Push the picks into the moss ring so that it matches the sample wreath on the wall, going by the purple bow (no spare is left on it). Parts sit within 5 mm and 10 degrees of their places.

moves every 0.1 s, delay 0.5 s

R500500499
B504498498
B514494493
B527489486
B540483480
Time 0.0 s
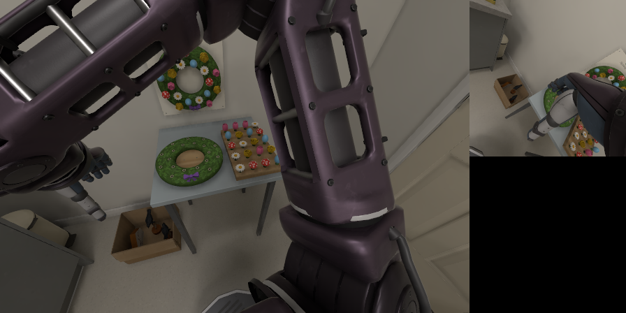C544 R437557289500600500438500578081t513490603i518589604m503590605r489590602l476588586e508490304 E462544

B550479476
B556476473
B556475472
R500499498 B555475472
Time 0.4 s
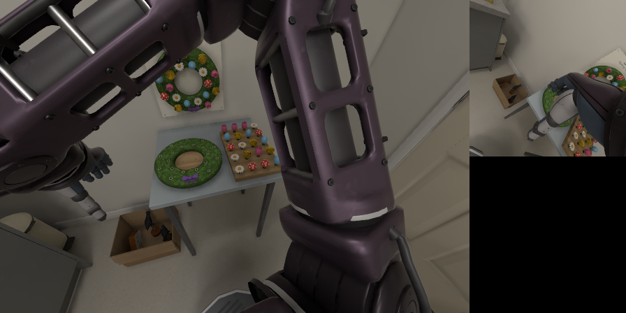C544 R437557290500600500438499578081t513490603i518589604m503590605r489590602l476588586e507491304 E462544

B549479475
B540483479
B528488486
B515493493
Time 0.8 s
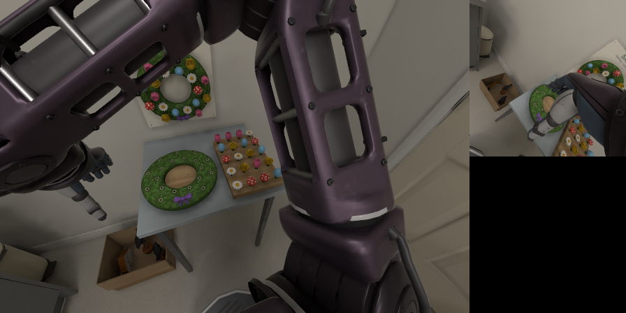C544 R438557290500600500438500578081t513490603i518589604m503590605r489590602l476588586e508490300 E462544

hold
hold
hold
hold
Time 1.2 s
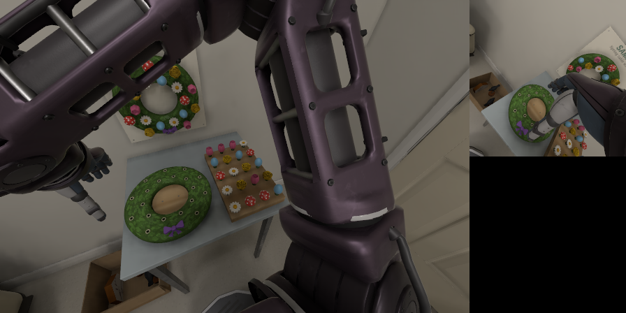C544 R438558289500600499438500578081t513490603i518589604m503590605r489590602l476588586e508490301 E462544

hold
hold
hold
hold
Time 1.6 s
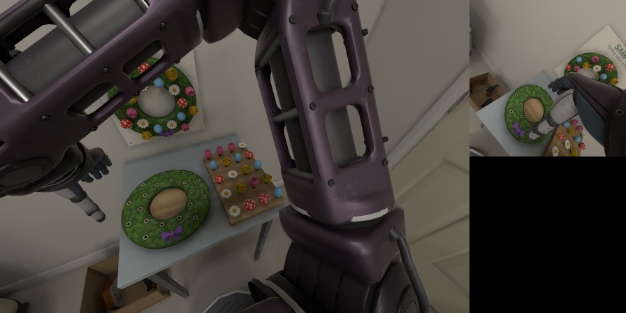C544 R437557289500600500438500578081t513490603i518589604m503590605r489590602l476588586e508490304 E462544

hold
R500501500499499500500
R501501503496497499500
R503502506493495498500
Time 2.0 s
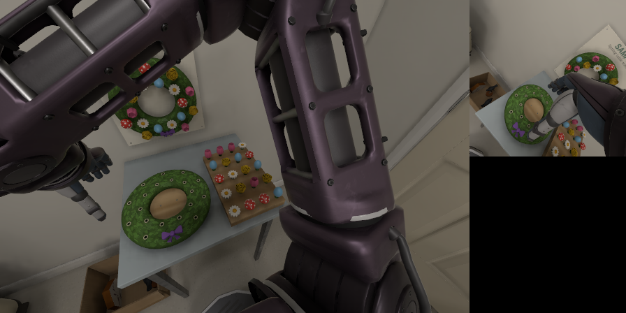C544 R437557289500600500438500578081t513490603i518589604m503590605r489590602l476588586e508490303 E462544

R505504509491493498500e515518525
R507505512489491499500e519525531
R509507516488489500500e525531534
R512509520487488502500e531537535
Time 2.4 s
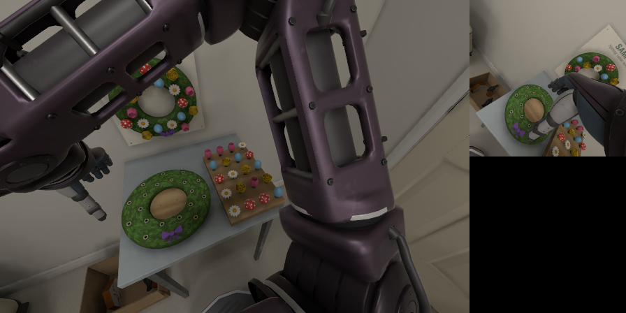C544 R438558290500600499437501578081t513490603i518589604m503590605r489590602l476588586e508491304 E462544

R515512525486487503500e537544535
R519514530486487505500e543549531
R524518535488488507500e548552525
R530522539490489509500e553554517
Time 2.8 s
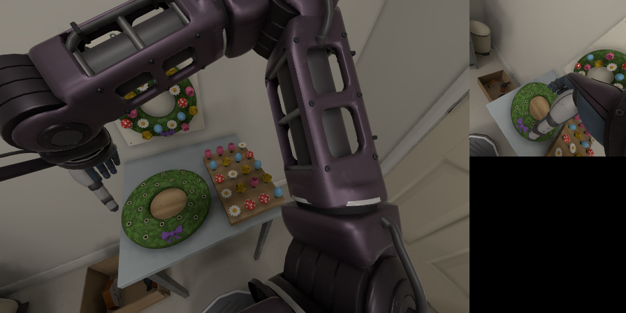C544 R440559293503599486430512570081t513490603i518589604m503590605r489590602l476588586e513497313 E462544

R536526542492491511500e559555508
R543531544495493511500e563554498
R550535544499496511500e565548487
R557538542502499510500e565541477
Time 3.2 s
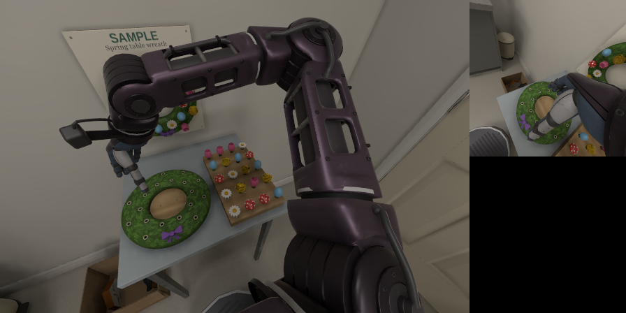C544 R446564304502595468418520553081t513490603i518589604m503590605r489590602l476588586e527514326 E462544

R565539539505501508500e564534469
R571537534509502505500
R575535529512503502500
R577531523513503499500
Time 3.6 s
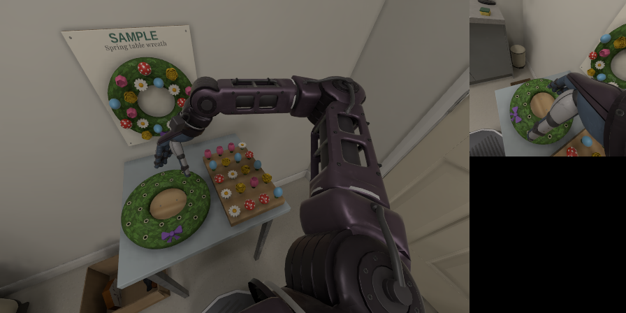C544 R461575321492590458410512542081t513490603i518589604m503590605r489590602l476588586e550535330 E462544

R577526518513503496500
R575521513514503493500
R570515508513503491500
R562509504512502491500
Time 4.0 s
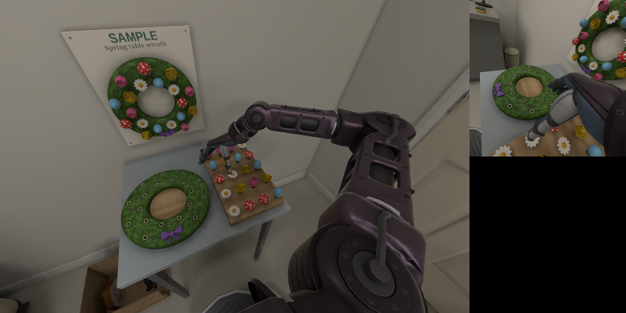C544 R487590337482592466410499544081t513490603i518589604m503590605r489590602l476588586e574549319 E462544

R553505502510501491500e513476470
R542502501508500492500e508470478
R531501500506500493500e504477485
R519500500504500495500
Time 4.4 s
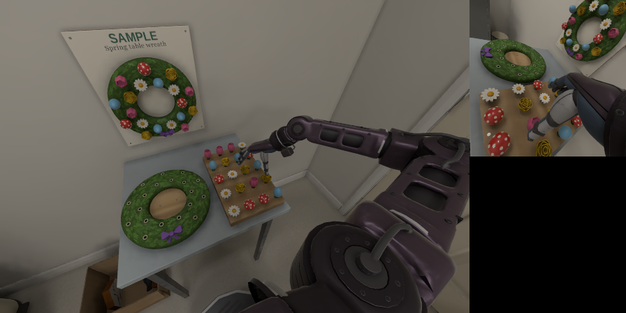C544 R514600344485597481412495547081t513490603i518589604m503590605r489590602l476588586e592550300 E462544

R509499499502500497500
R502499500
hold
R498500500
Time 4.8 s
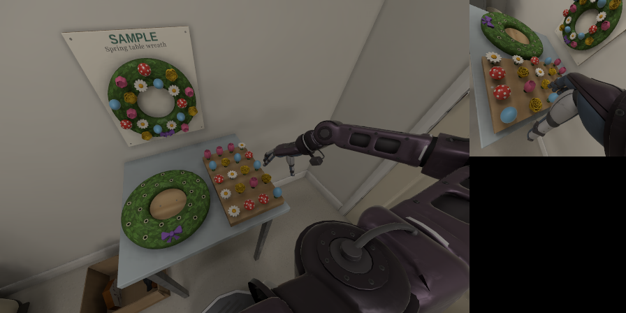C544 R538603346497600497412498548081t513490603i518589604m503590605r489590602l476588586e598542287 E462544

hold
hold
hold
R498500499
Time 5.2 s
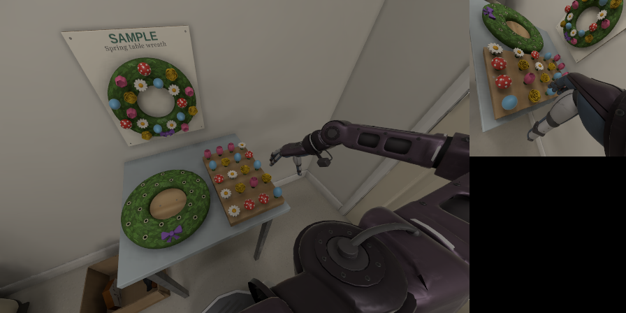C544 R543602346500600500412500548081t513490603i518589604m503590605r489590602l476588586e599540284 E462544

R497499499
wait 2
R499500500
hold
E503500
E520501
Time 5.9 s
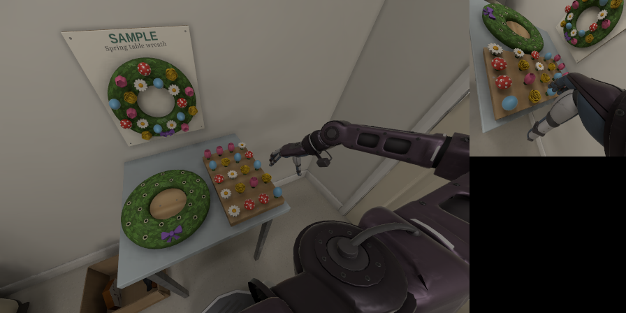C544 R542603346500600500412500548081t513490603i518589604m503590605r489590602l476588586e599540284 E462544

E546502
E567503
E568503
E549502
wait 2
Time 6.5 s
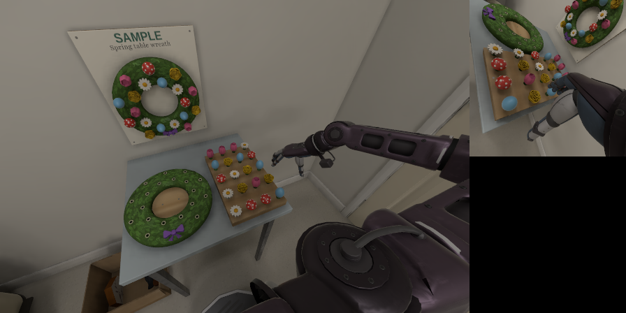C544 R547602344500600500414500551081t513490603i518589604m503590605r489590602l476588586e601540280 E464544

hold
hold
hold
hold
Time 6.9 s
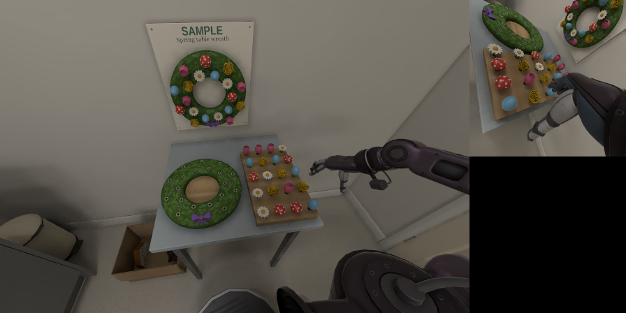C545 R574602328500600500430500571081t513490603i518589604m503590605r489590602l476588586e611540253 E479545

hold
Rr500499500
Ri501500500m501500500r500483501l501493503
Ri502500500r501456489l503469505
Rm502500500r502447464l506449489
Rr502463455l505454465
Rr501486465l504476460
Rl501496474
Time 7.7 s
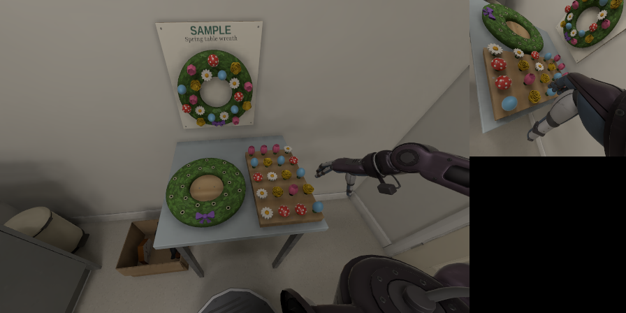C545 R576602327500600500431500573081t513490603i518589604m503590605r489590602l476588586e611540251 E480545

Rr500500496
R498501501t500505501i500493501m500494500r500500498l500500497
R495504504500499500500t500512501i500485501m500488500l500500499
R491507507500498500500t500512501m500488500
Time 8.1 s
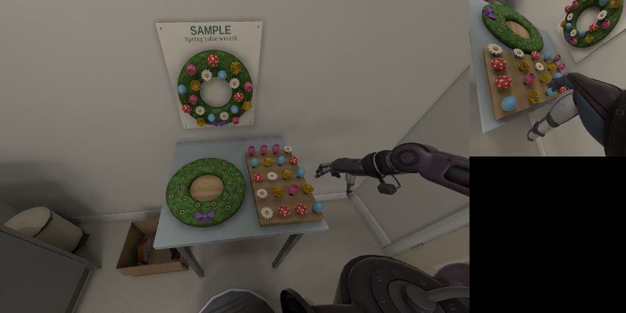C545 R576602327500600500431500573081t513490603i520589604m505590605r491535572l481537577e611540251 E480545

R488510509500497500500t500512500i500491500m500488500
R488511510500497500500t500512501m500494500r500500499l501500499
R488511509500497500500t500504500m500496500r500501500l501500500
R489511509t500514499i500493500m500494499r500501499l500500499
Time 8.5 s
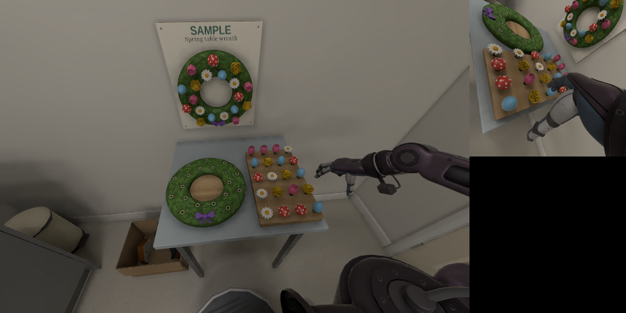C545 R576602327500600500431500573081t513490603i520587605m505589605r491533556l482533551e611540251 E480545

R489511508500498500500t501525495i499486499m500487498r500500498l500500498
R489511508500497500500t500497500i500501500m500500501r500500501l500500501
R489512508m500504501r500500501l500500501
R490513508501498500500i501508500
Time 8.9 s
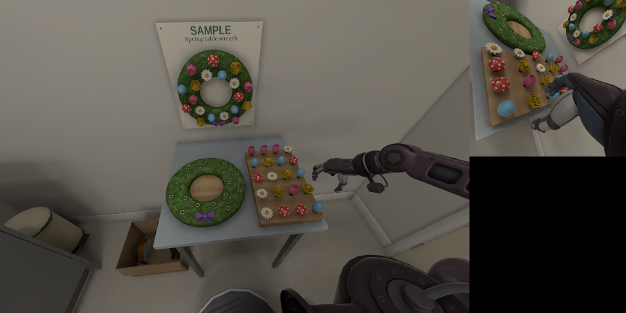C545 R572606330500600500429500570056t513505605i520573605m505574605r491533555l482533550e611542256 E480545

R493513505501498499500
R495512503500498499500
R497507501
hold
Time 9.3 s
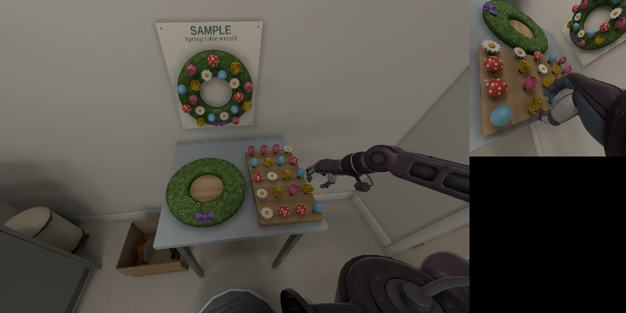C545 R569610333500600499427500568029t513523603i519564605m505565604r492534554l482533549e610544262 E480545

hold
hold
hold
R500508501t500504500i500495500m500495500
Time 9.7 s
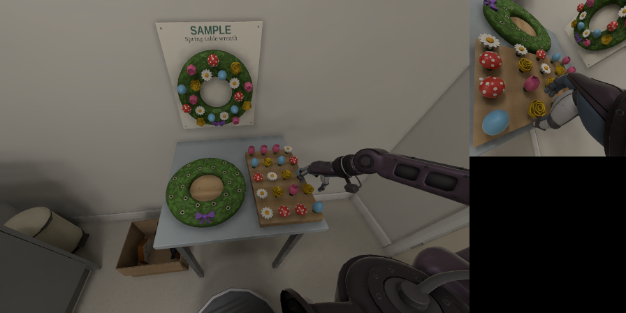C545 R566616336500600500425500566053t513507605i520572605m505572606r492534556l482533550e609546267 E480545

R500516501
R500518501i500495500m500495500
R499512500t500504500i500495500m500495500
Rt500504500i500495500m500494500
Rt500504500i500495500m500494500
Rt500504500i500495500m500494500
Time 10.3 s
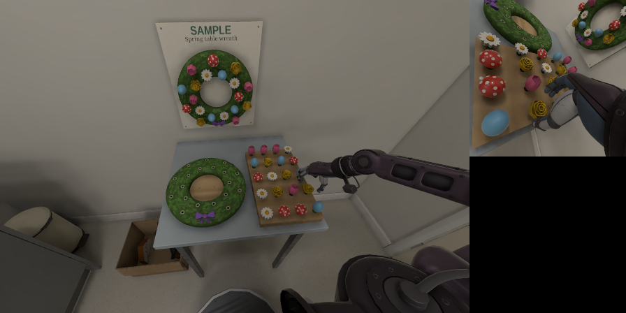C545 R566617336500600500425500566052t513507605i520571605m505571606r492534556l482533550e609546268 E480545

R499500500t500504500i500495500m500494500
Rt499500500i500495500m500499500
R499499500i500495500m500500499
R499492500t500507499i500498500m500496499
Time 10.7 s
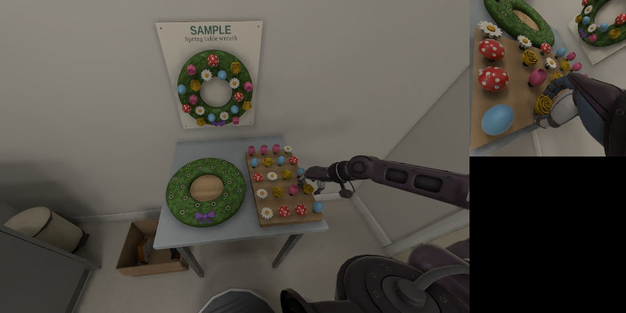C545 R566623336500600500425500566042t513511605i520565605m505565606r492534556l482533550e609547270 E480545

R499483500t501513498i499497499m500493498r500500498l501500498
R499473500t502514498
R496466501t501514498i499495499m500493498r500500497
R485462506t501513498i499494499l501500498
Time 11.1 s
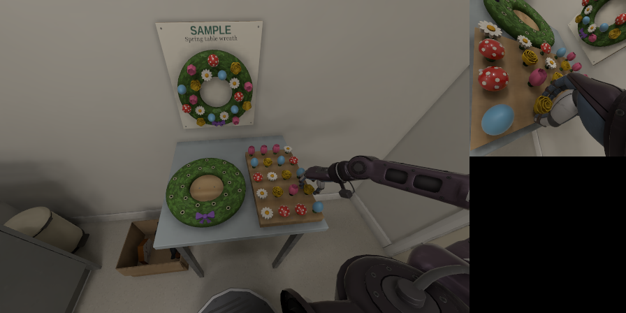C545 R566623336500600500425500566034t513513605i520559605m505560606r492534556l482533550e609547270 E480545

R471462513m500492498r500500498
R457471520r500500498l500500498
R450482524
R446491526r500500498l500500498
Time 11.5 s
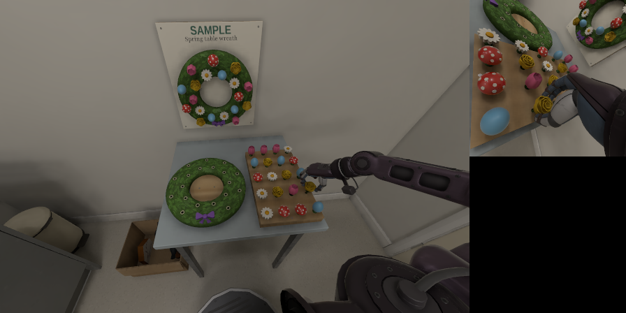C545 R566617336500600500425500566032t513515605i520559605m505559606r492534554l482533549e609546268 E480545

R445496526
R445499526r500500498l500501498
R444501526
R445504525t500514497r500501498e466511543
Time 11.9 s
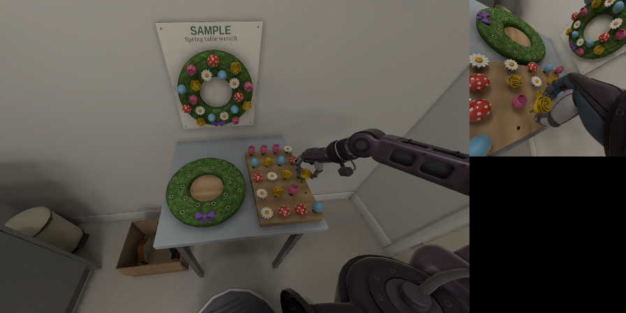C545 R557603341500600500425501566032t513515605i520559606m505559606r492534552l483533547e608546272 E480545

R445506525t501515497i499493498m500491497l500501499e462510541
R446507525t501517497i499492498
R446509525r500501499l500501499
R447511525t501517496
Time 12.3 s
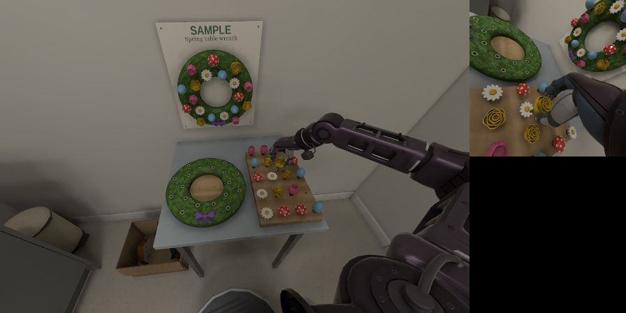C545 R535601351500600499425501566032t513515605i520558606m505559606r492534550l482533545e599553290 E480545

R448514524
R454516521
R462517517
R476515511
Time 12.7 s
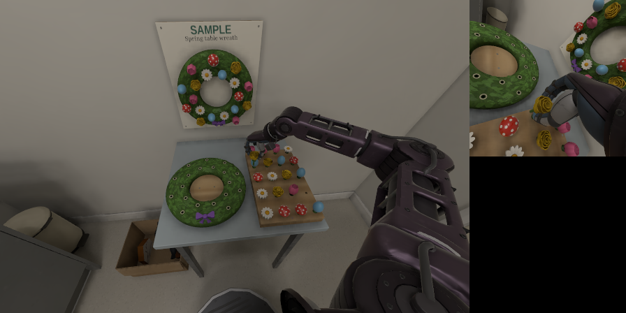C545 R514602361500600499425501566031t513515605i520558605m506559606r492534548l482535544e584558306 E480545

R487513505
R495508501
hold
hold
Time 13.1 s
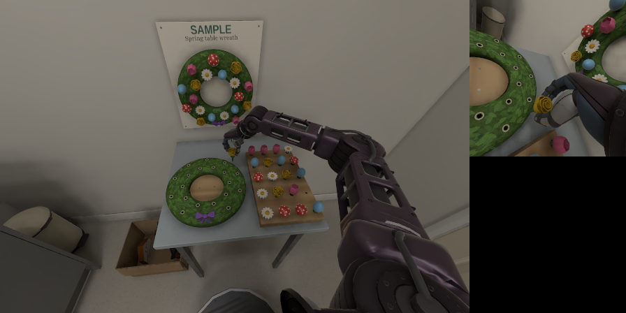C545 R493608371500600499425501566031t513515604i520558605m506559606r492535547l482535543e565563317 E480545

hold
hold
hold
R501499498
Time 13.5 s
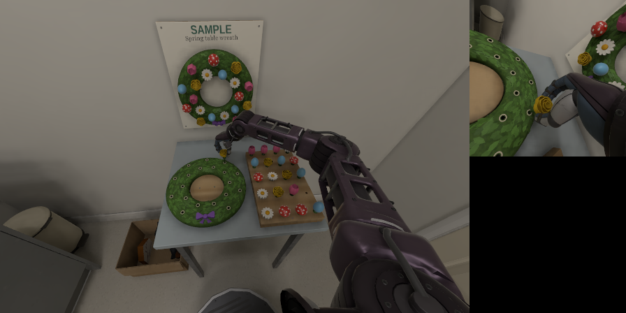C545 R486613374500600499424501566031t513515604i520558605m506559606r492535547l482535543e557566320 E480545

hold
Rt501517497m499490496r499501499
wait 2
R499499499501500500500
R499499499502500499500
R499501499502500499500
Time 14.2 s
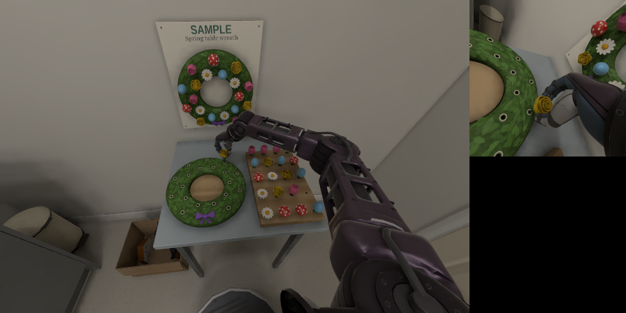C545 R487613374500600500425500566031t513515604i520558605m506559606r492535547l482535543e558566320 E480545

R499503499
R499505499
R499505499
R499506498
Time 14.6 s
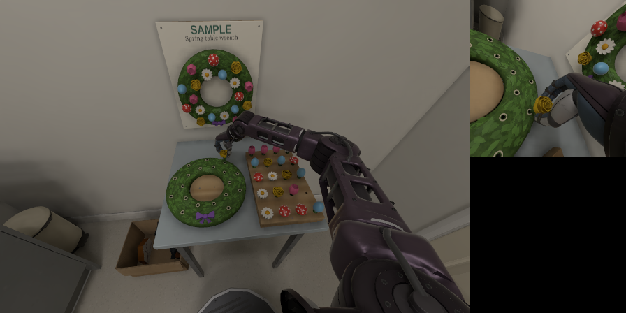C545 R487613374500600500425500566031t513515605i520558605m505558605r491536547l482535543e558566319 E480545

R500506498
R500506499
R500505499
R499505499
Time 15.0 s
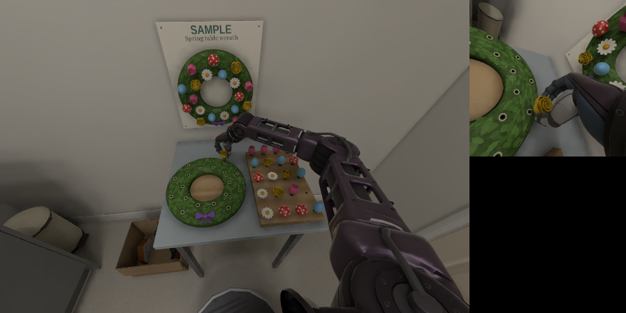C545 R487614374501600502425500566031t513515605i520558605m505558605r491536547l482535543e558566319 E480545

R499505499
R499506499
R500506499
R500506499
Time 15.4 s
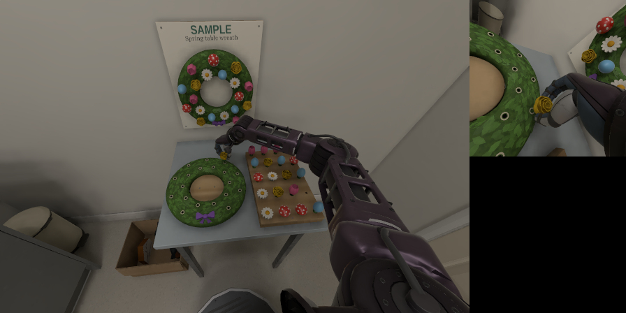C545 R487617374501600501425500566031t513515605i520558605m505558605r491536547l482535543e558568319 E480545

hold
R499501499
hold
hold
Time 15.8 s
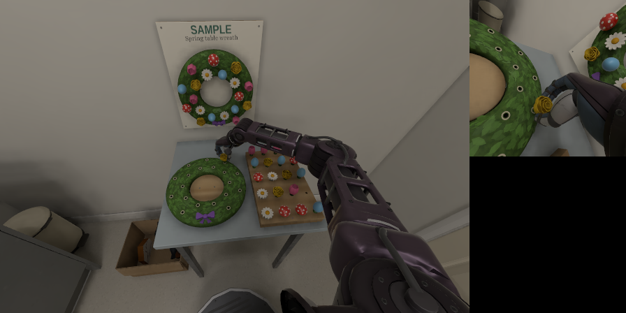C545 R487619374501600501425500566031t513515605i520558605m505558605r491536547l482535543e557569319 E480545

R499499499t499515497i499493498m500492497
R499497499t500507499i500497499m500496499
R499495499t500499500i500501500m500501500
R500492499t501498500i500503500m500503500
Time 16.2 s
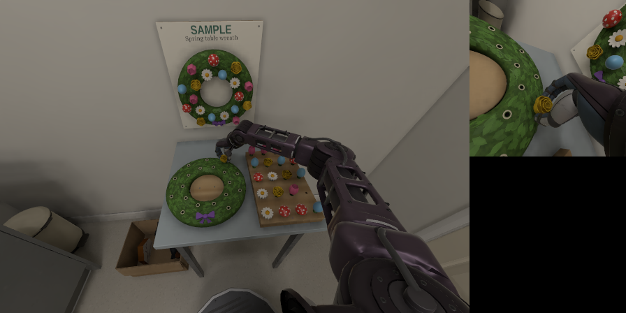C545 R487621375501600501425500566031t513515605i520558605m505558605r491536547l482535543e557570319 E480545

R500483499t500496500i500505500m500504500e503488502
R502475497t500490500i500514500m500513500r500500501l500500501e507485501
R517475491t499492500i500512500r500498505l500498504
R535481483500499500500t500497500i500508500m500508500r500499504l500499503
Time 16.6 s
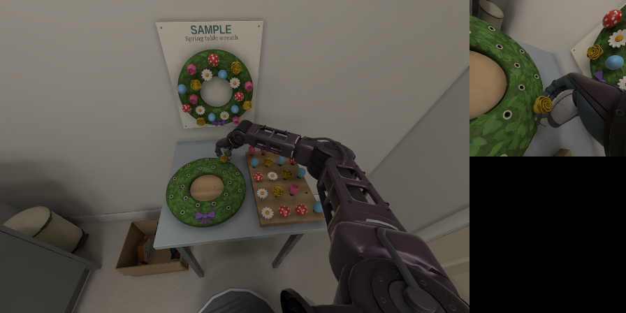C545 R487621374501600501425500566031t513514605i520558605m505558605r491536547l482535543e557569319 E480545

R548489477499498500500t500501500r500499506l501498505
R552494475l500500502
R552498475499498500500r500499504
R552501474499498500500r500500502l500500501
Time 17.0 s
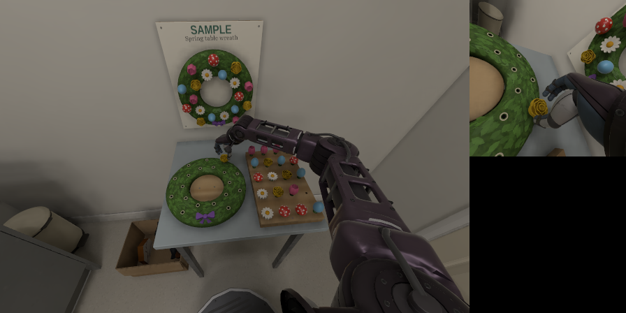C545 R487615374501600502425500566042t513510605i520564605m505564605r491536547l481535543e558566319 E480545

R552504474499498501500
R552507475
R546510478499499500500l501500501
R536513482
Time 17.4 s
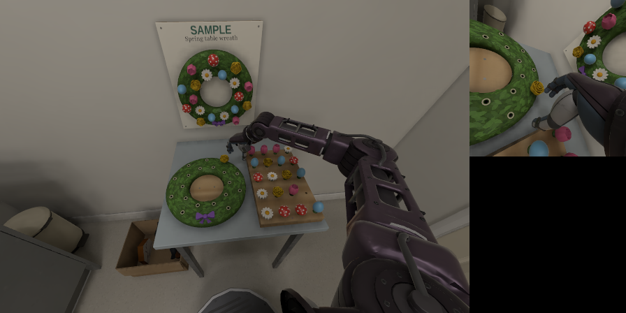C545 R503610367501600501424500564053t513506605i520572605m505572605r491534553l482533548e575563312 E480545

R523514488499499500500
R512513493
R504508497
hold
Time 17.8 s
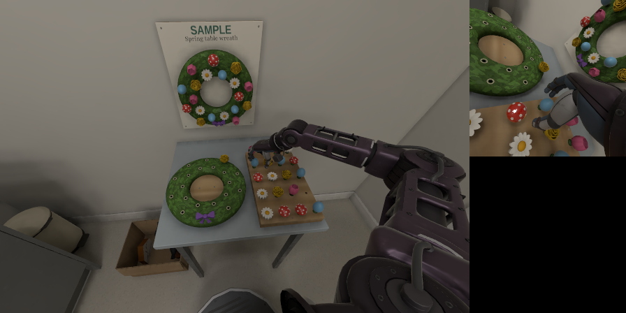C545 R524611357500600501422499563053t513507605i520572605m505572605r491534555l481533549e592559299 E480545

R499500500
hold
hold
hold
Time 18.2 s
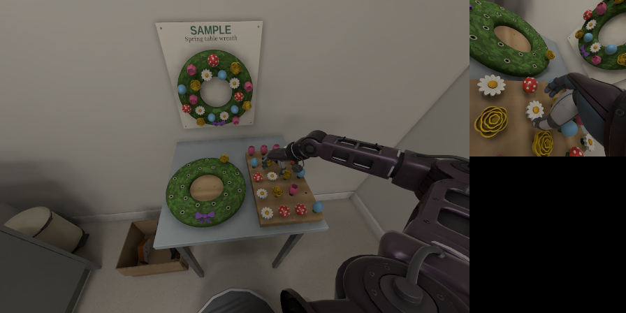C545 R535616352500600500421500562053t513507605i520572605m505572605r491534555l482533549e598557291 E480545

hold
R498500500
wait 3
R499508499t500504500i500495500m501495500
R499516498
R499518498i500495500m500495500
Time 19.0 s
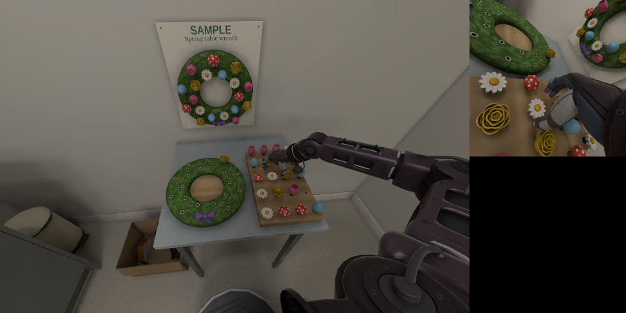C545 R536617352500600500421500562053t513507605i520572605m505572605r491534555l482533549e598558291 E480545

R499512499t500504500i500495500m500495500
Ri500495500m500495500
R499501499t500504500i500495500m500494500
Rt499504500i500495500m500495500
Rt499504500i500495500m500494500
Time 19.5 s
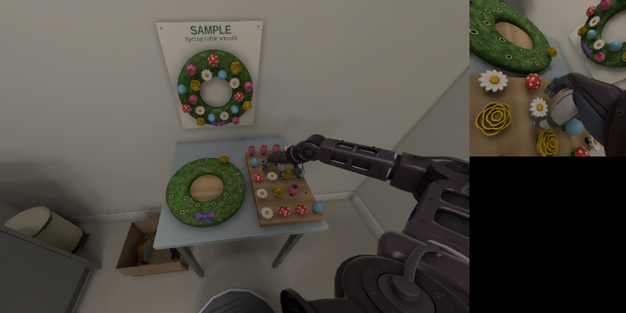C545 R535620352500600500421500562047t513509605i520569605m506569606r491534555l482533549e598559292 E480545

Rt499500500i500495500m500499500
R499498500i500495500
R499492500t501506499i499498500m500497499
R500484500t501513498i499497499m500494498r500500498l500500499
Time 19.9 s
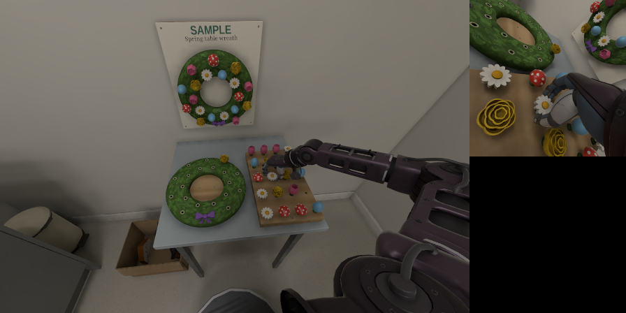C545 R535624352500600500421500562038t513513605i520563605m505563606r491534555l482533549e597560292 E480545

R500473499t501514498i499497499m500494498l500500498
R497466499i499495499r500500497
R484462502i499494499m500493498l501500498
R470464505r500500498l501501498
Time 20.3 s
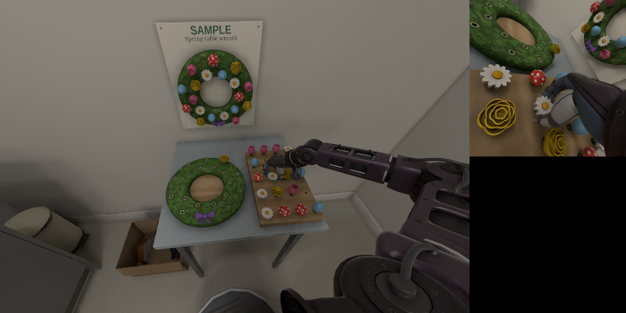C545 R535624352500600500421500562035t512512605i520558606m505561606r491534555l482533549e597560292 E480545

R455475508t501513498m499492498r500500498e479501527
R447487509
R444497510r500500498l500500498
R444503509
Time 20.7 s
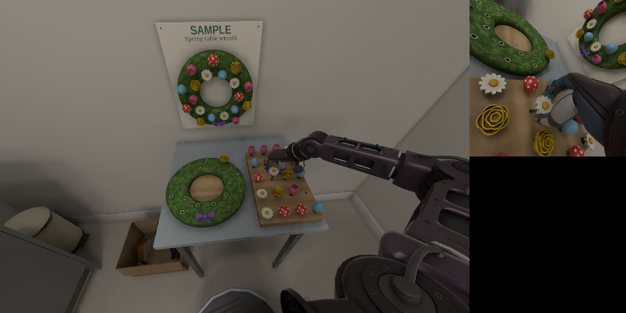C545 R535614352500600500421500562032t513515605i520559606m506560606r491534553l482533548e598557291 E480545

R444508509r500500498
R446512508t500515497i500493498r500501498l500500498
R453516507t500516497m500492497
R462518506t500517496i499492498m500491497l500501499
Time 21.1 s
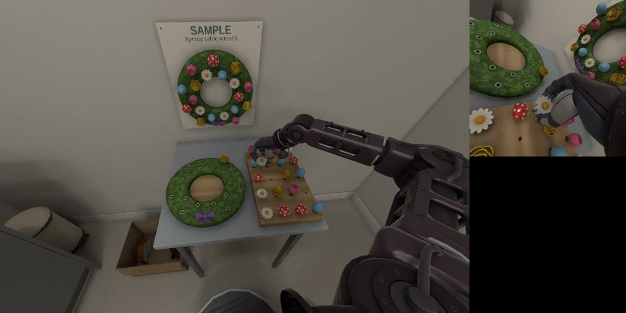C545 R520604355500600500421500562032t513515605i520559606m505559606r491534551l482534546e591557300 E480545

R476517503i499493498r500501499
R487514501
R495508499r500501499
hold
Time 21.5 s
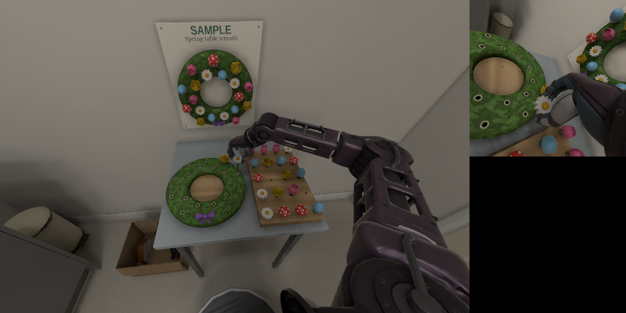C545 R498607359500600499421500562032t513515605i520558606m505559606r492534549l482534544e575563312 E480545

hold
R500499499
hold
hold
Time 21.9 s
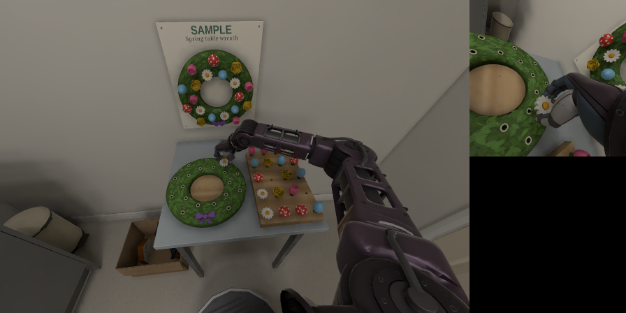C545 R487614360500600499421500562031t512515604i520558605m505559605r492535548l482535543e566567316 E480545

hold
R500499499
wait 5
R499501498
R499504498
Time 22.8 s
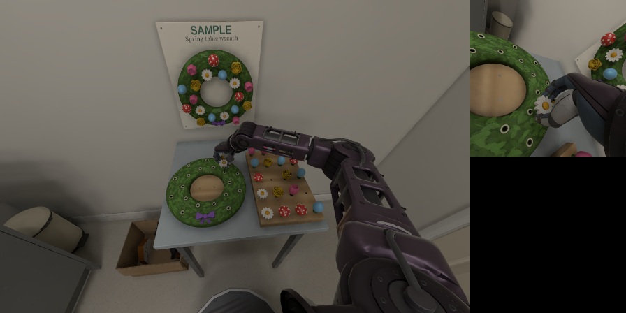C545 R487614361500600500421500562031t512515604i520558605m505559605r492536547l482535543e565568316 E480545

R499506498
R500506499
R500505499
R500505499
R499506499
R499506499e500500500
R499506499e500500500
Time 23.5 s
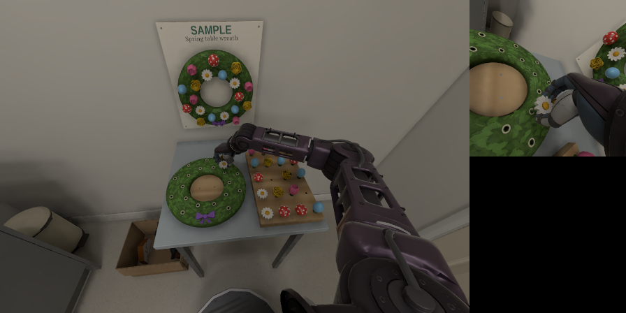C545 R487616360500600500421500562031t512515604i520558605m505559605r492536547l482535543e565568316 E480545

R500505499
R500506498
R500506499
R499505499
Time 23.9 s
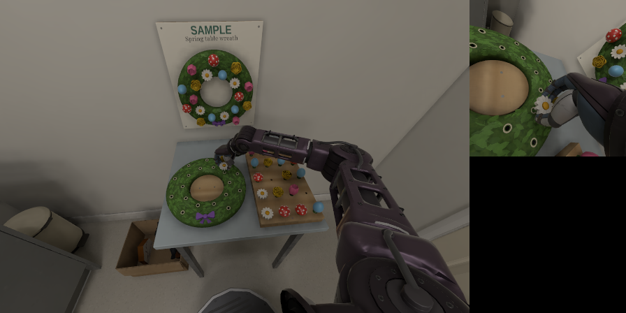C545 R487619360500600500421500562031t512515604i520558605m505559605r492536547l482535543e565569316 E480545

R499504499
hold
hold
R500499499t501513498i499494499m501493498
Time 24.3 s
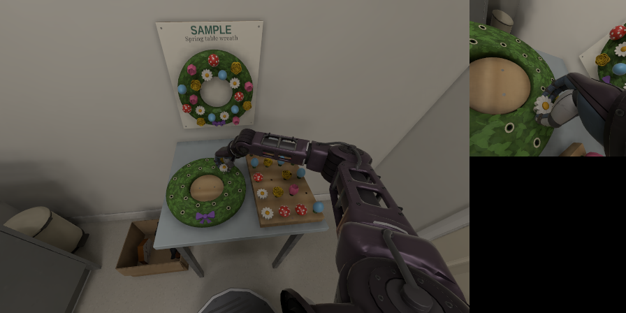C545 R487621360500600500421500562031t512515604i520558605m505559605r492536547l482535543e565570316 E480545

R500498499t500504500i500498500m500498500
R499495499t500499500i500501500m500501500
R499491499t500497500i500503500m499503500
R500483499t500495500i500505500m500505500
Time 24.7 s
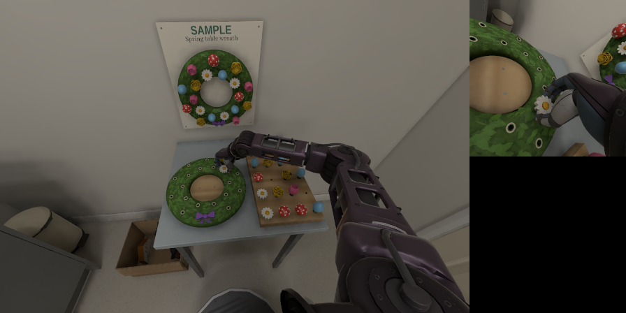C545 R487622360500600500421500562031t512515604i520558605m505559605r492536547l482535543e565571316 E480545

R502475500t500493500i500510500m500510500r500500501l501498502
R515472507500503500500t500496500m500508500r500498505l501498503
R531473515500506500500t501499500m500505499r500499504l500499504
R544481522500508500500t501502500i499502500l500499503
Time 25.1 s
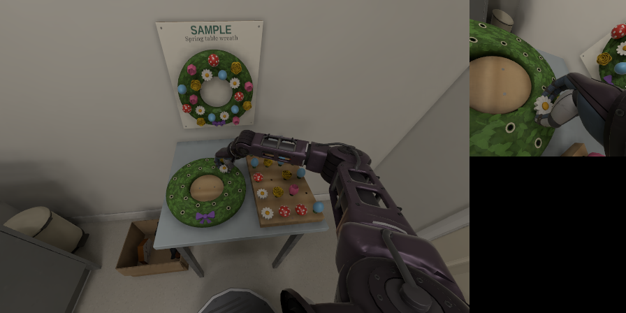C545 R487621360500600500421500562034t512513605i521559605m505560606r492536547l482535543e565570316 E480545

R550487525500508500500m501500500r500498503
R552494526500508500500t500501500r500498503l500500501e522489489
R553497526500509499500l500500501
R553500526500509499500l500500501
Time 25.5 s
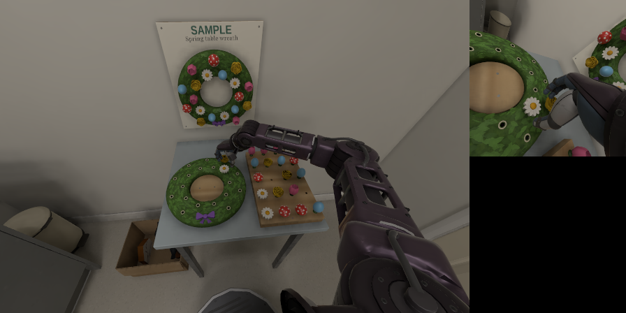C545 R491612362500600500423500564049t512507605i521568605m505570606r492535550l482533545e567567316 E480545

R553501526501509500500r500501501l500500501
R553504526501509500500l501500501
R552507525500509499500r500501501l501500501
R545511522500508499500l500500502
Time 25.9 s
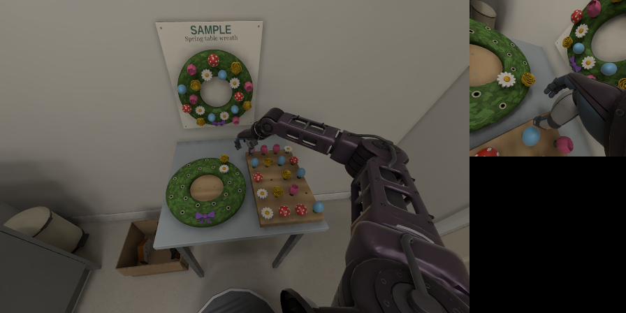C545 R511608373499600500431500572048t513509605i520570605m505570606r492533554l482533548e576562312 E480545

R537513518500506500500l500500501
R524514512501504500500
R512512506501503499500
R504507501
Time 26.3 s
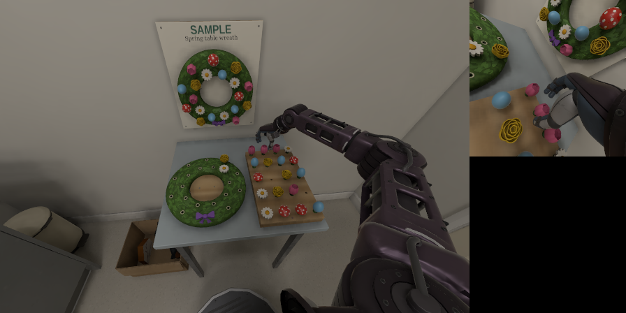C545 R532609384500600500440500580048t513509605i520570605m506570606r492533555l482533549e581561309 E480545

hold
R500500499500500500500
hold
hold
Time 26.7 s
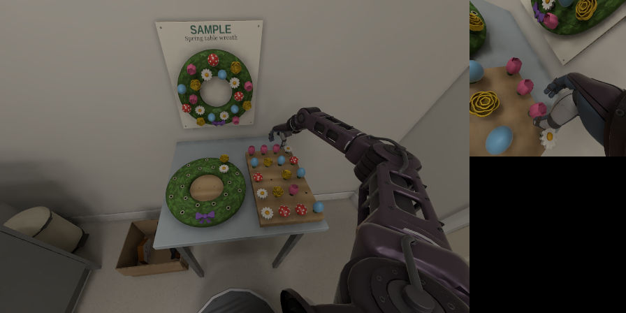C545 R545614390499600500446500584048t513509605i520570605m506570606r492534555l482533550e580563309 E480545

hold
hold
hold
R498498498
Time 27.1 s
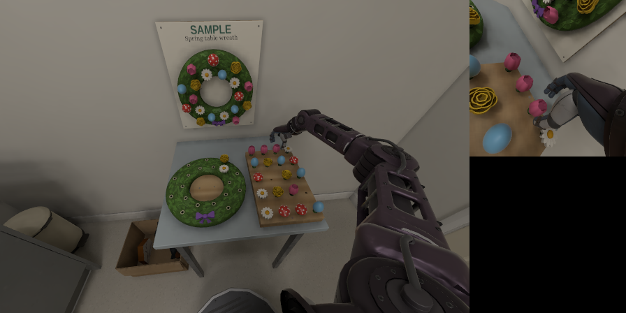C545 R546616391500600500447500585048t513509605i520570605m506570606r492534555l482533550e580564309 E480545

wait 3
R500509499t500505500i500495500m500494500
R500517499
R499518499t500505500i500495500
R499511499t500504500i500495500m500494500
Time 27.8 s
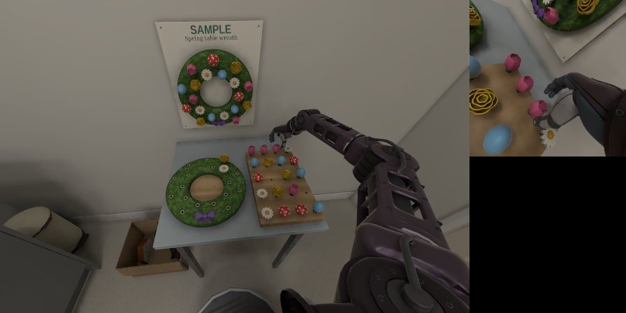C545 R546615391500600500447500585048t513509605i520570605m506570606r492534555l482533550e580564309 E480545

Rt500504500i500495500m500494500
Rt500504500i500495500m500494500
R499499499t500504500i500495500m500494500
Rt500505500i500495500m500494500
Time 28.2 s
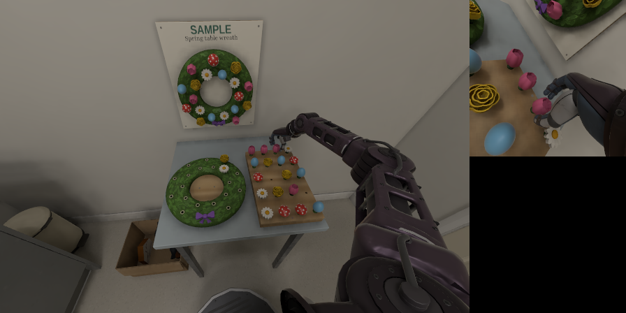C545 R546620391500600500447500585040t513513605i520565605m506565606r492534555l482533550e579565309 E480545

Rt499500500i500495500m500499499
R500498499i500494500
R500492499t500507498i500498499m500495498
R499483499t501515497i500497499m499492498r500500498l500500498
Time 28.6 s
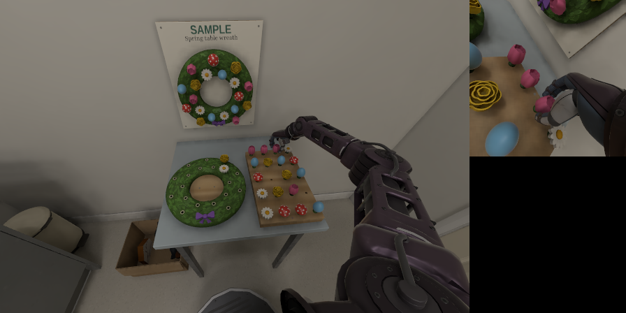C545 R546622391500600500447500585030t513517605i520560605m506559606r492534555l482533550e578567309 E480545

R499473499t502515497l501500498
R498465498i499496499r500500497e506483499
R490458492i499495499l501501498
R480456485r500500498
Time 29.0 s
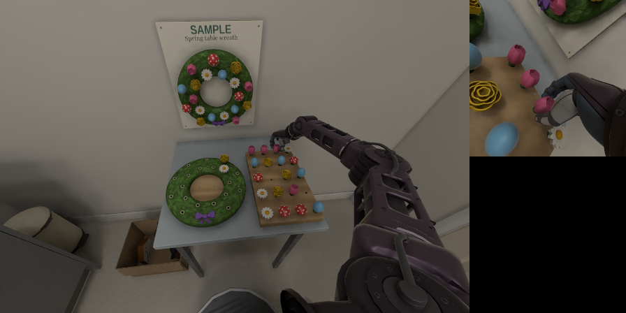C545 R546621391500600500447500585029t512515605i520555606m506558605r492534555l482533550e578566309 E480545

R468462477i499494498m500492497r500500498l500500498
R460474472t501514497r500500498l500500498
R454485468t501516496i499493498m500491497r500500498
R452493466r500500498l500500498
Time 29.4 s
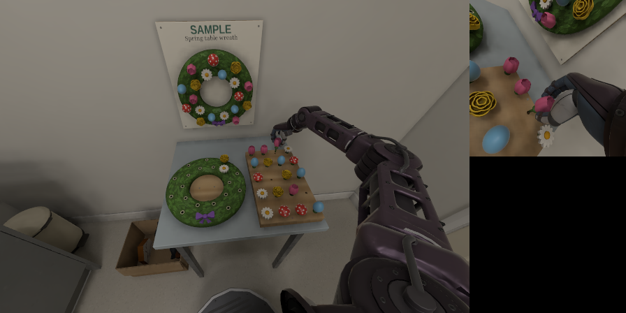C545 R546611391500600500447500585026t513518604i520556606m505557606r492534553l483533548e580562309 E480545

R451500466r500500498
R452506467t500516496l500501498e491502507
R453514467
R457520469r500501499
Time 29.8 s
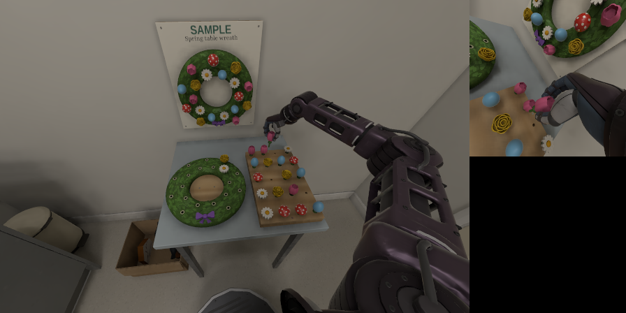C545 R533597382500600500447500585026t513518605i520556605m505556605r492534551l482533545e583557307 E480545

R465526475
R475529482
R486525490
R493518494m500490496r499501499l500501500
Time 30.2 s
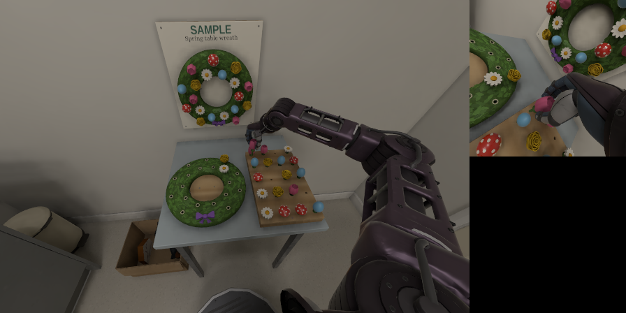C545 R514598368500600500447500585026t513518604i520556605m505557606r492534549l482534543e581557309 E480545

R498509498
R499503499
hold
hold
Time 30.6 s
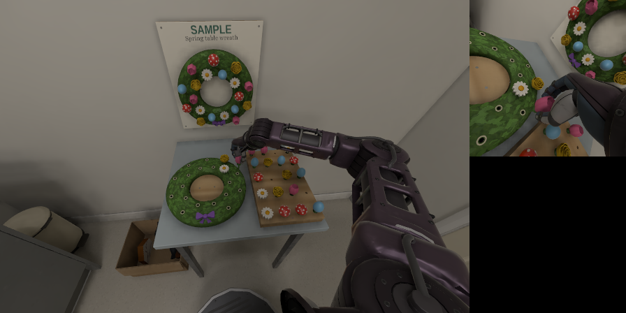C545 R502609359500600500447500585026t513518604i520556605m505557606r492535548l482534543e576562312 E480545

hold
hold
hold
R500500499
hold
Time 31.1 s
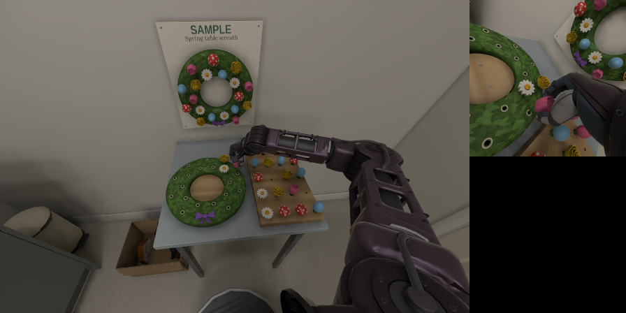C545 R501612359500600500447500585026t513518604i520556605m505556605r491535547l482535543e575565312 E480545

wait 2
R500499499501500499500
R500500499501500498500
R499501499502500498500
R499503499
R499505499
R499506499
R499506499
R499506499
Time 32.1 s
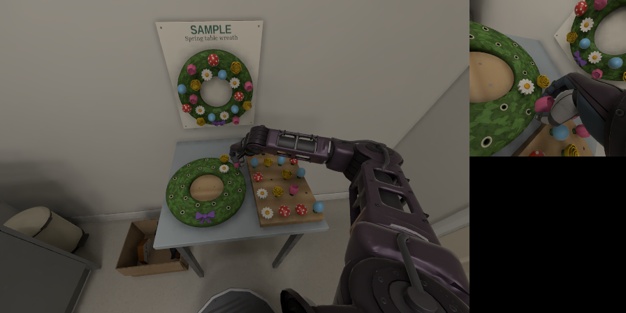C545 R501612359502600501447500585026t513518604i520556605m505556605r491535547l482535543e575565312 E480545

R499506499
R499506499
R500506499
R500505499
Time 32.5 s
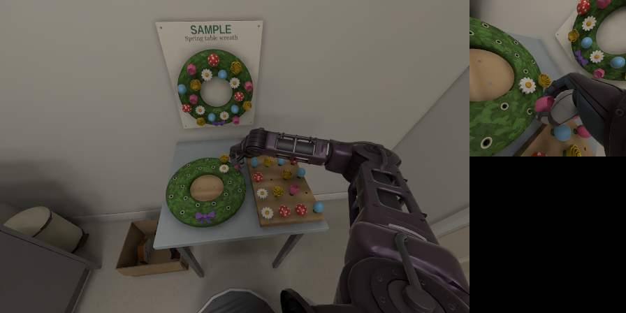C545 R501615359502600502447499585026t513518604i520556605m505556605r491535547l482535543e575565312 E480545

R500505499
R499505499
R499506499
R499505499
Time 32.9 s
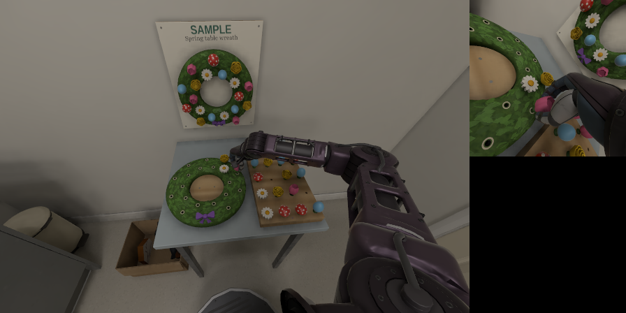C545 R501617359502600502447500585026t513518604i520556605m505556605r491535547l482535543e574567312 E480545

hold
hold
R500499499t500512498i499495499m500493497r500501500
R500498499t500504499i500498499m500497499r500501500
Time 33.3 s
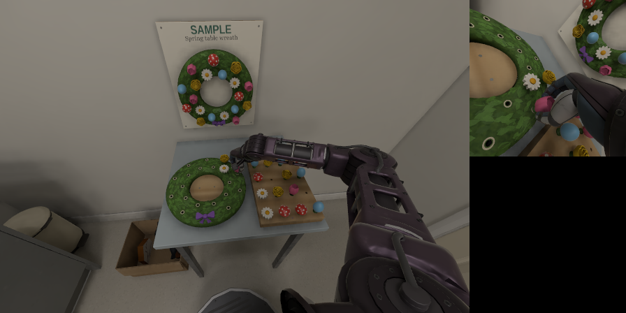C545 R501620359502600502447499585026t513518604i520556605m505556605r491535547l482535543e574568312 E480545

R499495499t500499500i500501500m500501500r500499500
R499492499t500497500i500503500m500503500r500499500
R499483499t500496500i500506500m500505500
R502476497500499499500t500487500i500516500m500517500r500500501l500498502e505487500
R516477488499495500500t500491500i500513500m500514500r500499505l500499502e521482490
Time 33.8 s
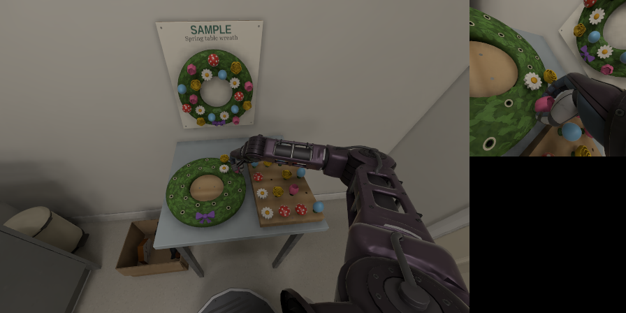C545 R501620359502600502447500585026t513518605i519556605m505556605r491536547l482535543e574568312 E480545

R532484476499490500500m500509500l500498505
R544492468499486501500t500499500l500499503
R548498464499485501500r500500502l500500501
R549503464499485501500r500500502l501500501
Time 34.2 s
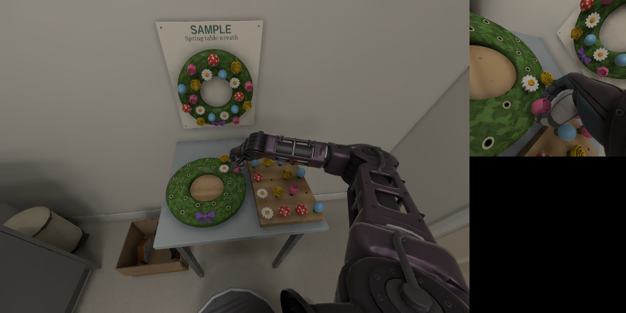C545 R501616359502600502447499585034t513514605i520560605m505560605r491535547l482535543e574567312 E480545

R547506465499485500500
R543508469499486500500r500500502l500500501
R536509474499489501500r500500502l500500501
R525510482499492501500l500500501
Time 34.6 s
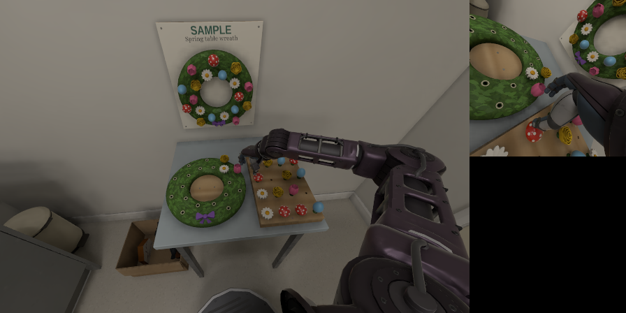C545 R514611350501600501436500577054t513506605i520572605m505572606r491534552l482533547e586561304 E480545

R514509489499495500500l500500501
R506506495l500500501
hold
hold
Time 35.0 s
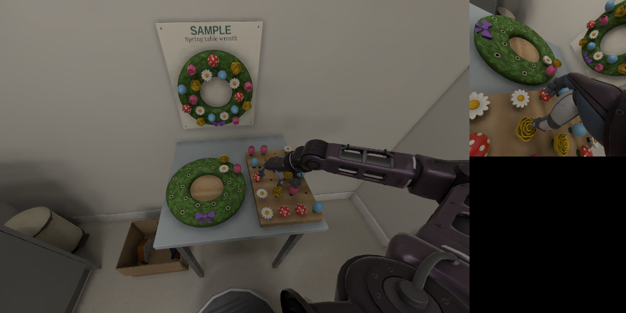C545 R532613337500600501422500563054t513506605i520572605m505572606r492534554l482533548e601554287 E480545

Rl501500501
hold
hold
R498500500
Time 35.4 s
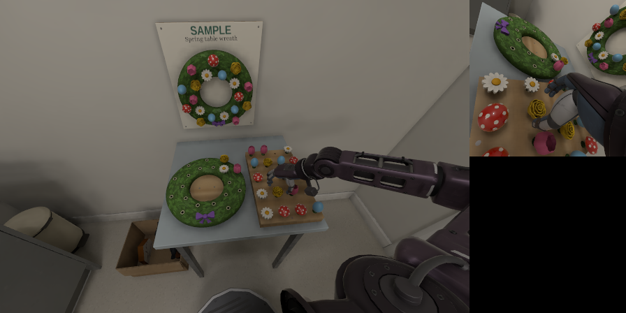C545 R538616333500600500419500558054t513506605i520572605m505572606r492534556l482533549e605551280 E480545

R498501500
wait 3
R499508500t500504500i500495500m500495500
R499516500
R499517500500499500500t500504500i500495500m500495500
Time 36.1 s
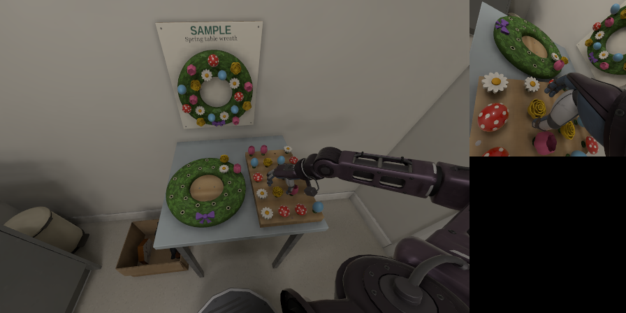C545 R537616333500600500419500558054t513506605i520572605m505572606r492534556l482533550e605551280 E480545

R499511499t500504500i500495500m500495500
R499505499t500504500i500495500m500494500
Rt500504500i500495500m500494500
Rt500504500i500495500m500494500
Rt500504500i500495500m500494500
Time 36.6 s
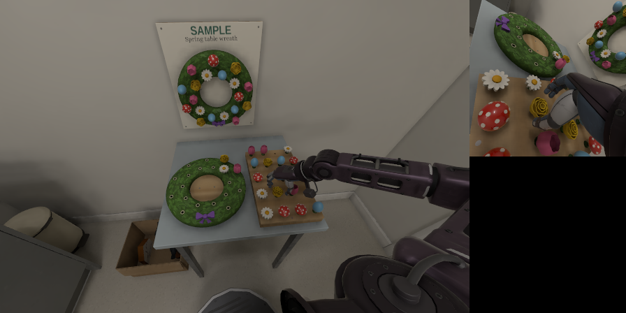C545 R537620333500600500419500558048t513508605i520568605m505569606r492534556l482533550e604552281 E480545

Rt500501500i500495500m500497500
R499499500i500495500m500500499
R499492500t500505499i500499500m500497499
R499484499t500512498i500497499m500494498r500500498l500500498
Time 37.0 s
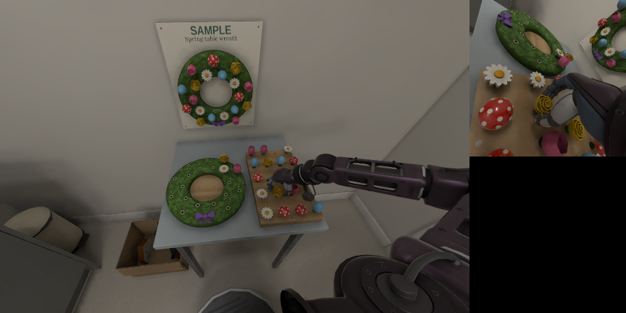C545 R537623333500600500418500557037t513513605i520563605m505562606r492534556l482533550e604553282 E480545

R499473499t501516497i499496498m500492498
R497466500i499494498r500500497
R485466502i499493498m499491497l501500498
R470470504r500500498
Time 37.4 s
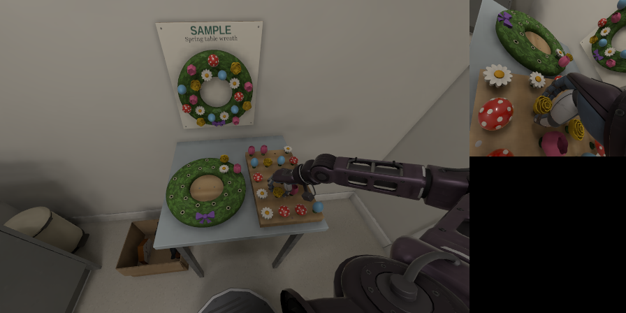C545 R537623333500600500418500557034t513513605i520558606m505560606r492534556l482533550e604553282 E480545

R456481506t501515497r500500498l501500498
R450491508r500500498l500500498
R448501508t500516497r500500498l500500498e471515541
R449507507r500500498l500500498e469513539
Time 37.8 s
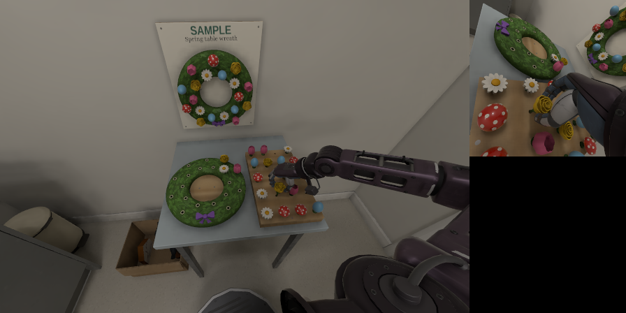C545 R537613333500600500418500557032t513515604i520559605m506559605r492534554l482533548e605551280 E480545

R456513505i499493499r500500498e470515532
R466517504e475515523
R478517502
R489514501r500501499l500501499
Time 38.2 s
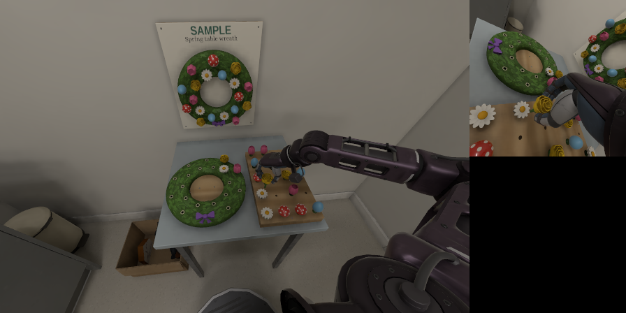C545 R523605335500600500418500557031t513515604i520558605m505559605r492534551l483533546e599555290 E480545

R496508499
hold
hold
Rr500501499l500501499
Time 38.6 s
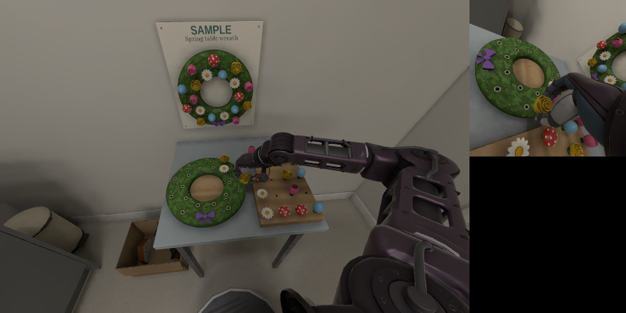C545 R505609338500600499418500557031t513515604i520558605m505559605r492533549l482533544e588560303 E480545

hold
hold
hold
R500499499r499501499
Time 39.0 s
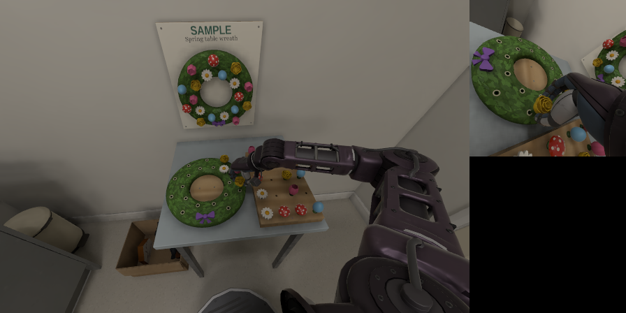C545 R502614338500600500418500557031t513515604i519558605m505559605r492534548l482534543e585563305 E480545

hold
R500499500
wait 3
R499500498
hold
R499501498
R499503498
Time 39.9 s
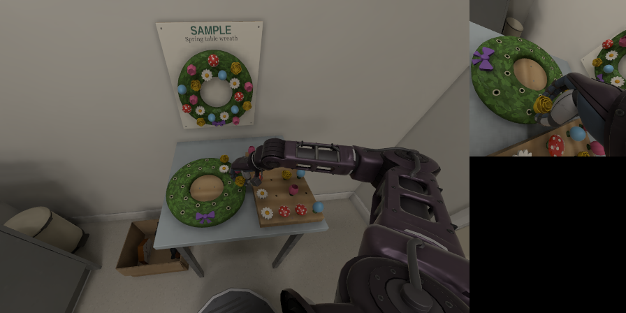C545 R503613338500600500418500557031t513515604i519558605m505559605r491536547l482535542e585563304 E480545

R499505499
R499506499
R499507499
R499507499
R499506499
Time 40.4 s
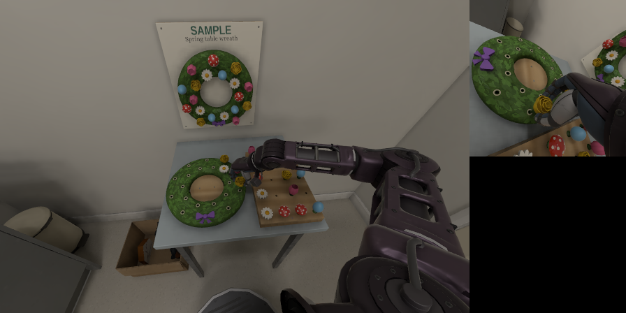C545 R503614338500600500418500557031t513515604i519558605m505559605r491536547l482535542e586563304 E480545

R499505499
R499506499
R499506499
R499506499
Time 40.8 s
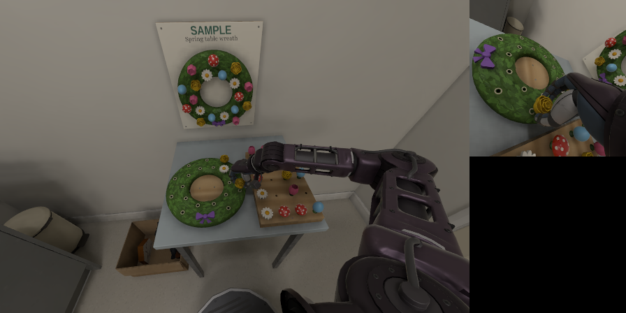C545 R503616338500600500418500557031t513515604i519558605m505559605r491536547l482535542e585564304 E480545

R499506499
R499506499
R500504499
hold
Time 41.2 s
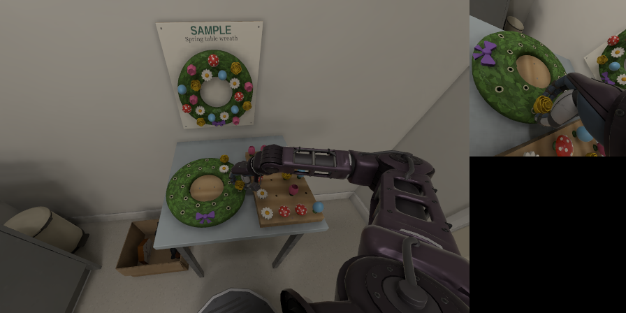C545 R503619338500600500418500557031t513515604i519558605m505559605r491536547l482535542e585565304 E480545

hold
Rt500515497m500492498
R499499500t500507499i500496499m500496499
R499498500t500499500i500501500m500501500
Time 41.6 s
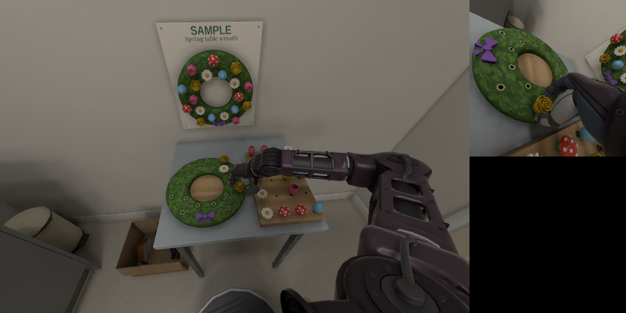C545 R503621338500600500418500557031t513515604i519558605m505559605r491536547l482535542e585566304 E480545

R499496500t500498500i500503500m500502500
R499492499t500496500i500505500m500504500
R499483499t500493500i500511500m500510500r500499502l500499502
R502476499t500494500i500509500r500499503
R517475498500495500500t500498500i500506500m500506500r500498506l501498505
R534480497500490500500t500501500r500500504l500499503
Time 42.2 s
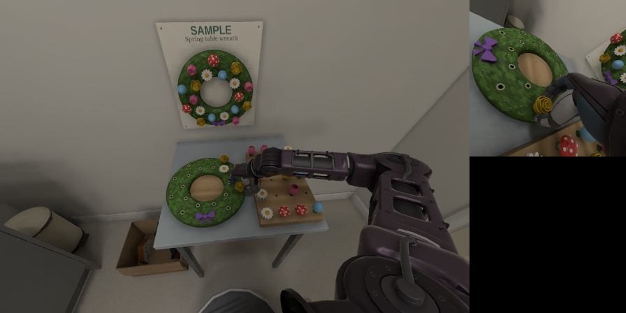C545 R503621338500600500418500557034t513513604i520559605m505560606r491536547l482535542e585566304 E480545

R547487496500486500500r500500502
R551492496500485500500r500500502l500500501
R553496496500485500500l500500501
R552499496500485500500
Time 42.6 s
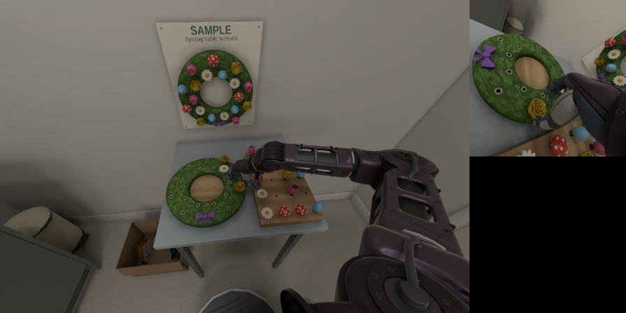C545 R503614338500600500418500557049t513507605i520569605m505569606r491535549l482534544e586564304 E480545

R552502496500485500500r500500502l501500501
R551505496500485499500l501500501
R545509496500486499500l501500501
R536512497500488500500l500500501
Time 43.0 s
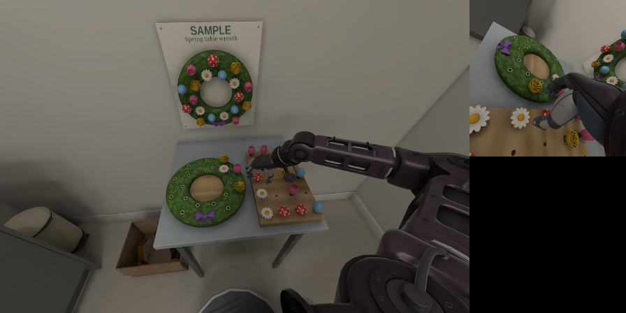C545 R522609337500600500409500541048t513509605i520570605m505570606r491534553l482533547e596557293 E480545

R523514498500492500500l500500501
R512513499500495499500
R504508499
hold
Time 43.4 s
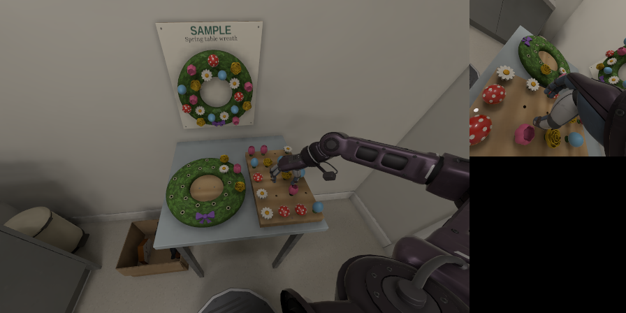C545 R543611336500600500402500522048t513509605i520570605m505570606r491534555l482533549e604552282 E480545

hold
hold
R498508499t500505500i500495500m500495500
R498516499
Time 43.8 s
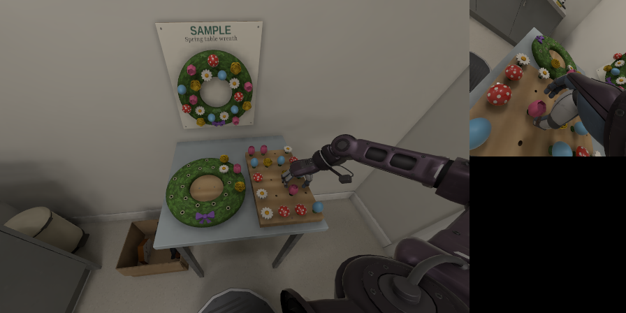C545 R552616335500600500401500512048t513509605i520570605m505570606r491534555l482533549e605551280 E480545

R499517500t500505500i500495500m500495500
R499511500t500504500i500495500m500494500
R499506499t500504500i500495500m500494500
Rt500504500i500495500m500494500
Rt500504500i500495500m500494500
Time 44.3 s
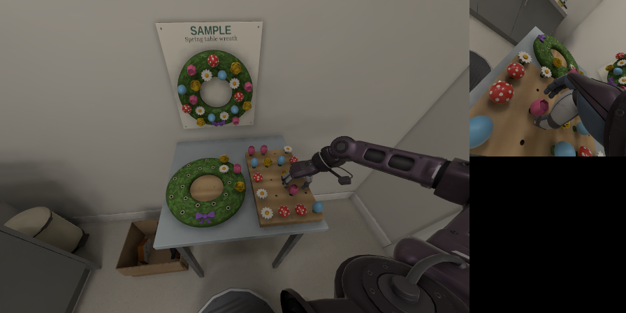C545 R552618335500600500401500512044t513511605i520567605m505567606r491534555l482533550e605551280 E480545

R499499500t500504500i500495500m500494500
Rt500499500i500495500m500499500
R499498500t500501500i500498500m500498499
R499492500t500508498i500497499m500496498
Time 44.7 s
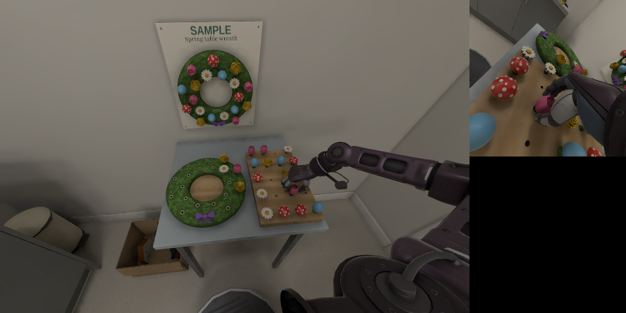C545 R552622335500600500401500512033t513516605i520561605m505560606r491534555l482533550e604553281 E480545

R499483500t501515497i499496498m500493497r500500497l500500498
R499473499t501514497m500494498l501500498
R497466499t501512498i499495499
R484464496m500494498r500500498l501501498
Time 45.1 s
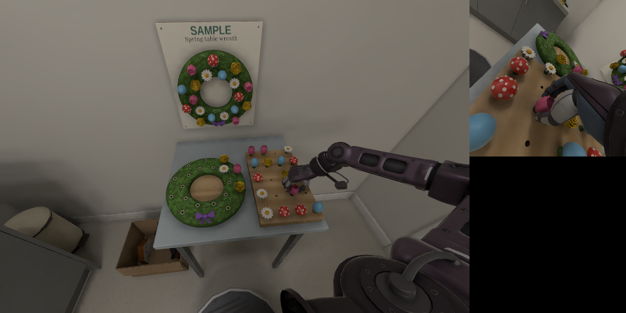C545 R552622335500600500401500512029t513516605i520557606m505557606r491534555l482533550e604553281 E480545

R469466493r500500498l500500498
R455475489r500500498
R448485487r500500498l500500498
R444494487
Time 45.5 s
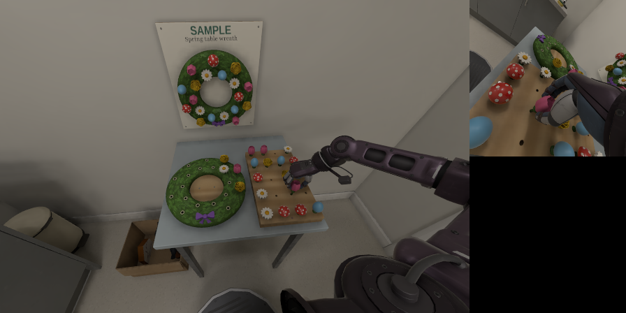C545 R552615335500600500401500512026t513518604i520557605m505557605r491534553l482533548e605551280 E480545

R443499487r500501498l500501498
R443503486e481510531
R443506486
R444509486m500493498r500501498l500501499
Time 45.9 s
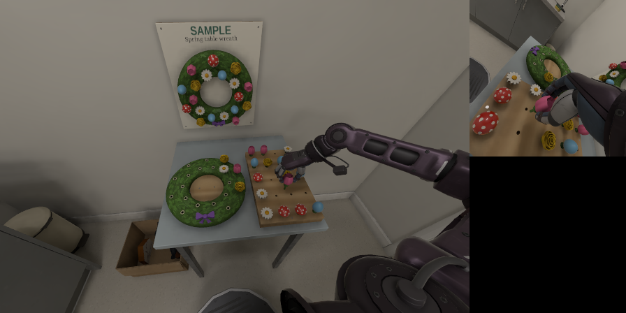C545 R539603332501600500401501512026t513518605i520557605m505557605r492534551l482533546e605550280 E480545

R446512486t500513497i499494498
R454515488500500501500t501514497i499493498m500492498
R462517490t501516496i499492498m500492497r500501499
R474516493
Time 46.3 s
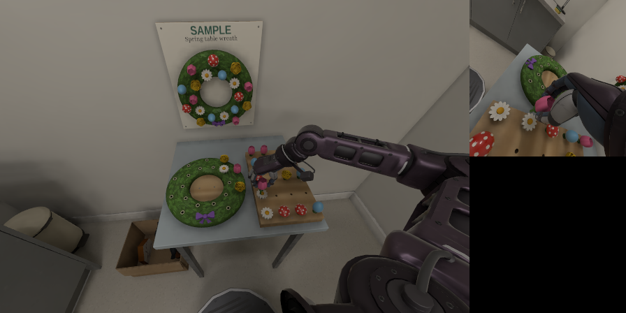C545 R517603326501600500401501512026t513518605i520557605m505557605r492535549l482534544e598554291 E480545

R486513496m500492497
R495508498
hold
hold
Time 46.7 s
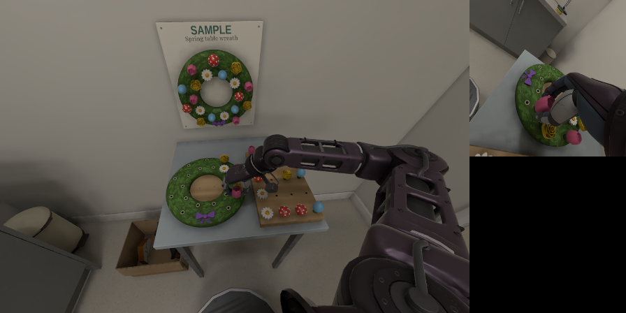C545 R498608321500600500401500511026t513518605i520556605m505556606r492536547l482535543e587560304 E480545

hold
hold
hold
R500501499
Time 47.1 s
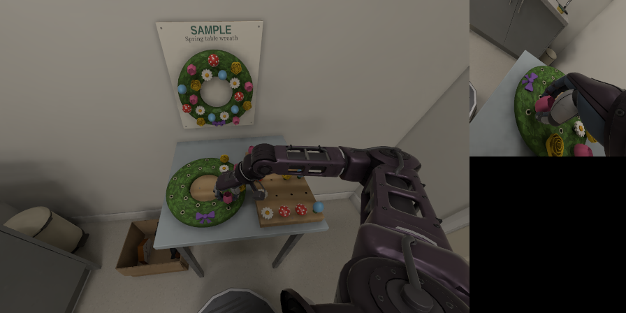C545 R492613320500600500401500512026t513518604i520556605m505556606r492536547l482535543e581564308 E480545

R500504499
R500506499
R499506499
R499506499
R499506499
R499506499
R499506499
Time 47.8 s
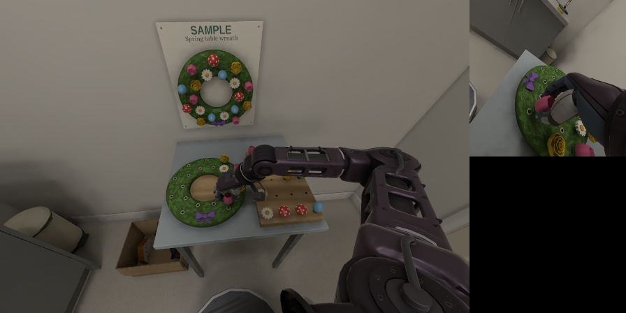C545 R493614320500600500401500512026t513518604i520556605m505556606r492536547l482535543e581565308 E480545

R499506500
R499506500
R500506499
R500506499
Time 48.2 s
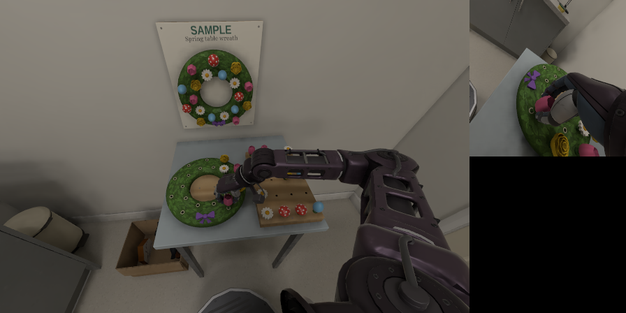C545 R493616320500600500401500512026t513518604i520556605m505556606r492536547l482535543e581566308 E480545

R500506499
R499504499
hold
hold
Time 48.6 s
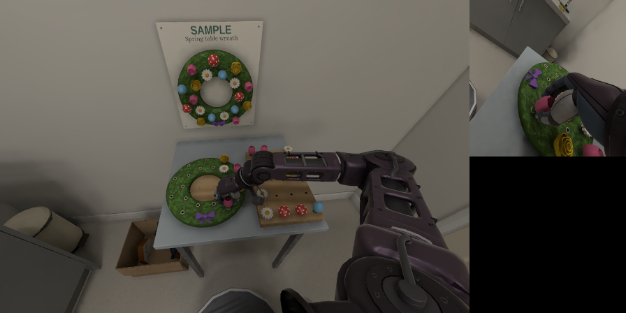C545 R492619320500600500401500511026t513518604i520556605m505556606r492536547l482535543e581567307 E480545

R499499500t500511498i499495499m500494498
R499497500t500503500i500498500m500498500
R499495500t500499500i500501500m500501500
R499492499t500497500i500503500m500503500
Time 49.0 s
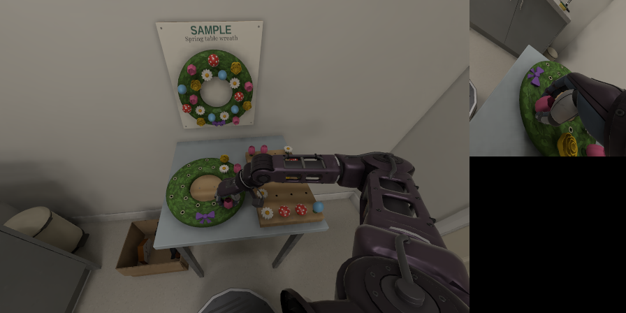C545 R493621320500600500401500512026t513518604i520556605m505556606r492536547l482535543e581568307 E480545

R500484499t500495500i500507500m500507500
R501477499500499500500t500487500i500516500m500517499r500499501l500500502
R510478497500493500500t500491500i500513500m500513499r500498505l500498504
R521485494500486500500i500508499m500508499r500499504l501497504
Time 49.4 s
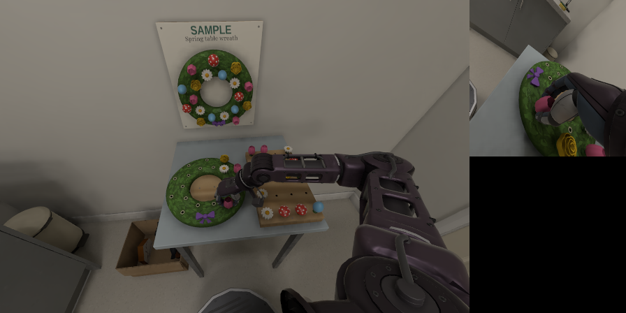C545 R493620320500600500401500512027t513517605i520557606m505557606r492536547l482535543e580568307 E480545

R529492493500482500500r500499506l501498504
R531498493500481500500l500500502
R531502493500481500500t500501500r500499504l500500502
R531504492500480499500t500501500r500500502
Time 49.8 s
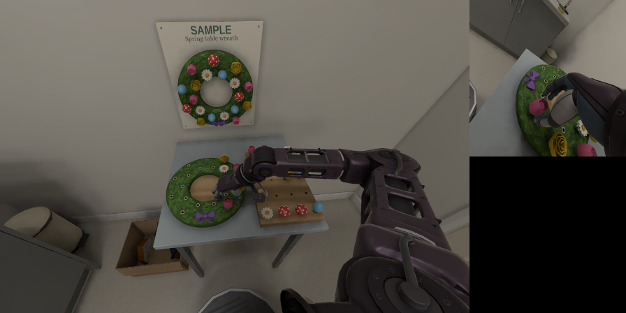C545 R493613320500600500401500510047t513509605i520568606m505568606r492536547l481535544e581566307 E480545

R531505492500480499500l500500501
R531507493500480499500l500500501
R531509493500481500500
R529510494500482500500
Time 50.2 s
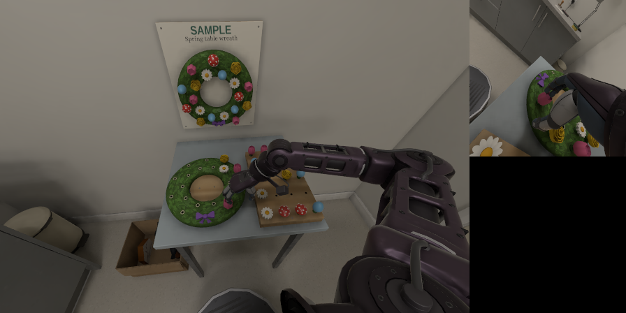C545 R504611318499600500401499486054t513506605i520572605m505572605r492534554l482533548e588561302 E480545

R521510495500486500500
R512509497500491499500
R505506498500495499500
hold
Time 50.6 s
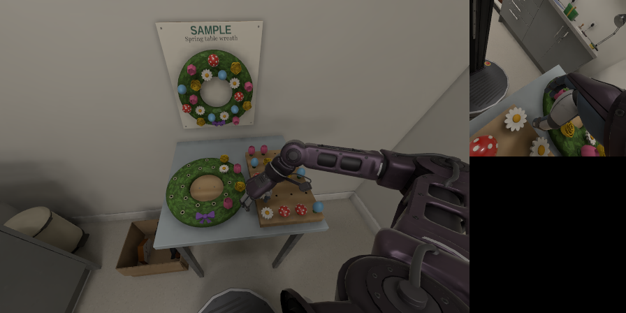C545 R517613315500600500408500461053t513507605i520572605m505572605r492534555l482533550e594559296 E480545

hold
hold
R499509499t500504500i500494501m500495500
R498517499
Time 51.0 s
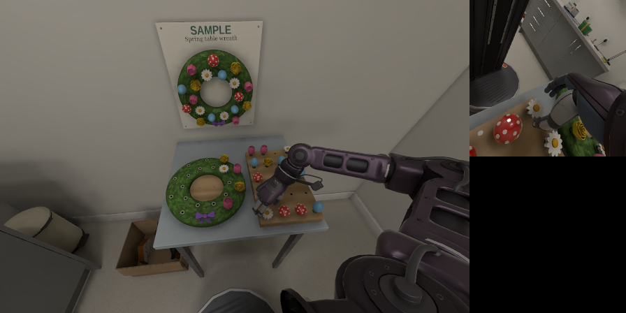C545 R525617313500600500416500445053t513507605i520572605m505572605r492534555l482533550e596559293 E480545

R498518499t500504500i500494500m500495500
R499512500t500504500i500495500m501495500
Rt500504500i500495500m501495500
Rt500504500i500495500m500495500
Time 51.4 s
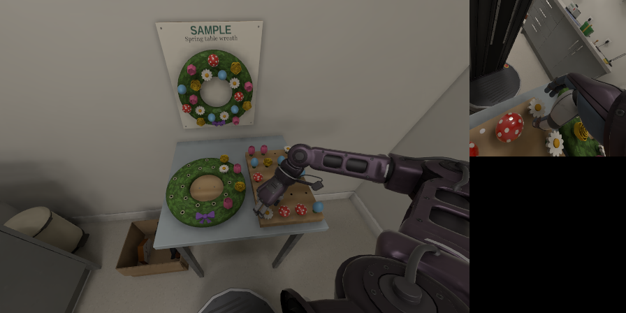C545 R525617313500600500417500444053t513507605i520572605m505572605r492534555l482533550e596559293 E480545

R499500499t500504500i500494500m500495500
Rt500504500i500494500m500495500
Rt500500499i500499500m500495500
R499498500t500503500i500498500m500499500
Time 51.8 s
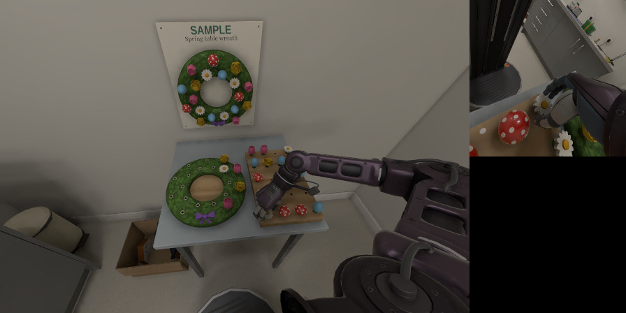C545 R525624313500600500417500445041t513512605i520565605m505566605r492534555l482533550e596561294 E480545

R500492500t501510499i499496499m500498499r500500499l501500499
R500483500t501516497i499493498m500496498r500500497l501500498e503492498
R499474499t501517497i499492498m500494498e503489498
R496466500t501517497i499490498m499492498l501500498e503487499
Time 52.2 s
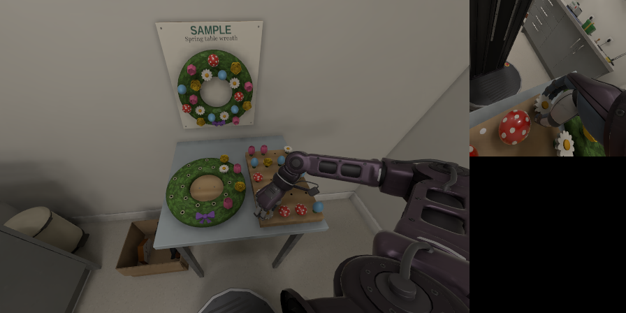C545 R525624313500600500417500445034t513514605i520560606m505560605r492534555l482533550e595561294 E480545

R486462502t501516497r500500498l501500498e497491506
R475461505r500500498
R463467508r500500498l500500498
R456473510
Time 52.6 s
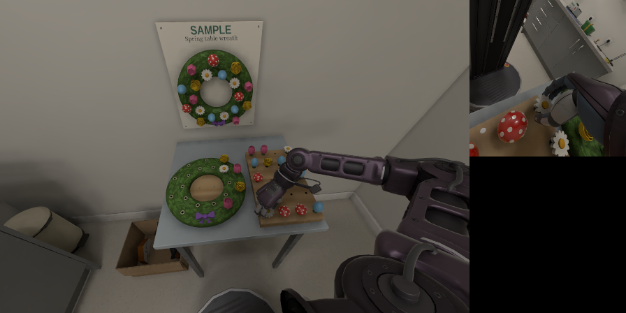C545 R525620313500600500417500445032t513515605i520560605m506560605r492534553l482533548e596560294 E480545

R451479512r500500498l500500498
R449485512
R448493512
R449501511r500501498l500501499
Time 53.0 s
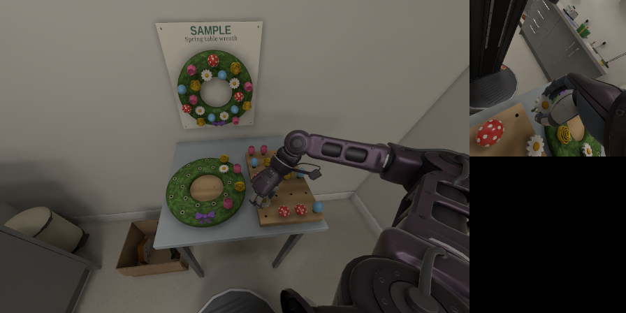C545 R520607314500600501417500445032t512515605i520559606m505560605r492534551l483533546e594557296 E480545

R453514510
R459526509e465511515
R471534506
R484534503r499501499l500501499
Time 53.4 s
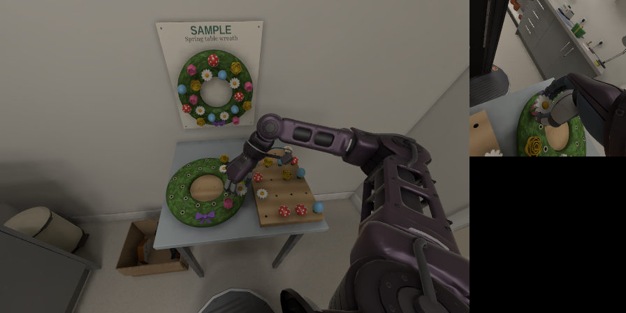C545 R500597319500600500417500444032t512515605i520559606m505560605r492534549l483533544e581558309 E480545

R493528500
R498519499
R499510499
hold
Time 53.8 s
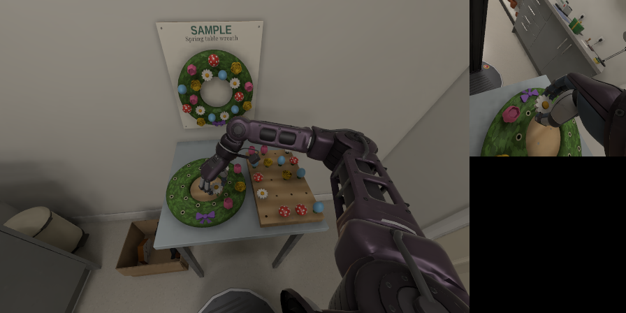C545 R482604323500600499417500444032t512515605i520559606m505560605r492535548l482534543e564561318 E480545

hold
hold
R500499498
R501500498
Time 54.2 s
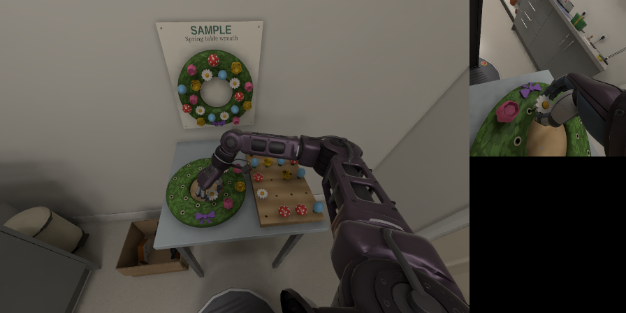C545 R479614324500600500417500445032t512515605i520559606m505560605r491536547l482535543e559567319 E480545

R501501498
R500504498
R499505498
R499506499
R499506499
R500506499
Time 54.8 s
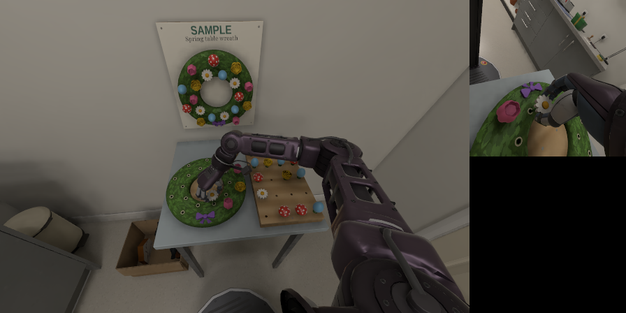C545 R479615324500600500417500444032t512515605i520559606m505560605r491536547l482535543e560567319 E480545

R500505499
R499505499
R499506499
R499506499
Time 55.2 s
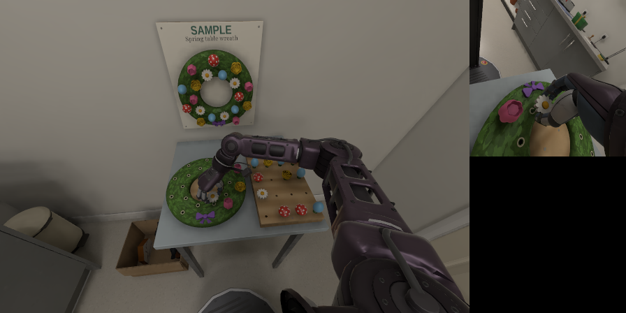C545 R480617323500600500417500444032t512515605i520559606m505560605r491536547l482535543e560568318 E480545

R500506499
R500506499
R500506499
R499504499
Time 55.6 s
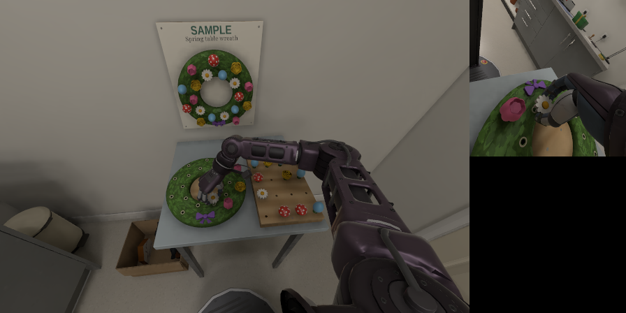C545 R480619324500600500417500445032t512515605i520559606m505560605r491536547l482535543e560569318 E480545

R499502499
hold
hold
R499499499t501511498i499493498m501495498
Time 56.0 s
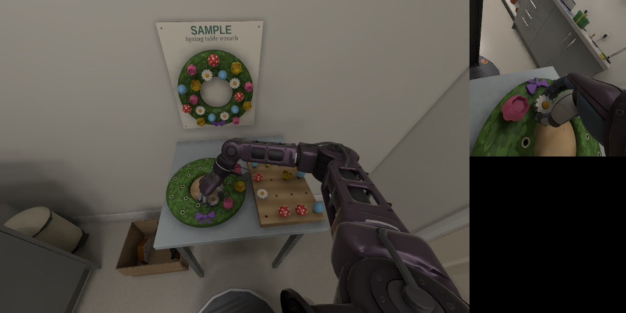C545 R480622323500600500417500445032t512515605i520559606m505560605r491536547l482535543e560571318 E480545

R499498499t500503500i500498500m500498500
R499495499t500499500i500501500m500501500
R500492499t500497500i500504500m499504500
R500483499t500496500i500507500m500506500
R502476500500502500500t500492500i500511500m500509500r500498502l501498502
R517476506500508500500t500496500i500508500r500499505l500499504e521484496
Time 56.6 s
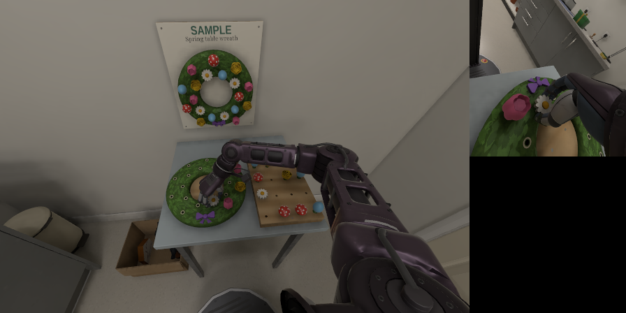C545 R480623324500600500417500445032t512515605i520559606m505560605r491536547l482535543e559571318 E480545

R534483512500514500500i500504500m500504500r500499504e536485488
R545488515500518500500t501501500r500500503l500500503e545486481
R547492515500519500500r500500502l500500503
R547494516500519500500
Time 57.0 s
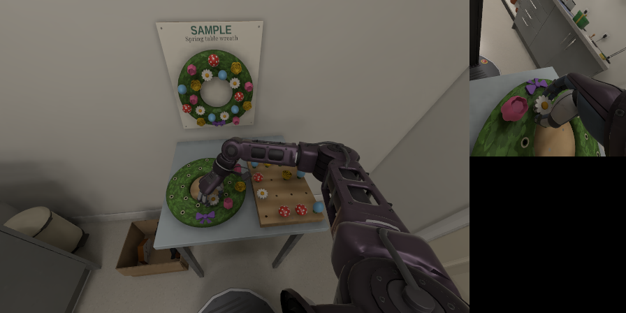C545 R480619323500600500417500445039t512512605i520563606m505563605r491536547l482535543e560570318 E480545

R547496517500519499500r500500502
R547497517500519499500l501500501
R547498517500519500500r500500502
R548498517500519500500
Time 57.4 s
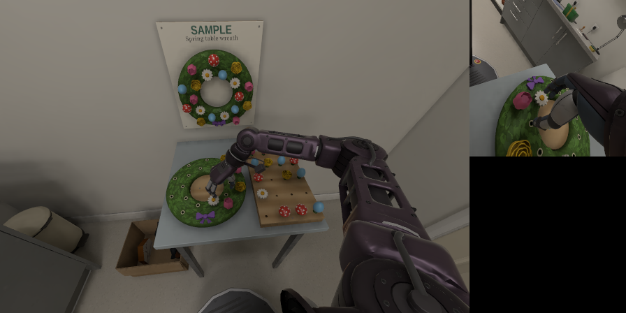C545 R491612328500600500409500459050t512508605i520570606m505570605r491534551l482533546e572564314 E480545

R548499517500519500500l500500501
R548499517500520499500r500500501
R547500517500520499500
R547501517500519500500
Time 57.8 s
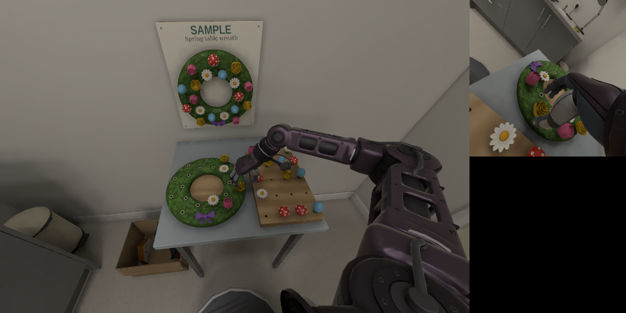C545 R510610335500600500401500484049t513509605i520570606m505570605r492534553l482533549e586560304 E480545

R548502517500519500500
R547503517500519500500
R547505516500519499500
R542507515500517499500
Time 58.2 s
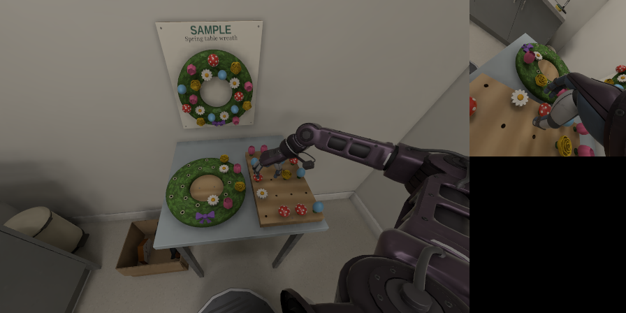C545 R529609342500600500401500511049t513509605i520570606m505570605r492534555l482533550e596557294 E480545

R535509513500515499500
R524510509501511499500
R513510505501507500500
R505507501
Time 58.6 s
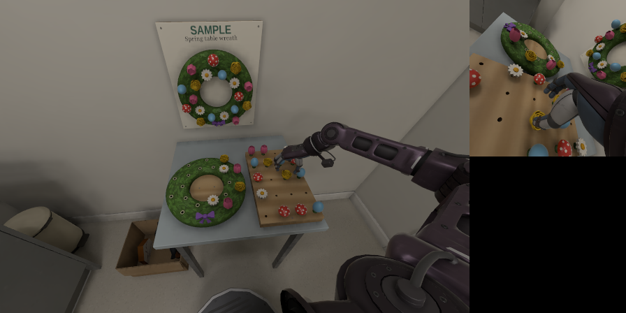C545 R548610349499600500407500537049t513509605i520570606m505570605r492534555l482533550e602553286 E480545

hold
R499500499500500499500
hold
hold
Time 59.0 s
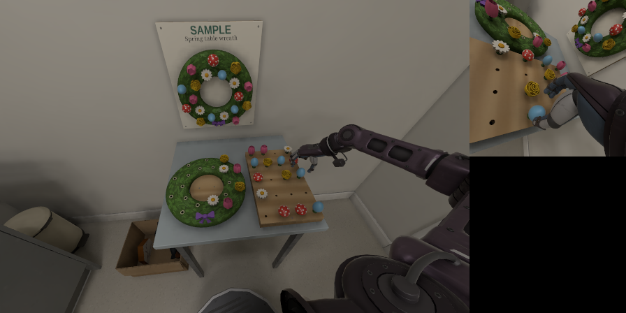C545 R563614354500600500417500556049t513509605i520570606m505570605r492534555l482533550e603552283 E480545

hold
hold
hold
R497499500
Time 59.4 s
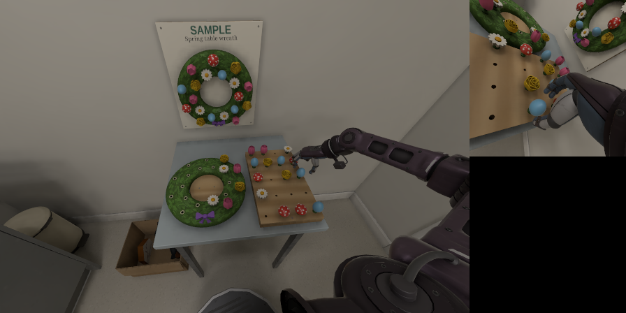C545 R565616355500600500418500558049t513509605i520570606m505570605r492534555l482533550e603553283 E480545

hold
hold
R499500499
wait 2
R499508499t500504500i500496500m500495500
R499516499
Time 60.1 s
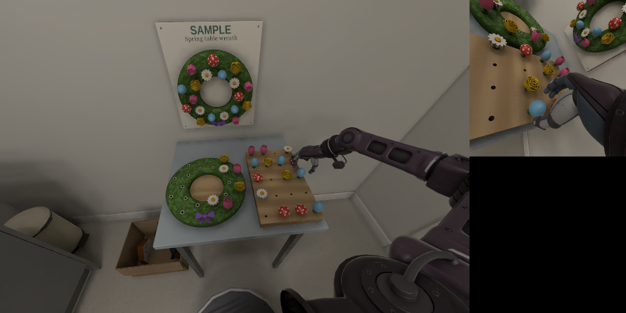C545 R564615355500600500418500558049t513509605i520570606m505570605r492534555l482533550e603553283 E480545

R499518499t500504500i500496500m501495500
R500512500t500504500i500494500m501495500
Rt500504500i500494500m500495500
R499501499t500504500i500493500m500495500
Rt500505500i500493500m500494500
Rt499505500i500493500m500495500
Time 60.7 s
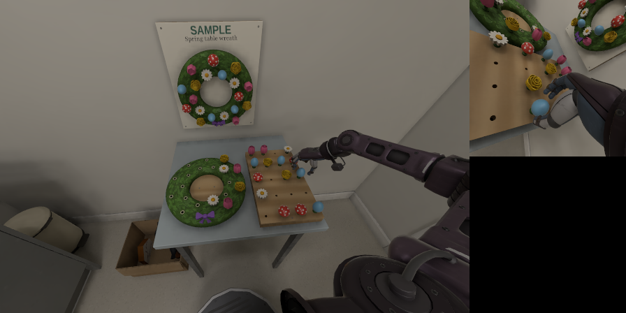C545 R564619355500600500418500558044t513511605i520567606m505566605r492534555l482533550e603553284 E480545

Rt499505500i500493500m500494500
R499498500t500504499i499497499m500498499
R499492500t501510498i499495498m500496498r500500499l500500499
R499483500t502517496i498493497m500494497r500500497l501500498
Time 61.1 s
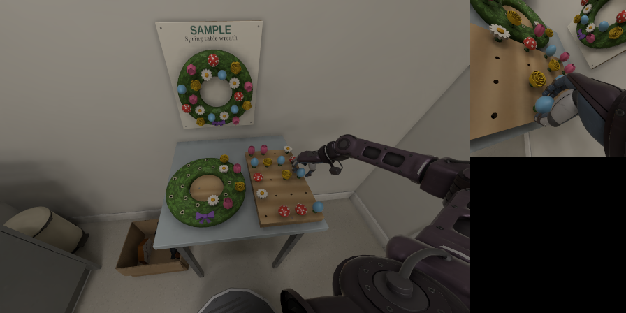C545 R564622355500600500418500558033t513515605i520561606m505561605r492534555l482533550e602554284 E480545

R499473499t502518496
R497466498i499491498m499492498l501500498
R486460495r500500498l500500498
R472460491r500500498
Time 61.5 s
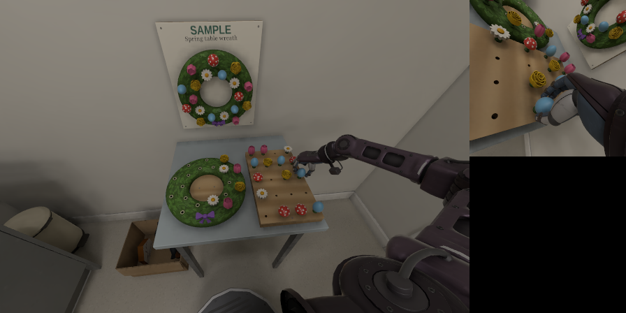C545 R564622355500600500418500558028t512516605i521556606m505557606r492534555l482533550e603554284 E480545

R458467487m500492497r500500498l500500498
R450475485
R445483483r500500498l500501498
R444487482
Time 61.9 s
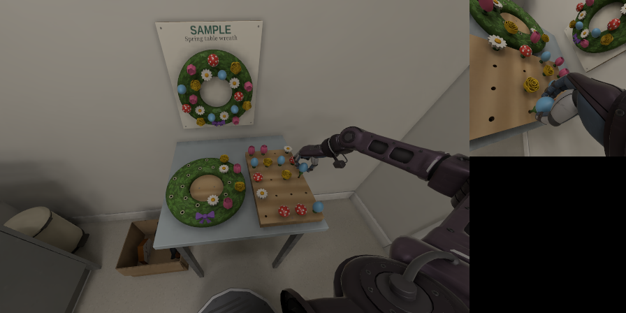C545 R564612355500600500418500558026t513518605i520556605m505557605r492534553l482533548e604552282 E480545

R444491482e489504520
R444493482r500501498l500501498e486504524
R443495482e483505527
R443497482
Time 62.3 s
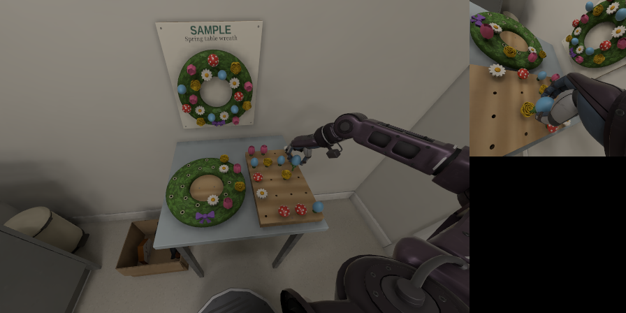C545 R550599350501600500418500558026t513518605i521555606m505556605r492534551l482533546e604550282 E480545

R443499482
R443501482r500501499
R444504481500500501500
R444506481
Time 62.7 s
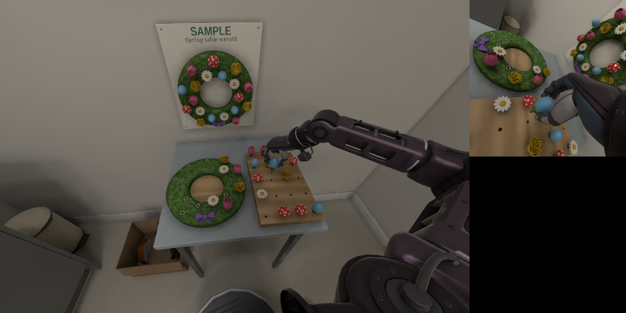C545 R528596343501600500418500558026t513518605i521555606m505556605r492534549l482534544e599553290 E480545

R445508482
R445511482e450511528
R446516482e449511524
R448520483e450507520
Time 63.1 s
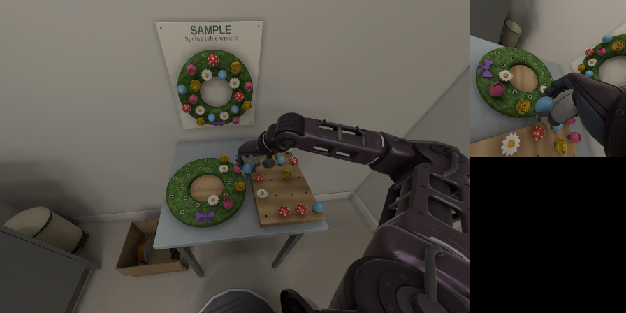C545 R506595336501600500418500558026t513518605i521555606m505556605r492535547l482535543e588556303 E480545

R458525486e458511512
R469527489e470514506
R483525493
R492518496
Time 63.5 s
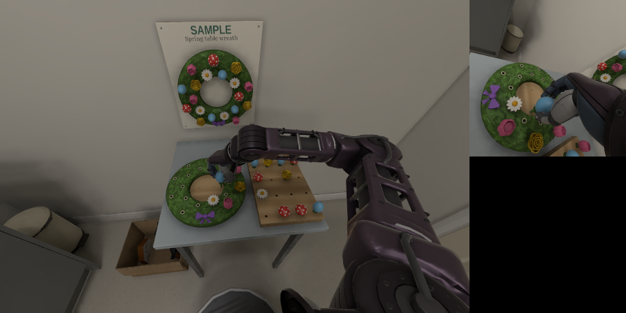C545 R484598329500600500418500558026t513518605i521555606m505556605r492536547l482535543e570561315 E480545

R498509498
hold
hold
hold
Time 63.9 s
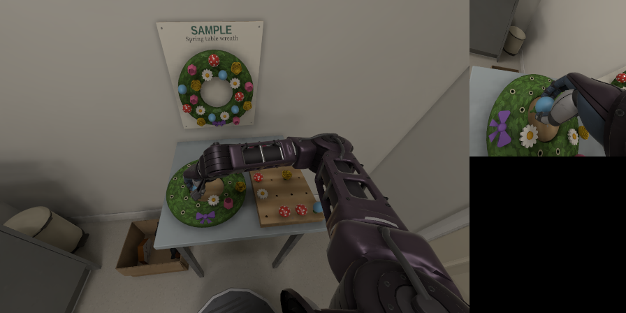C545 R467608323500600500418500558026t513518605i521555606m505556605r492536547l482535543e553566321 E480545

hold
hold
hold
R500500499
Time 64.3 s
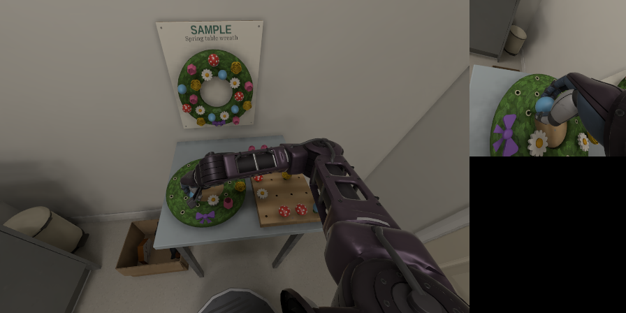C545 R465612323500600500418500558026t513518605i521555606m505556605r492536547l482535543e551569321 E480545

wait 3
R500499498500500501500
R502500498500500503500
R502501498500500504500
R501504498
R500505499
R499506499
R499506499
R500506499
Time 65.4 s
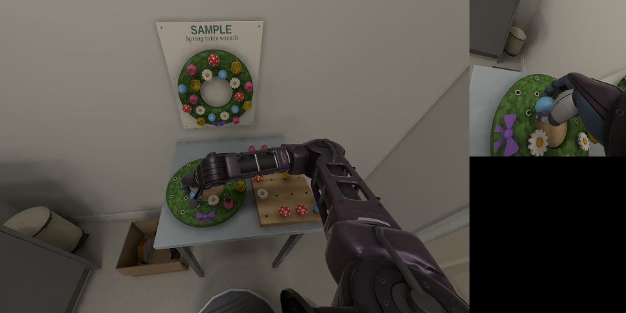C545 R466612323498600500418498558026t513518605i521555606m505556605r492536547l482535543e553569320 E480545

R500506499
R500506499
R499506499
R499506499
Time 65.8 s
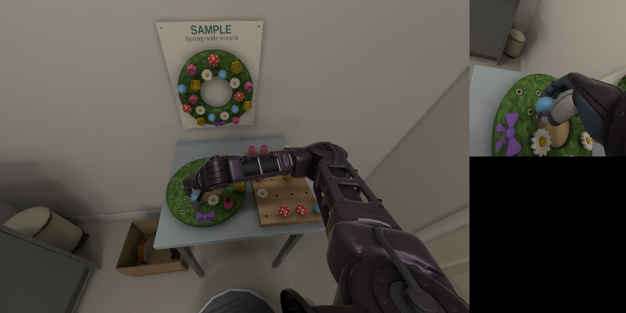C545 R466614322496600500418497558026t513518605i521555606m505556605r492536547l482535543e554571320 E480545

R499506499
R499506499
R500506499
R500504499
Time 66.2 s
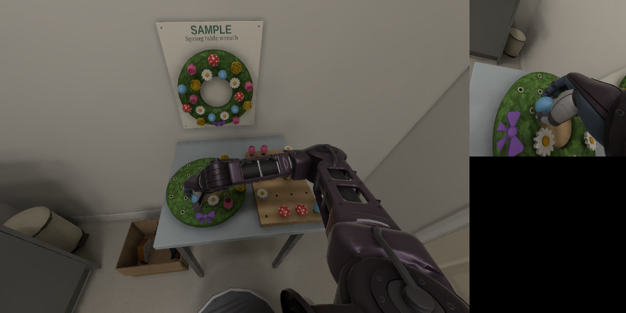C545 R466617322496600500418497558026t513518605i521555606m505556605r492536547l482535543e554572319 E480545

hold
hold
Rt502516496m500493497
Rt501508499i499496499m500497499
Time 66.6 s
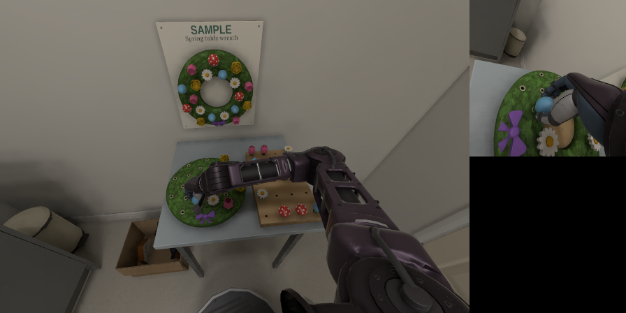C545 R466619322496600500418497558026t513518605i521555606m505556605r492536547l482535543e554574319 E480545

R499498499t500499500i500501500m500501500
R499495499t500497500i500502500m500502500
R499491499t500496500i500504500m500504500
R500483500t500490499i500514499m500512499r500500501l500499502
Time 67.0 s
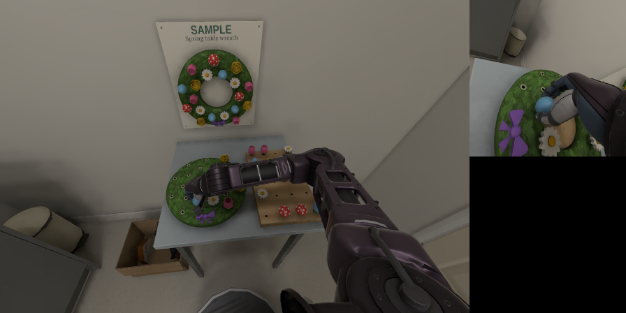C545 R466620322496600500418497558026t513518605i521555606m505556605r492536547l482535543e554574318 E480545

R503476500500499500500t500489500i499516500m500514500r500499503l500499503
R516476502501495500500t499493500i499511500m500510500r500498506l501498505
R533483504501490499500
R546490507500486498500t500501500r500500503l500500503e550478485
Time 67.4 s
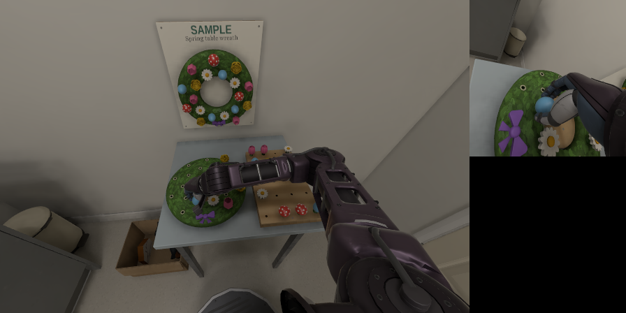C545 R466619322496600500418497558030t513515605i521557606m505558605r492536547l482535543e554574318 E480545

R549494507500485498500r500500502l500500501e552478480
R550498507500485498500r500500502l500500501e549480476
R550500507500485498500l500500501e545483473
R550501508500485498500r500500502l500500501
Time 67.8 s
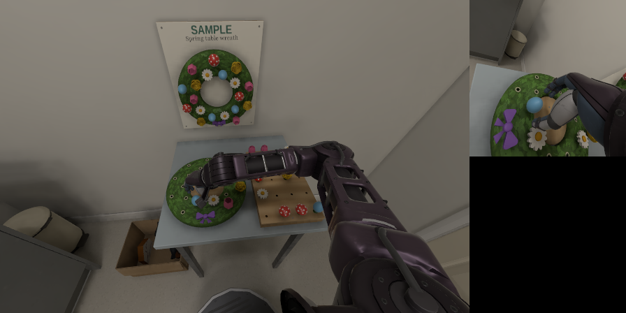C545 R470611323496600501416496554054t513506605i520572606m505571605r492534551l482533547e557569319 E480545

R550503507500485498500
R550506507500485499500
R549508507500485499500l501500501
R543511506500486500500
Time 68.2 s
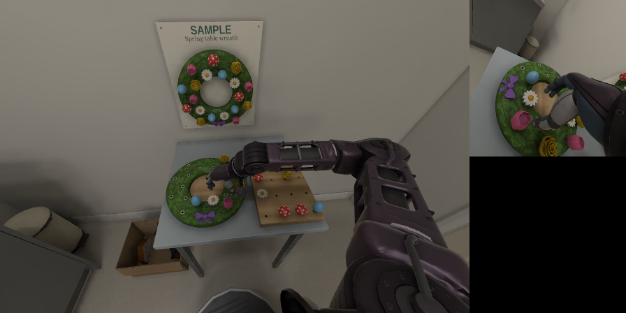C545 R490609326498600500407498536053t513507605i520572606m505572605r492534554l482533549e576561312 E480545

R534513505500488500500
R522514503500492499500
R511512502500495499500
R504507500
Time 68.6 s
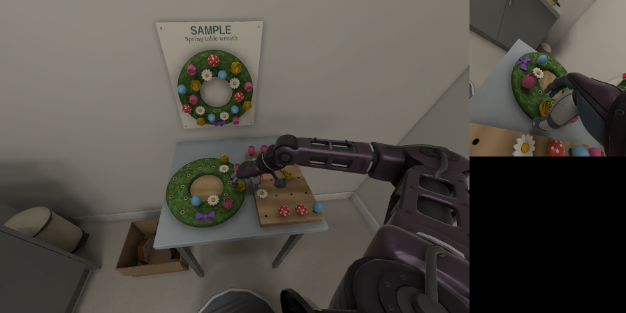C545 R510611330499600500401499517053t513507605i520572606m505572605r492534555l482533549e591557301 E480545

hold
hold
hold
R498509499t500504500i500497500m500495500
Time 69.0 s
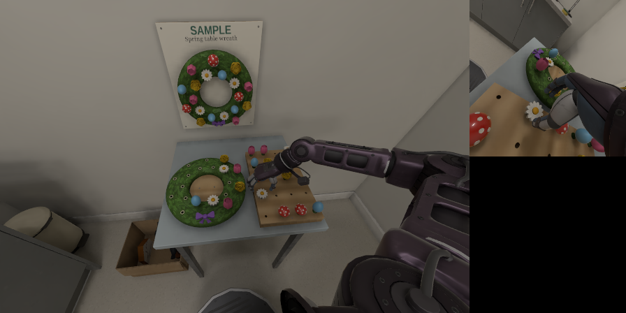C545 R522616332500600500400500503053t513507605i520572606m505572605r492534556l483533550e596556294 E480545

R498517499
R499518499t500504500i500497500m500495500
R499511500t500504500i500496500m500495500
R499505499t500504500i500496500m500495500
Rt500504500i500495500m500495500
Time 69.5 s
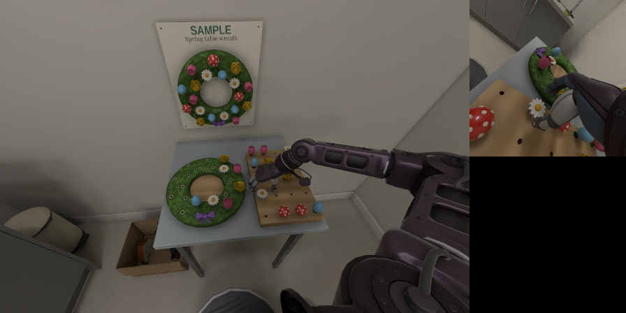C545 R523617332500600500400500501053t513507605i520572606m505572605r492534556l483533550e596557294 E480545

Rt499504500i500494500m500495500
Rt499504500i500494500m500495500
Rt499500500i500493500m500499500
R499499500i500493500
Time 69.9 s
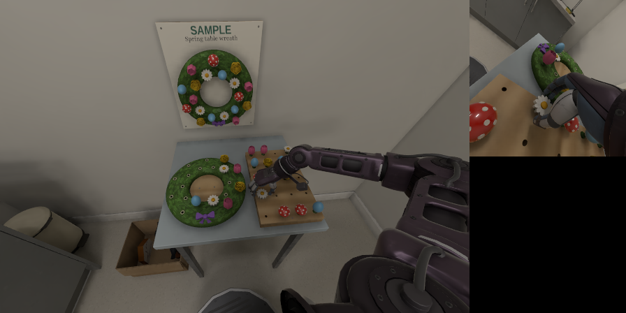C545 R523623332500600500400500501044t513511605i520568606m505566605r492534556l483533550e595559295 E480545

R499492500t500503499i500497499m500498499
R499483500t501510499i500497499m500495499r500500499l500500499
R500473499t502516497i499495498m500493498r500500497l500500498
R497466499t501514498
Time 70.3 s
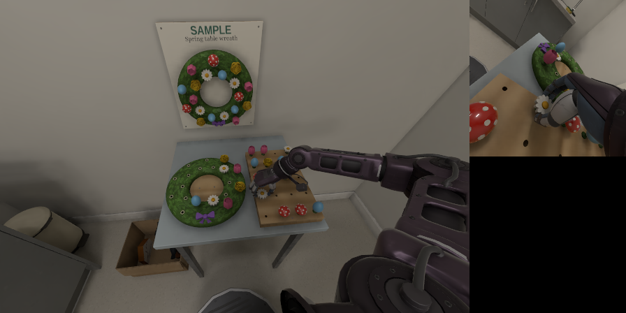C545 R523624332500600500400500501035t513514605i520562606m505561606r492534556l483533550e595559295 E480545

R486459499t501513498i499494499l500500498
R472458499m500493498r500500498l500500498
R457465499i499493499r500500498e481494524
R447476498t501513498r500500498l501500498e473495531
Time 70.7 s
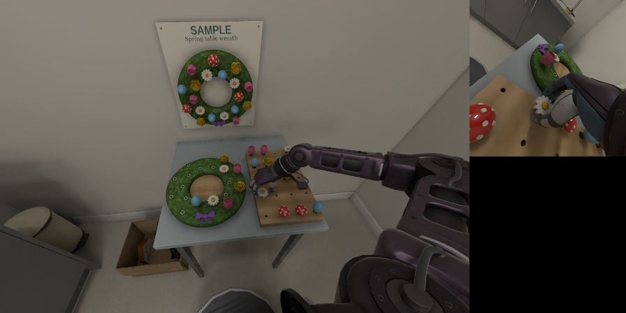C545 R523621332500600500400500502033t512514605i520559606m505560605r492534556l483533550e596558294 E480545

R442485498t501514497r500500498
R441491498r500500498l500500498
R440496498i499493498r500500498l500500498
R440501497t501515497m500492498r499501498
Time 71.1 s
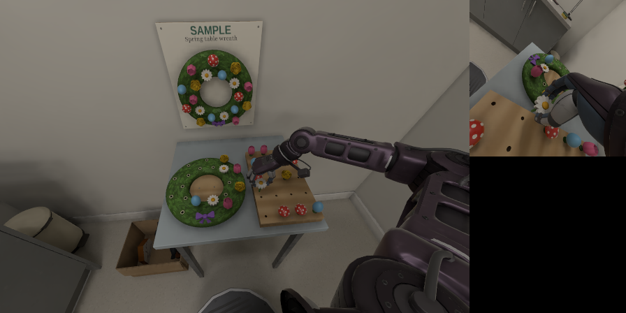C545 R518606332500600500400500502032t513515605i520559606m505560605r492534553l482533548e595555296 E480545

R441505497t501517497i499492498l500501499
R442508498m500492497l500501499e449503522
R443514498r500501499
R445520498l500501499
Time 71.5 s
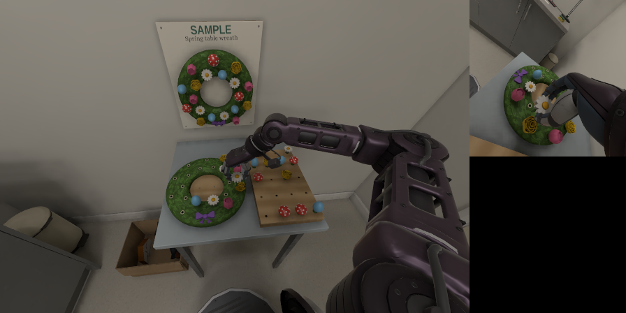C545 R497598331500600500400500501032t513515604i520559606m505560605r492534550l483533545e581554309 E480545

R455525497
R467528498
R482525499
R492518499r500501499
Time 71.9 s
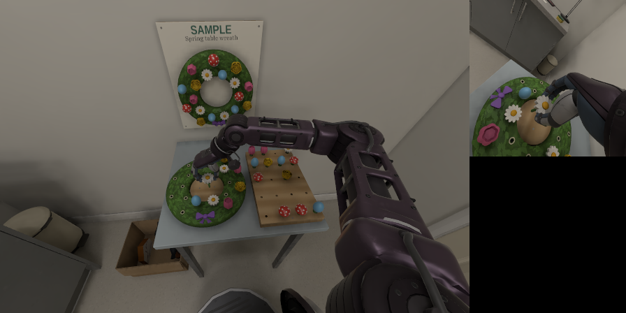C545 R473600330500600499400500501031t513515604i520559606m505559606r491534548l482534544e561556320 E480545

R498510499
hold
hold
hold
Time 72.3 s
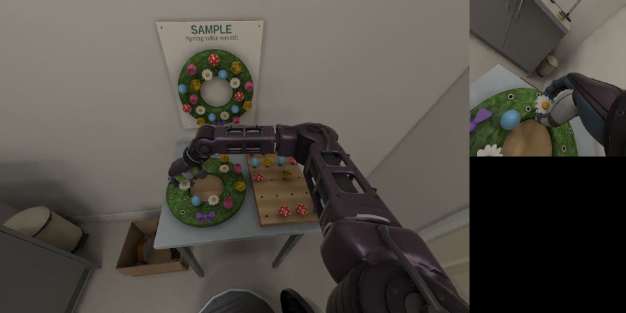C545 R455609330500600499400500501031t513515605i520559606m506559605r492535548l482535543e544561324 E480545

hold
R500500497
R499501497
R499504498
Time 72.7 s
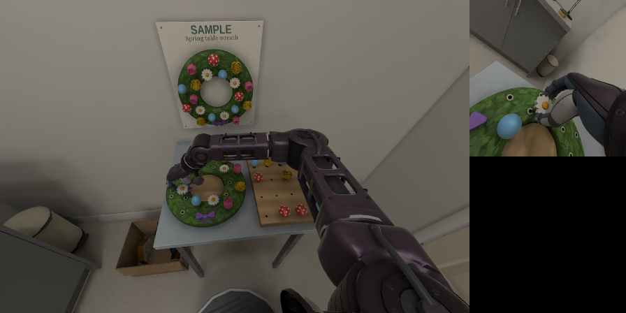C545 R453614330500600499400500502031t513515605i520559606m506559605r492536547l482535543e542564323 E480545

R499505499
R500506498
R500506498
R500506499
R499506499
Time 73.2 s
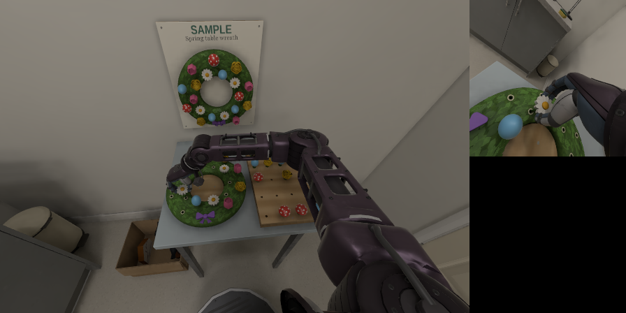C545 R453614329500600500400500501031t513515605i520559606m506559605r492536547l482535543e542564323 E480545

R499505499
R499505499
R500506499
R500506499
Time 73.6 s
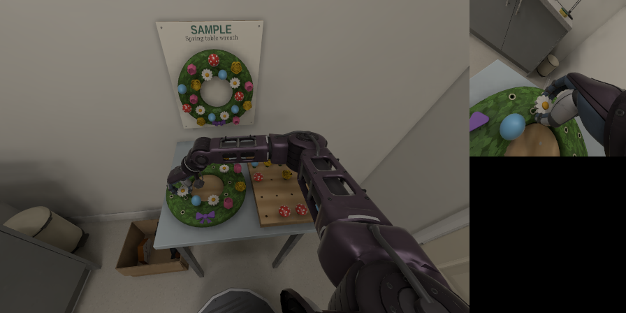C545 R453617329500600500400500501031t513515605i520559606m505559605r492536547l482535543e542565323 E480545

R500506499
R499505499
R499504499
hold
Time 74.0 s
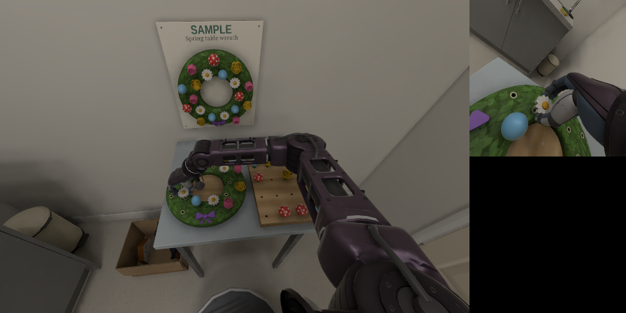C545 R453619329500600500400500501031t513515605i520559606m506559605r492536547l482535543e541566323 E480545

hold
R500499499t501512498i499494499m500494498
R500498499t500503500i500498500m500498500
R500495499t500499500i500501500m500501500
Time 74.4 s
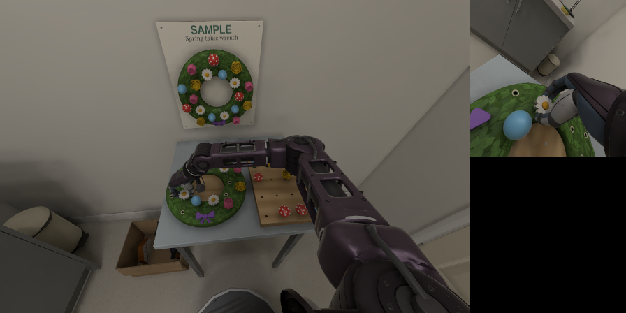C545 R453622329500600500400500501031t513515605i520559606m505559605r492536547l482535543e541568322 E480545

R499492499t500497500i500503500m500503500
R499483499t500495500i500507500m500506500e502489502
R502476498t500489499i500515499m500513499r500498502l500499501e505483503
R518474496500503500500t500493500i500511500m500510500r500498505l500498505
R536478494500507500500t500497500r500499504l500499503
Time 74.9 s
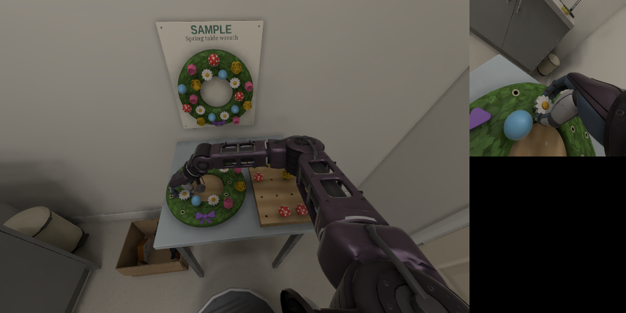C545 R453622329500600500400500501033t513514605i520559606m506560605r492536547l482535543e541568322 E480545

R550485493500509500500i500501500r500500506l500499502
R556491491500510500500r500500504l501499502
R557496490500510499500r500500504
R557498491500509499500l501499502
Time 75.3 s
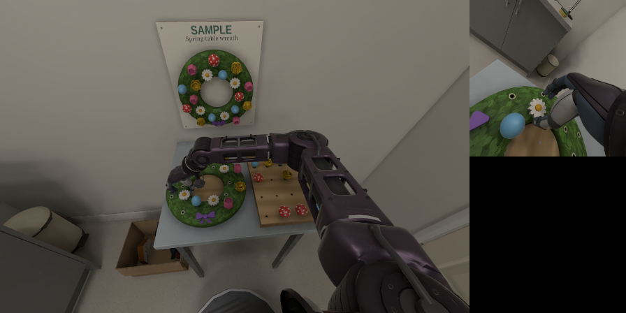C545 R454615329500600500400500502050t512507604i520569606m506569605r492535548l482534543e542564323 E480545

R557500491500509499500
R557500491500510500500l500500501
R557501491499510500500
R557502491499509500500
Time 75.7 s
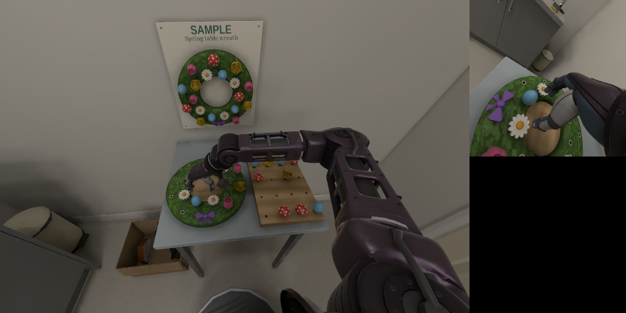C545 R474609327499600500401499514054t512506605i520573605m506572605r492534554l482533547e560560320 E480545

R557503492500509499500l500501501
R557503491500510499500
R556504492500510499500
R557505492499510499500
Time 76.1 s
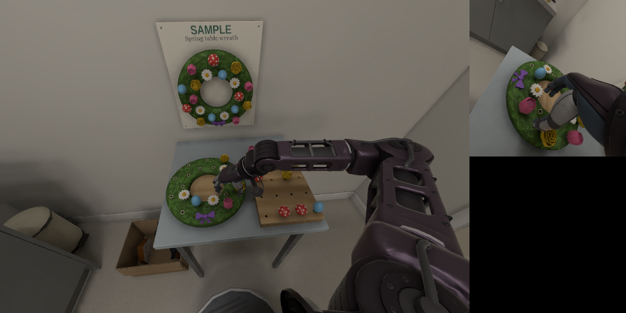C545 R497609323499600501404499528054t512506605i520573605m506572605r492534556l482532549e582558308 E480545

R556505492499509500500
R556506492500509500500e517485448
R550507493500509500500e511488455
R542508494500508499500e507492464
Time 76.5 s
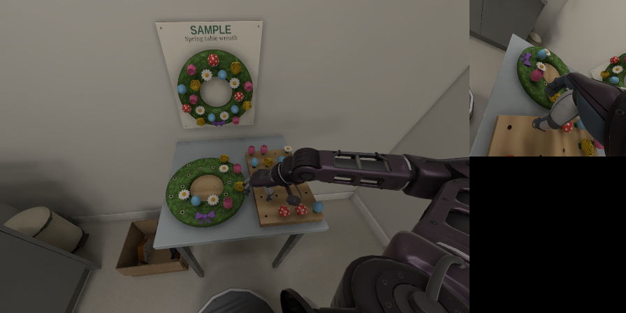C545 R520610320500600500408499540054t512506605i520573605m506572605r492534556l482533550e600554289 E480545

R529508496500505499500
R518507498500503499500
R508504499
hold
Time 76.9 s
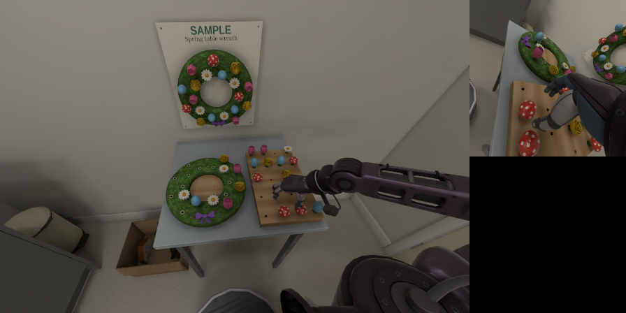C545 R542613317499600500414499552054t512506605i520573605m506572605r492534556l482533550e609548268 E480545

R499500500
hold
hold
hold
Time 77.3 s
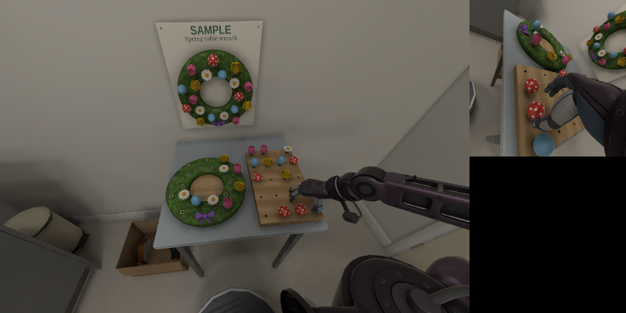C545 R554616316500600500418500557054t512506605i520573605m506572605r492534556l482533550e611545257 E480545

hold
R497500501
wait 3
R499509500t500504500i500495500m500495500
R499517500
R499518500t500504500m500495500
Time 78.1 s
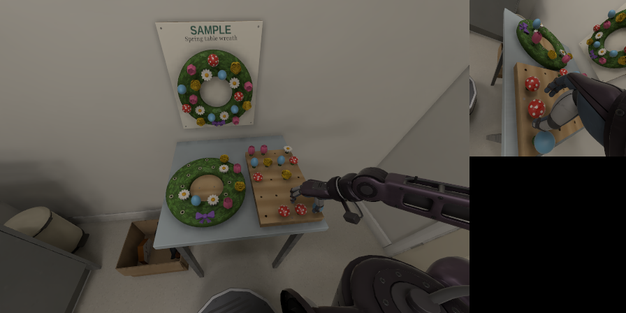C545 R554616316500600500418500557054t512506605i520573605m506572605r492534556l482533550e611545257 E480545

R498512500t500504500i500495500m500495500
Rt500504500i500495500m500495500
Rt500504500i500495500m500495500
R499500500t500504500i500495500m500495500
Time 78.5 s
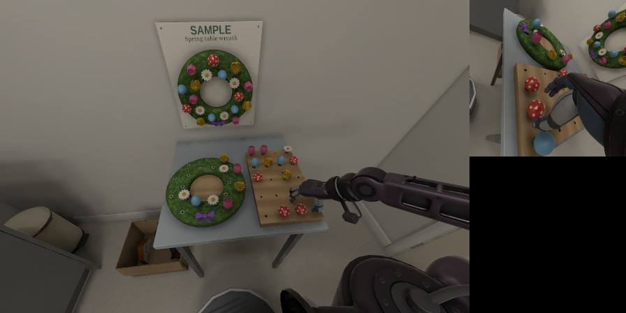C545 R554617316500600500418500557053t512506605i520572605m506572605r492534556l482533550e611545258 E480545

Rt500504500i500494500m500495500
Rt500505500i500494500m500495500
Rt500500499i500494500m500499500
Rt500504499i500498499m500498499
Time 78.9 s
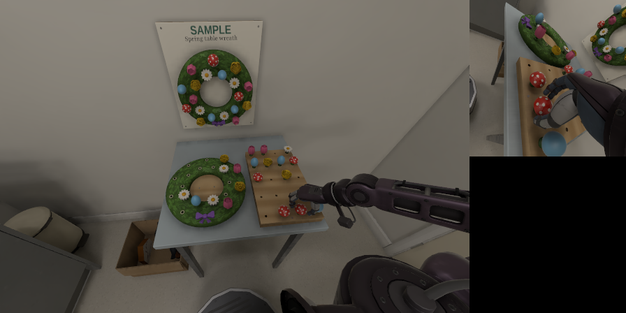C545 R554622316500600500418500558041t513511605i520565605m506565605r492534556l482533550e611546261 E480545

Rt501510498i499497498m500496498r500500498l500500499
Rt501516497i499495498m499493498l500500498
R499499500t502517497i499493499r500500497l501500498
R498492500i499493499l501500498
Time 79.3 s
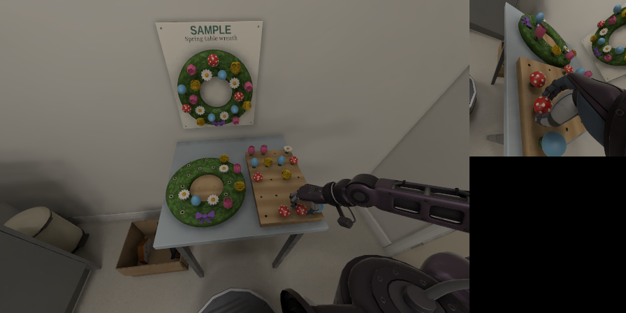C545 R554622316500600500418500557033t513514605i520559606m506560606r492534556l482533550e611546261 E480545

R498484500t501515497i499492498m500492497r500500498l501500498
R499474499r500500498l500500498
R497466500r500500498l500500498
R484461502
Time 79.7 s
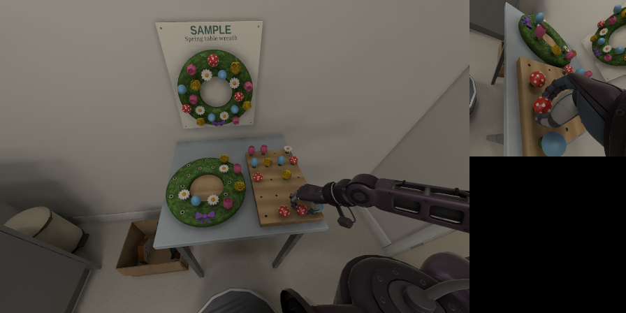C545 R554622316500600500418500557031t513516604i520559605m505559605r492534554l482533549e611546261 E480545

R469462504m500493498r500500498l500500498
R455468506
R448477508
R444484508r500501498l500501499
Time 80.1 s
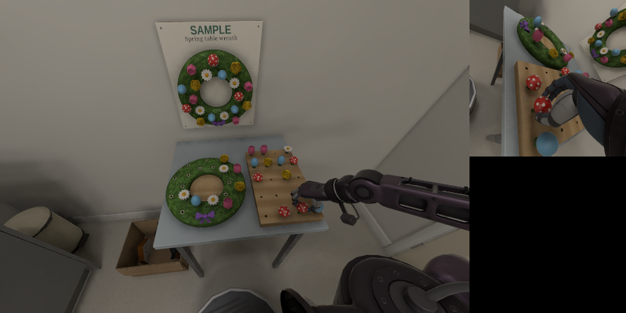C545 R554617316500600500418500557030t513517604i520558605m505559605r492534552l483533547e611544258 E480545

R443488508
R441490508
R441492508e466512562
R442495508r499501499l500501499
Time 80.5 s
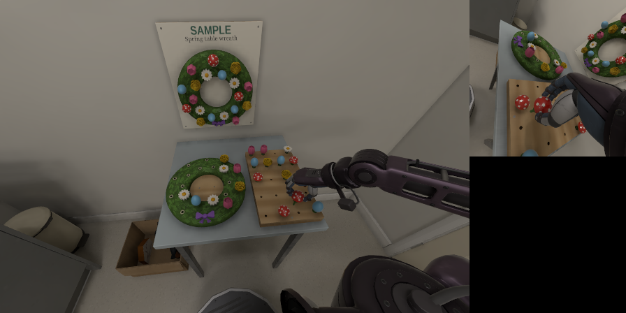C545 R544602318500600500418500557030t513517604i520558605m505559605r492534550l482533544e610544261 E480545

R441496507
R441498507
R441499507
R442501507
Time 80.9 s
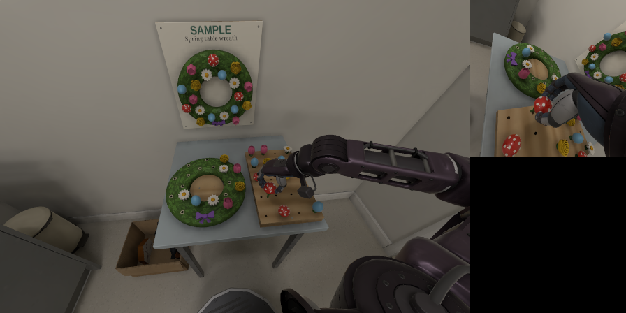C545 R521597321501600500418500557030t513517604i520558605m505559605r492535548l482534543e603551284 E480545

R442502507e445506531
R442504507e444503526
R442506507
R443509506
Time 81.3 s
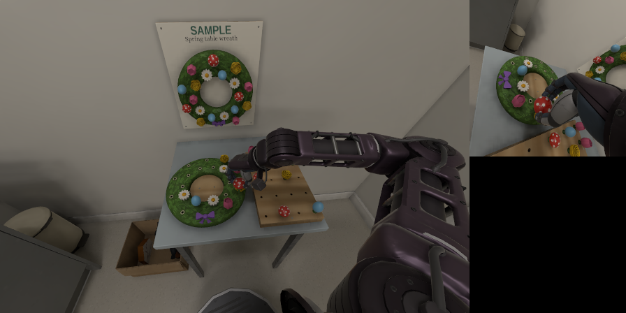C545 R499595324501600500418501557030t513517604i520558605m505559605r491536547l482535543e585555306 E480545

R444511507
R445516506
R448520506
R456525505
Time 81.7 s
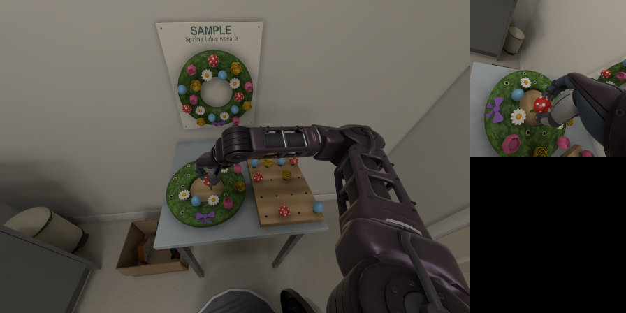C545 R476596327500600500418501557030t513517604i520558605m505559605r491536547l482535543e562557320 E480545

R467527504
R482524502
R492518501
R499510500
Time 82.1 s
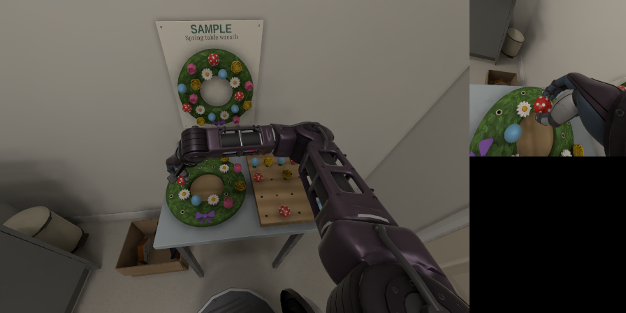C545 R453600330501600500418501558030t513517604i520558605m505559605r491536547l482535543e540560324 E480545

R500504499t500514497r500501500
hold
hold
hold
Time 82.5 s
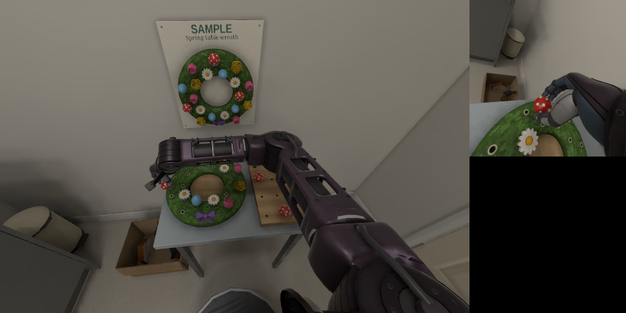C545 R439609331501600499418501557030t513517604i520558605m505559605r491536547l482535543e526566323 E480545

hold
R500499498
R501499498e501497500
Re501497500
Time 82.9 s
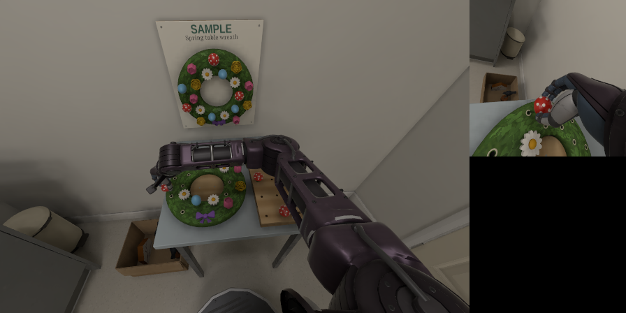C545 R439612332500600500418500557030t512517604i520558605m505559605r491536547l482535543e526567322 E480545

hold
hold
hold
hold
R499500498
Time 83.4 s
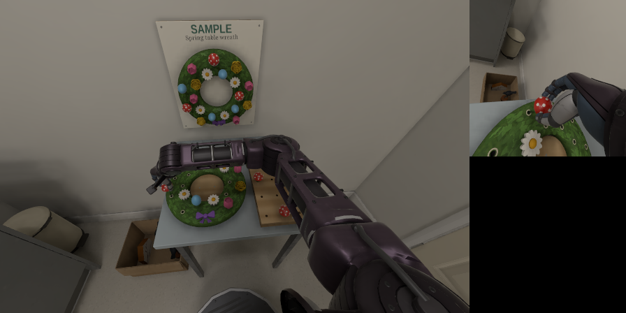C545 R439612332500600500418500557030t512517604i520558605m505559605r491536547l482535543e526567322 E480545

R499501497
R499503497
R500504498
R500505499
R500506499
R499506499
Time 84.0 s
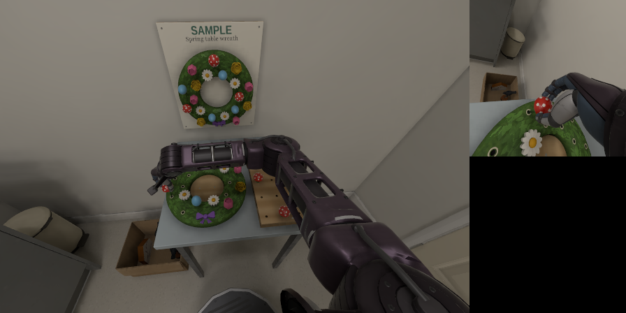C545 R439613332500600500418500557030t512517604i520558605m505559605r491536547l482535543e526568322 E480545

R499506499
R499506499
R500506499
R500505498
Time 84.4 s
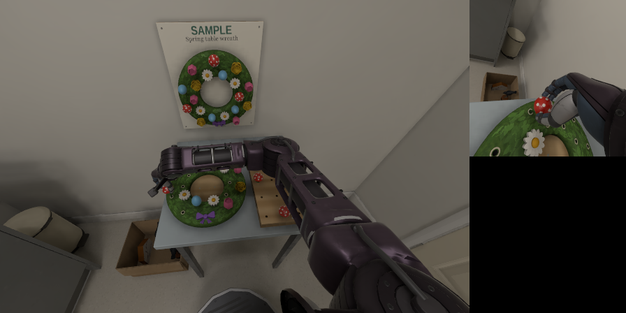C545 R439615331500600500418500557030t512517604i520558605m505559605r491536547l482535543e526569322 E480545

R500505499
R499506499
R499506499
R499505498
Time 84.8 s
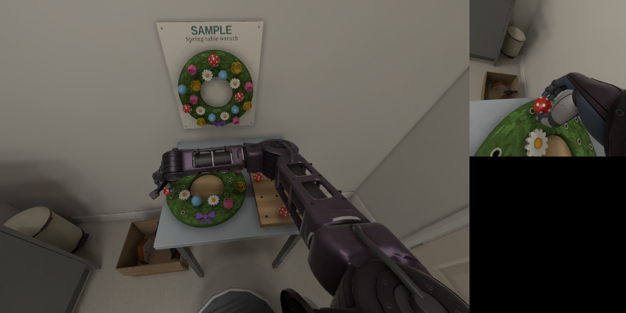C545 R439617331500600500418500557030t512516604i520558605m505559605r491536547l482535543e526570322 E480545

R500503498
hold
R500501499t502515497m500492497
hold
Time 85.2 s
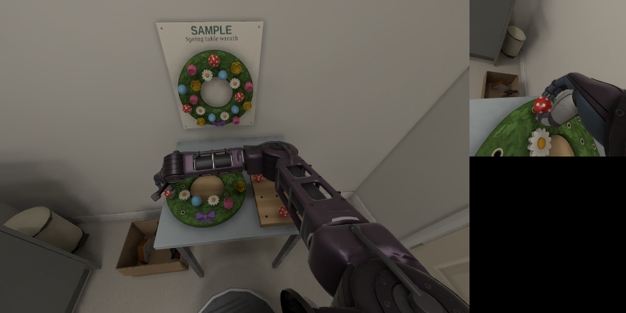C545 R439620331500600500418500557030t512517604i520558605m505559605r491536547l482535543e526572321 E480545

hold
R499499499t501508499i499496499m500496499
R499498499t499500500i500500501m500500501
R499496499t500498500i500502500m500502500
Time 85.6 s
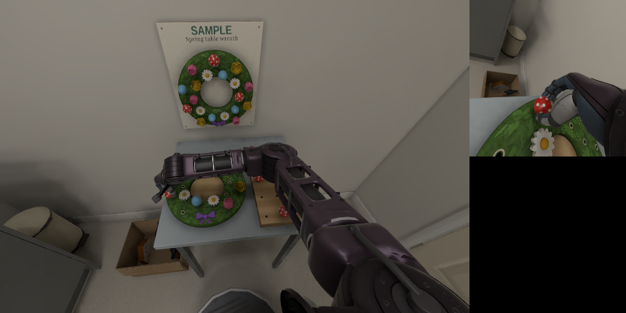C545 R439621331500600500418500557030t512516604i520558605m505559605r491536547l482535543e526573321 E480545

R499492499t500496500i500504500m500504500
R500483499t500490500i500512500m500512500r500500501l500500501
R503475500i500512500m500512500r500498505l500498504e504484505
R518474503t500495500m500508500r500499503l500499503e519483506
R536479506r500498505l501498505e537486505
R549486509500499500500r500499504e550490502
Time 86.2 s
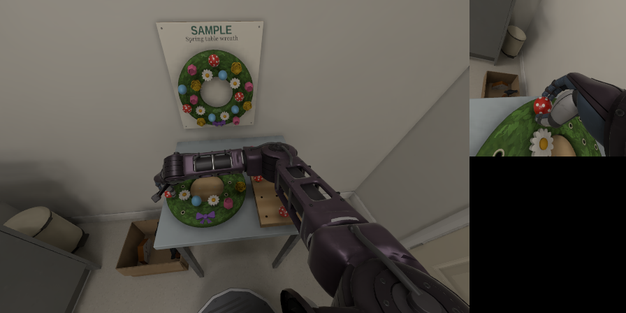C545 R439620331500600500418500557033t512514604i520560605m505560605r491536547l482535543e526572321 E480545

R555492510500498500500t501500500l501499503e554491498
R557496510500498500500
R556499509r500500501l500500501
R556500509499499500500r500500501
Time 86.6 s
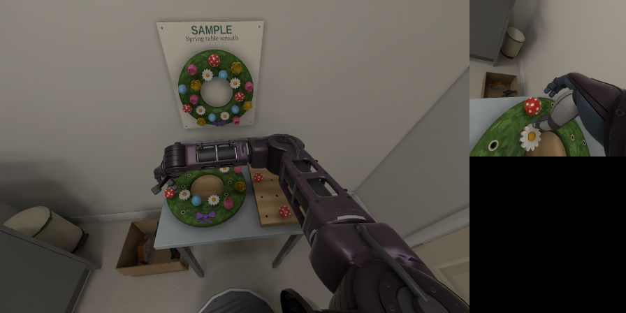C545 R444611332500600500418500557053t512506604i520572605m505572605r491535551l482534546e529567323 E480545

R556500510500498499500
R557501511500498499500
R556502510
R556503510500499500500
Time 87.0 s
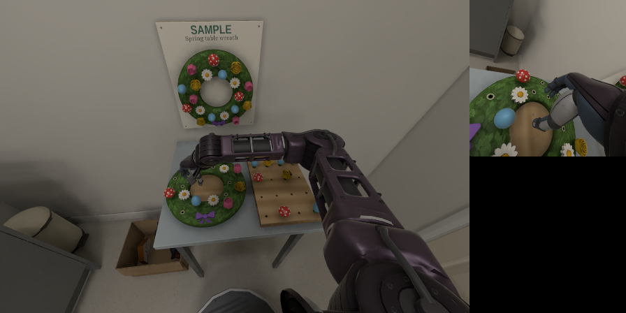C545 R465608336500600500417499556053t513506604i520572605m505572605r492534554l482532549e550563322 E480545

R556503510500498500500e541488471
R556503510
R556504511500499499500
R556505510500499499500
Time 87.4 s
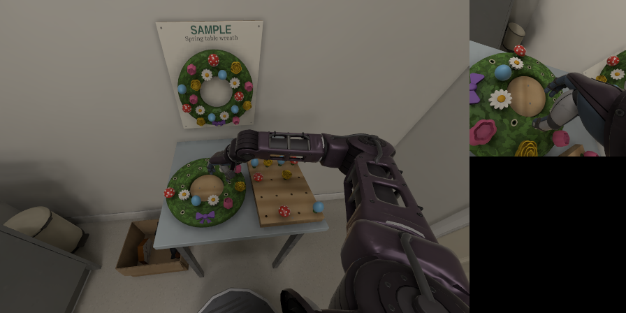C545 R488609341500600500416500554053t513506604i520572605m505572605r492534555l482532550e571561315 E480545

R556505510500498500500
R556506510500498500500
R555507511
R549507510500499499500
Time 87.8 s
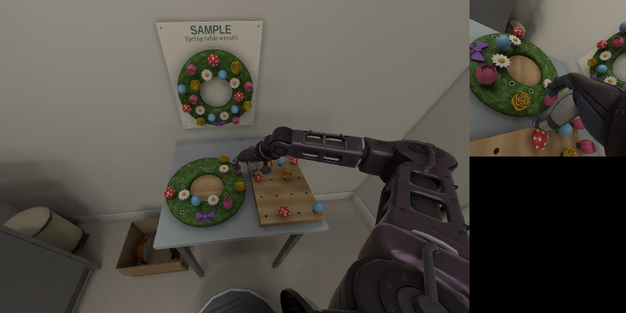C545 R511610345499600500415499553053t513506604i520572605m505572605r492534555l482532550e587557304 E480545

R541507508500498499500
R529507505
R518507503
R508504501
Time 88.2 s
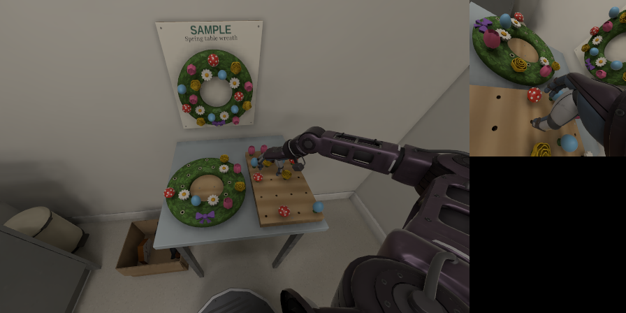C545 R533612350499600500414499551053t513506604i520572605m505572605r492534555l482532550e597555293 E480545

hold
hold
hold
hold
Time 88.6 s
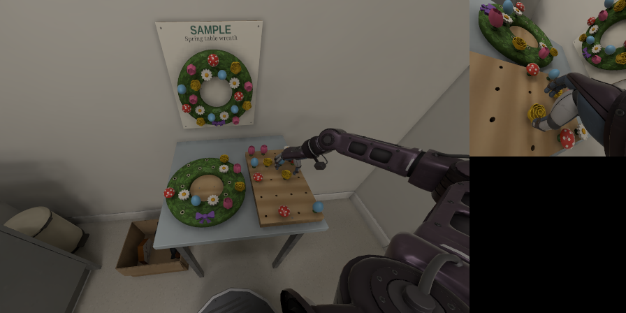C545 R548615353500600500413500549053t513506604i520572605m505572605r492534555l482532550e601554288 E480545

hold
R498500500
hold
R498500500
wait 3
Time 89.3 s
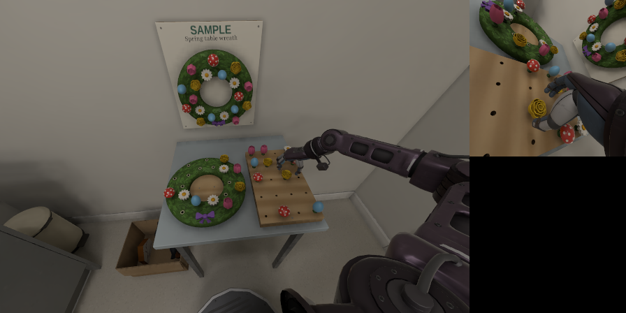C545 R550616353500600500413500549053t513506604i520572605m505572605r492534555l482532550e601554287 E480545

R500508500t500505500i500495500m500495500
R501516500
R501517500t500505500i500495500m500495500
R499511499t500505500i500495500m500495500
R499505499t500504500i500495500m500495500
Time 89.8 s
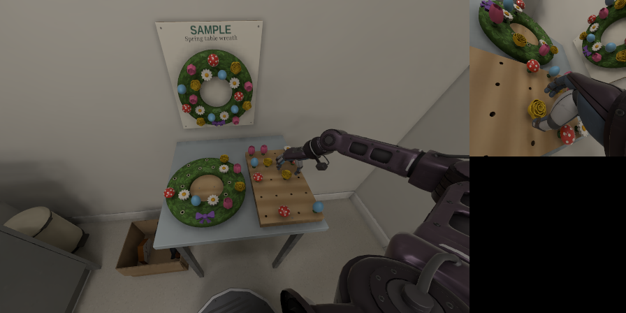C545 R550616353500600500413500549053t513506604i520572605m505572605r492534555l482532550e601554288 E480545

Rt500504500i500495500m500495500
Rt500504500i500495500m500495500
Rt500504500i500495500m500495500
Rt500499500i500495500m500499500
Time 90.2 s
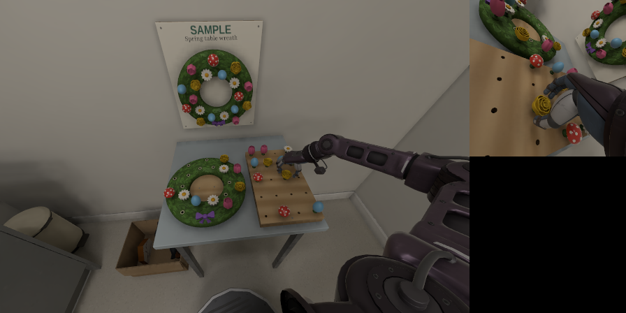C545 R550622353500600500413500549044t513511604i520567605m505567605r492534555l482532550e600556288 E480545

R499498499t500503499i499499499m500498499
R499492499t500510498i499497499m500496498r500500499l500501499
R499483500t501517497i499495499m500494498r500500497l501500498
R499473500t501516497i499494499m500493498
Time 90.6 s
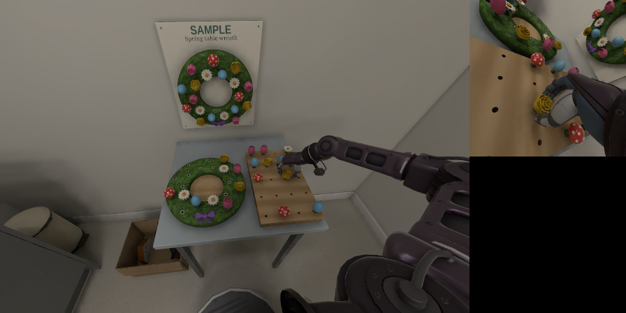C545 R550622353500600500413500549034t513515605i520561605m505561606r492534555l482532550e600556289 E480545

R496466498i499493499m500492498l501500498
R486462494i499492498r500500498l501500498
R472461489r500500498
R461466485t501515497r500500498l500500498
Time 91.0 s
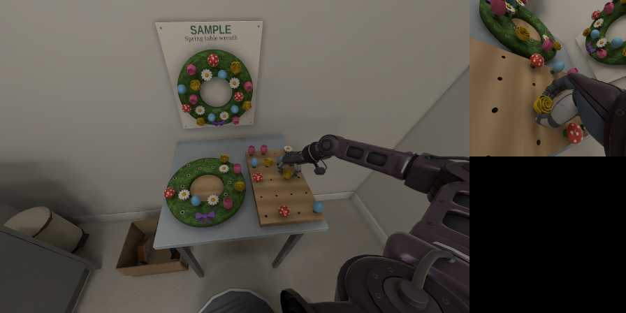C545 R550621353500600500413500549033t513515604i520560605m505560605r492534555l482533549e600556288 E480545

R454473483
R451479482r500500498l500500498e492497515
R450482481
R449484480
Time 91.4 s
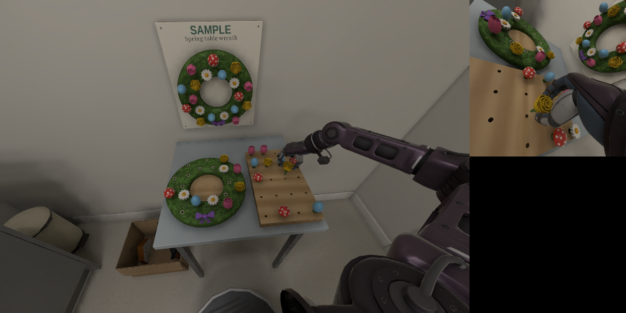C545 R547607352500600500413500549031t513516604i520560605m505560605r492534552l483533547e601553287 E480545

R448486480r500501498l500501499
R447488480
R448490480
R448492480e469499530
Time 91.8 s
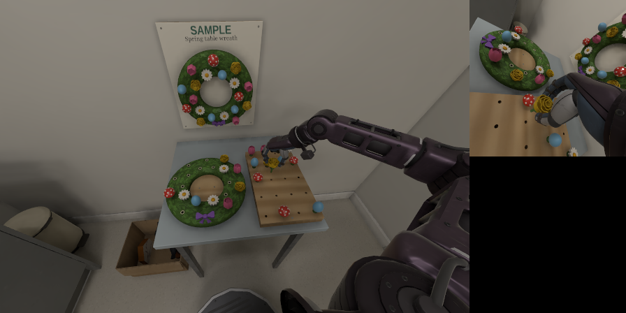C545 R529597346501600500413500549031t513516604i520559605m505560605r492534550l482533545e599552290 E480545

R448494480e466498530
R447497480500500501500e459498530
R447499479e457502528
R447503479
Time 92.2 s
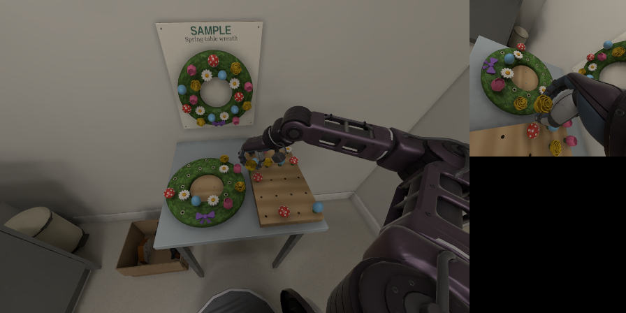C545 R509592338501600500413500549031t513516604i520559605m505560605r492534548l482534543e592553300 E480545

R448506479
R449512479
R451517481
R455526482
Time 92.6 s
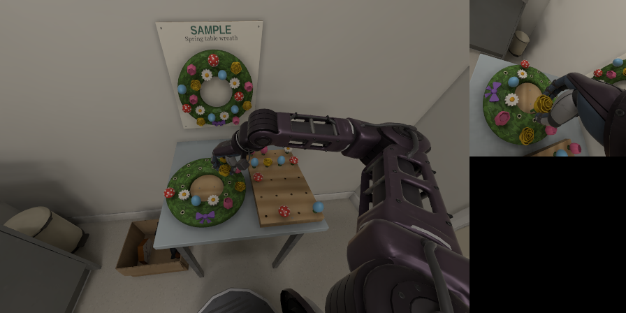C545 R488590330500600500413500549031t513516604i520559605m505560605r492534548l482534543e578552312 E480545

R461532484e460518505
R472536488e472520501
R483535492
R492529496500500500500
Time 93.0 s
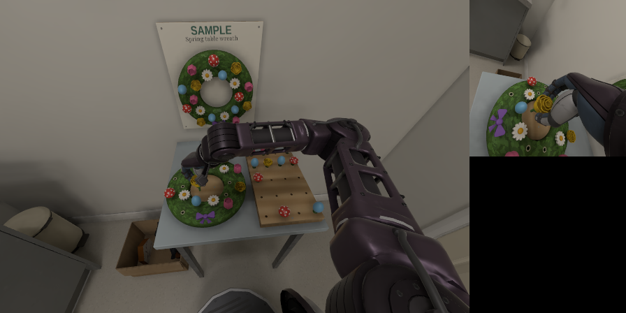C545 R468593322500600500413500549031t513516604i520559605m505560605r492534548l482534543e558555321 E480545

R496520498
R499509498
hold
R500500499
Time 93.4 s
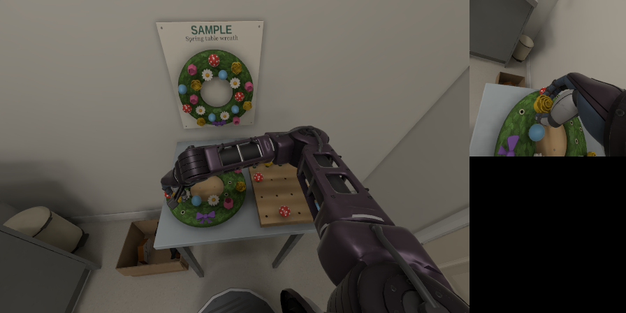C545 R454606317500600500413500549031t513516604i520559605m505560605r492534548l482534543e541562324 E480545

hold
hold
hold
hold
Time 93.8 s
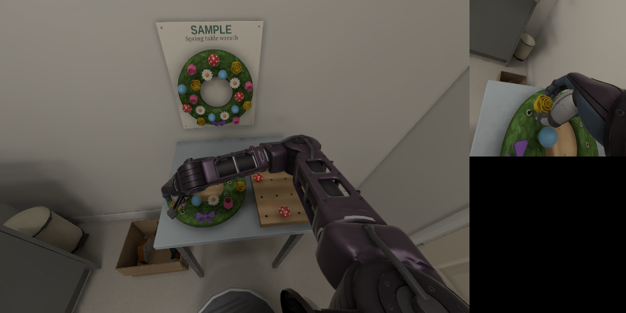C545 R453613316500600500413500549031t513516604i520559605m505560605r492534548l482534543e539567323 E480545

R499501498
R499504498
R499506498
R500506499
R500506499
R500506499
R499506499
R499506499
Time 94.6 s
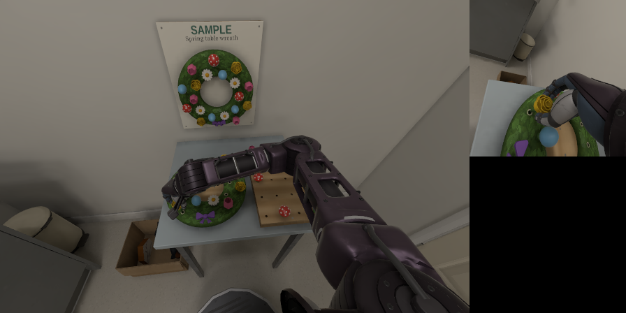C545 R453614316500600500413500549031t513516604i520559605m505560605r492534548l482534543e539568323 E480545

R499506499
R499506499
R499506499
R499506499i500494499r499501499l500501500
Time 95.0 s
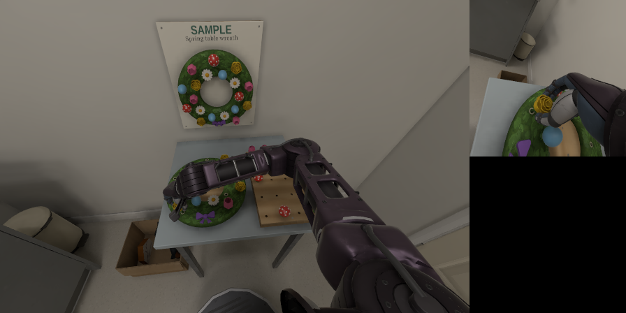C545 R453616316500600500413500549031t513516604i520559605m505560605r492534548l482534543e539570322 E480545

R499506499
R499504499
hold
hold
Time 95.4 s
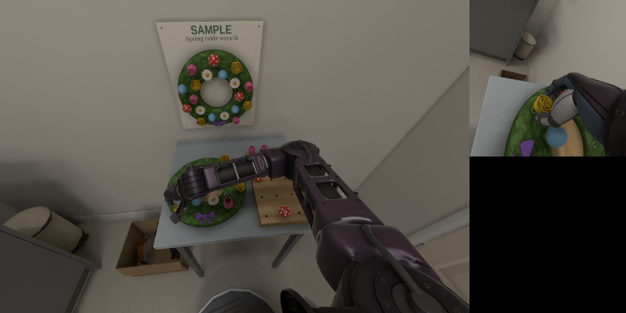C545 R453619316500600500413500549031t513516604i520559605m505560605r492534548l482534543e539571322 E480545

R499499500t501511498i499496499m499494498r500501500
R499498500t500503500i500499500m500498500r500501500
R499495500t500499500i500501500m500501500r500499500
R500492499t500497500i500503500m500504500r500499500
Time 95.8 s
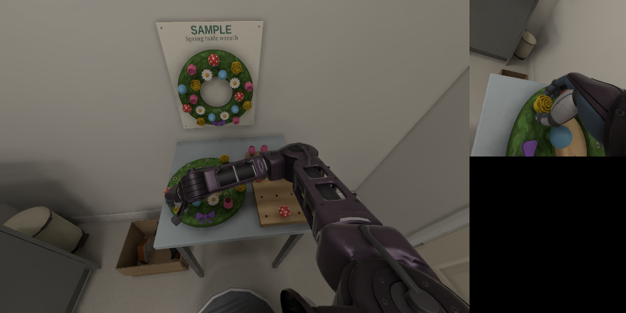C545 R453621316500600500413500549031t513516604i521559605m506560605r491535547l482535543e539573321 E480545

R500484499t500495500i500507500m500507500
R503476499t500492500i500509500m500509500r500499503l500499503
R518473499t500496500m500506500
R536475499500499500500r500499506l501498503e538479500
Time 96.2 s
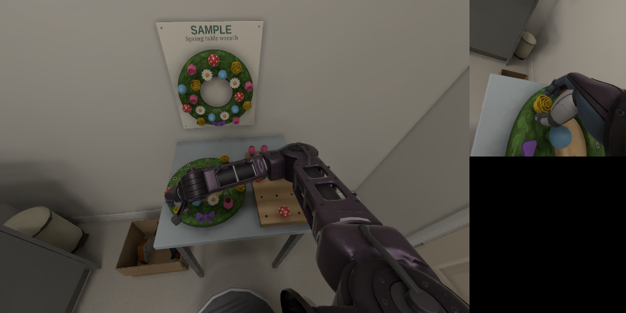C545 R453621316500600500413500549033t513515604i520560605m505560606r491536547l482535543e539573321 E480545

R551482500i499501500l501498503
R558487500500498500500
R560492499r500500502
R560494499500498499500l500500501
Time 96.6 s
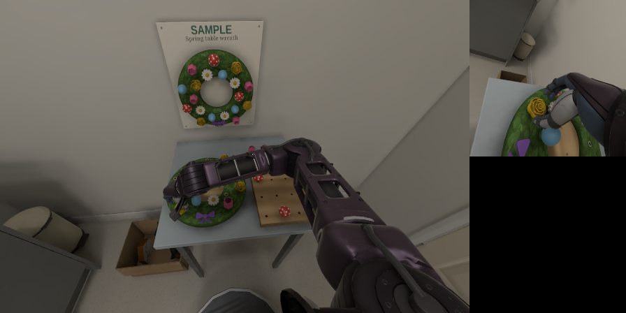C545 R454614316500600500413500549046t513509605i521568605m505568606r491534549l482534544e540569322 E480545

R560496499r500500502
R559496500500498499500
R559498500l500501501
R559498500499499500500
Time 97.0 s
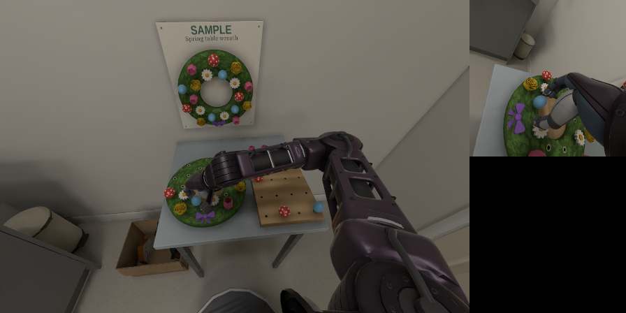C545 R474607316499600500412499548049t513509604i520570605m505570606r491533554l482532548e558563320 E480545

R560499500499499500500
R560500500500498500500
R560502500500498499500
R559503500
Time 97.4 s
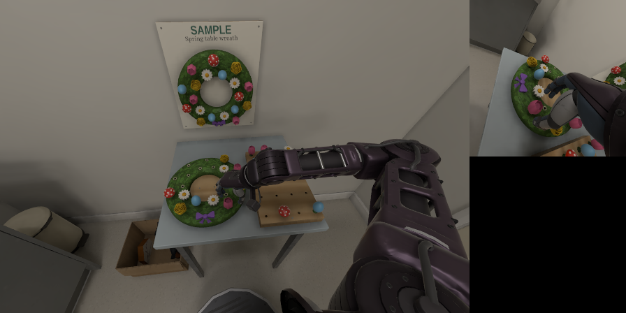C545 R498605317500600501411500546049t513509604i520570605m505570606r491533555l482532549e584558307 E480545

R559504501500499499500e517490449
R560506501500498499500
R559508501
R557510500500498499500
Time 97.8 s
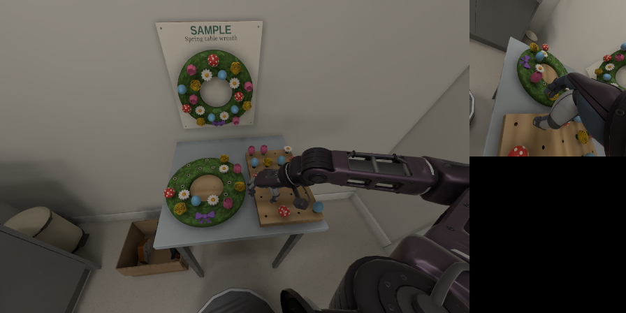C545 R522605317499600500410499544049t513509604i520570605m505570606r491533556l482533550e603552284 E480545

R550513501
R541516501500498500500
R526516500
R514514500500499499500
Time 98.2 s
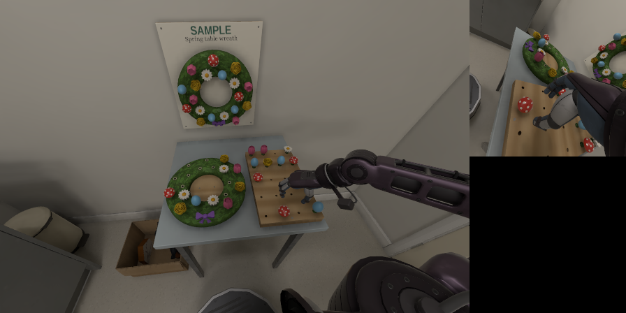C545 R547607317500600500409500543049t513509604i520570605m505570606r491533556l482533550e610547263 E480545

R504508500
R500503500
hold
hold
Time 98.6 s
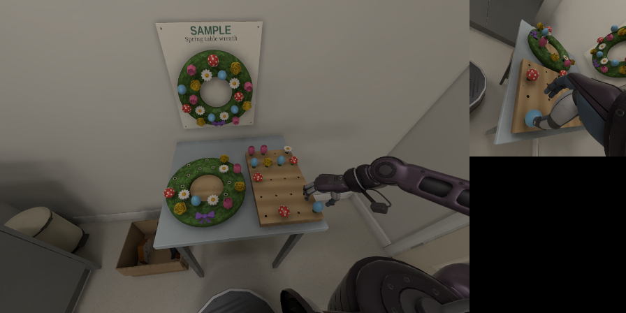C545 R566613318499600500409499541049t513509604i520570605m505570606r491533556l482533550e612546254 E480545

R498509501t500505500i500495500m500495500
R498517501
R499518500t500505500i500495500m500495500
R499511500t500504500i500495500m500494500
R499505500t500504500i500495500m500494500
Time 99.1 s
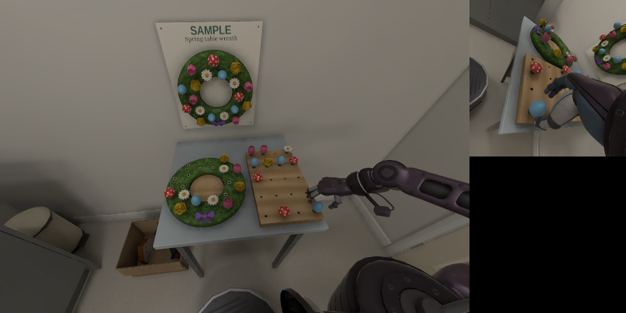C545 R568616318500600500409500540049t513509604i520570605m505570606r491533556l482533550e612546253 E480545

Rt500504500i500495500m500494500
R499500500t500504500i500495500m500494500
Rt500504500i500495500m500494500
Rt500499500i500495500m500499499
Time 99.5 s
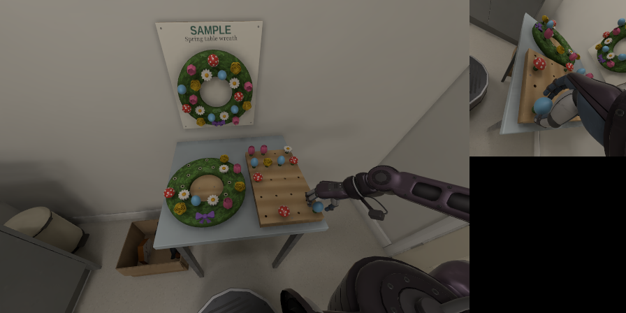C545 R568621318500600500409500540039t513513604i520565605m505565606r491533556l482533550e611547255 E480545

R499498500t500501500i500499500m500498499
R499492500t500508498i500498499m500496498r500500499
R499484500t501515497i500496499m500493498r500500497l501500498
R499474500t501518496i499494498m500492497e501500489
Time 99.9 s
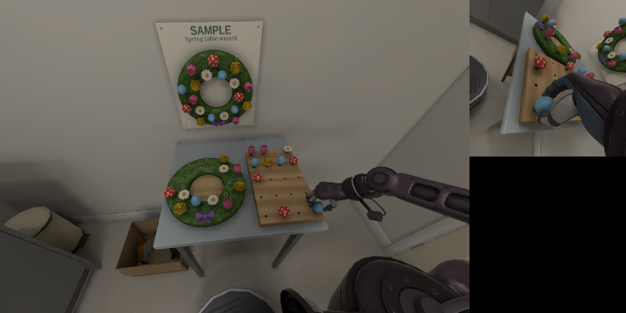C545 R568622318500600500409500540029t513517605i520559605m505558606r491533556l482533550e611547256 E480545

R496466500i499493498m500491497
R484462503r500500498l501500498
R469463506r500500498
R455470509r500500498l500500498
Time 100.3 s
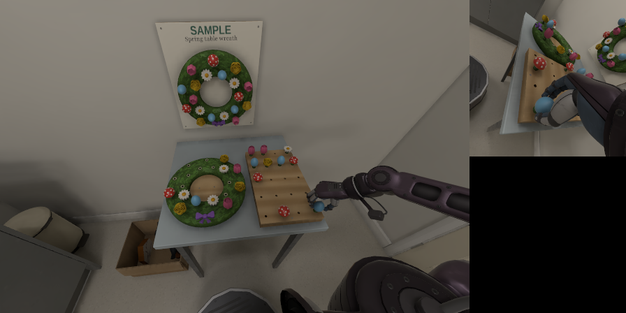C545 R568620318500600500409500540028t513517604i520557605m505557605r491533555l482533550e611547256 E480545

R448478511
R445485512r500500498l500500498
R444488512
R442492512
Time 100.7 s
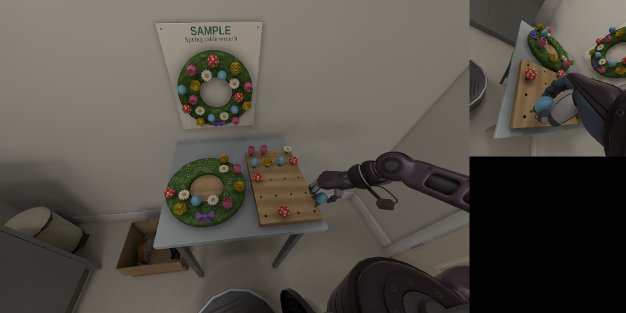C545 R564607319500600500409500540026t513518604i520557605m506557605r492533552l483533547e611546252 E480545

R442495512r500501498l500501499
R442498511
R442500511
R443504511
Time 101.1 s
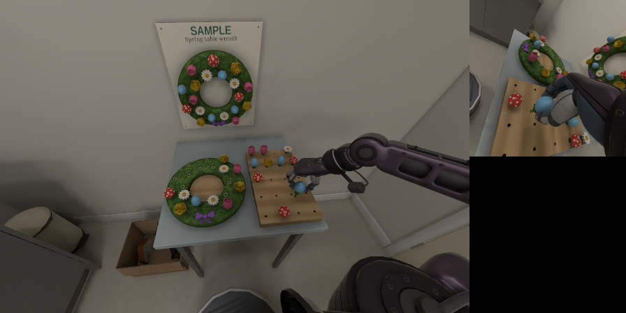C545 R545598323501600500408500540026t513518604i520557605m506557605r492533550l482533545e610546264 E480545

R443508511e464509547
R445514511
R448519510
R459525507
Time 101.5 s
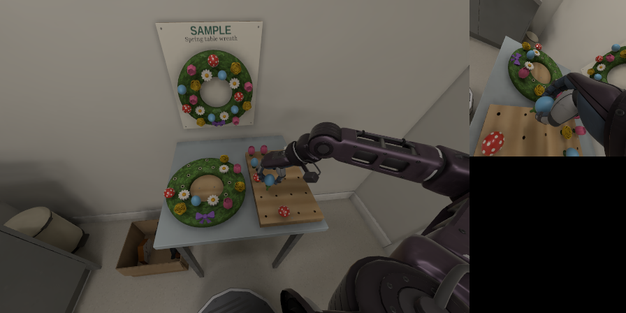C545 R522597327501600500408501540026t513518604i520557605m506557605r492534548l482534544e603550284 E480545

R470529505
R484526503
R494519500
R499509499
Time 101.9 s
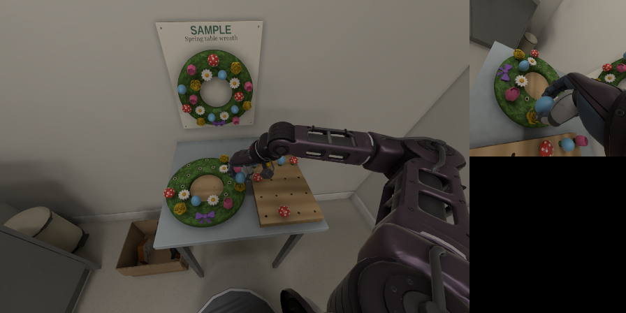C545 R500601332501600500408501540026t513518604i520557605m506557605r492534548l482534544e588555304 E480545

hold
R499500499
hold
hold
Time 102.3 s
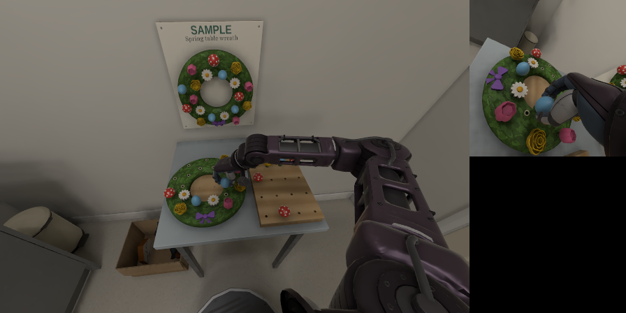C545 R490611334500600500409501540026t513518604i520557605m506557605r492534548l482534544e577561312 E480545

hold
R500500498
R500501498
R500504498
R500505499
R499506499
R499506499
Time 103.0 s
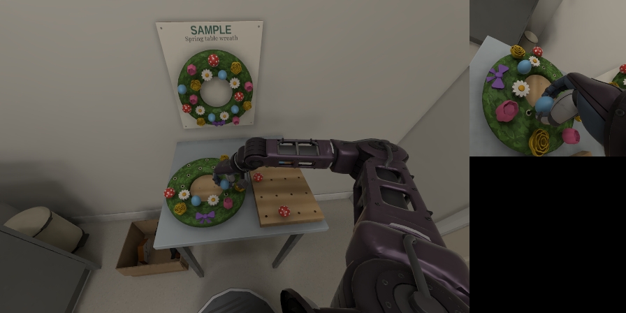C545 R489612334500600500409500540026t513518604i520557605m506557605r492534548l482534544e576562312 E480545

R499506499
R500506499
R500506499
R499506499
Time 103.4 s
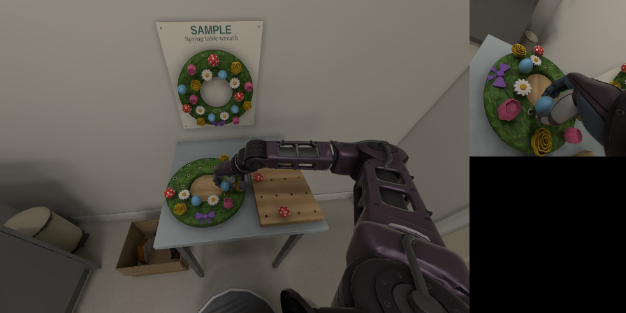C545 R490614333500600500409500540026t513518604i520557605m506557605r492534548l482534544e576563311 E480545

R499506499
R499506499
R499506499
R499506499
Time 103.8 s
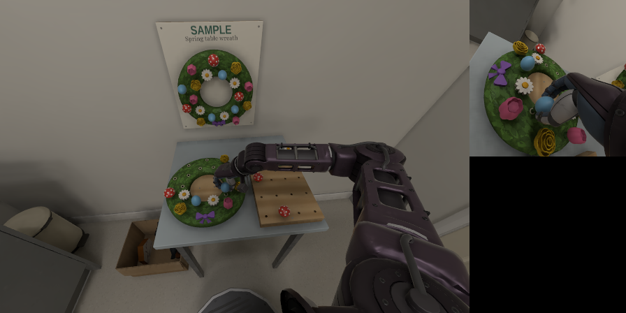C545 R490617333500600500409500540026t513518604i520557605m506557605r492534548l482534544e576564311 E480545

R500504499
hold
hold
hold
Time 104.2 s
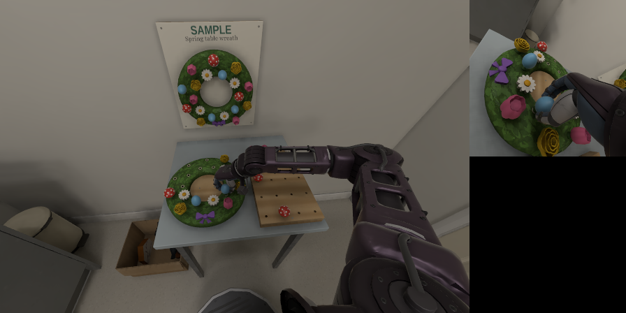C545 R490619333500600500409500540026t513518604i520557605m506557605r492534548l482534544e576565311 E480545

hold
hold
R500501499
hold
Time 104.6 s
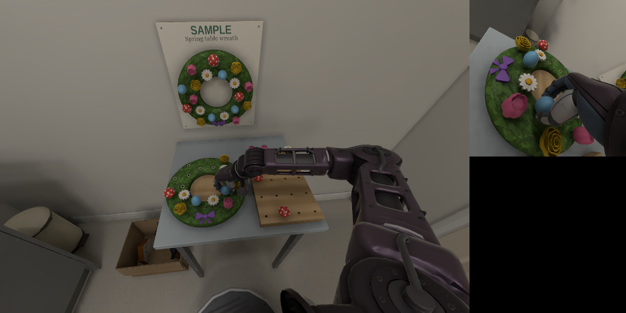C545 R490621333500600500409500540026t513518604i520557605m506557605r492534548l482534544e576566311 E480545

hold
R500499499t502512498i499495499m499494499r500501499l500501499
R500498500t501504500i500498500m500498500l500501500
R499496500t500499500i500501500m500501500r500499500l500500501
R499492499t499497500i500503500m501503500r500499501l500499501
R499483499t499495500i500505500m500505500l500499500
R502476498500499500500t499487500i500515500m500516499r500500502l501499502
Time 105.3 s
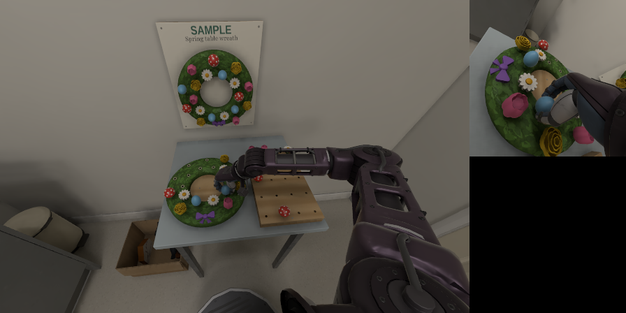C545 R490621333500600500409500540026t513518604i520557605m506557605r492534548l482534544e576566311 E480545

R517477492500494500500t500491500i500513500m500513499r500501504l501498502
R534484486500489500500i500509500r500500504l501499505
R547491481500485500500r500499503
R551497479500484500500r500499502
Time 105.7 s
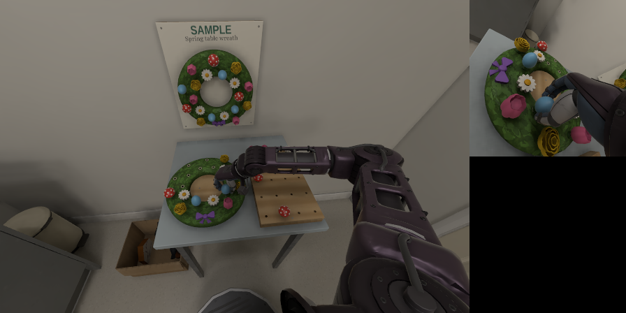C545 R490619333500600500409500540031t513516605i520559605m506559606r492534548l482534544e576565311 E480545

R551501479500483500500r500500502
R551503479499483500500l500500501
R551505479499483500500
R550506480500484500500r500500501
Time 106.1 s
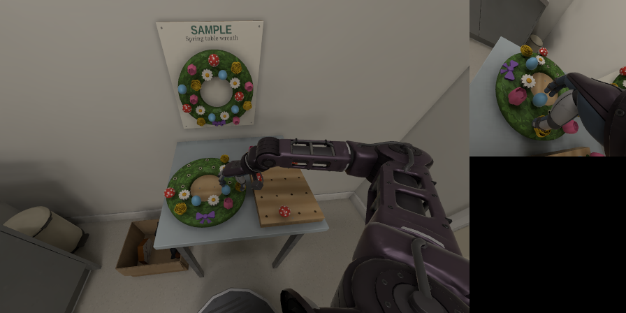C545 R499611330500600500405500531054t513506605i520572605m506573605r492534552l482532547e583560307 E480545

R546508482500485499500
R538509485499488499500
R526509490499491499500
R515508494500494500500
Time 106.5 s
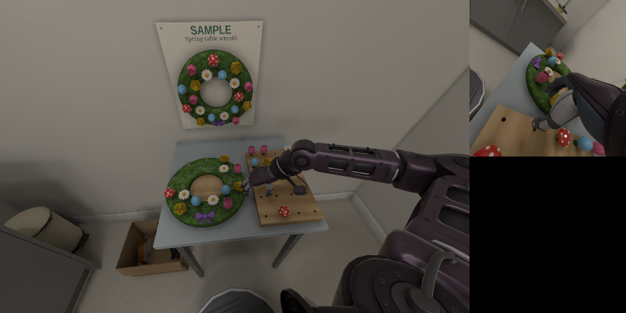C545 R519611322500600500400500509054t513506605i520572606m506573605r492533554l482532549e598555292 E480545

R507506497
hold
hold
hold
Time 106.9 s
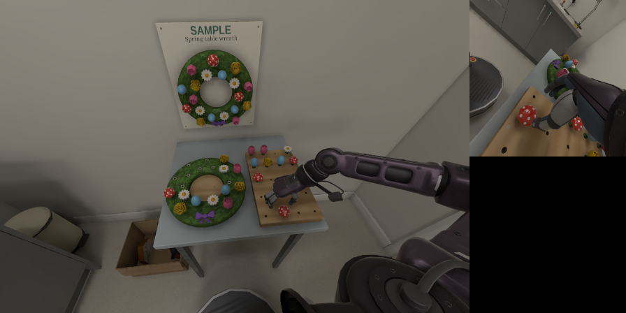C545 R537614316500600500400500491054t513506605i520572606m506573605r492533555l482532550e605551279 E480545

hold
hold
R498499501
hold
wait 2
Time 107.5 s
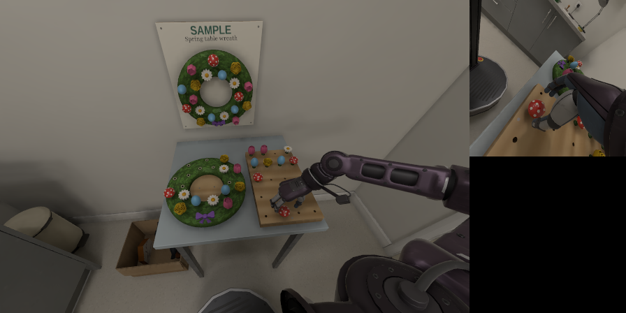C545 R540616314500600500401500487054t513506605i520572606m506573605r492533555l482532550e606550277 E480545

R499509499t500505500i500496500m499495500
R500517498
R500517498i500496500m500495500
R500512499t500504500i500495500m500495500
Rt500504500i500495500m500495500
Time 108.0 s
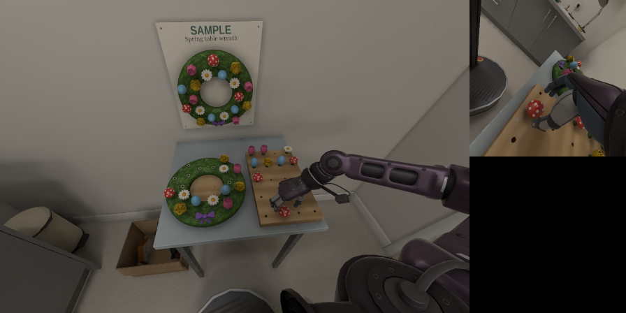C545 R539616315500600500401500487054t513506605i520572606m506573605r492533555l482532550e606550277 E480545

Rt500504500i500495500m500495500
Rt499504500i500494500m500495500
Rt499504500i500494500m500495500
Rt500504500i500494500m500495500
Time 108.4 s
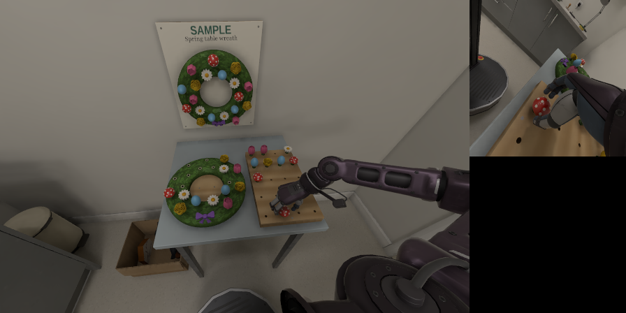C545 R540621314500600500401500487045t513510605i520568606m505568605r492533555l482532550e606551278 E480545

Rt500500499i500494500m500501500
Rt500505499i500498499m500499499
Rt501511498i499496499m500496499r500501498l500501499
Rt501515497i499495498m500494498r500500497l501500498
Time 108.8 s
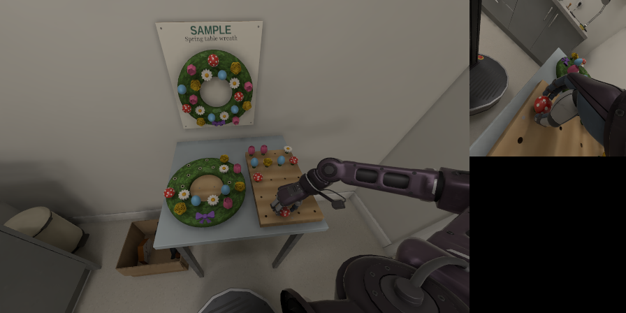C545 R540622314500600500401500487035t513515605i520562606m505562605r492533555l482532550e606551279 E480545

R499499500t501511498i499495499m500496499
R499493500i499494499m500495499r500500498l501500498
R498484500r500500498l500500498
R499473499t501511499i499493499m500494499r500500498l500500498
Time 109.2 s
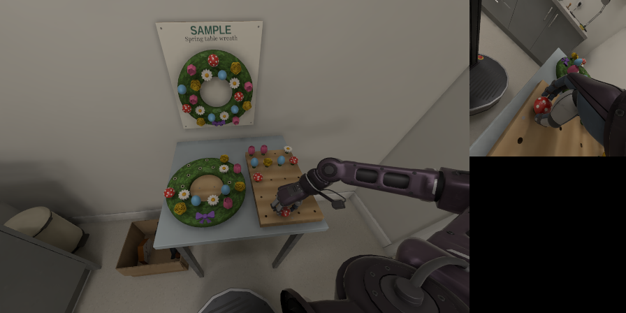C545 R540622314500600500401500487032t512515604i520559606m505560605r492533555l482532550e606551279 E480545

R497466501
R488461508t501512498m500494498r500500498l500500498
R476459517t501513497i499493498r500500498
R464466525l500501498
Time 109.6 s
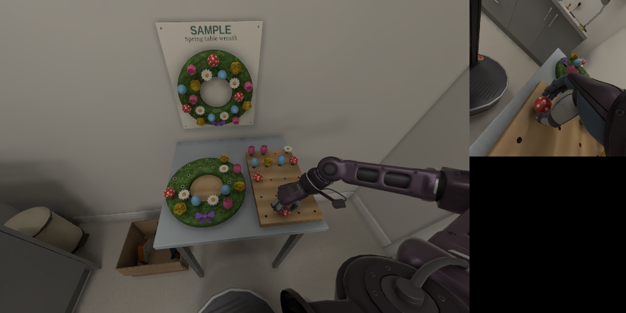C545 R539621314500600500401500487030t512517604i520559606m505560605r492534552l483533547e606551278 E480545

R456475530t501514497m500494498r499501499e476509546
R452485533t501515497e469508549
R451490534r499501499l500501499e463505549
R450497534i499493498m500493498r500501499
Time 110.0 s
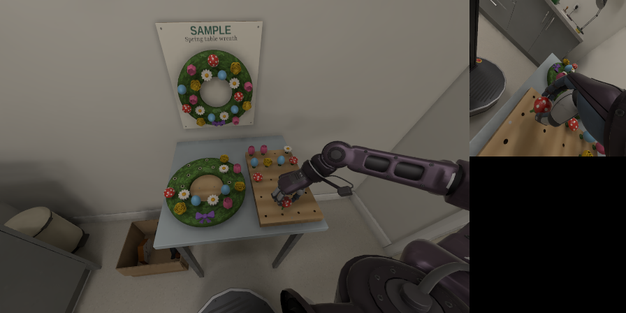C545 R537607317500600500401500487030t512516605i520558606m505559605r492533550l482533545e606549277 E480545

R451503533
R453513532
R456521530
R465529524
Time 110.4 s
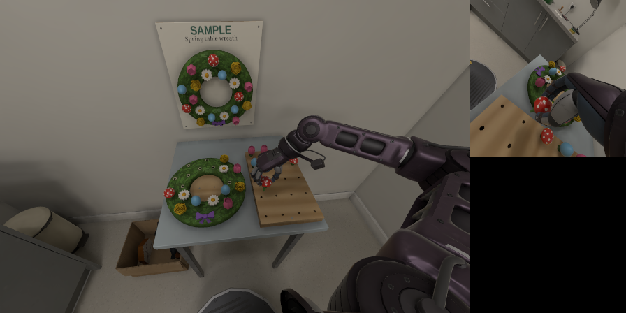C545 R520598328500600500401500487030t512517604i520558605m505559605r492534548l482534544e597552293 E480545

R476533516
R488529508501500500500
R496520502
R499510499
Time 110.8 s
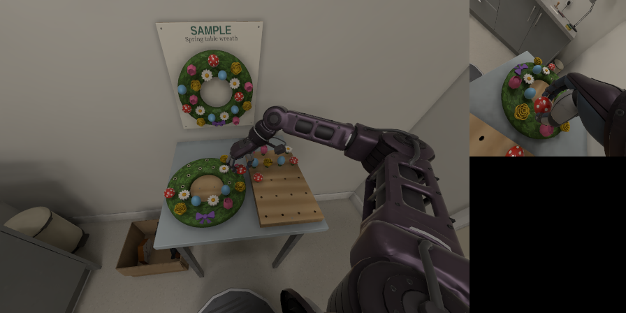C545 R501600341500600499401500487030t512517604i520558605m506559605r492535547l482534543e581556309 E480545

hold
hold
hold
R500500499
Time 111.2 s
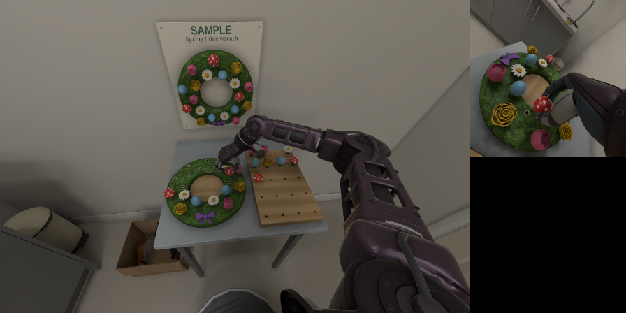C545 R493611348500600499401500487030t512517604i520558605m506559605r492535547l482534543e569562316 E480545

hold
R500500498
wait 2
R500499499
Re500497501
hold
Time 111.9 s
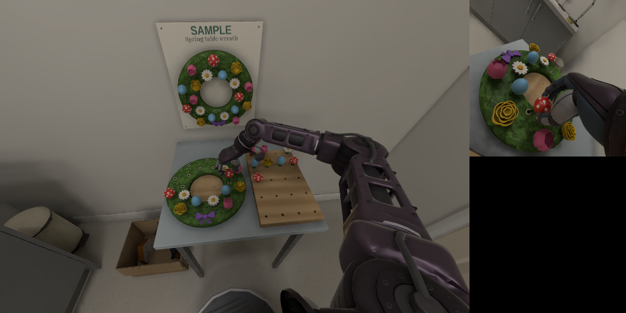C545 R493613348500600500401500487030t512517604i520558605m506559605r492535547l482534543e569563316 E480545

hold
R500500498
R500502498
R500504498
R499505499
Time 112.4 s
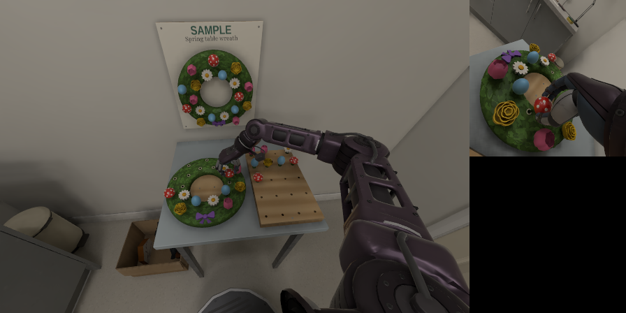C545 R493613347500600500401500487030t512517604i520558605m506559605r492535547l482534543e569563315 E480545

R499505499
R499506499
R499506499
R499506499
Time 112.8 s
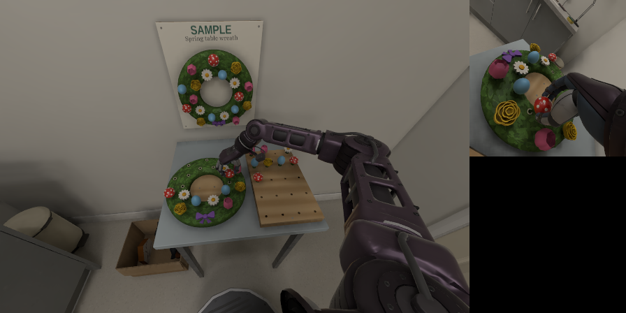C545 R493613347500600500401500487030t512517604i520558605m506559605r492535547l482534543e570562315 E480545

R500505499
R500506499
R500506499
R499506499t502515497r500501499l500501500
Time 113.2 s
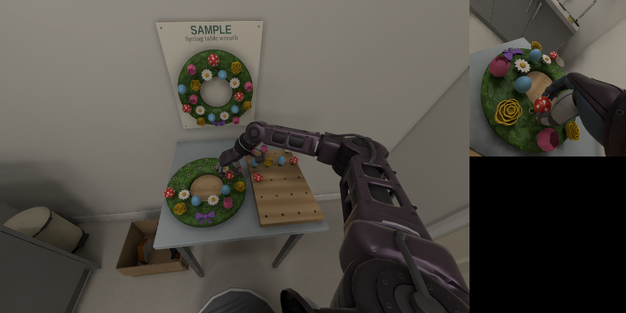C545 R493616347500600500401500487030t512517604i520558605m506559605r492535547l482534543e569563315 E480545

R499505499
R499505499
R500504499
hold
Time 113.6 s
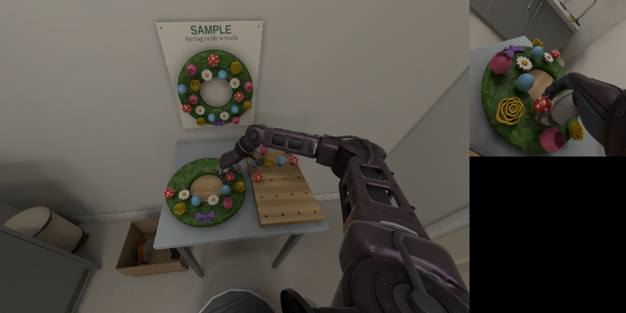C545 R493618347500600500401500486030t512517604i520558605m506559605r492535547l482534543e569565315 E480545

hold
R499500500
hold
hold
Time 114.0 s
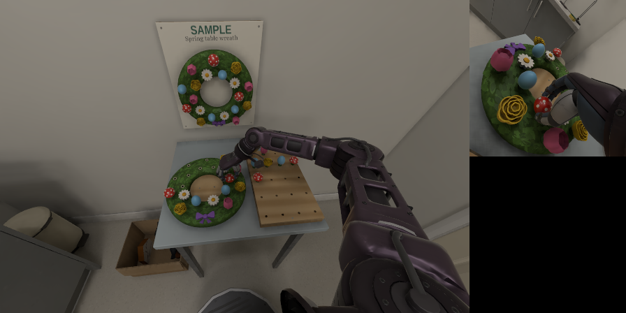C545 R493621347500600500401500487030t513517604i520558605m506559605r492536547l482535543e569566315 E480545

R500500499
hold
hold
R499499499t500510498i500496499m499495498
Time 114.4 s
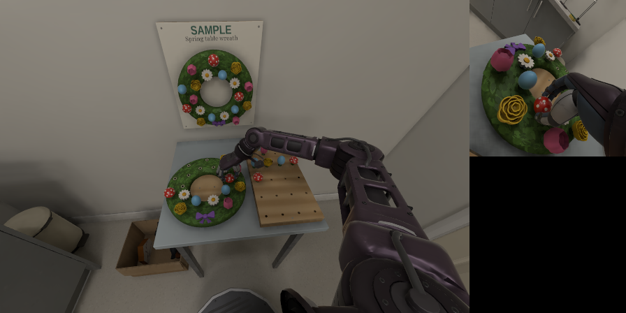C545 R493621347500600500401500487030t513517604i520558605m506559605r492536547l482535543e569566315 E480545

R499498499t500502500i500499500m500499500
R499495499t500498500i500502500m500502500
R500491499t500496500i500504500m501504500
R500483499t500494500i500508500m500507500r500500501l500500501
R502476500500501500500t500493500i500510500m500509500r500500503l500498502
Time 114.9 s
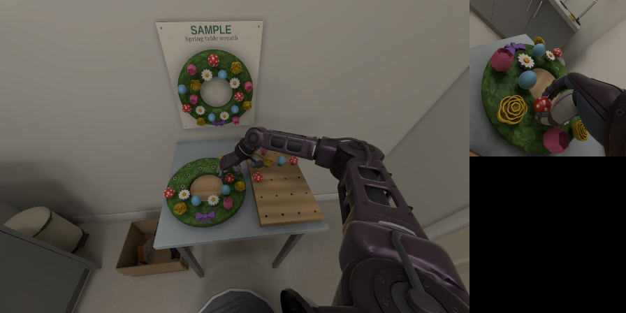C545 R493621347500600500401500487030t513517604i520558605m506559605r492536547l482535543e569566315 E480545

R511474504500507500500t500496500i500507500r500499503l501497503
R523478509500514500500r500498505l500499503
R534485514500518500500m500501500r500500503l500500502
R538492516500519500500r500500503l500500501
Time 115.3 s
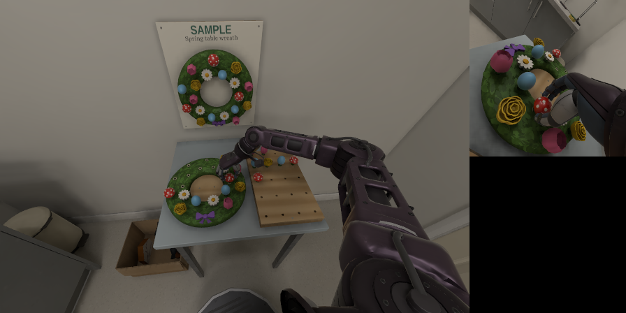C545 R493619347500600500401500486034t513514605i520560605m506561605r492536547l482535543e569565315 E480545

R539497517500520500500r500500503l500500501
R538500517500520499500r500500502l500500501
R538501516500520500500r500500502l500500502e519494485
R539503516500520500500r500500501e519493484
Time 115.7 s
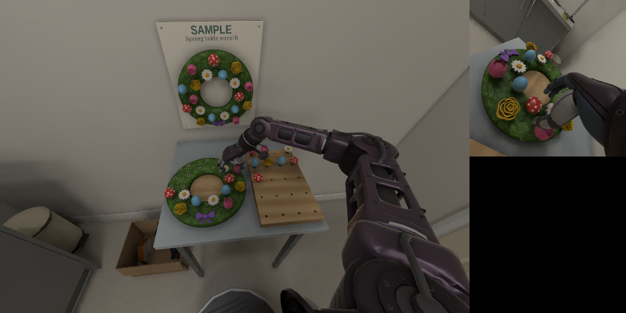C545 R497610349500600500400500496048t513509605i520569605m506570605r492535550l482533546e574561313 E480545

R539504516500520500500l501499502
R539505517500520499500
R539506517500520499500
R539507517501520499500
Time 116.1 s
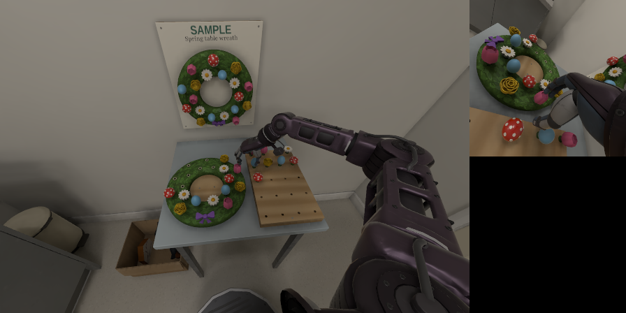C545 R513608356500600500403500523048t513509605i520569605m506570605r492534554l482533547e583559307 E480545

R538509516501520500500
R535510515500519500500
R526510511500515500500
R516509507500509499500
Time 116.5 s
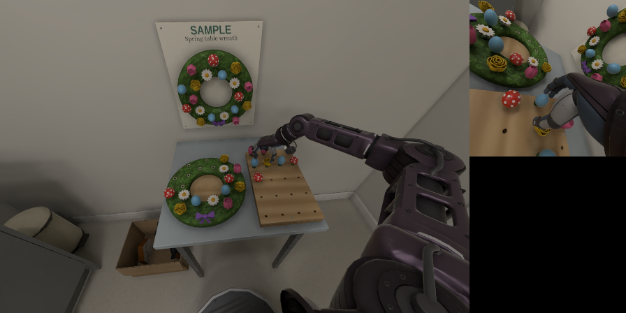C545 R528610363500600499413500548048t513509605i520569605m506570605r492534555l482533550e589557302 E480545

R507505503
hold
hold
hold
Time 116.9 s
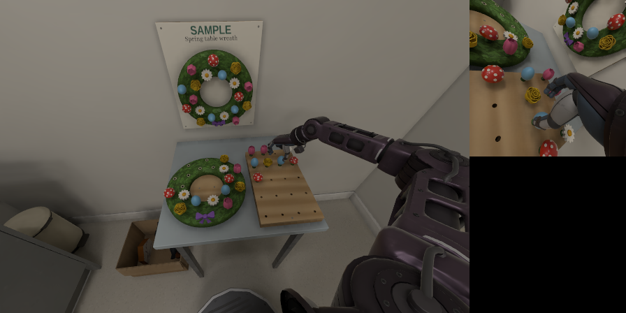C545 R544613370500600500429500570048t513509605i520569605m506570605r492534555l482532550e593557298 E480545

hold
hold
R498499499500501500500
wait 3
R499508500t500505500i500495500m500495500
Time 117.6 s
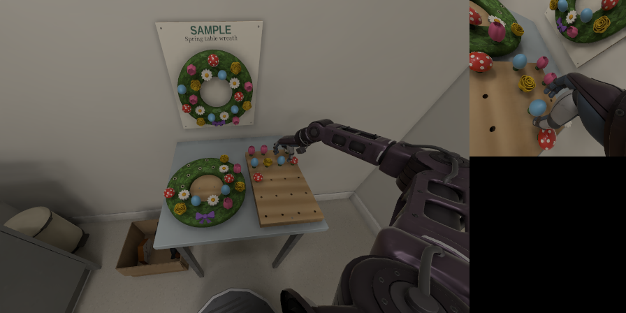C545 R548616372500600500435500576048t513509605i520569605m506570605r492534555l482532550e593558297 E480545

R498515499
R498517499t500505500i500495500m500495500
R499511499t500504500i500495500m500495500
R499505499t500504500i500495500m500495500
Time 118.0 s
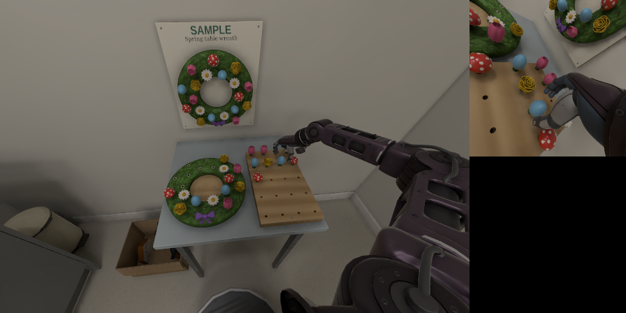C545 R548616372500600500435500576048t513509605i520569605m506570605r492534555l482532550e593558297 E480545

Rt500504500i500495500m500495500
Rt499504500i500495500m500495500
Rt499504500i500495500m500495500
Rt499500500i500495500m499500500
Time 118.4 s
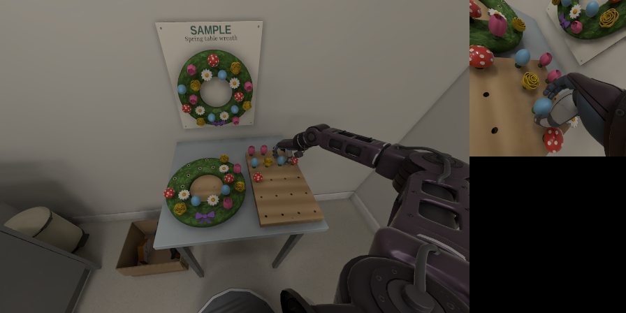C545 R548621372500600500435500576039t513513605i520564605m506565605r492534555l482532550e592559298 E480545

R500498500t500502500i499499500m500499500
R500492499t501508498i499498499m500497499
R499483499t502514497i499496498m500494498r500500497l500500498
R499473499t501511498m500495499
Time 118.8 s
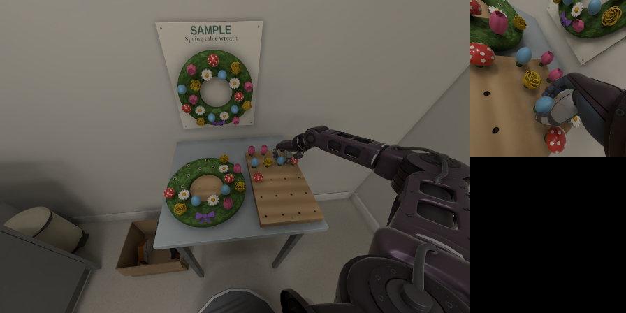C545 R548622372500600500435500576029t513517605i520558605m506559605r492534555l482532550e592560298 E480545

R497466499t501511498i499494499m500494498l501500498
R488460499r500500498l501501498
R476458498r500500498e497488505
R462464497r500500498l500500498e492489510
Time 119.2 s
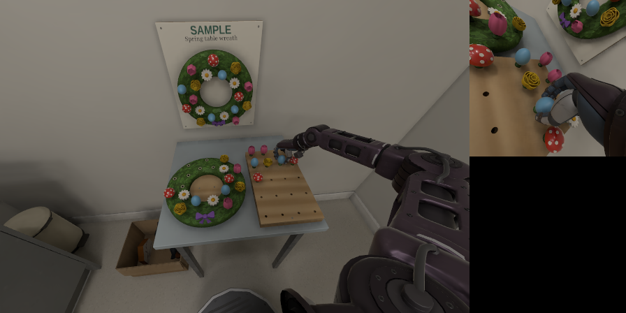C545 R548620372500600500435500576028t512518605i520557605m505559606r492534555l482532550e592559298 E480545

R453472497
R447482497r500500498l500500498
R445487497
R444492496
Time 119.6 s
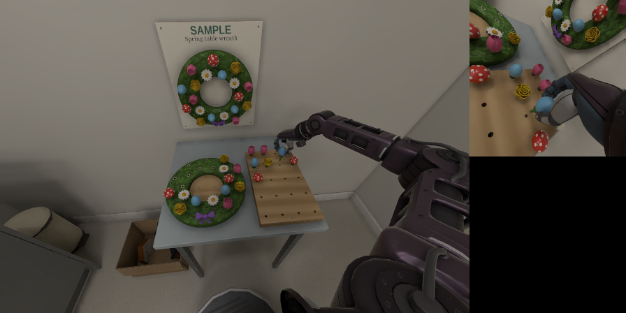C545 R545606372500600500435500576027t513518604i520557605m505558605r492534552l483533547e593556297 E480545

R445495496t500511498r499501498l500501499
R444499496e469500522
R445502496e467499521
R445506496
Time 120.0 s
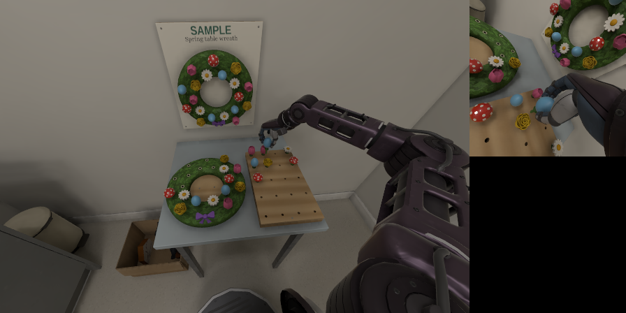C545 R527596371500600500435501576027t513518604i520557605m505558605r492534550l482533545e588553303 E480545

R446511495
R449518496i500495499r500501499l500501499
R452523496
R462528497501500501500
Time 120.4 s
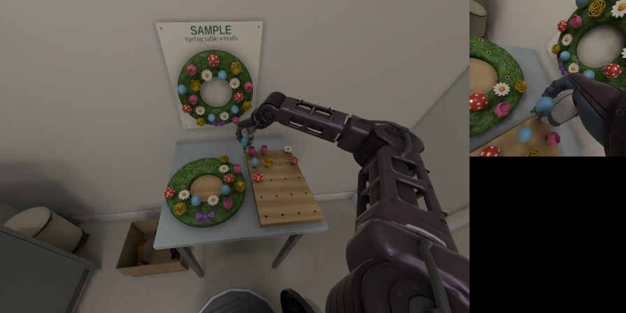C545 R505595370500600499435501576027t512518604i520557605m505558605r491535548l482534544e577553313 E480545

R473530497t501513497i499494498m499493498
R486525498t501515496
R494517498
R499508498t501514497
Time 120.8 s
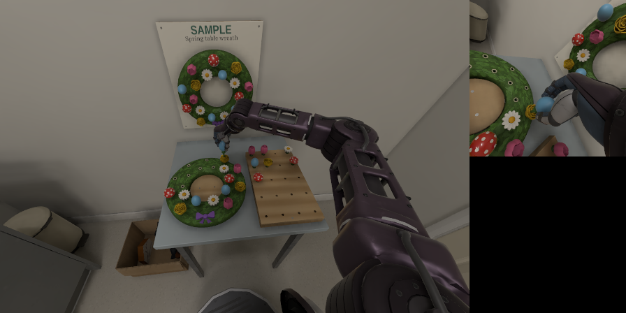C545 R484600368501600499435501576027t512518604i520557605m505558605r491535547l482535543e561555320 E480545

R499502498i499493498
R499500499
hold
hold
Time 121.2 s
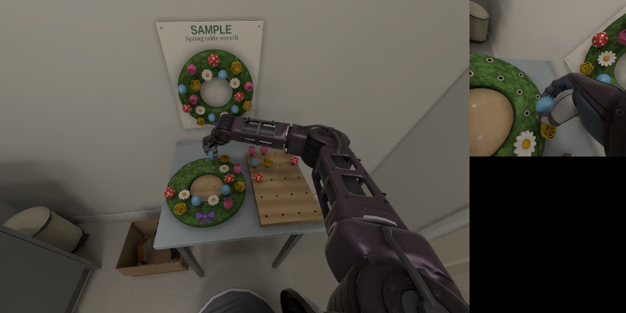C545 R475611368500600500435500576026t512519604i520557605m505558605r491536547l482535543e552561322 E480545

hold
hold
R500499498
hold
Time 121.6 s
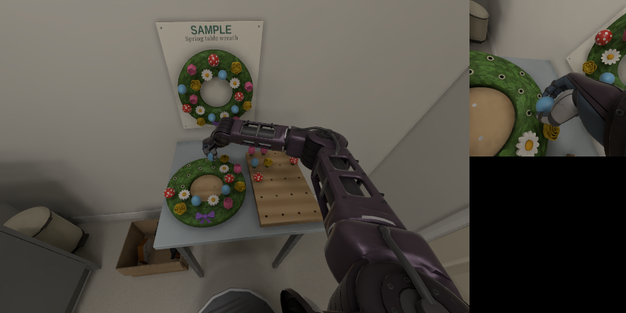C545 R474613368500600500435500576026t512519604i520556605m505558605r491536547l482535543e551563322 E480545

R500499499
R500499499
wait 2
R500499498
R501500497501500501500
R501501497501500502500
R501504498e504499499
R500505499
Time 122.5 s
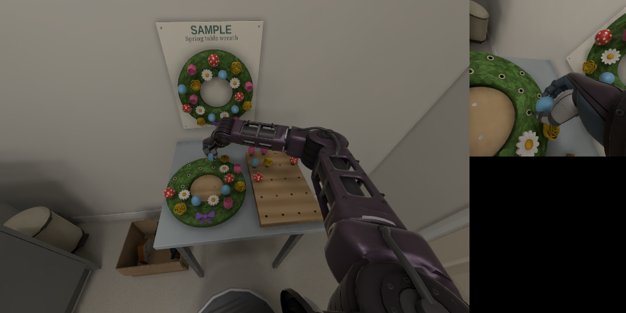C545 R475613368500600500435500576026t512519604i520556605m505558605r491536547l482535543e551563322 E480545

R500505499
R499506498
R500506499
R500506499
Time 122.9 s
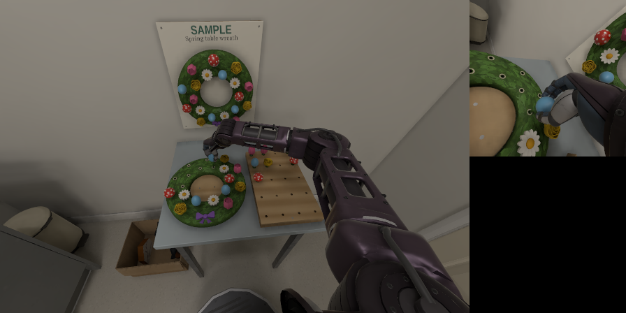C545 R475613367498600501435498576026t512519604i520556605m505558605r491536547l482535543e553563322 E480545

R499505499
R499505499
R499505499
R500506499
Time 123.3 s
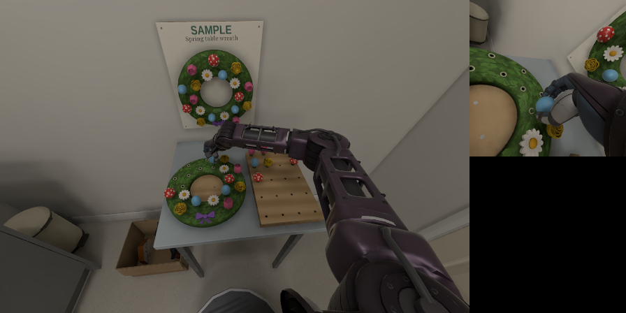C545 R475616367498600501435498576026t512519604i520556605m505558605r491536547l482535543e553563322 E480545

R500506498
R499506498
R499503499
hold
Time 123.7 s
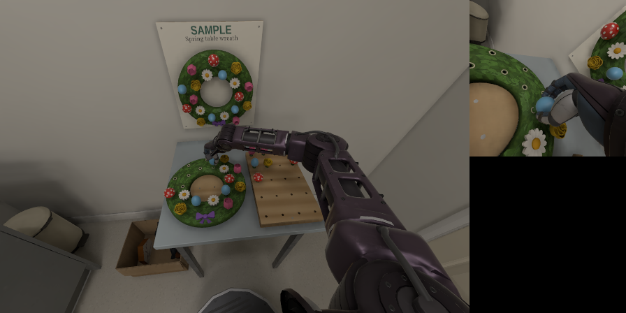C545 R475618367498600501435498576026t512519604i520556605m505558605r491536547l482535543e552565321 E480545

R500500499t501515497m500492497
hold
hold
R500499499t500509498i499496499m500495498
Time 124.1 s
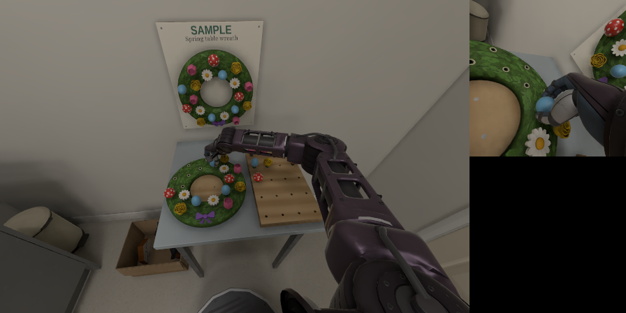C545 R475621367498600501435498576026t512519604i520556605m505558605r491536547l482535543e552566321 E480545

R500498499t500502500i500499500m500499500
R499495499t500498500i500502500m500502500
R499492499t500496500i500504500m500504500
R499483499t500493500i500509500m500509500r500499501l500499501
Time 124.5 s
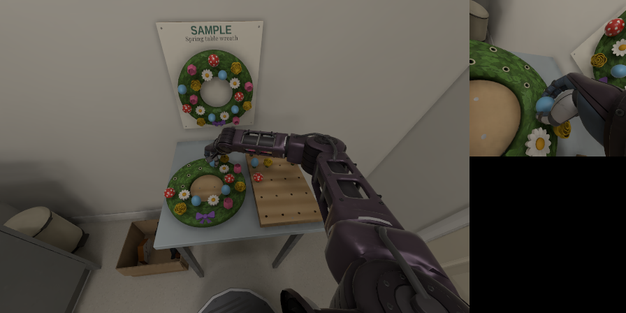C545 R475621367498600501435498576026t512519604i520556605m505558605r491536547l482535543e552566321 E480545

R502475498500499500500t500488500i500514500m500513500r500498503
R514471494500495500500t500491500r500499505l500498504
R529473488500490499500t500495500m501506500r500499504
R542482483500487499500
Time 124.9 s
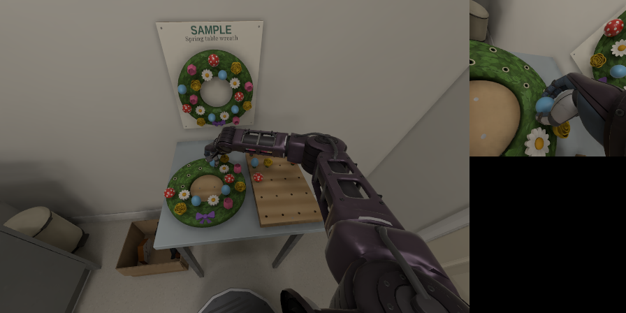C545 R475620367498600501435498576029t512517605i520558605m505559605r491536547l482535543e552566321 E480545

R548490481500485499500r500500502
R551498480499484499500r500500502l501500501
R551502480499484499500l501500501
R551507480499485499500r500500502l501500501
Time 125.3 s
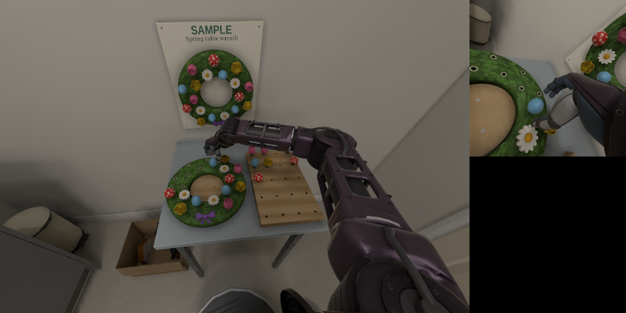C545 R477612366498600501433498575051t512507605i520570605m505571605r492534550l482534544e555562321 E480545

R550510480500485499500l500500501
R544514482500486499500r500500502l500500501
R534516486500489500500l500500502
R522516491499492500500
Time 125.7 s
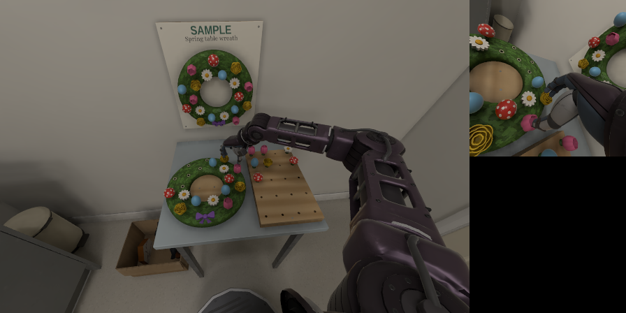C545 R498607359499600500419499558054t512506605i520572605m506573605r492534553l482533547e573558314 E480545

R511514495
R503508498500498499500
R500503499
hold
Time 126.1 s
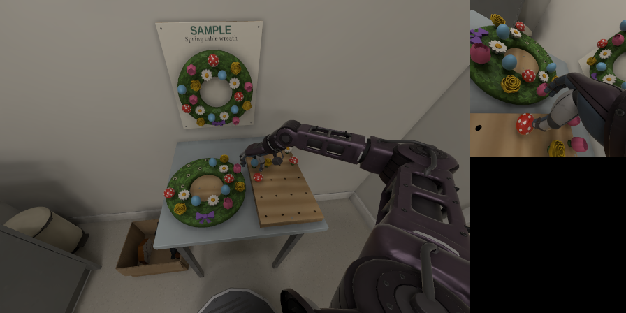C545 R516611352500600501409500541054t512506605i520572605m506573605r492534555l482533548e588558303 E480545

hold
R499508499t500504500i500494500m500495500
R499516499e498502502
R499517499m500495500
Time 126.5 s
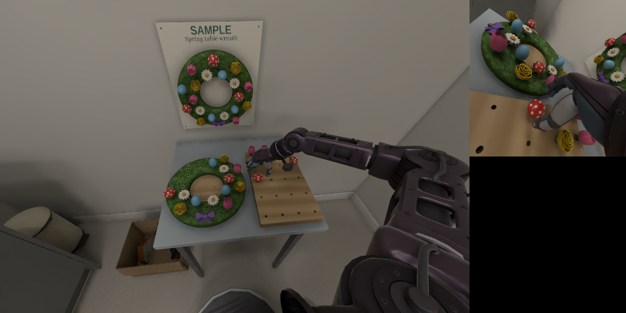C545 R521616350500600500407500536054t512506605i520572605m506573605r492534556l482533550e591559300 E480545

R499511499t500504500i500495500m500495500
R499505499t500504500i500495500m500495500
R500502499i500495500m500495500
Rt500504500i500495500m500495500
Rt500504500i500496500m500495500
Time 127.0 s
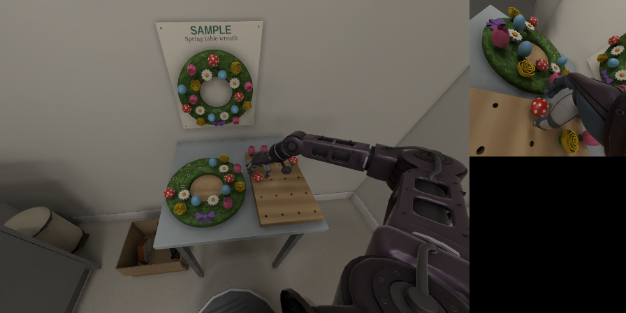C545 R521620350500600500407500536047t512509605i520567605m506569605r492534556l482533550e590559300 E480545

Rt500505500i500496500m500495500
Rt500500499i500495500m500497500
Rt500504499i499499500m500498499
Rt501510498i499497499m500496498r500500498l500500499
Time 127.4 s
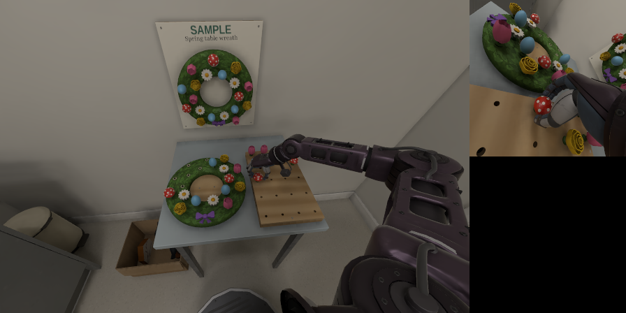C545 R521622350500600500407500536037t512513605i520562605m505563605r492534556l482533550e590560301 E480545

Rt501517497i499495498m500494497l501500498
R499498499i499494498m500493498r500500497
R499492499i499493499m499492498l501501498
R499483499r500500498l501500498
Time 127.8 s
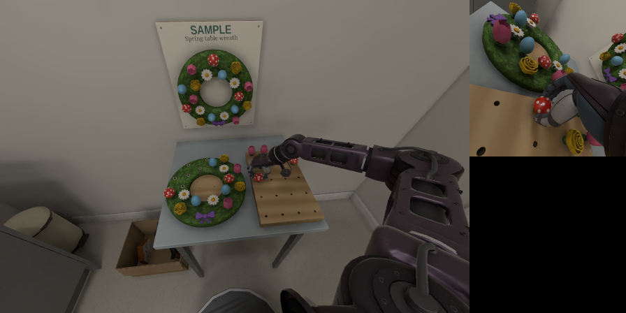C545 R521622350500600500407500536033t512514605i520558605m506560606r492534556l482533550e590560301 E480545

R499473499r500500498l500500498
R497465500t501515497r500500498l500500498
R490460504
R480458509r500500498l500500498
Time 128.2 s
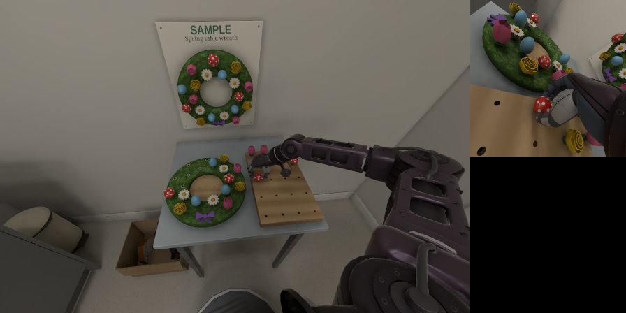C545 R521622350500600500407500536030t512517604i520559605m506559605r492534553l483533548e590560301 E480545

R467463516
R459471521
R454481523i499493498r500501498l500501499e460494532
R452488524e457494530
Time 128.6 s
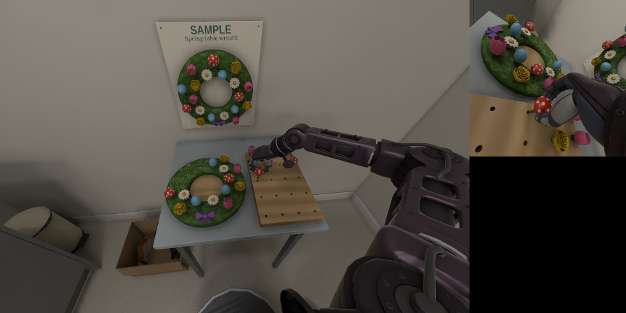C545 R521613350500600501407500536030t512516604i520558605m505559605r492534551l482533546e591557300 E480545

R451494524
R451499524
R450504525
R451509525r500501499l500501499
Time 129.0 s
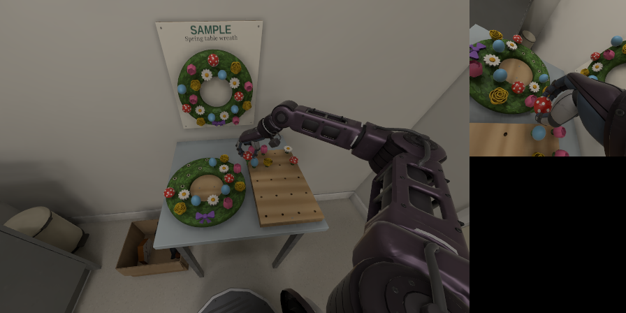C545 R508597357500600500407500536030t512516604i520558605m505559605r492534549l482533544e583555308 E480545

R454517523
R458525520
R468530515
R478532510
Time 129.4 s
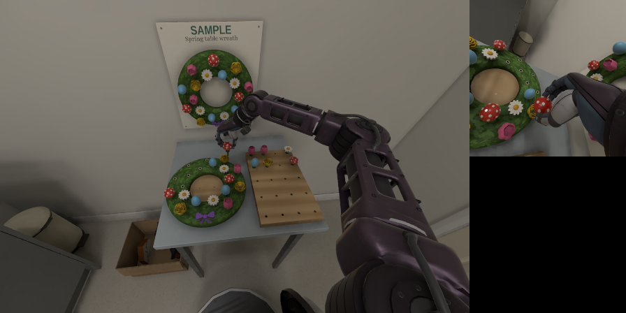C545 R488595367500600500407500536030t512516604i519558605m505559605r492535548l482534543e565553319 E480545

R488527506
R495520502
R499510500t500515497i500493498r499501500
R500503499
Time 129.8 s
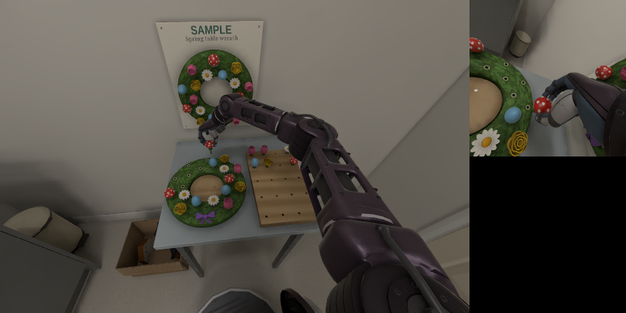C545 R471603376500600499407501536030t512516604i519558605m505559605r492535547l482535542e544557324 E480545

hold
hold
hold
R500500497
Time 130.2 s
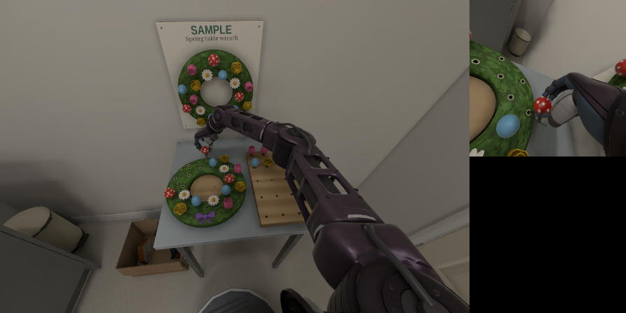C545 R466613378500600500407500536030t512516604i519558605m505559605r492535547l482535542e534563324 E480545

R499501497
R499504498
R499505498
R500506498
R500505499
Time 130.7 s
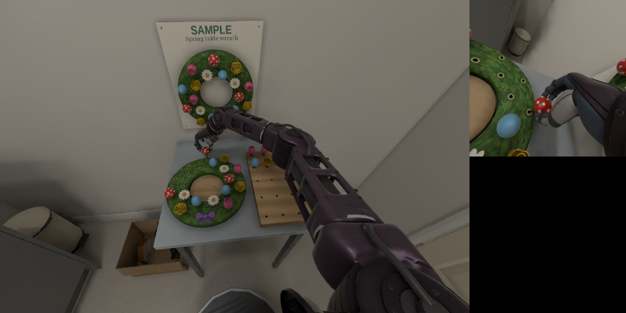C545 R466613379500600500407500536030t511516604i520558605m505559605r491536547l482535542e534563324 E480545

R500506499
R499505499
R499505499e498500500
R499505499e498500500
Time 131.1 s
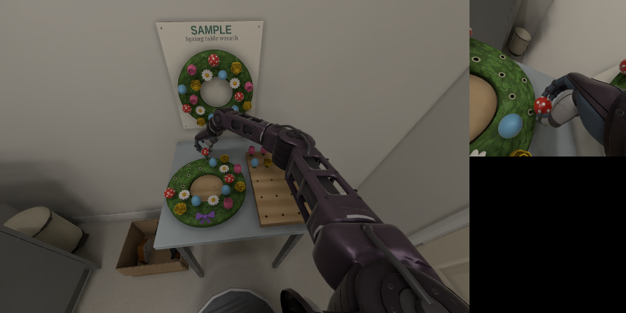C545 R466614378500600500407500536030t511516604i520558605m505559605r491536547l482535542e534564323 E480545

R500505499e499501500
R500506498
R500506499
R499505499
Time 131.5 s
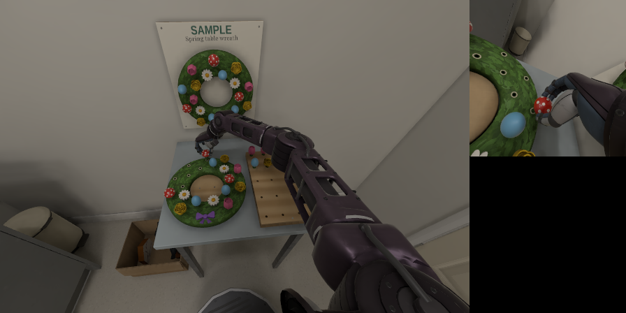C545 R466617378500600500407500536030t511516604i520558605m505559605r491536547l482535542e533566323 E480545

R499504499
hold
hold
R499500498t501510498i499495499m500495498
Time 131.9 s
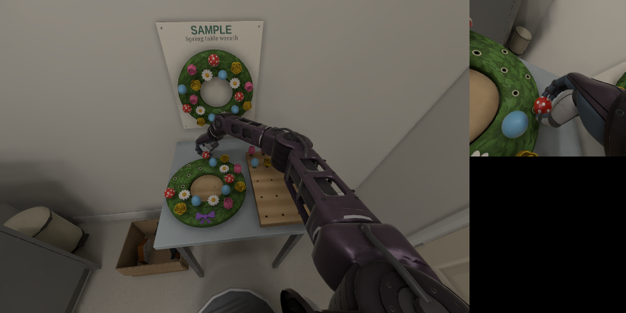C545 R466619378500600500407500536030t511516604i520558605m505559605r491536547l482535542e533566323 E480545

R499498498t500502500i500499500m500499500
R500496499t500498500i500502500m500502500
R500492499t500497500i500504500m500504500
R500483499t500494500i500508500m500508500r500500501l500500501
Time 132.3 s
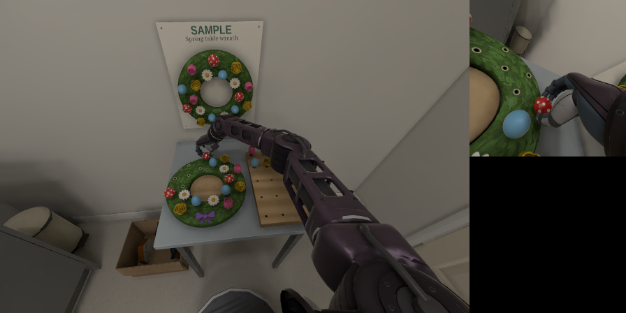C545 R466621378500600500407500536030t511516604i520558605m505559605r491536547l482535542e532567323 E480545

R502475499t501490500i500512500m500512500r500498503l500499503
R518476502500504500500t501493500m500509500r500499503l501497503
R536483504500509500500t501497500r500499505l500499503
R550490506500512500500
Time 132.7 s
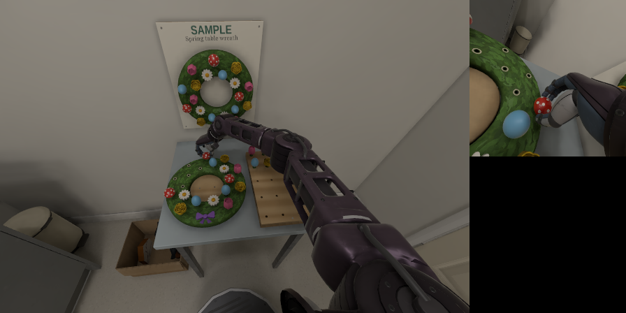C545 R466620378500600500407500536033t511514604i520559605m505560606r491536547l482535542e533566323 E480545

R554494506500513500500l500500502e546491494
R554496507499513500500r500500502
R553497507499513500500
R553498507500513500500l501500501
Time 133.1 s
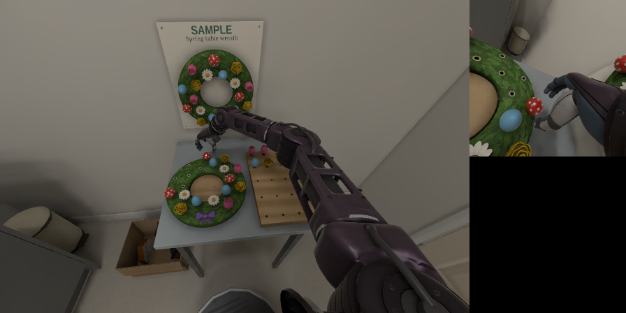C545 R471612379500600500408500539052t512506604i520571605m505571605r491535550l482533545e537563324 E480545

R553499506500513500500r500500501l501500501
R553500506500513500500l500500501
R553500507500513500500l500500501
R554501507500513500500r500499501l500500502e526496486
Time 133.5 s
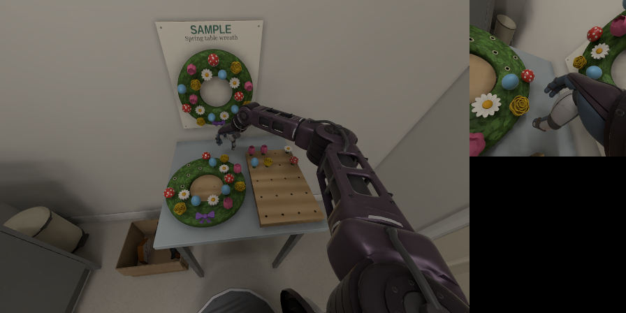C545 R492609382500600500416500555053t512507604i520572605m505572605r491535554l482533547e554559322 E480545

R554502507500513499500
R554502507500513499500
R553504507500513500500
R553505507500513500500
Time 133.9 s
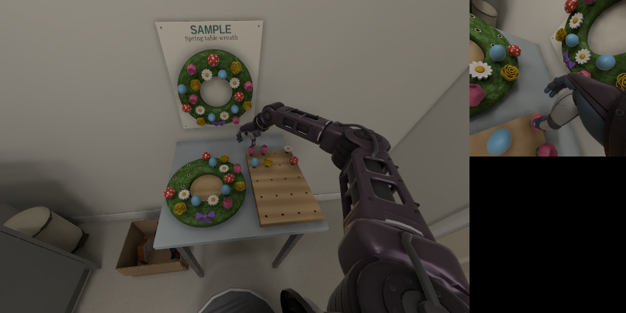C545 R511609385500600500426500567053t512507604i520572605m505572605r491535555l482533548e568559317 E480545

R552507506500513499500
R546508506500512499500
R539510504501510500500
R525511503501507500500
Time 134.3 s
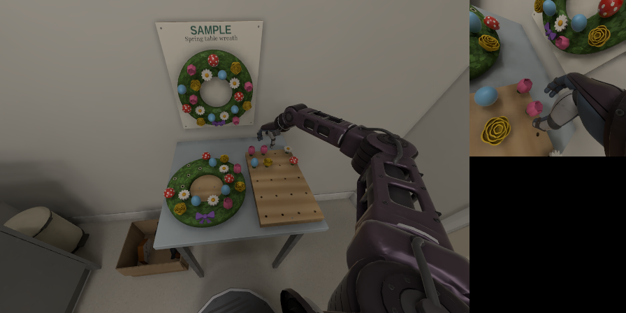C545 R535611388500600500441500581053t512507604i520572605m505572605r491534556l482533550e577558312 E480545

R514510501
R505506500500502499500
hold
hold
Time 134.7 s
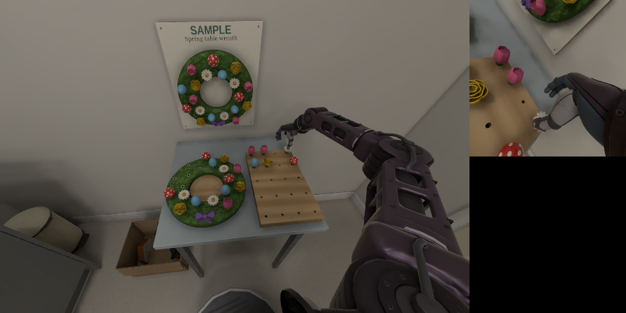C545 R553613391500600499454500589053t512507604i520572605m505572605r491534556l482533550e582559308 E480545

hold
hold
hold
R498499499
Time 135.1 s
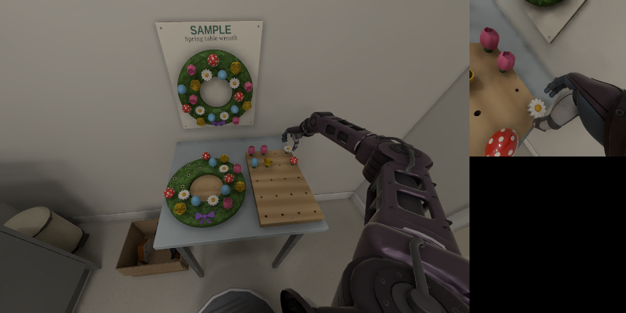C545 R561618392500600500461500592053t512507604i520572605m505572605r491534556l482533550e583561307 E480545

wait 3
R499508499t500505500i500494500m501495500
R499515499
R499517499t500505500m500495500
R499511499t500504500i500495500m500495500e497502502
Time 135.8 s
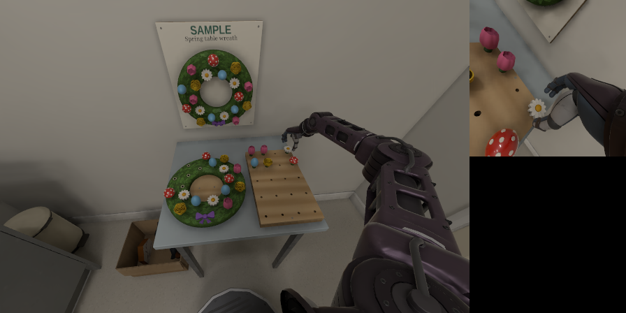C545 R560618392500600500461500592053t512507604i520572605m505572605r491534556l482533550e582561307 E480545

Rt500504500i500495500m500495500
Rt500504500i500495500m500495500
Rt500504500i500495500m500495500
Rt500504500i500496500m500495500
Rt500499500i500498500m500499500
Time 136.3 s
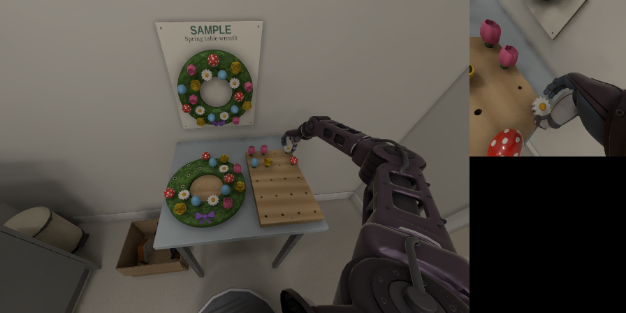C545 R560622392500600500461500592043t512511604i520566605m506567605r491534556l482533550e581563308 E480545

R500498499t501506499i499499500m500498499r500500499l500500499
R500492499t501512498i499497499m500495498r500500497l501500498
R499483499t501517497i499494499m500493498
R499472499l501500498
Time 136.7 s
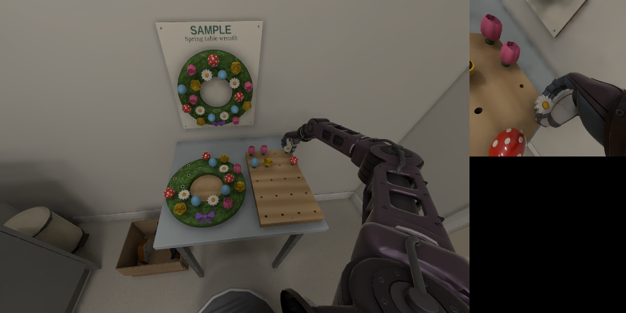C545 R560624392500600500461500592035t512514605i520561605m505562606r491534556l482533550e581563308 E480545

R497465498t501516497i499492499m499491498r500500498l501500498
R484460495i499492498m499491497r500500498
R468459491r500500498l500500498
R454464488r500500498l500500498
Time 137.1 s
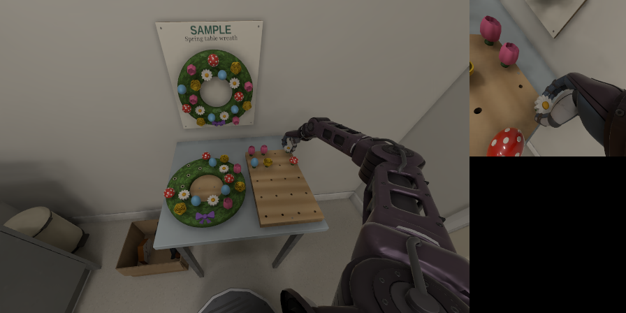C545 R560622392500600500461500592033t513516604i520560605m505561605r491534554l482533549e581562308 E480545

R448471486
R444477485t500516497r500500498l500500498e492491507
R443481485e488490510
R442484484
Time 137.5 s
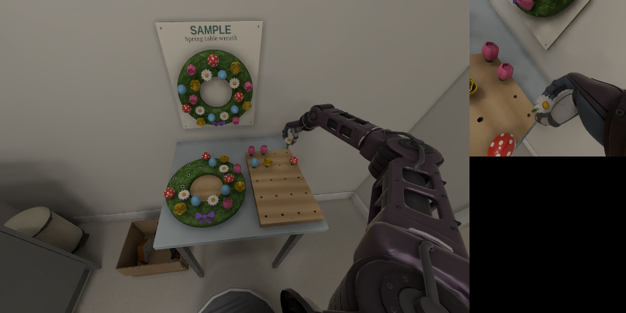C545 R556608391500600500461500592031t513516605i520559605m505561605r492534552l483533547e584557307 E480545

R442486484r500501498l500501499
R441488484
R440490484
R440493484
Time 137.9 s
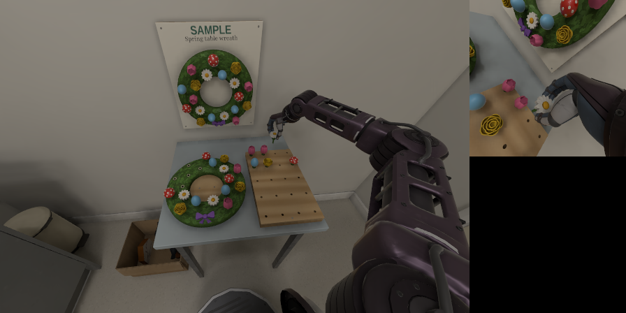C545 R536597386501600500461500592031t513516605i520559605m505560605r492533550l482533545e583553308 E480545

R441496484e467497517
R441500484500499501500e464497515
R441504484e461499514
R442510483e458502512
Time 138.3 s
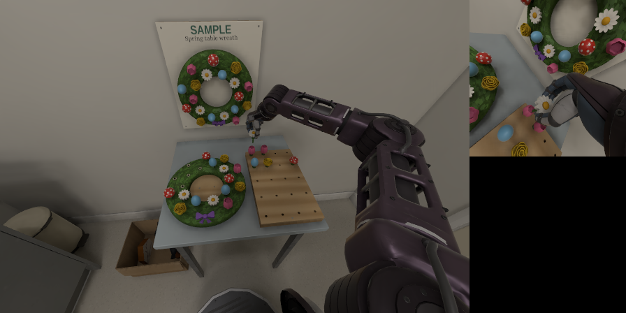C545 R513592380501600500461500592031t512516605i520559605m505560605r492534548l482534543e575550314 E480545

R443515484
R448524485
R453533487
R466538490
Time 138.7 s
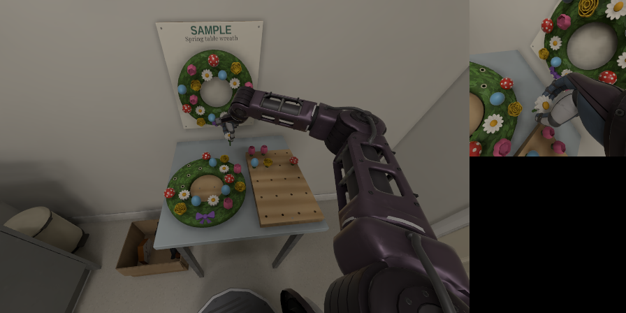C545 R490592374500600500460500592031t512516605i520559605m505560605r492534548l482534543e562549320 E480545

R478537493
R490530496
R496520498
R500510499
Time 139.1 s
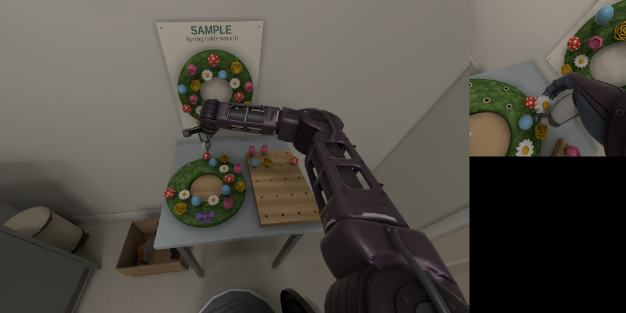C545 R468599368500600500460500592031t512516605i520559605m505560605r492534548l482534543e544552324 E480545

hold
hold
hold
hold
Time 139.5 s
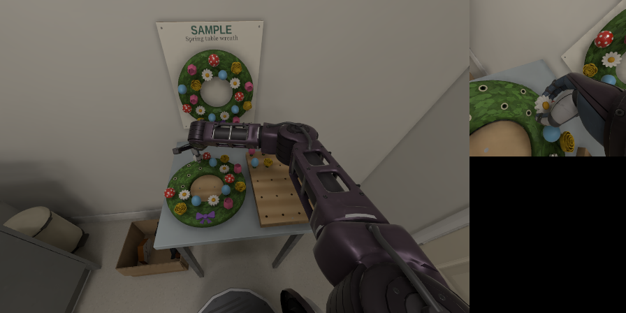C545 R461613366500600500460500592031t512516605i520559605m505560605r492534548l482534543e535560324 E480545

hold
hold
Rt499516496m501493498r500501500l500501499
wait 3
R499500498t502516497m499492498r500501499
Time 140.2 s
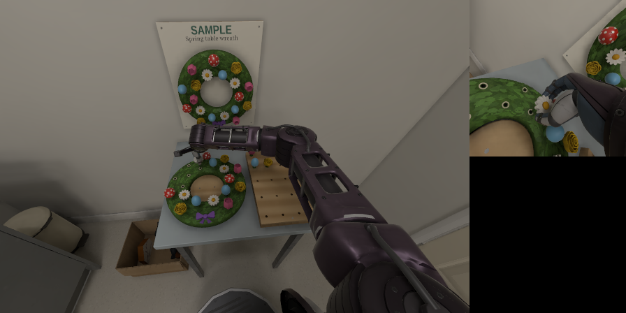C545 R461615366500600500460500592031t512516605i520559605m505560605r492534548l482534543e535562324 E480545

R499501497
R499503498
R500505499
R500506499
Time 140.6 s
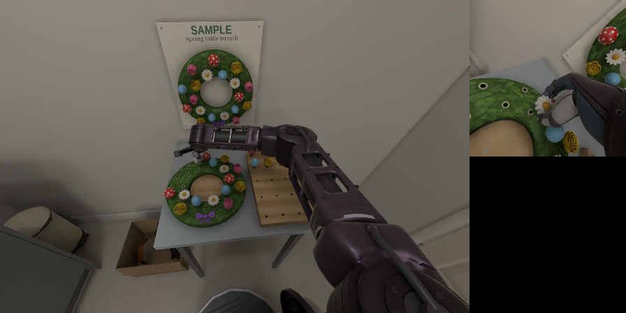C545 R461615366500600500460500592031t510516604i520559605m506561605r492535548l481535542e535562324 E480545

R499506498
R499506498
R499506498t503516497
R500506499e499500500
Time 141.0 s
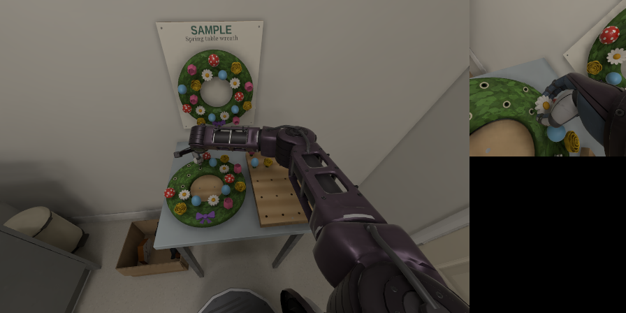C545 R461615366500600500460500592031t511516604i520559605m505561605r492536547l481535542e535562324 E480545

R500505499
R500505499
R499506499
R499506499
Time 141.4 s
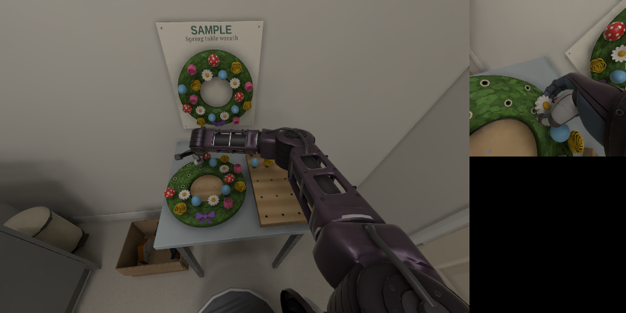C545 R461618366500600500460500592031t511516604i520559605m505561605r492536547l481535542e534563324 E480545

R499505499
R500504499
hold
hold
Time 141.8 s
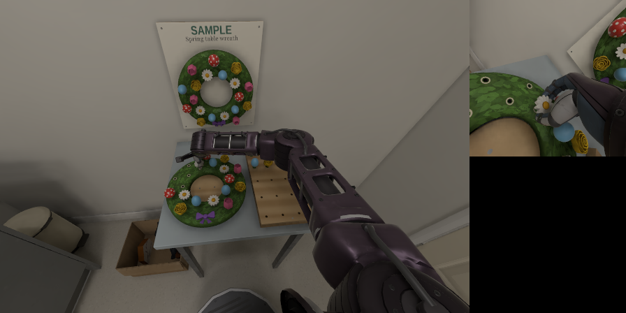C545 R461621366500600500460500592031t512516604i520559605m505561605r492536547l481535542e534564324 E480545

R500499499t501511498i500495499m500494498
R500497499t500503500i500499500m500498500
R500495499t500499500i500501500m500501500
R499492499t500497500i500503500m500504500
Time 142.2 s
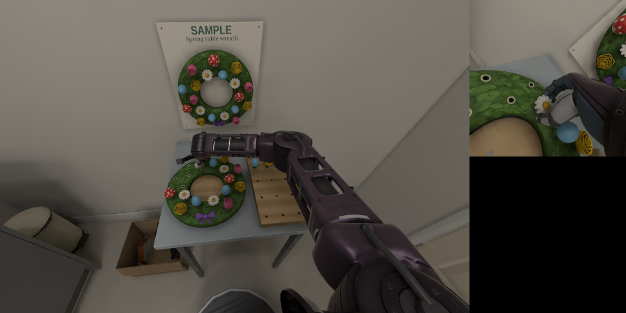C545 R461623366500600500460500592031t512516604i520559605m505561605r492536547l481535542e534565323 E480545

R499483499t500495500i500506500m500506500
R502475499t500490500i500512500m500511500r500499501l500500502
R518474500500497500500t500493500i500510500m500508500r500498505l500499503
R536479500500493500500t500496500r500499504l501498505
R550484502500490500500r500499506l500499503e551486496
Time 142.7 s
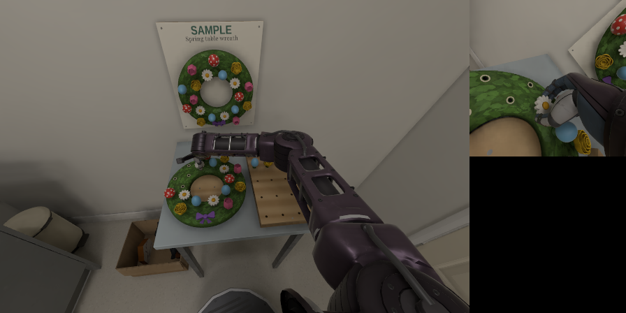C545 R461622366500600500460500592034t512514605i520560605m505562606r492536547l481535542e534565323 E480545

R554489502500490500500l501498503
R554492502500490499500r500500504l501499502
R555494502500489499500r500500502l501499502
R555495502500489500500
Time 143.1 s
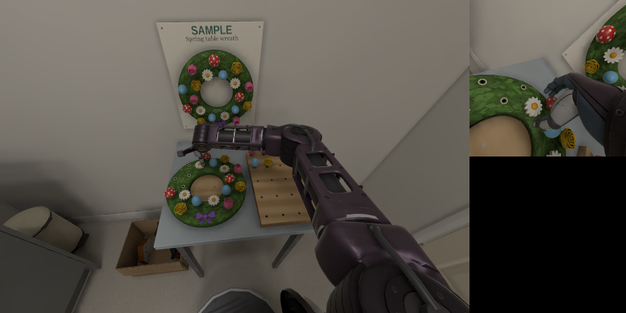C545 R465613366500600500458500591053t512506605i520571605m505572606r492534549l481534544e538561324 E480545

R556496502500489500500l500500501
R556498502500489500500
R556501502500489500500
R555504502500489500500l500501501e531496478
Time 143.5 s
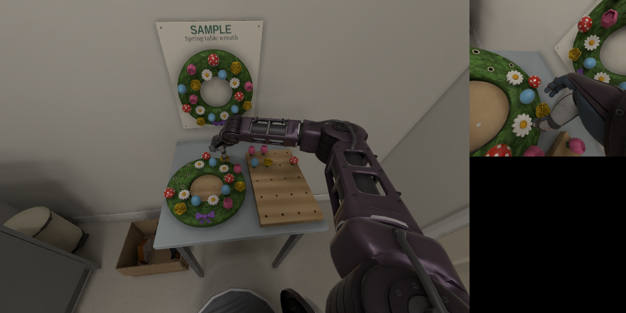C545 R486609367500600500446500584054t512506605i520572605m505572606r492534555l482532548e558557321 E480545

R553507502500490499500
R547511502500491499500
R538516501500492500500
R523516501500494500500
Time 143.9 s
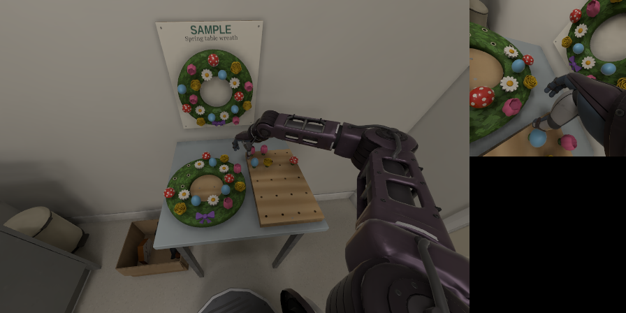C545 R506608369500600500435500576054t512506605i520572605m505572606r492534555l482532549e576555313 E480545

R511514500
R503508499500498499500
R500503499
hold
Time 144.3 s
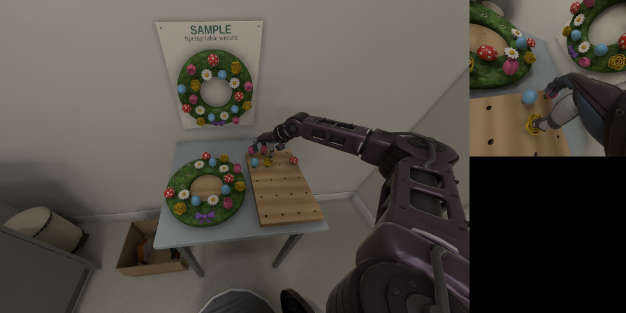C545 R529611370500600500424500565054t512506605i520572605m505572606r492534555l482533550e586555305 E480545

hold
hold
hold
hold
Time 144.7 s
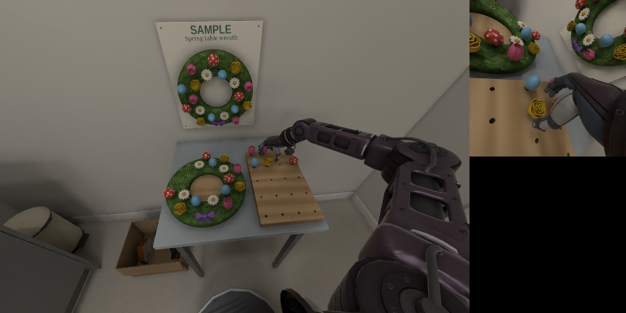C545 R534616370500600500421500562054t512506605i520572605m505572606r492534555l482533550e588557303 E480545

R498499499
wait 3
R500509500t500504500i500494500m500495500
R500516500
R500517500t500504500m500495500
R499511499t500504500i500495500m500494500
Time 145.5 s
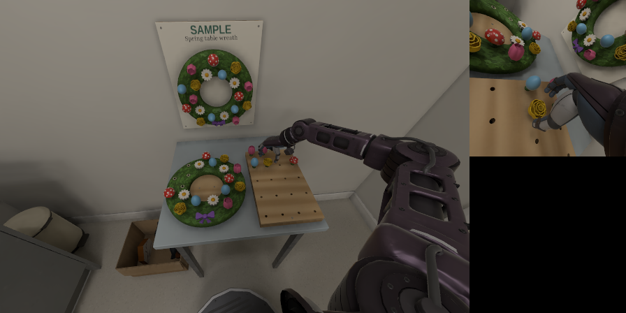C545 R533616370500600500421500561054t512506605i520572605m505572606r492534555l482533550e588557303 E480545

R499506499t500504500i500495500m500494500
Rt500504500i500495500m500494500
Rt500504500i500495500m500494500
Rt500504500i500495500m500494500
Rt500499500i500495500m500499499
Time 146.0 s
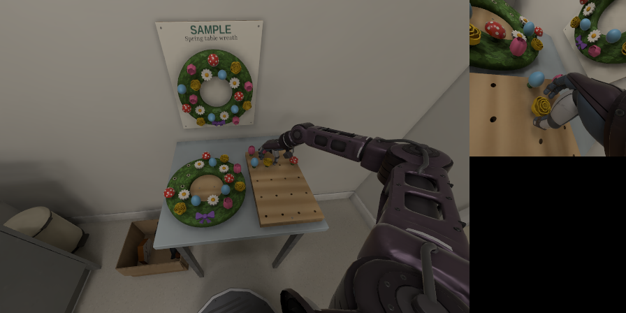C545 R533621371500600500421500561045t512509605i520567605m505568606r492534555l482533550e587559304 E480545

R500498499i500495500m500500499
R500491499t500505499i499499500m500496499
R499483499t501513498i499498499m500493498r500500499l500500498
R499473499t501512498m500494499r500500497
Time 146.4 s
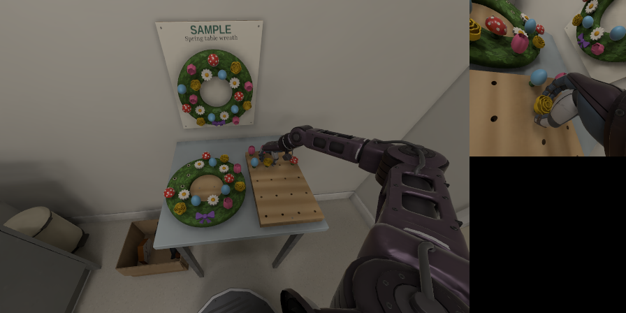C545 R533623371500600500421500561035t512513605i520561605m505561606r492534555l482533550e587559304 E480545

R497465498t501512498i499496499m500494498l501500498
R487458497l501500498
R474456495t500512498i499495499m500493498r500500498e497484504
R459462493r500500498l500500498e488486512
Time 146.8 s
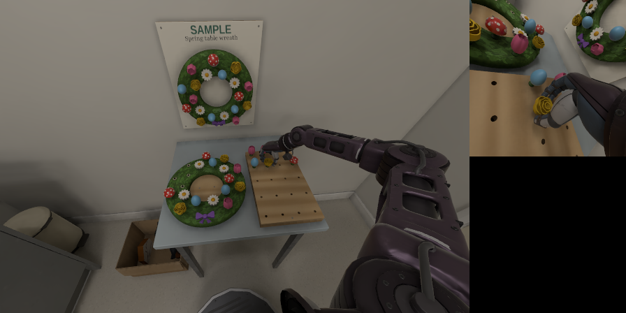C545 R534622370500600500421500561034t512512605i520558606m505559605r492534555l482533550e587559304 E480545

R449474491r500500498l500500498e481488518
R442485490m500492498r500500498e475494520
R440492490t500513498r500500498l500500498
R439497490i500494499m500492497r500500498
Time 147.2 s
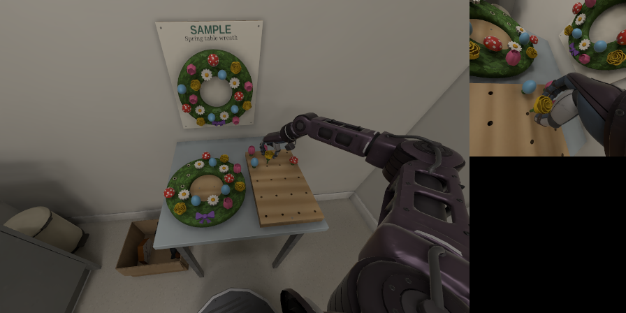C545 R532609370500600500421500562032t513514604i520559605m505559606r492534552l483533548e588555303 E480545

R440500489l500501498
R441503489t500514498r499501499
R440506489e458500519
R440509489l500501499
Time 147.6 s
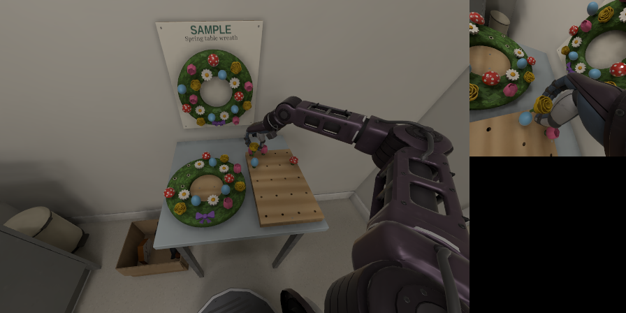C545 R514597367500600500421500561032t513514604i520558605m505559606r492534550l482533546e581550309 E480545

R441511489
R443515490t501516497m500491497r500501499
R445518490i499494498
R452522491r500501499
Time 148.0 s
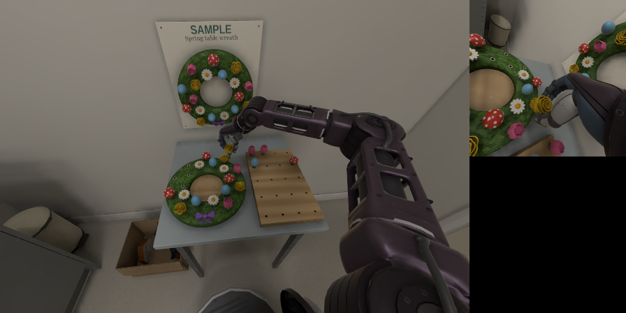C545 R490597363500600500421500561031t512514604i520558605m505558605r492534548l482534544e567551318 E480545

R462522492r500501499
R476520495e478510499
R488516497e488506499
R496509498
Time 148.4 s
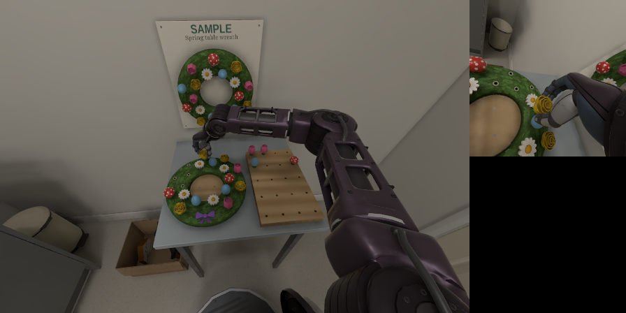C545 R467601359500600500421501561031t512514605i520558605m505558605r491535548l482535543e548552324 E480545

hold
hold
hold
hold
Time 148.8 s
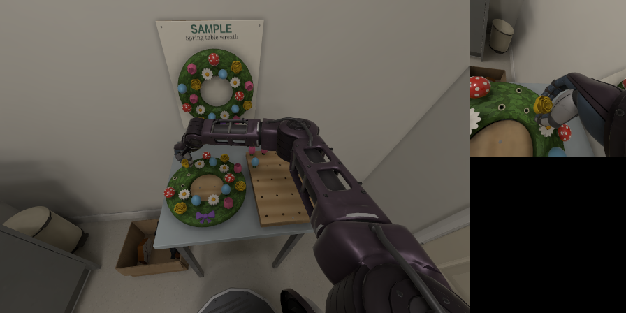C545 R451610357500600500421501561031t512514604i520558605m506558605r492536547l482535543e534557324 E480545

hold
hold
R500499499
hold
Rt502516497m499491497
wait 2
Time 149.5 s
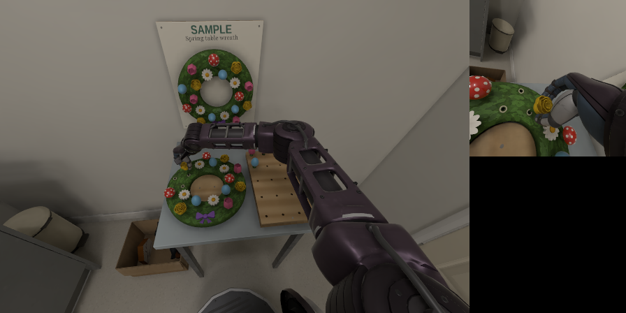C545 R450613357500600500421500561031t512514604i520558605m506558605r492536547l482535543e533558324 E480545

R499500498501501498500
R499501498502501497500
R498502498
R499504499
R499506499
R500506498
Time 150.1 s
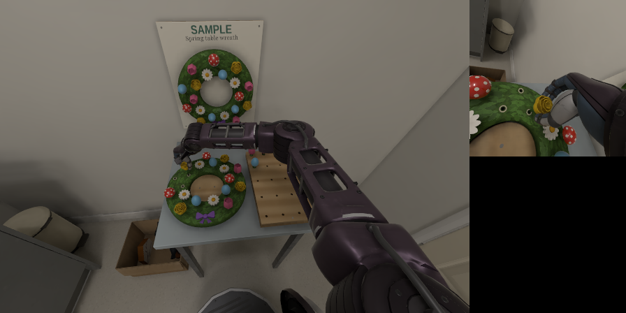C545 R450613357500600500421500561031t513514605i520558605m505558605r492536547l482535543e533558324 E480545

R499506498
R499506498
R499506499
R500505499
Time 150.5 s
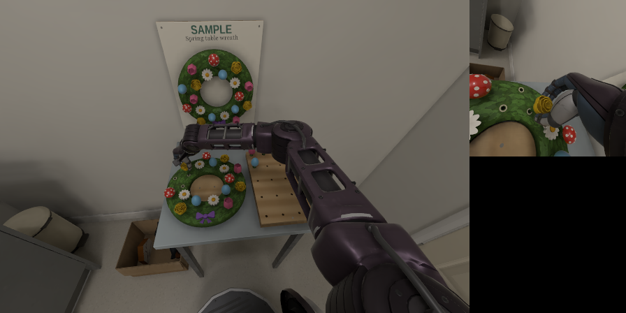C545 R450614357503600502422501562031t513514605i520558605m505558605r492536547l482535543e532558324 E480545

R500505499
R500505499
R499506499
R499506499
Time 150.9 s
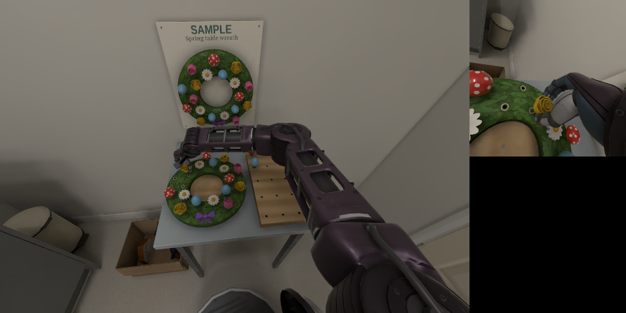C545 R450617356503600502422501562031t513514605i520558605m505558605r492536547l482535543e531560324 E480545

R499505499
hold
hold
R500500498t500515497i499495499
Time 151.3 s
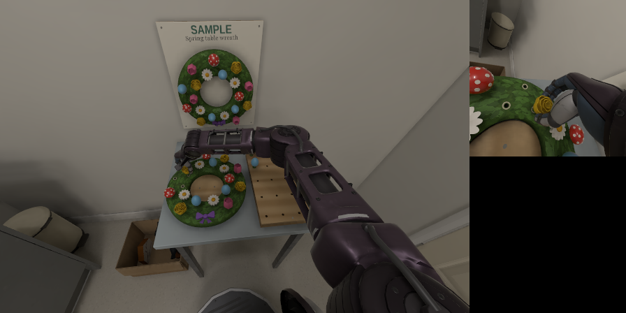C545 R450619357503600502422501562031t513514605i520558605m505558605r492536547l482535543e531561324 E480545

R500499498t500507499i499497500m500496499
R500497499t500499500i500501500m500501500
R499495499t500497500i500502500m500502500
R499492499t500496500i500504500m500504500
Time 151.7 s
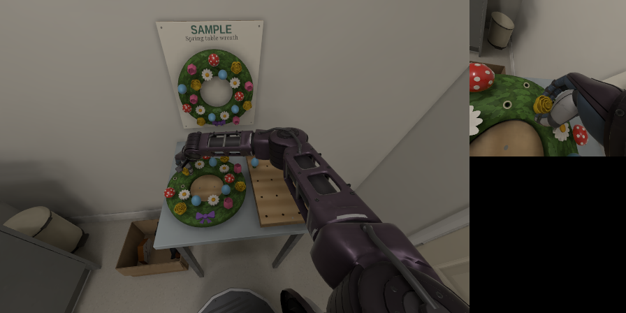C545 R450621357503600502422501562031t513514605i520558605m505558605r492536547l482535543e531563324 E480545

R499483499t500493500i500510500m500511500r500499502l500499502
R503476500t500496500m500510500r500499503
R519479506t500499500m500506500r500498506l500498505
R537487513499501500500r500500504l500500503e534490500
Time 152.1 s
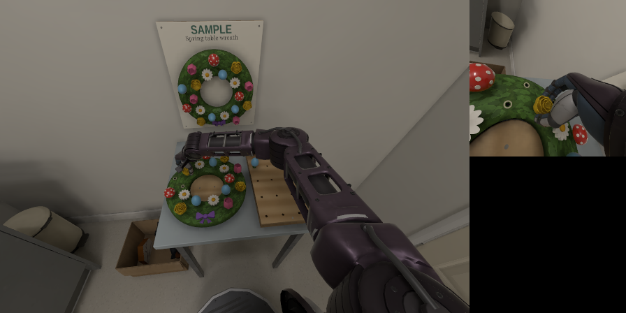C545 R450621357503600502422501562034t513513605i520559605m505559606r492536547l482535543e531563324 E480545

R550492519499503501500r500500503l500500502e543491498
R553493520r500500502l500500501
R553494520500503501500l500500501
R553494520499503501500m501500500r500500502l500500501
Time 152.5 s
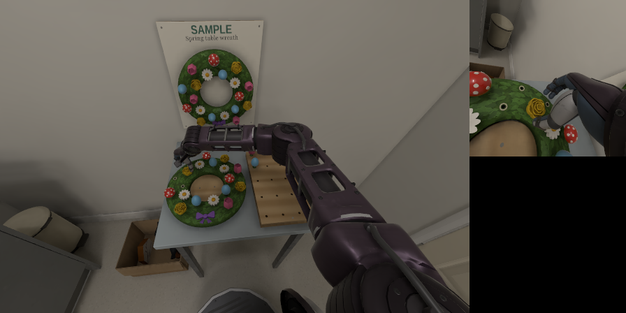C545 R451614357503600502422501562049t513508605i520568605m505569606r492535549l482534544e532560324 E480545

R552495520499503501500r500500502l501500501
R552495520500503501500l501500501
R552496520500503500500e528496490
R553497520l500500501e525496490
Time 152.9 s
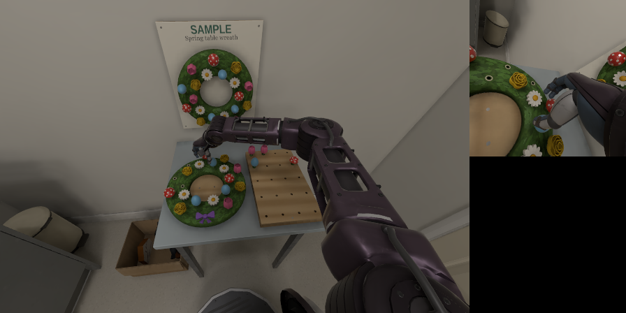C545 R470611365501600501423501564048t513509605i520569605m505569606r492534553l481533547e547556324 E480545

R553498520500502500500
R553500520500503500500
R553502520500503500500
R552505519500503499500
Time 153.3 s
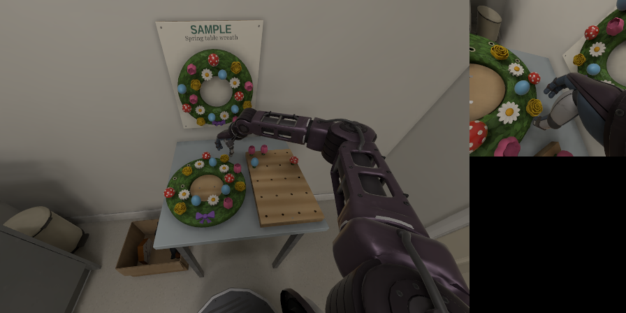C545 R489609372500600500426500567048t513509605i520569605m506569606r492534555l482533548e561556320 E480545

R545509517500503499500
R537513514
R523514508
R512513503501501500500
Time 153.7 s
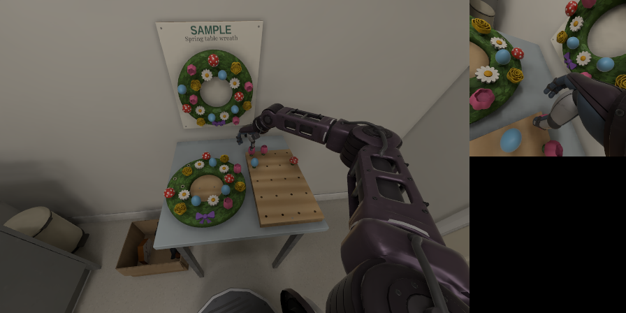C545 R513609382499600500429500570048t513509605i520569605m506569606r492534555l482533549e571556316 E480545

R503508500
hold
R499499499
hold
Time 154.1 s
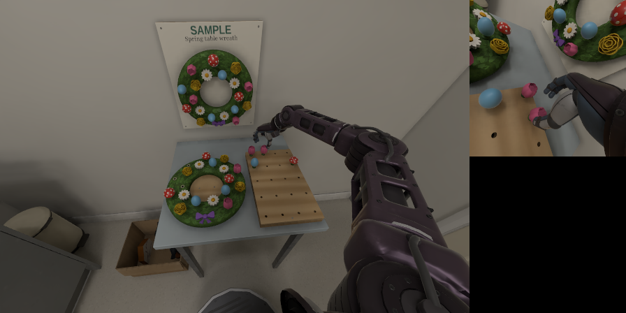C545 R530613388500600499431500572048t513509605i520569605m506569606r492534555l482533549e574559313 E480545

hold
R499507499t500505500i500495500m500495500l500499501
R498515499
R499517498t500505500i500495500m500495500
R499511499t500504500i500495500m500494500e497502502
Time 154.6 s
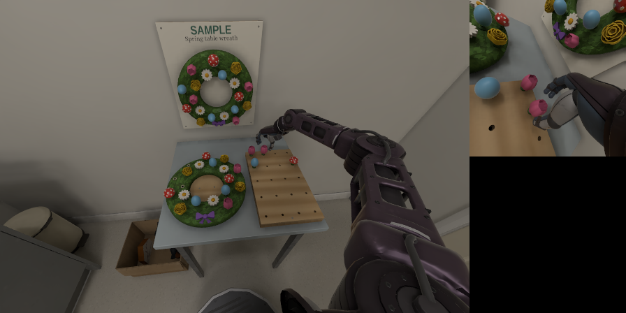C545 R532616389500600500431500573048t513509605i520569605m506569606r492534555l482533549e574561313 E480545

R500505499t500504500i500495500m500494500
Rt500504500i500495500m500494500
Rt500504500i500495500m500494500
Rt500504500i500495500m500494500
Rt499500500i500495500m500499499
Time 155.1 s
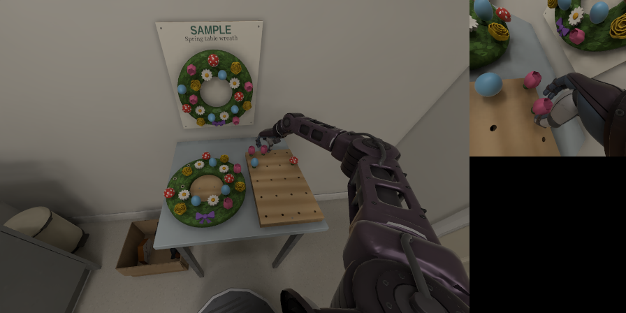C545 R531621389500600500431500573039t513513605i520564605m506565606r492534555l482532550e573563313 E480545

R499498498t500504499i499499500m500498499
R499492498t500510498i499498499m499496498r500500499l501501499
R500483499t502517496i499496498m499493497r500500497l501500498
R500472499t501517496i499493498m499492497
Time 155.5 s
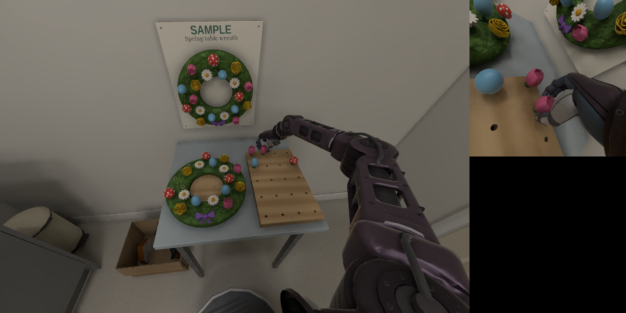C545 R532622389500600500431500573029t513517605i520559605m506558606r492534555l482532550e573562314 E480545

R498465498m500491497l501500498
R488458497r500500498l501500498
R478456495r500500498
R464462491r500500498l500500498
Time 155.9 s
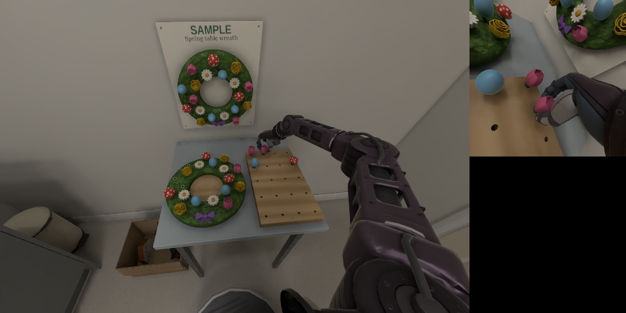C545 R531621389500600500431500573028t513517605i520557605m506557605r492534555l482533550e573562313 E480545

R455472489
R449482488r500500498l500500498e483487511
R446487487
R445492487
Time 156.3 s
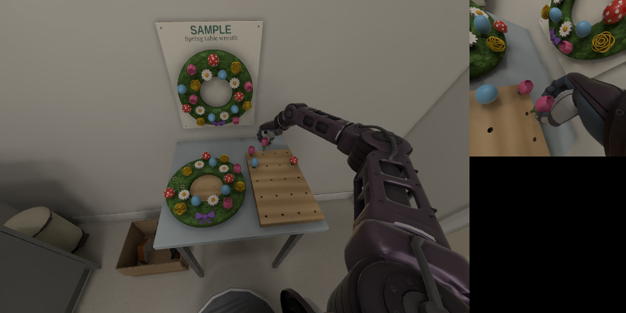C545 R530609389500600500431500573026t513518604i520557605m505557605r492534552l483533548e575557313 E480545

R445495486r500501498l500501499
R445499487
R445501487
R445504487
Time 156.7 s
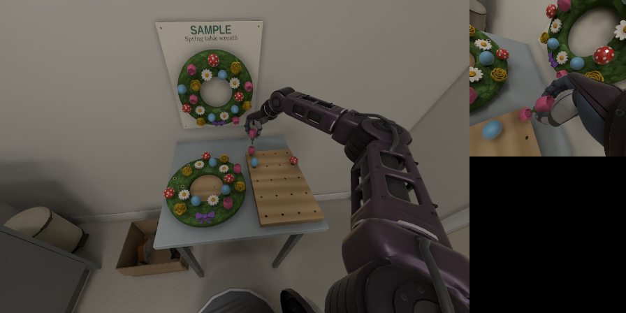C545 R514596385500600500431500573026t513518604i520557605m505557605r492534550l482533546e571551316 E480545

R445507486e462500509
R446510487r499501499l500501499e460500507
R446512487
R449517487
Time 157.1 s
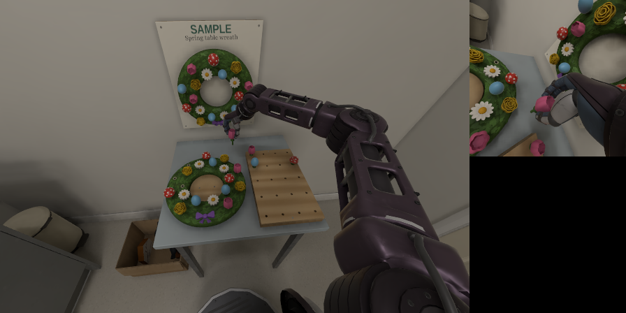C545 R493594380500600500431500573026t513518604i520557605m505557605r492534548l482534544e560548321 E480545

R451521488
R459524490
R469525492
R482522494
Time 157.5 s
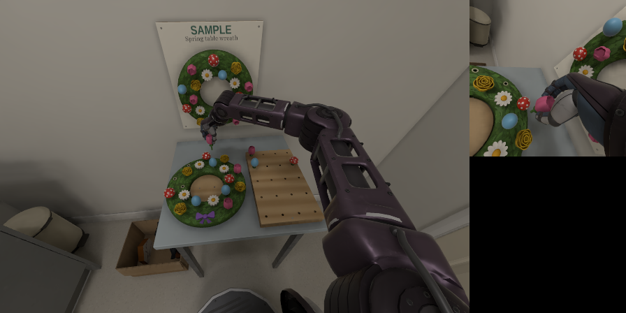C545 R471598376500600500431500573026t513518604i520557605m505557605r492535548l482534544e545549324 E480545

R492517496
R498509498
hold
hold
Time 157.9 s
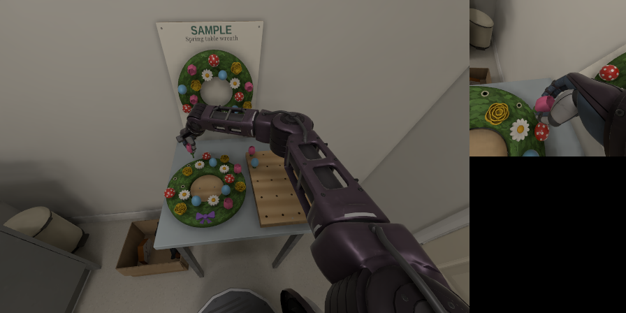C545 R452606371500600500431500573026t513518604i520557605m505557605r491535547l482535543e529554325 E480545

hold
R500499499499500500500
R500500499498500501500
R499501499
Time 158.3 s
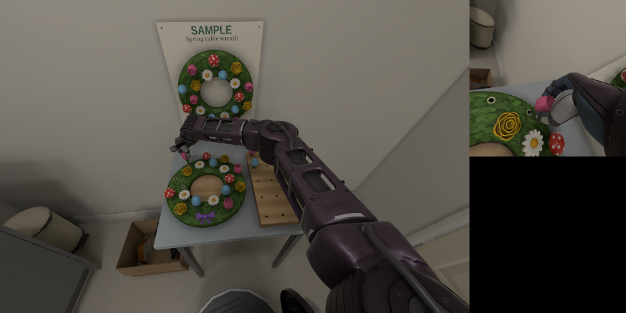C545 R448613370500600500431500573026t513518604i520557605m505557605r491535547l482535543e524558324 E480545

R499503499
R499505498
R500506498
R500506498
R500505499
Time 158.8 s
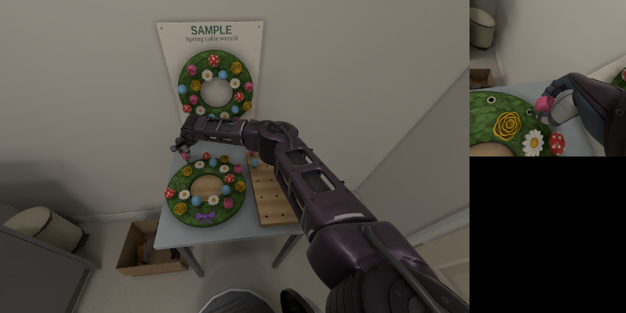C545 R448613370499600499431500573026t513518604i520557605m505557605r491535547l482535543e524559324 E480545

R499505499
R499506499
R499506499e499501499
R500506499e498501500
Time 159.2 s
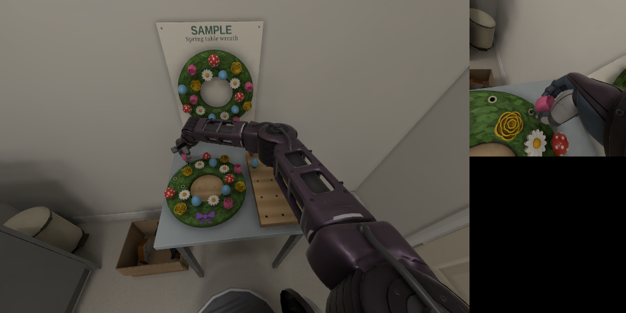C545 R448615370499600498431501573026t513518604i520557605m505557605r491535547l482535543e523560323 E480545

R500505499e498502500
R499505498t500515497i499493498m500492498r500501500e500503499
R499505498e500502499
R499504498
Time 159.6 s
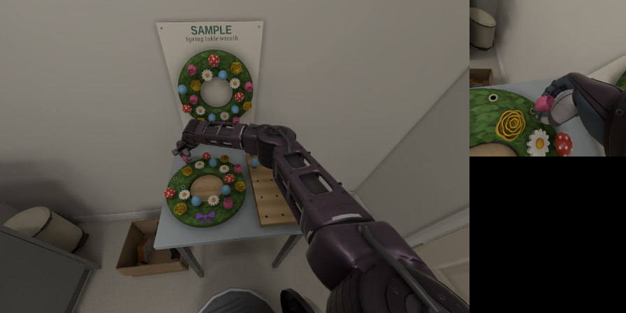C545 R448617370499600498431500573026t513518604i520557605m505557605r491535547l482535543e523561323 E480545

hold
R500500499
hold
hold
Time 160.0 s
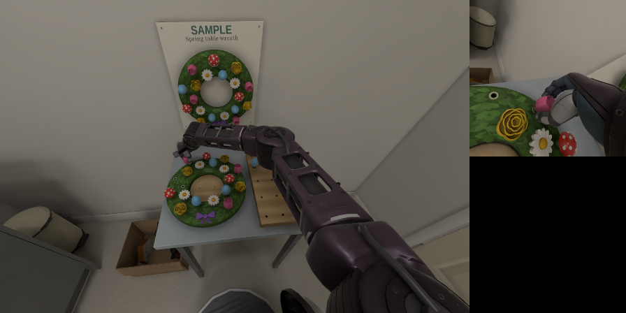C545 R448620370499600498431500573026t513518604i520557605m505557605r491536547l482535543e523562323 E480545

R500499499t500510498i499496499m500495498
R500498499t500502500i500499500m500499500
R499495499t500498500i500502500m500502500
R499491499t500496500i500504500m500504500
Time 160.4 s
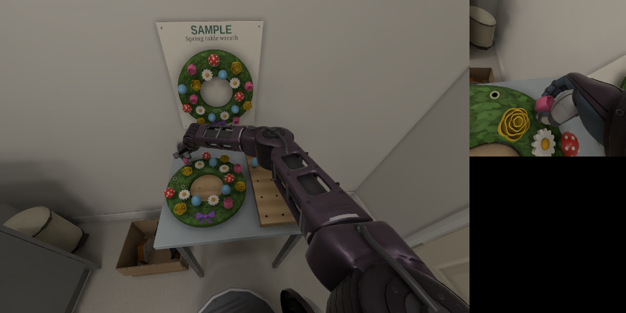C545 R448621370499600498431500573026t512518604i520556605m505557606r491536547l482535543e522562323 E480545

R499483499t500493500i500508500m500510500r500499501l500500501
R502476499t500491499i500511500m500512499r500500503l500499503
R516473503t501495499m500509499r500499504
R532477507t501498500l501499505
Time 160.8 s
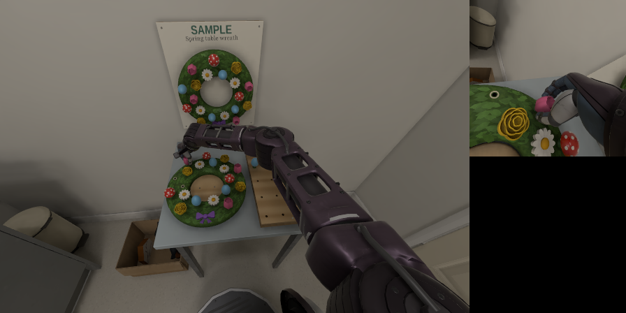C545 R448620370499600498431501573027t512518605i520557605m506557606r491536547l482535543e522562323 E480545

R545485510501499500500m500501500r500498504
R550492511e542493501
R552497512501498499500r500499503
R552499512m500499500l500500501
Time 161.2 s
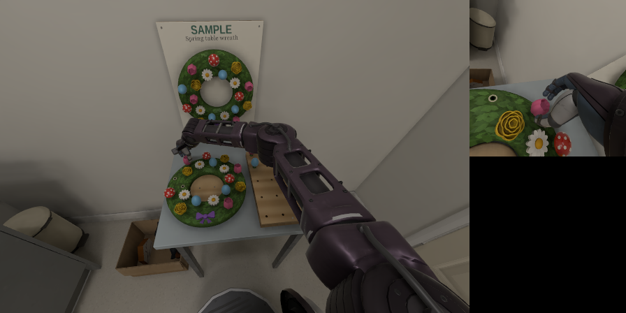C545 R448615370499600498431500573042t512511605i520564605m506566606r491536548l482534544e524559323 E480545

R551502511r500500502
R552503512500499499500
R552505512
R552506512500499500500e531502490
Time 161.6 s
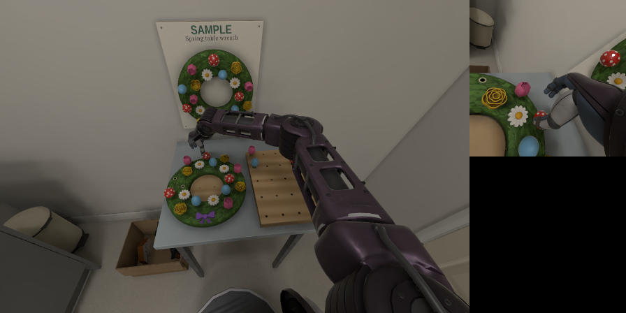C545 R463608374499600499431500572048t513509604i520569605m506570605r492534553l482533549e538555325 E480545

R552507512500499500500l500499500
R551507512
R545508509500499499500
R538509508
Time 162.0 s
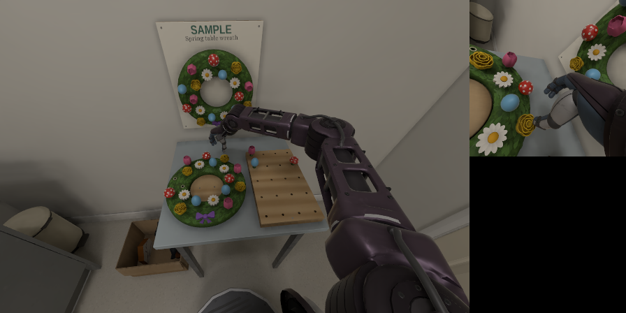C545 R484609379500600500430500571048t513509605i520569605m506569605r492534555l482533550e553555322 E480545

R526509505500499500500
R516508503
R507504501
hold
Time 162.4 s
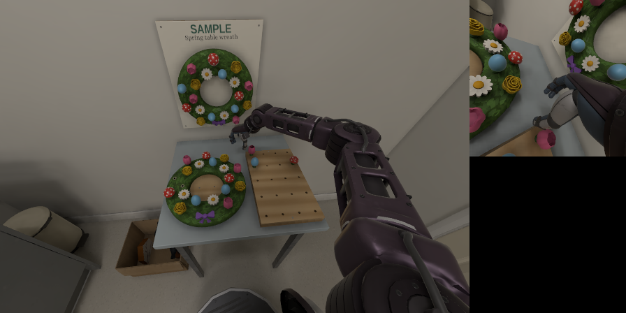C545 R505611385500600500429500570048t513509605i520569605m506569605r492534556l482533550e564557319 E480545

hold
R499508499t500505500i500495500m500495500
R498515499
R499517499t500505500i500495500m500495500
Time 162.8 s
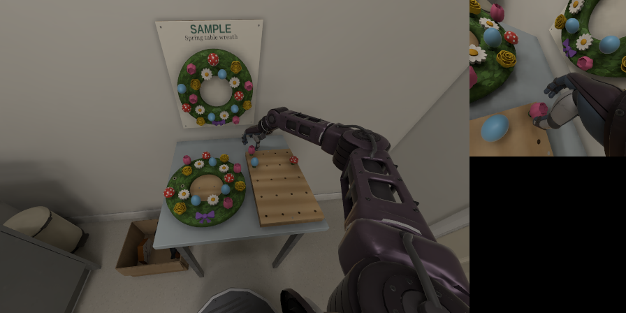C545 R517615387500600500428500569048t513509605i520569605m506569605r492534556l482532550e568559316 E480545

R499511498t500504500i500495500m500495500
R499505498t500504500i500496500m500495500
Rt500504500i500496500m500495500
Rt500504500i500496500m500495500
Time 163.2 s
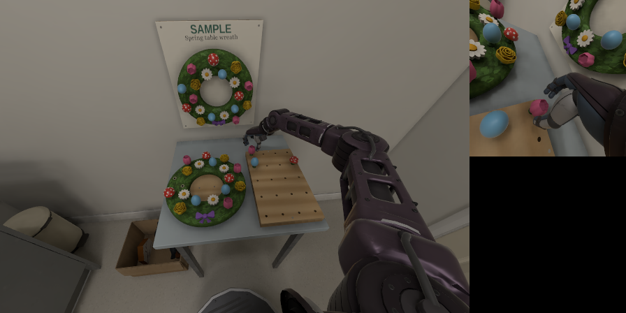C545 R517617388500600500428500569044t513511605i520567605m506567605r492534556l482532550e568560317 E480545

Rt499504500i500496500m500495500
Rt499500500i500496500m499500500
R500498499i500496501m500501500
R500492499t500502499i500501500m500498499
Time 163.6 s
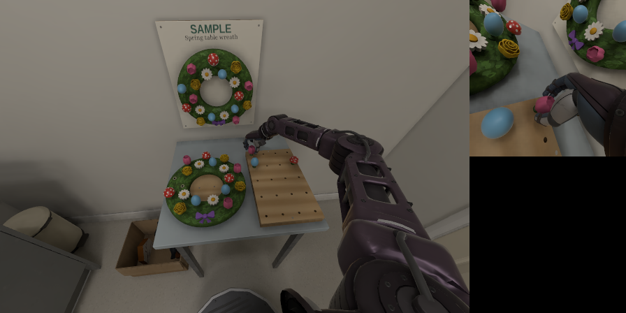C545 R517621387500600500428500569033t513516605i520561605m506561605r492534556l482532550e567563316 E480545

R500483499t501509498i499499499m500495498r500500499e503489500
R499472499t501514497i499496498m500493498r500500497l501500498
R497465497
R488461491
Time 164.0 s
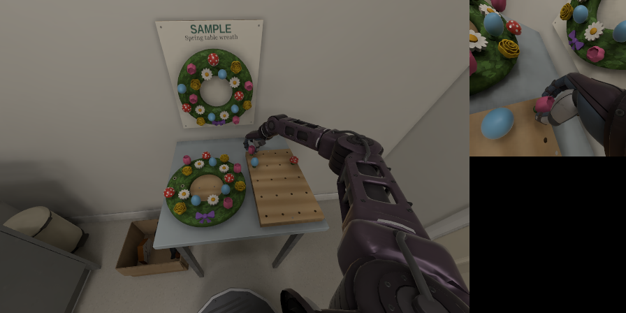C545 R517621388500600500428500569029t513517605i520558605m505559606r492534556l482532550e567563317 E480545

R476460484i500495499r500500498l501500498
R463467476r500500498
R455478471t501513498i499494499m499493498r500500498l500500498
R451487468t501515497i499493499m499492498r500500498l500500498e490488506
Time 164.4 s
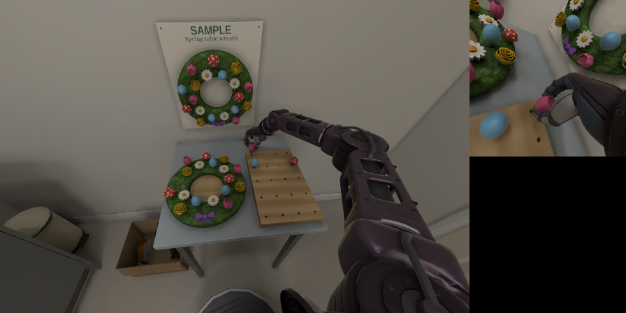C545 R517615388500600500428500569027t513519604i520558605m505558605r492534554l482532549e568560316 E480545

R451493468r500500498
R450496468i499493498m500492497r500500498l500501498
R450499468r500501498
R450502468
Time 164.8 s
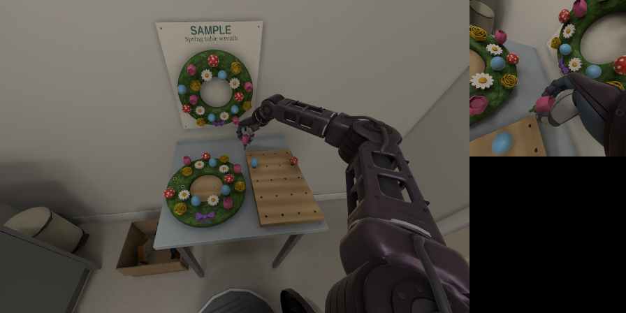C545 R507601381500600500428500569026t513519604i520557605m506558605r492533552l483532547e569553317 E480545

R450504467
R451506467
R451509468e463503508
R452513469r500501499l500501499e462505506
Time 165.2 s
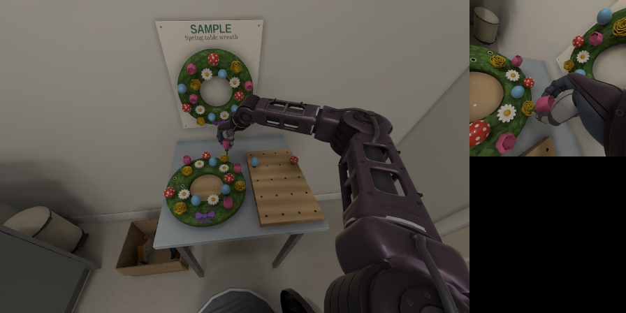C545 R487598369500600500428500569026t513519605i520557605m505558605r492533549l482533544e564549319 E480545

R453516470e460507505
R460519474
R468521479
R480518486
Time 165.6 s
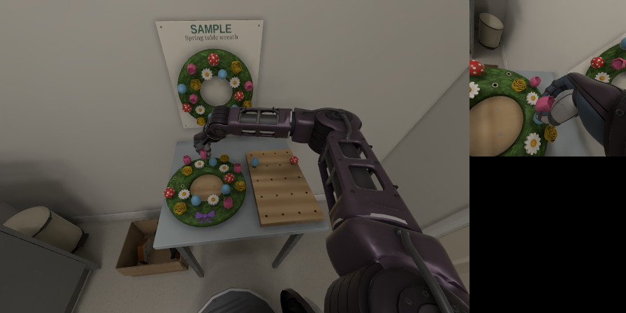C545 R468600356500600500428500569026t513519605i520557605m505557605r492534548l482534544e552550323 E480545

R490516492r499501499l500501500
R497509496
hold
hold
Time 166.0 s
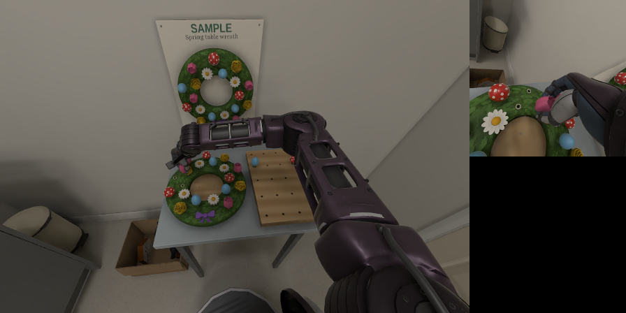C545 R451606345500600500428500569026t513519605i520557605m505557605r492535547l482534543e537552325 E480545

hold
R499499499501500499500
R499500498503500498500
R499501498504500498500
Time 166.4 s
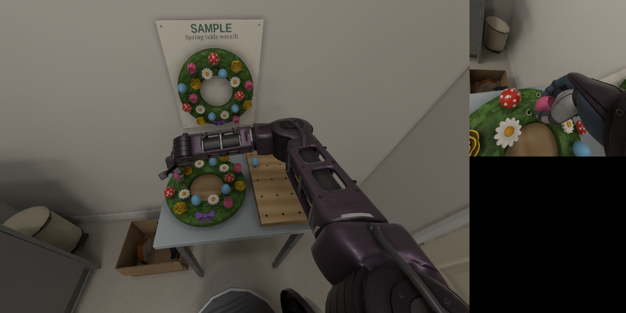C545 R447612343500600500428500569026t513519605i520557605m505557605r491536547l482535543e531557325 E480545

R500503498
R500505498
R500506498
R499506499
R499505499
R499506499
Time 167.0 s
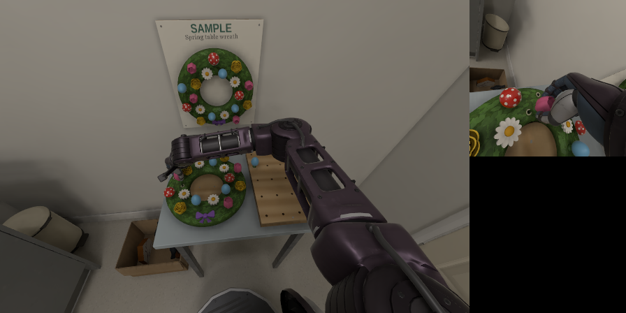C545 R447612343502600503428499569026t513519605i520557605m505557605r491536547l482535543e531557325 E480545

R500506499
R500506499
R500506499
R499506498t500515496
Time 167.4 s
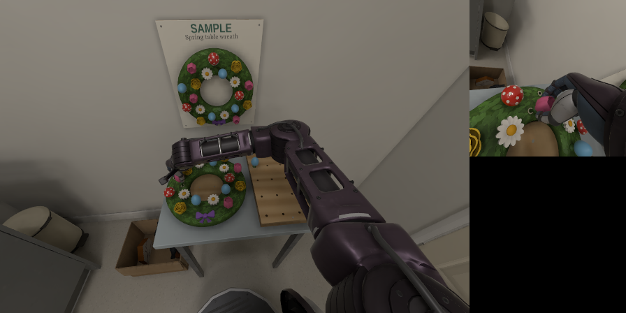C545 R447614342502600503428499569026t513519605i520557605m505557605r491536547l482535543e530558324 E480545

R499505498
R499505499
R500504499
hold
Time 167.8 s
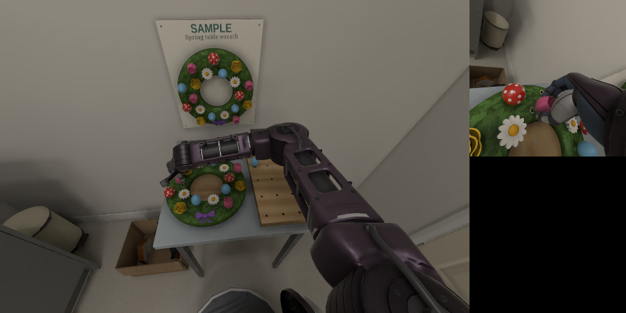C545 R447617343502600503428499569026t513519605i520557605m505557605r491536547l482535543e530560324 E480545

hold
hold
R499499499t500510498i499496499m500495499
R499498499t500502500i500499500m500499500
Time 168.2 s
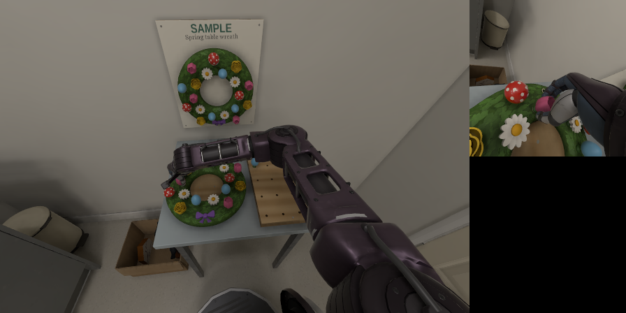C545 R447619342502600503428499569026t512519604i520557605m505557605r491536547l482535543e530561324 E480545

R499496499t500498500i500502500m500501500
R499492499t500496500i500504500m500503500
R500483499t500494500i500507500m500507500r500500501l500500501
R502475500t500491500i500510500m500511500r500499503l500498502
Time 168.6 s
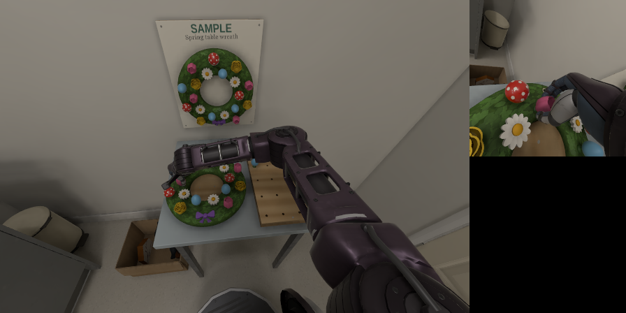C545 R447620342502600503428499569026t512519604i520557605m505557605r491536547l482535543e530562324 E480545

R516472505500496500500t500493500l501497503e519479503
R533475511499492500500t500496500i500505500r500498505l500499503
R547482516498490500500r500500504l500500502
R552488518498489501500t501500500i500501500r500500503l500500501
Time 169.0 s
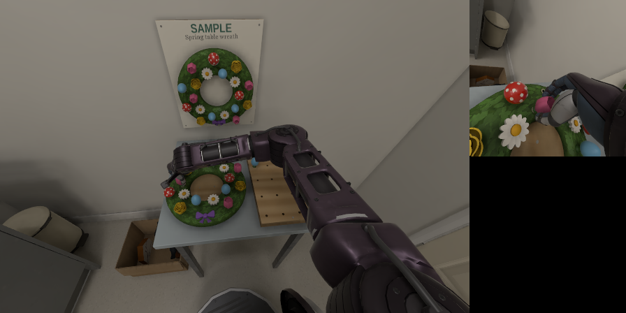C545 R447618342502600503428499569031t512516605i520560605m505560605r491536547l482535543e530561324 E480545

R554495519499488501500r500500503l501500501
R555497519499488500500r500500502l501500501e549495487
R555499519499488500500l501500501e543495486
R554501519499488500500r500500501l500500501
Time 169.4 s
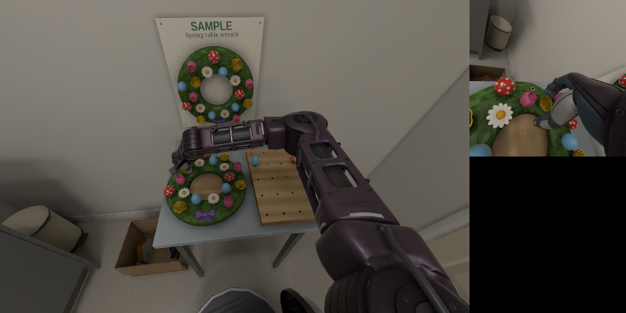C545 R456606346502600503423499564048t512508605i520569605m505570605r491534551l482533546e538553325 E480545

R554504519499488500500l500500501
R554504519500488500500l500500501
R554507518500488499500l500500501
R553509518500488499500
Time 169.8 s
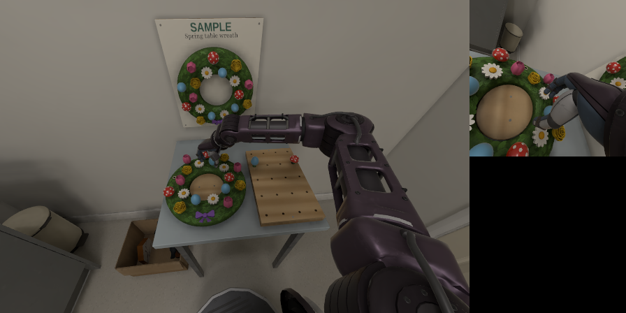C545 R477605353500600501414500551049t513509605i520569605m505570605r491534554l482533547e558552321 E480545

R546512516500489500500
R538514513500491500500l501500501e507507494
R525513508501494499500
R514512504501496499500
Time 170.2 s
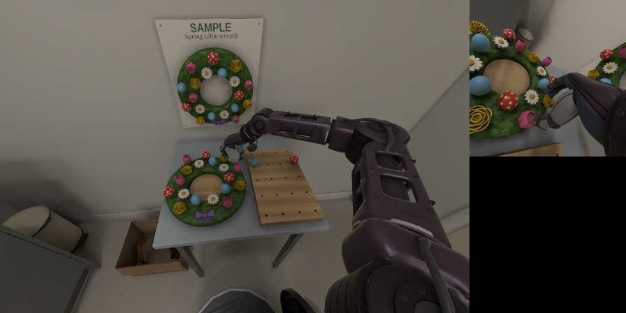C545 R499606361499600500407499537049t513509605i520569605m505570605r491534555l482533549e572552315 E480545

R505507501
hold
hold
R498508499t500505500i500495500m500495500
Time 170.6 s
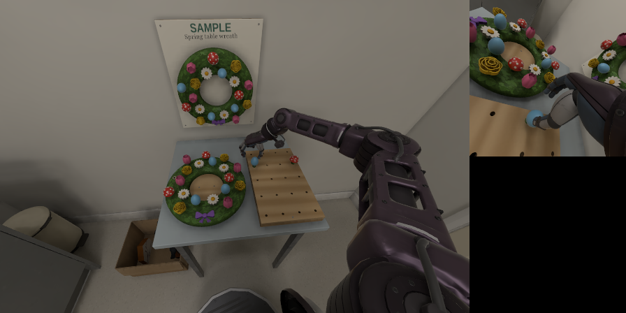C545 R517612368499600499403499524049t513509605i520569605m505570605r491534555l482533549e577557312 E480545

R498516499
R498517499i500495500m500495500
R499511499t500504500i500495500m500495500
R499505499t500504500i500495500m500495500
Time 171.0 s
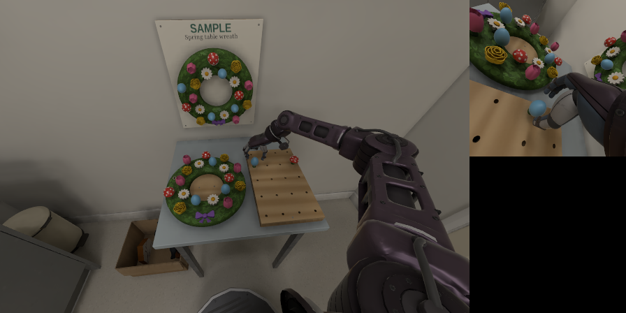C545 R519614369500600500402500522049t513509605i520569605m505570605r491534555l482533550e577558311 E480545

Rt500504500i500495500m500495500
Rt500504500i500496500m500495500
Rt500505500i500496500m500495500
Rt500502500i500495500m500495500
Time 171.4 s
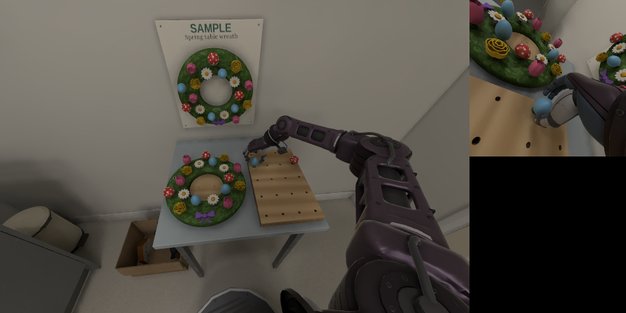C545 R519620369500600500402500522039t513513605i520564605m505565605r491534555l482533550e576560312 E480545

R500498499t500503499i500499500m500499499
R500491499t500509498i499498499m500497498r500500499l500500499
R500483499t501516496i499496498m500495497r500500497l500500498
R499473499t501516496i499493498m500493497
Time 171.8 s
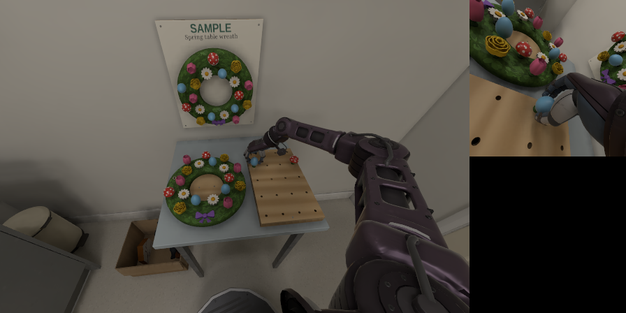C545 R519621369500600500402500522030t513517605i520559605m505559606r491534555l482533550e576561312 E480545

R497465498m500492498l501500498
R486461496r500500498l501500498
R472461493r500500498e494482505
R459467491r500500498l500500498e485484511
R453475490e481485513
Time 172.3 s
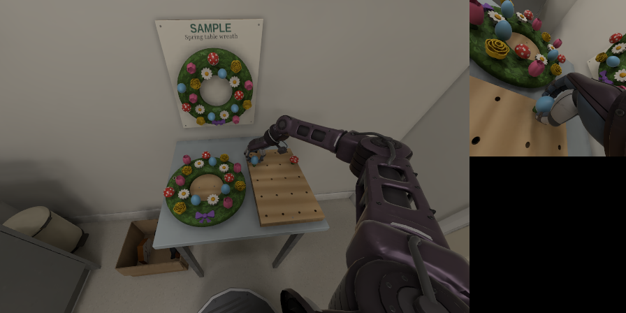C545 R519618369500600500402500522027t513519604i520558605m505558605r491534554l482533549e577560312 E480545

R449481489r500500498l500500498
R448484489
R446487488
R446490488t501514497r500501498l500501499
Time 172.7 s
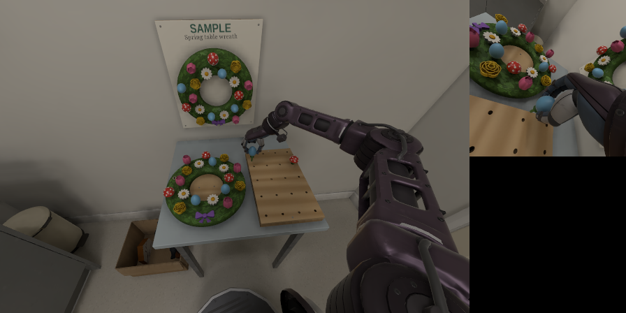C545 R514604368500600500402500522026t513519604i520558605m505558605r492534552l483533546e576554312 E480545

R446493488
R446495488e462492511
R445498488
R445501488
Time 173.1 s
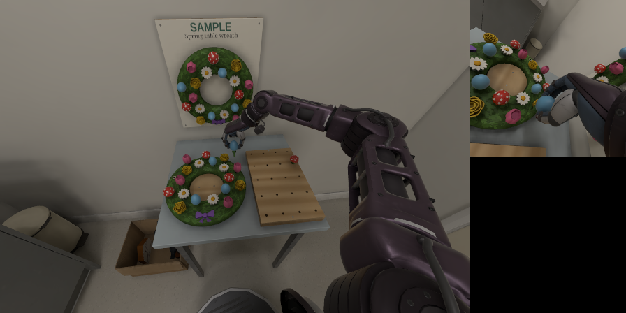C545 R497595364500600500402500522026t513519604i520558605m505558605r492534550l482533545e568548318 E480545

R447507488
R448512488
R451519489
R455526490e458512498
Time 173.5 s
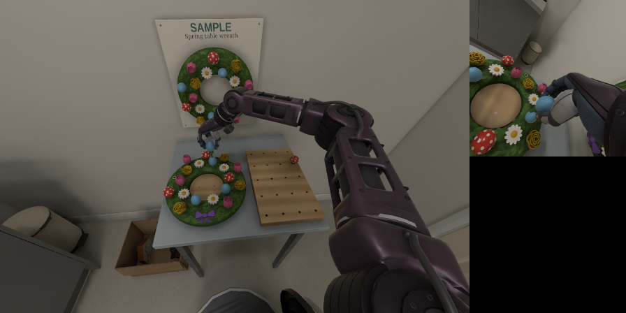C545 R473592359500600500402500522026t513519604i520557605m505558605r492535548l482534543e553546323 E480545

R466531492e466515497
R478532494e476518497
R489526497e488515497
R496518498
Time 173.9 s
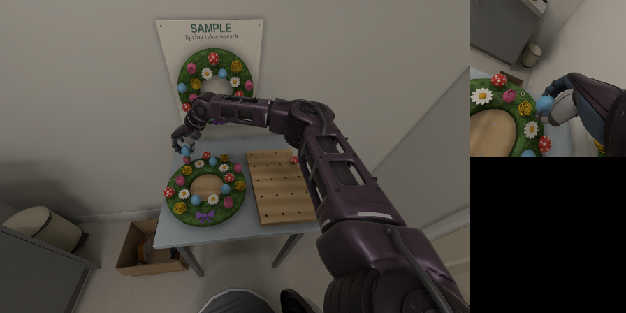C545 R452595355500600500402500522026t513519604i520557605m505558605r492535548l482534543e536547325 E480545

R499509499
hold
hold
hold
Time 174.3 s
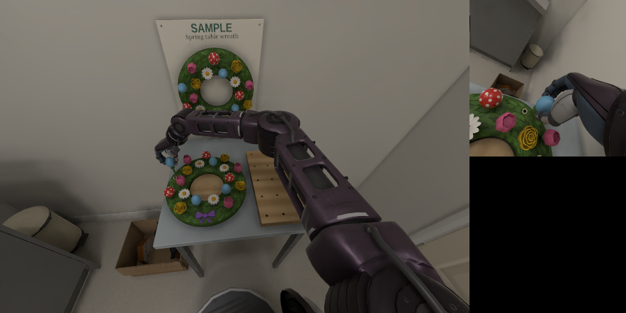C545 R438606352500600500402500522026t513519604i520557605m505558605r492535548l482534543e522553324 E480545

R500500498499500501500
R501500498499500502500
R502502498499500502500
R501503499499500501500
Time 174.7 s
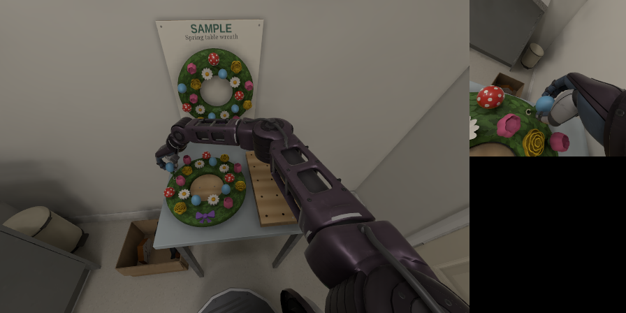C545 R437612352500600500402500522026t513519604i520557605m505558605r492535548l482534543e520556323 E480545

R500505498
R499506498
R500506498
R500506499
R500506499
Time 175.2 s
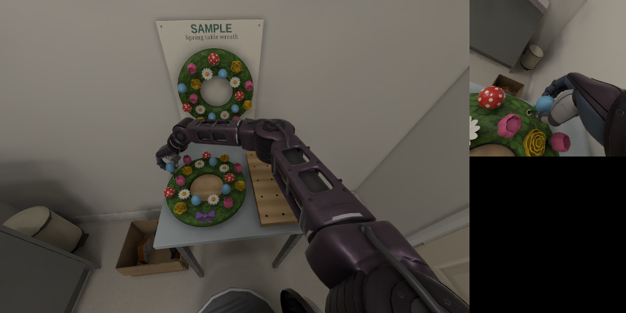C545 R437612352498600499402498522026t513519604i520557605m505558605r492535548l482534543e522557323 E480545

R499506499
R499506499
R500506499
R500505499
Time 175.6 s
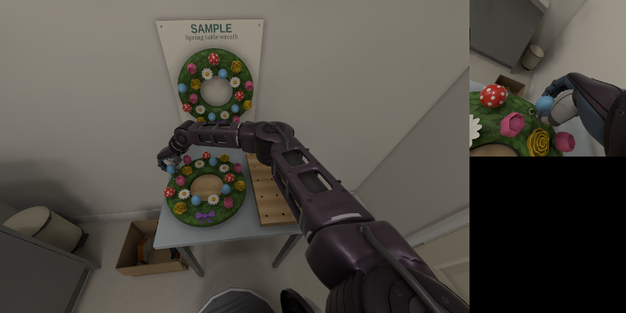C545 R438614352498600498402498522026t513519604i520557605m505558605r492535548l482534543e522559323 E480545

R500505499
R499505499
R499504499
hold
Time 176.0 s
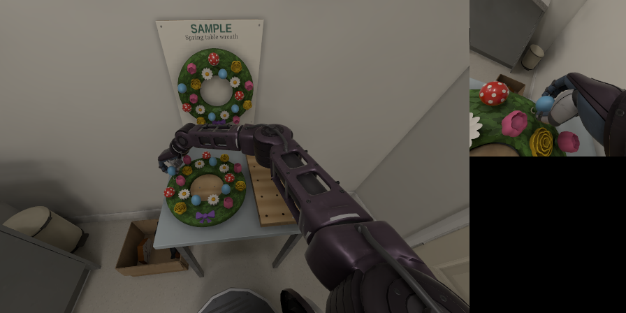C545 R437617352498600498402498522026t513519604i520557605m505558605r492535548l482534543e521560323 E480545

hold
Rr500501499l500501499
Rt500507499i500497500m500496499
R500497498t500499500i500501500m500501500r500499500l500500501
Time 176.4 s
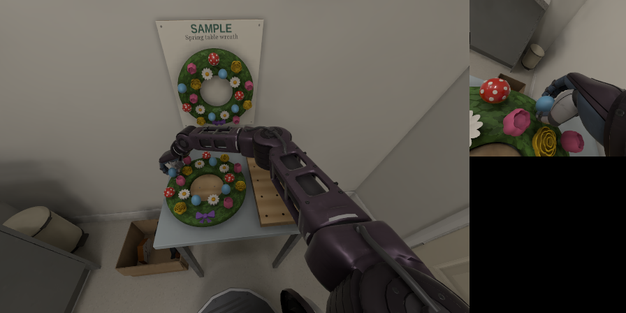C545 R438619352498600498402498522026t513519604i520557605m505558605r492535548l482534543e521562323 E480545

R500495498t500498500i500502500m500502500r500499501l500499501
R500492499t500496500i500504500m500504500
R499484499t500489500i500512500m500513500r500500502l501499502
R502475499t500488500i500513500m500514500r500498502l501499502
R517471498500502500500t500491500r500499504l501498503e523478505
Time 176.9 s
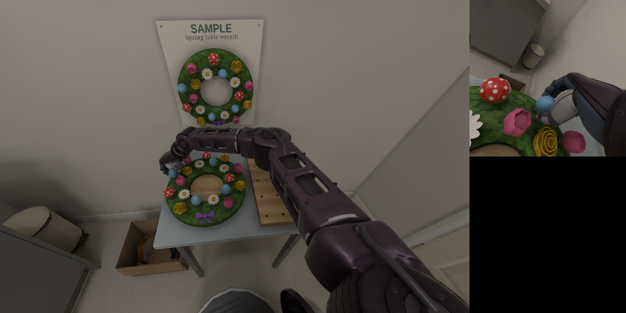C545 R437620352498600498402498522027t513518604i520558605m505558605r492535547l482535543e521562323 E480545

R535473497500504499500t500496500m500504500l500499504
R549477496501506499500t500499500
R554479496501506499500r500500502
R555481495500507499500l500500501
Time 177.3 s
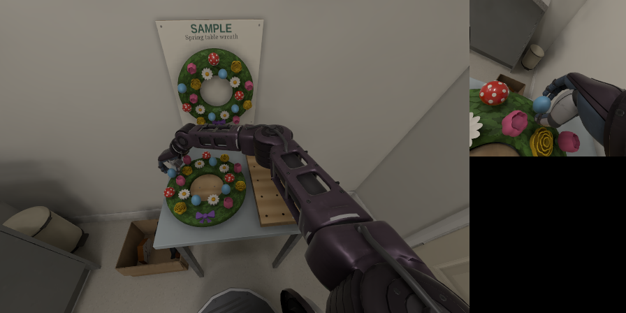C545 R438617352498600498402498522036t513514605i520563605m505563606r492534548l482534544e521560323 E480545

R554482496500507499500r500500502l500500501e553485491
R554483496500506498500e550486488
R555483496500506498500e550488484
R555484495500506499500r500501501e548491481
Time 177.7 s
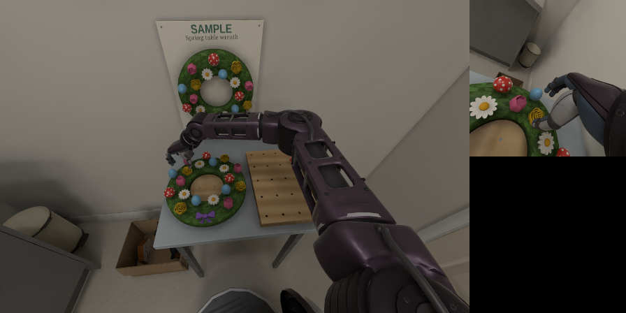C545 R452605351498600500404498527055t513505605i520572605m505573606r492533552l482533548e534552325 E480545

R555485495500507499500
R555484496499506500500
R555485496499506500500
R555486496500506499500
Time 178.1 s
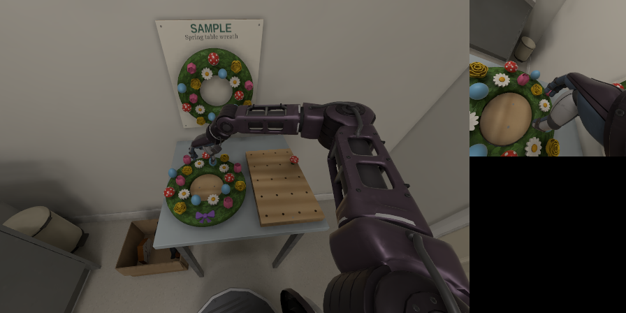C545 R474598350499600500407499536055t513505604i520573605m505573606r492533554l482533550e556546322 E480545

R555486496500507499500
R555486496500507499500
R555488496499506500500
R549490496499505500500
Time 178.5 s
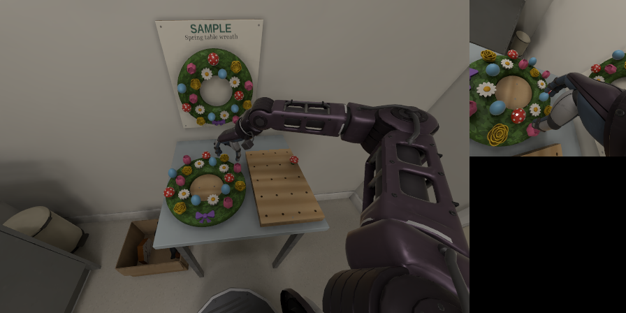C545 R496592349499600500410499544055t513505604i520573605m505573606r492534555l482533550e575543313 E480545

R541493497500505499500
R530497498500504499500
R518500499
R508501499
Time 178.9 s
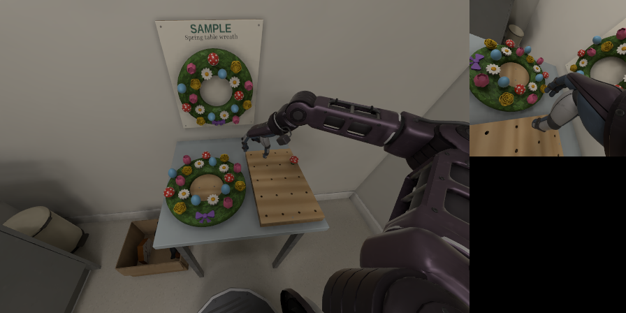C545 R518587348500600500415500552055t513505604i520573605m505573606r492534555l482533550e591544300 E480545

R502501499
hold
hold
hold
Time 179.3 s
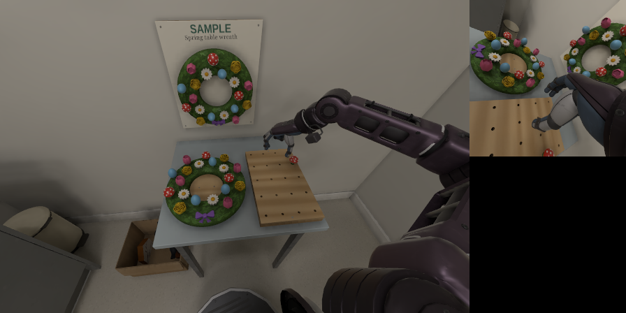C545 R533584347500600500418500557055t513505604i520573605m505573606r492534555l482533550e600547289 E480545

hold
hold
R498500500
hold
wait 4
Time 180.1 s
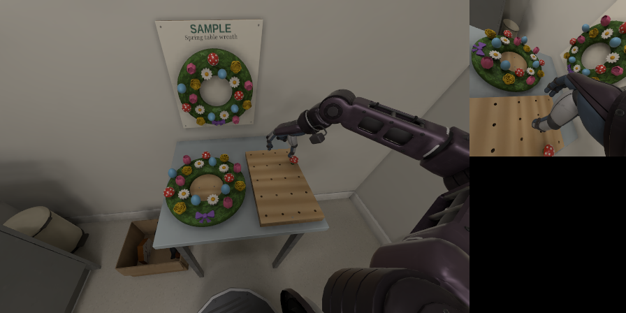C545 R535585347500600500418500557055t513505604i520573605m505573606r492534555l482533550e601547288 E480545

hold
hold
hold
hold
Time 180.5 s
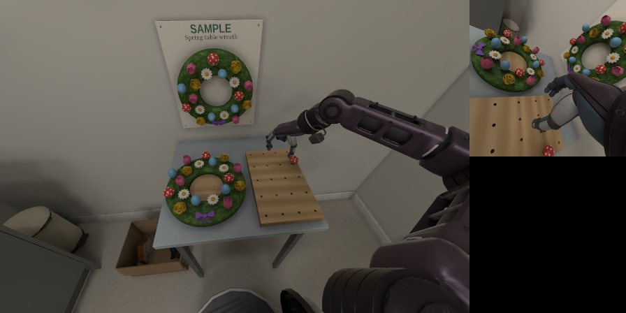C545 R535585347500600500418500557055t513505604i520573605m505573606r492534555l482533550e601547288 E480545

hold
hold
hold
hold
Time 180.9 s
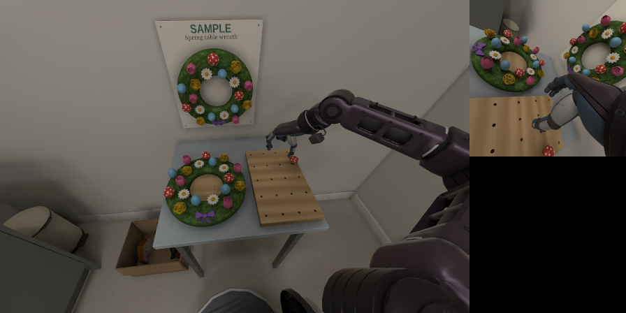C545 R535585347500600500418500557055t513505604i520573605m505573606r492534555l482533550e601547288 E480545

done
